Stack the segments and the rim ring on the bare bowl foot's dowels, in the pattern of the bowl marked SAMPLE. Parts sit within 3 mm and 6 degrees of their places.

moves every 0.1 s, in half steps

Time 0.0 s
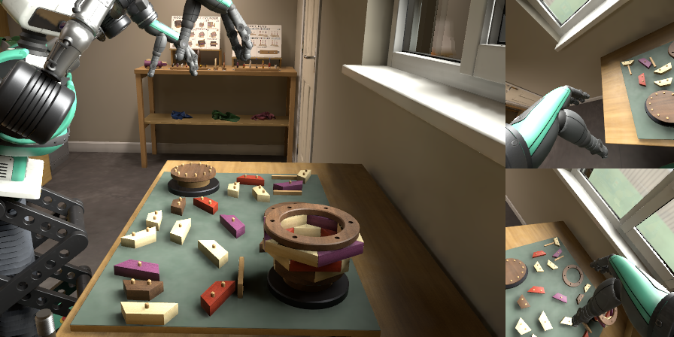C519 R482514455500600500592500539096t515488623i521606624m504606625r487607622l472604602e421530408 L447532547500600501408500461096t515512623i521394624m504394625r487393622l472396602e388500614

hold
B501498495
B502494483
R501500498 B505489466
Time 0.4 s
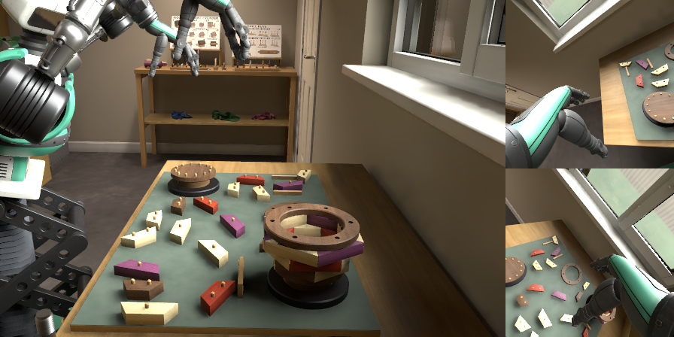C519 R481514451500600500593500536096t515488623i521606624m504606625r487607622l472604602e420530406 L449532544500600500407500464096t515512623i521394624m504394625r487393622l472396602e390500613

L502500494 B507483450
B509478437
B509475429
B509474426
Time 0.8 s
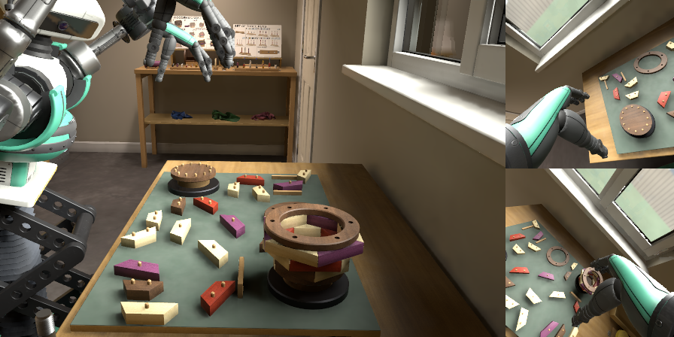C519 R475514420500600500598500519096t515488623i521606624m504606625r487607622l472604602e407530389 L459533517500600500402500481096t515512623i521394624m504394625r487393622l472396602e412500598

B509475428
B508478435
B507482446
B505487460
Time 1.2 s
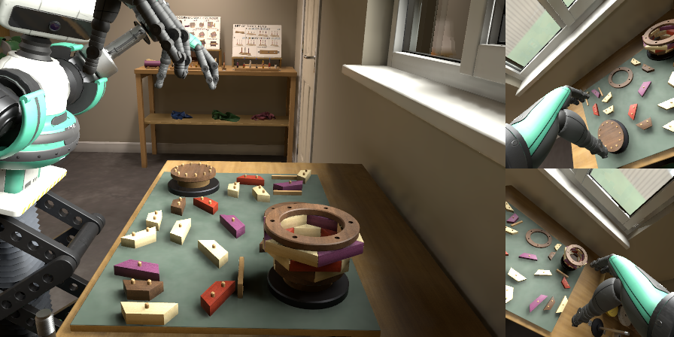C519 R462514392500600500600500502096t515488623i521606624m504606625r487607622l472604602e390530372 L464533490500600501400500498096t515512623i521394624m504394625r487393622l472396602e432500577

B503492477
hold
hold
hold
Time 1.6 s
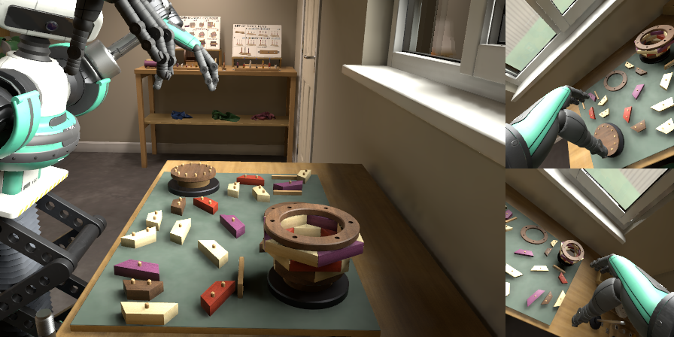C519 R460514388500600500600500500096t515488623i521606624m504606625r487607622l472604602e385530369 L464532487500600501400500501096t515512623i521394624m504394625r487393622l472396602e436500572

hold
hold
hold
hold
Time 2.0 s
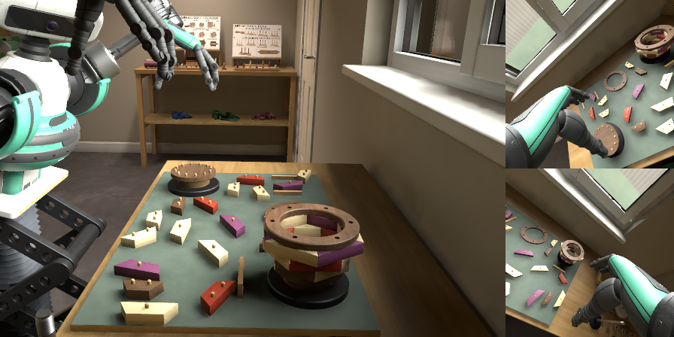C519 R460514388500600500600500500096t515488623i521606624m504606625r487607622l472604602e385530369 L464532487500600501400500501096t515512623i521394624m504394625r487393622l472396602e436500572

hold
hold
Lr500502500
Li501500500m501500500r500520501l501508504
Li502500500r501552487l503537506
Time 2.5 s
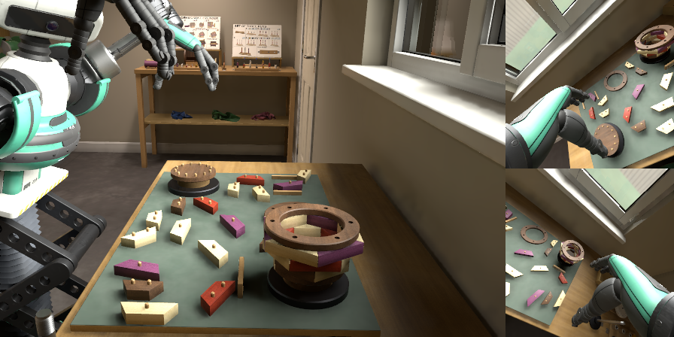C519 R460514388500600500600500500096t515488623i521606624m504606625r487607622l472604602e385530369 L464532487500600500400500501096t515512623i521394624m504394625r488400622l472398603e436500572

Li502500500m502500500r502561457l507561486
Lr502539448l506551460
Lr502512463l504524457
Lr501501489l500503472
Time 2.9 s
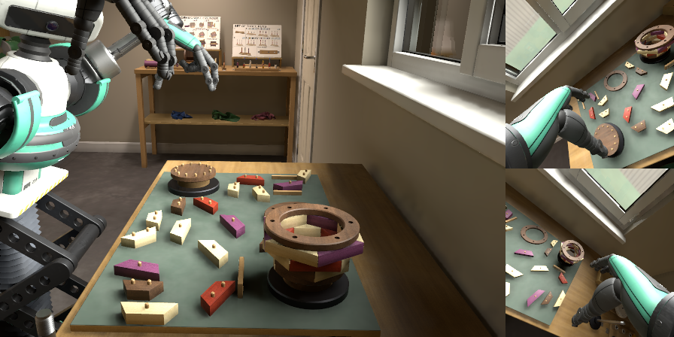C519 R460514388500600500600500500096t515488623i521606624m504606625r487607622l472604602e385530369 L464532487500600500400500501096t515512623i523394624m506394625r490460571l479462571e436500572

Lr500500498l500500492
Lr500500497l500500496
Ri499500500m500493500r500499500
Ri497500500m500467494r500480501l501492504
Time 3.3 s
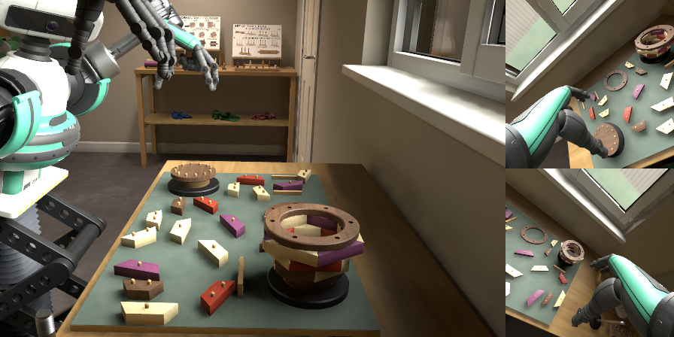C519 R460514388500600500600500500096t515488623i521606624m504604625r487606622l472604602e385530369 L464532487500600500400500501096t515512623i523394624m506394625r490460567l478461560e436500572

Ri495500500m501445473r501448487l503463506
Rm502451457r502438457l507439486
Ri497500500m502475462r502461448l506449460
Rm501493480r502488463l504476457
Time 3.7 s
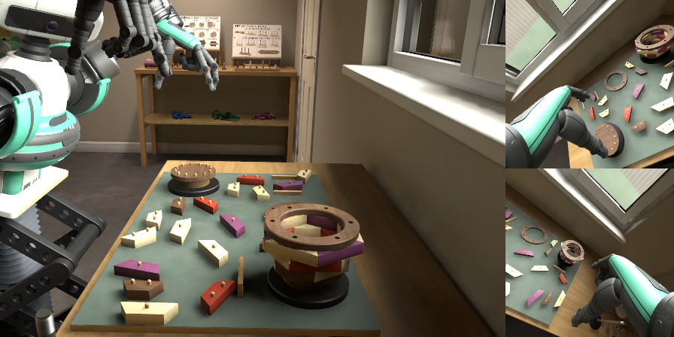C519 R460514388500600500600500500072t515488623i516604624m506545584r489540582l478542588e385530369 L464532487500600500400500501096t515512623i523394624m506394625r490460566l478461560e436500572

Rm500498493r501499488l500497472
Rm500499495r500500498l500500492
R500500500t500502501i500493502r500500497l500500496 L500500500t500497501i500506501m500503500
R499506502500494500500t500508501i500488501 L499506498t500492501i500511501m500508500
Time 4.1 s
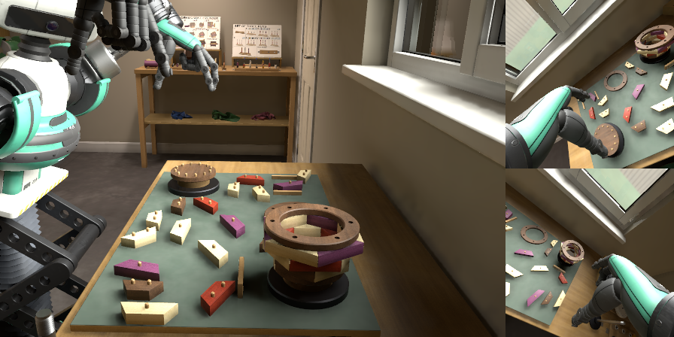C519 R460514388500600500600500500070t515488623i515603624m506543575r490540568l479538562e385530369 L464532487500600500400500501096t515512623i523396625m506394625r490460566l478461560e436500572

R499516502500484500500t500512501i500485501 L498514493t500488501i501514501m500512500
R499538502500470500500t500513501i500489500 L496530486t500488500i501512500m500512500
R499560504500458500500i500489500 L495544482t500489500i500511500m500512500
R499580504500448500500i500488500 L494556479t500488500i500511500m500512500
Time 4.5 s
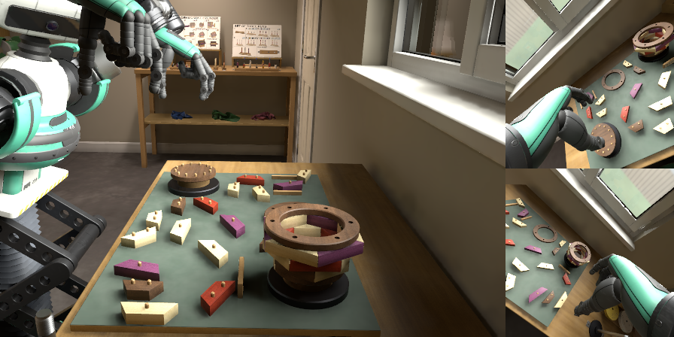C519 R460521389500600500598500518046t515503626i515586626m506543575r490540566l478539560e382534368 L464538484500600501400500501070t515497624i524414626m506410625r490460566l478461560e438502570

R500590506502442501500t500503498i500491500 L496560480t500486500i500510500m500512500
R500596506502440501500t500508499 L496564480i500505500m500506500
R500600506502442499500t500511500i500498500 L496562480t500497500i500503500m500505500e512514481
R498600506501442498500t500501500i500498500 L494562479500498500500t500502500i500501500m500501500e513514479
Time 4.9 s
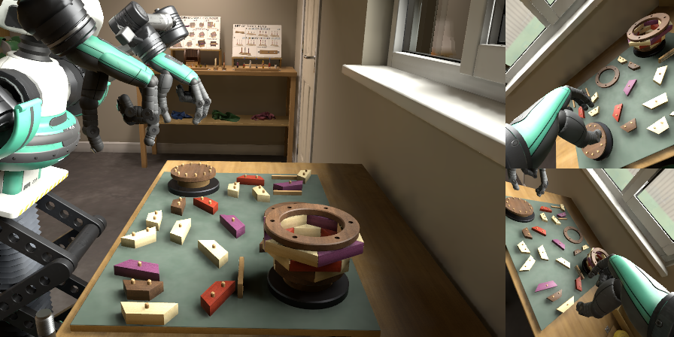C519 R460540390500600500583500556034t515511624i515577626m506543575r490540566l478539560e375542368 L463551480500600501400500501047t515484624i524422626m506420625r490460566l478461560e441505567

R498600506500440500500t500507500i501490499m500500498r500501499l500501499 L493562481t500496499i500504499m500503499r500500499l500499499e512514481
R498600506500440500500t500501500i499500500m500500499r500501500 L495562482t500499500i500501500m500502500
R500602506500440500500t500505500i500503500 L495564482t500496500i500502500m500503500
R501602504501442498500m500500501l501500501 L496564480t500491499i499504499m500505499r500499498l501500498
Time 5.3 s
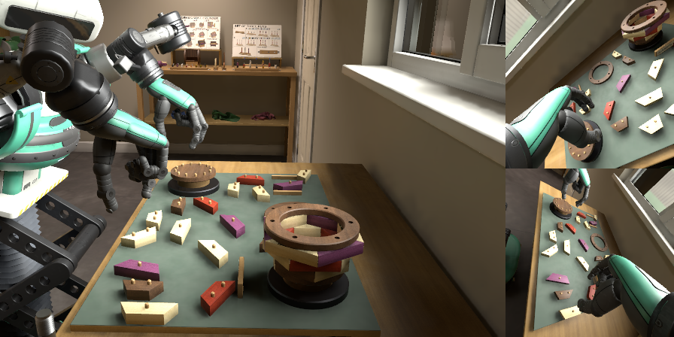C519 R460561391500600500553500585030t515514624i515575625m506543573r490541566l478539559e373544368 L462563476500600501400500500043t515483624i524425625m506424625r490460566l478460559e444509562

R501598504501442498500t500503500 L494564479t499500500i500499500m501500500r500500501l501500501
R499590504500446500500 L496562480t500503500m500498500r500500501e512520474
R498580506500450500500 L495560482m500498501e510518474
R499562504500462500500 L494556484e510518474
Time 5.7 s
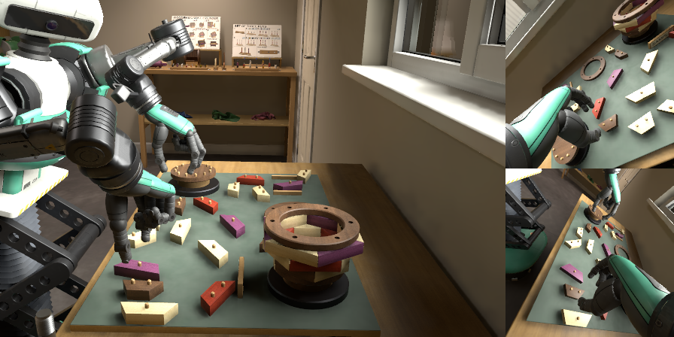C519 R460580392500600500518500598028t515517625i515577625m506543574r490541566l479539560e378542368 L461576472501600501400501500043t515482624i524424625m506424625r490460566l479461560e446513557

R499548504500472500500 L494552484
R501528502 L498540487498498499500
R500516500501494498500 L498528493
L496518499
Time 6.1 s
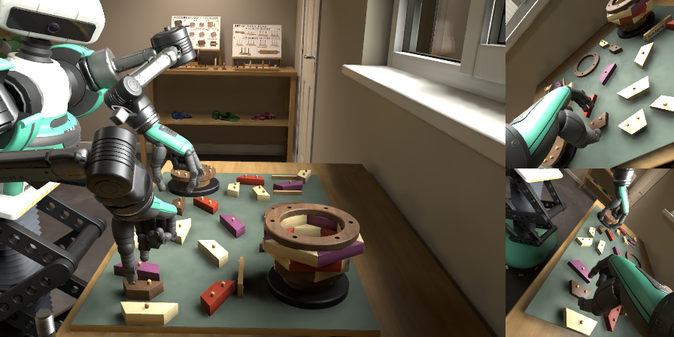C519 R460587393500600500505500600028t515517625i515577625m506543574r490541566l479539560e380542368 L461585470500600500400500499044t515483624i524424625m506424625r490460566l479460560e448518553

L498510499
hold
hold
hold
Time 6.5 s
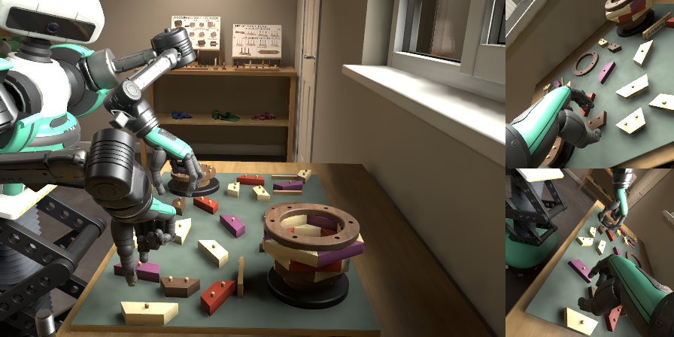C519 R460587392500600501505499600028t515517625i515577625m506543574r490541566l479539560e380542368 L461587470501600500400501499044t515483624i524424625m506424625r490460566l479460560e448518552

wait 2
R502492509t500503500i500497500 L501512502t500497500i500503500m500503500
R506484523t500502500i500498500 L503524503t500495500i500505500m500505500
R520476546499498496500t500508499i500492499m500500499r500500498l500500498 L503532503i500505500m500505500
R533470564500498494500t499500500i499500500m500501500r500499500l500499500 L502532501t500496500i500505500m500505500
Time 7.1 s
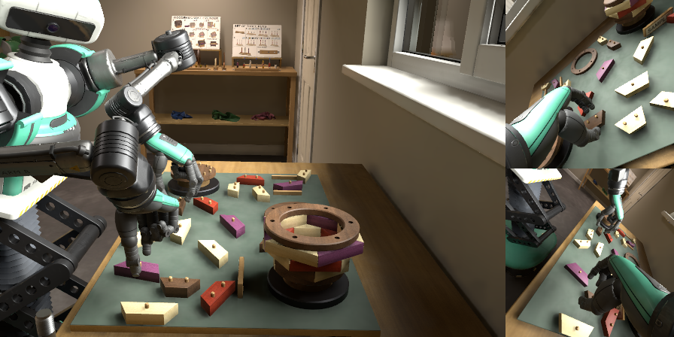C519 R462585397501600500505500600023t516520624i516573625m506543574r490541566l479539559e382541368 L461591470500600500400500499035t515479624i524428625m506428625r490460566l479460560e449520552

R548468575500496492500t500506499i500494499m500500499r500500499l500500499 L500526500t500497500i500505500m500505500
R560466577500496492500t500499500i500500501m500500501r500500501l500500501e561466506 L500518500t500497500i500505500m500505500
R572468574498496491500t500504499i500496499m500500499r499500500l500501500e569460513 L500510500t500497500i500505500m500505500
R577468569499496489500t500498500i500502500m500500501r500500501l500500501e574460518 Lt500497500i500505500m500505500
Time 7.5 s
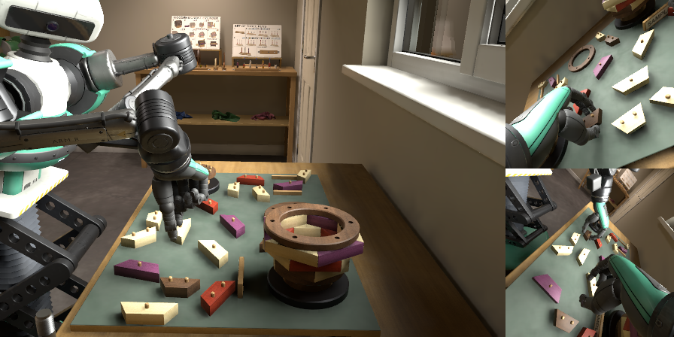C519 R474578412506600500502500600018t515523624i515570625m506543574r490540566l479539559e393535369 L462595470501600500400501499025t515475624i524435625m506435626r490460566l479460560e449522551

R581474564499496489500e576464525 L498502501t500496500i500505500m500505500
R585474559502496488500t500498501e576466531 Lt499500500i500501500m500501500
R588476554502496488500 Lt500493498i499503498m500503498r500500499l500500499
R591478551502496488500 Lt501486497i499506498m500506497r500500497l500500497
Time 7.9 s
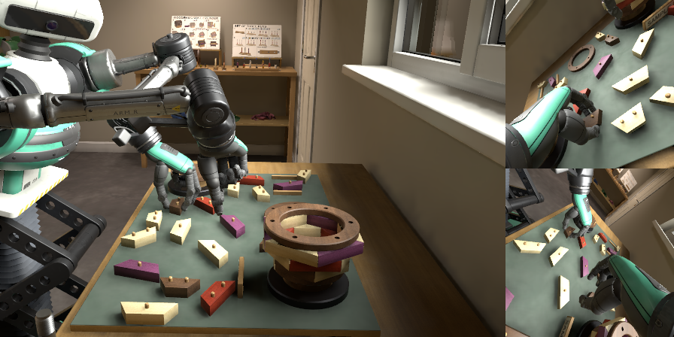C519 R491573424513599500499500600021t515522624i515572625m506543574r490540567l479539560e409528376 L461595470501600500400501499023t515475624i524437625m506437626r490460566l479460560e449522551

R595482545499496489500 L500488500t502482496i499507498m500508497
R598486542499496489500 L501472502r500500497l501500497
R600494535500496487500e577488563 L507448517t501483495i499509497m499509496r500500497
R602502529502498488500e577494571 L515432534r500500497l500500498
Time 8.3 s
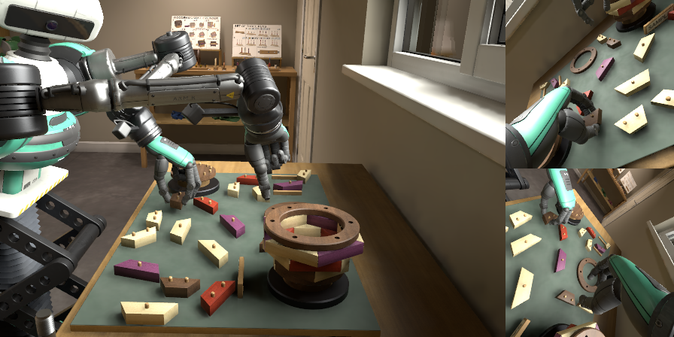C519 R511570433520598501496500600021t515522625i515572625m506543574r490540567l479539560e426525387 L462590471501600500400501499021t515473624i524437625m507437625r490460562l479460556e448520553

R601516518500498487500 L526432558r500500497l500500498
R597532511499496489500 L533442579500502500500
R580552499 L539462593m500509497r500499497l500499498e473486603
R559560493500498494500 L542472596e467492601
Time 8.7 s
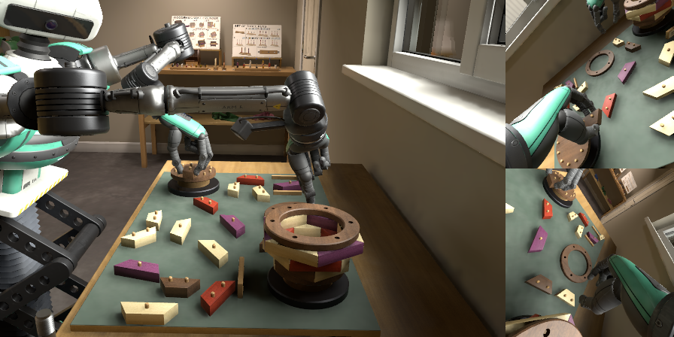C519 R530576436526597502493500600021t515522625i515572625m506543574r490540567l479539560e440530404 L468578485501600500400501500021t515473624i524437625m506437625r491460559l479460554e444515571

R533560489 L537484591502502501500
R515546492 L532492581r499499499l500499498
R503532497 L523504561
R501518498 L518512543
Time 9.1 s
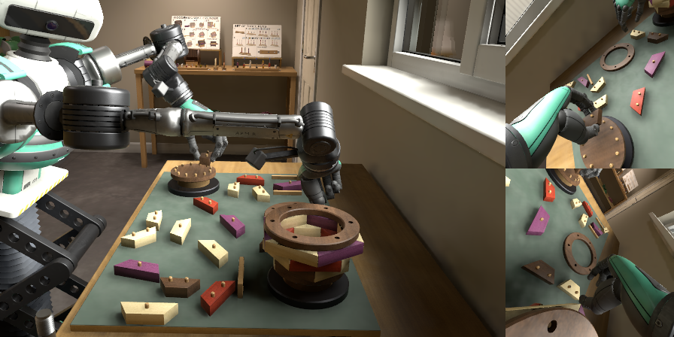C519 R534586435527596502493500600021t515522625i515572625m506543574r490540567l479539560e444536410 L475576502500600500400500501021t515473624i524437625m507437625r490459557l478459551e438517587

L510514522r500499499
L503512509
L498506499
L498502499
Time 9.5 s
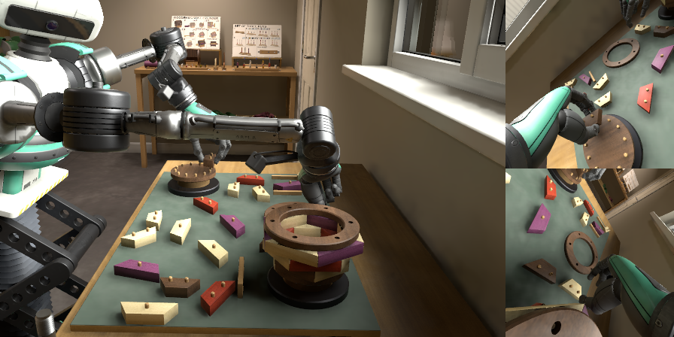C519 R534587435528596502493500600021t515522625i515572625m506543574r490540567l479539560e444536410 L476579505500600500400500501021t515473624i524437625m507437625r490458556l478458551e437518589

hold
hold
L502504499
L504510499498498499500t502483495r500499499
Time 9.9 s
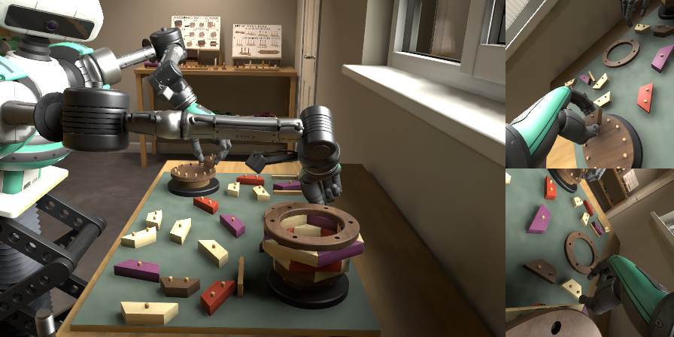C519 R534586435528596502493500600021t515522625i515572625m506543574r490540567l479539560e444536410 L476580505501600500400501501021t515473624i524437625m507437625r490458556l478458551e437519589

L504512499
L502508501
L500508500
L498510499e501496496
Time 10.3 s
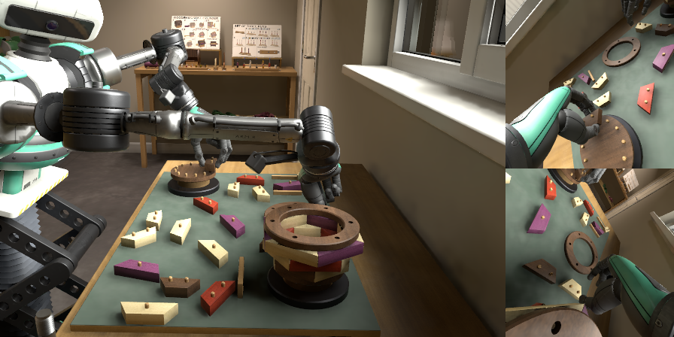C519 R534586435528596502493500600021t515522625i515572625m506543574r490540567l479539560e444536410 L477582505501600500400501500021t516473624i524437625m507437625r490457556l478458551e438520589

L498510499
L498510499
hold
hold
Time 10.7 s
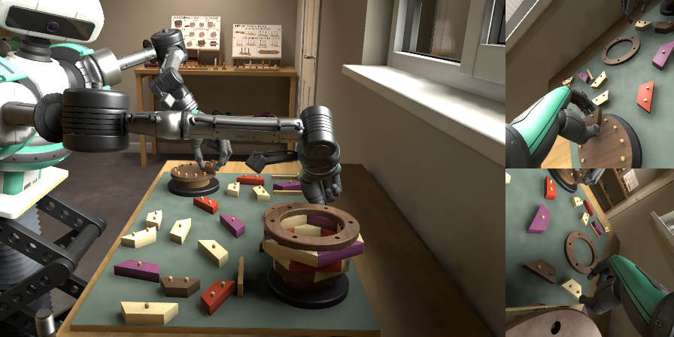C519 R534586435528596502493500600021t515522625i515572625m506543574r490540567l479539560e444536409 L477583505501600500400501500021t516473624i524437625m507437625r490457556l478458551e438519589

hold
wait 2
R499514498
R497526497
R497536497
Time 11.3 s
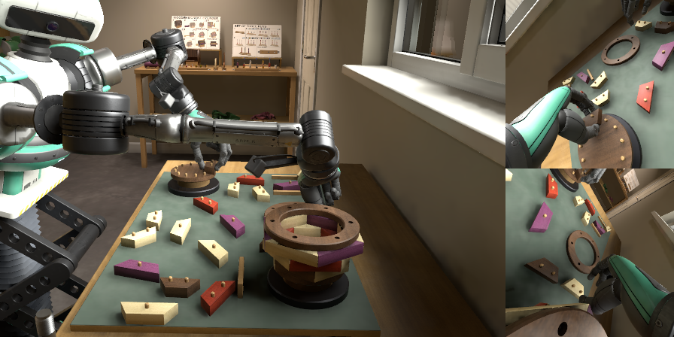C519 R534589435528596502493500600021t515522625i515572625m506543574r490540567l479539560e444537409 L477583505501600500400501500021t515473624i524438625m507437625r490457556l478458551e438519589

R499534498
R499524498
R500512500
R500504500 Lt503483495i498508498
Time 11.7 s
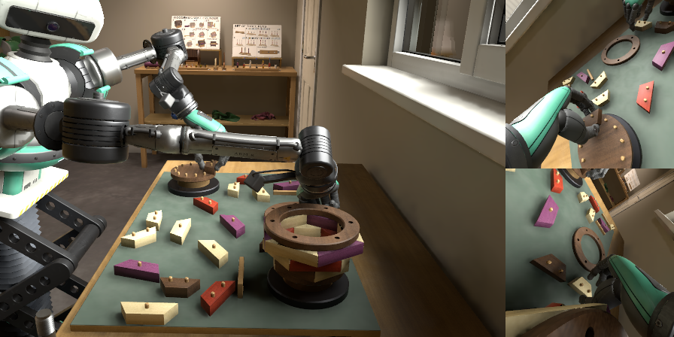C519 R534594434528596502493500600021t515522625i515572625m506543574r490540567l479539560e444540409 L477583505501600500400501500021t515473624i524438625m507437625r490457556l478458551e438519589

R500504500
hold
hold
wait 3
R498500499t500506500i500496500 L500502500t501491498i500504499m499505498
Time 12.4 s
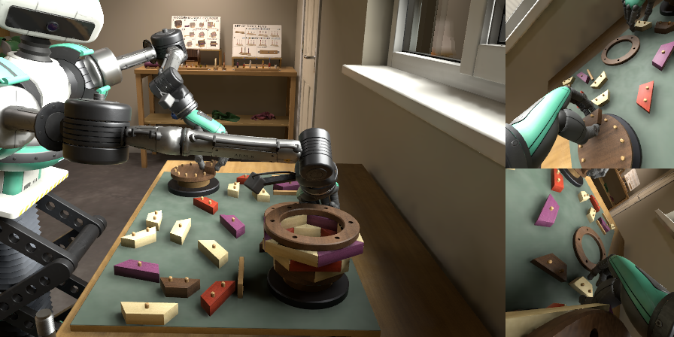C519 R534595434528596502493500600021t515522625i515572625m506543574r490540567l479539560e444540409 L477583505501600500400501500021t516473624i523437625m507437625r490457556l478458551e438519589

R498502499 Lt499500500i500501500m500501500
R500504500t500506500 L500500500t500501500i500499500m500499500
Rt500505500i500496500 L500498500t500501500i500498500m500498500
Rt500505500 L500494500t501501500i500497500m500498500
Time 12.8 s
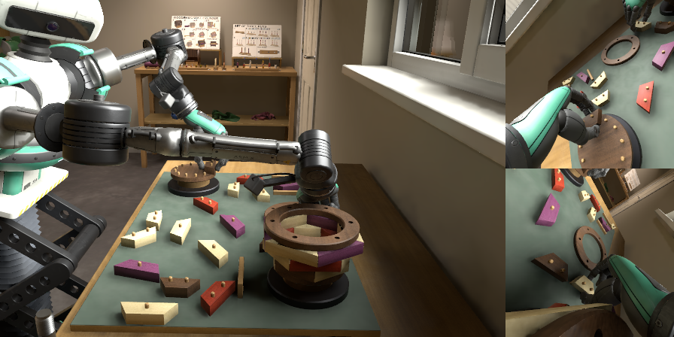C519 R534596434528596502493500600012t515529625i516568625m506543574r490540567l479539560e444541409 L477583505501600500400501500025t515475624i524436626m506436626r490457556l478458551e438520589

Rt500500499i499500500 L500490500t500502500i500497500m500497500
Rt500506498i500494499m500500499r500500499l500500499 L500480500t500508500i500491500m500490500r500501504l500500502
R498498499t501512496i502487496m500500497r500500497l500500497 L501472502i500490500m500489500r500501503l500501503
R494490505500504500500t501516495i502484495l501500497 L514464515500498500500t500505500r500502506l501502506
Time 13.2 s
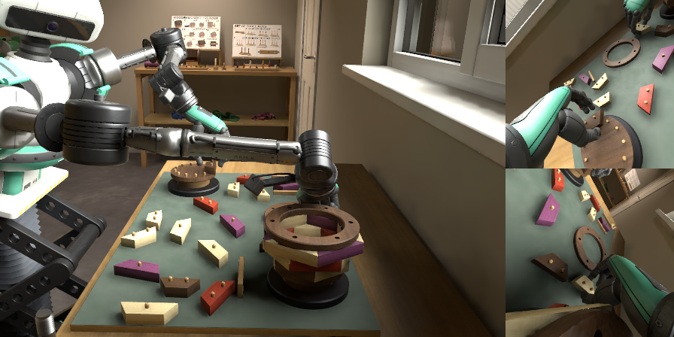C519 R534596434528596502493500600010t515530624i515567625m506543573r490540565l479539559e444541409 L477580505501600500400501500040t515482624i524427626m507426626r490458558l478459553e437518589

R486478511500508500500m500500497r500500497 L529458530t500501500r500501504
R472472525500516500500t501516495i502485496m500500497r500500497l501501497 L542452542500496500500l500500503
R457472539500526500500m500500497 L546448547500496500500r500500502l500500502
R442472553500534500500m500500497r500500497l500500498 L551444553502494501500r500500502
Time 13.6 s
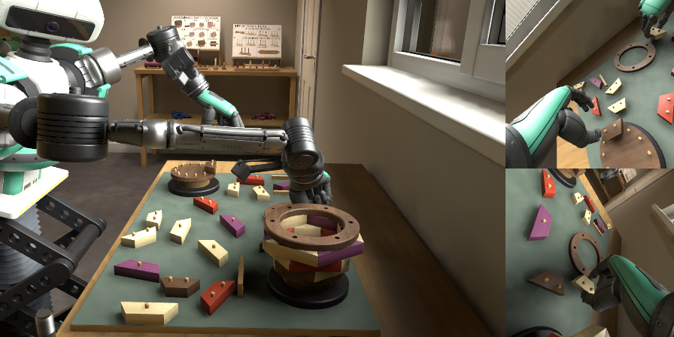C519 R529591439528596498504500600009t515531624i515566625m506543569r491540561l479540555e437536398 L484571512500600500400500497044t515483624i524424626m507423626r490459563l478460557e433517594

R428472566500542500500m500500497r500500497l500500498e441448438 L555438559r500500502e474484523
R416474577500546500500e447438455 L561432562500496500500r500500502l500500501
R410476583502548501500m500500497r499501497l500501498 L562430565501494498500
R410480583504548501500 L558436564501494498500
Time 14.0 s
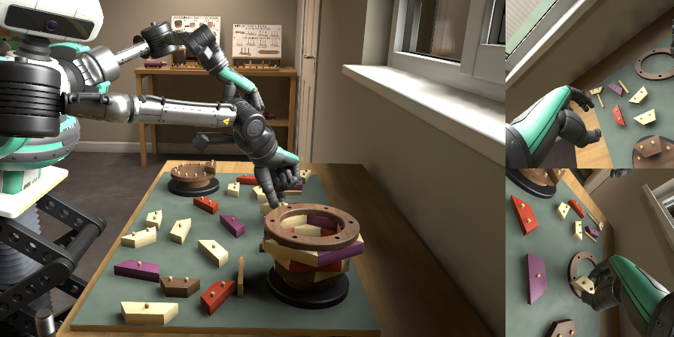C519 R514586452527596489535501594009t515531624i515566625m506543566r490540558l479540553e426524388 L496557524500600500400500494044t515483624i524424626m507423626r490459565l478460559e429514598

R413482580503548503500 L554446556500496500500
R416484577501548502500m500501498r500501499l500501499e492454512 L548452548500496500500
R416484577499550502500e506474516 L538462539
R416484577501552502500e520482529 L527474529
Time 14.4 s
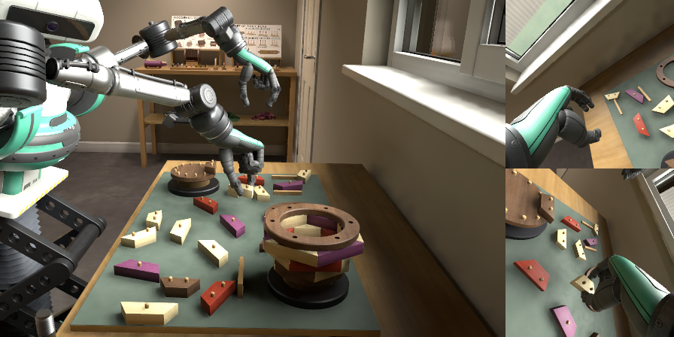C519 R496583467521596482563501577009t515531624i515566625m506544563r490542557l478542551e424515390 L506548534500600500400500491044t515483624i524424626m507423626r490459565l478460559e428514599

R417480579502552501500i502484495r500501499e529464549 L518482518501498498500
R416484579500552500500 L510492509
R416486579500552500500
R416488579499554502500
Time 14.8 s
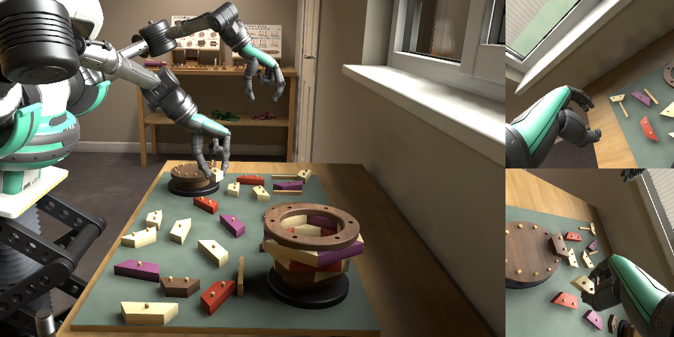C519 R479579483514596476587499550010t515531624i515566625m506544563r490542556l478542551e431507402 L508545537501600500400501491044t515483624i524424626m507423626r490459565l478460559e428514599

R416490579499554502500e541456621 L500500500
R418490578499552502500e532460629
R424494571500548500500
R433498561500540500500
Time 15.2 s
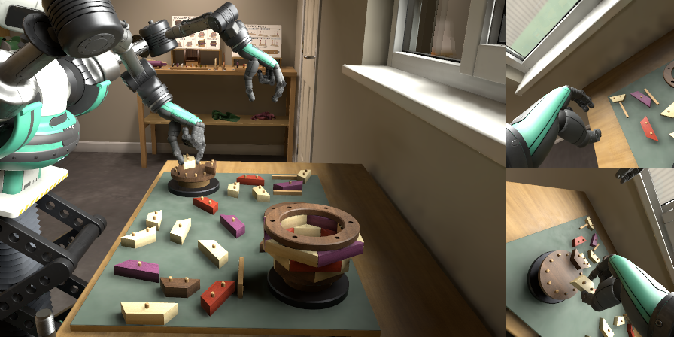C519 R463578498505596473599500517010t515531624i515566625m506544563r490542556l478542551e438500427 L508545537501600500400501491044t515483624i524424626m507423626r490459565l478460559e428513599

R448504547500532500500
R465508531499522502500
R483510516499512502500
R494510505
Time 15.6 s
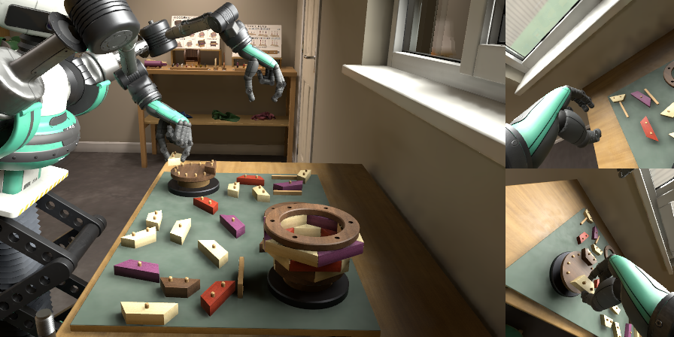C519 R454579505500596472600500500010t515531624i515566625m506544563r490542556l478542551e439500440 L508545537501600500400501491044t515483624i524424626m507423626r490459565l478460559e428513599

hold
hold
hold
R499504504503500497500
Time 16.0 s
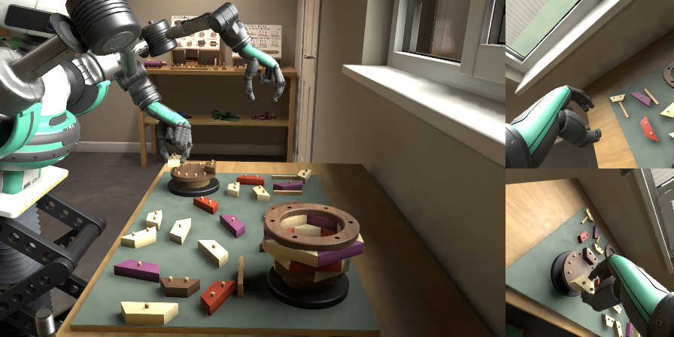C519 R454580505500596472600500500010t515531624i515566625m506544563r490542556l478542551e440500440 L508545537501600500400501491044t515483624i524424626m507423626r490459565l478460559e428513599

R498510506504502493500
R499512504
R499510502
R500508500
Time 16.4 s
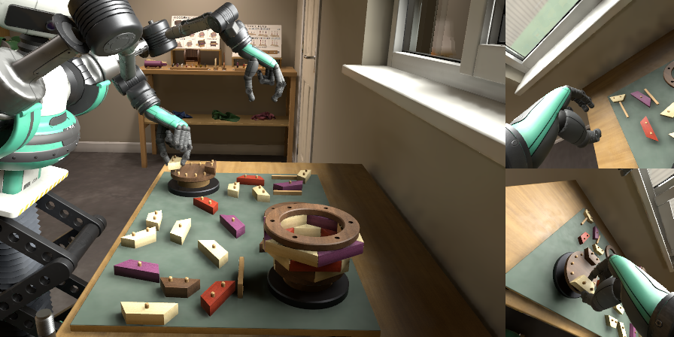C519 R454582506502597474600497499010t515531624i515566625m506544563r490542556l478542551e440501442 L508545537501600500400501491044t515483624i524424626m507423626r490459565l478460559e428513599

R500508500
R500510500
R500510500
Re498496501
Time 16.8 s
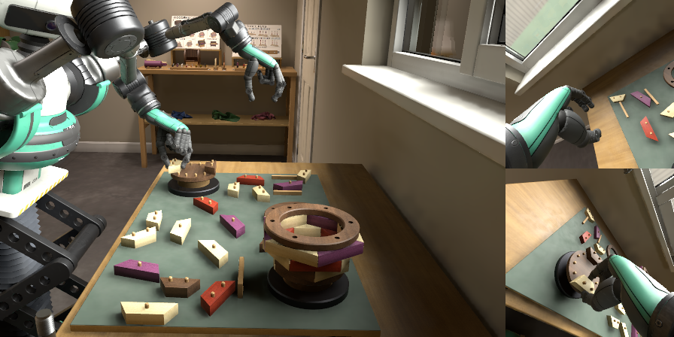C519 R454584506503597474600497499010t515531624i515566625m506544563r490542556l478542551e441502442 L508545537501600500400501491044t515483624i524424626m507423626r490459565l478460559e428513599

hold
R498500499
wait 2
Rt500508498i501492498
R500502500t501500500i500499500
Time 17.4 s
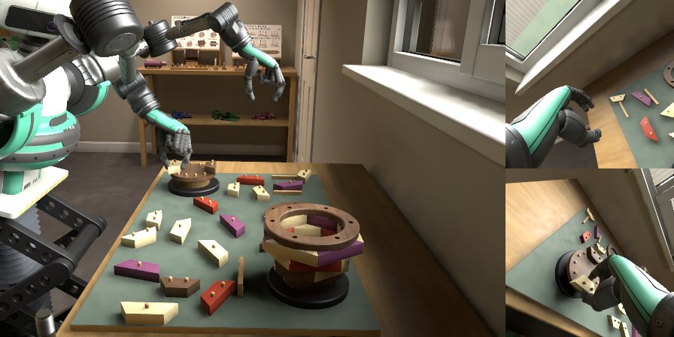C519 R454584506503597474600497499011t515529624i515567625m506544563r490542556l478542551e440501443 L508545537501600500400501491044t515483624i524424626m507423626r490459565l478460559e428514599

R500500500t500499500i500501500
R500498500t500499500i500501500
R500494500t500498500i500502500
R500488500t500498500i500502500
R500480500t500497500i500503500
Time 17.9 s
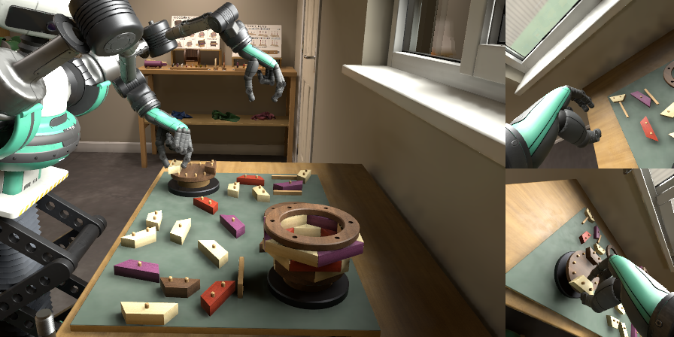C519 R454583506502597474600497499015t515527624i515570625m506544563r490542556l478542551e440501442 L508545537501600500400501491044t515483624i524424626m507423626r490459565l478460559e428514599

R502472499502500499500t500495500i500502500m500499504r500500503l500498502
R521466494508500500500m500498507r500499504l501497503
R544464486515500500500t500497500m500499507r500497504l501498505
R578468476525500501500m500500506r500499505e494508415
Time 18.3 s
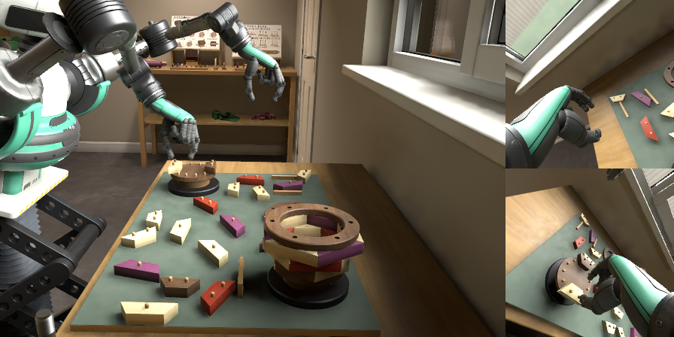C519 R460576505503598481600497499019t515523624i515571625m507543570r490540561l479539555e439500436 L508545537501600500400501491044t515483624i524424626m507423626r490459565l478460559e428514599

R602478468533500502500m500501504r500500504l500500503e495522400
R614492463537500503500m500500502r500501503e495536398
R611506465537502501500m500501502r500500502l500500502
R595528468534502500500r500500502
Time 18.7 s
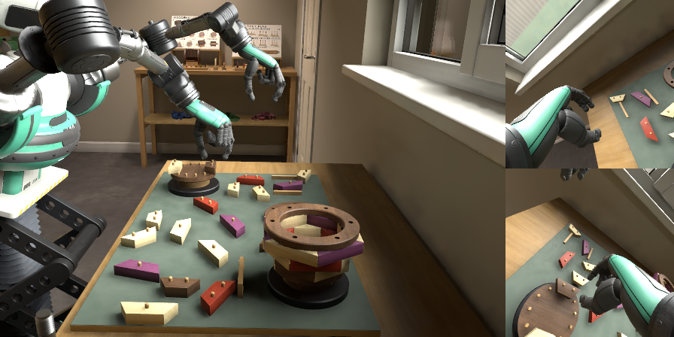C519 R482575499501600505600499498020t515522624i515572625m507543573r490541564l479539558e438506417 L508545537501600500400501491044t515483624i524424626m507423626r490459565l478460559e428514599

R576544477527500500500l500500502
R546552487517500499500
R520548496
R504536499e506514500
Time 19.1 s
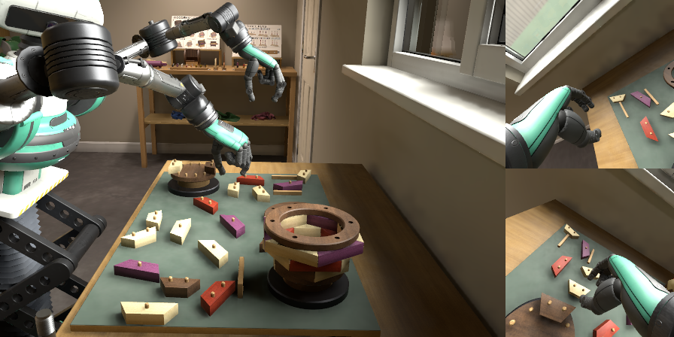C519 R491585497501599515600500498020t515522624i515572625m507544574r490541566l478539560e440515410 L508545537501600500400501491044t515483624i524424626m507423626r490459565l478460559e428514599

R500520500e503504503 L498498501
Re501498504
R498504501
hold
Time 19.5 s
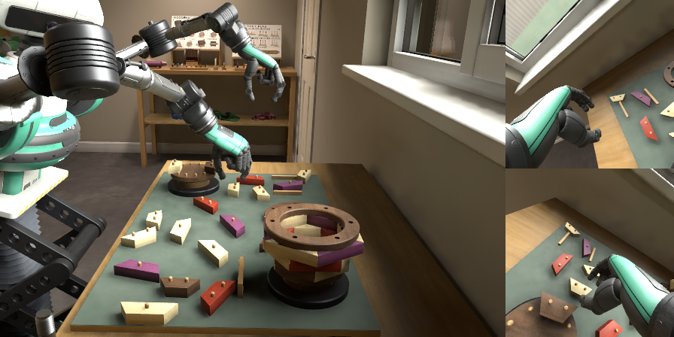C519 R491587497501599515600499498020t515522624i515572625m507544574r490541566l478539560e440516411 L508545537501600500400501491044t515483624i524424626m507423626r490459565l478460559e428514599

hold
hold
hold
R500512500
R500524500
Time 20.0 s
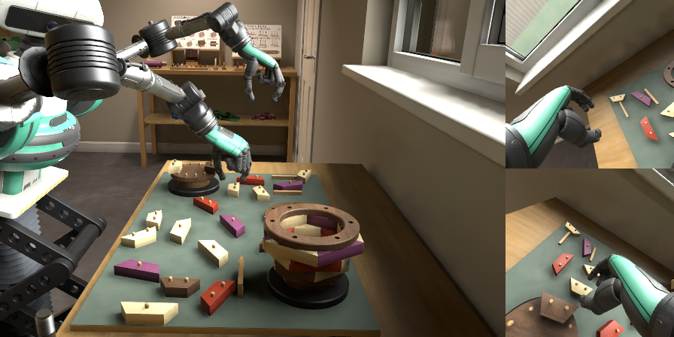C519 R491589497501599515600499497020t515522624i515572625m507544574r490541566l478539560e440516411 L508545537501600500400501491044t515483624i524424626m507423626r490459565l478460559e428514599

R500532500
R500530500
R500520500
R500510500
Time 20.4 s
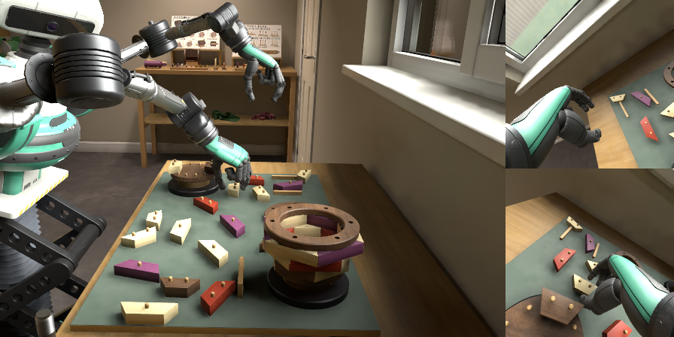C519 R491594497501599515600499498020t515522624i515572625m507544574r490541566l478539560e442519412 L508545537501600500400501491044t515483624i524424626m507423626r490459565l478460559e428514599

R500504500
R500504500
hold
hold
R498500499
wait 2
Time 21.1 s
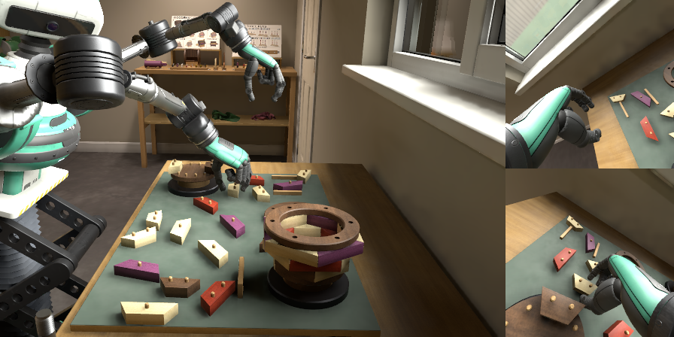C519 R491594497501599515600499498020t515522624i515572625m507544574r490541566l478539560e442520412 L508545537501600500400501491044t515483624i524424626m507423626r490459565l478460559e428514599

hold
R500502500t500502500i500498500
Rt500504500i500495500
R500502500
R500502500t500504500i500495500
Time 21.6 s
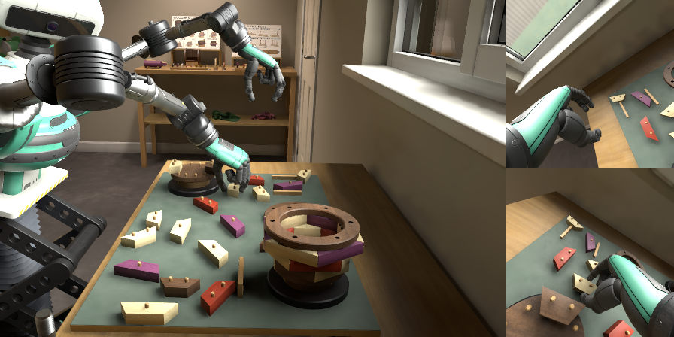C519 R491595497501599515600499498014t515526624i515567625m507544574r490541566l478539560e442520412 L508545537501600500400501491044t515483624i524424626m507423626r490459565l478460559e428514599

Rt500503500i500495500
Rt500503500i500495500
Ri501497499
R500498500t501509498i502491497m500500498r500500498l501501498
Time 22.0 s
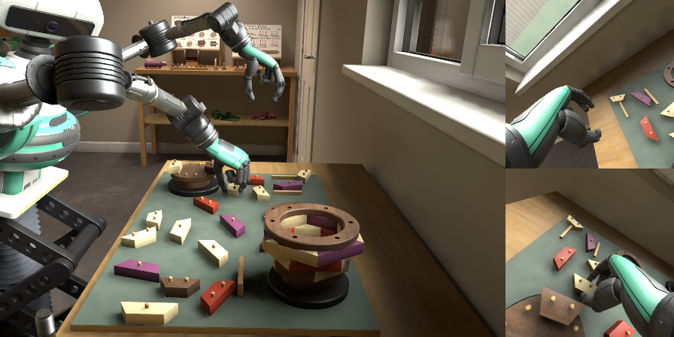C519 R491595497501599515600499498012t515527624i515565625m507544574r490541566l478539560e442520412 L508545537501600500400501491044t515483624i524424626m507423626r490459565l478460559e428514599

R501490502t502515496i503485495m500500497r500500497
R503476509502498501500t502516495i502485495m500500497l501500497
R511458526500486500500t502517495i502484495m500500497r500500497l501500498e498478512
R520448546500474500500m500500497r500500497l500500498
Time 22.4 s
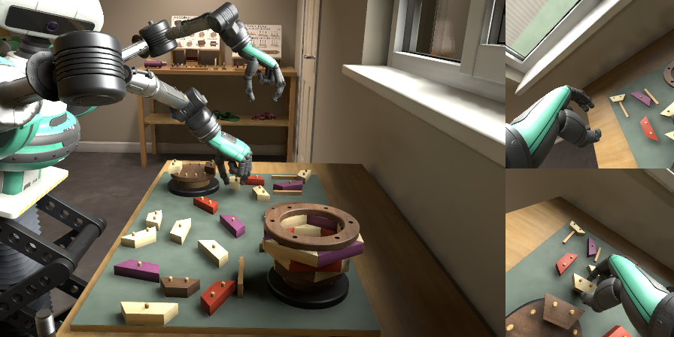C519 R493590500500599515600499504010t515529624i516564625m507544570r490541562l479540556e442518413 L508545537501600500400501491044t515483624i524424626m507423626r490459565l478460559e428514599

R517446560500460500500m500500497r500500497l500500498
R506456562500452500500m500500497r500500497l500500498
R496462555501448498500
R486468548502446499500m500500497r500501497l500501498e504502507
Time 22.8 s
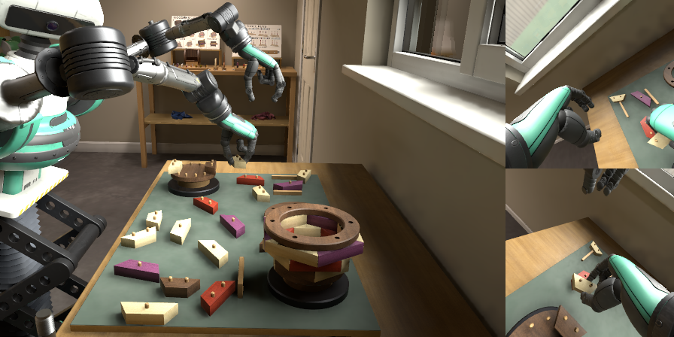C519 R493581512495599514593500536011t515529624i516564625m507544566r490541559l479540554e443517417 L508545537501600500400501491044t515483624i524424626m507423626r490459565l478460559e428514599

R476474539502446501500e502504501
R469474532500446500500m500500497l500501498e501508496
R459478525500446500500m500501498r499501499e502516492
R452480519501448498500e500518485
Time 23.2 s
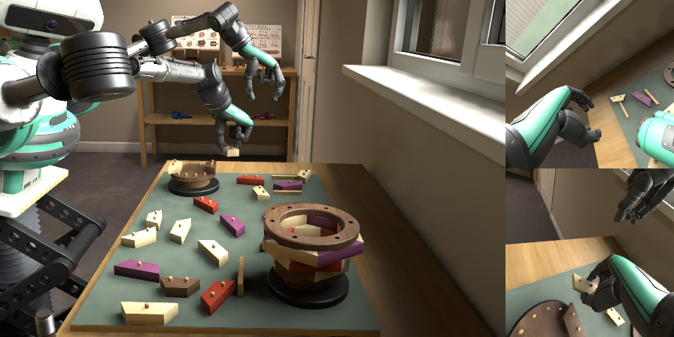C519 R486576518490599511574500568011t515529624i516564625m507545563r490542557l478541552e443518417 L508545537501600500400501491044t515483624i524424626m507423626r490459565l478460559e427513599

R443492508500450500500e499522481
R444494498500456500500e496518478
R449502489502468501500e493514475
R458508487500480500500
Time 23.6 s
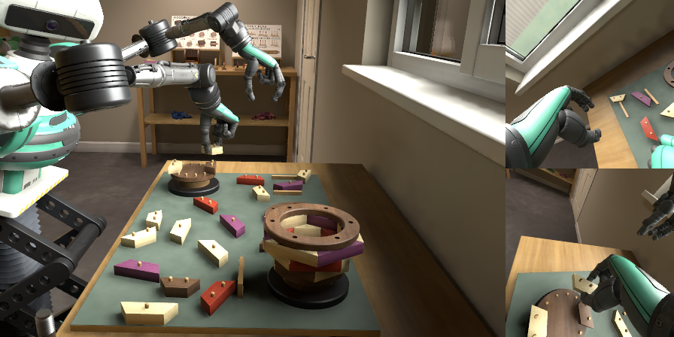C519 R476576517488599509553499585011t515529624i516564625m507545563r490542556l478541552e443521413 L508545537501600500400501491044t515483624i524424626m507423626r490459565l478460559e427513599

R476512491499490502500
R490510497
hold
R500502500500500500500
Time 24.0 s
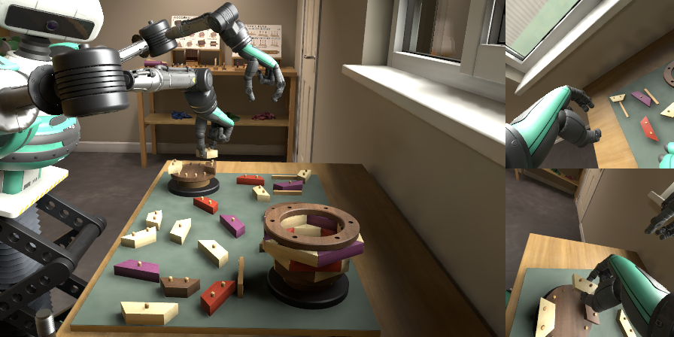C519 R473578517487599508550500586011t515529624i516564625m507545563r490542556l478541552e443523411 L508545537501600500400501491044t515483624i524424626m507423626r490459565l478460559e427513599

hold
hold
R500508500
R500516500501500502500
R497516497
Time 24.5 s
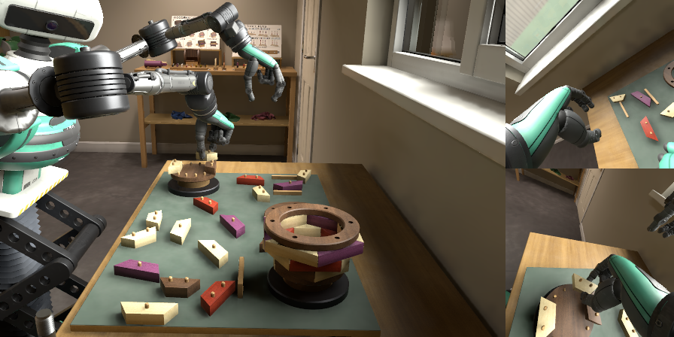C519 R473580517486599508550500586011t515529624i516564625m507545563r490542556l478541552e443524411 L508545537501600500400501491044t515483624i524424626m507423626r490459565l478460559e427513599

R496512493
R495508494
R497508497
R498508499
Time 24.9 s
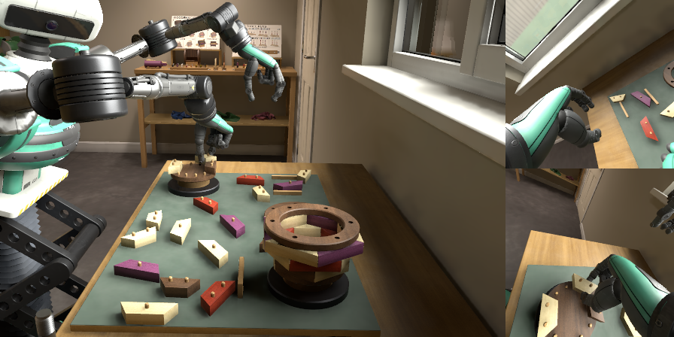C519 R473582516486599508550500586011t515529624i516564625m507545563r490542556l478541552e443525410 L508545537501600500400501491044t515483624i524424626m507423626r490459565l478460559e427513599

R500510500
R500510500
R498510499
hold
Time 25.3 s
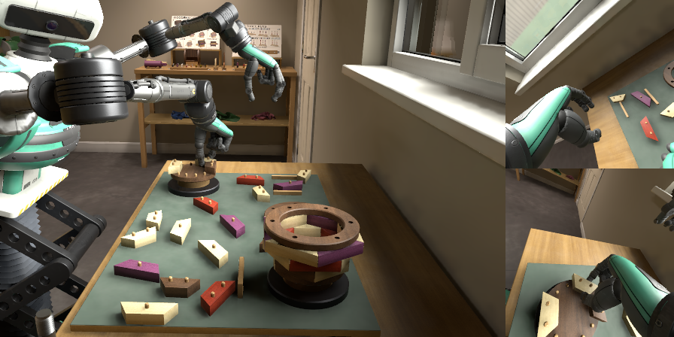C519 R473584516486599508550500586011t515529624i516564625m507545563r490542556l478541552e443526410 L508545537501600500400501491044t515483624i524424626m507423626r490459565l478460559e427513599

hold
R500500500
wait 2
Rt501508498i501492498
R500502500t499500500i500499500
R500500500t500499500i500501500
R500498500t500499500i500502500
R500494500t500498500i500502500
R500488500t500498500i500502500
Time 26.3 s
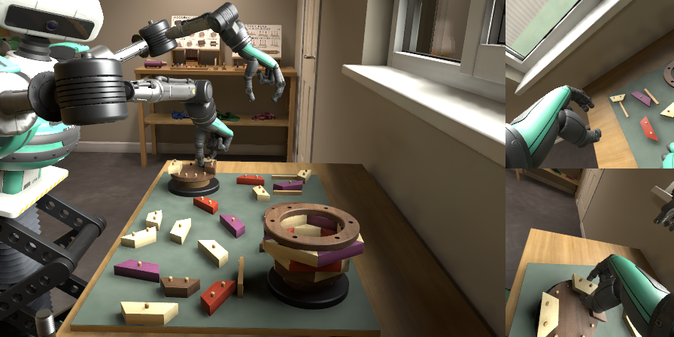C519 R473584516486599508550500586015t515526624i515567625m507545563r490542556l478541552e443526410 L508545537501600500400501491044t515483624i524424626m507423626r490459565l478460559e428513599

R500480500t500492500i500508500m500499504r500499502l500499502
R499474496t500492500i500508500m500499506r500498506l500498505
R499470475499502498500i500506500m500500506e484482476
R499466448i500503500m499500506e472482456
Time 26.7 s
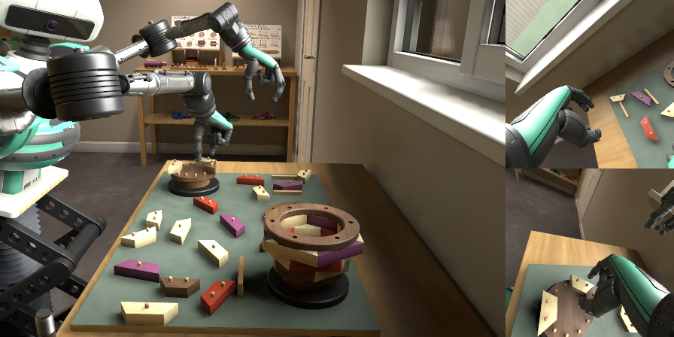C519 R473578513487599508551500586027t515518624i515575625m507544569r490540562l478539556e442524408 L508545537501600500400501491044t515483624i524424626m507423626r490459565l478460559e428513599

R500458416497502495500m499499505r500500502l501500502
R497454399497502495500r500500502
R498452391495502494500m500500502r500500502l501500502
R498450389495500494500r500500502
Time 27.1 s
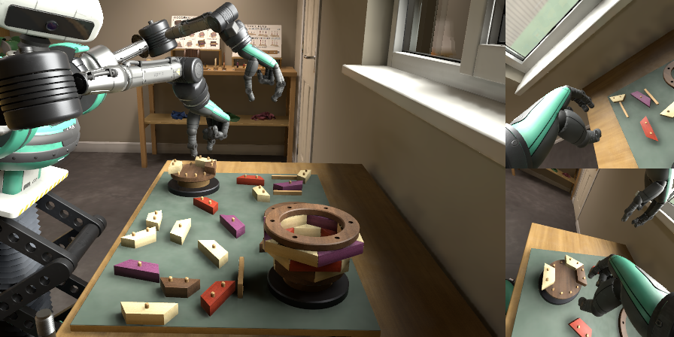C519 R473569492491599506552499585027t515517624i515576625m506543574r490540564l479539558e431523394 L508545537501600500400501491044t515483624i524424626m507423626r490459565l478460559e428513599

R500450389495500494500r500500502l500500502e430500433
R500450391495502496500l500500501
R500448391495502496500
R498450389495502494500
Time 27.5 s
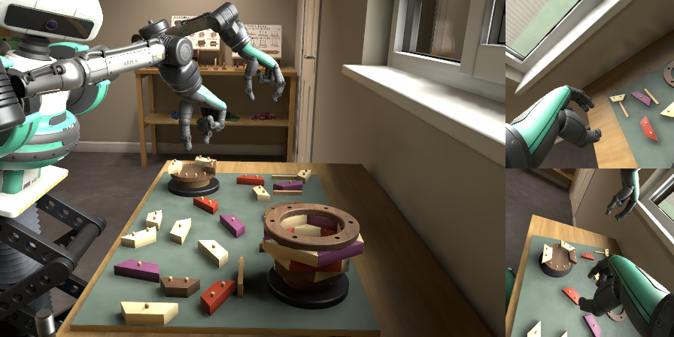C519 R473559470495600504553500585027t515517624i515576625m506544574r490540566l478539560e417524381 L508545537501600500400501491044t515483624i524424626m507423626r490459565l478460559e427513599

R501452387495500494500
R500452389495500494500
R500456398495502496500
R501462408495502496500
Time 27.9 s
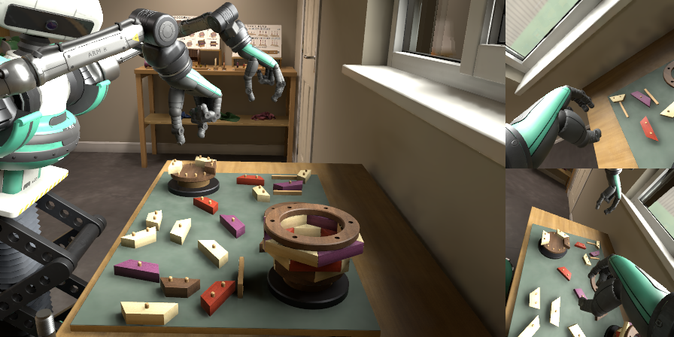C519 R473550449499600502554499584027t515517624i515576625m506544574r490540566l478539560e404528374 L508545537501600500400501491044t515483624i524424626m507423626r490459565l478460559e427513599

R499472427
R500478446497500497500
R500488465
R502494480
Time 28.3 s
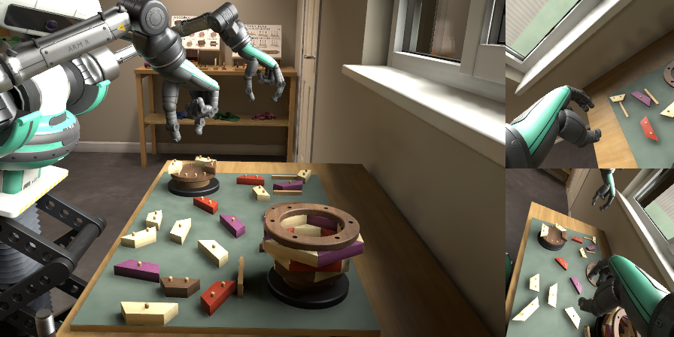C519 R473547438501600500554500584027t515517624i515576625m506544574r490540566l478539560e399530372 L508545537501600500400501491044t515483624i524424626m507423626r490459565l478460559e427513599

R500498492
hold
hold
hold
L493502489
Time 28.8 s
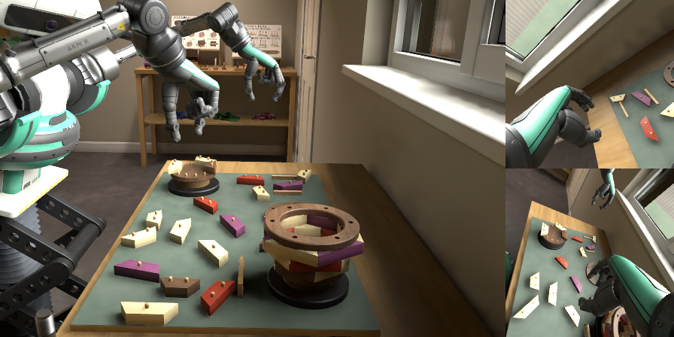C519 R473546438500600500554500584027t515517624i515576625m506544574r490540566l478539560e399530371 L508545537501600500400501491044t515483624i524424626m507423626r490459565l478460559e427513599

L484506476
L468516453
L455524434
L443532418
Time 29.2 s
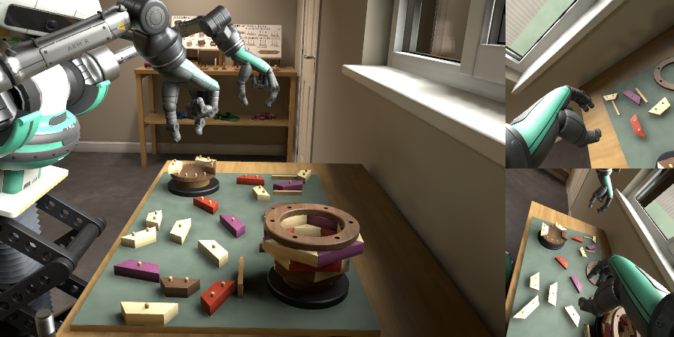C519 R473547438500600500554500584027t515517624i515576625m506544574r490540566l478539560e399530372 L503548528501600500400501491044t515483624i524424626m507423626r490459565l478460559e429513597

L441534413e519484466
Re496496501 L438538408
L439540411
L439540411
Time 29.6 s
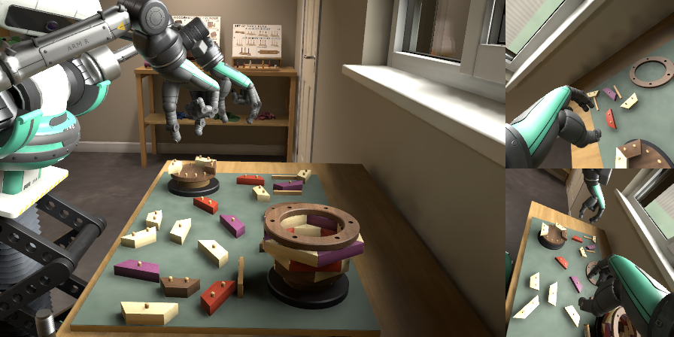C519 R473546438500600500554500584027t515517624i515576625m506544574r490540566l478539560e399529372 L491556511501600500400501490044t515483624i524424626m507423626r490459565l478460559e434510589

L439542412
L439542411
L439542411
L439542411e526494420
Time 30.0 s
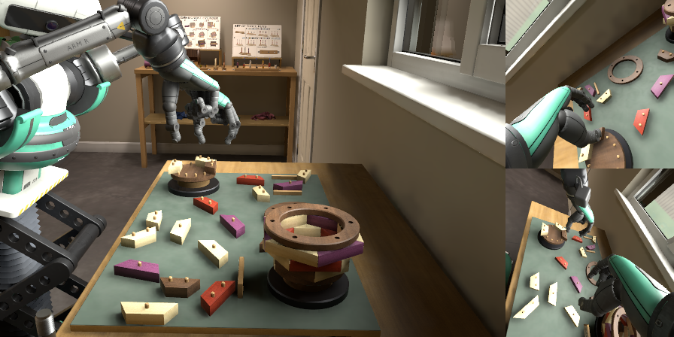C519 R473547438500600500554500584027t515517624i515576625m506544574r490540566l478539560e399529372 L478565493501600501400501490044t515483624i524424626m507423626r490459565l478460559e441510576

L441540411e523496411
L441542411e520502412
L439542411e516508405
L439544412e511510403
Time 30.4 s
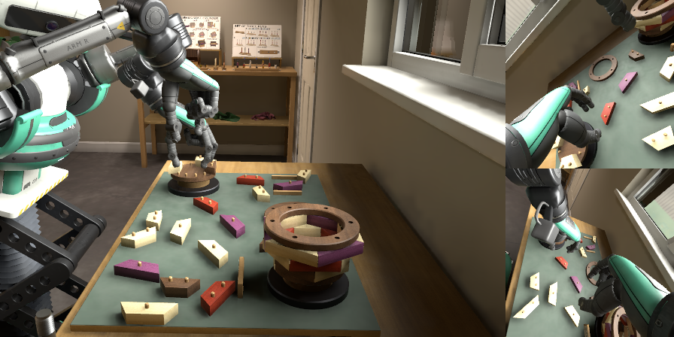C519 R473547438500600500554500584027t515517624i515576625m506544574r490540566l478539560e399529372 L466574475501600501400501490044t515483624i524424626m507423626r490459565l478460559e445510557

L441542413e507520402
L445538421e510538413
L451538429e511560428
L464528445e509564442
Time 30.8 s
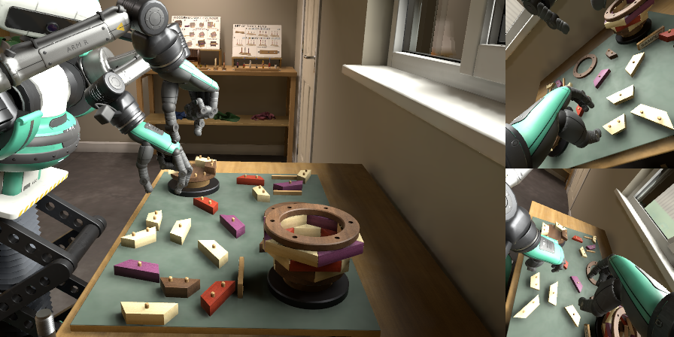C519 R473547438500600500554500584027t515517624i515576625m506544574r490540566l478539560e399530372 L455582458501600501400501490044t515483624i524424626m507423626r490459565l478460559e446517539

L472524460e506554460
L483520480e506548479
L496512493e504530493
hold
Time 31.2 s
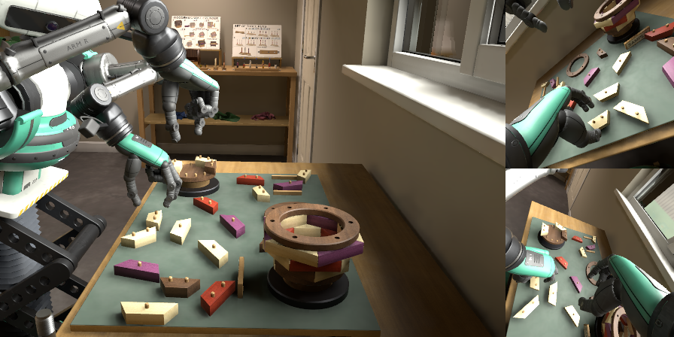C519 R473546438500600500554500584027t515517624i515576625m506544574r490540566l478539560e399529372 L452586453501600501400501490044t515483624i524424626m507423626r490459565l478460559e448526533

hold
hold
L500512500t500497500i500503500m500504500e504522501
L500526500t500495500i500506500m500506500e507540504
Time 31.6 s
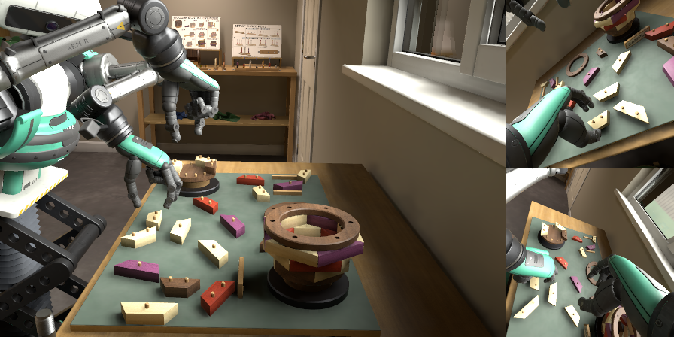C519 R473546438500600500554500584027t515517624i515576625m506544574r490540566l478539560e399529372 L452587453501600501400501491043t515482624i524424626m507424626r490459565l478460559e448528533

L499534502m500506500e506540502
L499534502t500496500i500506500m500506500e505538504
L499526502t500496500i500506500m500506500e503536503
L500520500t500496500i500506500m500506500e503530505
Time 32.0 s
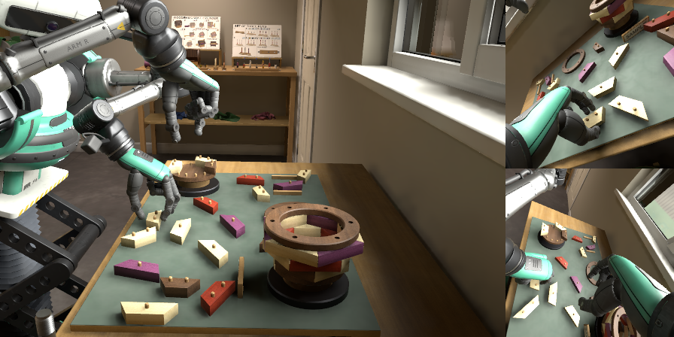C519 R473547438500600500554500584027t515517624i515576625m506544574r490540566l478539560e399529372 L452594453501600501400501491029t515477624i524432626m506432626r490459565l478460559e449537533

L500508500t500496500i500506500m500506500e501516502
L498506499t500496500i500506500m500506500e501508502
Lt500499499i500502499m500502499e500502500
Lt500492498i499503498m500503498
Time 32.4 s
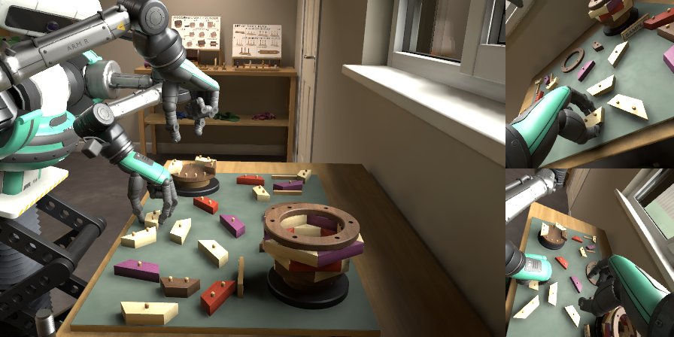C519 R473546438500600500554500584027t515517624i515576625m506544574r490540566l478539560e399529372 L452595453501600500400501491023t515476625i524437626m507437626r490459565l478460559e449539533

Lt501485496i499506498m499506497r500500497l501500498
L499498502500502500500t501482496i499508498m499508497
L504488507500506500500r500500497l501500497
L507478517500512500500i499509497r500500497
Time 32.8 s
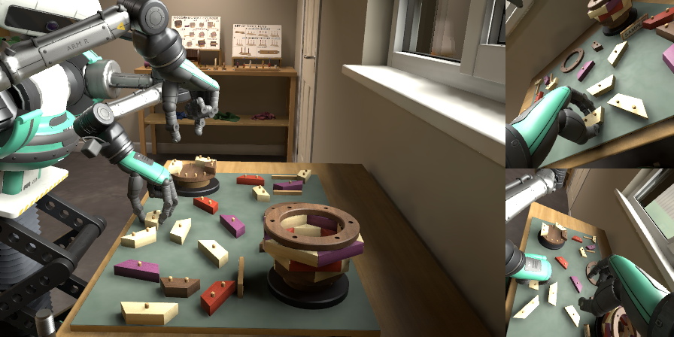C519 R473547438500600500554500584027t515517624i515576625m506544574r490540566l478539560e399529372 L452595454501600501400501492021t515473624i524437625m506437625r490459563l479460557e449538534

L518468537498528499500t501483495l500500498
L524460558500544500500r500500497l500500498
L532456572500554500500
L534458579500558500500r500499497l500499498e493478646
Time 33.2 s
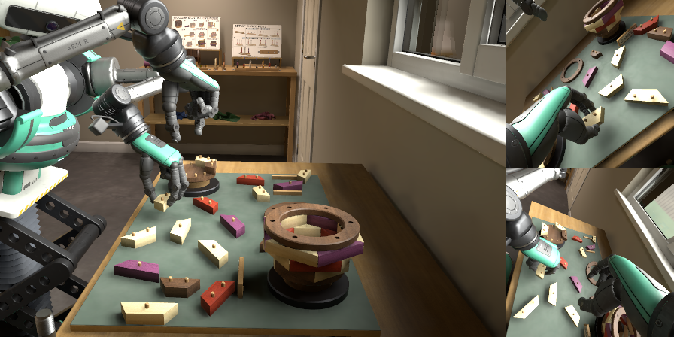C519 R473547438500600500554500584027t515517624i515576625m506544574r490540566l478539560e399529371 L456587464501600500402501519021t515473624i524438625m506437626r491459559l479460554e451534552

L536460582500562500500e478482648
L538460582500562500500
L536464582500562500500t502483495m500509496r499499498l500499498
L536466580500562500500
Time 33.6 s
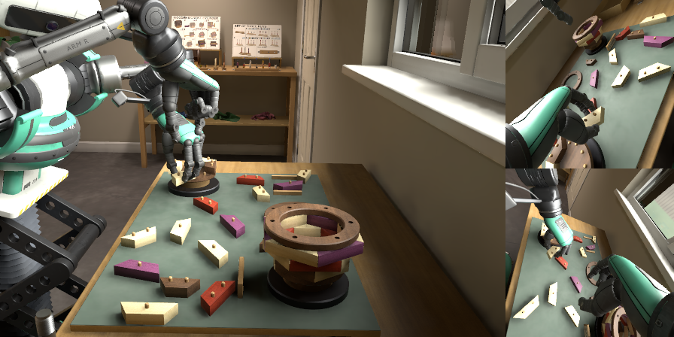C519 R473547438500600500554500584027t515517624i515576625m506544574r490540566l478539560e399529371 L464579480501600500419501558021t515473624i524438625m506437625r490458557l478459552e445532581

L534474575502558501500
L532480568502550501500
L524492553500540500500
L518502539500530500500
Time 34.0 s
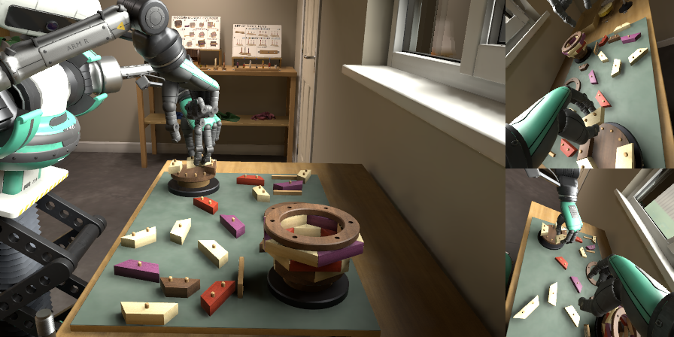C519 R473547438500600500554500584027t515517624i515576625m506544574r490540566l478539560e399529372 L470575493501600500444501583021t515473624i524438625m507437625r490458556l478458551e436535597

L509508519
L504510507502506501500
L500508500
hold
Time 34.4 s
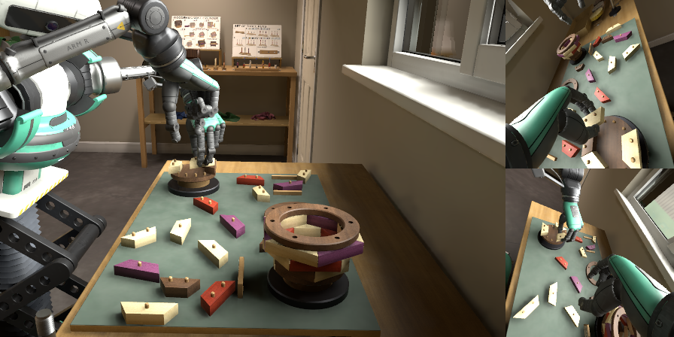C519 R473547438500600500554500584027t515517624i515576625m506544574r490540566l478539560e399529372 L471577496500600500450500587021t515473624i524438625m507437625r490458556l478458551e434537598

hold
hold
L501508498
L501516498499498502500
L498518501
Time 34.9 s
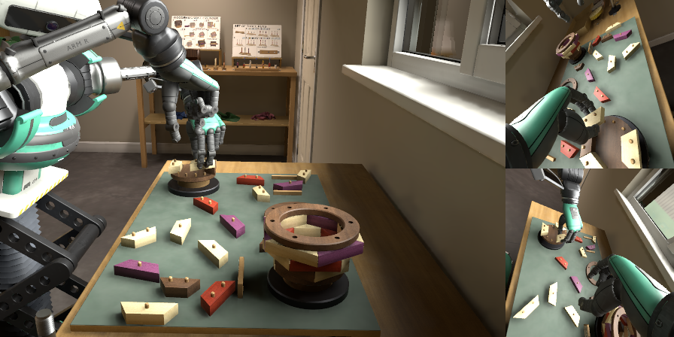C519 R473547438500600500554500584027t515517624i515576625m506544574r490540566l478539560e399529372 L471579496500600500450500586021t515473624i524438625m507437625r490458556l478458551e434537598

L496512505
L496508505
L497508503
L498508501
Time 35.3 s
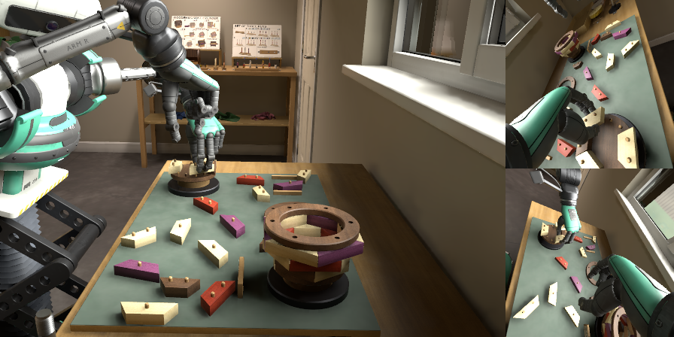C519 R473546438500600500554500584027t515517624i515576625m506544574r490540566l478539560e399529372 L471581496500600500449500586021t515473624i524438625m507437625r490458556l478458551e434538599

L499510502
L499510502
L500510500e500496500
hold
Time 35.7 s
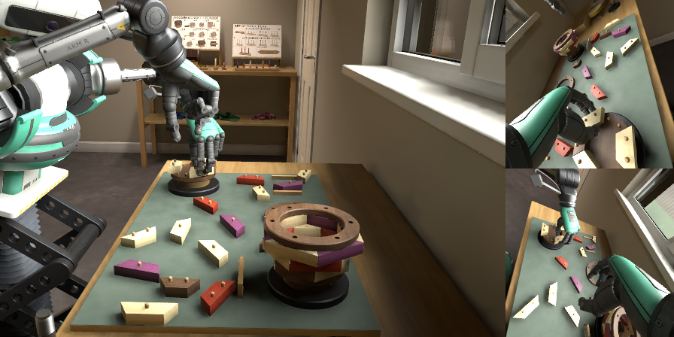C519 R473547438500600500554500584027t515517624i515576625m506544574r490540566l478539560e399529372 L471583497499600500449500586021t515473624i524438625m507437625r490458556l478458551e434539599

Lt503483495m499508497r500499500
hold
hold
R499500483500494500500 L498500499t501491498i499504499m500504499
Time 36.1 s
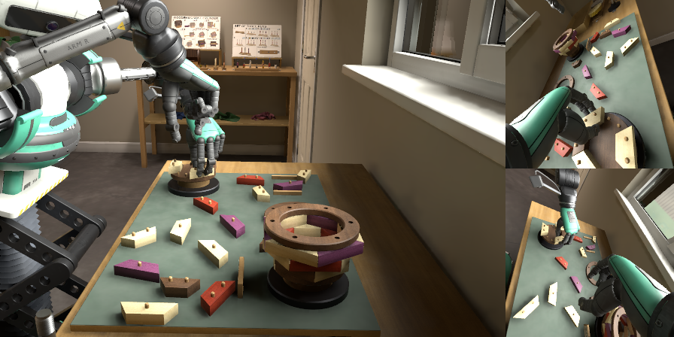C519 R473547438500600500554500584027t515517624i515576625m506544574r490540566l478539560e399529372 L471583497499600500449500586021t516473624i524438625m506438625r490457556l478458551e434538599

R500500465500488500500 L498502499t499500500i500501500m501500500r500501500
R502500446500484500500 L498500499t500501500i500499500m500499500
R501500440500480500500 L500498500t500501500i500499500m500498500
R500500452500484500500 L500494500t500502500i500498500m500498500
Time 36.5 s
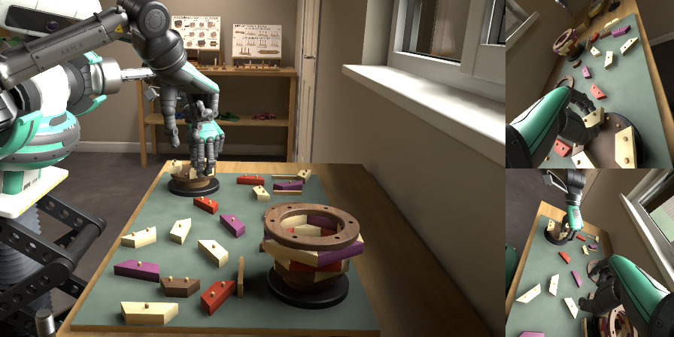C519 R473547429500600500545500589028t515517624i515576625m506544574r490540566l478539560e397531371 L471583497499600500449500586025t515476624i524436626m506436626r490458556l478459551e434538599

R500498471500490500500 L500488500t500502500i500497500m500497500
R499498489 L499480502t500508500i500490500m500490500r500500503l500500502
L501472502500502500500i500489500m500489500r500501503l500501503
L514462508500510500500t500504500r500501507l501502506
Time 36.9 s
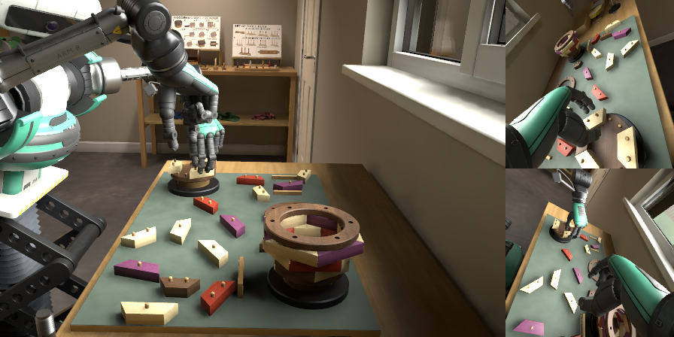C519 R473547425500600500541500591028t515517624i515576625m506544574r490540566l478539560e396531371 L471580497500600500450500586040t515482624i524427626m506427626r490459558l478459553e434537599

L532460518500520500500
L556474536500536500500l500500503
L577492548500550500500r500500502l500500502
L590510556500556500500r500500502
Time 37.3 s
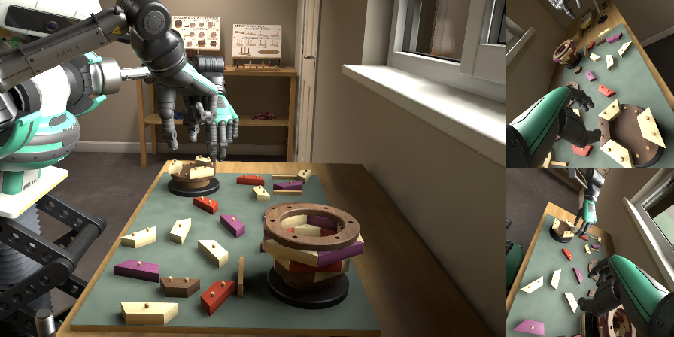C519 R473547425500600500541500591028t515517624i515576625m506544574r490540566l478539560e396531371 L481574503500600500470500595044t515483624i524424626m507423626r490459564l478460558e434538599

L590522554501558498500r500500502
L581532550501554498500l501500501
L570534544501548498500
L551536532501534498500
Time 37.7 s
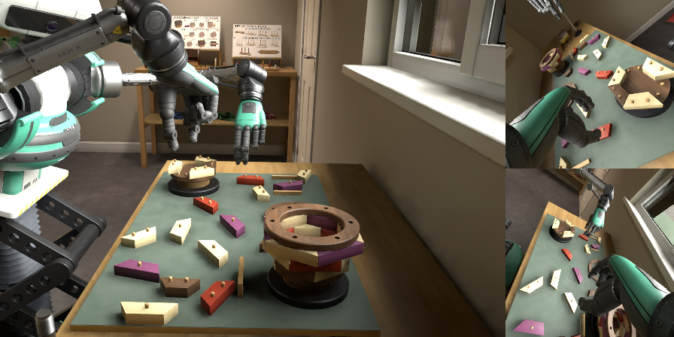C519 R474547425500600500541500591028t515517624i515576625m506544574r490540566l478539560e396531371 L498580513500600500507500600044t515483624i524424626m507423626r490459566l479461559e440544591

L530536519501520498500e513508477
L514528510501510498500
L505516506
L500506500
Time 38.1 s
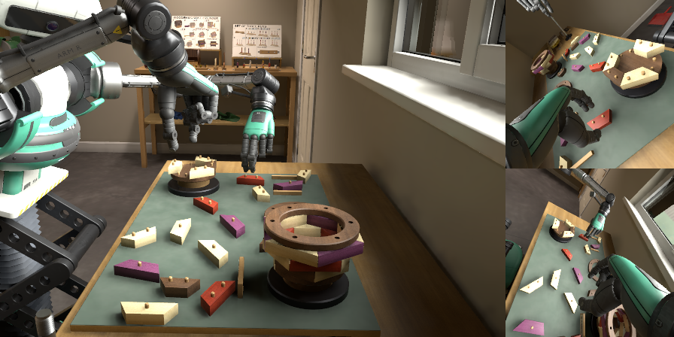C519 R473547425500600500541500591028t515517624i515576625m506544574r490540566l478539560e396531371 L502585516501600500517500599044t515483624i524424626m507423626r490459566l479461559e442545588

hold
L500500500
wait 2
Rt500499501i500502501m500500501
Rt500493501i501509501m500501511
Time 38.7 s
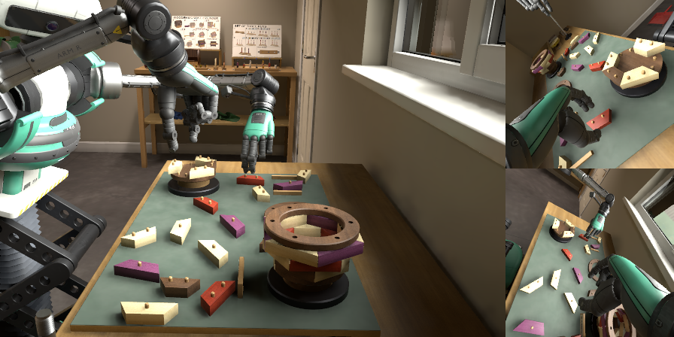C519 R473547425500600500541500591029t515516625i515578626m506544575r490540566l478539560e396531371 L502586516501600500517500599044t515483624i524424626m507423626r490459566l479461559e441546588

Rt500483501i504515501m499514534
Rt500476499i507523499m499536546
Rt500478498i506520498m501557536
Ri504512498m501547515
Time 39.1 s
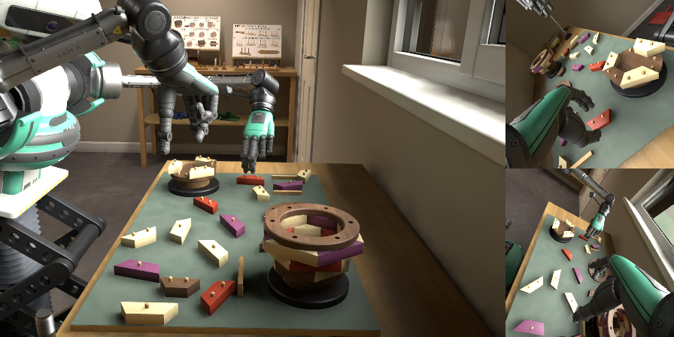C519 R473547425500600500541500591092t515490624i522604625m506590626r490540566l478539560e396531371 L502586516501600500517500599044t515483624i524424626m507423626r490459566l479461559e441546588

Rm501527502
Rm500509499
hold
hold
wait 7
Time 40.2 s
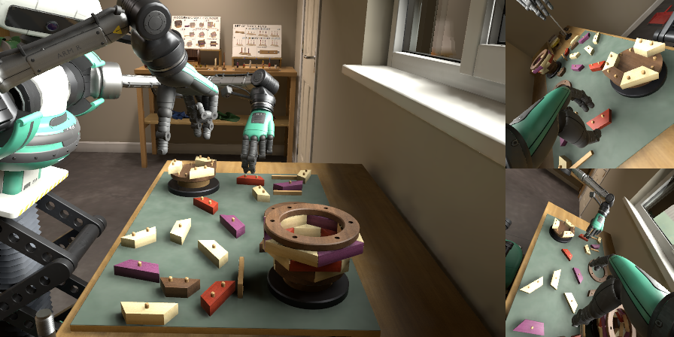C519 R473547425500600500541500591096t515488623i523606624m506606626r490540566l478539560e396531371 L502586516501600500517500599044t515483624i524424626m507423626r490459566l479461559e441546588

R500504494500498500500t500511502i500490502m500495500
R500510487500494500500t500516502i500485502m500489500
R499524475500492500500t500515501i500486501m500489500
R500536466500488500500t500511500i500490500m500489500
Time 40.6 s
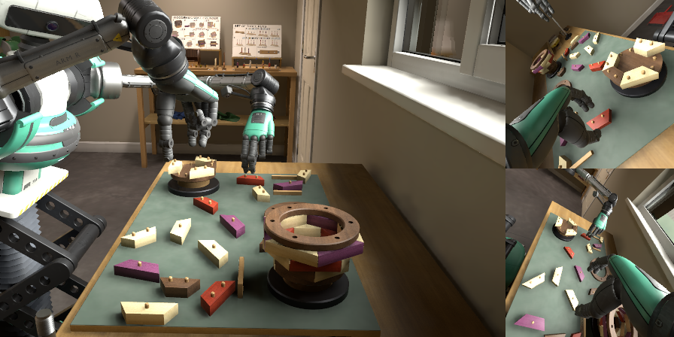C519 R474550421500600500537500593073t515504625i523590626m506595626r490540566l478539560e396532370 L502586516501600500517500599044t515483624i524424626m507423626r490459566l479461559e441546588

R501546461500486500500t500510500i500491500m500489500
R501550461500486500500t500512500i500490500m500488500
R500552458500486500500t500505500i500491500m500488500
R500552458500486500500t500503500i500497500m500495500
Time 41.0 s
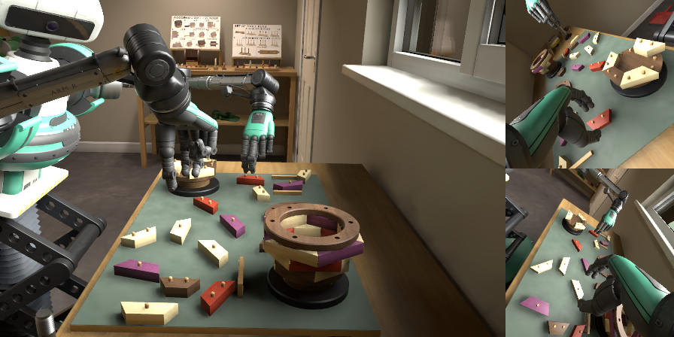C519 R474560413500600500528500596050t515514625i523578626m506580626r490540566l478539560e393535370 L502586516501600500517500599044t515483624i524424626m507423626r490459566l479461559e441546588

R500554458500486500500t500502500i500497500m500495500
R500554460500486500500t500503500
R500554460500486500500t500503499i500496499m500497499
R500552458498486499500t500501500i500499500m501499500
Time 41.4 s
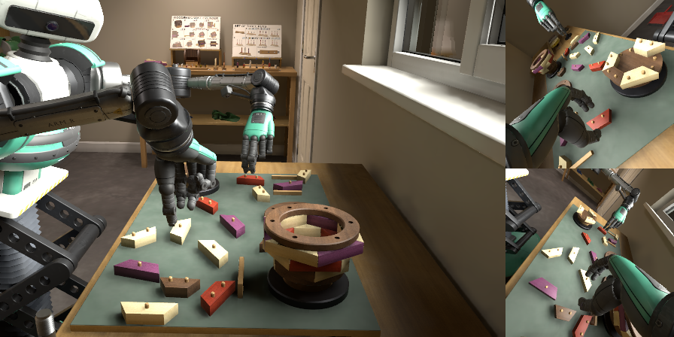C519 R474571405500600501518499598043t515518624i523575625m506576625r490540566l478539560e392537369 L502586516501600500517500599044t515483624i524424626m507423626r490459566l479461559e441546588

R500554458498486499500
R501552461500486500500
R500550465500488500500
R499544468500490500500
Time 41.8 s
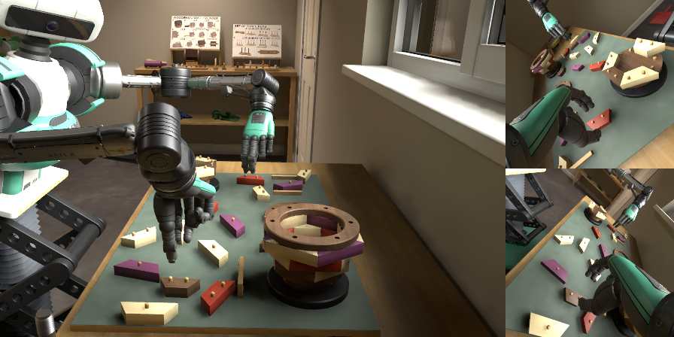C519 R474582397500600500509500600044t515517625i523576626m507576626r490540566l478539560e393538369 L502586516501600500517500599044t515483624i524424626m507423626r490459566l479461559e441546588

R499536477498492499500
R500528485
R500518494500498500500
R501510498
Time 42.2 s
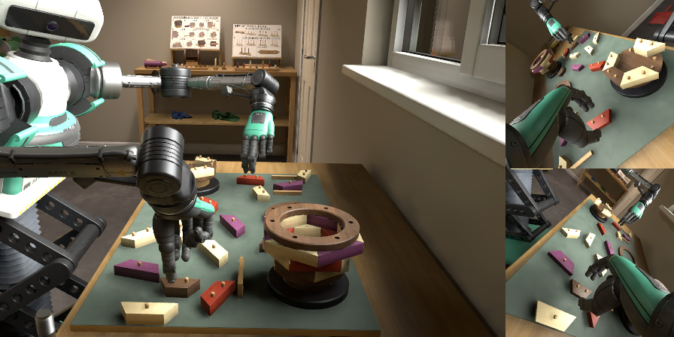C519 R474587394500600500506500600044t515517625i523576626m507576626r490540566l478539560e394539369 L502586516501600500517500599044t515483624i524424626m507423626r490459566l479461559e441546588

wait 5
R498498499
hold
hold
R499498502
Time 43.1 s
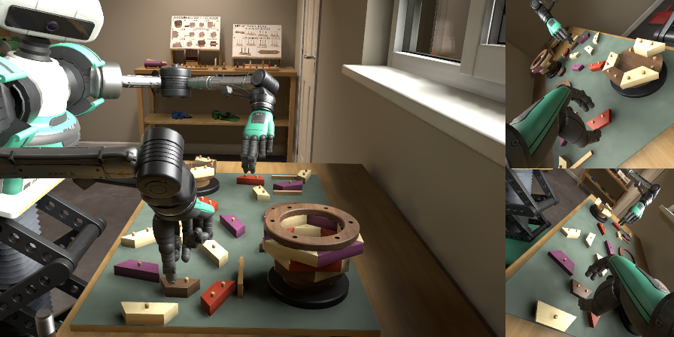C519 R474587394500600500506500600044t515517625i523576626m507576626r490540566l478539560e394539369 L502586516501600500517500599044t515483624i524424626m507423626r490459566l479461559e441546588

hold
hold
R501512498t500506500i500493500m500494500
R501524498498500499500
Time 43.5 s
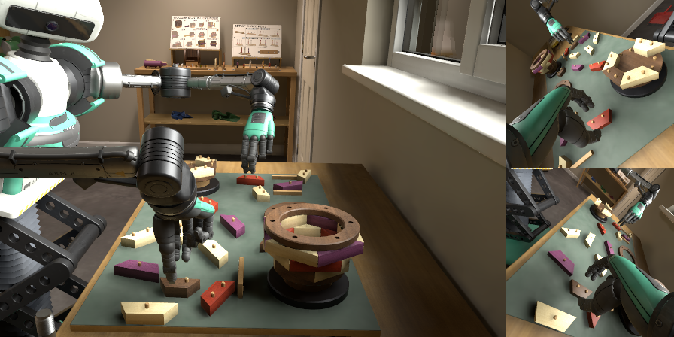C519 R474588395500600500506500600041t515518625i523574626m507575626r490540566l478539560e394539369 L502586516501600500517500599044t515483624i524424626m507423626r490459566l479461559e441546588

R501532498t500505500i500493500m500494500
R500532500t500505500i500493500m500494500
R500526500t500505500i500493500m500494500
R500518500t500506499i500493499m500494499
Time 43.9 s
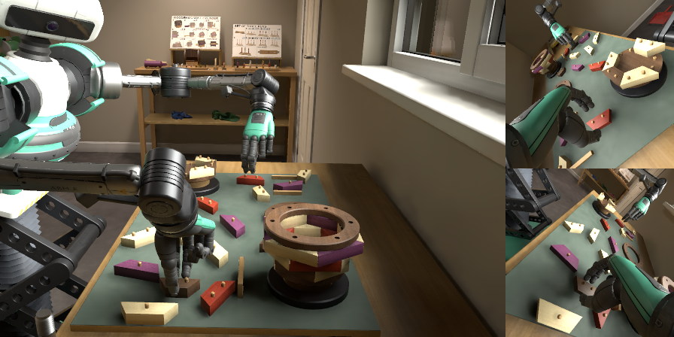C519 R474594394500600499506501600025t515525625i523565626m507566626r490540566l478539560e394540370 L502586516501600500517500599044t515483624i524424626m507423626r490459566l479461559e441546588

Rt500503499i500492499m500494499
R500504500t500504499i500497499m499498499
Rt501511497i499495498m499497498r500500499l501501498
Rt502519495i499493497m499495497r500500497
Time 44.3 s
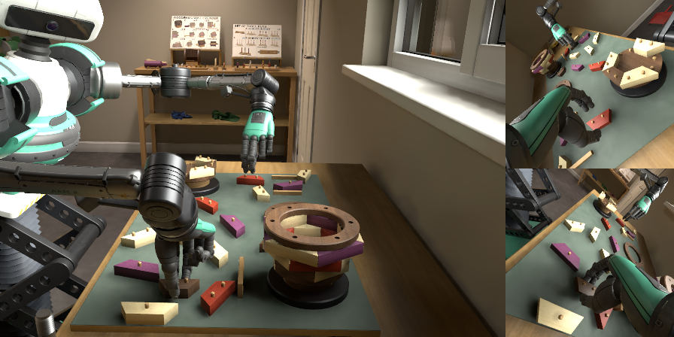C519 R474595394500600499506501600022t515525624i524562626m506564625r490540566l479539559e394540370 L502586516501600500517500599044t515483624i524424626m507423626r490459566l479461559e441546588

Rt502520495i499491498m500493498l501500497
Ri499491497m500493498r500500497l501500497
R499488502t502518495r500500497
R498474508499498502500r500500497l500500498
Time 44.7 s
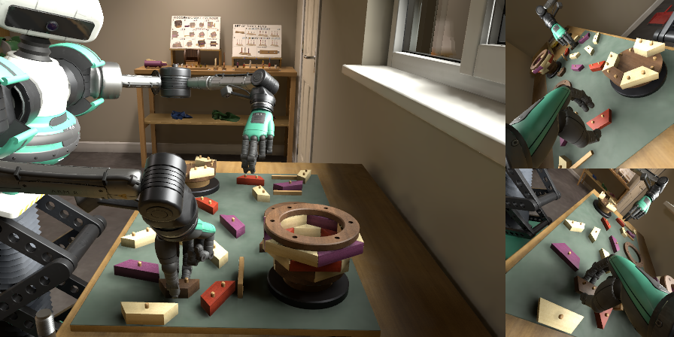C519 R474595394500600499506501600021t515527624i524562625m506564625r490540562l479540556e394540370 L502586516501600500517500599044t515483624i524424626m507423626r490459566l479461559e441546588

R496450526500496500500r500500497l500500498
R494434548500494500500
R489436576500490500500r500501497l500501498
R487448597500486500500
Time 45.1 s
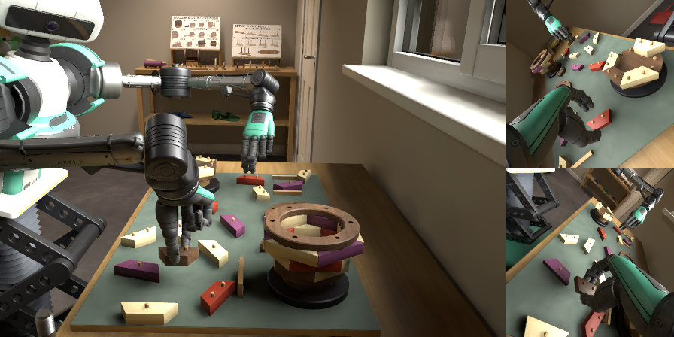C519 R473583403500600499502501600021t515527624i524562625m506564625r490540559l479540553e394539370 L502586516501600500517500599044t515483624i524424626m507423626r490459566l479461559e441546588

R488462609500484500500
R487468613502484501500i498490497r500501499l500501499
R486474615502484501500e536488511
R484480614502486501500e542484515
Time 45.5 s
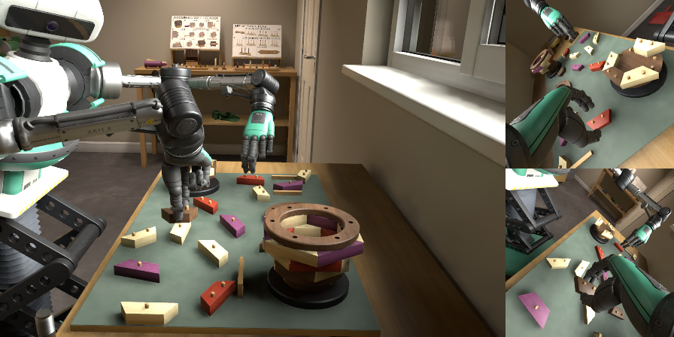C519 R471577426500600499490501600021t515527624i524562625m506564625r490541557l478541552e400537371 L502586516501600500517500599044t515483624i524424626m507423626r490459566l479461559e441546588

R486484615502486501500r499501499l500501499
R484488614502484501500
R486488615500484500500
R486488615500484500500e565488534
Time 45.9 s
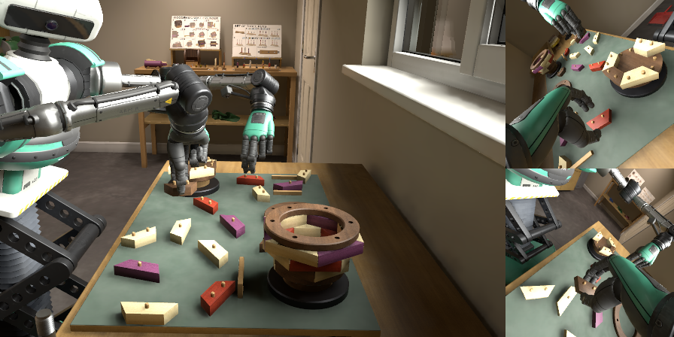C519 R468574449500600499480501598021t515527624i524562625m506564625r490542556l478542551e411535376 L502586516501600500517500599044t515483624i524424626m507423626r490459566l479461559e441545588

R486490615502484501500e564482538
R484492614502484499500
R486494615502486499500
R486494615502486499500
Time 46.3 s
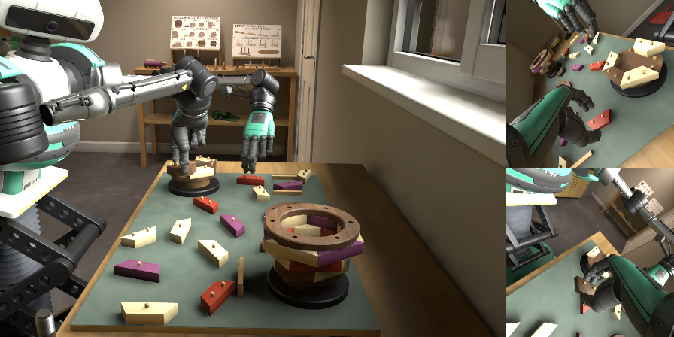C519 R465572472500600499469501595021t515527624i524562625m506564625r490542556l478542551e425532385 L502586516501600500517500599044t515483624i524424626m507423626r490459566l479461559e441546588

R486498615500484500500e567484568
R486498615500484500500e566484579
R486500617500484500500e562490584
R487504613502484499500e556496586
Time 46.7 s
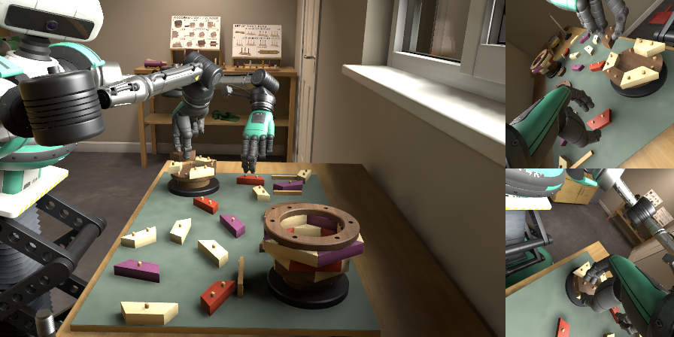C519 R462572496500600499459501591021t515527624i524562625m506564625r490542556l478542551e438529401 L502586516501600500517500599044t515483624i524424626m507423626r490459566l479461559e441545588

R487508605502486499500e546498583
R489510593502488499500e536500576
R489516570501492498500e526504564
R494520546500494500500e516506543
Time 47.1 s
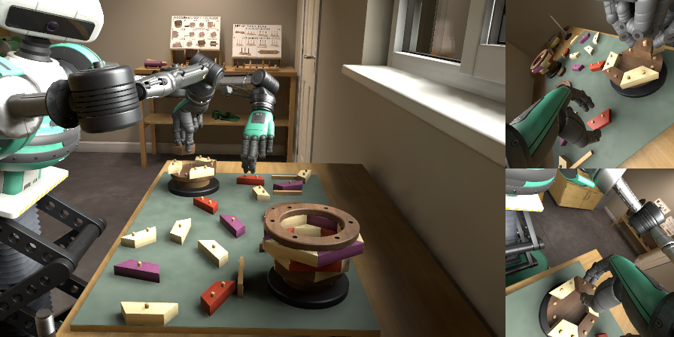C519 R460575515500600499451501587021t515527624i524562625m506564625r490542556l478542551e446529417 L502586516501600500517500599044t515483624i524424626m507423626r490459566l479461559e442546588

R497518522
R500514508
R500506500502500499500
hold
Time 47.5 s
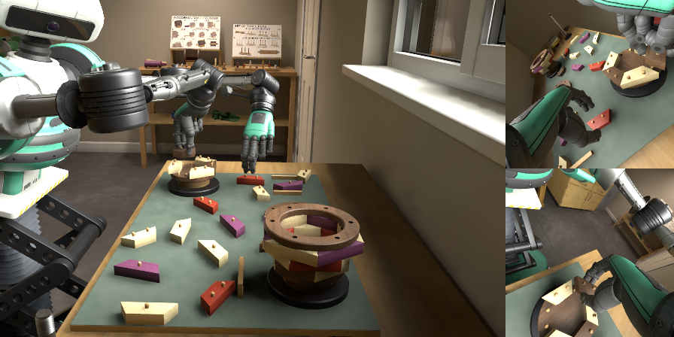C519 R459578518500600500450500586021t515527624i524562625m506564625r490542556l478542551e447530420 L502586516501600500517500599044t515483624i524424626m507423626r490459566l479461559e442546588

hold
hold
R499500498501508498500
R497500497502514499500
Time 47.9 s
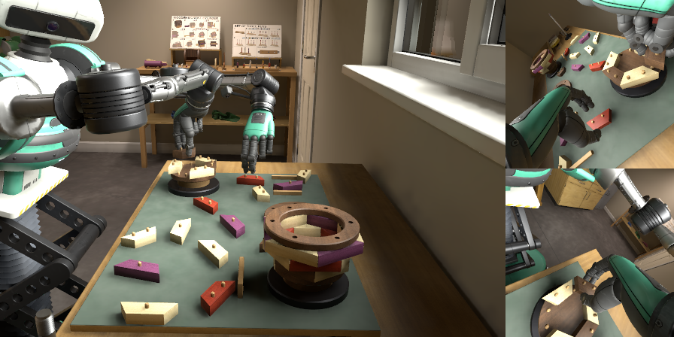C519 R459578518501600500453500588021t515527624i524562625m506564625r490542556l478542551e447530419 L502586516501600500517500599044t515483624i524424626m507423626r490459566l479461559e441546588

R495504496502512499500
R497508497
R501510496
R504510495
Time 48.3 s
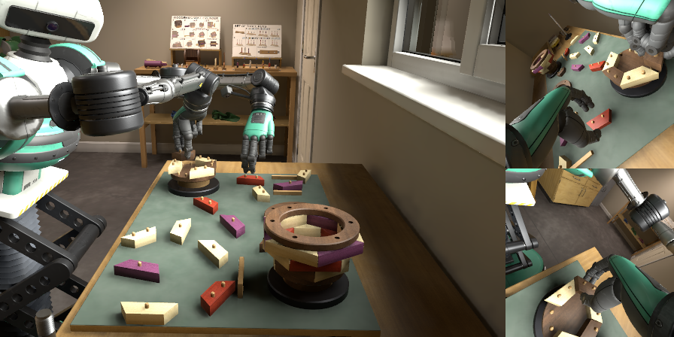C519 R459579517501600501456499590021t515527624i524562625m506564625r490542556l478542551e446531417 L502586516501600500517500599044t515483624i524424626m507423626r490459566l479461559e441546588

R504510495
R501510496
R501512496
R499514496
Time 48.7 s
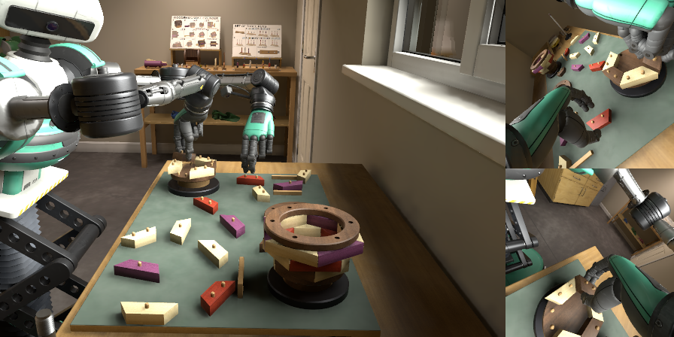C519 R460581517502600501456500590021t514528624i524563626m506565626r490542556l478542551e446532416 L502586516501600500517500599044t515483624i524424626m507423626r490459566l479461559e441546588

R499516496t504516496i498489497m500491496r500501500
R499514498
R499514498
R499512498
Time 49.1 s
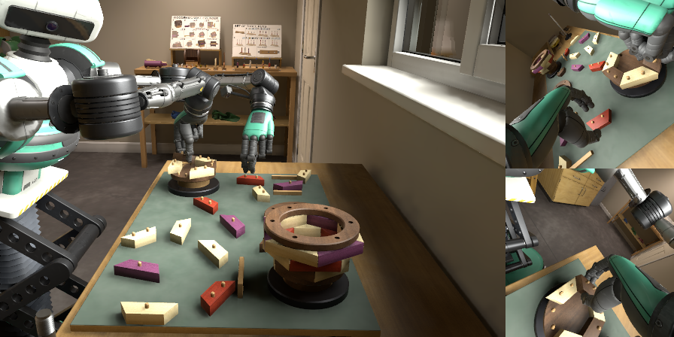C519 R460582517502600502456499590021t514528624i524562626m507565625r490543556l478542551e446532416 L502586516501600500517500599044t515483624i524424626m507423626r490459566l479461559e441546588

hold
hold
R499500498
R499488498t505517495
R499478498e498486499
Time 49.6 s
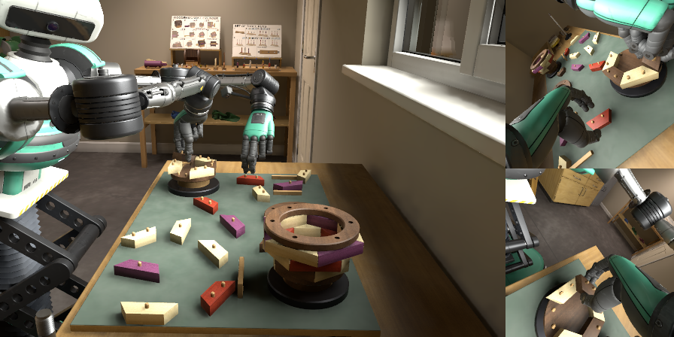C519 R460580516501600501456500590021t516527624i524563626m507564625r490543556l478542551e446532416 L502586516501600500517500599044t515483624i524424626m507423626r490459566l479461559e442546588

R500472500e498480501
R500478500
R500488500
Rt501518495i498489496m499494498
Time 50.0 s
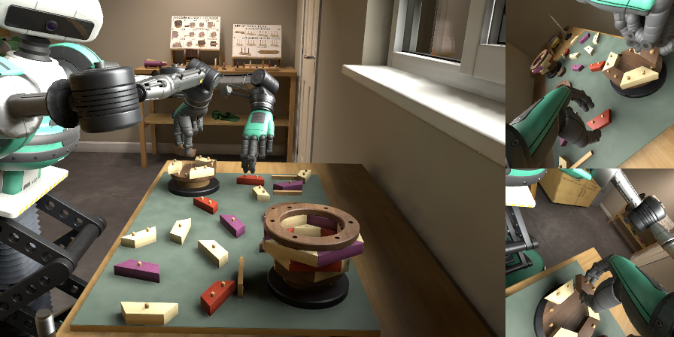C519 R460577516501600501456500590021t517527624i524563626m507563625r490543556l478542551e446529416 L502586516501600500517500599044t515483624i524424626m507423626r490459566l479461559e441545588

hold
hold
hold
R495498503506498494500
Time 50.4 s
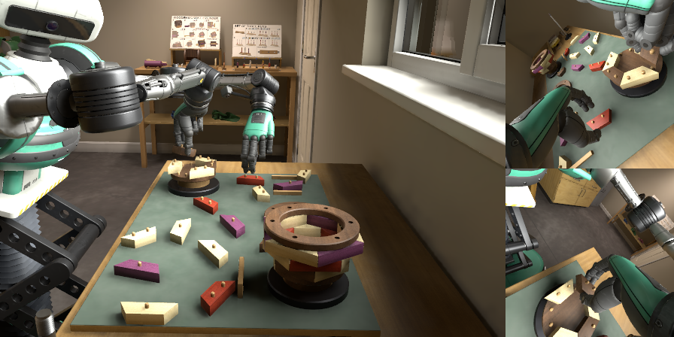C519 R460577516502600501456499590021t516527624i523563626m506563625r490543556l478542551e446529416 L502586516501600500517500599044t515483624i524424626m507423626r490459566l479461559e441546588

R493498502513494485500
R493500502518494481500
R493500502518494481500
R493500502518494482500
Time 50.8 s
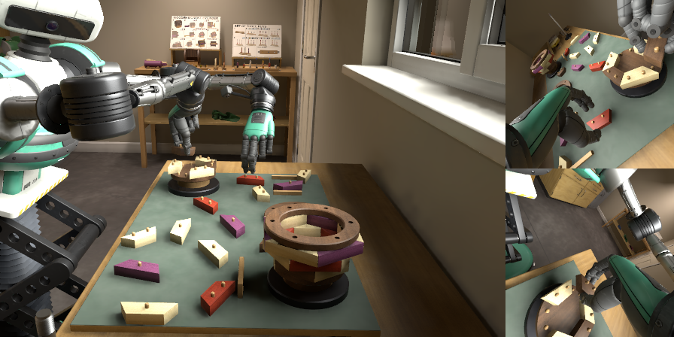C519 R459577517514598513452495587021t516527624i523563626m506563625r490543556l478542551e444531411 L502586516501600500517500599044t515483624i524424626m507423626r490459566l479461559e441546588

R493500502518492482500
R495506503
R498512501506498495500
R498516499t500518495
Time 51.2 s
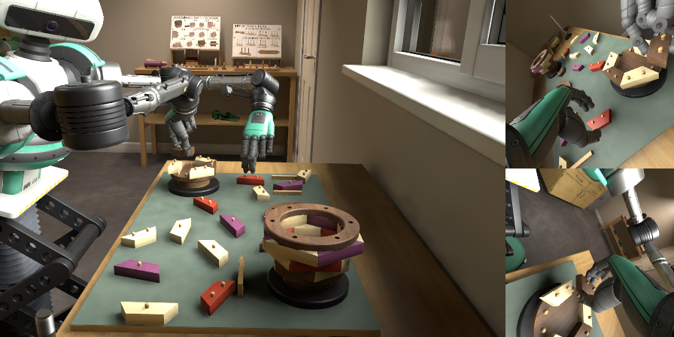C519 R458578518520596521449492585021t516527624i523563626m506563625r490543556l478542551e443534408 L502586516501600500517500599044t515483624i524424626m507423626r490459566l479461559e441546588

R501514498
R504510495
R504506493
R505504491
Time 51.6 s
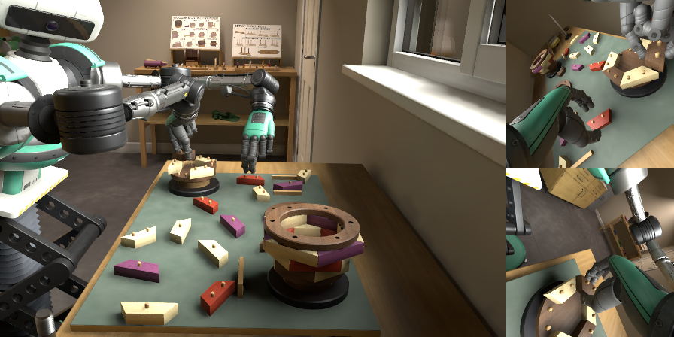C519 R459580517520596521449492585021t515527624i523562625m506564625r490543556l478542551e443535407 L502586516501600500517500599044t515483624i524424626m507423626r490459566l479461559e441546588

R503504490
R502504494
R501506498
R498510499
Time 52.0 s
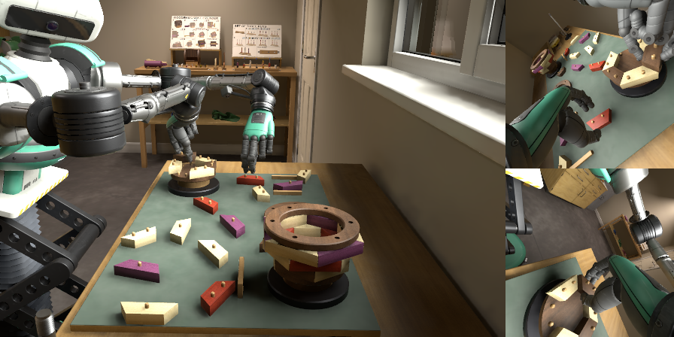C519 R460581516520596521449492585021t515527624i523562626m506564625r490543556l478542551e442536406 L502586516501600500517500599044t515483624i524424626m507423626r490459566l479461559e441546588

R498510499
R498510499e500496500
R499508498
R499506498
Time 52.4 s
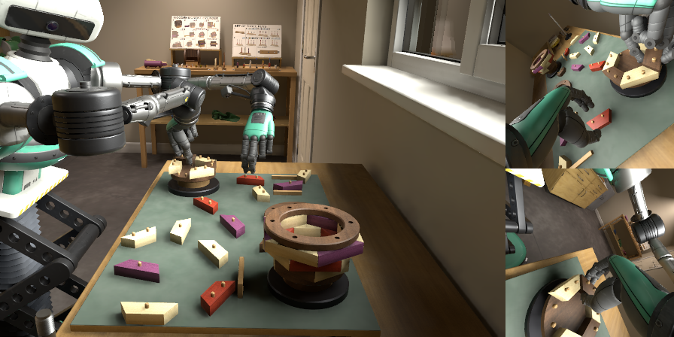C519 R459583516520596521449492585021t514527624i523563625m506564625r490543556l478542551e442536406 L502586516501600500517500599044t515483624i524424626m507423626r490459566l479461559e441546588

hold
hold
Rt502513497i499492498m500495498
R501506498t501504499i500497499m500498499
R501504498t500499500i500501500m500501500
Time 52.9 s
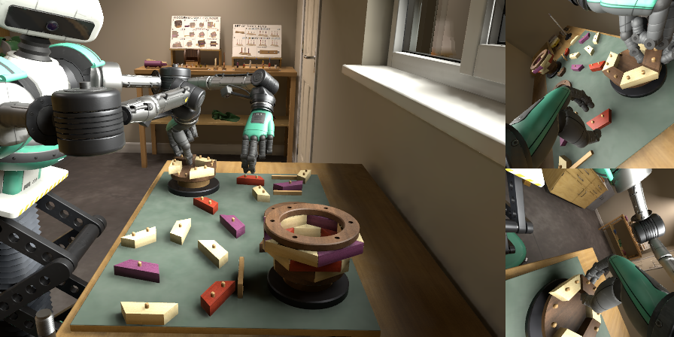C519 R459583516520596521449492585022t514527624i523564626m506564625r490543556l478542551e442536406 L502586516501600500517500599044t515483624i524424626m507423626r490459566l479461559e441546588

R500502500t500499500i500501500m500501500
R500496500t500498500i500501500m500502500
R500490500t500498500i500502500m500502500
R500480500t500495500i500507500m500506500r500499501l500499501
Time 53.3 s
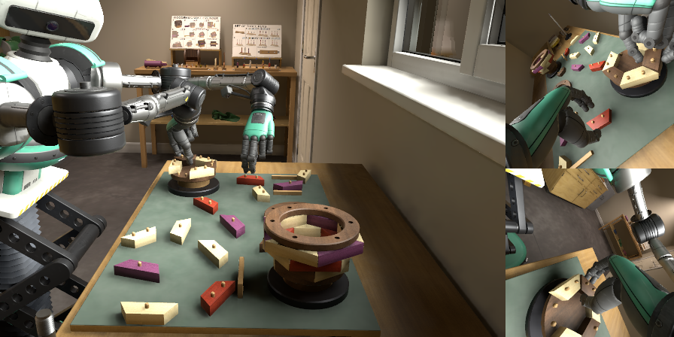C519 R460582516520596521449492585027t514524624i523566626m506567625r490543556l478542551e442536406 L502586516501600500517500599044t515483624i524424626m507423626r490459566l479461559e441546588

R501472498t501491500i500511500m500510500r500499502l501498504
R510466482498502501500t501494500r500498506l500499503
R524464461497506503500r500499504l501498505
R543474436494510505500l500500503
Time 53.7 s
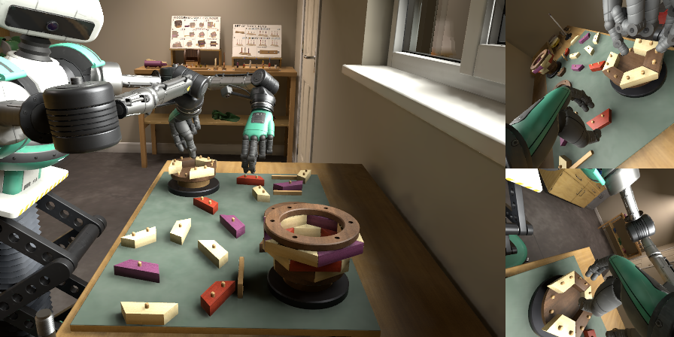C519 R463576511519596519451493587044t515517624i523576626m506576625r490541561l478540556e441534404 L502586516501600500517500599044t515483624i524424626m507423626r490459566l479461559e441546588

R555486414494512506500r500500502l500500503e472496456
R561496403494512506500i501500499l500500502e470502455
R563502402494514506500r500500502e470504460
R563506404494514506500r500500502l501500501e474506467
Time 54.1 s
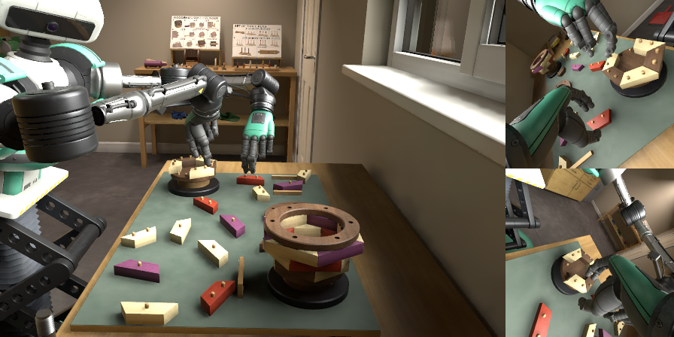C519 R475575492516598514459494591044t515517624i524576625m506576625r490541563l478540558e435534396 L502586516501600500517500599044t515483624i524424626m507423626r490459566l479461559e442546588

R563508404493514508500r500500502l501500501e478504475
R561510403493512508500r500500502e483506480
R563510404491512508500l500499501e486504485
R563512404491514508500e492504491
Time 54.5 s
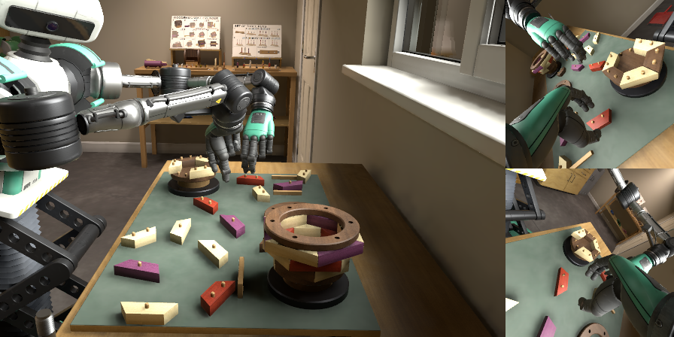C519 R487577472511599508468496595044t515517624i524576625m506576625r490541565l478539559e431536391 L502586516501600500517500599044t515483624i524424626m507423626r490459566l479461559e441546588

R563512404494514506500e495502494
R563514404494514506500
R563514404493514508500
R563516404493514508500
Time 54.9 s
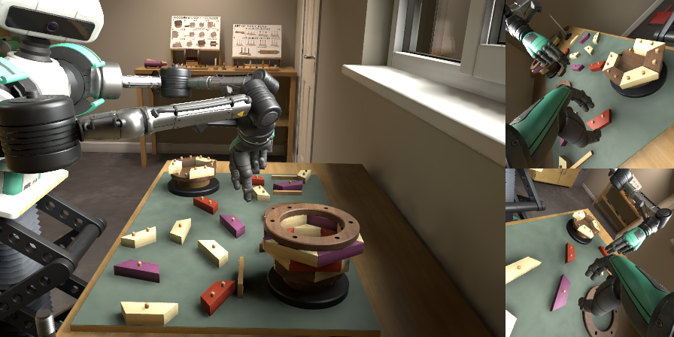C519 R500580452506600504478498597044t515517624i524576625m506576625r490541566l478539560e431537391 L502586516501600500517500599044t515483624i524424626m507423626r490459566l479461559e442546588

R560516405495512509500
R558516413496512507500e525500528
R550516423496510505500e526498531
R539516441495508503500
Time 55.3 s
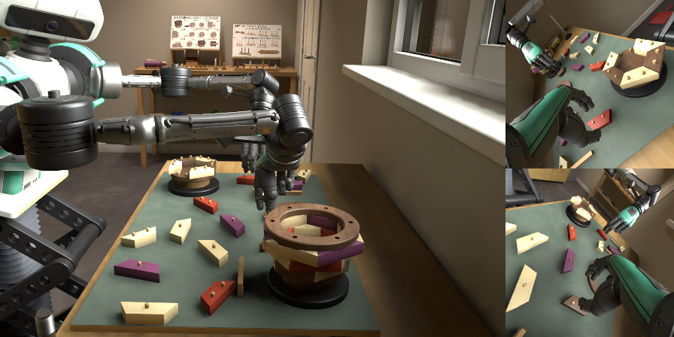C519 R511584435501600502485499599044t515517624i524576625m506576625r490541566l478539560e435537396 L502586516501600500517500599044t515483624i524424626m507423626r490459566l479461559e441545588

R528518456495506503500
R515514477
R507512492
hold
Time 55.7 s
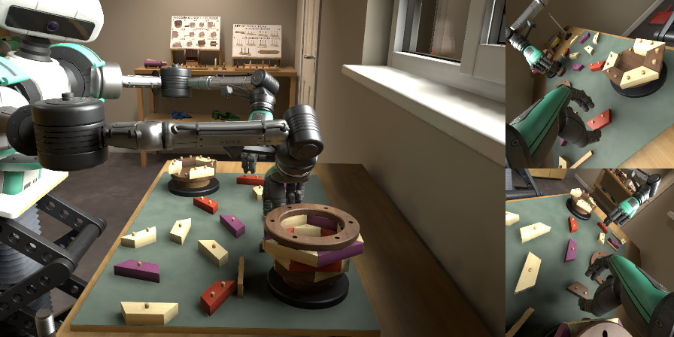C519 R513587430500600500487500599044t515517624i524576625m506576625r490541566l478539560e438539399 L502586516501600500517500599044t515483624i524424626m507423626r490459566l479461559e441546588

hold
hold
R500512500t500505500i500496500m500495500
R500524500
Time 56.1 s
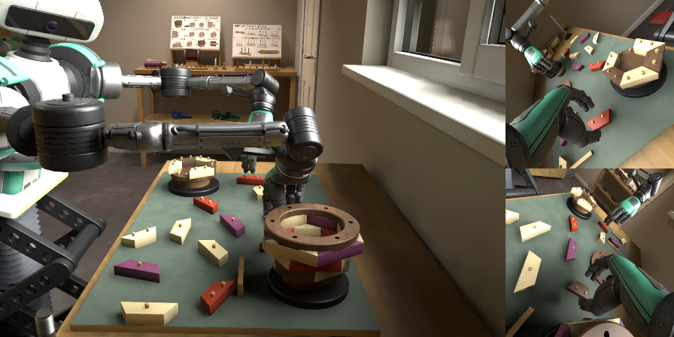C519 R513588430500600500487500599039t515520624i524574625m506574625r490541566l478539560e438539399 L502586516501600500517500599044t515483624i524424626m507423626r490459566l479461559e441546588

R499534502t500505500i500496500m500495500
R499534502t500504500i500496500m500495500
R500528500t500504500m500495500
R500518500t500504500i500496500m500495500
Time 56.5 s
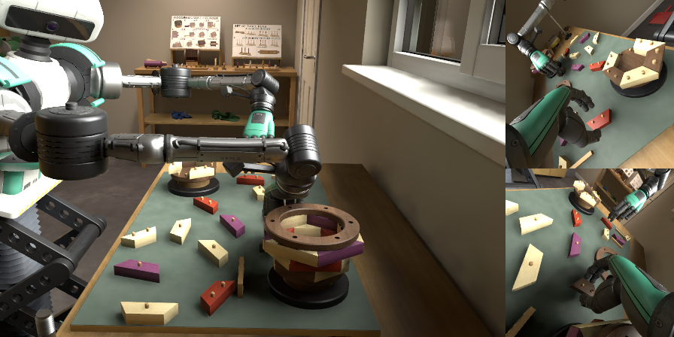C519 R514595431500600500487500599029t515525624i524569625m506567625r490541566l478539560e438542400 L502586516501600500517500599044t515483624i524424626m507423626r490459566l479461559e441546588

Rt500504500m500495500
R498504499t500504500i500497500m500495500
Rt500499500i500497501m499500500
Ri500497501m500501500
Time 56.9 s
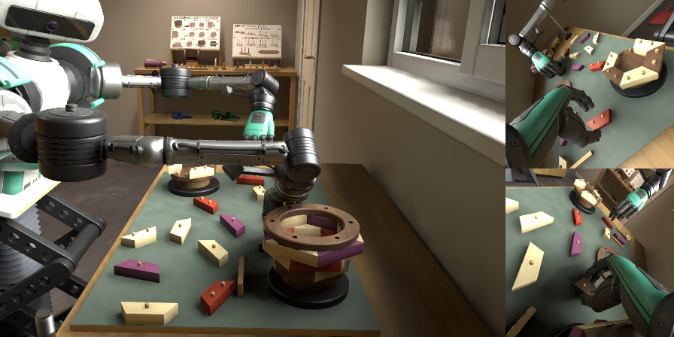C519 R513595431500600500487500599025t515526625i524566626m506565625r490541566l478539560e438543400 L502586516501600500517500599044t515483624i524424626m507423626r490459566l479461559e441546588

R500500500i500495500
R499498502i500493500
R496488505t500504499i499497499m500498499
R490476512500502500500t501512497i499496498m500495498r500500499l501500498
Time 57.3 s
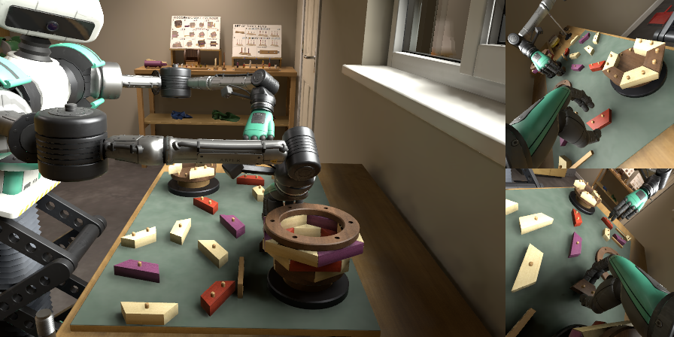C519 R513594431500600500487500599024t515525624i524563626m506564625r490541566l478539560e438542399 L502586516501600500517500599044t515483624i524424626m507423626r490459566l479461559e441546588

R474466530500508500500t502519495i499494497m500493497r500500497e474480467
R458460550500514500500t502518495i499492497m499493497l501501497e464476454
R442460568500520500500r500500497e454478446
R435464576502522501500t502516496r500500497l501501497e454484451
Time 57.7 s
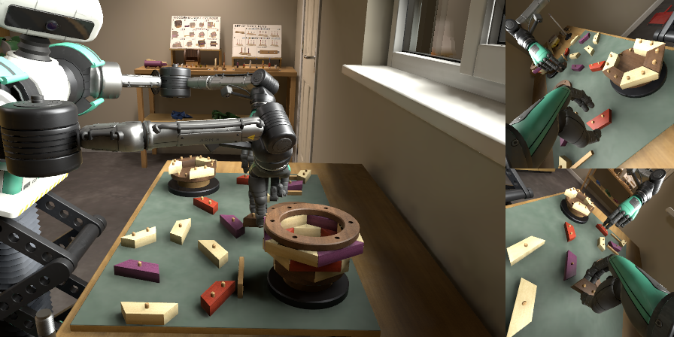C519 R504587442500600499498501600021t515527624i524563625m506564624r490541562l479540556e432538391 L502586516501600500517500599044t515483624i524424626m507423626r490459566l479461559e441545588

R434468580502522501500i498491498e458484460
R433468582502522501500r500500497l500500498
R433470584502524501500l500500498
R431472584502524501500i499491497r500501497l500500498
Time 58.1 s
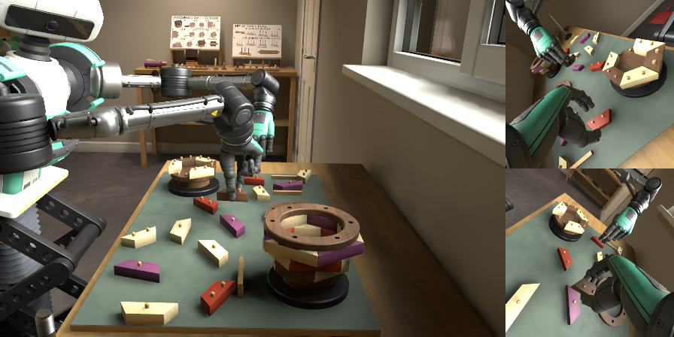C519 R491581458500600499514501599021t515527624i523563626m506564624r490541559l479540553e424535385 L502586516501600500517500599044t515483624i524424626m507423626r490459566l479461559e441545588

R431474582502524501500
R431476582502522501500r500501498l500501498e491478495
R431480582502522501500e498474501
R431480584500524500500e507472511
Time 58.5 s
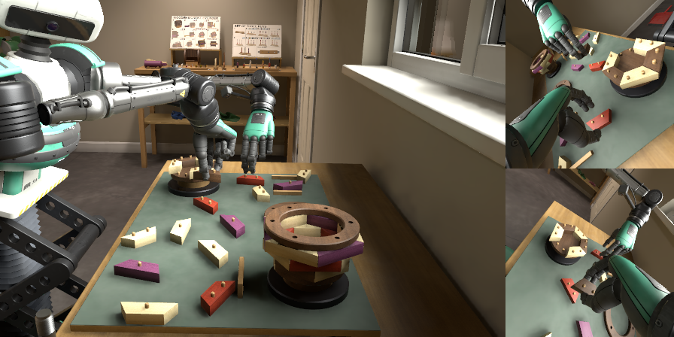C519 R478577475501600500530500595021t515527624i524563625m506564624r490542557l478541551e422531383 L502586516501600500517500599044t515483624i524424626m507423626r490459566l479461559e442546588

R431480584500524500500m500493498r500501499l500501499e514470517
R431484582501524502500e520464525
R438492575501522502500e524466530
R446498569502520501500
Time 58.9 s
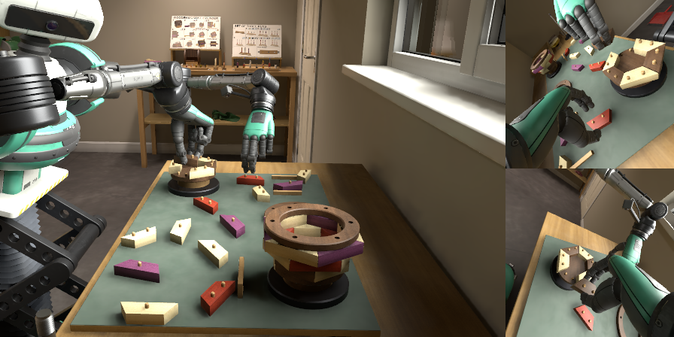C519 R465574491501600500545500590021t515527624i524563625m506563625r490542556l478542550e426524388 L502586516501600500517500599044t515483624i524424626m507423626r490459566l479461559e441545588

R457510552500514500500
R471516533502510501500
R487518515
R494514505
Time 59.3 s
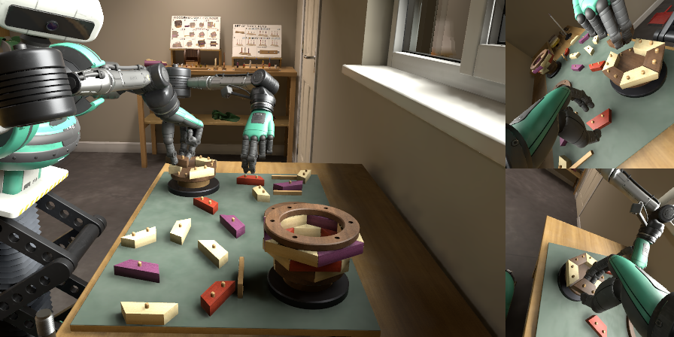C519 R460577497501600500550499587021t515527624i524563625m506563625r490542556l478542550e430522392 L502586516501600500517500599044t515483624i524424626m507423626r490459566l479461559e441545588

hold
hold
hold
R502510501499498498500
R502518501499496498500
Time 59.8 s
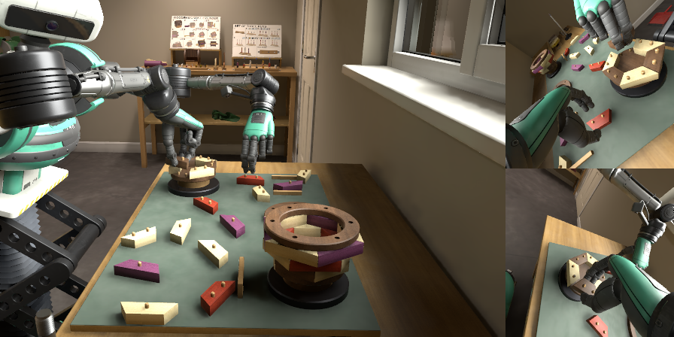C519 R460578497501600500549499587021t515527624i524563625m506563625r490542556l478542550e430523392 L502586516501600500517500599044t515483624i524424626m507423626r490459566l479461559e441545588

R503520505499496498500
R504512507
R504508507
R501508504
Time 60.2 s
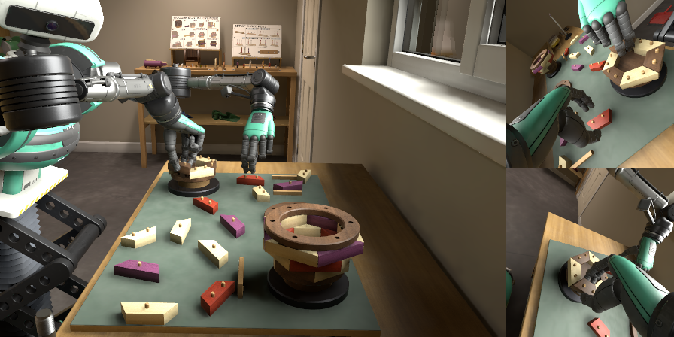C519 R460581498502600500548499588021t515527624i524563625m506563625r490542556l478542550e431524394 L502586516501600500517500599044t515483624i524424626m507423626r490459566l479461559e441545588

R500508500
R498508499
R500508500
R498508499
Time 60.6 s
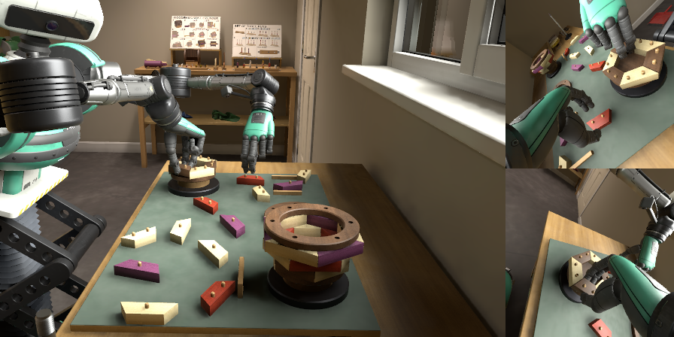C519 R461583498502600500548499588021t515527624i524563625m506563625r490542556l478542550e432525394 L502586516501600500517500599044t515483624i524424626m507423626r490459566l479461559e441545588

R498506499
hold
hold
hold
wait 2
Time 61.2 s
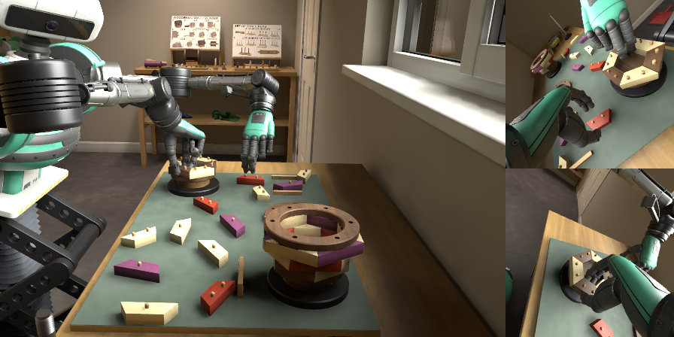C519 R460584498502600500548499588021t515527624i524563625m506564625r490542556l478542550e432525394 L502586516501600500517500599044t515483624i524424626m507423626r490459566l479461559e441545588

R499502498
hold
hold
hold
Rt500508498i499495498m500496498
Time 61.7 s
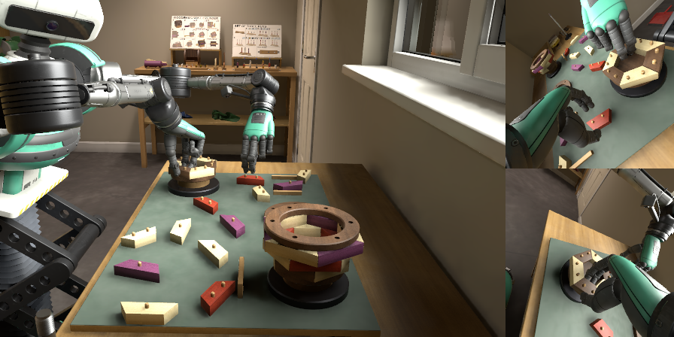C519 R460584498502600500548499588021t515528624i524564625m506564625r490542556l478542550e432525394 L502586516501600500517500599044t515483624i524424626m507423626r490459566l479461559e441545588

Rt500499500i500499500m500499500
Ri500501500m500501500
R500498500t500499500i500501500m500502500
R500494500t500498500i500502500m500502500
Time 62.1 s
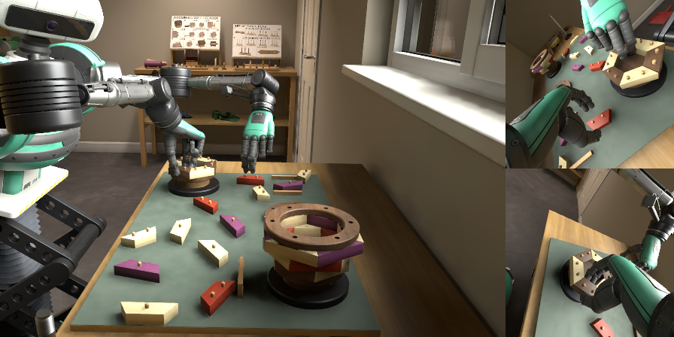C519 R460584498502600500548499588025t515526624i524566626m506566625r490542556l478542550e432525394 L502586516501600500517500599044t515483624i524424626m507423626r490459566l479461559e441545588

R500488500t500497500i500502500m500502500
R500480500t500492500i500509500m500508500r500500503l500499503
R500472500i500510500m500509500r500499503
R504460495500502500500i500507500m500507500r500498507l501498506e491482495
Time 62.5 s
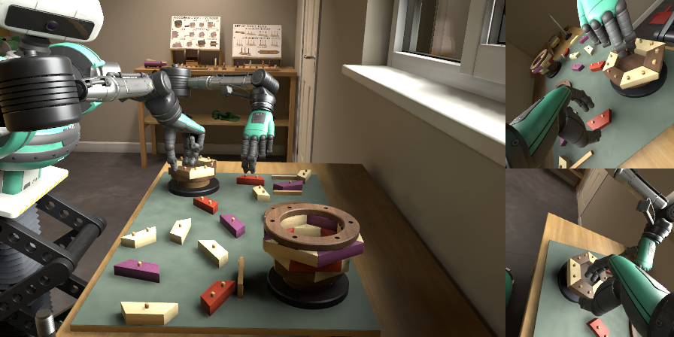C519 R460580498502600500548499588041t515519624i524575626m506574625r490542559l478541553e431524393 L502586516501600500517500599044t515483624i524424626m507423626r490459566l479461559e441545588

R510454486500506500500r500500504l500499503e486478492
R528466463500514500500r500500504l501498503e475490478
R543490442499522502500l501499503e469504465
R553516428499528502500r500500502
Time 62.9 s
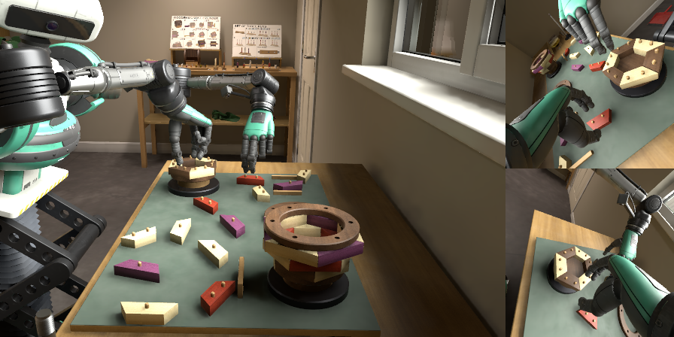C519 R467575489501600500558500582044t515517624i524576626m506576625r490541564l479539558e427522389 L502586516501600500517500599044t515483624i524424626m507423626r490459566l479461559e441545588

R552534430499528502500r500500502
R546540437500526500500l500500501
R539540447500522500500r500499501
R529536461500516500500
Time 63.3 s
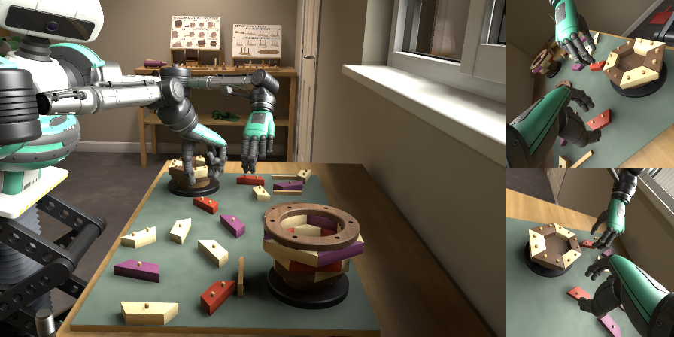C519 R476583477501600500571500571044t515517624i524576626m506576625r491541566l479539559e422527384 L502586516501600500517500599044t515483624i524424626m507423626r490459566l479461559e441546588

R518530474500510500500
R508522488
R503512497500502500500
R500506500
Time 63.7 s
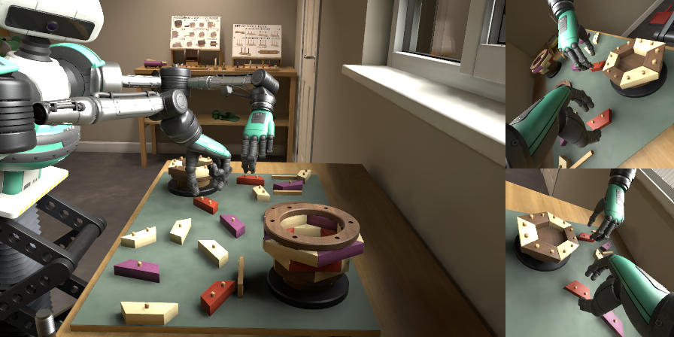C519 R478587475500600500573500568044t515517624i524576626m506576625r491540566l479539559e421530383 L502586516501600500517500599044t515483624i524424626m507423626r490459566l479461559e441546588

hold
hold
hold
R499510502t500505500i500494500m500495500
R499524502
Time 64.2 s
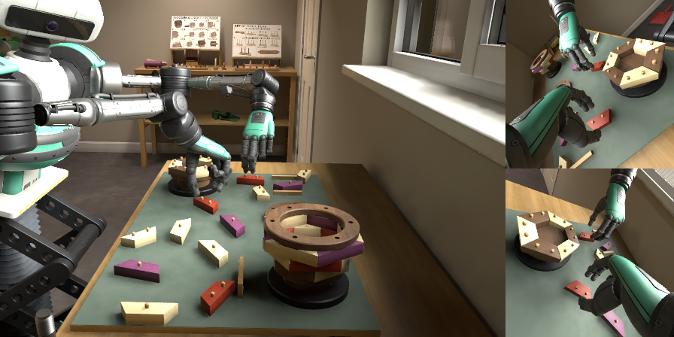C519 R478588475500600500573500568038t515520624i524573626m506573625r491540566l479539559e421530383 L502586516501600500517500599044t515483624i524424626m507423626r490459566l479461559e441546588

R499534502i500494499m500495500e504504501
R500532500t500503500i500493500m500495500
R500524500t500503500m500495500
R498520499t500503500i500495500m500495500
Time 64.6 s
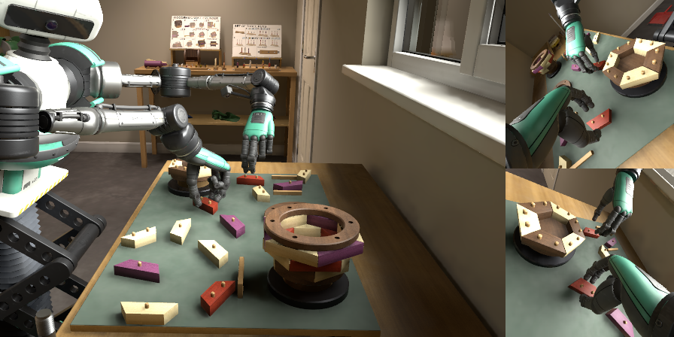C519 R478594475500600500573500568027t515524624i524565626m506567625r491540566l479539559e422531383 L502586516501600500517500599044t515483624i524424626m507423626r490459566l479461559e441545588

R500510500t500504500i500494500m500495500
Rt500504500i500494500m500495500
Rt500499500i499499500m500495500
Rt500506499i499497499m500498499
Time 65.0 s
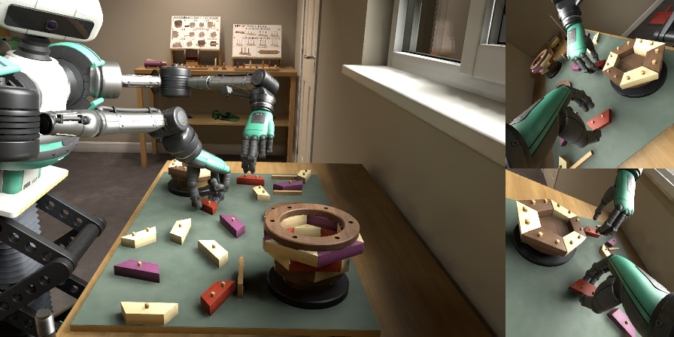C519 R478595475500600500573500568024t515523625i524562626m506562626r491540566l479539559e422532383 L502586516501600500517500599044t515483624i524424626m507423626r490459566l479461559e441545588

Rt501514497i499494498m500496498r500500497l500501498
Rt502520495i499492497m500494497l501500497
R498488499t501518495r500500497l501500497
R498472501t501518495i498490497m500491497r500500497l501501497
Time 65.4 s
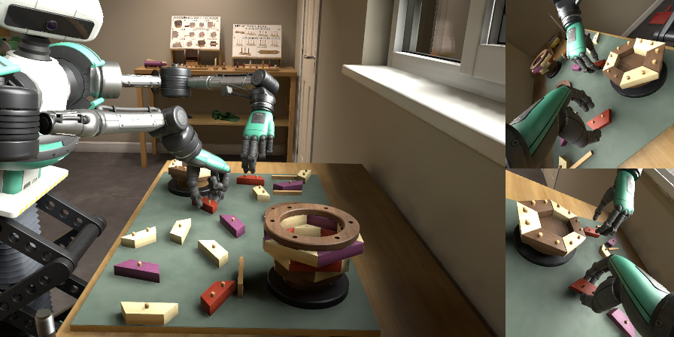C519 R478594475500600500573500568021t515526624i524562626m506563625r491540562l479539556e422532383 L502586516501600500517500599044t515483624i524424626m507423626r490459566l479461559e441545588

R495444509500506500500l500500498
R490426518500516500500r499500497l500500498
R479418533500532500500t502518495r499500497l500500498e516458522
R471426548500546500500e532448539
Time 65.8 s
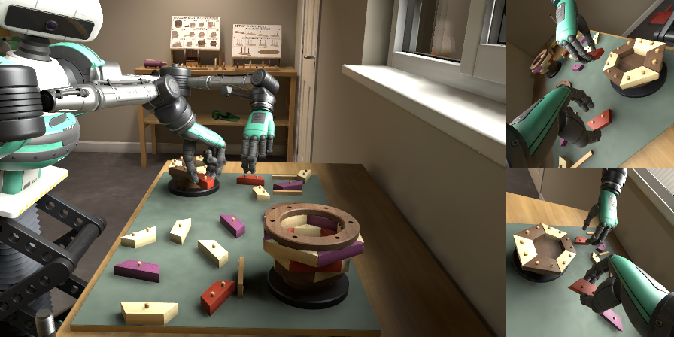C519 R475580480500600500583500556021t515526624i524562626m507563626r490540559l479540553e423526385 L502586516501600500517500599044t515483624i524424626m507423626r490459566l479461559e441545588

R466444559498552499500r500501498l500501498e545440560
R465458560498556499500
R463470560500558500500
R463476560502558501500r500501499l500501499
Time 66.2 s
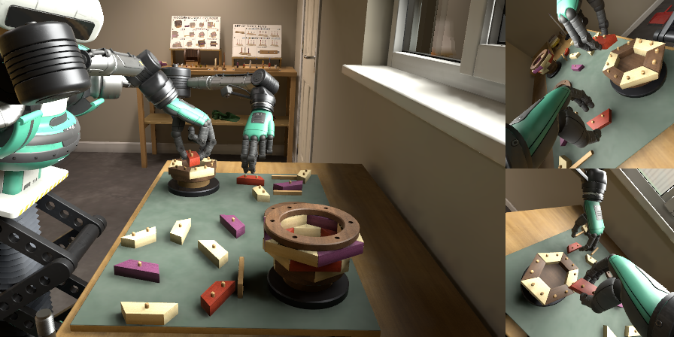C519 R468572492501600500598499521021t515526624i524562626m507563626r490541557l478540552e432515399 L502586516501600500517500599044t515483624i524424626m507423626r490459566l479461559e441546588

R464484558500556500500
R466488559500556500500e537456614
R465494560500556500500i499490497m499491496r500501499
R465496560500556500500
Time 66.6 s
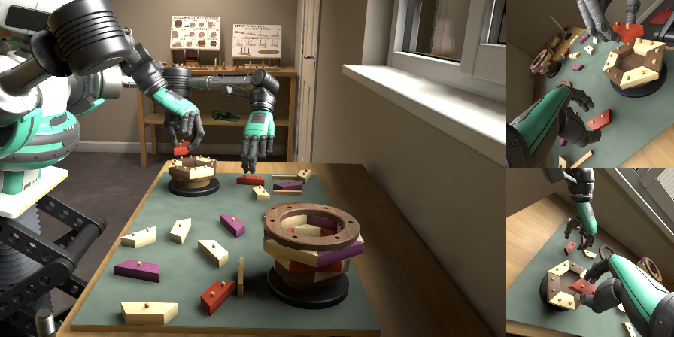C519 R460570504501600500598499482021t515526624i524562626m507563626r490542556l478541551e440507421 L502586516501600500517500599044t515483624i524424626m507423626r490459566l479461559e441546588

R467502555500552500500
R471510548500548500500
R477520535502536501500
R484524524502524501500
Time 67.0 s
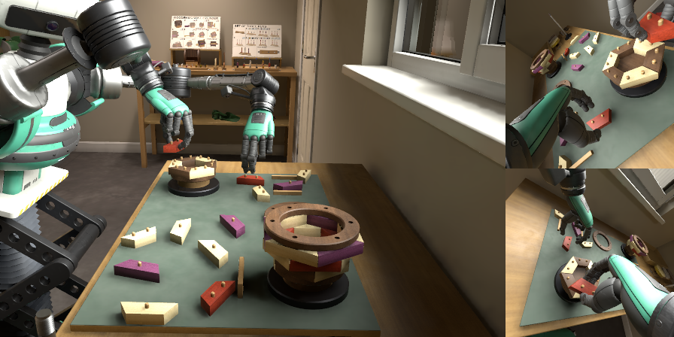C519 R455572512501600500589499454021t515526624i524561626m506562625r490542556l478541551e443506441 L502586516501600500517500599044t515483624i524424626m507423626r490459566l479461559e441546588

R492520512
R497514503
R500508500
hold
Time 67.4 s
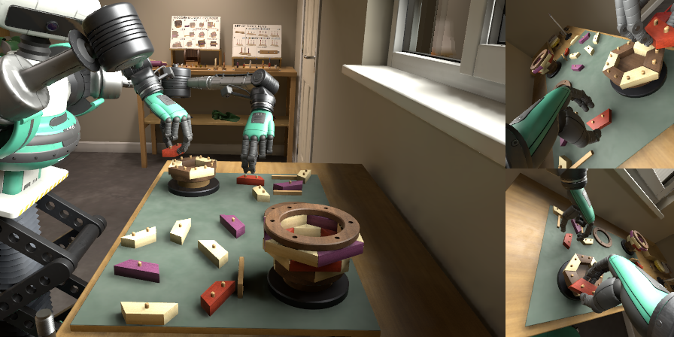C519 R454575513501600500587500451021t515526624i524561626m506562625r490542556l478541551e444508444 L502586516501600500517500599044t515483624i524424626m507423626r490459566l479461559e441546588

hold
hold
R503504497500506500500
R506510495500510500500
R503512497500508500500
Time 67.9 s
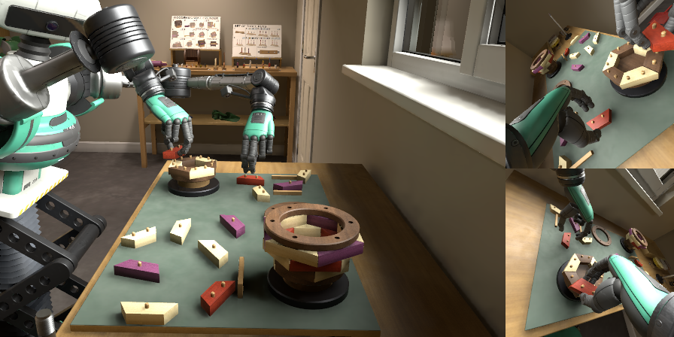C519 R455577513501600500585500448021t515526624i524561626m506562625r490542556l478541551e444509444 L502586516501600500517500599044t515483624i524424626m507423626r490459566l479461559e441546588

R500508500e499498504
R500506500
R500508500
R500508500
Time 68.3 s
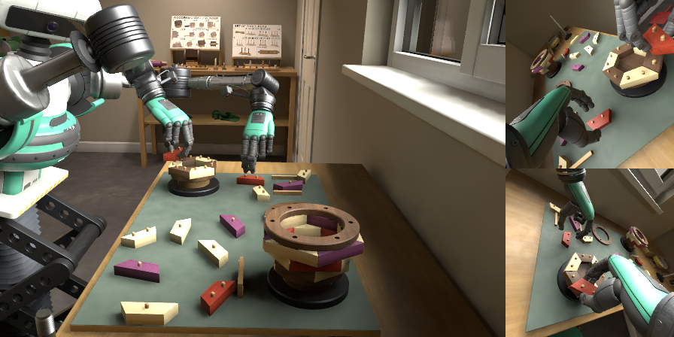C519 R455578513501600501585499447021t516526624i524561626m506562625r490542556l478541551e444509445 L502586516501600500517500599044t515483624i524424626m507423626r490459566l479461559e442546588

R498510499
hold
hold
R501500498
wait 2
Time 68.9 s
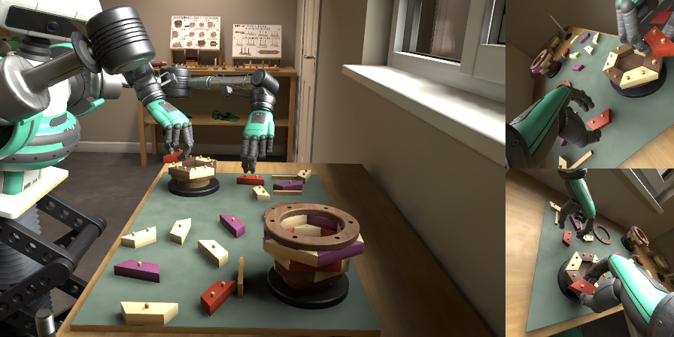C519 R455579513501600500585500447021t516526624i524561626m506562625r490542556l478541551e444509445 L502586516501600500517500599044t515483624i524424626m507423626r490459566l479461559e442546588

R500502500t501509498i499495499m500496499 L498512499t500495500i499506500m500506500
Rt499500500i500500501m500499500 L498524499498500499500
Rt500499500i500501500m500501500 L498534501t500495500i500506500m500506500
R498498499t500499500i500502500m500502500 L498534501t500496500i500506500m500506500
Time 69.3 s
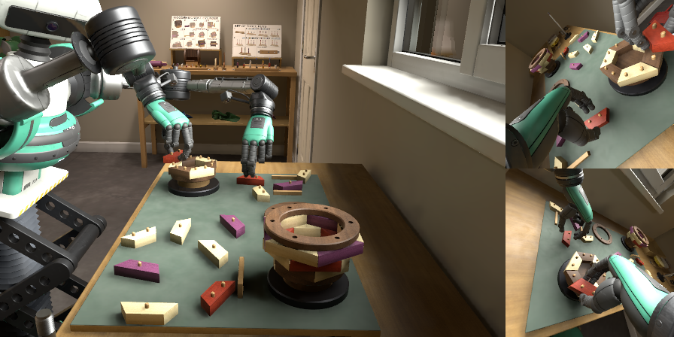C519 R455579513501600500585499447024t516524625i524562627m507563626r490542556l478541551e444509445 L502590516501600499517501599034t515478624i524430626m506429626r490459566l479461559e441548588

R498494499t500499500i500502499m500503500 L498526499t500496500i500506500m500506500
R500488500t500498500i500503500m500503500 L498518499t500496500i500506500m500506500
R500480500t500493500i500511500m500509500r500500503l500500502 L498508499t500496500i500506500m500506500
R501474496t500492500i499512500m500511500r500499504l500499503 L500504500t499500500i500506500m500506500
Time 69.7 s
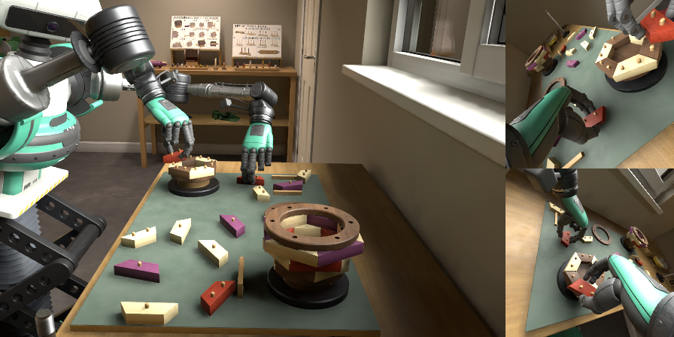C519 R455577513501600500585500447032t516521625i524568626m507568626r490542557l478541552e444509445 L501594516501600499517501599023t515475625i524436626m507436626r490459566l479461559e441550588

R505468476t500495500i499509499r500498507l501498506 L500502500t500495499i500502499m500502499
R512468453t499499500 Lt501488497i499504498m499504497r500500498l500500498
R522476421r500500504l500500503e481472419 Lt502480494i499506497m499506496r500500497
R529488398500498500500r500500502l500500502e469468396 L499498498t502481495i499507498r500500497l500500497
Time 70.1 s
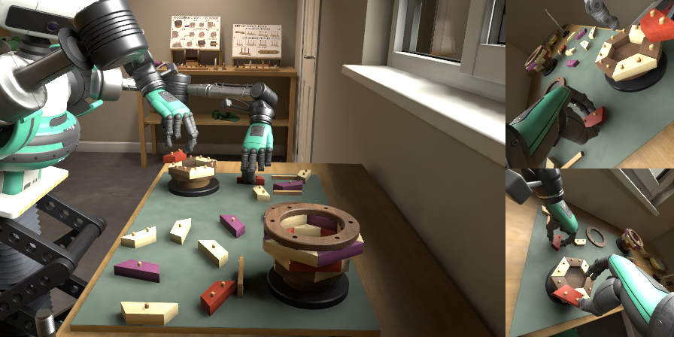C519 R458572504501600500585500447045t515516625i524576625m507576626r490540564l479539557e442506435 L502594516501600499517501599021t515474624i524437625m506437625r490459564l479461558e441550588

R530498386t500501500r500500502l500500502e464480385 L499488498i499508497m500508497r500500497
R528506385499498502500e464504383 L499474498r500500497l501499498
R530506386499498502500 L495446496i498509497r500500497l501499498
R530508386 L484426491500498500500r500500497l500499498
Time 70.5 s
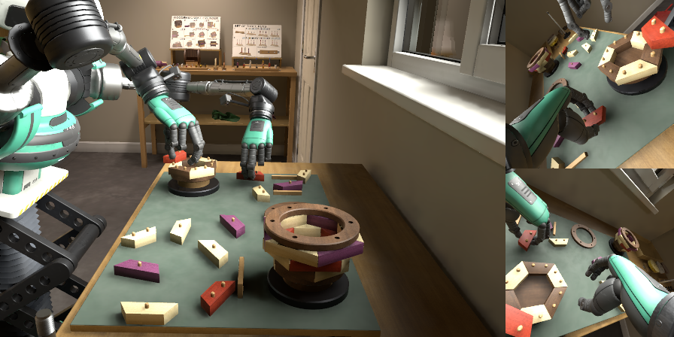C519 R464572481500600501586500449044t515517625i524577625m507577626r490540565l478539559e435505411 L501589515501600499517501599021t515473624i524437625m506437625r490459560l479460555e441548588

R530508386498498499500 L467416479500496500500e493466515
R528510385 L445424467500492500500i499509498r500499497l500500498e492464519
R530512386499496498500 L430440456500490500500e487472523
R530514386 L419458450499488502500l500499498e487480521
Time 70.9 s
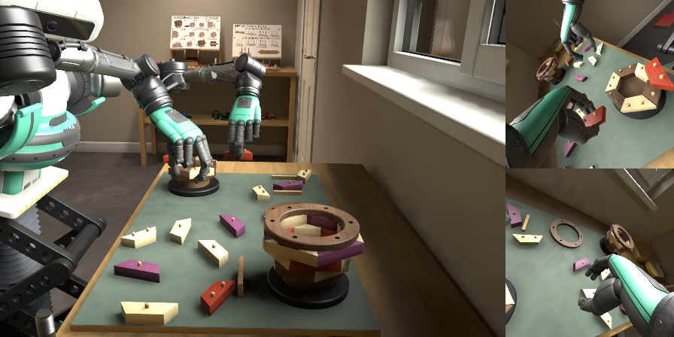C519 R470574458500600500587500450044t515517625i524577625m507577626r490540566l478539559e422513390 L491574509502600499512500599021t515473624i524437626m506437625r490459557l479459552e439541592

R532514386500498500500 L414474447499488502500e488486517
R530514388 L412484446499488502500r499499499e490488514
R530514388498498499500 L417494450500490500500e493490508
R530514386 L425500457500490500500e496492505
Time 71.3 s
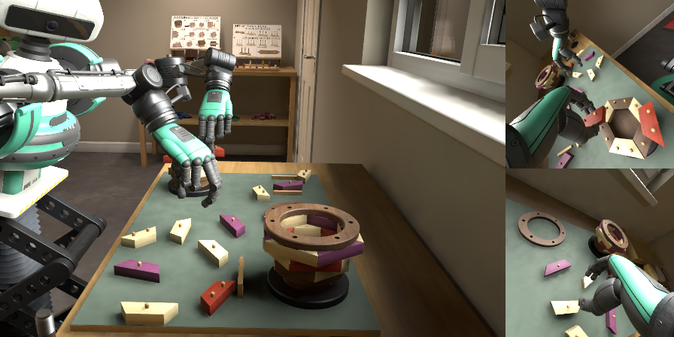C519 R477577435500600501588500452044t515517625i524577625m507577626r490540566l478539559e407523376 L474571499501600500504500600021t515473624i524437626m506437625r490458556l478458551e437539595

R532516386498498499500 L443510466e499498502
R532516386 L461514476499496502500
R532518388500498500500 L481516488
R530518388499498498500 L492512498
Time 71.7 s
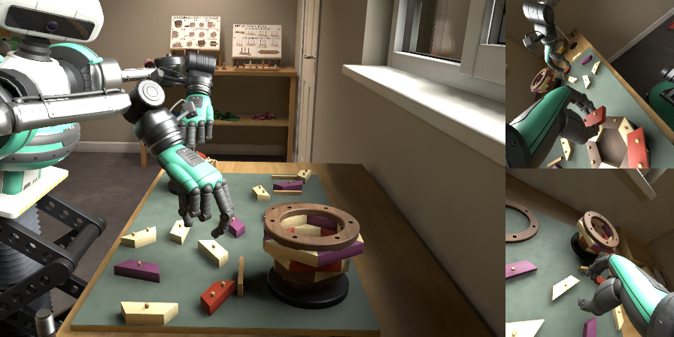C519 R483581412499600500588501453044t515517625i524577625m507577626r490540566l478539559e394533370 L465574494501600500500500600021t515473624i524437626m506437625r490458556l478458551e437539595

R529516396499498498500 L500506500
R526516408 L500502500
R520516429500498500500
R513516450
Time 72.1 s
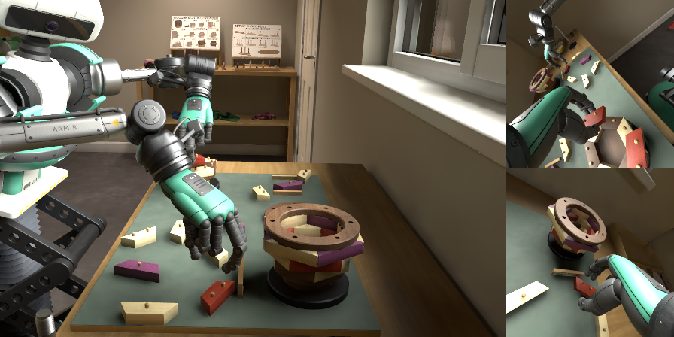C519 R488585393500600500589500454044t515517625i524577625m507577626r490540566l478539559e388538368 L465575494500600500500500600021t515473624i524437626m506437625r490458556l478458551e437539595

R506514473
R503510490 L499498502500498500500
R500506500
hold
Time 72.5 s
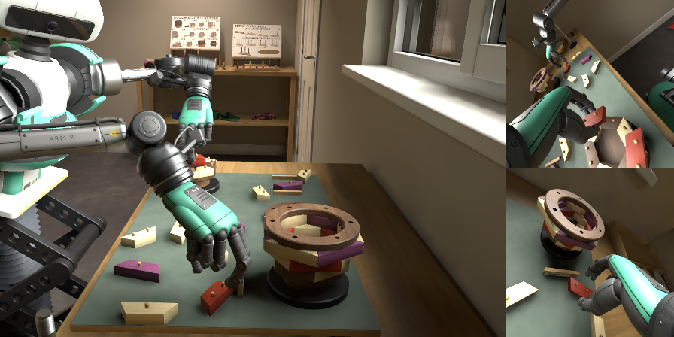C519 R489587389500600500589500454044t515517625i524577625m507577626r490540566l478539559e388538368 L465574494500600500500500600021t515473624i524437626m506437625r490458556l478458551e437539595

hold
hold
L499504498
L497510495501498502500
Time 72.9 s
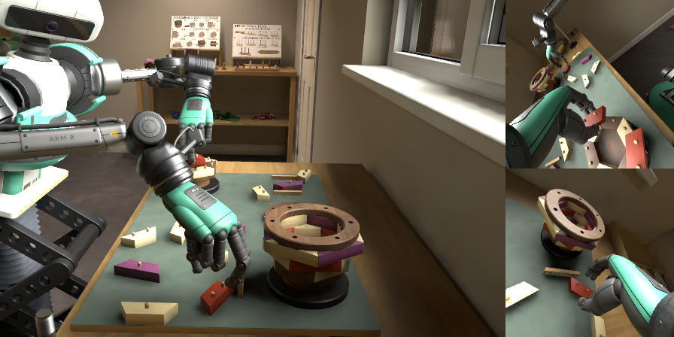C519 R489587390500600500589500454044t515517625i524577625m507577626r490540566l478539559e388538368 L465575493500600500500500600021t515473624i524437626m506437625r490458556l478458551e437539595

L497512497
L501510498
L500510500
L500510500
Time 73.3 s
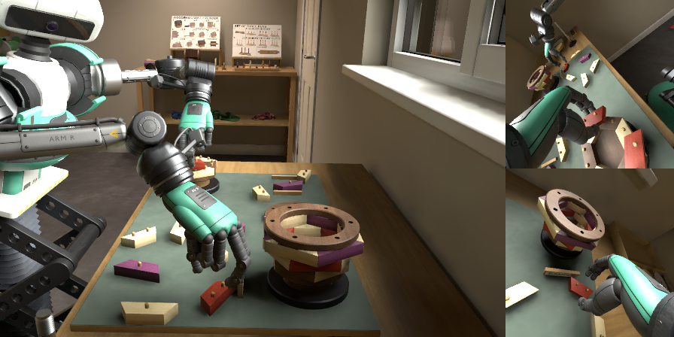C519 R489587390500600500589500454044t515517625i524577625m507577626r490540566l478539559e388538368 L465577493499600501499499600021t515473624i524437626m506437625r490458556l478458551e437540595

L498510501
L500510500
hold
L500502500
hold
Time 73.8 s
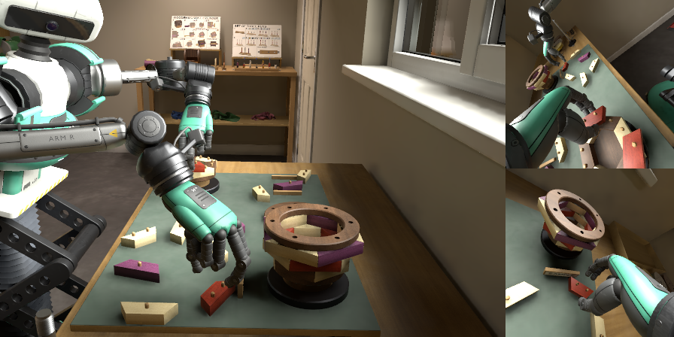C519 R489587390500600500589500454044t515517625i524577625m507577626r490540566l478539559e388538368 L465579493499600500499500600021t515473624i524437626m506437625r490458556l478458551e437541595

hold
Lt501491498i499505499m500504499
L500504500t499500500i500501500m500501500
L500502500t500501500i500499500m500499500
L499500502t500501500i500498500m500498500
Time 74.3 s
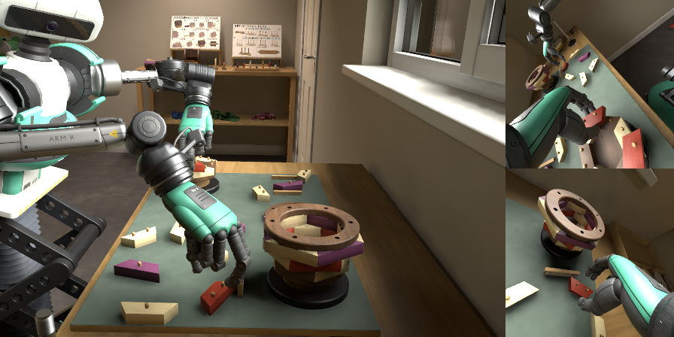C519 R489587390500600500589500454044t515517625i524577625m507577626r490540566l478539559e388538368 L465579493499600501499499600024t515475624i524436626m507436625r490458556l478458551e437541595

L499494502t500501500i500497500m500497500
L500488500t500502500i500497500m500497500
L500480500t500508500i500490500m500491500r500500503l501502502
L499474496i500490500m500490500r500501504l500501503
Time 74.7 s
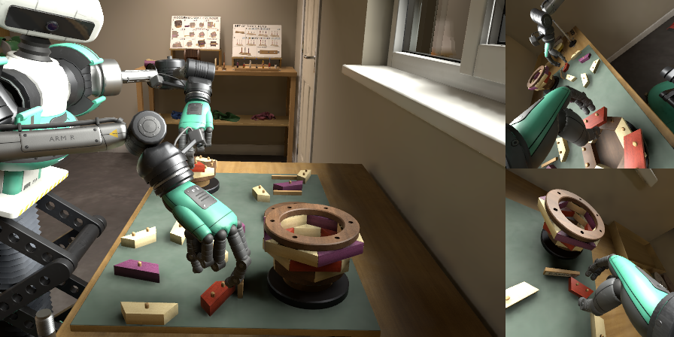C519 R489587390500600500589500454044t515517625i524577625m507577626r490540566l478539559e388538368 L465576493499600501499499600036t515480624i524428626m507429625r490458558l478459553e437540595

L495466482500494500500t500505500r501503504l500502506
L489464459500486500500t500501500r500501505e516470476
L482474428498476499500r500500504l500500503e526464456
L477492403498468499500r500499503l501500502e534464435
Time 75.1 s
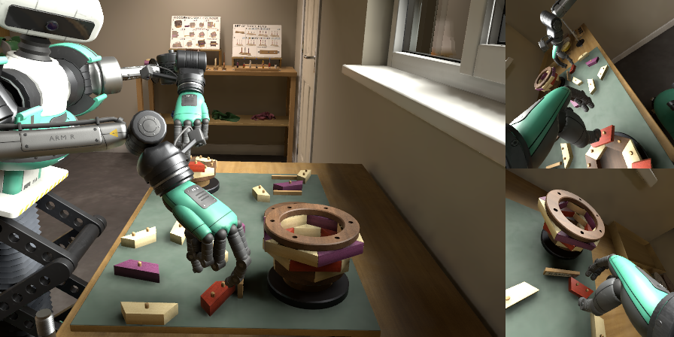C519 R489587390500600500589500454044t515517625i524577625m507577626r490540566l478539559e388538368 L462571483499600500487500599044t515483624i524424626m507424625r490460563l478460558e440535590

L472506391500464500500r500500502
L473514389501462498500r500500502
L473518389499462498500l500500501
L473522389499462498500r500500501e525474390
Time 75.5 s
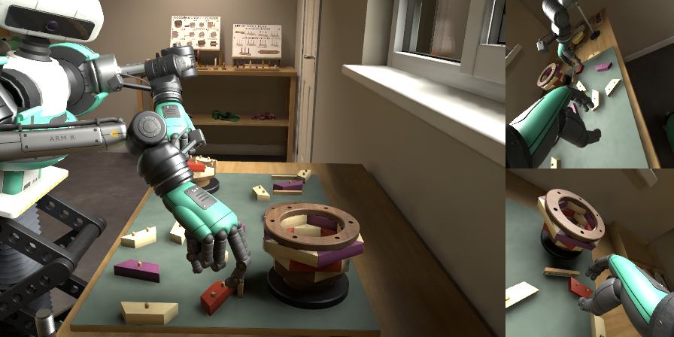C519 R489587390500600500589500454044t515517625i524577625m507577626r490540566l478539559e388538368 L457574461500600500462499593044t515483624i524424626m507424625r490460566l479461559e448529572

L472526391498462499500e517476382
L474530394499462498500
L475532403499466498500
L478532414499470498500e497516399
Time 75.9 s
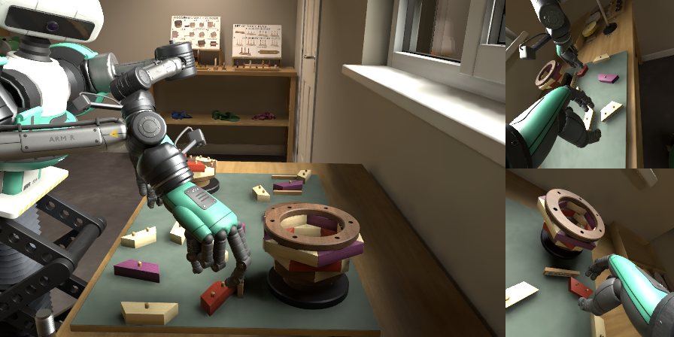C519 R489587389500600500589500454044t515517625i524577625m507577626r490540566l478539559e388538368 L452580441500600500441500580044t515483624i524424626m507424625r490460566l478461560e450526548

L485534439498478499500e497536426
L491534462498486499500e498538451
L495526482e499530477
L498518493501498498500e500524492
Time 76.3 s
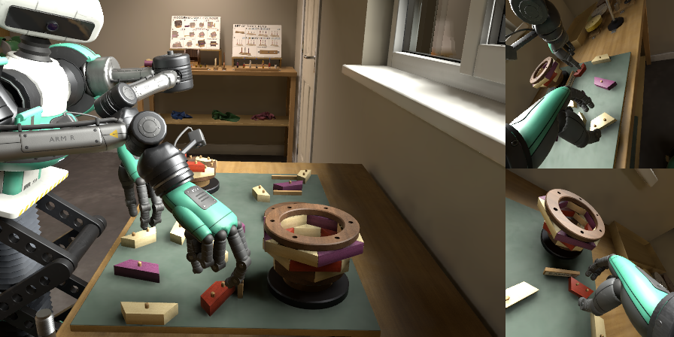C519 R489587390500600500589500454044t515517625i524577625m507577626r490540566l478539559e388538368 L451586433500600500434500575044t515483624i524424626m507424625r490460566l478461560e449532537

hold
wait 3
L499500502
hold
L499502502t500497500i500504500m500503500
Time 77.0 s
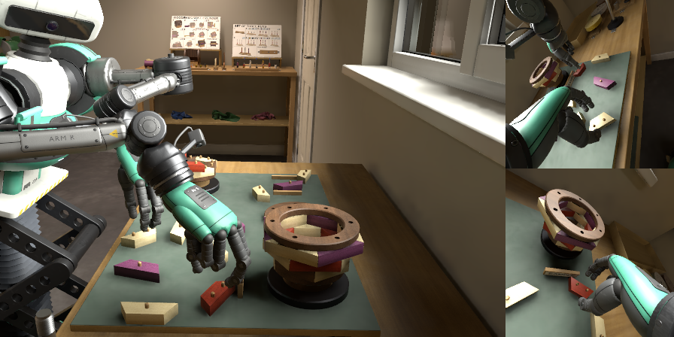C519 R489587390500600500589500454044t515517625i524577625m507577626r490540566l478539559e388538368 L451587433501600500434500575044t515483624i524424626m507424625r490460566l478461560e450534537

L499512502t500495500i500506500m500505500
L499524502500498500500t500495500i500507500m500505500e502528501
L499532502t500496500i500507500m500505500e502544501
L498532501t500496500i500507500m500505500e500542500
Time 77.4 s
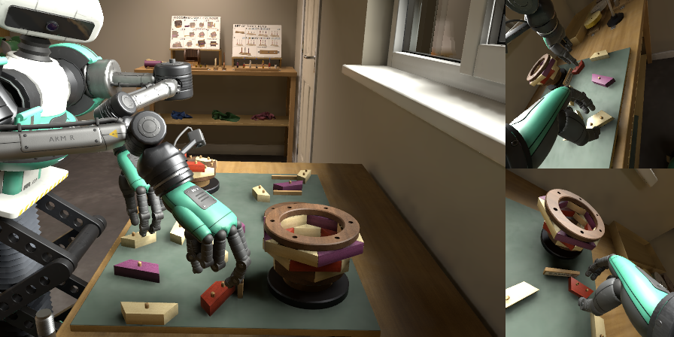C519 R489587390500600500589500454044t515517625i524577625m507577626r490540566l478539559e388538368 L451591434501600500433500574032t515477624i524432626m507429625r490460566l478461560e450539537

L498526499t500496500i500507500m500505500e500530500
L498518499t500496500i500507500m500506500e499524502
L500510500t500499500i500501499m500506500e499526502
L502504501t500501500m500506500e498520501
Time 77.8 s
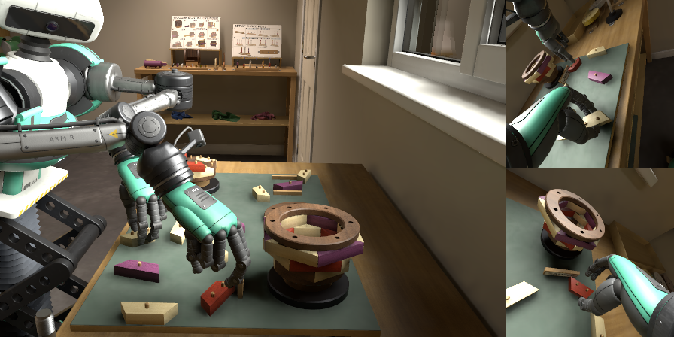C519 R489587390500600500589500454044t515517625i524577625m507577626r490540566l478539559e388538368 L450595434501600500433500574024t515475625i524438626m507436626r490460566l478461560e450544537

Lt501492498i499506498m500502498e499514502
Lt501484496i499509498m499504497r500500497l501500497
Lt502479495i499511498m499505497
L500496500t502481495m499506497r500500497
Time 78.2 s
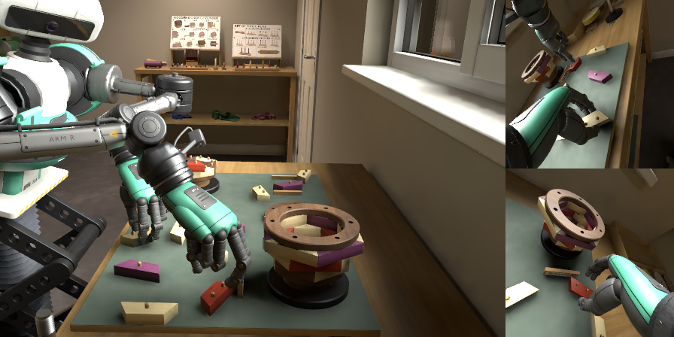C519 R489587390500600500589500454044t515517625i524577625m507577626r490540566l478539559e388538368 L451595434501600500433500574021t514474624i524439626m506437625r490460564l479461557e450546537

L501488502500498500500i498511497r500500497l501500498
L508476507500494500500l501500498
L526458525500484500500r500500497l500500498e505468518
L542446546500472500500i498511496m500506498r500500497l500500498e507458533
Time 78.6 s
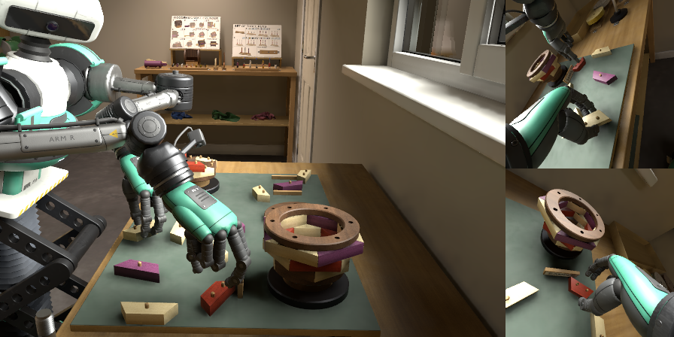C519 R489587389500600500589500454044t515517625i524577625m507577626r490540566l478539559e388538368 L453591436501600500430500571021t514474624i524439626m506437625r490460560l479461555e450544539

L549442571500460500500e507458546
L545446585500450500500r500499498l500499498e505468552
L536450595500444500500e503472551
L529452599502440501500e500474548
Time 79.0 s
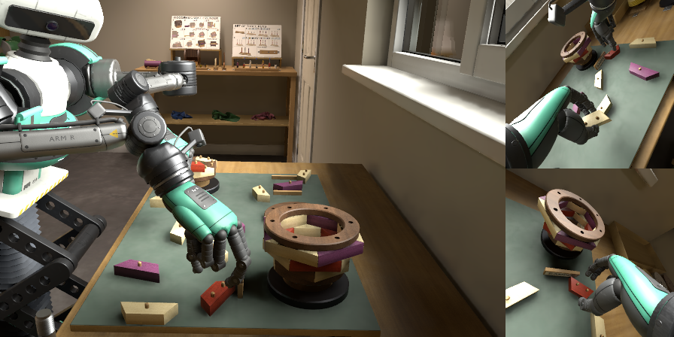C519 R489587390500600500589500454044t515517625i524577625m507577626r490540566l478539559e388538368 L462580451501600499411501545021t514474624i524439626m506437625r490459558l479460553e451536549

L517458601502438501500r499499499l500499499e499476546
L509460601502438501500e497472545
L501466601502440501500e492452546
L493466600502440501500t503482495r500499499l500499499e484424547
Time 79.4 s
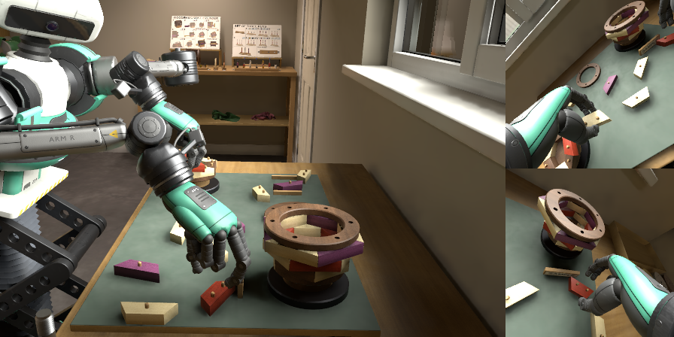C519 R489587390500600500589500454044t515517625i524577625m507577626r490540566l478539559e388538368 L464572472501600499400501504021t514474624i524439626m506437625r490458557l478459552e450530559

L482472601502440501500e475410549
Re501498498 L472478600502440501500e468410545
L461492593502446501500e465420540
L457504579501454502500e466434529
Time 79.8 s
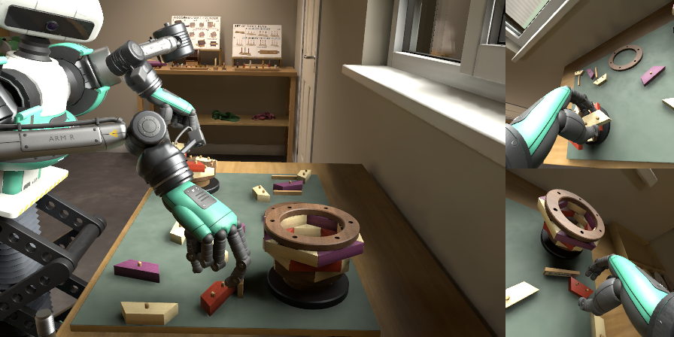C519 R489587390500600500589500454044t515517625i524577625m507577626r490540566l478539559e388538368 L459568491501600499406501465021t514474624i524439626m506437625r490458556l478458551e444513568

L460518555501468502500e473450513
L469526532501480502500e481464501
L483524514e492482493
L494516505
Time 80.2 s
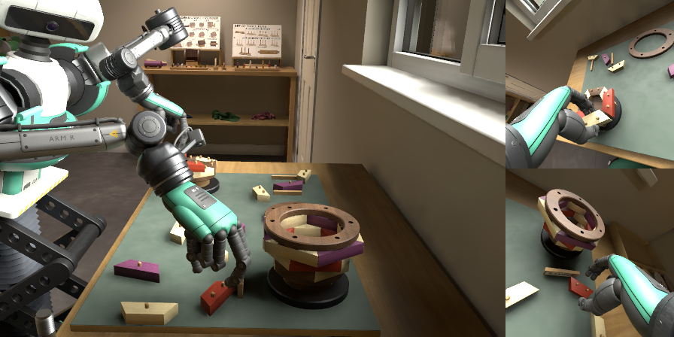C519 R489587390500600500589500454044t515517625i524577625m507577626r490540566l478539559e388538368 L453572500501600500413501450021t514474624i524439626m506437625r490458556l478458551e440506570

Lt504482495i498512496m500506498r500499500
L498504499
hold
hold
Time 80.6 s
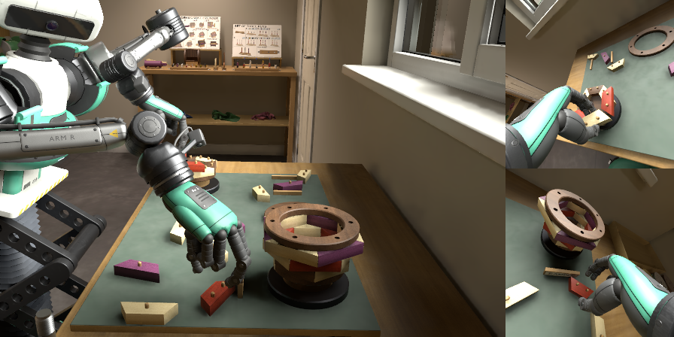C519 R489587390500600500589500454044t515517625i524577625m507577626r490540566l478539559e388538368 L453573499500600500413500450021t515474624i524439626m507437625r490457556l478458551e441506570

hold
L501500504501488498500e494484492
L502502507499480498500e488472486
L503508505499484498500
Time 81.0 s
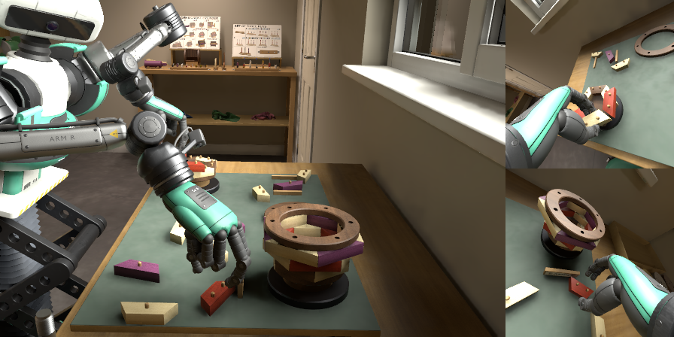C519 R489587390500600500589500454044t515517625i524577625m507577626r490540566l478539559e388538368 L453573500502600499418501443021t515474624i524439626m507437625r490457556l478458551e439503568

L501514502
L503516503
R500500500 L505512504
L505510504
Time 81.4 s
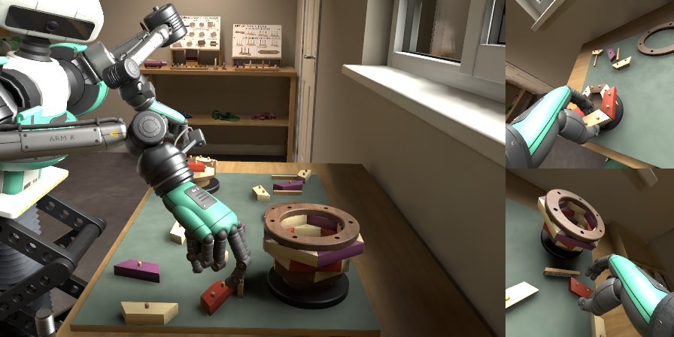C519 R489587390500600500589500454044t515517625i524577625m507577626r490540566l478539559e388538368 L454576501502600499419501442021t515474624i524439626m507437625r490457556l478458551e440504568

L503508503
L501508502i497513495m499505498
L500510500
L498510499
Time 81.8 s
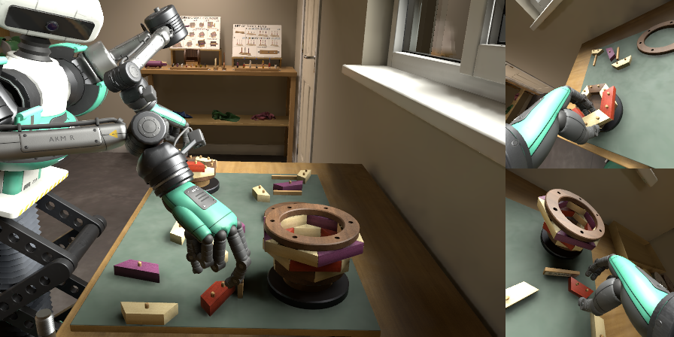C519 R489587389500600500589500454044t515517625i524577625m507577626r490540566l478539559e387538368 L455578501502600499418501442021t515474624i523439626m506437625r490457556l478458551e440505568

L498510499
hold
hold
hold
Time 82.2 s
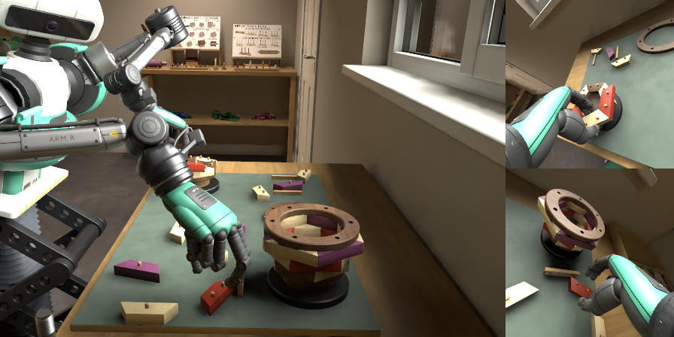C519 R489587389500600500589500454044t515517625i524577625m507577626r490540566l478539559e388538368 L455579501502600499418501442021t515474624i523439626m506437625r490457556l478458551e441505567

R500512500t500505500i500495500m500494500 L499502502t501491498i499507498m500502499
R500524500498500499500 Lt500501500i500501500m500501500
R500532500498502499500t500505500i500495500m500494500 Li500499500m500499500
R500532500t500505500i500496500m500494500 L498500499t500501500i500498500m500498500
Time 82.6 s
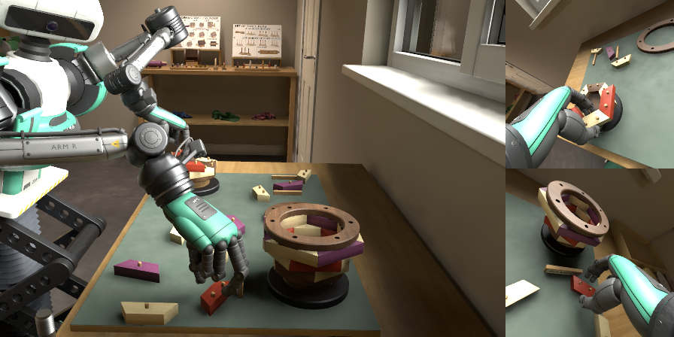C519 R490592389500600499589500454033t515522625i523571625m507570626r490540566l478539559e388538368 L455579501502600499418501442024t515476624i523437626m506436625r490457556l478458551e441505567

R500526500t500505500i500496500m500494500 L498494499t500501500i500498500m500497500
R500518500t500505500i500496500m500494500 L500488500t500502500i500497500m500497500
Rt500505500i500496500m500494500 L500480500t500507500i500489499m500492500r500502503l501502502
R499504502t500500499i500495500m500499500 L504474501t500508500i500488499m500491500r500503504l500501503
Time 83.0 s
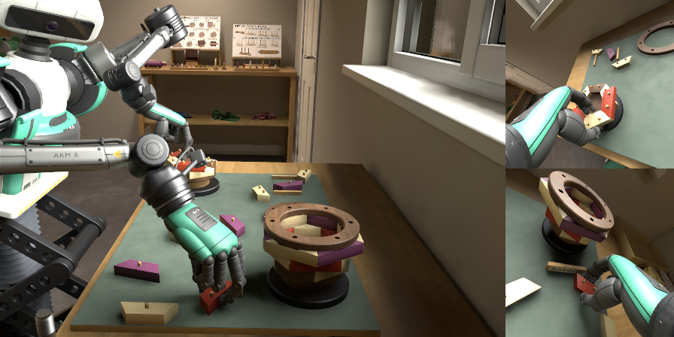C519 R490595389500600499589499454024t515526625i524566625m507564626r490540566l478539559e388539368 L454577501502600499418501442036t515480624i523430625m506429625r490458558l478459552e440505568

Ri500495500 L522466504500506500500t500504500m500493500r500502507l501502506
Rt500502499i501500500m500498499 L543460509500516500500l500501504e483488537
Rt501510498i500499499m499495498 L570456517500526500500r500500504l500500502e480496552
R500498500t501516497i499496498m499492497r500500497l500500498 L590456521500534500500m500499500r500500502l500500502e480504559
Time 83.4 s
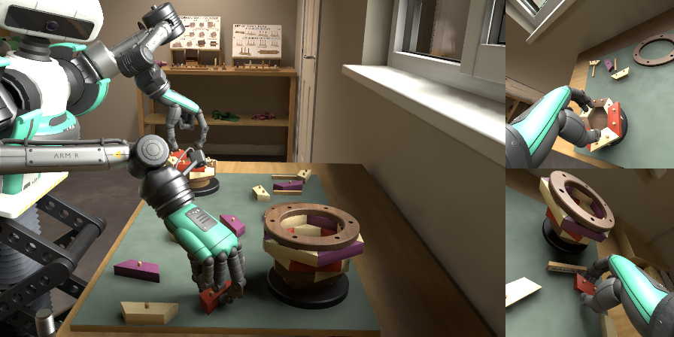C519 R490595390500600499589499454022t515527624i524565625m506564626r490540565l478539559e388539368 L465569503501600499412501453044t515483624i523424625m506424625r490460564l478460557e437503574

R499488504500498500500t501519495i498492498m499490496l501500497 L601458524500538500500r500500502e482514559
R498474512500496500500r500500497 L603458525500538500500e485516550
R495462538500492500500r500500497l501501498 L603458525501538498500l500500501e487518542
R492454567500486500500m500490496l500500498 L602456522501538498500e493518531
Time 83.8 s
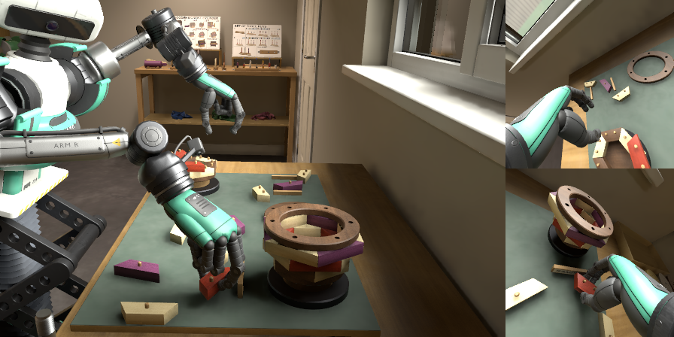C519 R489590394500600499590499457021t515528624i523565625m506564626r490540561l479540556e388538368 L485560508501600500402500478044t515483624i523424625m506424625r490460566l478460559e434506584

R491456593500478500500r500500497l500500498 L602460522501538498500e497518522
R491460604500476500500 L604460523500540500500e502518513
R488466609500474500500r500501497l500501498 L604462523498540499500l501501501e507518504
R487470611502474501500 L604464523499538498500
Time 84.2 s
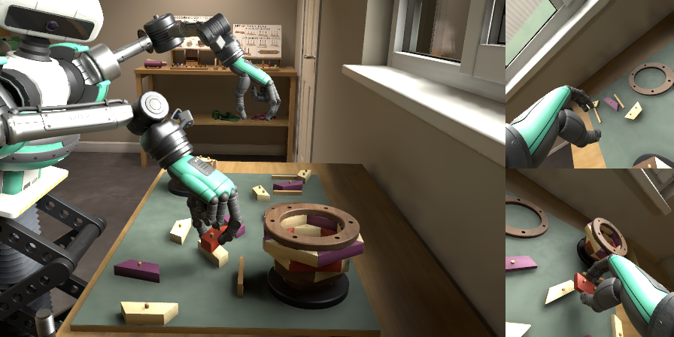C519 R487582415501600499596499473021t515528624i523565625m506564626r491541558l479540553e393534370 L506552513500600500400500505044t515483624i523424625m506424625r490460566l479461560e435509587

R487472611502474501500 L596464521499536498500
R487474611501474502500r499501498l500501498 L585470517501532498500
R487476611500474500500 L567478514501526498500
R489476612500474500500 L552484509501520498500
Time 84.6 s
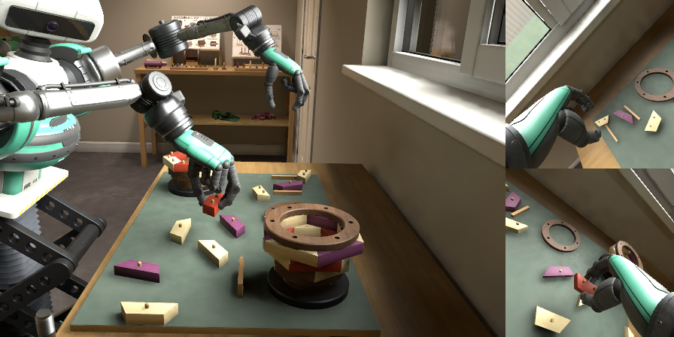C519 R484577438501600499600499491021t515528624i523565625m506564626r490542556l478542551e403529373 L522546516500600500403500526044t515483624i523424625m506424625r490460566l479461560e438513583

R487478611502474501500e559462534 L532490505498512499500
R487478613502472501500e559456541 L518496503498506499500
R487480613502472501500
R489480614500474500500
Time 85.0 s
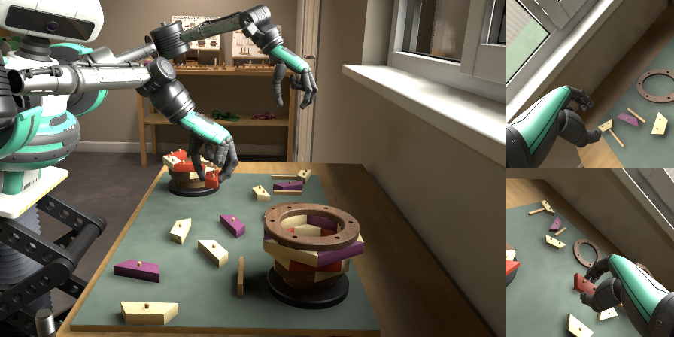C519 R482573461500600499600500510021t515528624i523565625m506564626r490542556l478542551e416521381 L525545517501600500405501530044t515483624i523424625m506424625r490460566l479461560e440515581

R489484612500474500500
R489484612502474501500e557468561
R487486613502474501500e555470567
R487486613502474499500e551472572
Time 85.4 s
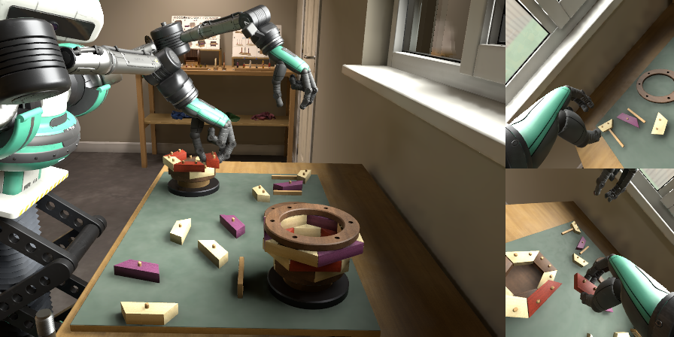C519 R480570484500600499596500528021t515528624i523565625m506564626r490542556l478542551e428514394 L525545517501600499405501530044t515483624i523424625m506424625r490460566l479461560e440515581

R489490614502474499500
R487496611502474501500
R490502603500474500500
R491508591501478498500e534494569
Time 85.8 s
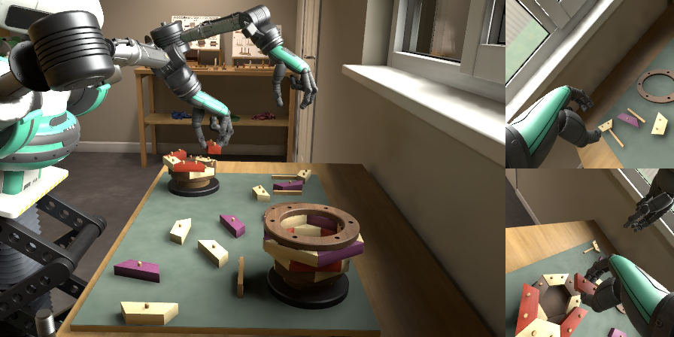C519 R477570506500600499590501545021t515528624i523565625m506564626r490542556l478542551e438512409 L525545517501600499405501530044t515483624i523424625m506424625r490460566l479461560e440515582

R492518567501484498500
R494524542502490499500
R497524518t500517495r500501500
R501516504
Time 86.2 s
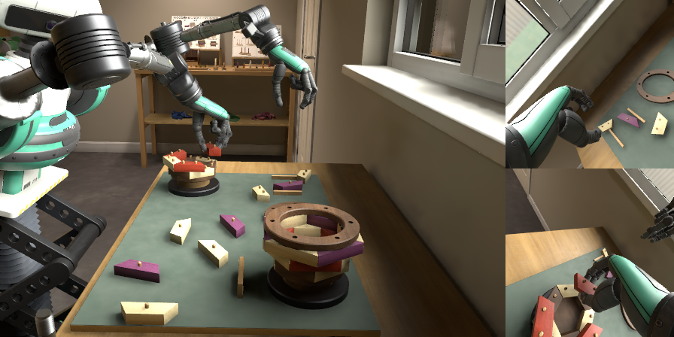C519 R476574514500600500587500550021t515528624i523564625m506564626r490542556l478542551e442513417 L525545517501600499405501530044t515483624i523424625m506424625r490460566l479461560e440514582

R501508498
hold
hold
hold
R502504501500496500500
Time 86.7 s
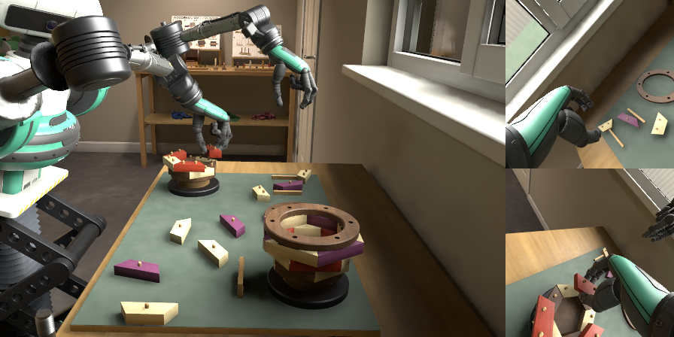C519 R476575514501600500587499550021t515528624i523564625m506564626r490543556l478542551e442513417 L525545517501600499405501530044t515483624i523424625m506424625r490460566l479461560e440514582

R502510501501494502500
R502510501
R500508500
R500506500
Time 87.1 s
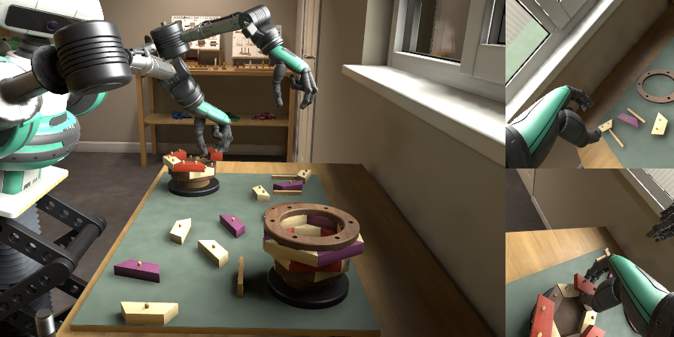C519 R477577514499600501585500552021t514528624i523564625m506564626r490543556l478542551e442515416 L525545517501600499405501530044t515483624i523424625m506424625r490460566l479461560e440514582

R498508499
R500508500
R500510500
hold
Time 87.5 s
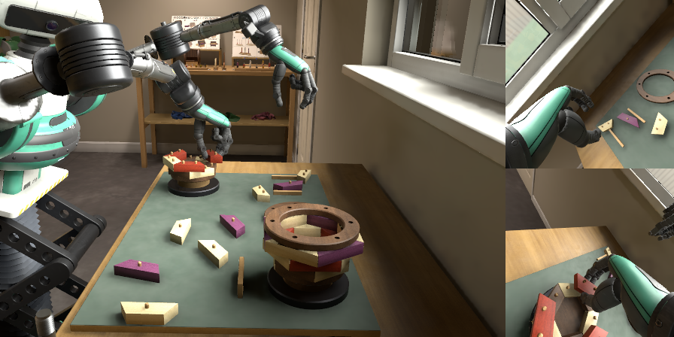C519 R477579514500600501585500552021t515528624i523564625m506564626r490543556l478542551e443516417 L525545517501600499405501530044t515483624i523424625m506424625r490460566l479461560e440514582

hold
hold
R498500499t501512497i500494498m500492497
Rt500504499i500498499m500497499
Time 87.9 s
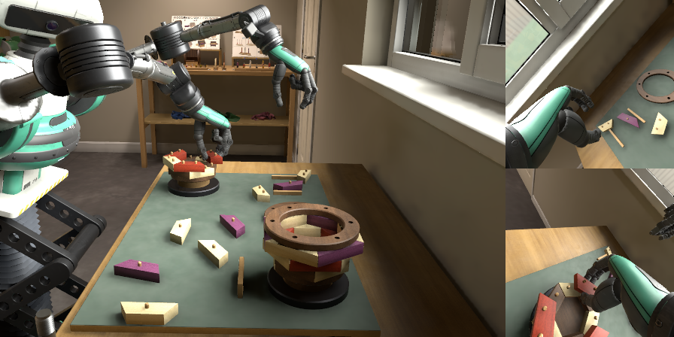C519 R477579514500600501585500552021t515528624i524564625m507564626r490543556l478542551e443516417 L525545517501600499405501530044t515483624i523424625m506424625r490460566l479461560e440514582

Rt500499500i500501500m500501500
R500498500t500499500i499502500m500501500
R500494500t500499500i500502500m500502500
R500488500t500498500i500502500m500502500
R500480500t500495500i500505500m500507500r500499501l500499501
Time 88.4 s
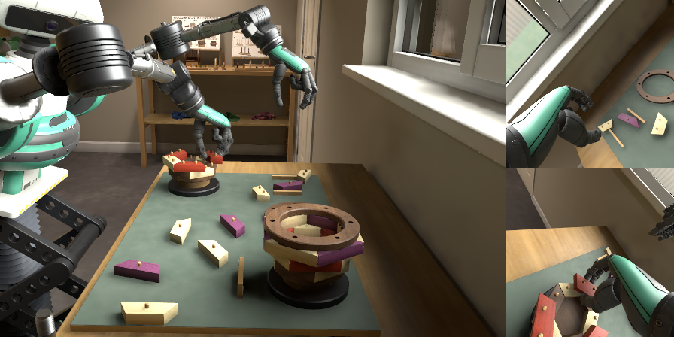C519 R477578514499600501585500552026t515525624i523567625m507566626r490543556l478542551e442515417 L525545517501600499405501530044t515483624i523424625m506424625r490460566l479461560e440514582

R502474499t500491500i500509500m500510499r500497503l501498503
R516472488500504500500t500493500r500498506l501498505
R537478474500510500500m500504500e491492487
R561492456500516500500r500500503e491498481
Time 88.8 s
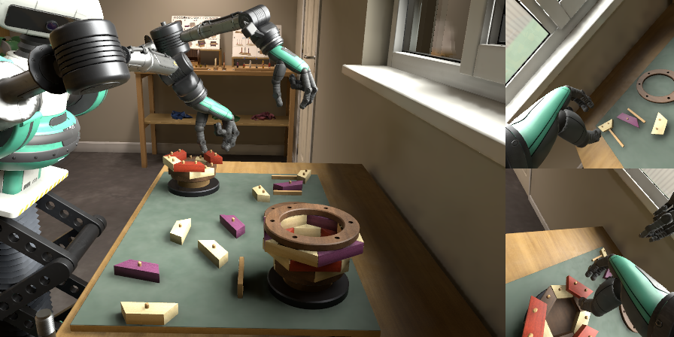C519 R480574511500600501587500550043t514518624i523576625m507576625r490540561l479539556e441514415 L525545517501600499405501530044t515483624i523424625m506424625r490460566l479461560e440515582

R579510445498520499500r500500502l500500502e496510480
R587522441499520498500r500500502e500516485
R584530442499520498500r500500502l500500502
R574532447501520498500r500500502
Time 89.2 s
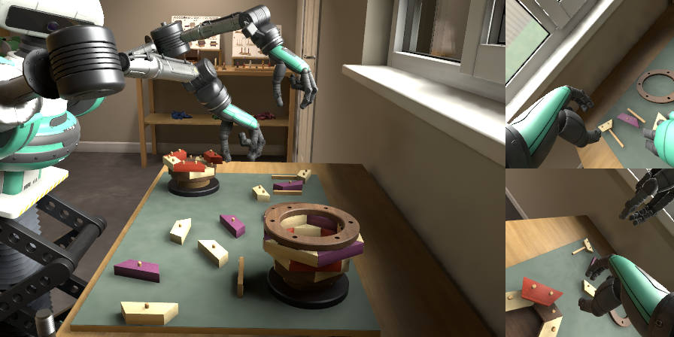C519 R497577500500600500593500537044t514517624i523576625m507576626r490540564l478539558e441517412 L525545517501600499405501530044t515483624i523424625m506424625r490460566l479461560e440514582

R562538454500516500500r500500502l500500502
R545538468500512500500
R527536481 L500498500
R511526493l501500500
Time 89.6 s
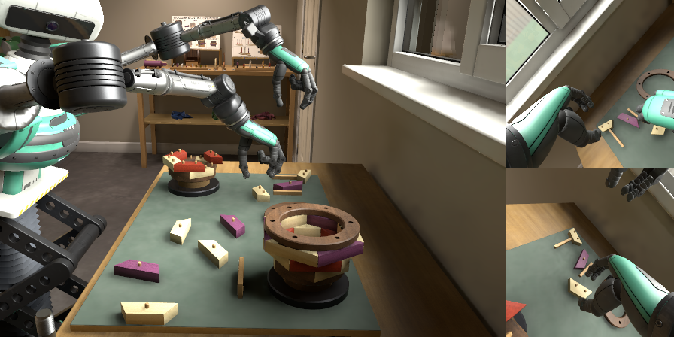C519 R507585493500600500596500529044t514517624i523576625m507576626r490540566l478539560e442522411 L525545517501600499405501530044t515483624i523424625m506424625r490460566l479461560e440515582

R502516499
hold
hold
hold
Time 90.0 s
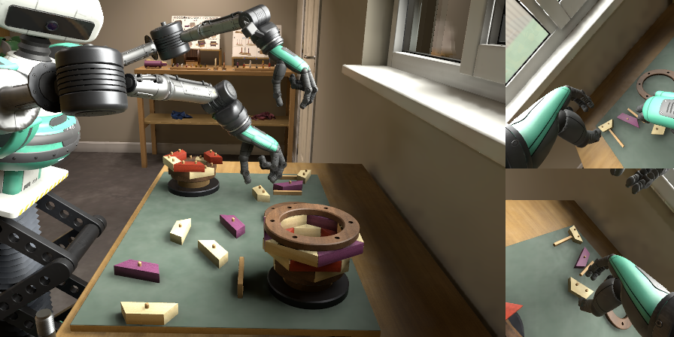C519 R507587493500600500596500529044t514517624i523576625m507576626r490540566l479539560e443523411 L525545517501600499405501530044t515483624i523424625m506424625r490460566l479461560e440514581

R500512500498502499500t501505500i500495500m500495500
R500524500499502498500e504502507
R499534502t500505500i500496500m500494500
R499532502t500504500i500496500m500494500
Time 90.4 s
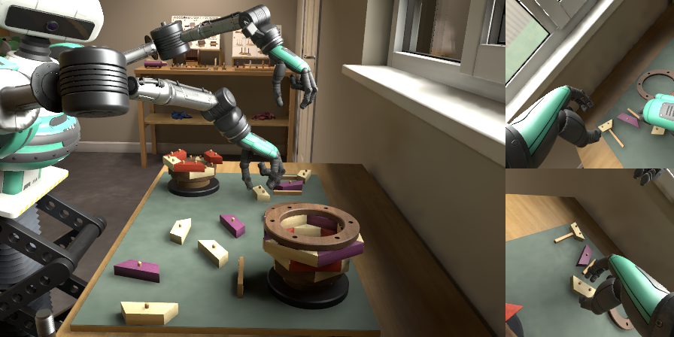C519 R507592493501600499596499528033t515522624i523571625m507570626r490540566l479539560e443523412 L525545517501600499405501530044t515483624i523424625m506424625r490460566l479461560e440515581

R500528500t500504500i500496500m500494500
R500518500t500504500i500496500m500494500
R498508499t500504500i500496500m500494500
R498504499t500504500i500496500m500494500
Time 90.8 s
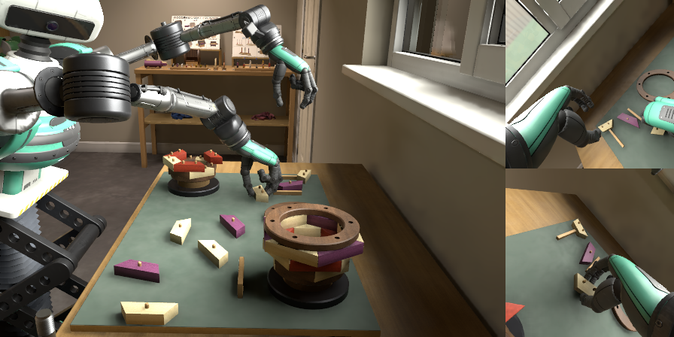C519 R507595493501600500596499528024t515526625i523566625m507564626r490540566l479539560e444526413 L525545517501600499405501530044t515483624i523424625m506424625r490460566l479461560e440514581

Rt500499500i500496500m500500499
Ri500495500
Rt500508498i500498499m499495498
R499498502t501516497i500497499m499491498r500500497l500500498
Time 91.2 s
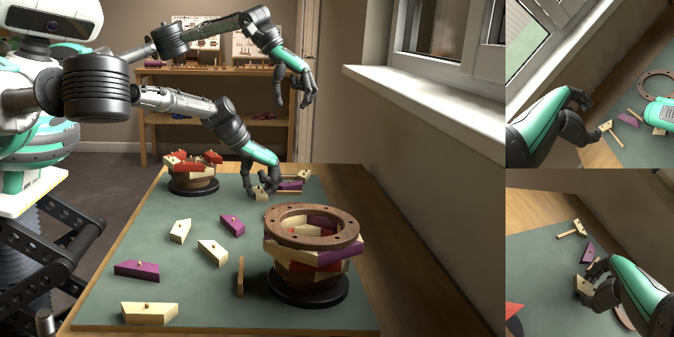C519 R507595493501600500596499528022t515525624i524563625m506562625r490540566l479539559e444526413 L525545517501600499405501530044t515483624i523424625m506424625r490460566l479461560e440515581

R501490511500498500500t502521495i499495498m499490497
R501480523500492500500t502519495i499493498r500500497l501500497
R494466546500476500500t501518495i499492498m500489496r500500497
R481456569500460500500r500500497l501501498e506482527
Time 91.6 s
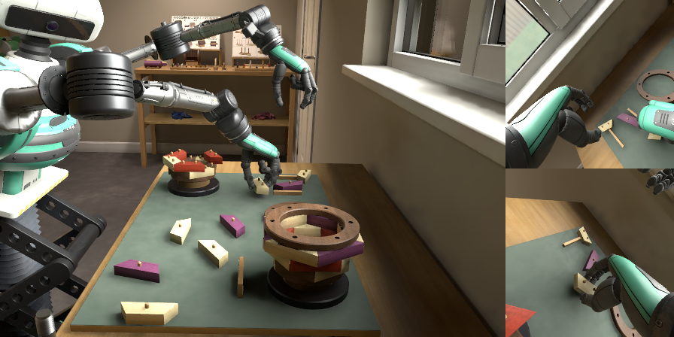C519 R507591499501600499592499538021t516527625i524564625m506563626r490540562l479539556e445525415 L525545517501600499405501530044t515483624i523424625m506424625r490460566l479461560e440515581

R466446579500448500500r500500497l500500498
R455442578500442500500
R444444569500440500500m499489495r500501497l500500498
R438448559500438500500
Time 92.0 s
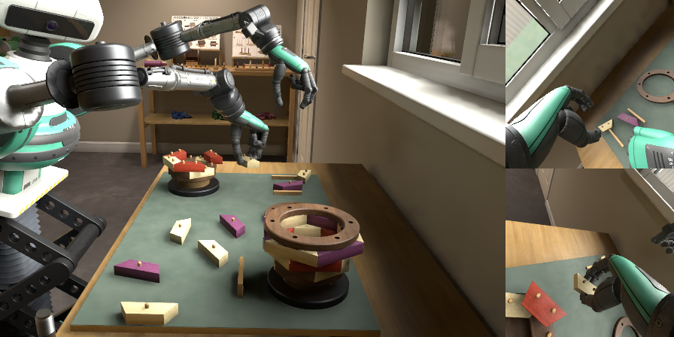C519 R497580514501600499570500571021t516527625i524563625m506562626r490540558l479540554e446522419 L525545517501600499405501530044t515483624i523424625m506424625r490460566l479461560e440514581

R431450548500438500500l500501498
R427452543502438501500
R419456534501438502500r499501499e502506501
R413464524499438502500l500501499e501506498
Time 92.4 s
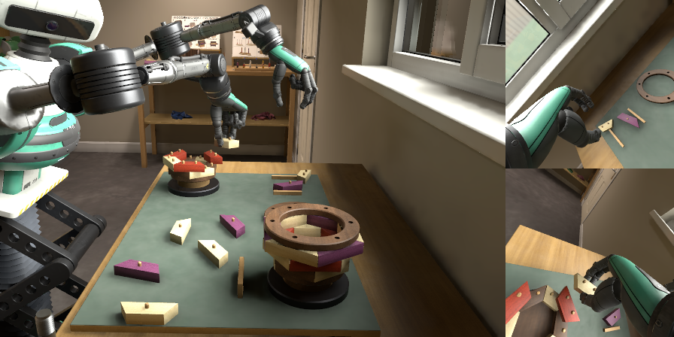C519 R482571522501600500533500594021t516527625i524563625m506562626r490541557l478540552e446523420 L525545517501600499405501530044t515483624i523424625m506424625r490460566l479461560e440514581

R412476509499442502500e500512492
R418490496500450500500r500501499l500501499e499518483
R437510487499466502500e498520480
R458524487499480502500e497518482
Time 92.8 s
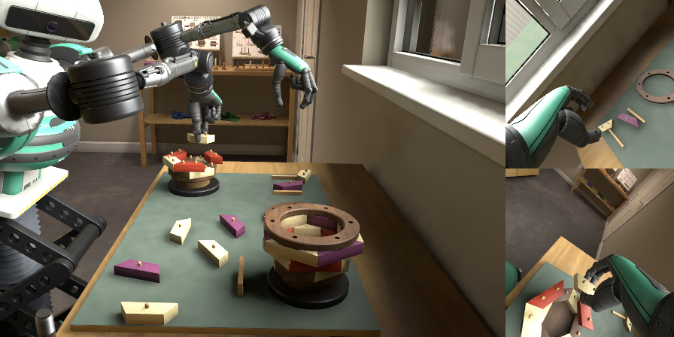C519 R467570522501600500504500600021t516527625i524563625m506562626r490542556l478542551e446526417 L525545517501600499405501530044t515483624i523424625m506424625r490460566l479461560e440515582

R480526490e498510491
R493520496e500510494
Re501506498
R500502500
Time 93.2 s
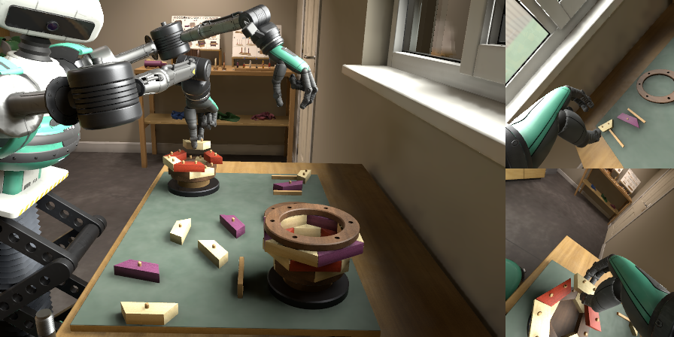C519 R466573521500600500502500600021t516527625i524563625m506562626r490542556l478542551e446528416 L525545517501600499405501530044t515483624i523424625m506424625r490460566l479461560e440514581

hold
hold
hold
R499500502501492498500
R498500506501484498500
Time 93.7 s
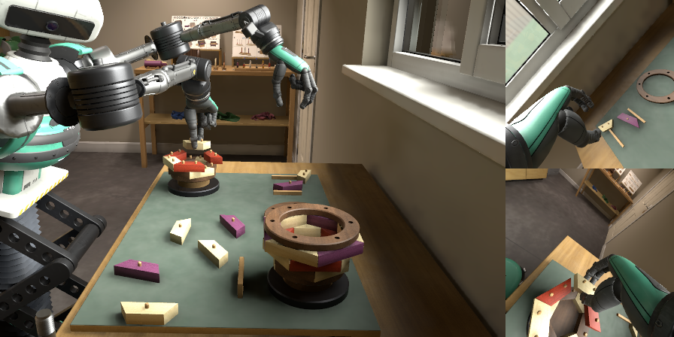C519 R466574521501600500498500600021t516527625i524563625m506562626r490542556l478542551e446528416 L525545517501600499405501530044t515483624i523424625m506424625r490460566l479461560e440514581

R499508504
R498514501
R499516496
R498512493
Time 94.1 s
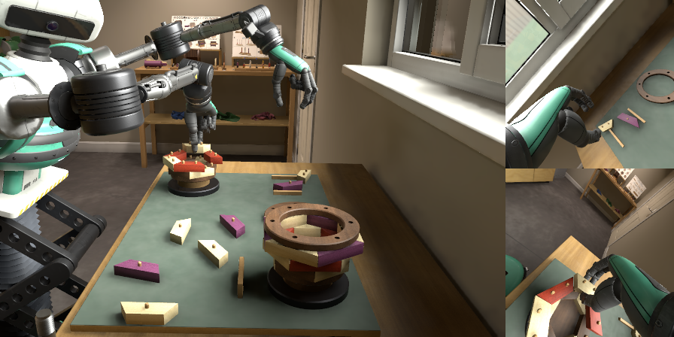C519 R465576521501600500495500600021t516527625i524563625m506562626r490542556l478542551e446530417 L525545517501600499405501530044t515483624i523424625m506424625r490460566l479461560e440514581

R500510494
R499508496
R501508498
R498508499
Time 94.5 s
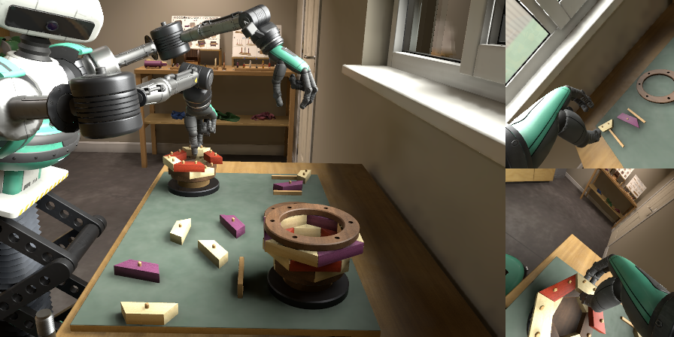C519 R465578520501600500495500600021t516527625i524563625m506562626r490542556l478542551e446531416 L525545517501600499405501530044t515483624i523424625m506424625r490460566l479461560e440514581

R498510499t500518495m500489495r500501500
R498508499
R500504500
hold
R500500500
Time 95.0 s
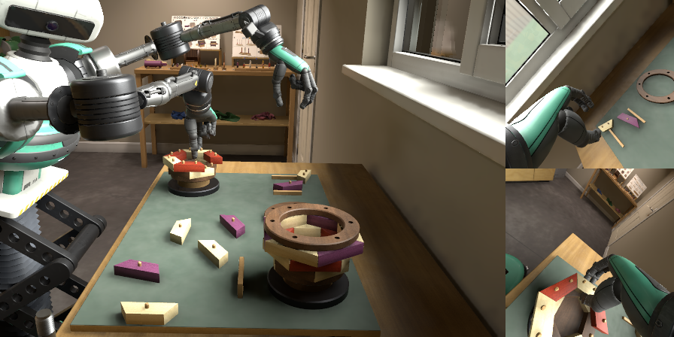C519 R465580520501600500495500600021t515527625i524563625m507562626r490543556l478542551e446532416 L525545517501600499405501530044t515483624i523424625m506424625r490460566l479461560e440514581

hold
hold
Rt500509498i499496499m500494498 L503508503
Rt499500500i500499500m500499500 L508522509
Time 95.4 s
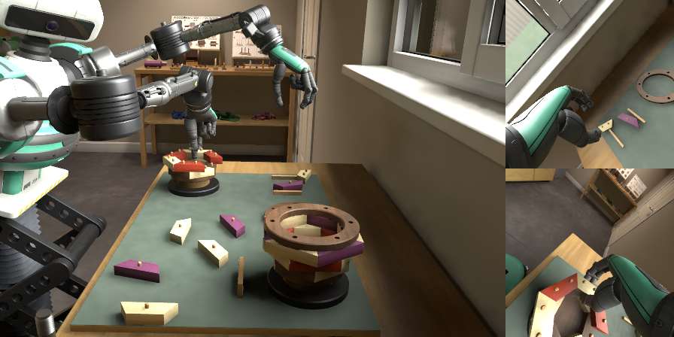C519 R465580520501600500495500600021t515526625i524563625m507562626r490543556l478542551e446532416 L526546517501600499405501530044t515483624i523424625m506424625r490460566l479461560e440515582

Rt500499500i500501500m500501500 L516544515502502501500
R500498500t500499500i500502500m500502500 L521564519e504522507
R500494500t500499500i500503500m500502500e498492499 L525580522500502500500e507530512
R500488500t500498500i500503500m500503500e498488499 L526588525e505536510
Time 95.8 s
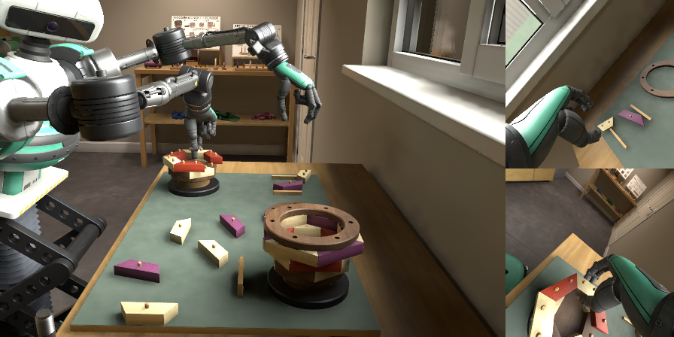C519 R465579520501600500495500600026t515524625i524566626m507565626r490543556l478542551e446532416 L530557521500600500405500531044t515483624i523424625m506424625r490460566l479461560e441519583

R500480500t500493500i500508500m500510500r500498503l501498502 L525588527e505540510
R499474498t500492500i500510500m500511500r500497504l501497503 L523590526e506540506
R497464482t500495500r500498507l500498505 L522584523500502500500e508538502
R498456460500502500500 L521574519
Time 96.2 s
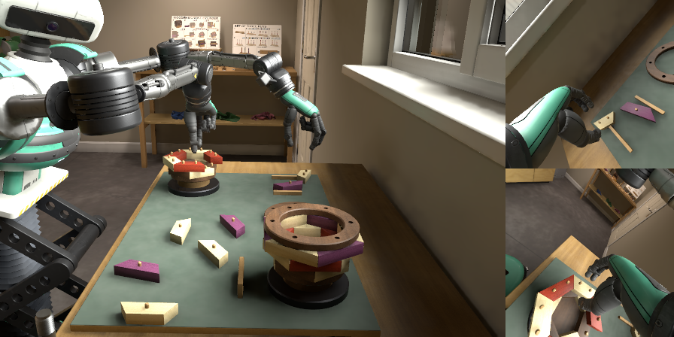C519 R465574519501600500495500600043t515517625i524576626m507575626r490540561l478539555e445529415 L535575526500600500405500531044t515483624i523424625m506424625r490460566l479461560e443527584

R493466425500506500500r500500504l501500503 L515556513
R491480397500510500500r500500502l501500502e450496410 L508542507
R490494382500510500500r500500502 L505526504
R490502380500510500500l500500502 L501516502
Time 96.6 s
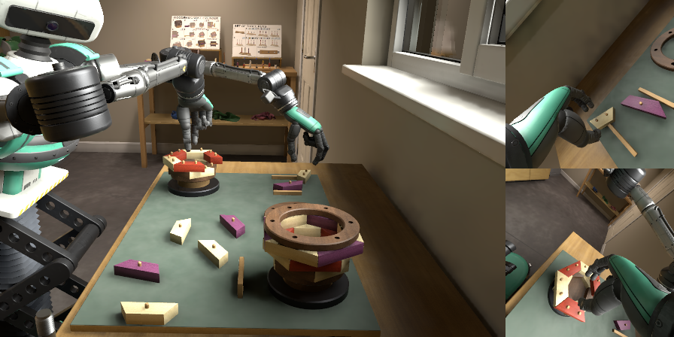C519 R464569501502600500500500600045t515517625i524577626m507576626r490540565l479539558e436529398 L538585528500600500405500532044t515483624i523424625m506424625r490460566l479461560e444532583

R488510379499510502500
R490514380499510502500e414516418
R490516380498508501500
R490516382498508501500
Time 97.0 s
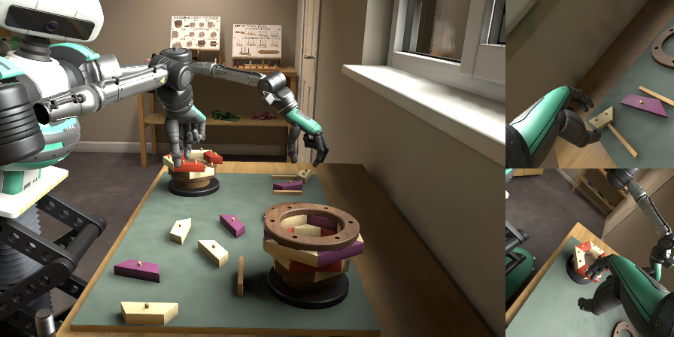C519 R462572477502600500507499600045t515517625i524577626m507576626r490540566l479539559e419533381 L538586528501600500405501532044t515483624i523424625m506424625r490460566l479461560e444532583

R490518382499510502500
R492520381499510502500
R490520380498510501500
R490520382498510501500
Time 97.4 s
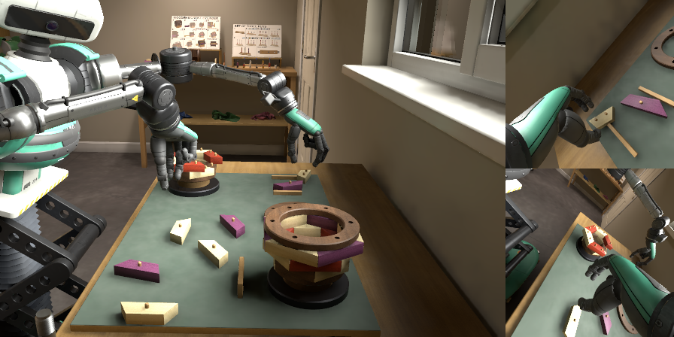C519 R460576453501600500514500599045t515517625i524577626m507576626r490540566l479539559e400537371 L538586528500600500405501532044t515483624i523424625m506424625r490460566l479461560e444532583

R492520383499510502500
R492522383499510502500
R492524383498510501500
R491524384498510501500
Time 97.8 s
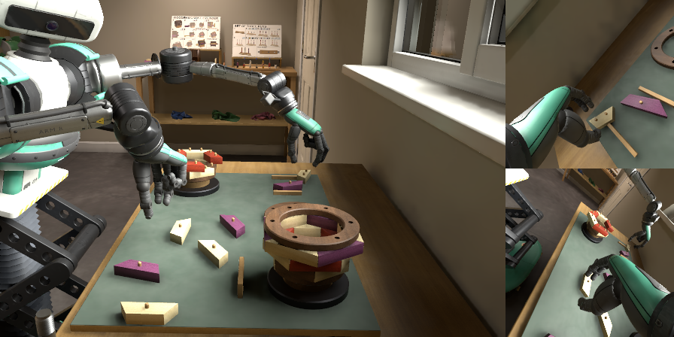C519 R459580429501600500521500598045t515517625i524577626m507576626r490540566l479539559e382539368 L538586528501600500405501532044t515483624i523424625m506424625r490460566l479461560e444532583

R493522393498508501500
R493520406500508500500e461506499
R495520427e471510500
R495518446498504499500
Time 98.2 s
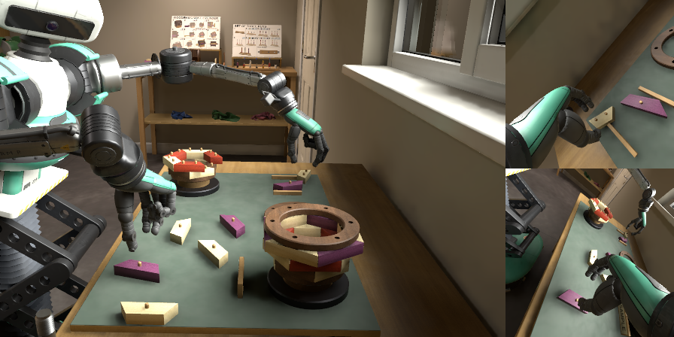C519 R457584410500600500526499597045t515517625i524577626m507576626r490540566l479539559e373540368 L538586528500600500405501532044t515483624i523424625m506424625r490460566l479461560e444532583

R498516472498502501500
R499512489
hold
R500502500
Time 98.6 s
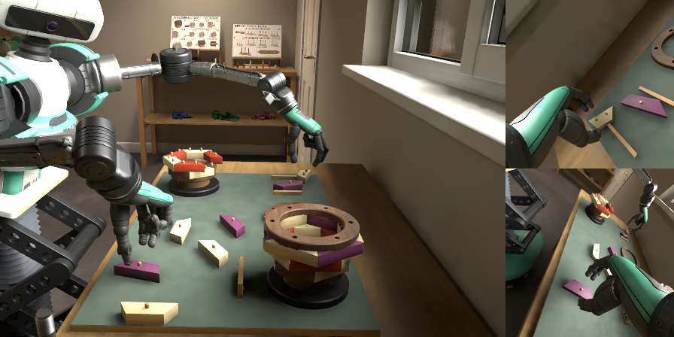C519 R457587406500600499527501596045t515517625i524577626m507576626r490540566l479539559e372540368 L538586528501600500405501532044t515483624i523424625m506424625r490460566l479461560e444532583

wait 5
R499498502
hold
hold
hold
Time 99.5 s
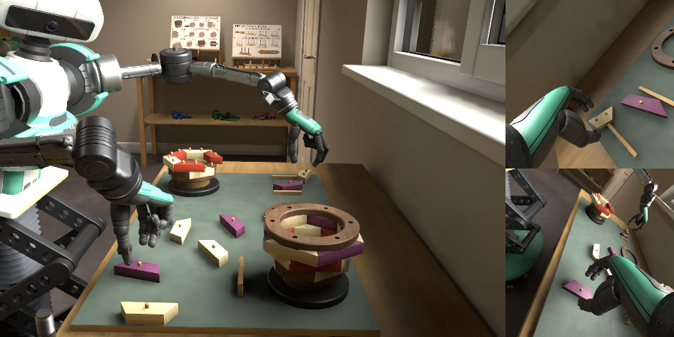C519 R457587406500600499527501596045t515517625i524577626m507576626r490540566l479539559e372540368 L538586528501600500405501532044t515483624i523424625m506424625r490460566l479461560e444532583

L498512499t500495500i500504500m500505500
L498524499
L500534500t500495500i500504500m500505500
L500534500t500496500i500504500m500505500
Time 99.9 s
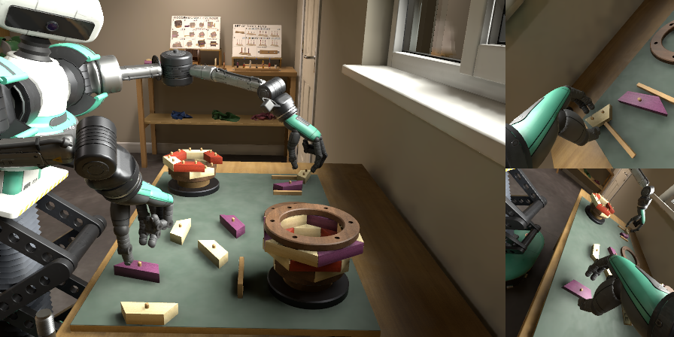C519 R457587406500600499527501596045t515517625i524577626m507576626r490540566l479539559e372540368 L538590528500600500405501532034t515478625i523428625m506429625r490460566l479461560e444534583

L500526500t500496500i500504500m500505500
L498518499t500496500i500504500m500505500
L500508500501500498500t500495500i500504500m500505500
Lt500495500i500504500m500505500
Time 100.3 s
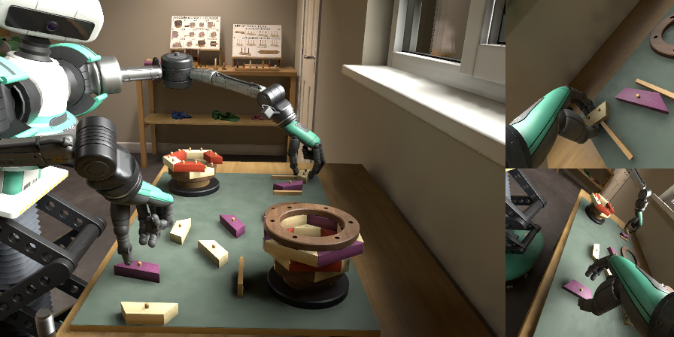C519 R457587406500600499527501596045t515517625i524577626m507576626r490540566l479539559e372540368 L538594528501600500405501532024t515473625i523433625m506435625r490460566l479461560e444536583

L500500500t500500499i500504500m501500500
Lt500498499i500499500m500501499
Lt501491498i500502499m500504498r500500499l500500499
Lt502484496i499505498m499507497r500500497l500500497
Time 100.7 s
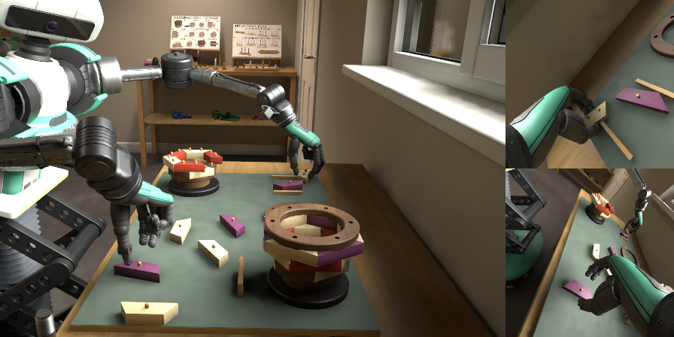C519 R457587406500600499527501596045t515517625i524577626m507576626r490540566l479539559e372540368 L538594528501600500405501532022t515472624i524434625m506435625r490460565l479461559e444536583

L498488499t502482495i499508498m499509497l501500497
L490474497500502500500r500500497
L471454487500504500500m500509497r500500497l501499497e488470517
L448444478500506500500t501484495e481462528
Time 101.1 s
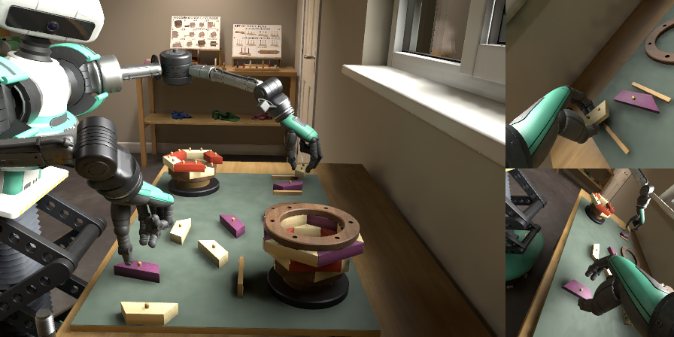C519 R457587406500600499527501596045t515517625i524577626m507576626r490540566l479539559e372540368 L534588526501600500406501534021t516471624i523434625m506436625r490460561l479461555e443534585

L424442467500508500500r500500497l500500498e474462536
L412450461499508502500r500500497l500500498e472468537
L405458456499510502500e473472534
L403462456499510502500e474476530
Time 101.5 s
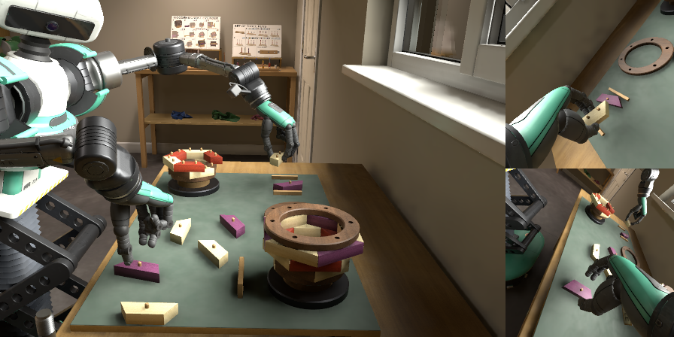C519 R457587406500600499527501596045t515517625i524577626m507576626r490540566l479539559e372540368 L516579518502600500408502539021t516471624i524434625m506436625r490460558l479460553e438527592

L401464455499510502500t500484496r500499498l500499499e475476526
R500500500 L398468457499510502500e479480521
L399470455499510502500e483478514
L401472455499510502500r499499499l500499499
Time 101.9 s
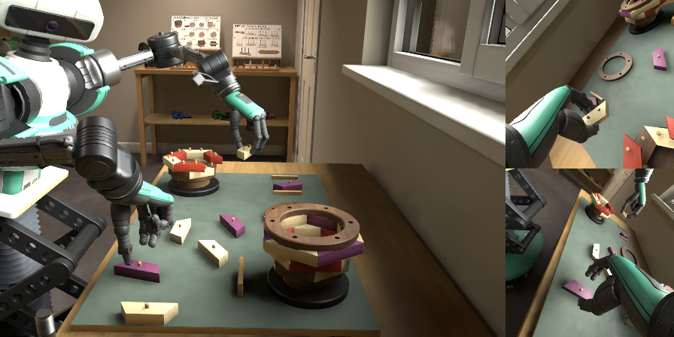C519 R457587406500600499527501596045t515517625i524577626m507576626r490540566l479539559e372540368 L496573510501600500411501545021t515471624i523434625m506436625r490459557l479459552e433522597

L406480457501510502500
L415484462501510502500
L431496471499508502500t501484495r500498499
L452504479
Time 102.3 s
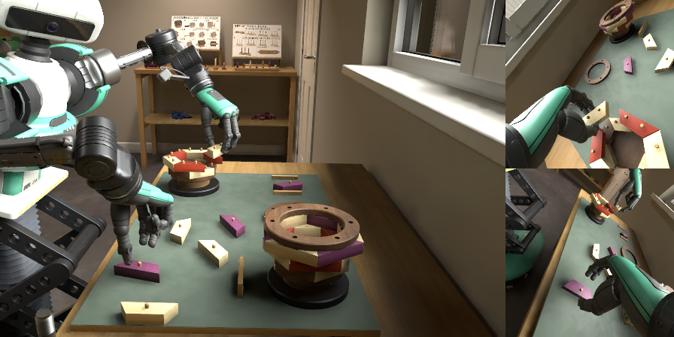C519 R457587406500600499527501596045t515517625i524577626m507576626r490540566l479539559e372540368 L480571503501600500414501551021t515471624i524434625m506436625r490457556l478459551e432520597

L476510489
L491510495
L498508499
L500502500500502500500
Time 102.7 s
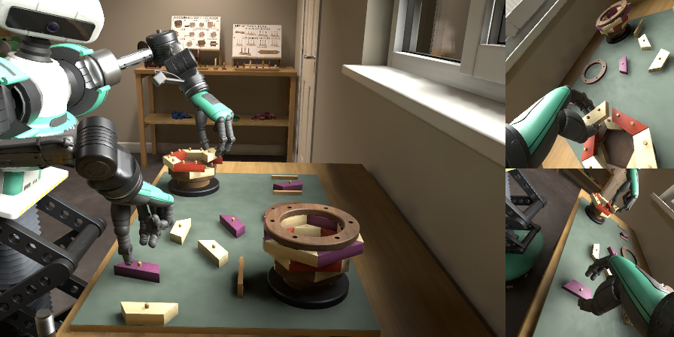C519 R457587406500600499527501596045t515517625i524577626m507576626r490540566l479539559e372540368 L478573502500600500414500551021t515471624i524434625m506436625r490457556l478459551e432520597

L500500500
hold
hold
L500500500500506500500e498494501
L502502501500512500500
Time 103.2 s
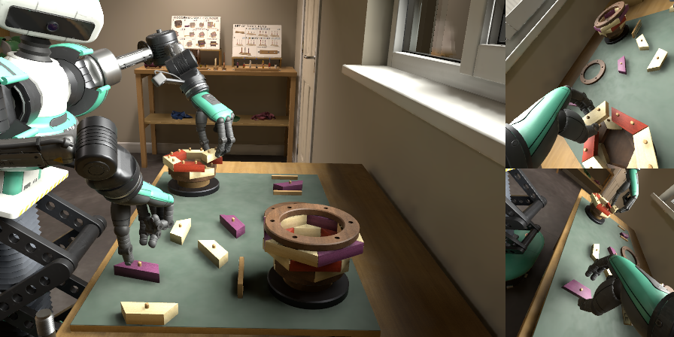C519 R457587406500600499527501596045t515517625i524577626m507576626r490540566l479539559e372540368 L479573502501600500416501554021t515471624i524434625m506436625r490457556l478459551e432520597

L501508502500512500500
L498516501
L495514503
L493512502
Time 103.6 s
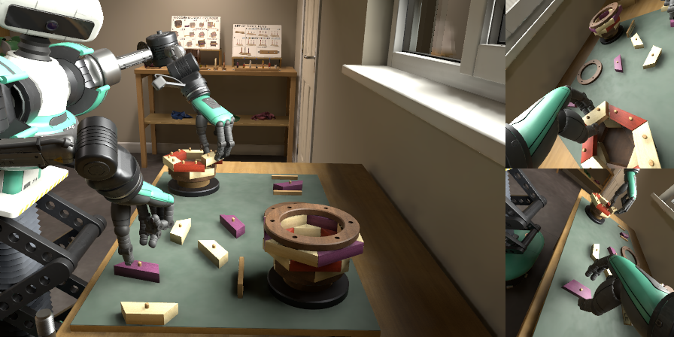C519 R457587406500600499527501596045t515517625i524577626m507576626r490540566l479539559e372540368 L478575502500600500418500557021t515471624i524434625m506436625r490457556l478459551e432521598

L493510502
L495508503
L499508502
L500510500
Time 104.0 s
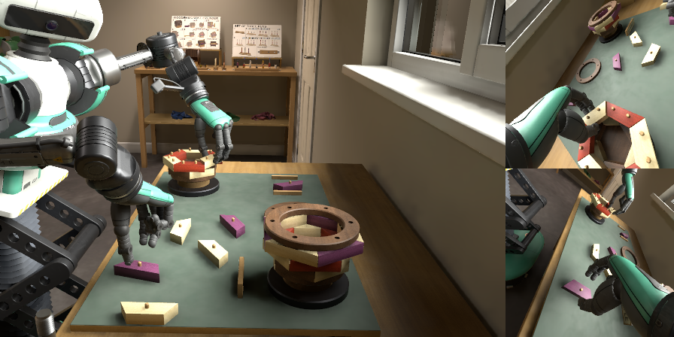C519 R457587406500600499527501596045t515517625i524577626m507576626r490540566l479539559e372540368 L478577502501600500418500557021t515471624i524434625m506436625r490457556l478459551e431522599

L500510500
L498508499
L500504500
hold
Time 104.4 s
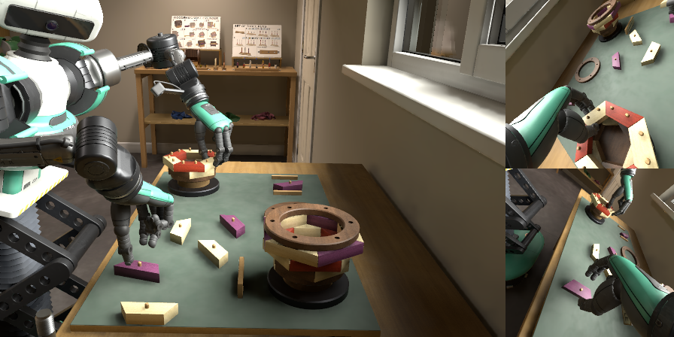C519 R457587406500600499527501596045t515517625i524577626m507576626r490540566l479539559e372540368 L478579502501600500418500557021t515471624i524434625m506436625r490457556l478459551e432523598

hold
R500512500t500506500i500494500m500494500 L500502500t500492498i500504499m500504498
R498524499 Lt500501500i500501500m500501500
R498534499t500506499i500494499m500493499 Li500499500m500499500
R498534499t500506499i500494499m500493499 L498498501t500501500i500498500m500498500
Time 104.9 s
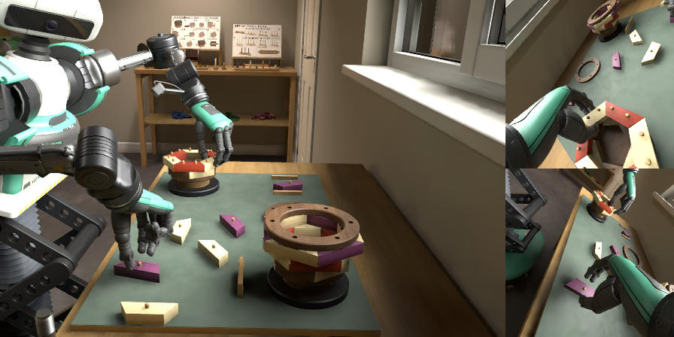C519 R457591406500600499527501596033t515522625i524570625m507570626r490540566l479539559e372540368 L478579502501600500418501557024t515473624i524434625m506435625r490457556l478459551e432523598

R500526500i500495500m500494500 L498494501t500501500i500497500m500497500
R500516500t500503500m500495500 L500488500t500502500i500497500m500497500
R500508500t500503500i500496500m500495500 L500480500t500508500i500492500m500492500r500502504l500500502
R500504500t500498500i500495500m500500499 L504472501t500509500m500492500l500501503
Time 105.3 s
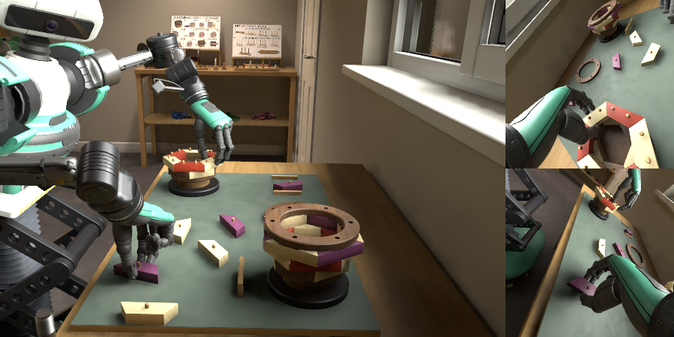C519 R457595406500600499527501596024t515526624i524565625m507564626r490540566l479539559e372540368 L477577502500600500418500557032t515476624i524429625m506430625r490458557l478459552e432522599

R500502500t500501500i500501500m499498499 L518462510500496500500m500494500r500502507l501502506
Rt500508498i500499499m499496498r500500499l500500499 L538454518500492500500
Rt501516497i499496499m499493498r500500497l501500498e499500502 L556442528500490500500r500500504l500500503e495478496
R499498502t501518495i499492498m500492497l501501497 L569430534500488500500r500500502l500500502
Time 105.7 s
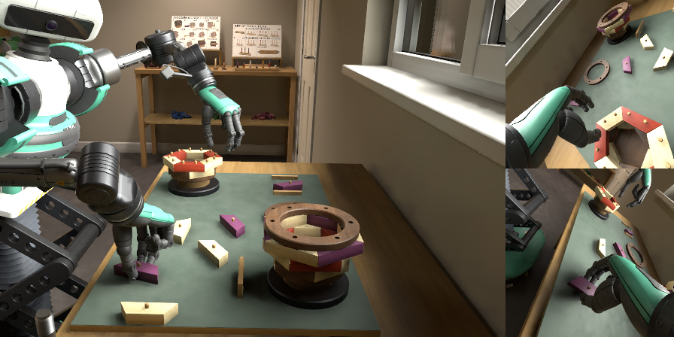C519 R457596406500600499527501596022t515527624i524565625m506563625r490540565l479539558e372540368 L484568505500600500415500553044t515483624i524424625m506424625r490460564l479460557e431520599

R500492508500498500500m500491497r500500497 L575424535500486500500r500500502
R502482521500494500500i499491497m500490496r500500497l501500498 L575426535500486500500
R509472547500488500500r500500497l500500498 L569432534501486498500r500500501l500500501
R513466573500482500500r500500497l500500498 L564440532501488498500
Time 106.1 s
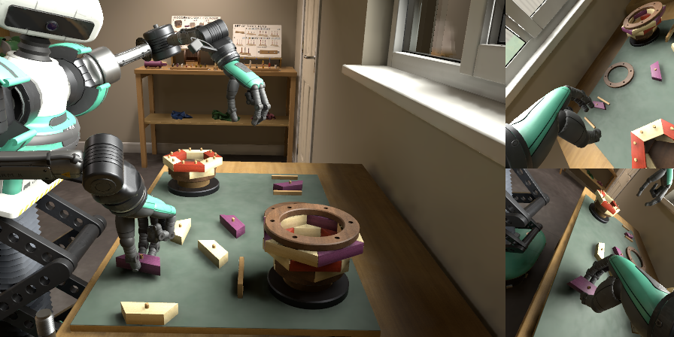C519 R458593410500600499523501597021t515527624i524564625m507563625r490540561l479539555e375540368 L499553512500600500411500545044t515483624i524424625m506424625r490460565l478461559e431516596

R516464593500476500500 L551454526501490498500
R517462601500474500500t501517495i499493498m499491497r500501497l500501498 L538468520500492500500
R519464604502474501500 L524480511e501486490
R518464606502474501500 L515490507e500490494
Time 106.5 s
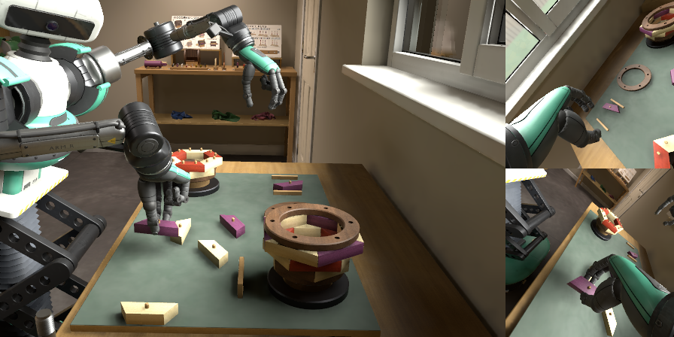C519 R461585430500600499506501600021t515527624i524564625m506563625r490541558l479540553e389539369 L507546516500600500408500540044t515483624i524424625m506424625r490460566l478461559e433514593

R519466604502472499500r499501499l500501499e594488522 L507496504501498498500e501496498
R518466606501472498500e597482531
R520466606500474500500e595478537
R518468606500474500500r500501499l500501499 L498500499
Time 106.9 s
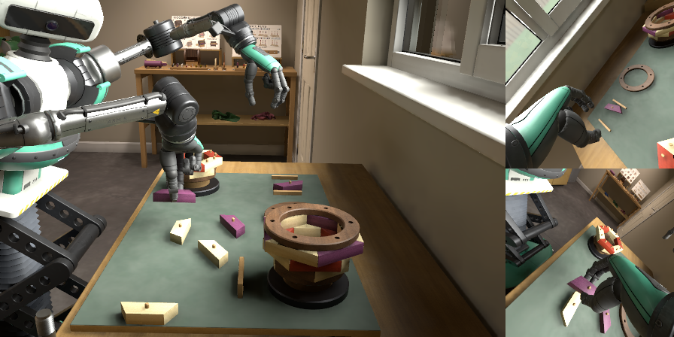C519 R465579451500600499487501599021t515527624i524564625m506563625r490542557l478541552e408536375 L508545517501600500408501539044t515483624i524424625m506424625r490460566l478461559e433513593

R519468604500472500500
R519468604502472499500
R520470606502474499500e587482572
R518474606501474498500e581480579
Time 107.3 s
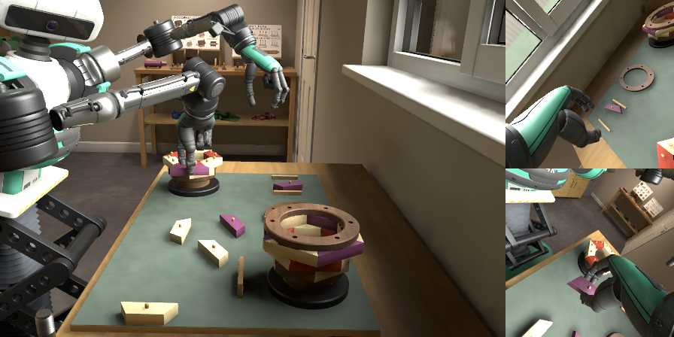C519 R469572473500600500468500595021t515527624i524564625m506563625r490542556l478542551e427533387 L508545517501600500408501539044t515483624i524424625m506424625r490460566l478461559e433513593

R518478599500474500500e573484583
R515484588500478500500e558492576
R513492569502484499500e544496563
R508500548501488498500e528498546
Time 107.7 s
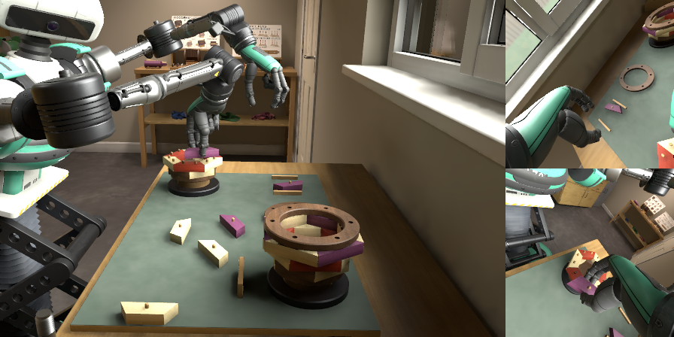C519 R472569491500600499454501589021t515527624i524564625m506563625r490542556l478542551e440531403 L508545517501600500408501539044t515483624i524424625m506424625r490460566l478461559e433513593

R503508526
R501508511
hold
hold
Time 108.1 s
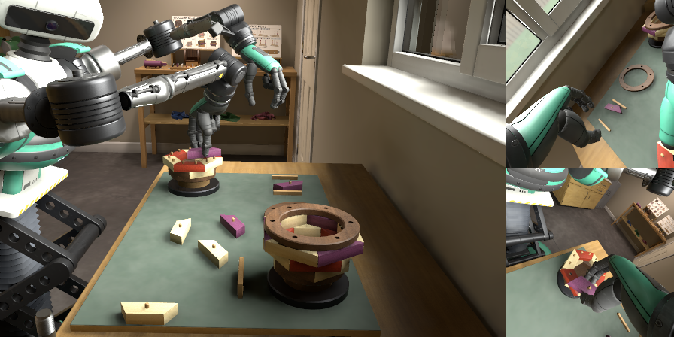C519 R473571494500600499451501587021t515527624i524564625m506563625r490542556l478542551e442531406 L508545517501600500408501539044t515483624i524424625m506424625r490460566l478461559e433513593

hold
R498500499500498500500
hold
hold
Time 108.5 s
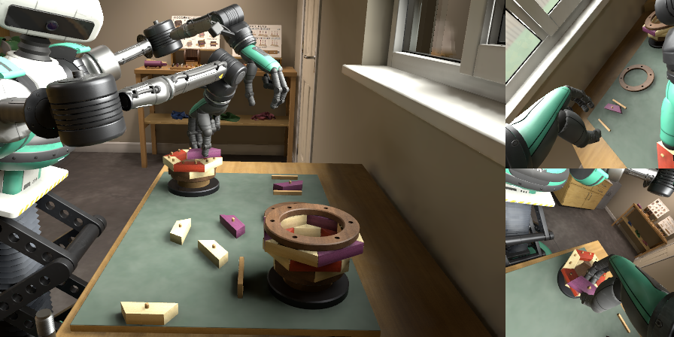C519 R473571494500600499450501587021t515527624i524564625m506563625r490542556l478542551e442532406 L508545517501600500408501539044t515483624i524424625m506424625r490460566l478461559e433513593

R498498501502492499500
R496500501503486497500m500490496
R496504501501488498500
R498510499
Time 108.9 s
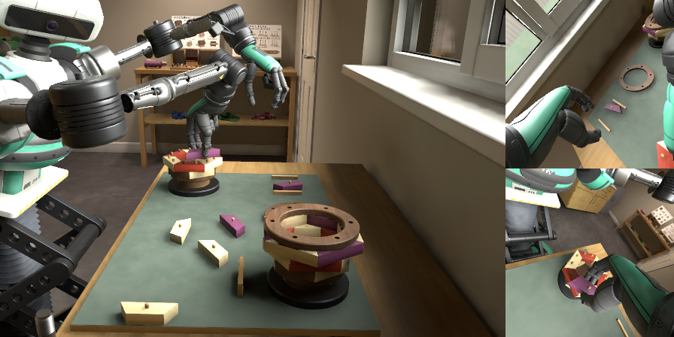C519 R472571495502600500445501583021t515527624i524564625m507563625r490542556l478542551e442532407 L508545517501600500408501539044t515483624i524424625m506424625r490460566l478461559e433513593

R500510500
R500508500
R498508499
R498510499
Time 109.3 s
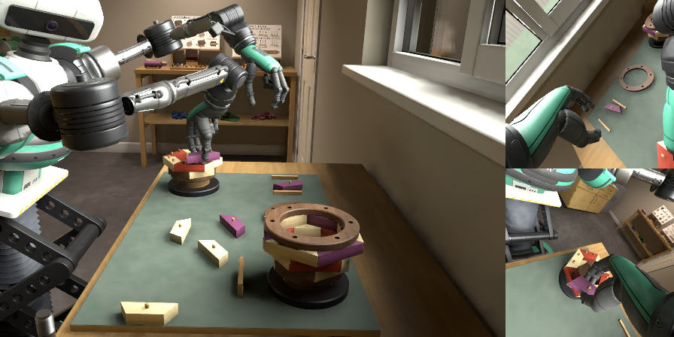C519 R472573494501600500444501583021t515527624i524564625m507563625r490542556l478542551e442533407 L508545517501600500408501539044t515483624i524424625m506424625r490460566l478461559e433513593

R500510500
R500510500
hold
hold
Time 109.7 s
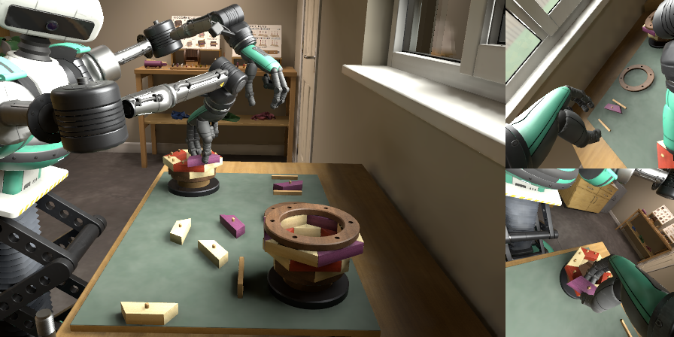C519 R472575495501600500444501583021t515527624i524564625m507563625r490542556l478542551e442534407 L508545517501600500408501539044t515483624i524424625m506424625r490460566l478461559e433513593

hold
R500502500t500509498i499496499m500495498
Rt500501500i500499500m500499500
Rt500499500i500501500m500501500
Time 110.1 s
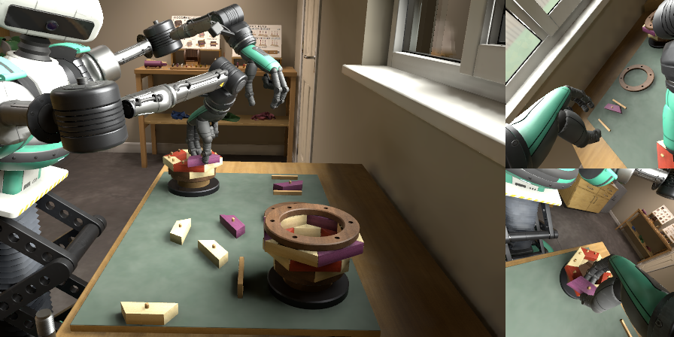C519 R472575495501600500445501583023t515526624i524564625m507563625r490542556l478542551e442534407 L508545517501600500408501539044t515483624i524424625m506424625r490460566l478461559e433513593

R500498500t500499500i500502500m500502500
R500494500t500499500i500503500m500502500
R500488500t500498500i500503500m500503500
R498480499t500492500i500508500m500510500r500500503l501498502
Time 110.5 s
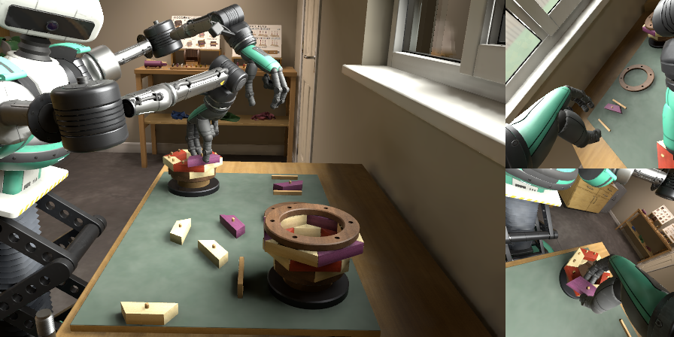C519 R472574494501600500445501583029t515524624i524568625m507567626r490542556l478542551e443534407 L508545517501600500408501539044t515483624i524424625m506424625r490460566l478461559e433513593

R499474498i500509500m500511500r500499504l500499502
R498468479500504500500t500495500r500497504l500499504e490482484
R499466454500508500500m499503500r500499505l500499503e477482464
R500466423500512500500r500499505l501498504e463488443
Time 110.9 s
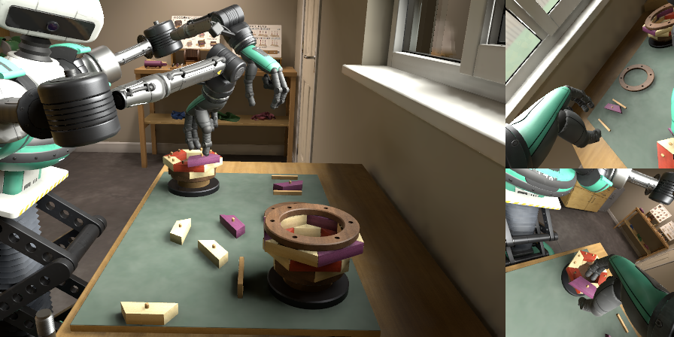C519 R472568489502600500448501585044t515517624i524576625m506576626r490540562l478540555e440531404 L508546517501600500408501539044t515483624i524424625m506424625r490460566l478461559e433514593

R500468404500516500500r500500504e450494431
R499470393500518500500l501499503e446498431
R501472394499518502500r500500502e441500434
R501472392499518502500r500500501e442500443
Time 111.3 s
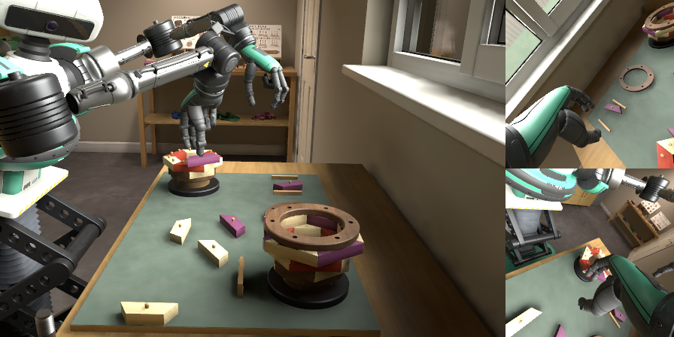C519 R472562467502600500458500591044t515517624i524576625m506576626r490540566l479539559e430530390 L508545517501600500408501539044t515483624i524424625m506424625r490460566l478461559e433513593

R501474392499518502500l500500501e442500449
R501472392499518502500e444500456
R501474394498518501500e443500460
R501474394498518499500
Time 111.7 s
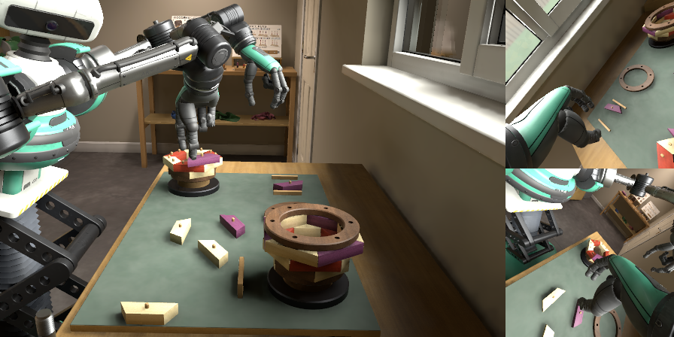C519 R473556445501600500471500596044t515517624i524576625m506576626r490540566l479539559e418531380 L508545517501600500408501539044t515483624i524424625m506424625r490460566l478461559e433513593

R501474392498518499500
R501474392499518502500
R500476391499518502500
R501476392499516502500
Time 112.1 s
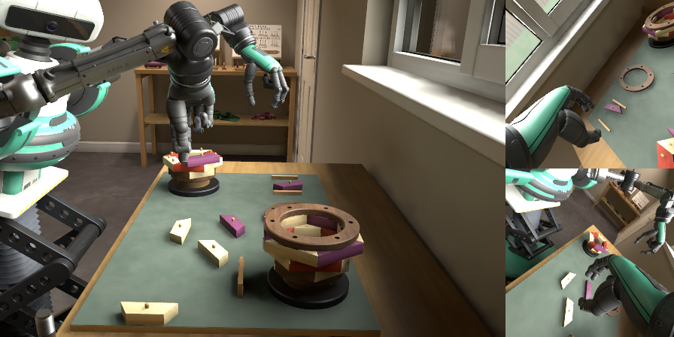C519 R473551423501600500483500599044t515517624i524576625m506576626r490540566l479539559e408532375 L508545517501600500408501539044t515483624i524424625m506424625r490460566l478461559e433514593

R501476394498516501500
R500480402498516501500
R501482413498516499500e481496492
R501486429498512499500e487492494
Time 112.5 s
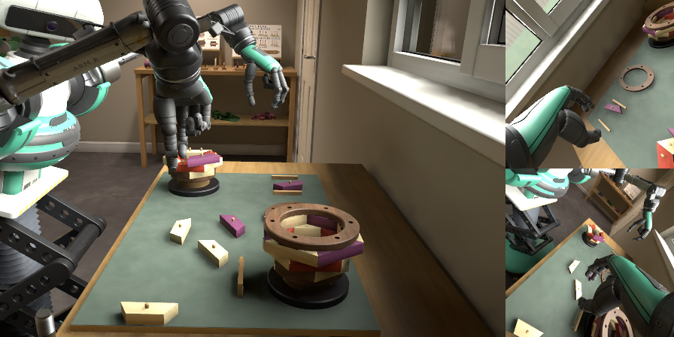C519 R473548404500600500494500600044t515517624i524576625m506576626r490540566l479539559e403532373 L508545517501600500408501539044t515483624i524424625m506424625r490460566l478461559e433514593

R499490448500508500500
R501494469499506502500
R501496484
R502498494
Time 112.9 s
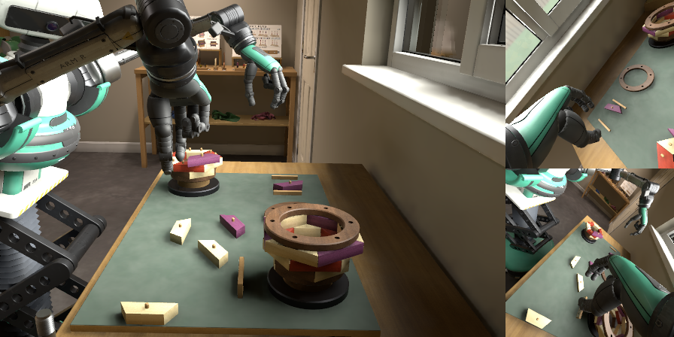C519 R473546398500600500497500600044t515517624i524576625m506576626r490540566l479539559e402531372 L508545517501600500408501539044t515483624i524424625m506424625r490460566l478461559e433514593

hold
hold
hold
R495508494 L493502489
R494522486 L487506475500498500500
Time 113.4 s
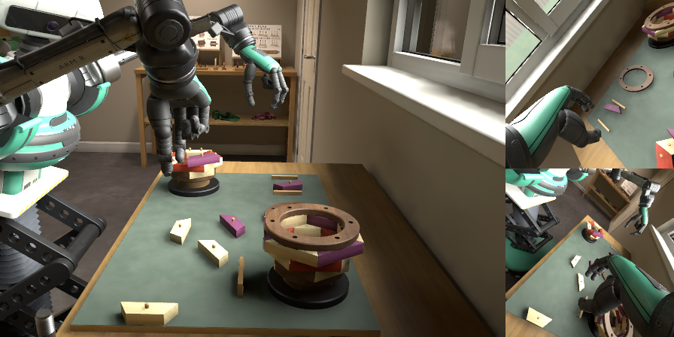C519 R473548397500600500497500600044t515517624i524576625m506576626r490540566l479539559e402532372 L507546516501600500408501539044t515483624i524424625m506424625r490460566l478461559e433514593

R489544474500502500500 L473516452500494500500
R488562465 L464528433500490500500
R484578457500502500500 L456538418500490500500e518484460
R484586457501502498500 L451542412500490500500
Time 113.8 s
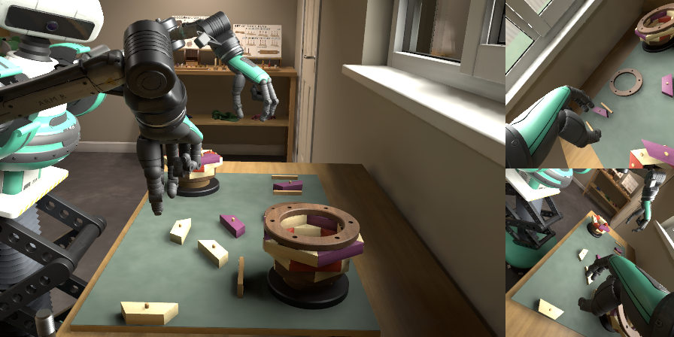C519 R470561390500600500499500600044t515517624i524576625m506576626r490540566l479539559e397535370 L500552502501600500406501533044t515483624i524424625m506424625r490460566l478461559e435512588

R484590457500504500500 L450542410500488500500
R484588457 L448546411499488502500
R485582460500502500500 L450546410499488502500e526492428
R488574465 L450548410500490500500e523492425
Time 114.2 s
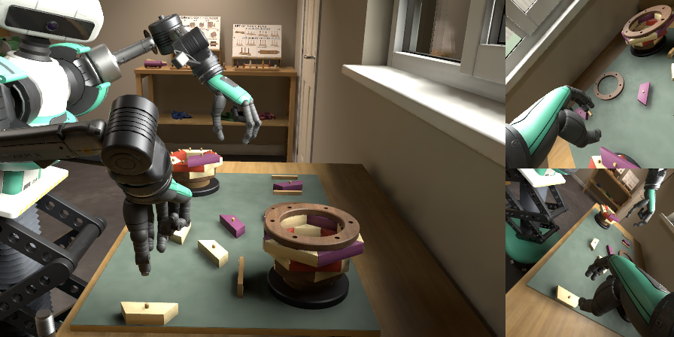C519 R467578382500600500500500600044t515517624i524576625m506576626r490540566l479539559e391538369 L490561484500600500403500525044t515483624i524424625m506424625r490460566l478461559e441510575

R489558474 L452546410500490500500e521494418
R493544481 L449546412500488500500e518500412
R496528493 L451546412500488500500e516506407
R499516498498502499500 L451548412500488500500e510508405
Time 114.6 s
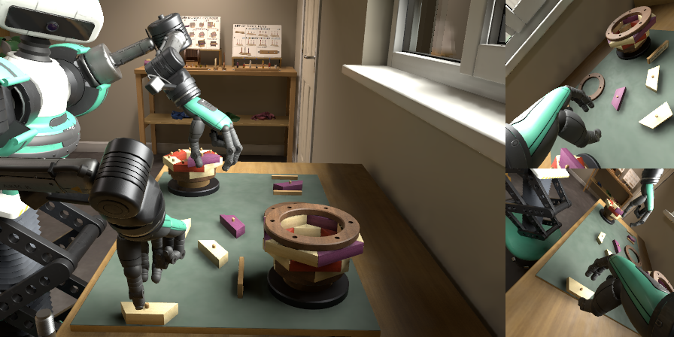C519 R466587378500600500500500600044t515517624i524576625m506576626r490540566l479539559e389540369 L480571466500600501402500518044t515483624i524424625m506424625r490460566l478461559e445510557

L452546410498490499500
L449548412498490499500e507534402
L453544419500490500500e508556412
L461540430500490500500e506564425
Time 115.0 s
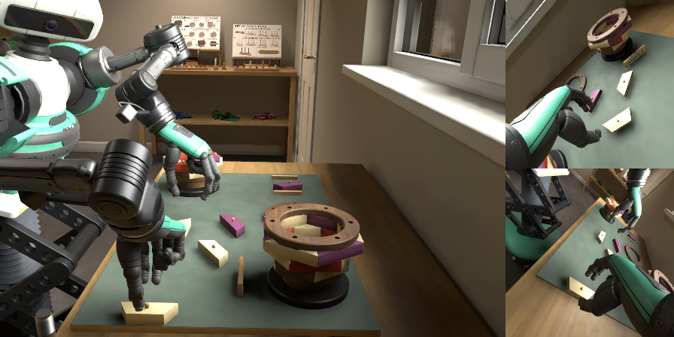C519 R466587378500600499501501600044t515517624i524576625m506576626r490540566l479539559e389539369 L471581449500600501401500510044t515483624i524424625m506424625r490460566l478461559e446516538

L471532445500492500500e503560442
L478530462e503556457
L489518480498498499500e503540478
L494514494e504528495
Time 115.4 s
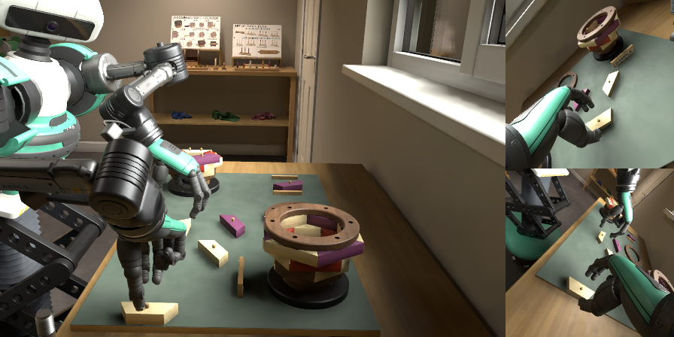C519 R466587378500600499501501600044t515517624i524576625m506576626r490540566l479539559e389540368 L467586442500600500400500507044t515483624i524424625m506424625r490460566l478461559e447527529

L500506500
hold
hold
hold
hold
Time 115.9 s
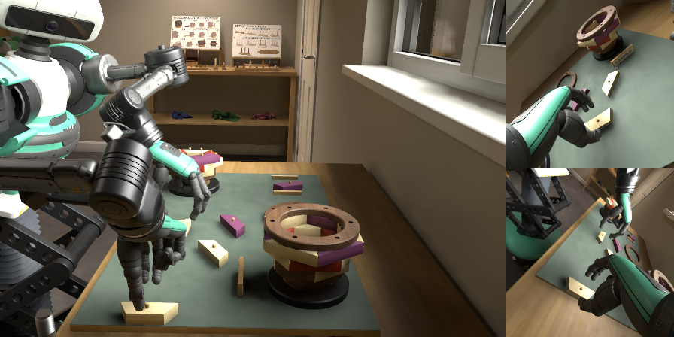C519 R466587378500600499501501600044t515517624i524576625m506576626r490540566l479539559e389539369 L467587442500600500400500507044t515483624i524424625m506424625r490460566l478461559e447528529

L498512501t500495500i500505500m500505500e503522497
L498524499e504538499
L500534500t500495500i500505500m500505500e505550497
L502532501t500496500i500504500m500505500e503548497
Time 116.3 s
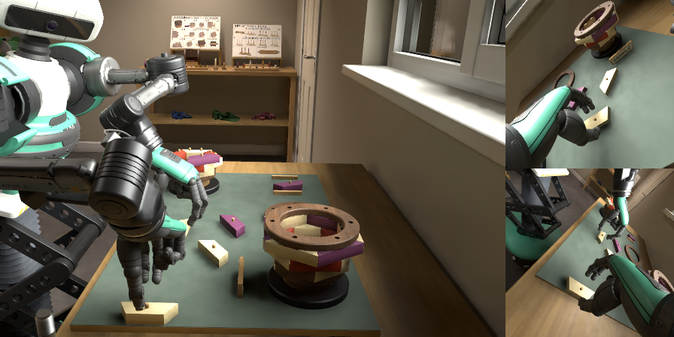C519 R466587378500600499501501600044t515517624i524576625m506576626r490540566l479539559e389539369 L467590441500600500400500507034t515478624i524429625m506429625r490460566l478461559e448534529

L499528502t500496500i500504500m500505500e502542501
L499516502t500496500i500504500m500505500e501530498
L499508502t500495500i500504500m500505500e500522500
Lt500495500i500504500m500505500e501520498
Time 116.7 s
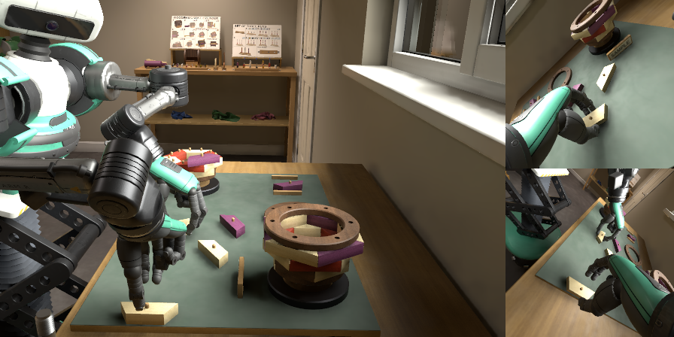C519 R466587378500600499501501600044t515517624i524576625m506576626r490540566l479539559e389539369 L467595442500600500400500507024t515474625i524434625m506435626r490460566l478461559e448541530

L500502500t500500499i500505500m500501500
Lt500496499i500501500m500502499
Lt501488497i499503499m500505498r500500498l501500498
L499498502t502482496i499506498m499508497r500500497
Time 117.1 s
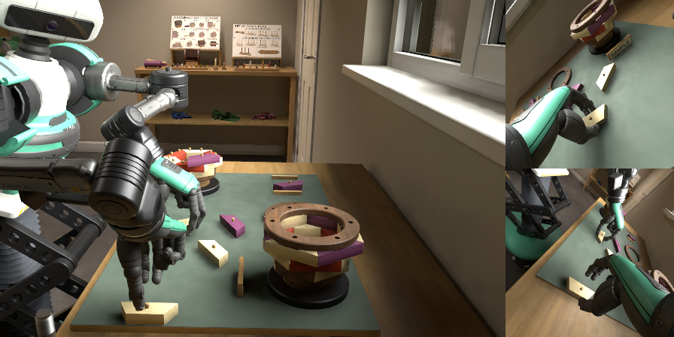C519 R466587378500600499501501600044t515517624i524576625m506576626r490540566l479539559e389539369 L467595442500600500400500507022t515473624i524436626m507436625r490460565l479461559e448542530

L501488504t502481495i499507498r500500497l501500497
L503476511502498501500i499508497m499509496r500500497
L507458531t501483495r500500497l500500498
L510444555500498500500r500500497l500500498e513470552
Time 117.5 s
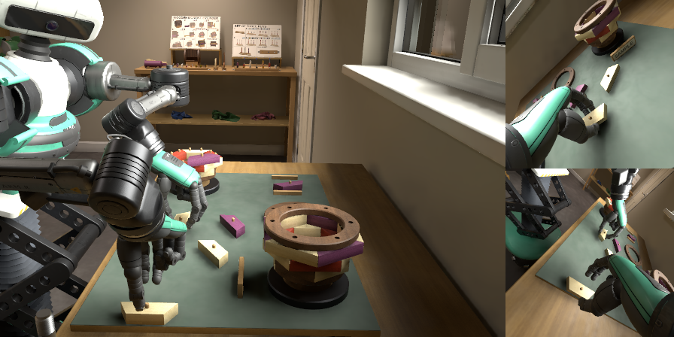C519 R466587378500600499501501600044t515517624i524576625m506576626r490540566l479539559e389539369 L467591444500600501400500507021t515472624i524436625m506436625r490460561l479460556e449540532

L517438576m500509497r500500497l500499498e515462574
L518438585500498500500e512466585
L519442589500498500500i499508498r500499497l500499498e507476588
R500500500 L520442592e501476588
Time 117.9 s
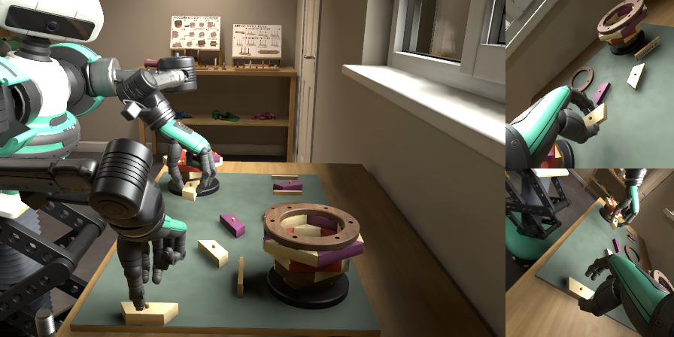C519 R466587378500600499501501600044t515517624i524576625m506576626r490540566l479539559e389540369 L471579460501600500400501505021t515472624i524436625m506436625r490459558l479459553e451534548

L520446594502496501500
L522446594r499499499l500499498
L519450596
L521454596500498500500
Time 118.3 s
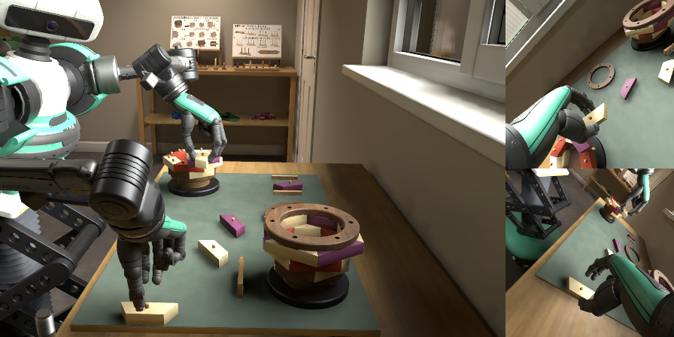C519 R466587378500600499501501600044t515517624i524576625m506576626r490540566l479539559e389539369 L475568479501600500400501504021t515472624i524436625m506436625r490458556l478458551e449531566

L520460598500496500500r500498499e473488590
L522468599e468490586
L520484594
L516506580502498501500
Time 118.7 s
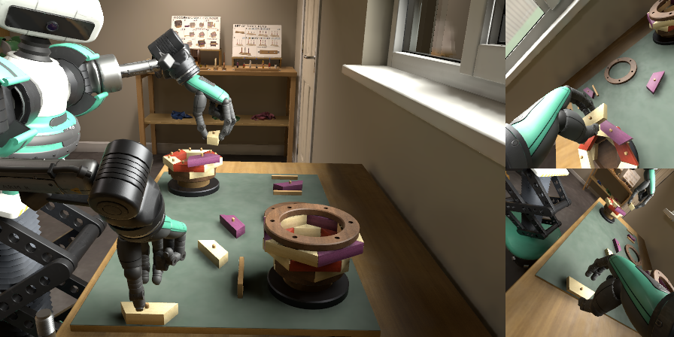C519 R466587378500600499501501600044t515517624i524576625m506576626r490540566l479539559e389540369 L479562499501600500400501502021t515472624i524436625m506436625r490457556l478458551e443530584

L509526553
L505534526
L502528509
L502518501
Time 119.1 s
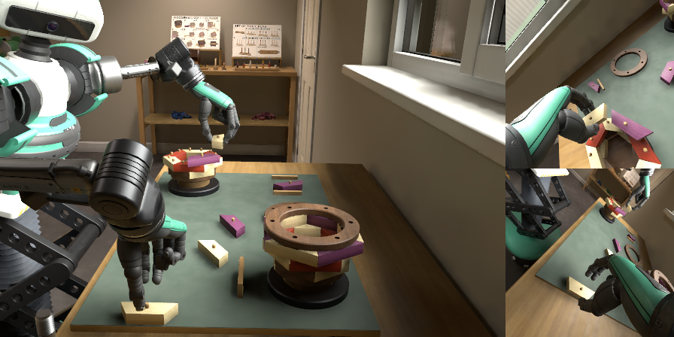C519 R466587378500600499501501600044t515517624i524576625m506576626r490540566l479539559e389540369 L481567507501600500400501501021t515472624i524436625m506436625r490457556l478458551e440533591

L501508498
hold
hold
L501508498499504502500
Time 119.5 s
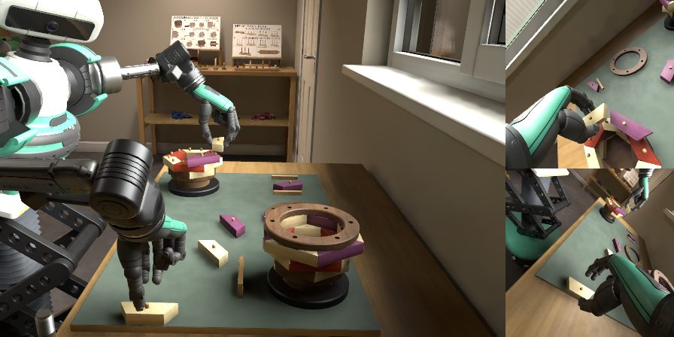C519 R466587378500600499501501600044t515517624i524576625m506576626r490540566l479539559e389540369 L481568506501600500400501501021t515472624i524436625m506436625r490457556l478458551e440534591

L501516498499506502500
L498518499499506502500
L494512500
L492508500
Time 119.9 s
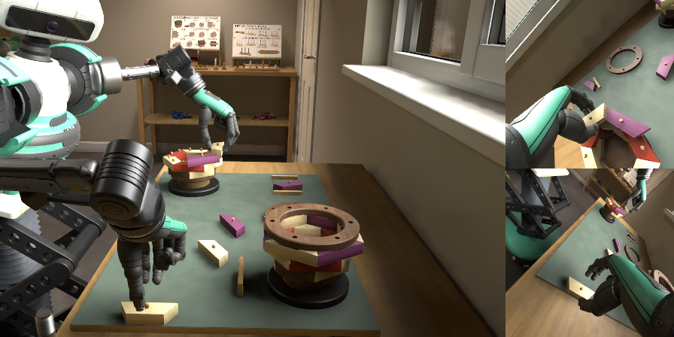C519 R466587378500600499501501600044t515517624i524576625m506576626r490540566l479539559e389540369 L480571506499600500400499505021t515472624i524436625m506436625r490457556l478458551e439535592

L494508500
L498510501
L500510500
L500510500
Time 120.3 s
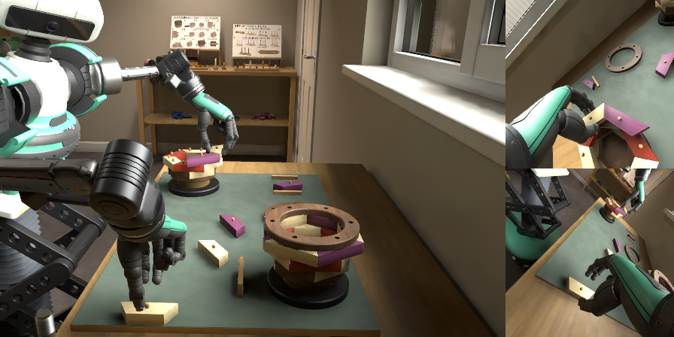C519 R466587378500600499501501600044t515517624i524576625m506576626r490540566l479539559e389540369 L480573506499600500400499505021t515472624i524436625m506436625r490457556l478458551e439536592

L500508500
L500506500
hold
hold
R500512500t500505500i500495500m500494500 Lt500491498i499504499m500505498
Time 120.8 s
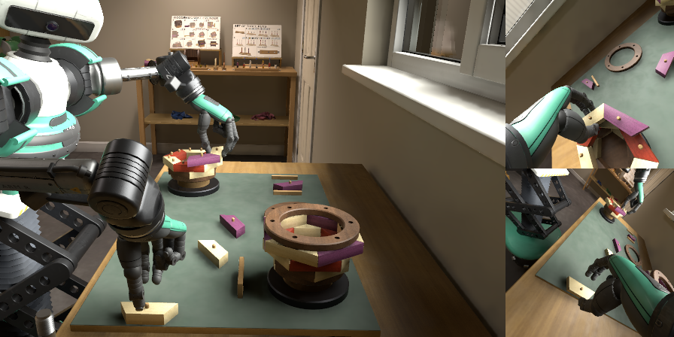C519 R466587378500600499501501600044t515517624i524576625m506576626r490540566l479539559e389540369 L480574506500600500400500505021t515472624i524436625m506436625r490457556l478458551e439537592

R500524500502498501500 L498502499t500501500i500501500m500501500
R498532499t500505500i500496500m500494500 Li500499500m500499500
R498532499t500504500i500496500m500494500 L498500499t500501500i500498500m500498500
R498526499t500504500i500496500m500494500 L500494500t500501500i500498500m500498500
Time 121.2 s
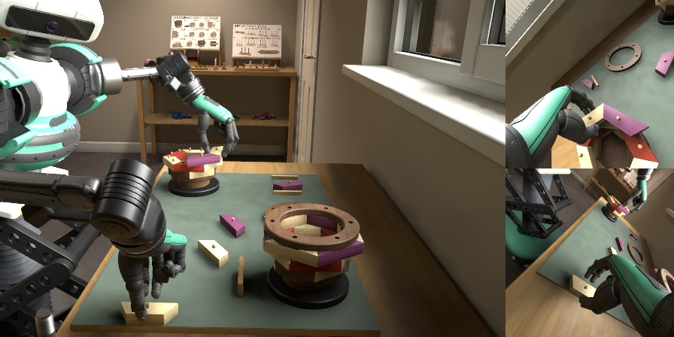C519 R466593378500600500500500600032t515523624i524570625m506569626r490540566l479539559e389540369 L480575506499600500400499505025t515474624i524434625m506434626r490457556l478458551e439537592

R500518500t500504500i500496500m500494500 L499488502t500502500i500497500m500497500e498488499
R500508500t500505500i500496500m500494500 L499480502t500508500i500492500m500491500r500502504l500501503
R500504500t500505500i500496500m500497500 L502474501500502500500t500508500i500492500m500490500r500501503
Rt500499500i500496500m500500499 L515466500500510500500i500494500r500502507l501502506
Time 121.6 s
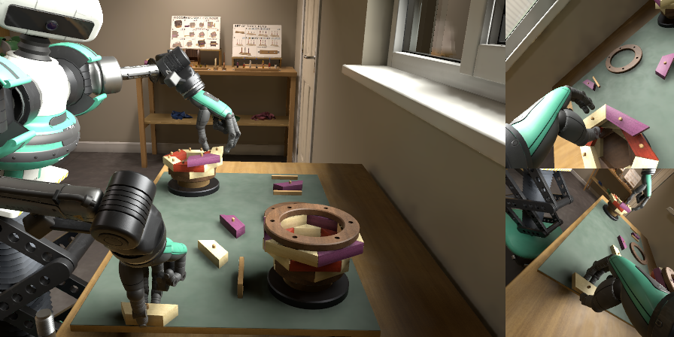C519 R466595378500600500500500600023t515526625i524565625m506564626r490540566l479539559e389540369 L480571506499600500400499505039t515480625i524426625m506426626r490458558l478459553e439535592

Ri500498500 L533464502500524500500r500501504l501501503
Rt500509498m500494498r500500499 L556480502500540500500r500500504
R499498502t501517496i499496499m500491498r500500497l501501498 L570498502500552500500r500500502l500500502
R499492510t502521494i499493498m500490497 L578514505500558500500r500500502
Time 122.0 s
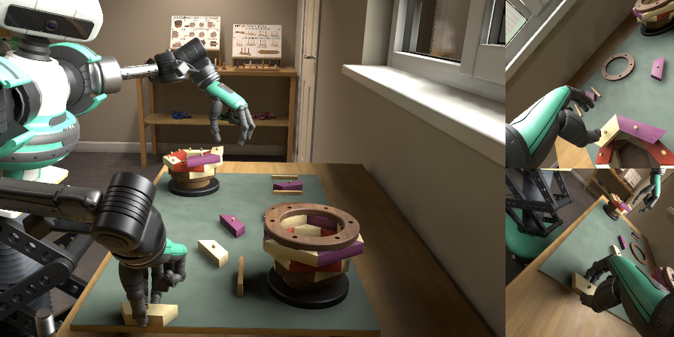C519 R466595378500600500500500600022t515527625i524564625m506563626r490540565l479539559e389540369 L490567506499600501404499529044t515483624i524424625m506423626r490459563l478460557e438535593

R499484525500498500500r500500497l501500497 L580522505499560498500r500500502
R496474553500494500500m499489496r500500497l500500497 L580528505499560498500m500501500l500500502
R495468580500492500500t501518495i499492497m499489495r500500497 L579530503498560499500r500501501
R495464601500490500500r500500497l500500498 L580534503498560499500r500501501e521522465
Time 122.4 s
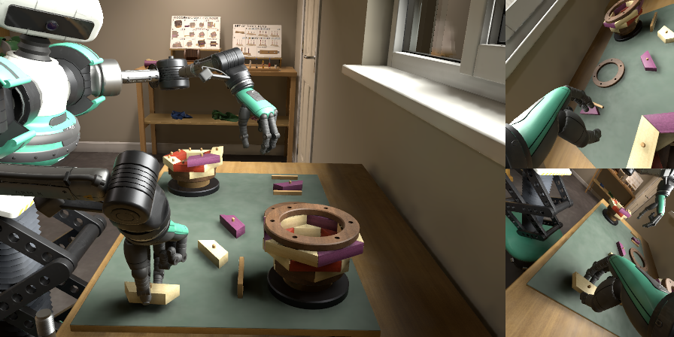C519 R465591388500600500497500600021t516528624i524564625m506563626r490540561l479539555e388540368 L506571507499600501425499566044t515483624i524424625m506424626r490459566l478460559e440541591

R494464611500488500500r500501497l501501498 L580538503499560498500e527522454
R494466615502488501500 L574540504499556498500
R492466615502488501500r500501498l500501498 L564540503499550498500
R492466615502488499500 L548538502499536498500
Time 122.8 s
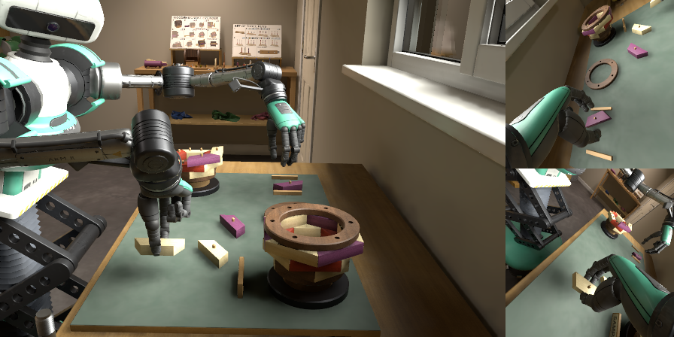C519 R464584411500600499489501599021t515527624i524564625m506563626r490541558l479540553e390540369 L521579508500600500455500589043t515483624i524424625m506424626r490460566l478460559e445545580

R492466617501488498500e538490507 L530536503499524498500
R492468617502488501500r500501499l500501499e545486510 L514526502501512498500
R492466615502488501500e552482514 L504516501
R492470615502488501500e561488520
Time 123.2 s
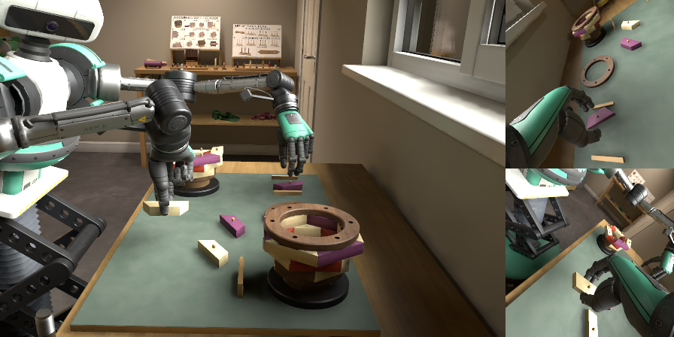C519 R463578434500600500481501598021t515527624i524564625m506563626r490542557l478541552e399537371 L525585508501600500465501594043t515483624i524424625m506424626r490460566l478460559e447548574

R494468615500488500500r499501499e566488524 L500502500
R492470615500488500500e572484532
R492472615502488501500e573484537
R494470615502486499500e576480546
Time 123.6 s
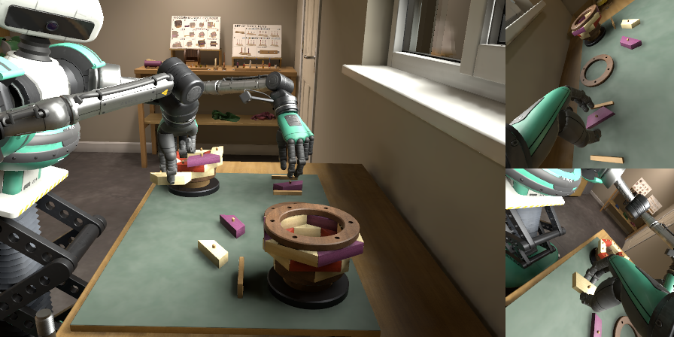C519 R462572457500600499472501596021t515527624i524564625m506563626r490542556l478542551e413534377 L525585508501600500465501594043t515483624i524424625m506424626r490460566l478460559e447547574

R494474617502486499500e576478552
R494474617500488500500
R492476617500488500500
R494478617501488498500
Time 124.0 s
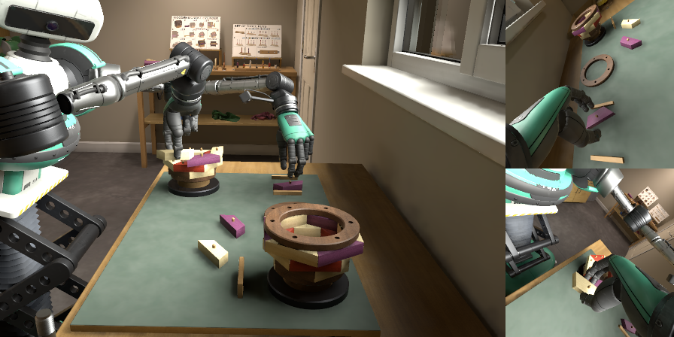C519 R460567481500600499463501593021t515527624i524564625m506563626r490542556l478542551e429530390 L525585508501600500465501594043t515483624i524424625m506424626r490460566l478460559e447547574

R494482617502488499500e565480582 L500498500
R494486617502488501500e559478589
R492492615502488501500e553486593
R495502607501490498500e545492593
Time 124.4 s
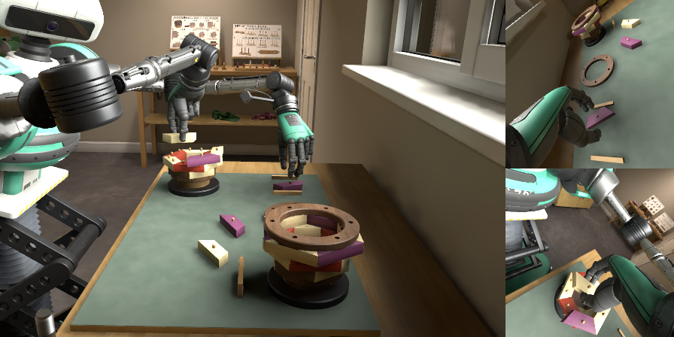C519 R459564505500600499455501589021t515527624i524564625m506563626r490542556l478542551e442526408 L525585508501600500465501594043t515483624i524424625m506424626r490460566l478460559e447547574

R494514594501490498500e534500581
R497526566e522508557
R497532537502496499500e512514529
R500530513e505512510
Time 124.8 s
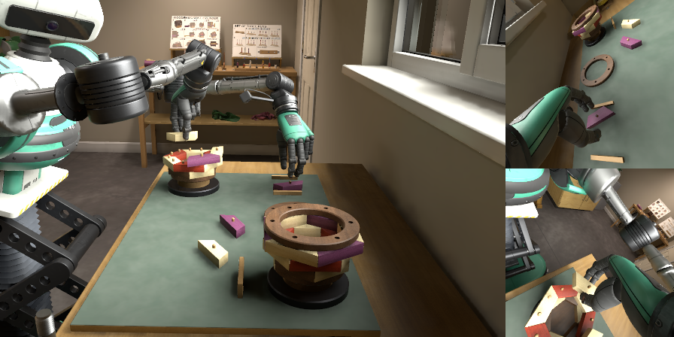C519 R458568520500600499451501587021t515527624i524564625m506563626r490542556l478542551e447527421 L525585508501600500465501594043t515483624i524424625m506424626r490460566l478460559e447548574

R499518502
hold
R498502499
hold
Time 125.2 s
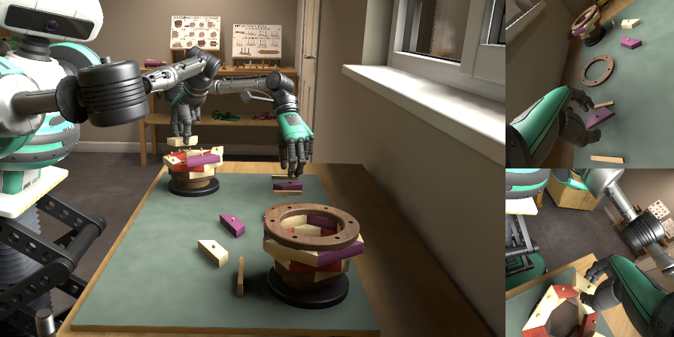C519 R458571520501600500451500587021t515527624i524564625m506563626r490542556l478542551e447528421 L525585508501600500465501594043t515483624i524424625m506424626r490460566l478460559e447547574

hold
R498498499502494501500
R498500501504488499500
R498504501502490499500
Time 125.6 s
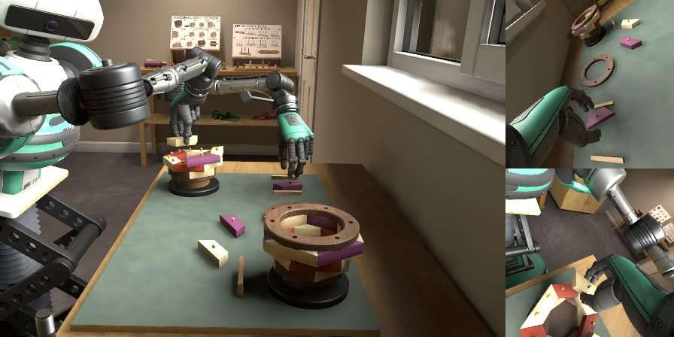C519 R458571520501600502446499584021t515527624i524564625m506563626r490542556l478542551e448529421 L525585508501600500465501594043t515483624i524424625m506424626r490460566l478460559e447547574

R498510501
R500510500t500518495i499494498m500489495
R500510500
R500508500
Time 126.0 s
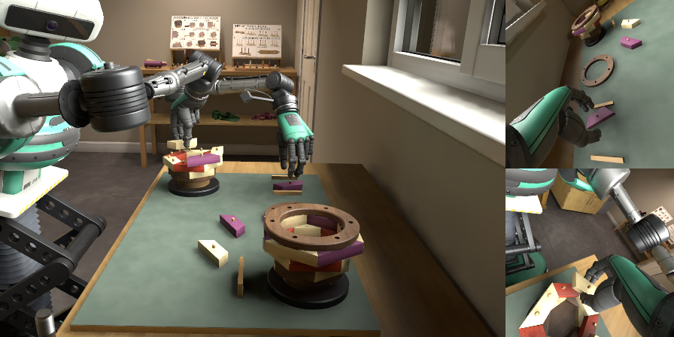C519 R458573520501600501446499584021t515527624i524564625m507563625r490542556l478542551e448530422 L525585508501600500465501594043t515483624i524424625m506424626r490460566l478460559e447547574

R498510499
R498510499
R500510500
hold
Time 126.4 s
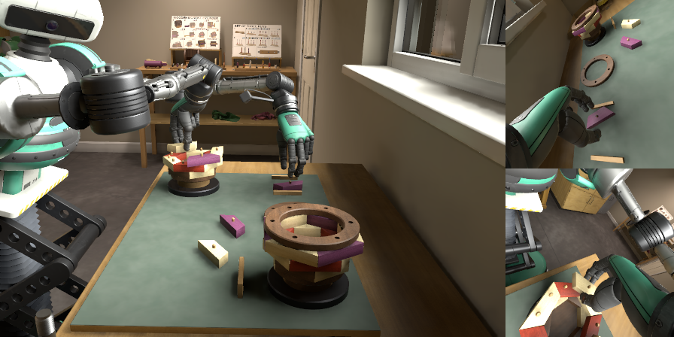C519 R458575520501600501446499584021t515527624i524564625m507563625r490542556l478542551e448531422 L525585508501600500465501594043t515483624i524424625m506424626r490460566l478460559e447547574

hold
hold
R498500499t500509498i499497500m499494498 L498510499
R498502499t500501500i500499500m500499500 L498520501499502502500
R500500500t500499500i500501500m500501500 L498526501
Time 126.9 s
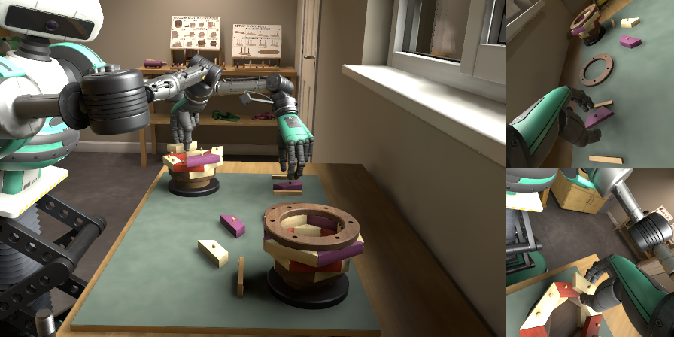C519 R458575520501600502446499584022t515526625i524564625m507563626r490542556l478542551e448531421 L525587508501600500465501594043t515483624i524424625m506424626r490460566l478460559e447548574

R500498500t500499500i500502500m500502500 L498522499
R500494500t500498500i500503500m500502500 L500516500
R500490500t500498500i500503500m500503500 L500510500
R500480500t500493500i500508500m500510500r500500503l500499501
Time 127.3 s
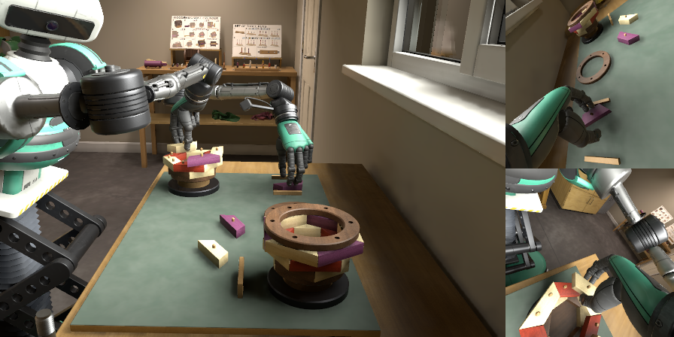C519 R458574520501600501446499584027t515524625i524567625m507566626r490542556l478542551e448531422 L525591508500600500466501594043t515483624i524424625m506424626r490460566l478460559e447550574

R499472498t500493499i500509500m500511499r500499504l501497503 L498502499
R506460487500508500500r501497504l501498505e492476485 L496502505
R514454473500520500500t500498500r500499505l500499503 L494502513
R526460447500536500500r500500504l500500502 L493502517m500500499
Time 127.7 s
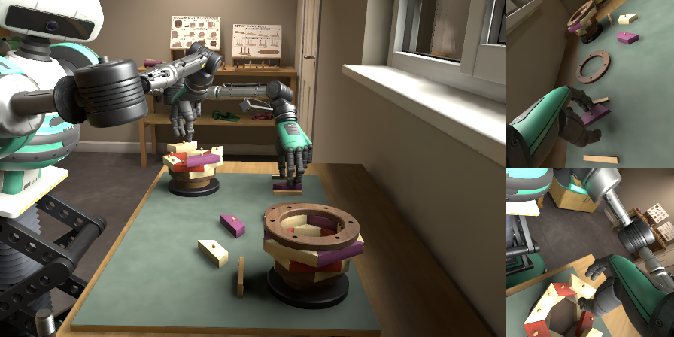C519 R459567518501600502451499587044t515517624i524576625m507577625r490540561l479539556e446527419 L524591509501600499466501594044t515483624i524424625m506423626r490460566l478460559e447550575

R535476427500548500500r500501503l500500502 L492502519
R542490417500556500500r500500502e455486413 L495500515
R543500415499558502500r500500502l501500502e450486418 L497498510
R543506415499558502500 L498494506
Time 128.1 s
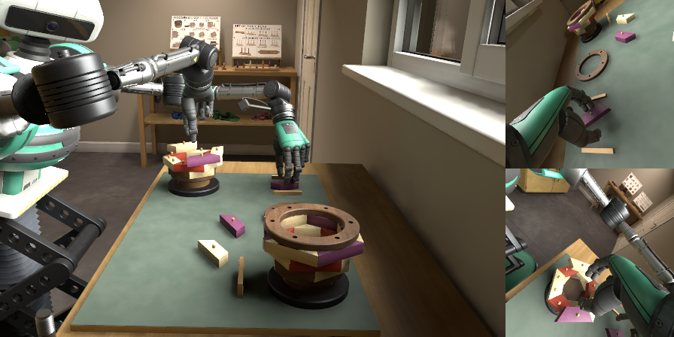C519 R467564502502600501486499599044t515517625i524576625m507577625r490541565l478539558e438524402 L523591511500600499466501594044t515483624i524423625m506423625r490460566l478460559e446551578

R542508417500558500500l500500502 L499486504m500500501
R542512417498556499500l500500501 L501480496
R542514417498556501500 L503476489
R542518417499558502500e451500454 L505480483
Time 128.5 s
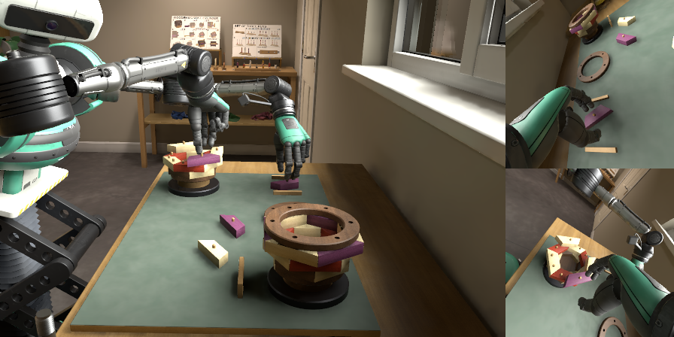C519 R476566485501600500525500597044t515517625i524576625m507577625r490541566l479539559e428525390 L524588511500600499466501594044t515483624i524424625m506423626r490460566l478460559e446549577

R543520415500558500500e450500458 L505486483
R542522417500556500500e455506463 L504490487
R542524417498556499500e459508469
R542530417498558499500e463510472 L501498498
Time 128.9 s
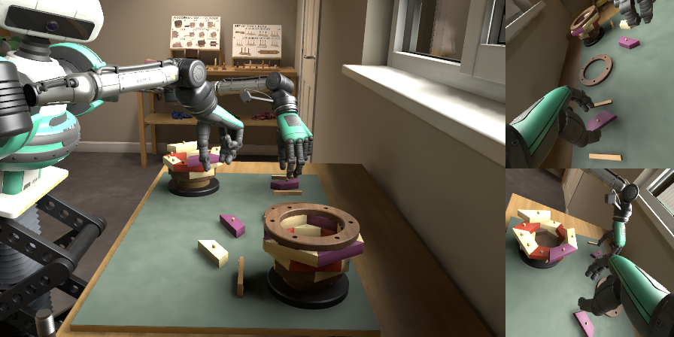C519 R484571468501600500561499579044t515517625i524576625m507577625r490541566l479539559e418526382 L524586508500600500466501594044t515483624i524424625m506423626r490460566l478460559e447548575

R542536417498558499500e469510478
R537546426499550502500
R531550438499542502500
R520550460500528500500
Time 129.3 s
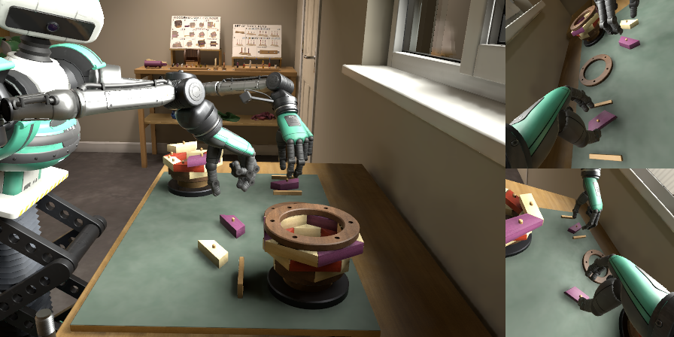C519 R492580453500600500585500552044t515517625i524576625m507577625r490541566l479539559e413529378 L525586508500600500466501594044t515483624i524424625m506423626r490460566l478460559e447548575

R508544480498516499500
R502530492
R501516498
R500506500
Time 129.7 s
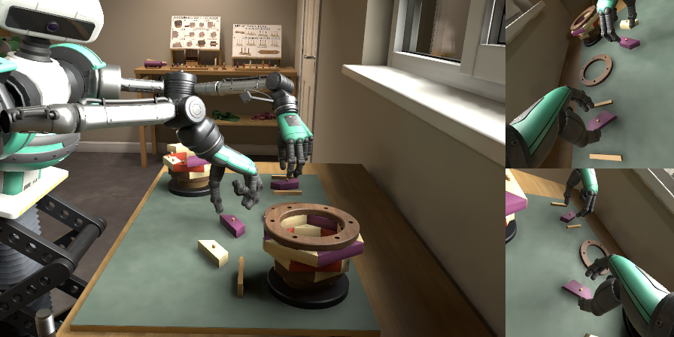C519 R494587450500600499589500546044t515517625i524576625m507577625r490541566l479539559e413531377 L525586508500600499466501594044t515483624i524424625m506423626r490460566l478460559e447548575

hold
hold
hold
L498512499500496500500t500495500i500505500m500506500
L498524499499490498500
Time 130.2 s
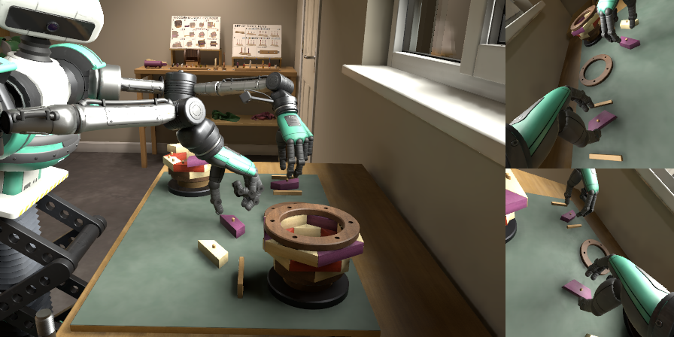C519 R493587450500600499589500546044t515517625i524576625m507577625r490541566l479539559e413531377 L525586508500600499465501594041t515482624i524425625m506425626r490460566l478460559e447549575

L498534499499488498500t500495500i500505500m500506500e493510515
L499532502500492500500t500496500i500505500m500506500
L498526499500496500500t500496500i500505500m500506500
L498520499t500496500i500505500m500506500
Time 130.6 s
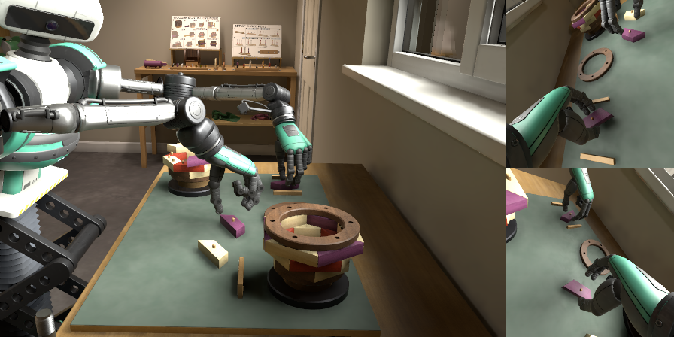C519 R493587450500600499589500546044t515517625i524576625m507577625r490541566l479539559e413530378 L524593508501600499460501592028t515476625i524432625m506433626r490460566l478460559e446551577

L500510500t500495500i500505500m500506500
Lt500495500i500505500m500503500
Lt500499500i500501500m500502499
Lt500492498i499503499m500505498r500500499l501500499
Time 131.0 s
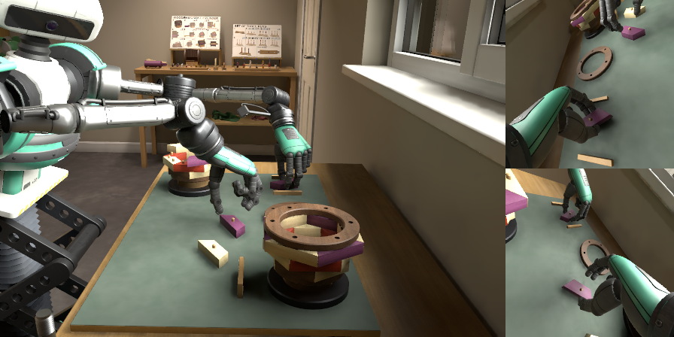C519 R493587450500600499589500546044t515517625i524576625m507577625r490541566l479539559e413530378 L524594508501600499459501591023t515474625i524436626m507436626r490460566l478460559e446552577

Lt501486496i499506498m499508497r500500497l501500498
Lt502481494i499508497m499510496l501500497
L496488501500502500500r500500497
L489474501500504500500t501482495i499509498m500510496r500500497l501500498
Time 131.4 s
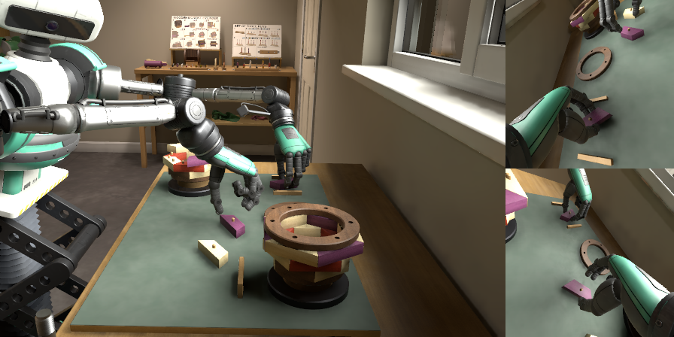C519 R494587450500600499589500546044t515517625i524576625m507577625r490541566l479539559e413530378 L524593508501600499460501592021t515472624i524436625m506437626r490460563l479460556e446552577

L471454506500514500500r500500497l500500498
L452440513500526500500r500500497l500500498
L435432516500536500500
L423430519500542500500r500499497l500499498
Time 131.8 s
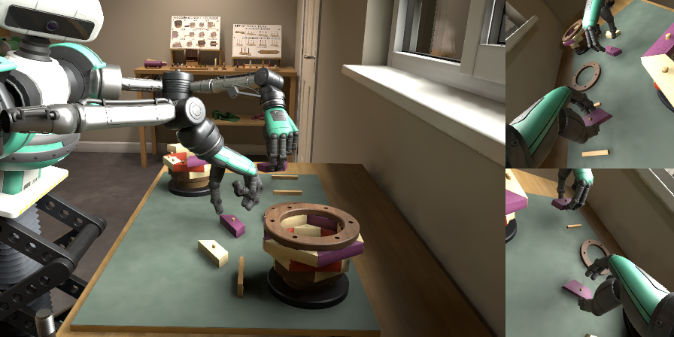C519 R493587450500600499589500546044t515517625i524576625m507577625r490541566l479539559e413530378 L514582511502600499478501598021t515473624i524437626m507437626r490460559l479460554e444549582

L417432519501546502500e485476535
L415434520501546502500
L413436520499548502500r500499498l500499498
L410438521499550502500
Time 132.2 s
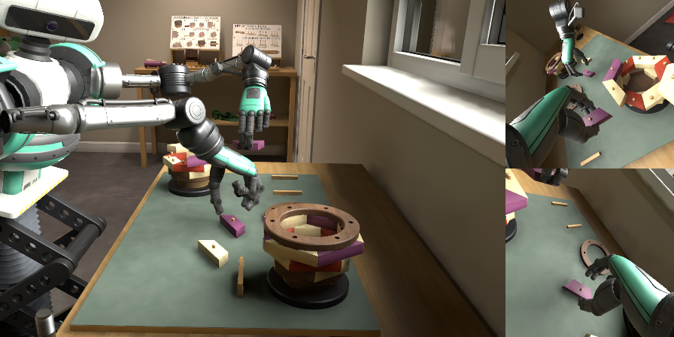C519 R493587450500600499589500546044t515517625i524576625m507577625r490541566l479539559e413530377 L496569515502600499510501599021t515473624i524437626m507437626r490459557l478459552e440545590

L406444522499552502500
L406454522502550501500r499498499
L410476521501548502500e485496523
L421498518501542502500e483502522
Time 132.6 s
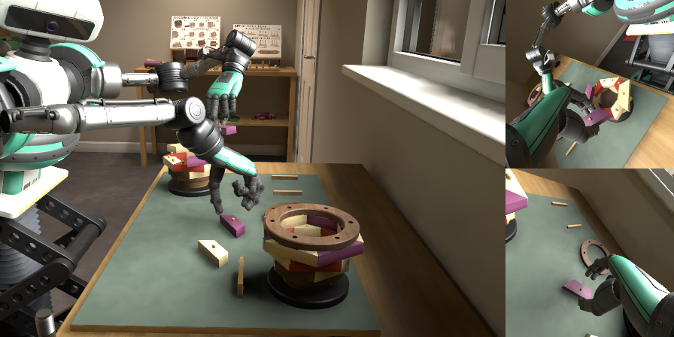C519 R493587450500600499589500546044t515517625i524576625m507577625r490541566l479539559e413530377 L478562519502600499543500590021t515473624i524437626m507437626r490457556l478458551e437544595

L448522513499528502500e487510517
L473534506499516502500
L491532502
R500500500 L498518499
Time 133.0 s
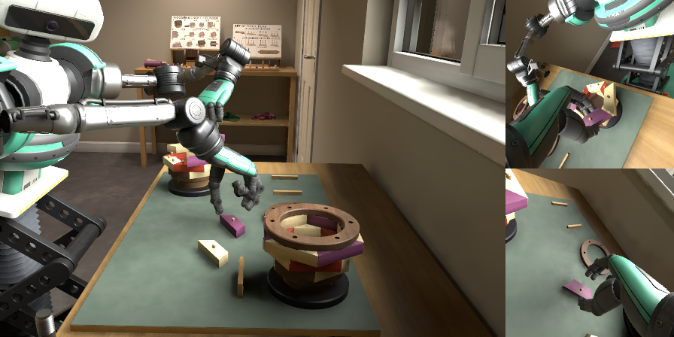C519 R494587450500600499589500546044t515517625i524576625m507577625r490541566l479539559e413530378 L473567520501600499552500586021t515473624i524437626m507437626r490457556l478458551e435546597

hold
hold
hold
hold
L496508499
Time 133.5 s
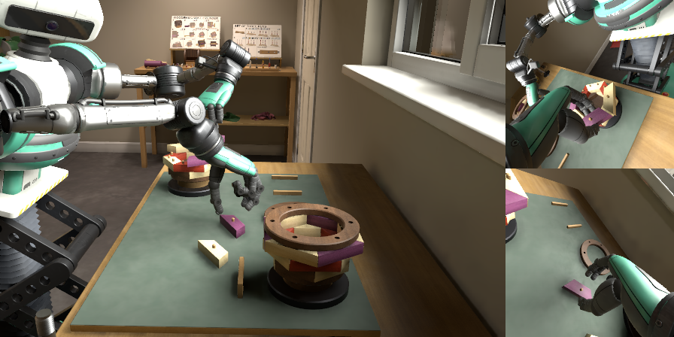C519 R493587450500600499589500546044t515517625i524576625m507577625r490541566l479539559e413530378 L473568520501600499551500586021t515473624i524437626m507437626r490457556l478458551e435547597

L495516496500502500500
L493518496
L495512494
L495508494
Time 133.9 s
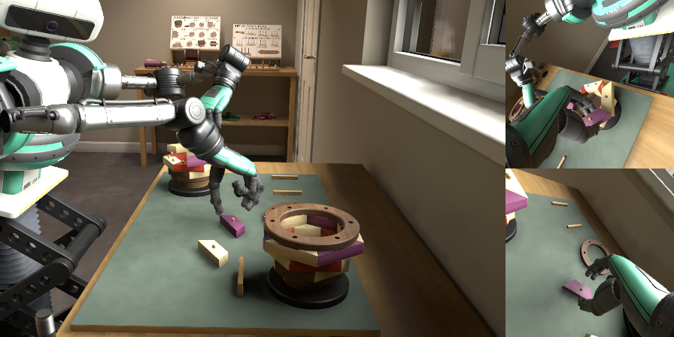C519 R493587450500600499589500546044t515517625i524576625m507577625r490541566l479539559e413530378 L472571519501600499552500585021t515473624i524437626m507437626r490457556l478458551e434548598

L497508495
L499510498
L500510500
L500510500
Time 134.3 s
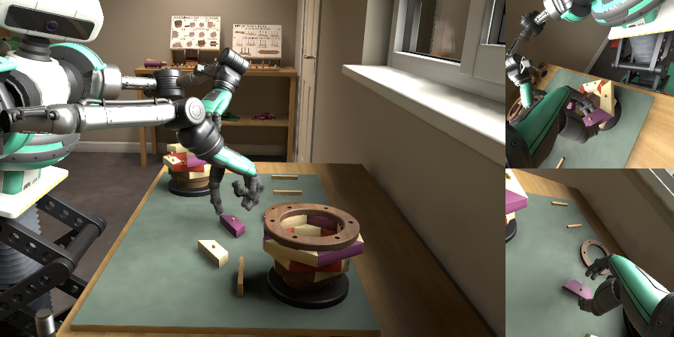C519 R493587450500600499589500546044t515517625i524576625m507577625r490541566l479539559e413530378 L472573519501600499552500585021t515473624i524437626m507437626r490457556l478458551e434549597

L498508499
L498504499
hold
L499500502t503482495i498509497
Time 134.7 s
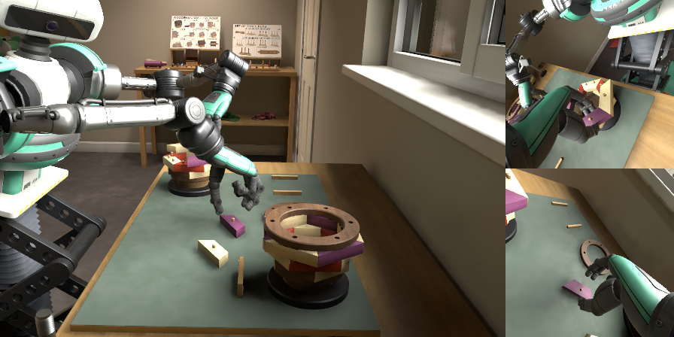C519 R493587450500600499589500546044t515517625i524576625m507577625r490541566l479539559e413530378 L472574519501600499552500585021t515473624i524437626m507437626r490457556l478458551e434550598

hold
hold
hold
R500512500t500505500i500495500m499496500 Lt501491498i500504499m499505499
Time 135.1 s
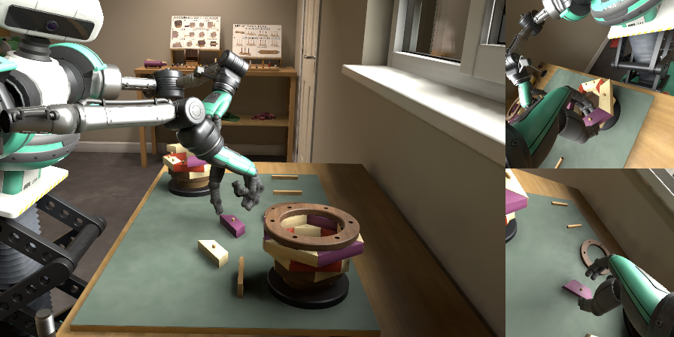C519 R493587450500600499589500546044t515517625i524576625m507577625r490541566l479539559e413530378 L472574519501600499552500585021t516473624i523437625m507437626r490457556l478458551e434550598

R500524500501500498500 L500502500t499500500i501500500m500500501
R500534500t500505500m500496501 L500500500t500501500i500499500m500499500
R500534500t500505500i500496501m500496501 L500498500t500501500i499498500m500498499
R500528500t500505500i500496500m500495500 L500494500t500501500i499498500m500498499
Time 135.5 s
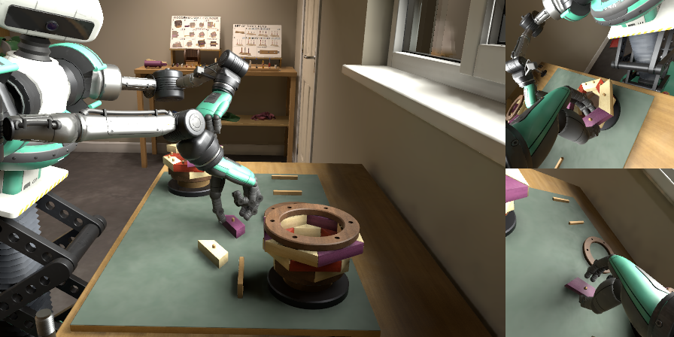C519 R494593450501600500589500546033t515523625i524571625m506572626r490541566l479539559e414532378 L472574519501600499552500585025t515475625i524435626m507435626r490457556l478458551e434550598

R500518500t500505500i500495500m500494500 L500488500t500502500i500497500m500497500
R500508500t500505500i500494500m500494500 L498480499t500507500i500492500m500491500r500502504l500501503
R498504499t500505500i500495500m500495500 L502474499t500508500i500490500m500489500
Rt500501499i500499499m500499499 L520474498500496500500t500505500r500502507l501502506
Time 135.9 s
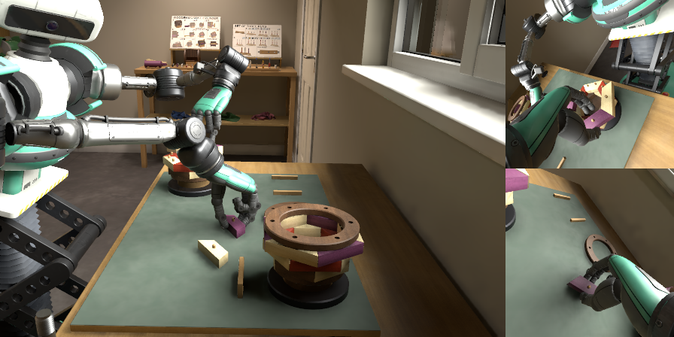C519 R494595450501600500589499546023t515527625i524565626m506566626r490541566l479539559e414533378 L472571519501600499552500585039t515481625i523427626m507427626r490459559l478459553e435548597

Rt500508497i499497498m500497498r500500499l500500499 L542474498500492500500
Rt501515496i499494498m500494497r500500497l501500497 L568476497500488500500r500500504l500500503e526478468
R500498500t501518495i499492498m500492497 L585476496500486500500r500500502l500500502e531474459
R500486500r500500497l501501497e500492500 L592476494501486498500m500501500r500500502e535474448
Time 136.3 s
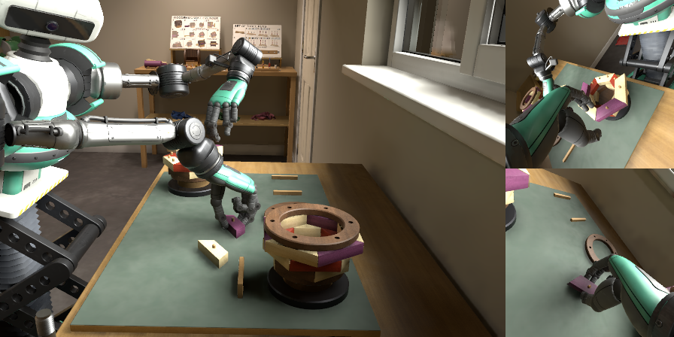C519 R493596450501600499589500546021t515529624i524565625m506565625r490541563l479539557e414533377 L484566518500600499546501589044t515483625i523423626m507423626r490459564l478460558e440545591

R499470502500502500500i498491498r500500497e498486501 L590478494501486498500e531476445
R495440509t502516495l500500498e498480501 L583478496501486498500r500500501l501500501
R484418518500504500500r500500497l500500498e496476501 L574484497501486498500
R469406539500508500500e502468507 L561486498501488498500
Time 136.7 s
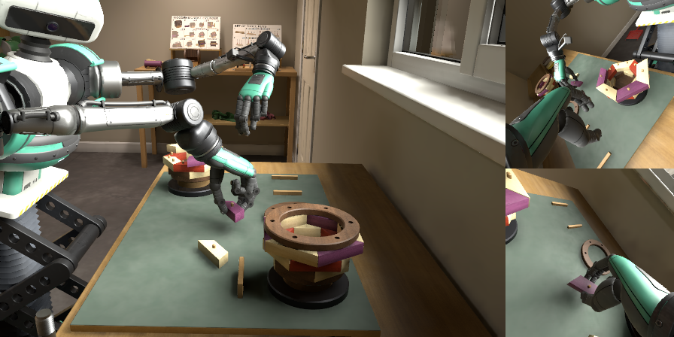C519 R492585451501600499589499545021t515529624i523565625m507565625r490541560l479540554e413530378 L501562517500600499537501593044t515483625i523423626m507424626r490460566l479461559e446540580

R455412558500514500500r500501497l500501498 L547490497501492498500
R444430575500518500500 L527494500
R437448583499520502500 L515498500501498498500
R431462590499522502500r499501498l500501499e542452542
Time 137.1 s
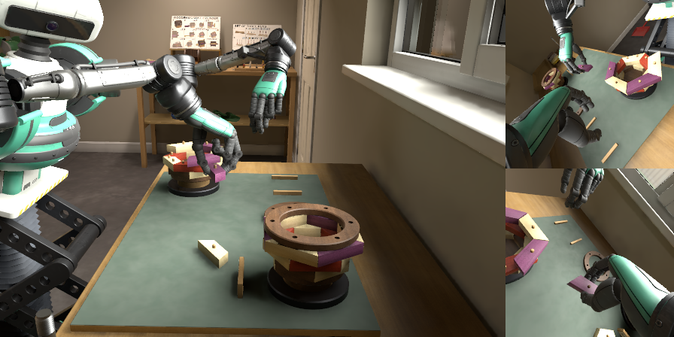C519 R482571465501600500594499534021t515529624i523565625m507565625r490541557l479541552e417523381 L508560517501600499533500594044t515483625i523423626m507424626r490459566l479461560e448537574

R428472593500522500500e548446556
R427480595500522500500e553444568
R427486595501522502500e557448582
R427490595501524502500e555444596
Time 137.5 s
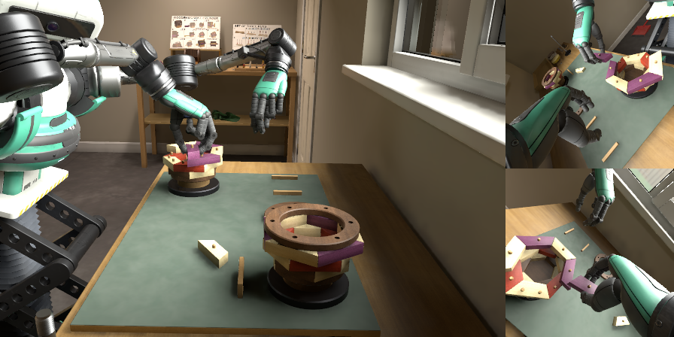C519 R467566484501600499598499519021t515529624i523565625m507565625r490542556l478541551e427512395 L508560517501600500533500594044t515483625i523423626m507424626r490459566l479461560e448537574

R428494593502524501500
R433500589500522500500
R441504578500518500500
R455508559500514500500
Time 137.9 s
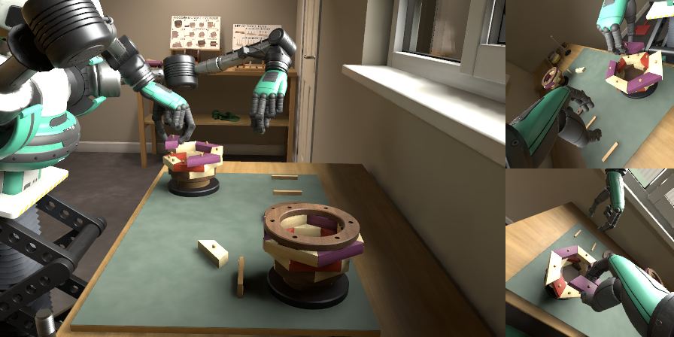C519 R454566502501600500600499504021t515529624i523565625m507565625r490542556l478541551e436503416 L508560517501600500533500594044t515483625i523423626m507424626r490459566l479461560e448537574

R466512542501510502500
R483512522e507494533
R493512508
hold
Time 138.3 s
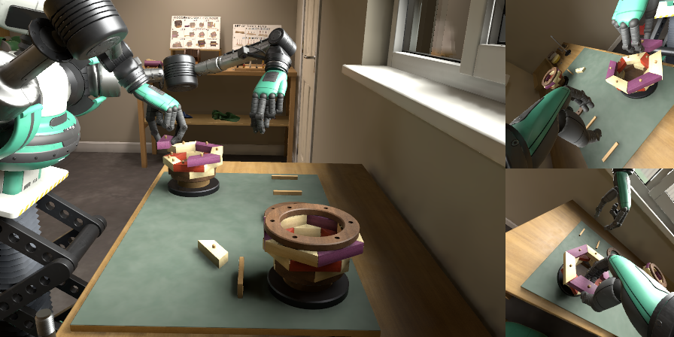C519 R449568507500600500600500499021t515529624i523565625m507565625r490542556l478541551e438501425 L508560517501600500533500594044t515483625i523423626m507424626r490459566l479461560e448537574

R498502499500500500500
hold
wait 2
R501508498501498498500
R501516498501498496500
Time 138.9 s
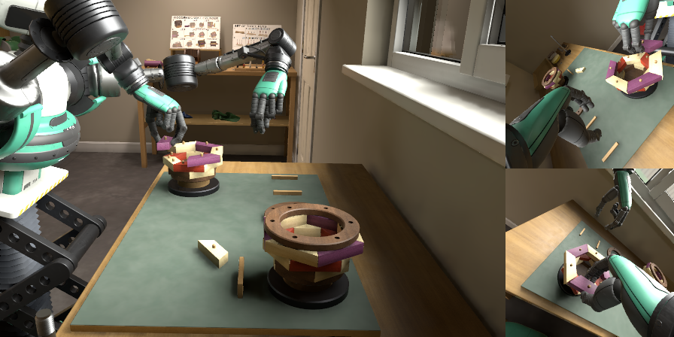C519 R449569507501600500600499500021t515529624i523565625m507565625r490542556l478541551e438501425 L508560517501600500533500594044t515483625i523423626m507424626r490459566l479461560e448537574

R502518499
R506512500
R506510500
R504508499
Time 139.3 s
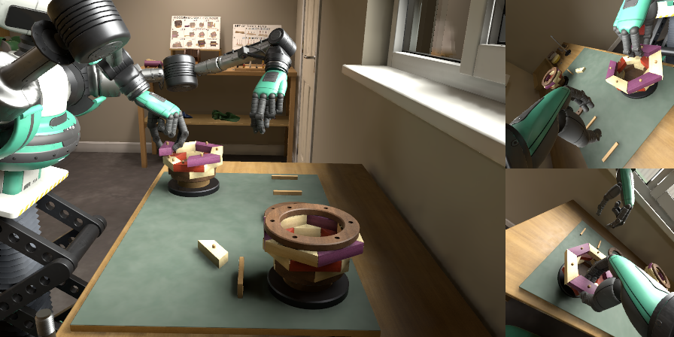C519 R450572507502600500600498500021t515529624i523565625m507565625r490542556l478541551e439503425 L508560517501600500533500594044t515483625i523423626m507424626r490459566l479461560e448537574

R502508501
R500508500
R500510500
R498510499
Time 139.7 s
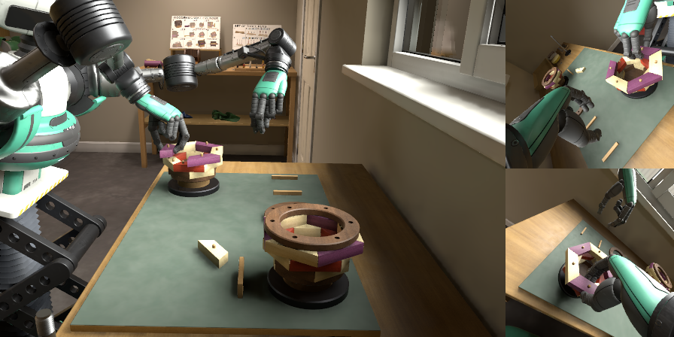C519 R451574507502600501600498500021t516529624i523565625m507565625r490542556l478541551e440503426 L508560517501600500533500594044t515483625i523423626m507424626r490459566l479461560e448537574

hold
hold
R500500500t500515496i500491498r500501500
hold
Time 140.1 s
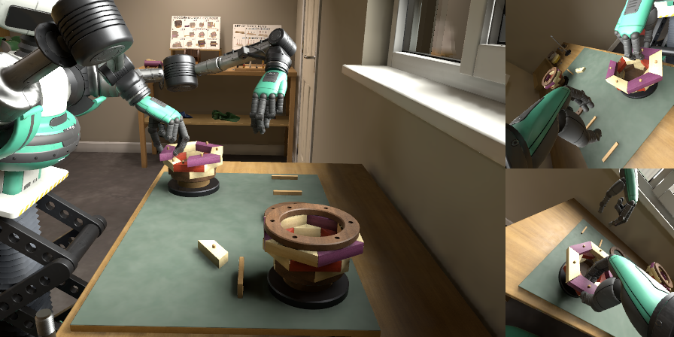C519 R451575507502600500600498500021t515529624i524565625m507565625r490542556l478541551e440504426 L508560517501600500533500594044t515483625i523423626m507424626r490459566l479461560e448537574

hold
R500502500t501508498i499496499m499496499 L503504489500494500500
Rt501500500i499501500m499500500r500499500 L508510473500484500500
R500500500t501499500i499502500m500501500 L514524448500470500500
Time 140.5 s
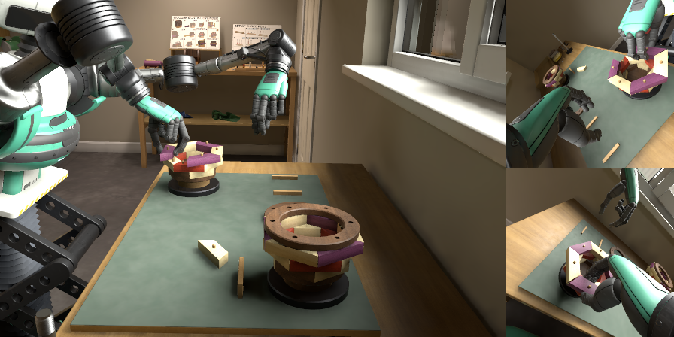C519 R451575507502600501600498500022t515528624i524565626m506566625r490543556l478542551e440504426 L509561515501600500529500596044t515483625i523423626m507424626r490459566l479461560e448537573

R500498500t501499500i500502500m501502500 L518534428500458500500
R500494500t500499500i500502500m501502500 L521546410498450499500
R500488500t500498500i500503500m500503500 L523552403498444499500e506518481
R500480500t500492500i500508500m500508500r500499502l500499501 L524556401498442499500e506514475
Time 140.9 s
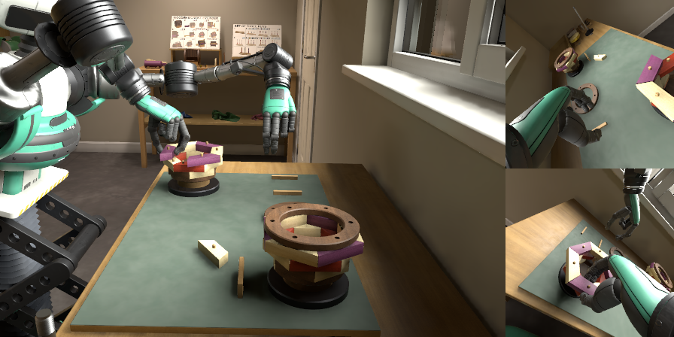C519 R451574507502600501600498500027t515526624i524568626m507568625r490542556l478542551e440503426 L513570498500600500496500600044t515483625i523423626m507424626r490459566l479461560e449541570

R501474496t500491500i500508500m500508500r500499506l501497503 L523556403501444498500e507510464
R506468481500496500500l501498505 L522554408499448498500e508510461
R514466460500492500500 L521548418499454498500
R527478433500486500500r500500502l500500503e467510409 L517540438498464499500
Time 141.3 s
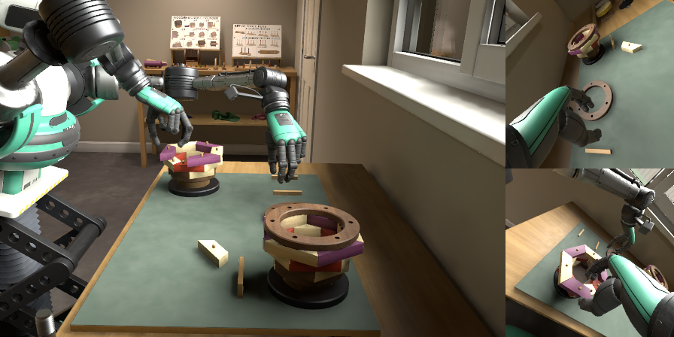C519 R452568504502600500600498503043t515518624i524576626m507576625r490541562l479539556e437502419 L518580480500600500461500592044t515483625i523423626m507424626r490459566l479461560e450543562

R537492413500482500500r500500502 L511532457500474500500
R540504401500482500500r500500502l500500502 L505524476501486498500
R539508399500482500500r500500502 L500516492
R538512401498480501500l501500502 L500508500
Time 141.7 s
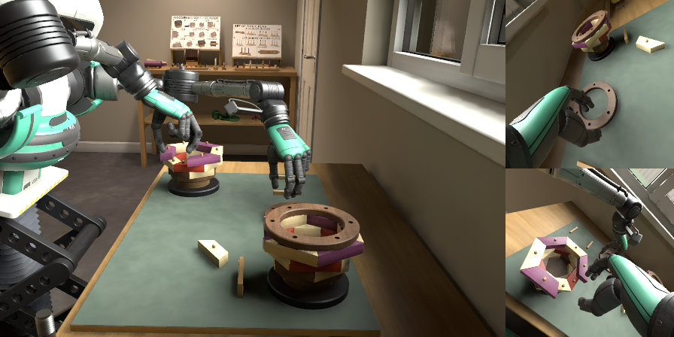C519 R460568485502600501599498515044t515517624i524576626m507576625r490541565l478539558e427510395 L519586474501600500451500587044t515483625i523423626m507424626r490459566l479461560e451544558

R540516401498480501500r500499501e423558403
R542518402500480500500e418560419
R540518401500482500500e417560429
R540520401500482500500e421556445
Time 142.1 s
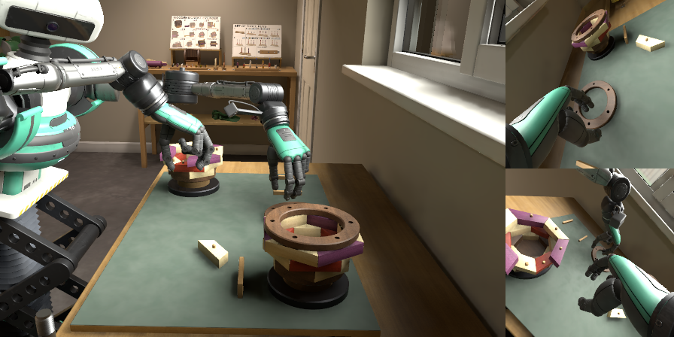C519 R468572465501600501596499528044t515517624i524576626m507576625r490540566l479539560e411523378 L519586475501600500451501587044t515483625i523423626m507424626r490459566l479461560e451545558

R540520401498480499500
R540522401498480499500
R540524403498482499500
R542526404500482500500
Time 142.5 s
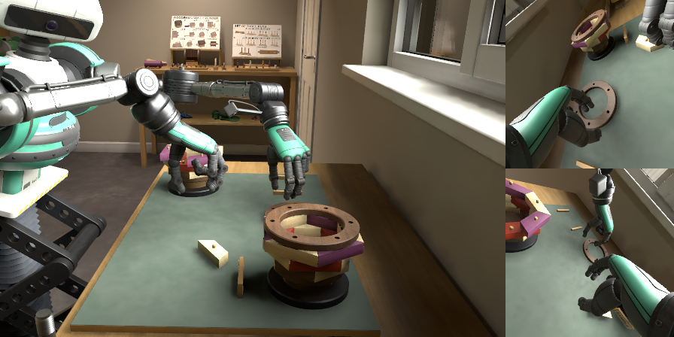C519 R477576445500600500591500541044t515517624i524576626m507576625r490540566l479539560e398532371 L519586475501600500451501587044t515483625i523423626m507424626r490459566l479461560e451545558

R539526405500482500500
R537528411498482499500
R532528422498484499500
R524530442498488499500
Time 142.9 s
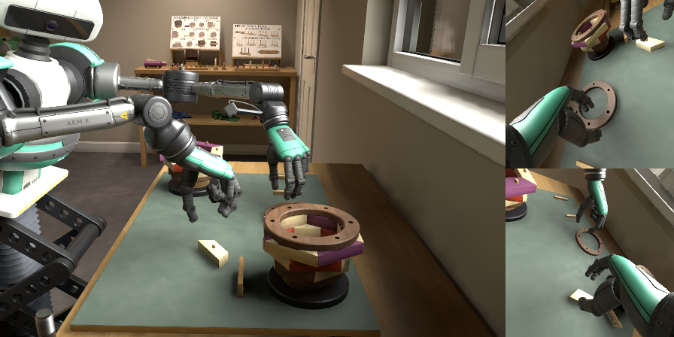C519 R484582427500600500586500552044t515517624i524576626m507576625r490540566l479539560e392536369 L519586475501600500451501587044t515483625i523423626m507424626r490459566l479461560e451545558

R515528463
R507522483
R502514494500498500500
hold
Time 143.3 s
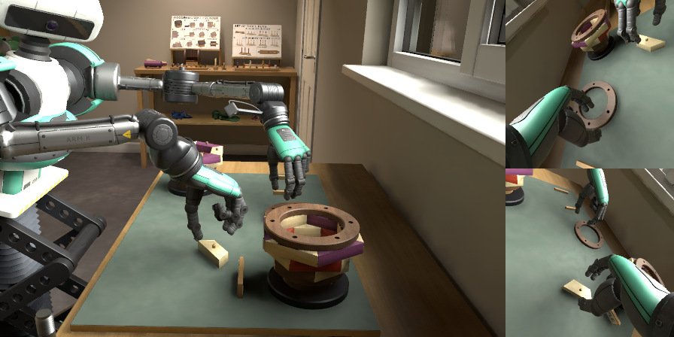C519 R486587422500600500584500554044t515517624i524576626m507576625r490540566l479539560e392537369 L519586475501600500451501587044t515483625i523423626m507424626r490459566l479461560e451545558

hold
hold
R499512502t500505500i500494500m499495500
R498524501
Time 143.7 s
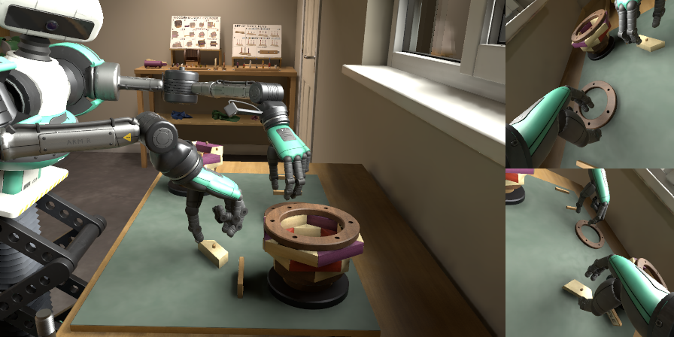C519 R486589422500600500584500555039t515520624i524573626m506574625r490540566l479539560e392537369 L519586475501600500451501587044t515483625i523423626m507424626r490459566l479461560e451545558

R498534499t500505500i500494500m500495500
R498532499t500504500i500494500m500495500
R500526500t500504500i500494500m500495500
R499518502t499504500i500494500m500495500
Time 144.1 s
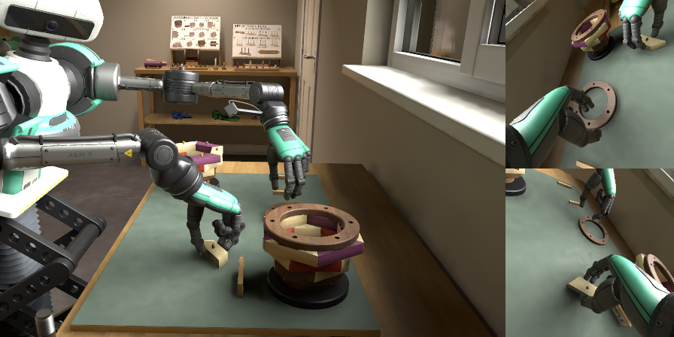C519 R486595422500600500584500555027t516525624i524566626m506567625r490540566l479539560e392538369 L519586475501600500451501587044t515483625i523423626m507424626r490459566l479461560e451545558

R500510500t499504500i500493500m500495500
Rt500504500i500498500m500495500
Rt500499500m500498500
Rt501507498i499494498m500498498l500500499
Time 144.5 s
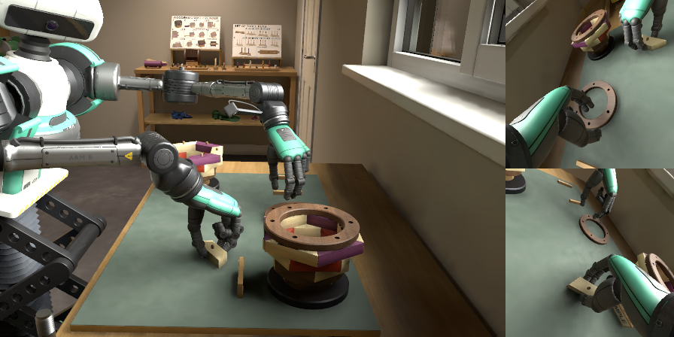C519 R486595422500600500584500555024t515525625i524563626m506564626r490540566l479539560e392538369 L519586475501600500451501587044t515483625i523423626m507424626r490459566l479461560e451545558

Rt501514496i499491497m500495497r500500497l500500498
Rt502520495i498490497m500493497l501500497
R496490507498498499500t502518495r500500497
R492480519498496499500r500500497l501501497
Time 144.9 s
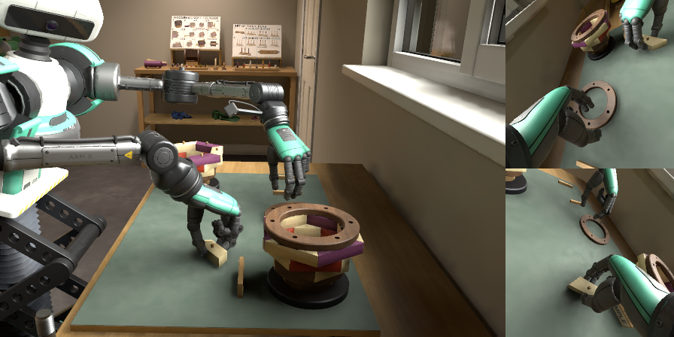C519 R486595423500600499583501555021t515527624i523563626m507564625r490540563l479539557e392538369 L519586475501600500451500587044t515483625i523423626m507424626r490459566l479461560e451545558

R483466543500492500500i499490497r500500497
R473460567502488501500r500500497l500500498
R466454586500484500500r500501497l500500498
R461452593500482500500e525478506
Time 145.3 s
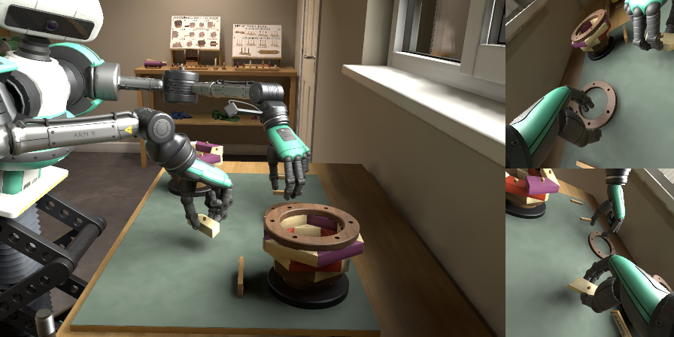C519 R480586437500600499578500562021t515527624i524562626m507564625r490540559l479540553e394537370 L519586475501600500451500587044t515483625i523423626m507424626r490459566l479461560e451545558

R460452597500482500500r500501498l500501498e533470508
R460452597500482500500
R460456597500482500500
R462454597502480501500r500501499l500501499
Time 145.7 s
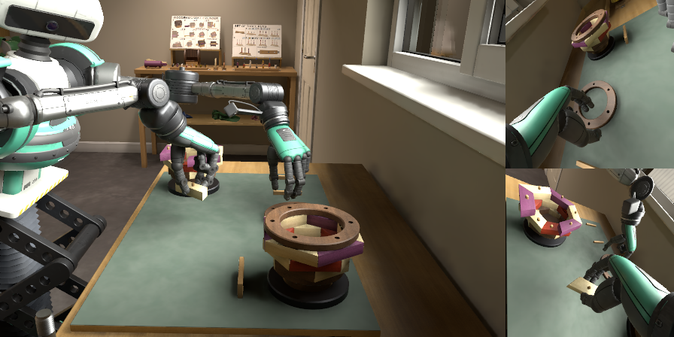C519 R472577456501600499570500572021t515527624i524562626m507564625r490541557l479540552e402531372 L519586475501600500451500587044t515483625i523423626m507424626r490459566l479461560e451545558

R460458597502480501500
R460458599502480501500e553456533
R460460599500482500500r499501499
R462464599500482500500
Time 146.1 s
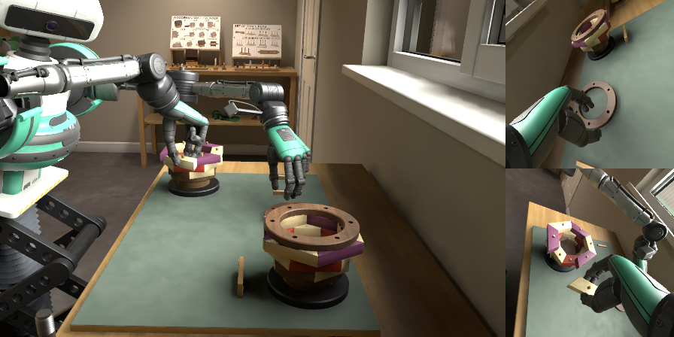C519 R464569476501600499559500580021t515527624i524562626m507564625r490542556l478541551e412523379 L519586475501600500451500587044t515483625i523423626m507424626r490459566l479461560e451545558

R463474593502482501500
R466482584502484501500e549468546
R473498563502488501500e536474540
R481510542500492500500
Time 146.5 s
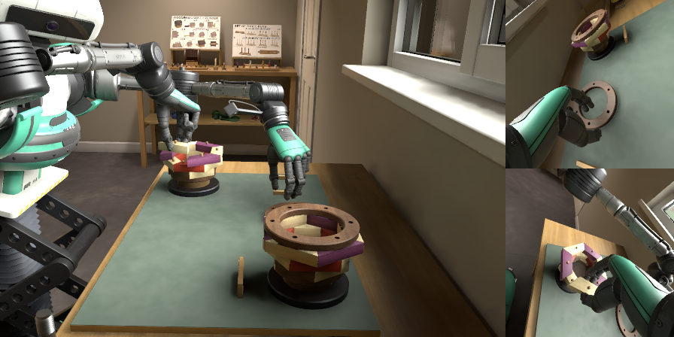C519 R458567492501600499551500586021t515527624i524562626m507564625r490542556l478541551e423516388 L519586475501600500451501587044t515483625i523423626m507424626r490459566l479461560e451545558

R492516520
R498512508
R500506500502500501500
hold
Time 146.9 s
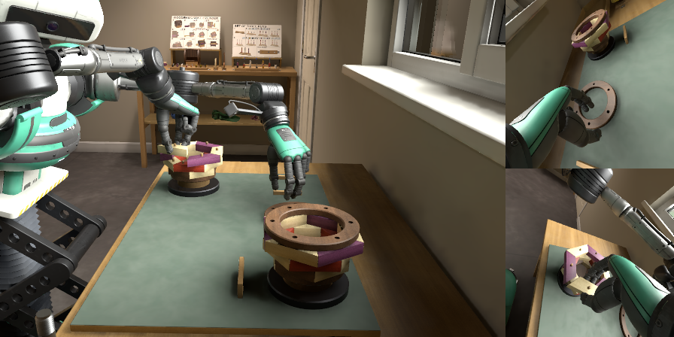C519 R458569493500600500550500587021t515527624i524562626m507564625r490542556l478541551e425515390 L519586475501600500451501587044t515483625i523423626m507424626r490459566l479461560e451545558

hold
hold
R500500500502506501500
R499502502501512502500
R499508502501510502500
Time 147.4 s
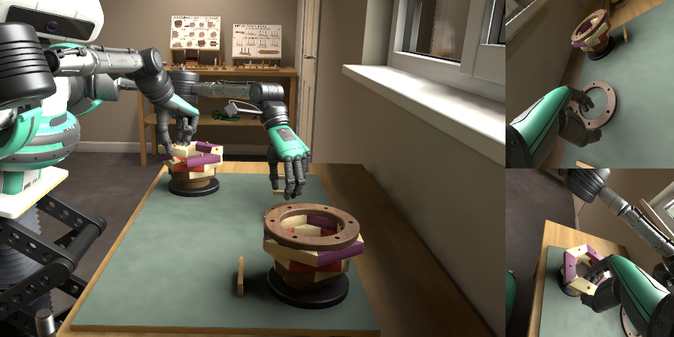C519 R458569493499600501553500585021t515527624i524562626m507564625r490542556l478541551e424516390 L519586475501600500451501587044t515483625i523423626m507424626r490459566l479461560e451545558

R499514502
R501516502
R505512506
R505508506
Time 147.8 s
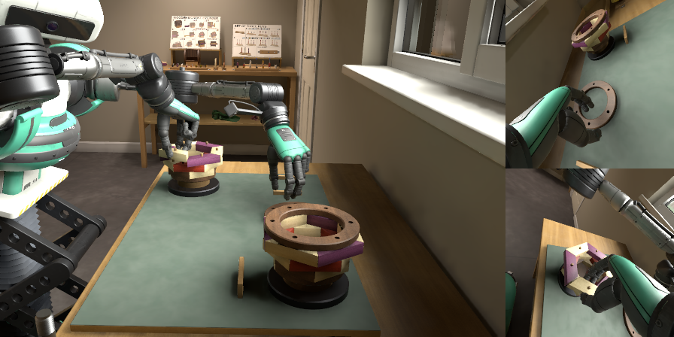C519 R458572494499600501555500584021t515527624i524562626m507564625r490542556l478541551e426516391 L519586475501600500451500587044t515483625i523423626m507424626r490459566l479461560e451545558

R501508504
R499508502
R498510499
R500510500
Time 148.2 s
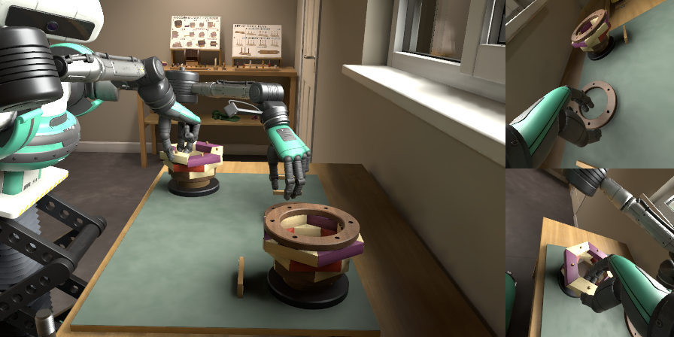C519 R458574495499600501555500584021t515527624i524563626m507564625r490542556l478541551e426517391 L519586475501600500451501587044t515483625i523423626m507424626r490459566l479461560e451545558

R500510500
hold
hold
hold
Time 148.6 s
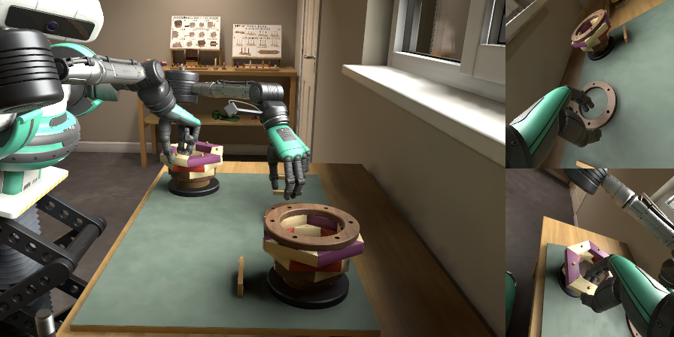C519 R458575495499600501555500584021t515527624i524562626m507564625r490542556l478541551e427517391 L519586475501600500451501587044t515483625i523423626m507424626r490459566l479461560e451545558

R498502499500502500500t502509498i499495499m499496499 L500512500t500494500i500506500m500506500
Rt501500500i500499500m500499500 L498524499
Rt500499500i500501500m500501500 L498534499t500495500i500506500m500506500
R500500500t500499500i500502500m500502500 L498532499t500495500i500506500m500506500
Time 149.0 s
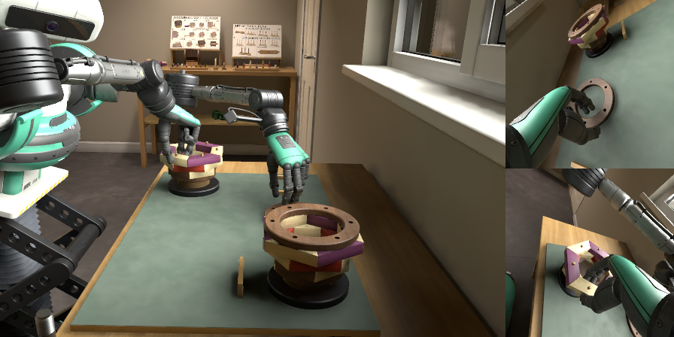C519 R458575495499600501556500583024t515525624i524564626m507565625r490542556l478541551e426517391 L519591475501600500451500587031t515477625i523430626m507431626r490459566l479461560e451547558

R500494500t500499500i500502500m500502500 L500526500t500495500i500506500m500506500
R500488500t500498500i500503500m500503500 L500518500t500495500i500506500m500506500
R500480500t500492500i500510499m500508500r500500503l500499502 L500508500t499494500i500506500m500506500
R499474498t500492500i500511499m500509500r500499504l501498505 L498504499t499494499i500506499m500500499
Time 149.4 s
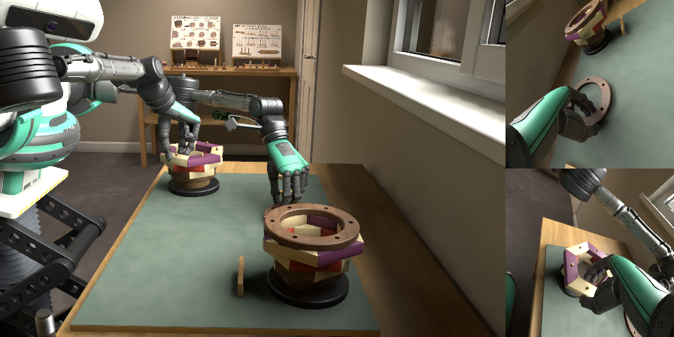C519 R458573494499600501555500583036t515520624i524571626m507571625r490542558l478541552e426517391 L519594474501600500451501587020t515472625i524437626m507437626r490459566l479461560e450549558

R498466480t500495500r501497504e478492483 Lt500495499i500503499m499503499
R496458457i499503500m500503500r500499505l500499502e460498467 Lt501489496i499505498m499506497r500500498l500500498
R496448432r500500504l500500502e440506450 Lt502483494i499508497m499509496r500500497
R494442415498498499500r500501503 Lt502482494i499509497m500509496r500500497l501500497
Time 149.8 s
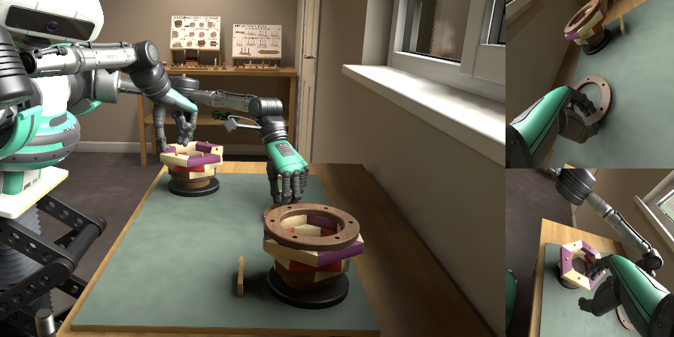C519 R458564485499600501556500583044t515517624i523576625m507576625r490540564l478539557e419517385 L519595475501600500451500587018t515471624i524437625m506438625r490460563l479461558e450549558

R494436408r500500502 Lm500508497r500500497
R494438410498498499500r500500502l500500502 L500500500r500500497l501499498
R494442415 Lr500500497l500500498
R494450423r500500501 L500498500r500500497l500500498
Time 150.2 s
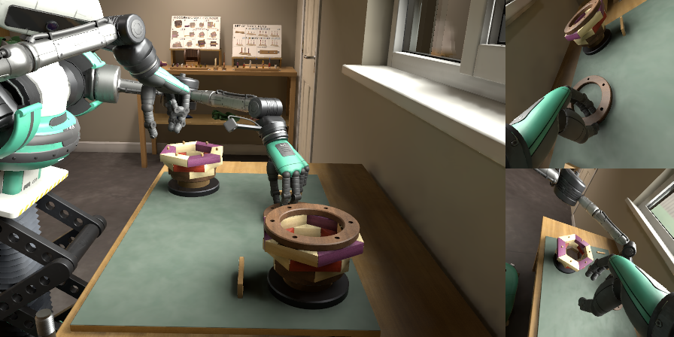C519 R456552467500600500555499584044t515517624i523576625m507576625r490541566l478539559e405522375 L519595474501600500451501587018t516471624i524437625m506437625r490460560l479460555e450549558

R496462438498500499500l501500501 L500486500
R497472453 L497470503r500499497l500499498
R499482470 L488444513498504499500
R499490483 L474424523500508500500e499466539
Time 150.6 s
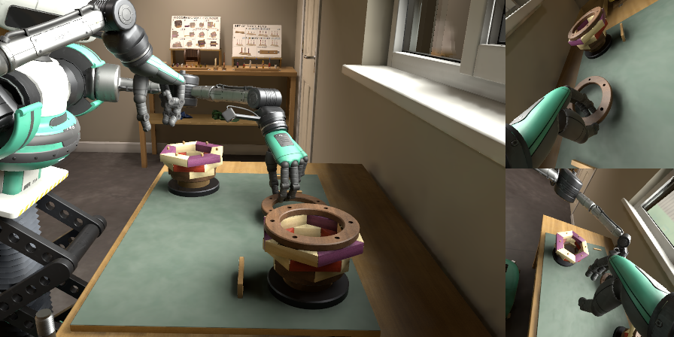C519 R456547458501600500555500584044t515517624i523576625m507576625r490540566l479539559e398526372 L517587476501600499452501588018t515471624i524437625m507437625r490459557l478459552e450547560

L454418540500512500500t502484495r500499499l500499498e492464562
L438424554500516500500e484470579
L426434565499520502500
L420444570499522502500r499499499
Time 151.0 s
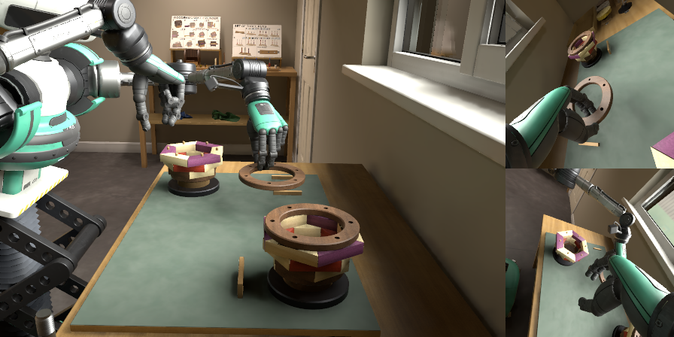C519 R456547458500600500555500584044t515517624i523576625m507576625r490540566l479539559e398526372 L505573487501600499462501593018t515471624i524437625m507437625r490458556l478459551e448541574

L418450571499524502500
L418456571499524502500
L415462573501524502500
L413466574501524502500e453494573
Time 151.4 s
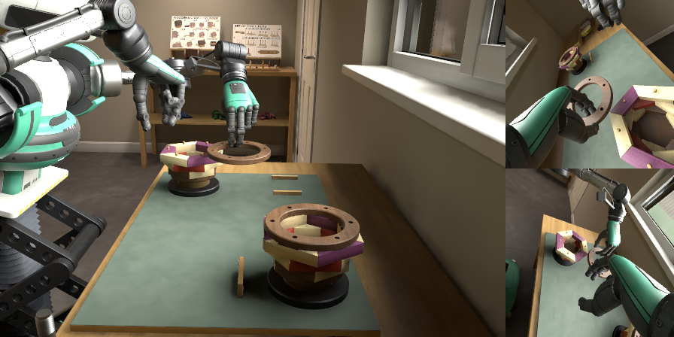C519 R456547458500600500555500584044t515517624i523576625m507576625r490540566l479539559e398526372 L488565501502600499478501597018t515471624i524437625m507437625r489457556l478459551e440541590

L412470576501526502500e446494574
L412474576501526502500
L418482571501524502500
L427492561499520502500
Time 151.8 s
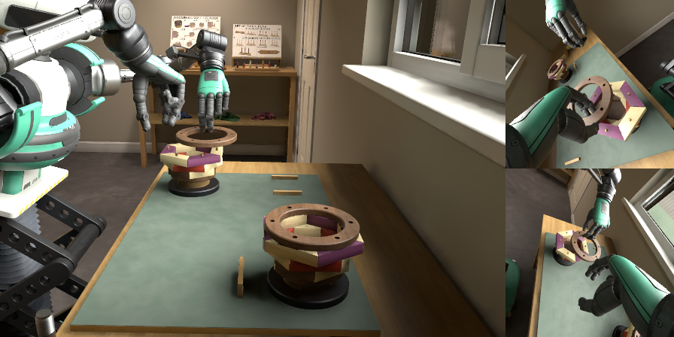C519 R456547458500600500555500584044t515517624i523576625m507576625r490540566l479539559e398526372 L472560516502600500494500600018t515471624i524437625m507437625r489457556l478459551e429540604

L446506546499516502500
L463518533501512502500
L480520517
L492514506
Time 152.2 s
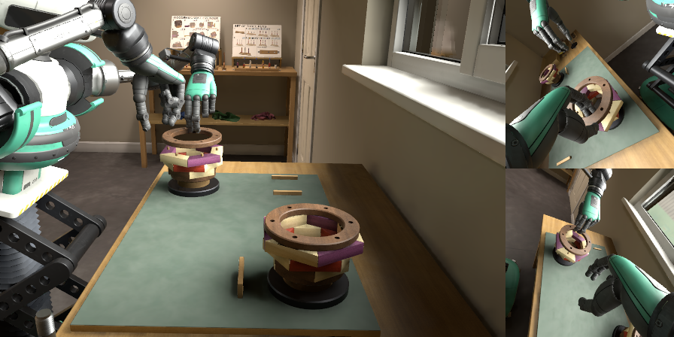C519 R456547458500600500555500584044t515517624i523576625m507576625r490540566l479539559e398526372 L465563522501600500501500600018t515471624i524437625m507437625r489457556l478459551e422542610

L500508500
hold
hold
hold
L498512499492498500500
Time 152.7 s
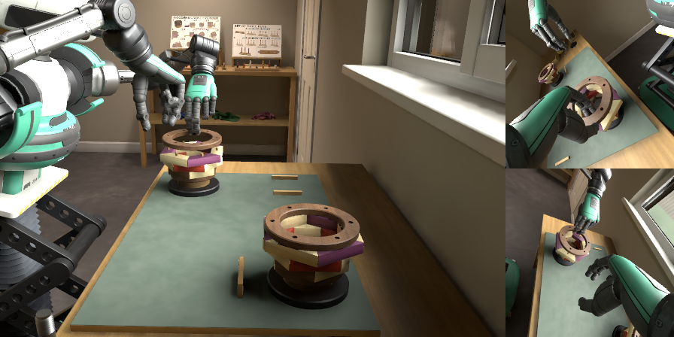C519 R456547458500600500555500584044t515517624i523576625m507576625r490540566l479539559e398526372 L465564521501600500501500600018t515471624i524437625m507437625r489457556l478459551e421542610

L499524498488496498500
L498524499490496499500
L500514500
L500508500
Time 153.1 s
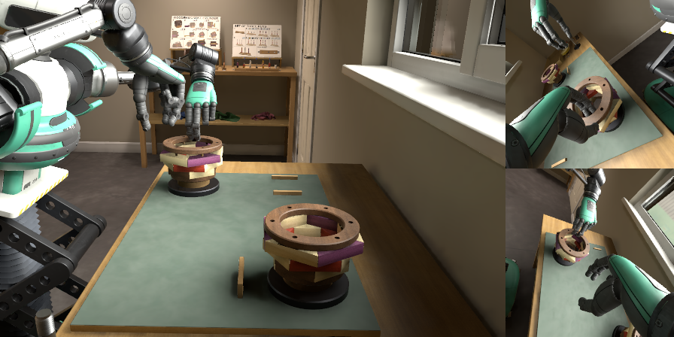C519 R456547458500600500555500584044t515517624i523576625m507576625r490540566l479539559e398526372 L465569521501600494499506600018t515471624i524437625m507437625r489457556l478459551e418544613

L498508499
L498510499
L500510500
L500506500
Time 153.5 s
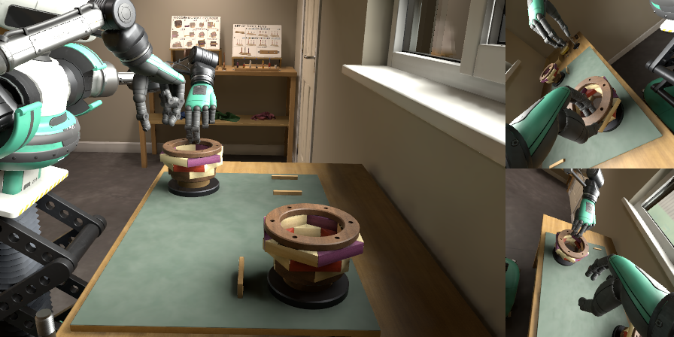C519 R456546458500600500555500584044t515517624i523576625m507576625r490540566l479539559e398526372 L465570521501600494499506600018t515471624i524437625m507437625r489457556l478459551e418545613

L500504500
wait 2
Lt501492498i499505498m500504498
L500506500t500500501i500501500m500501500
L500504500t500501500i500499500m500499500
Lt500501500i500498500m500498500
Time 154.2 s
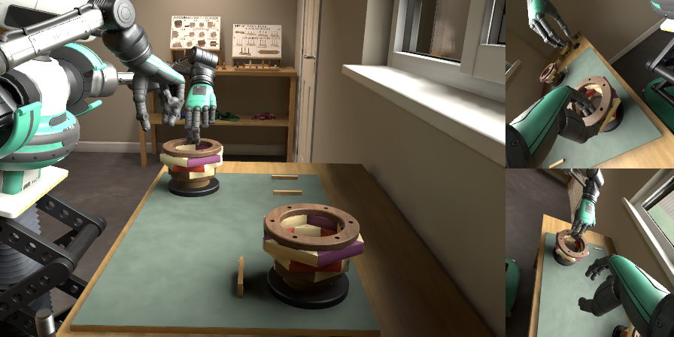C519 R456547458500600500555500584044t515517624i523576625m507576625r490540566l479539559e398526372 L465570521501600494499506600021t515473624i524436625m507436625r489457556l478459551e418545613

L500498500t500502499i500497500m500497500
L500492500t500503500i500497500m500497500
L500482500t500509500i500491500m500491500r500500503l500501503
L501472504t500509500i500490500m500490500r500501504
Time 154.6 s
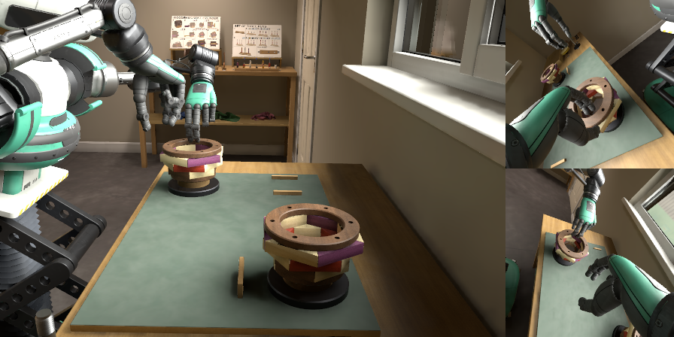C519 R456547458500600500555500584044t515517624i523576625m507576625r490540566l479539559e398526372 L465568521501600494499506600034t515478624i524429625m507429625r490458558l478459552e418545613

L501464523r500502507l501502506e492482506
L502460549l501501504
L503452574r500500503l500500503
L502444590r500500502l500500502
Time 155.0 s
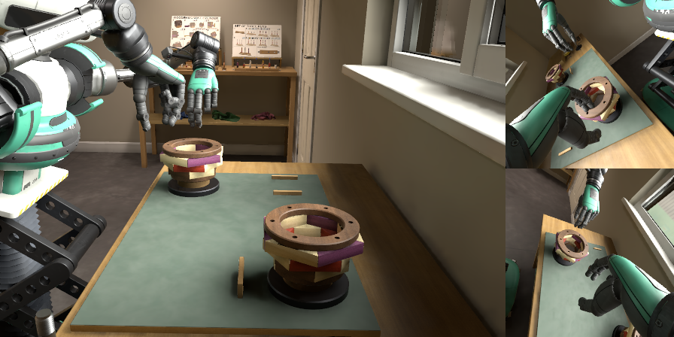C519 R456547458500600500555500584044t515517624i523576625m507576625r490540566l479539559e398526372 L465560532502600494499506600044t515483624i524424625m507424625r490459563l478460557e414542615

L503438599r500500502
L503440599
L503444593r500500502l501500501
L504452585l501500501
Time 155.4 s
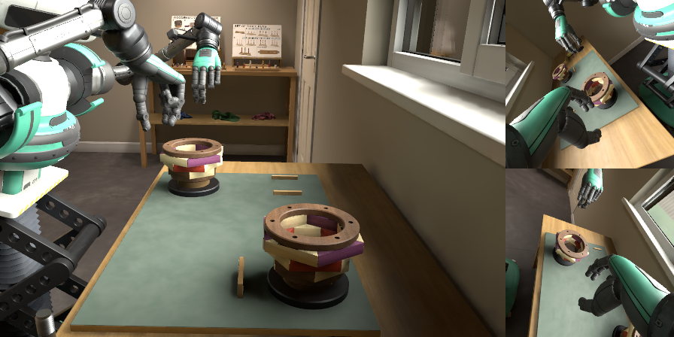C519 R456547458500600500555500584044t515517624i523576625m507576625r490540566l479539559e398526372 L466548551502600493499507600044t515483624i524424625m507424625r490459566l478461559e406539619

L503462568
L501474551
L501484532
L501492517
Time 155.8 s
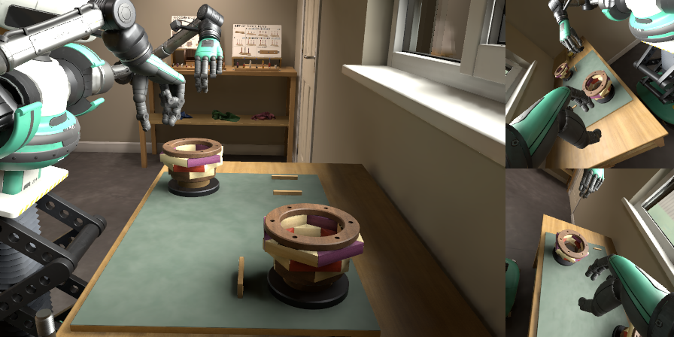C519 R456547458500600500555500584044t515517624i523576625m507576625r490540566l479539559e398526372 L466543560502600493499507600044t515483624i524424625m507424625r490459566l479461559e404538620

L500496506
hold
L500500500
hold
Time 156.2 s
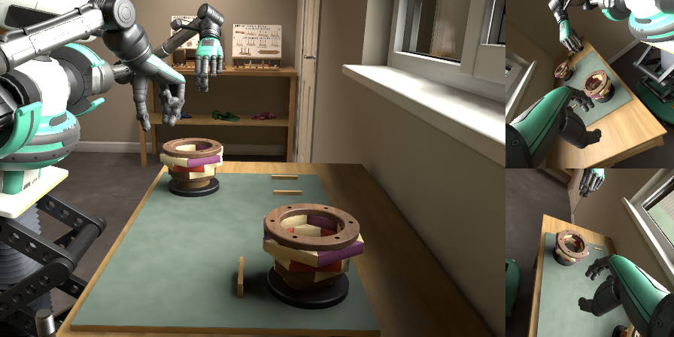C519 R456547458500600500555500584044t515517624i523576625m507576625r490540566l479539559e398526372 L466543561502600494499506600044t515483624i524424625m507424625r490459566l479461559e404538620

hold
hold
hold
hold
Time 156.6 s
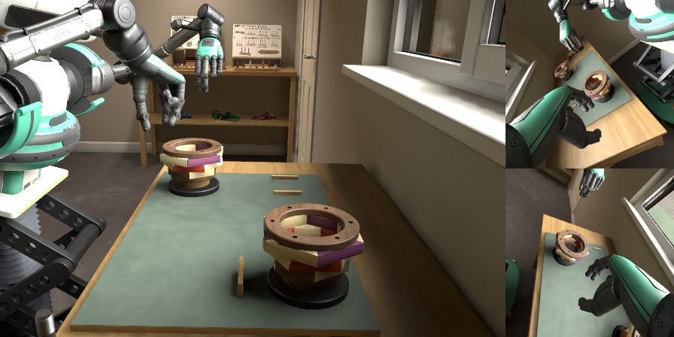C519 R456547458500600500555500584044t515517624i523576625m507576625r490540566l479539559e398526372 L466543561501600494499506600044t515483624i524424625m507424625r490459566l479461559e404538620

done
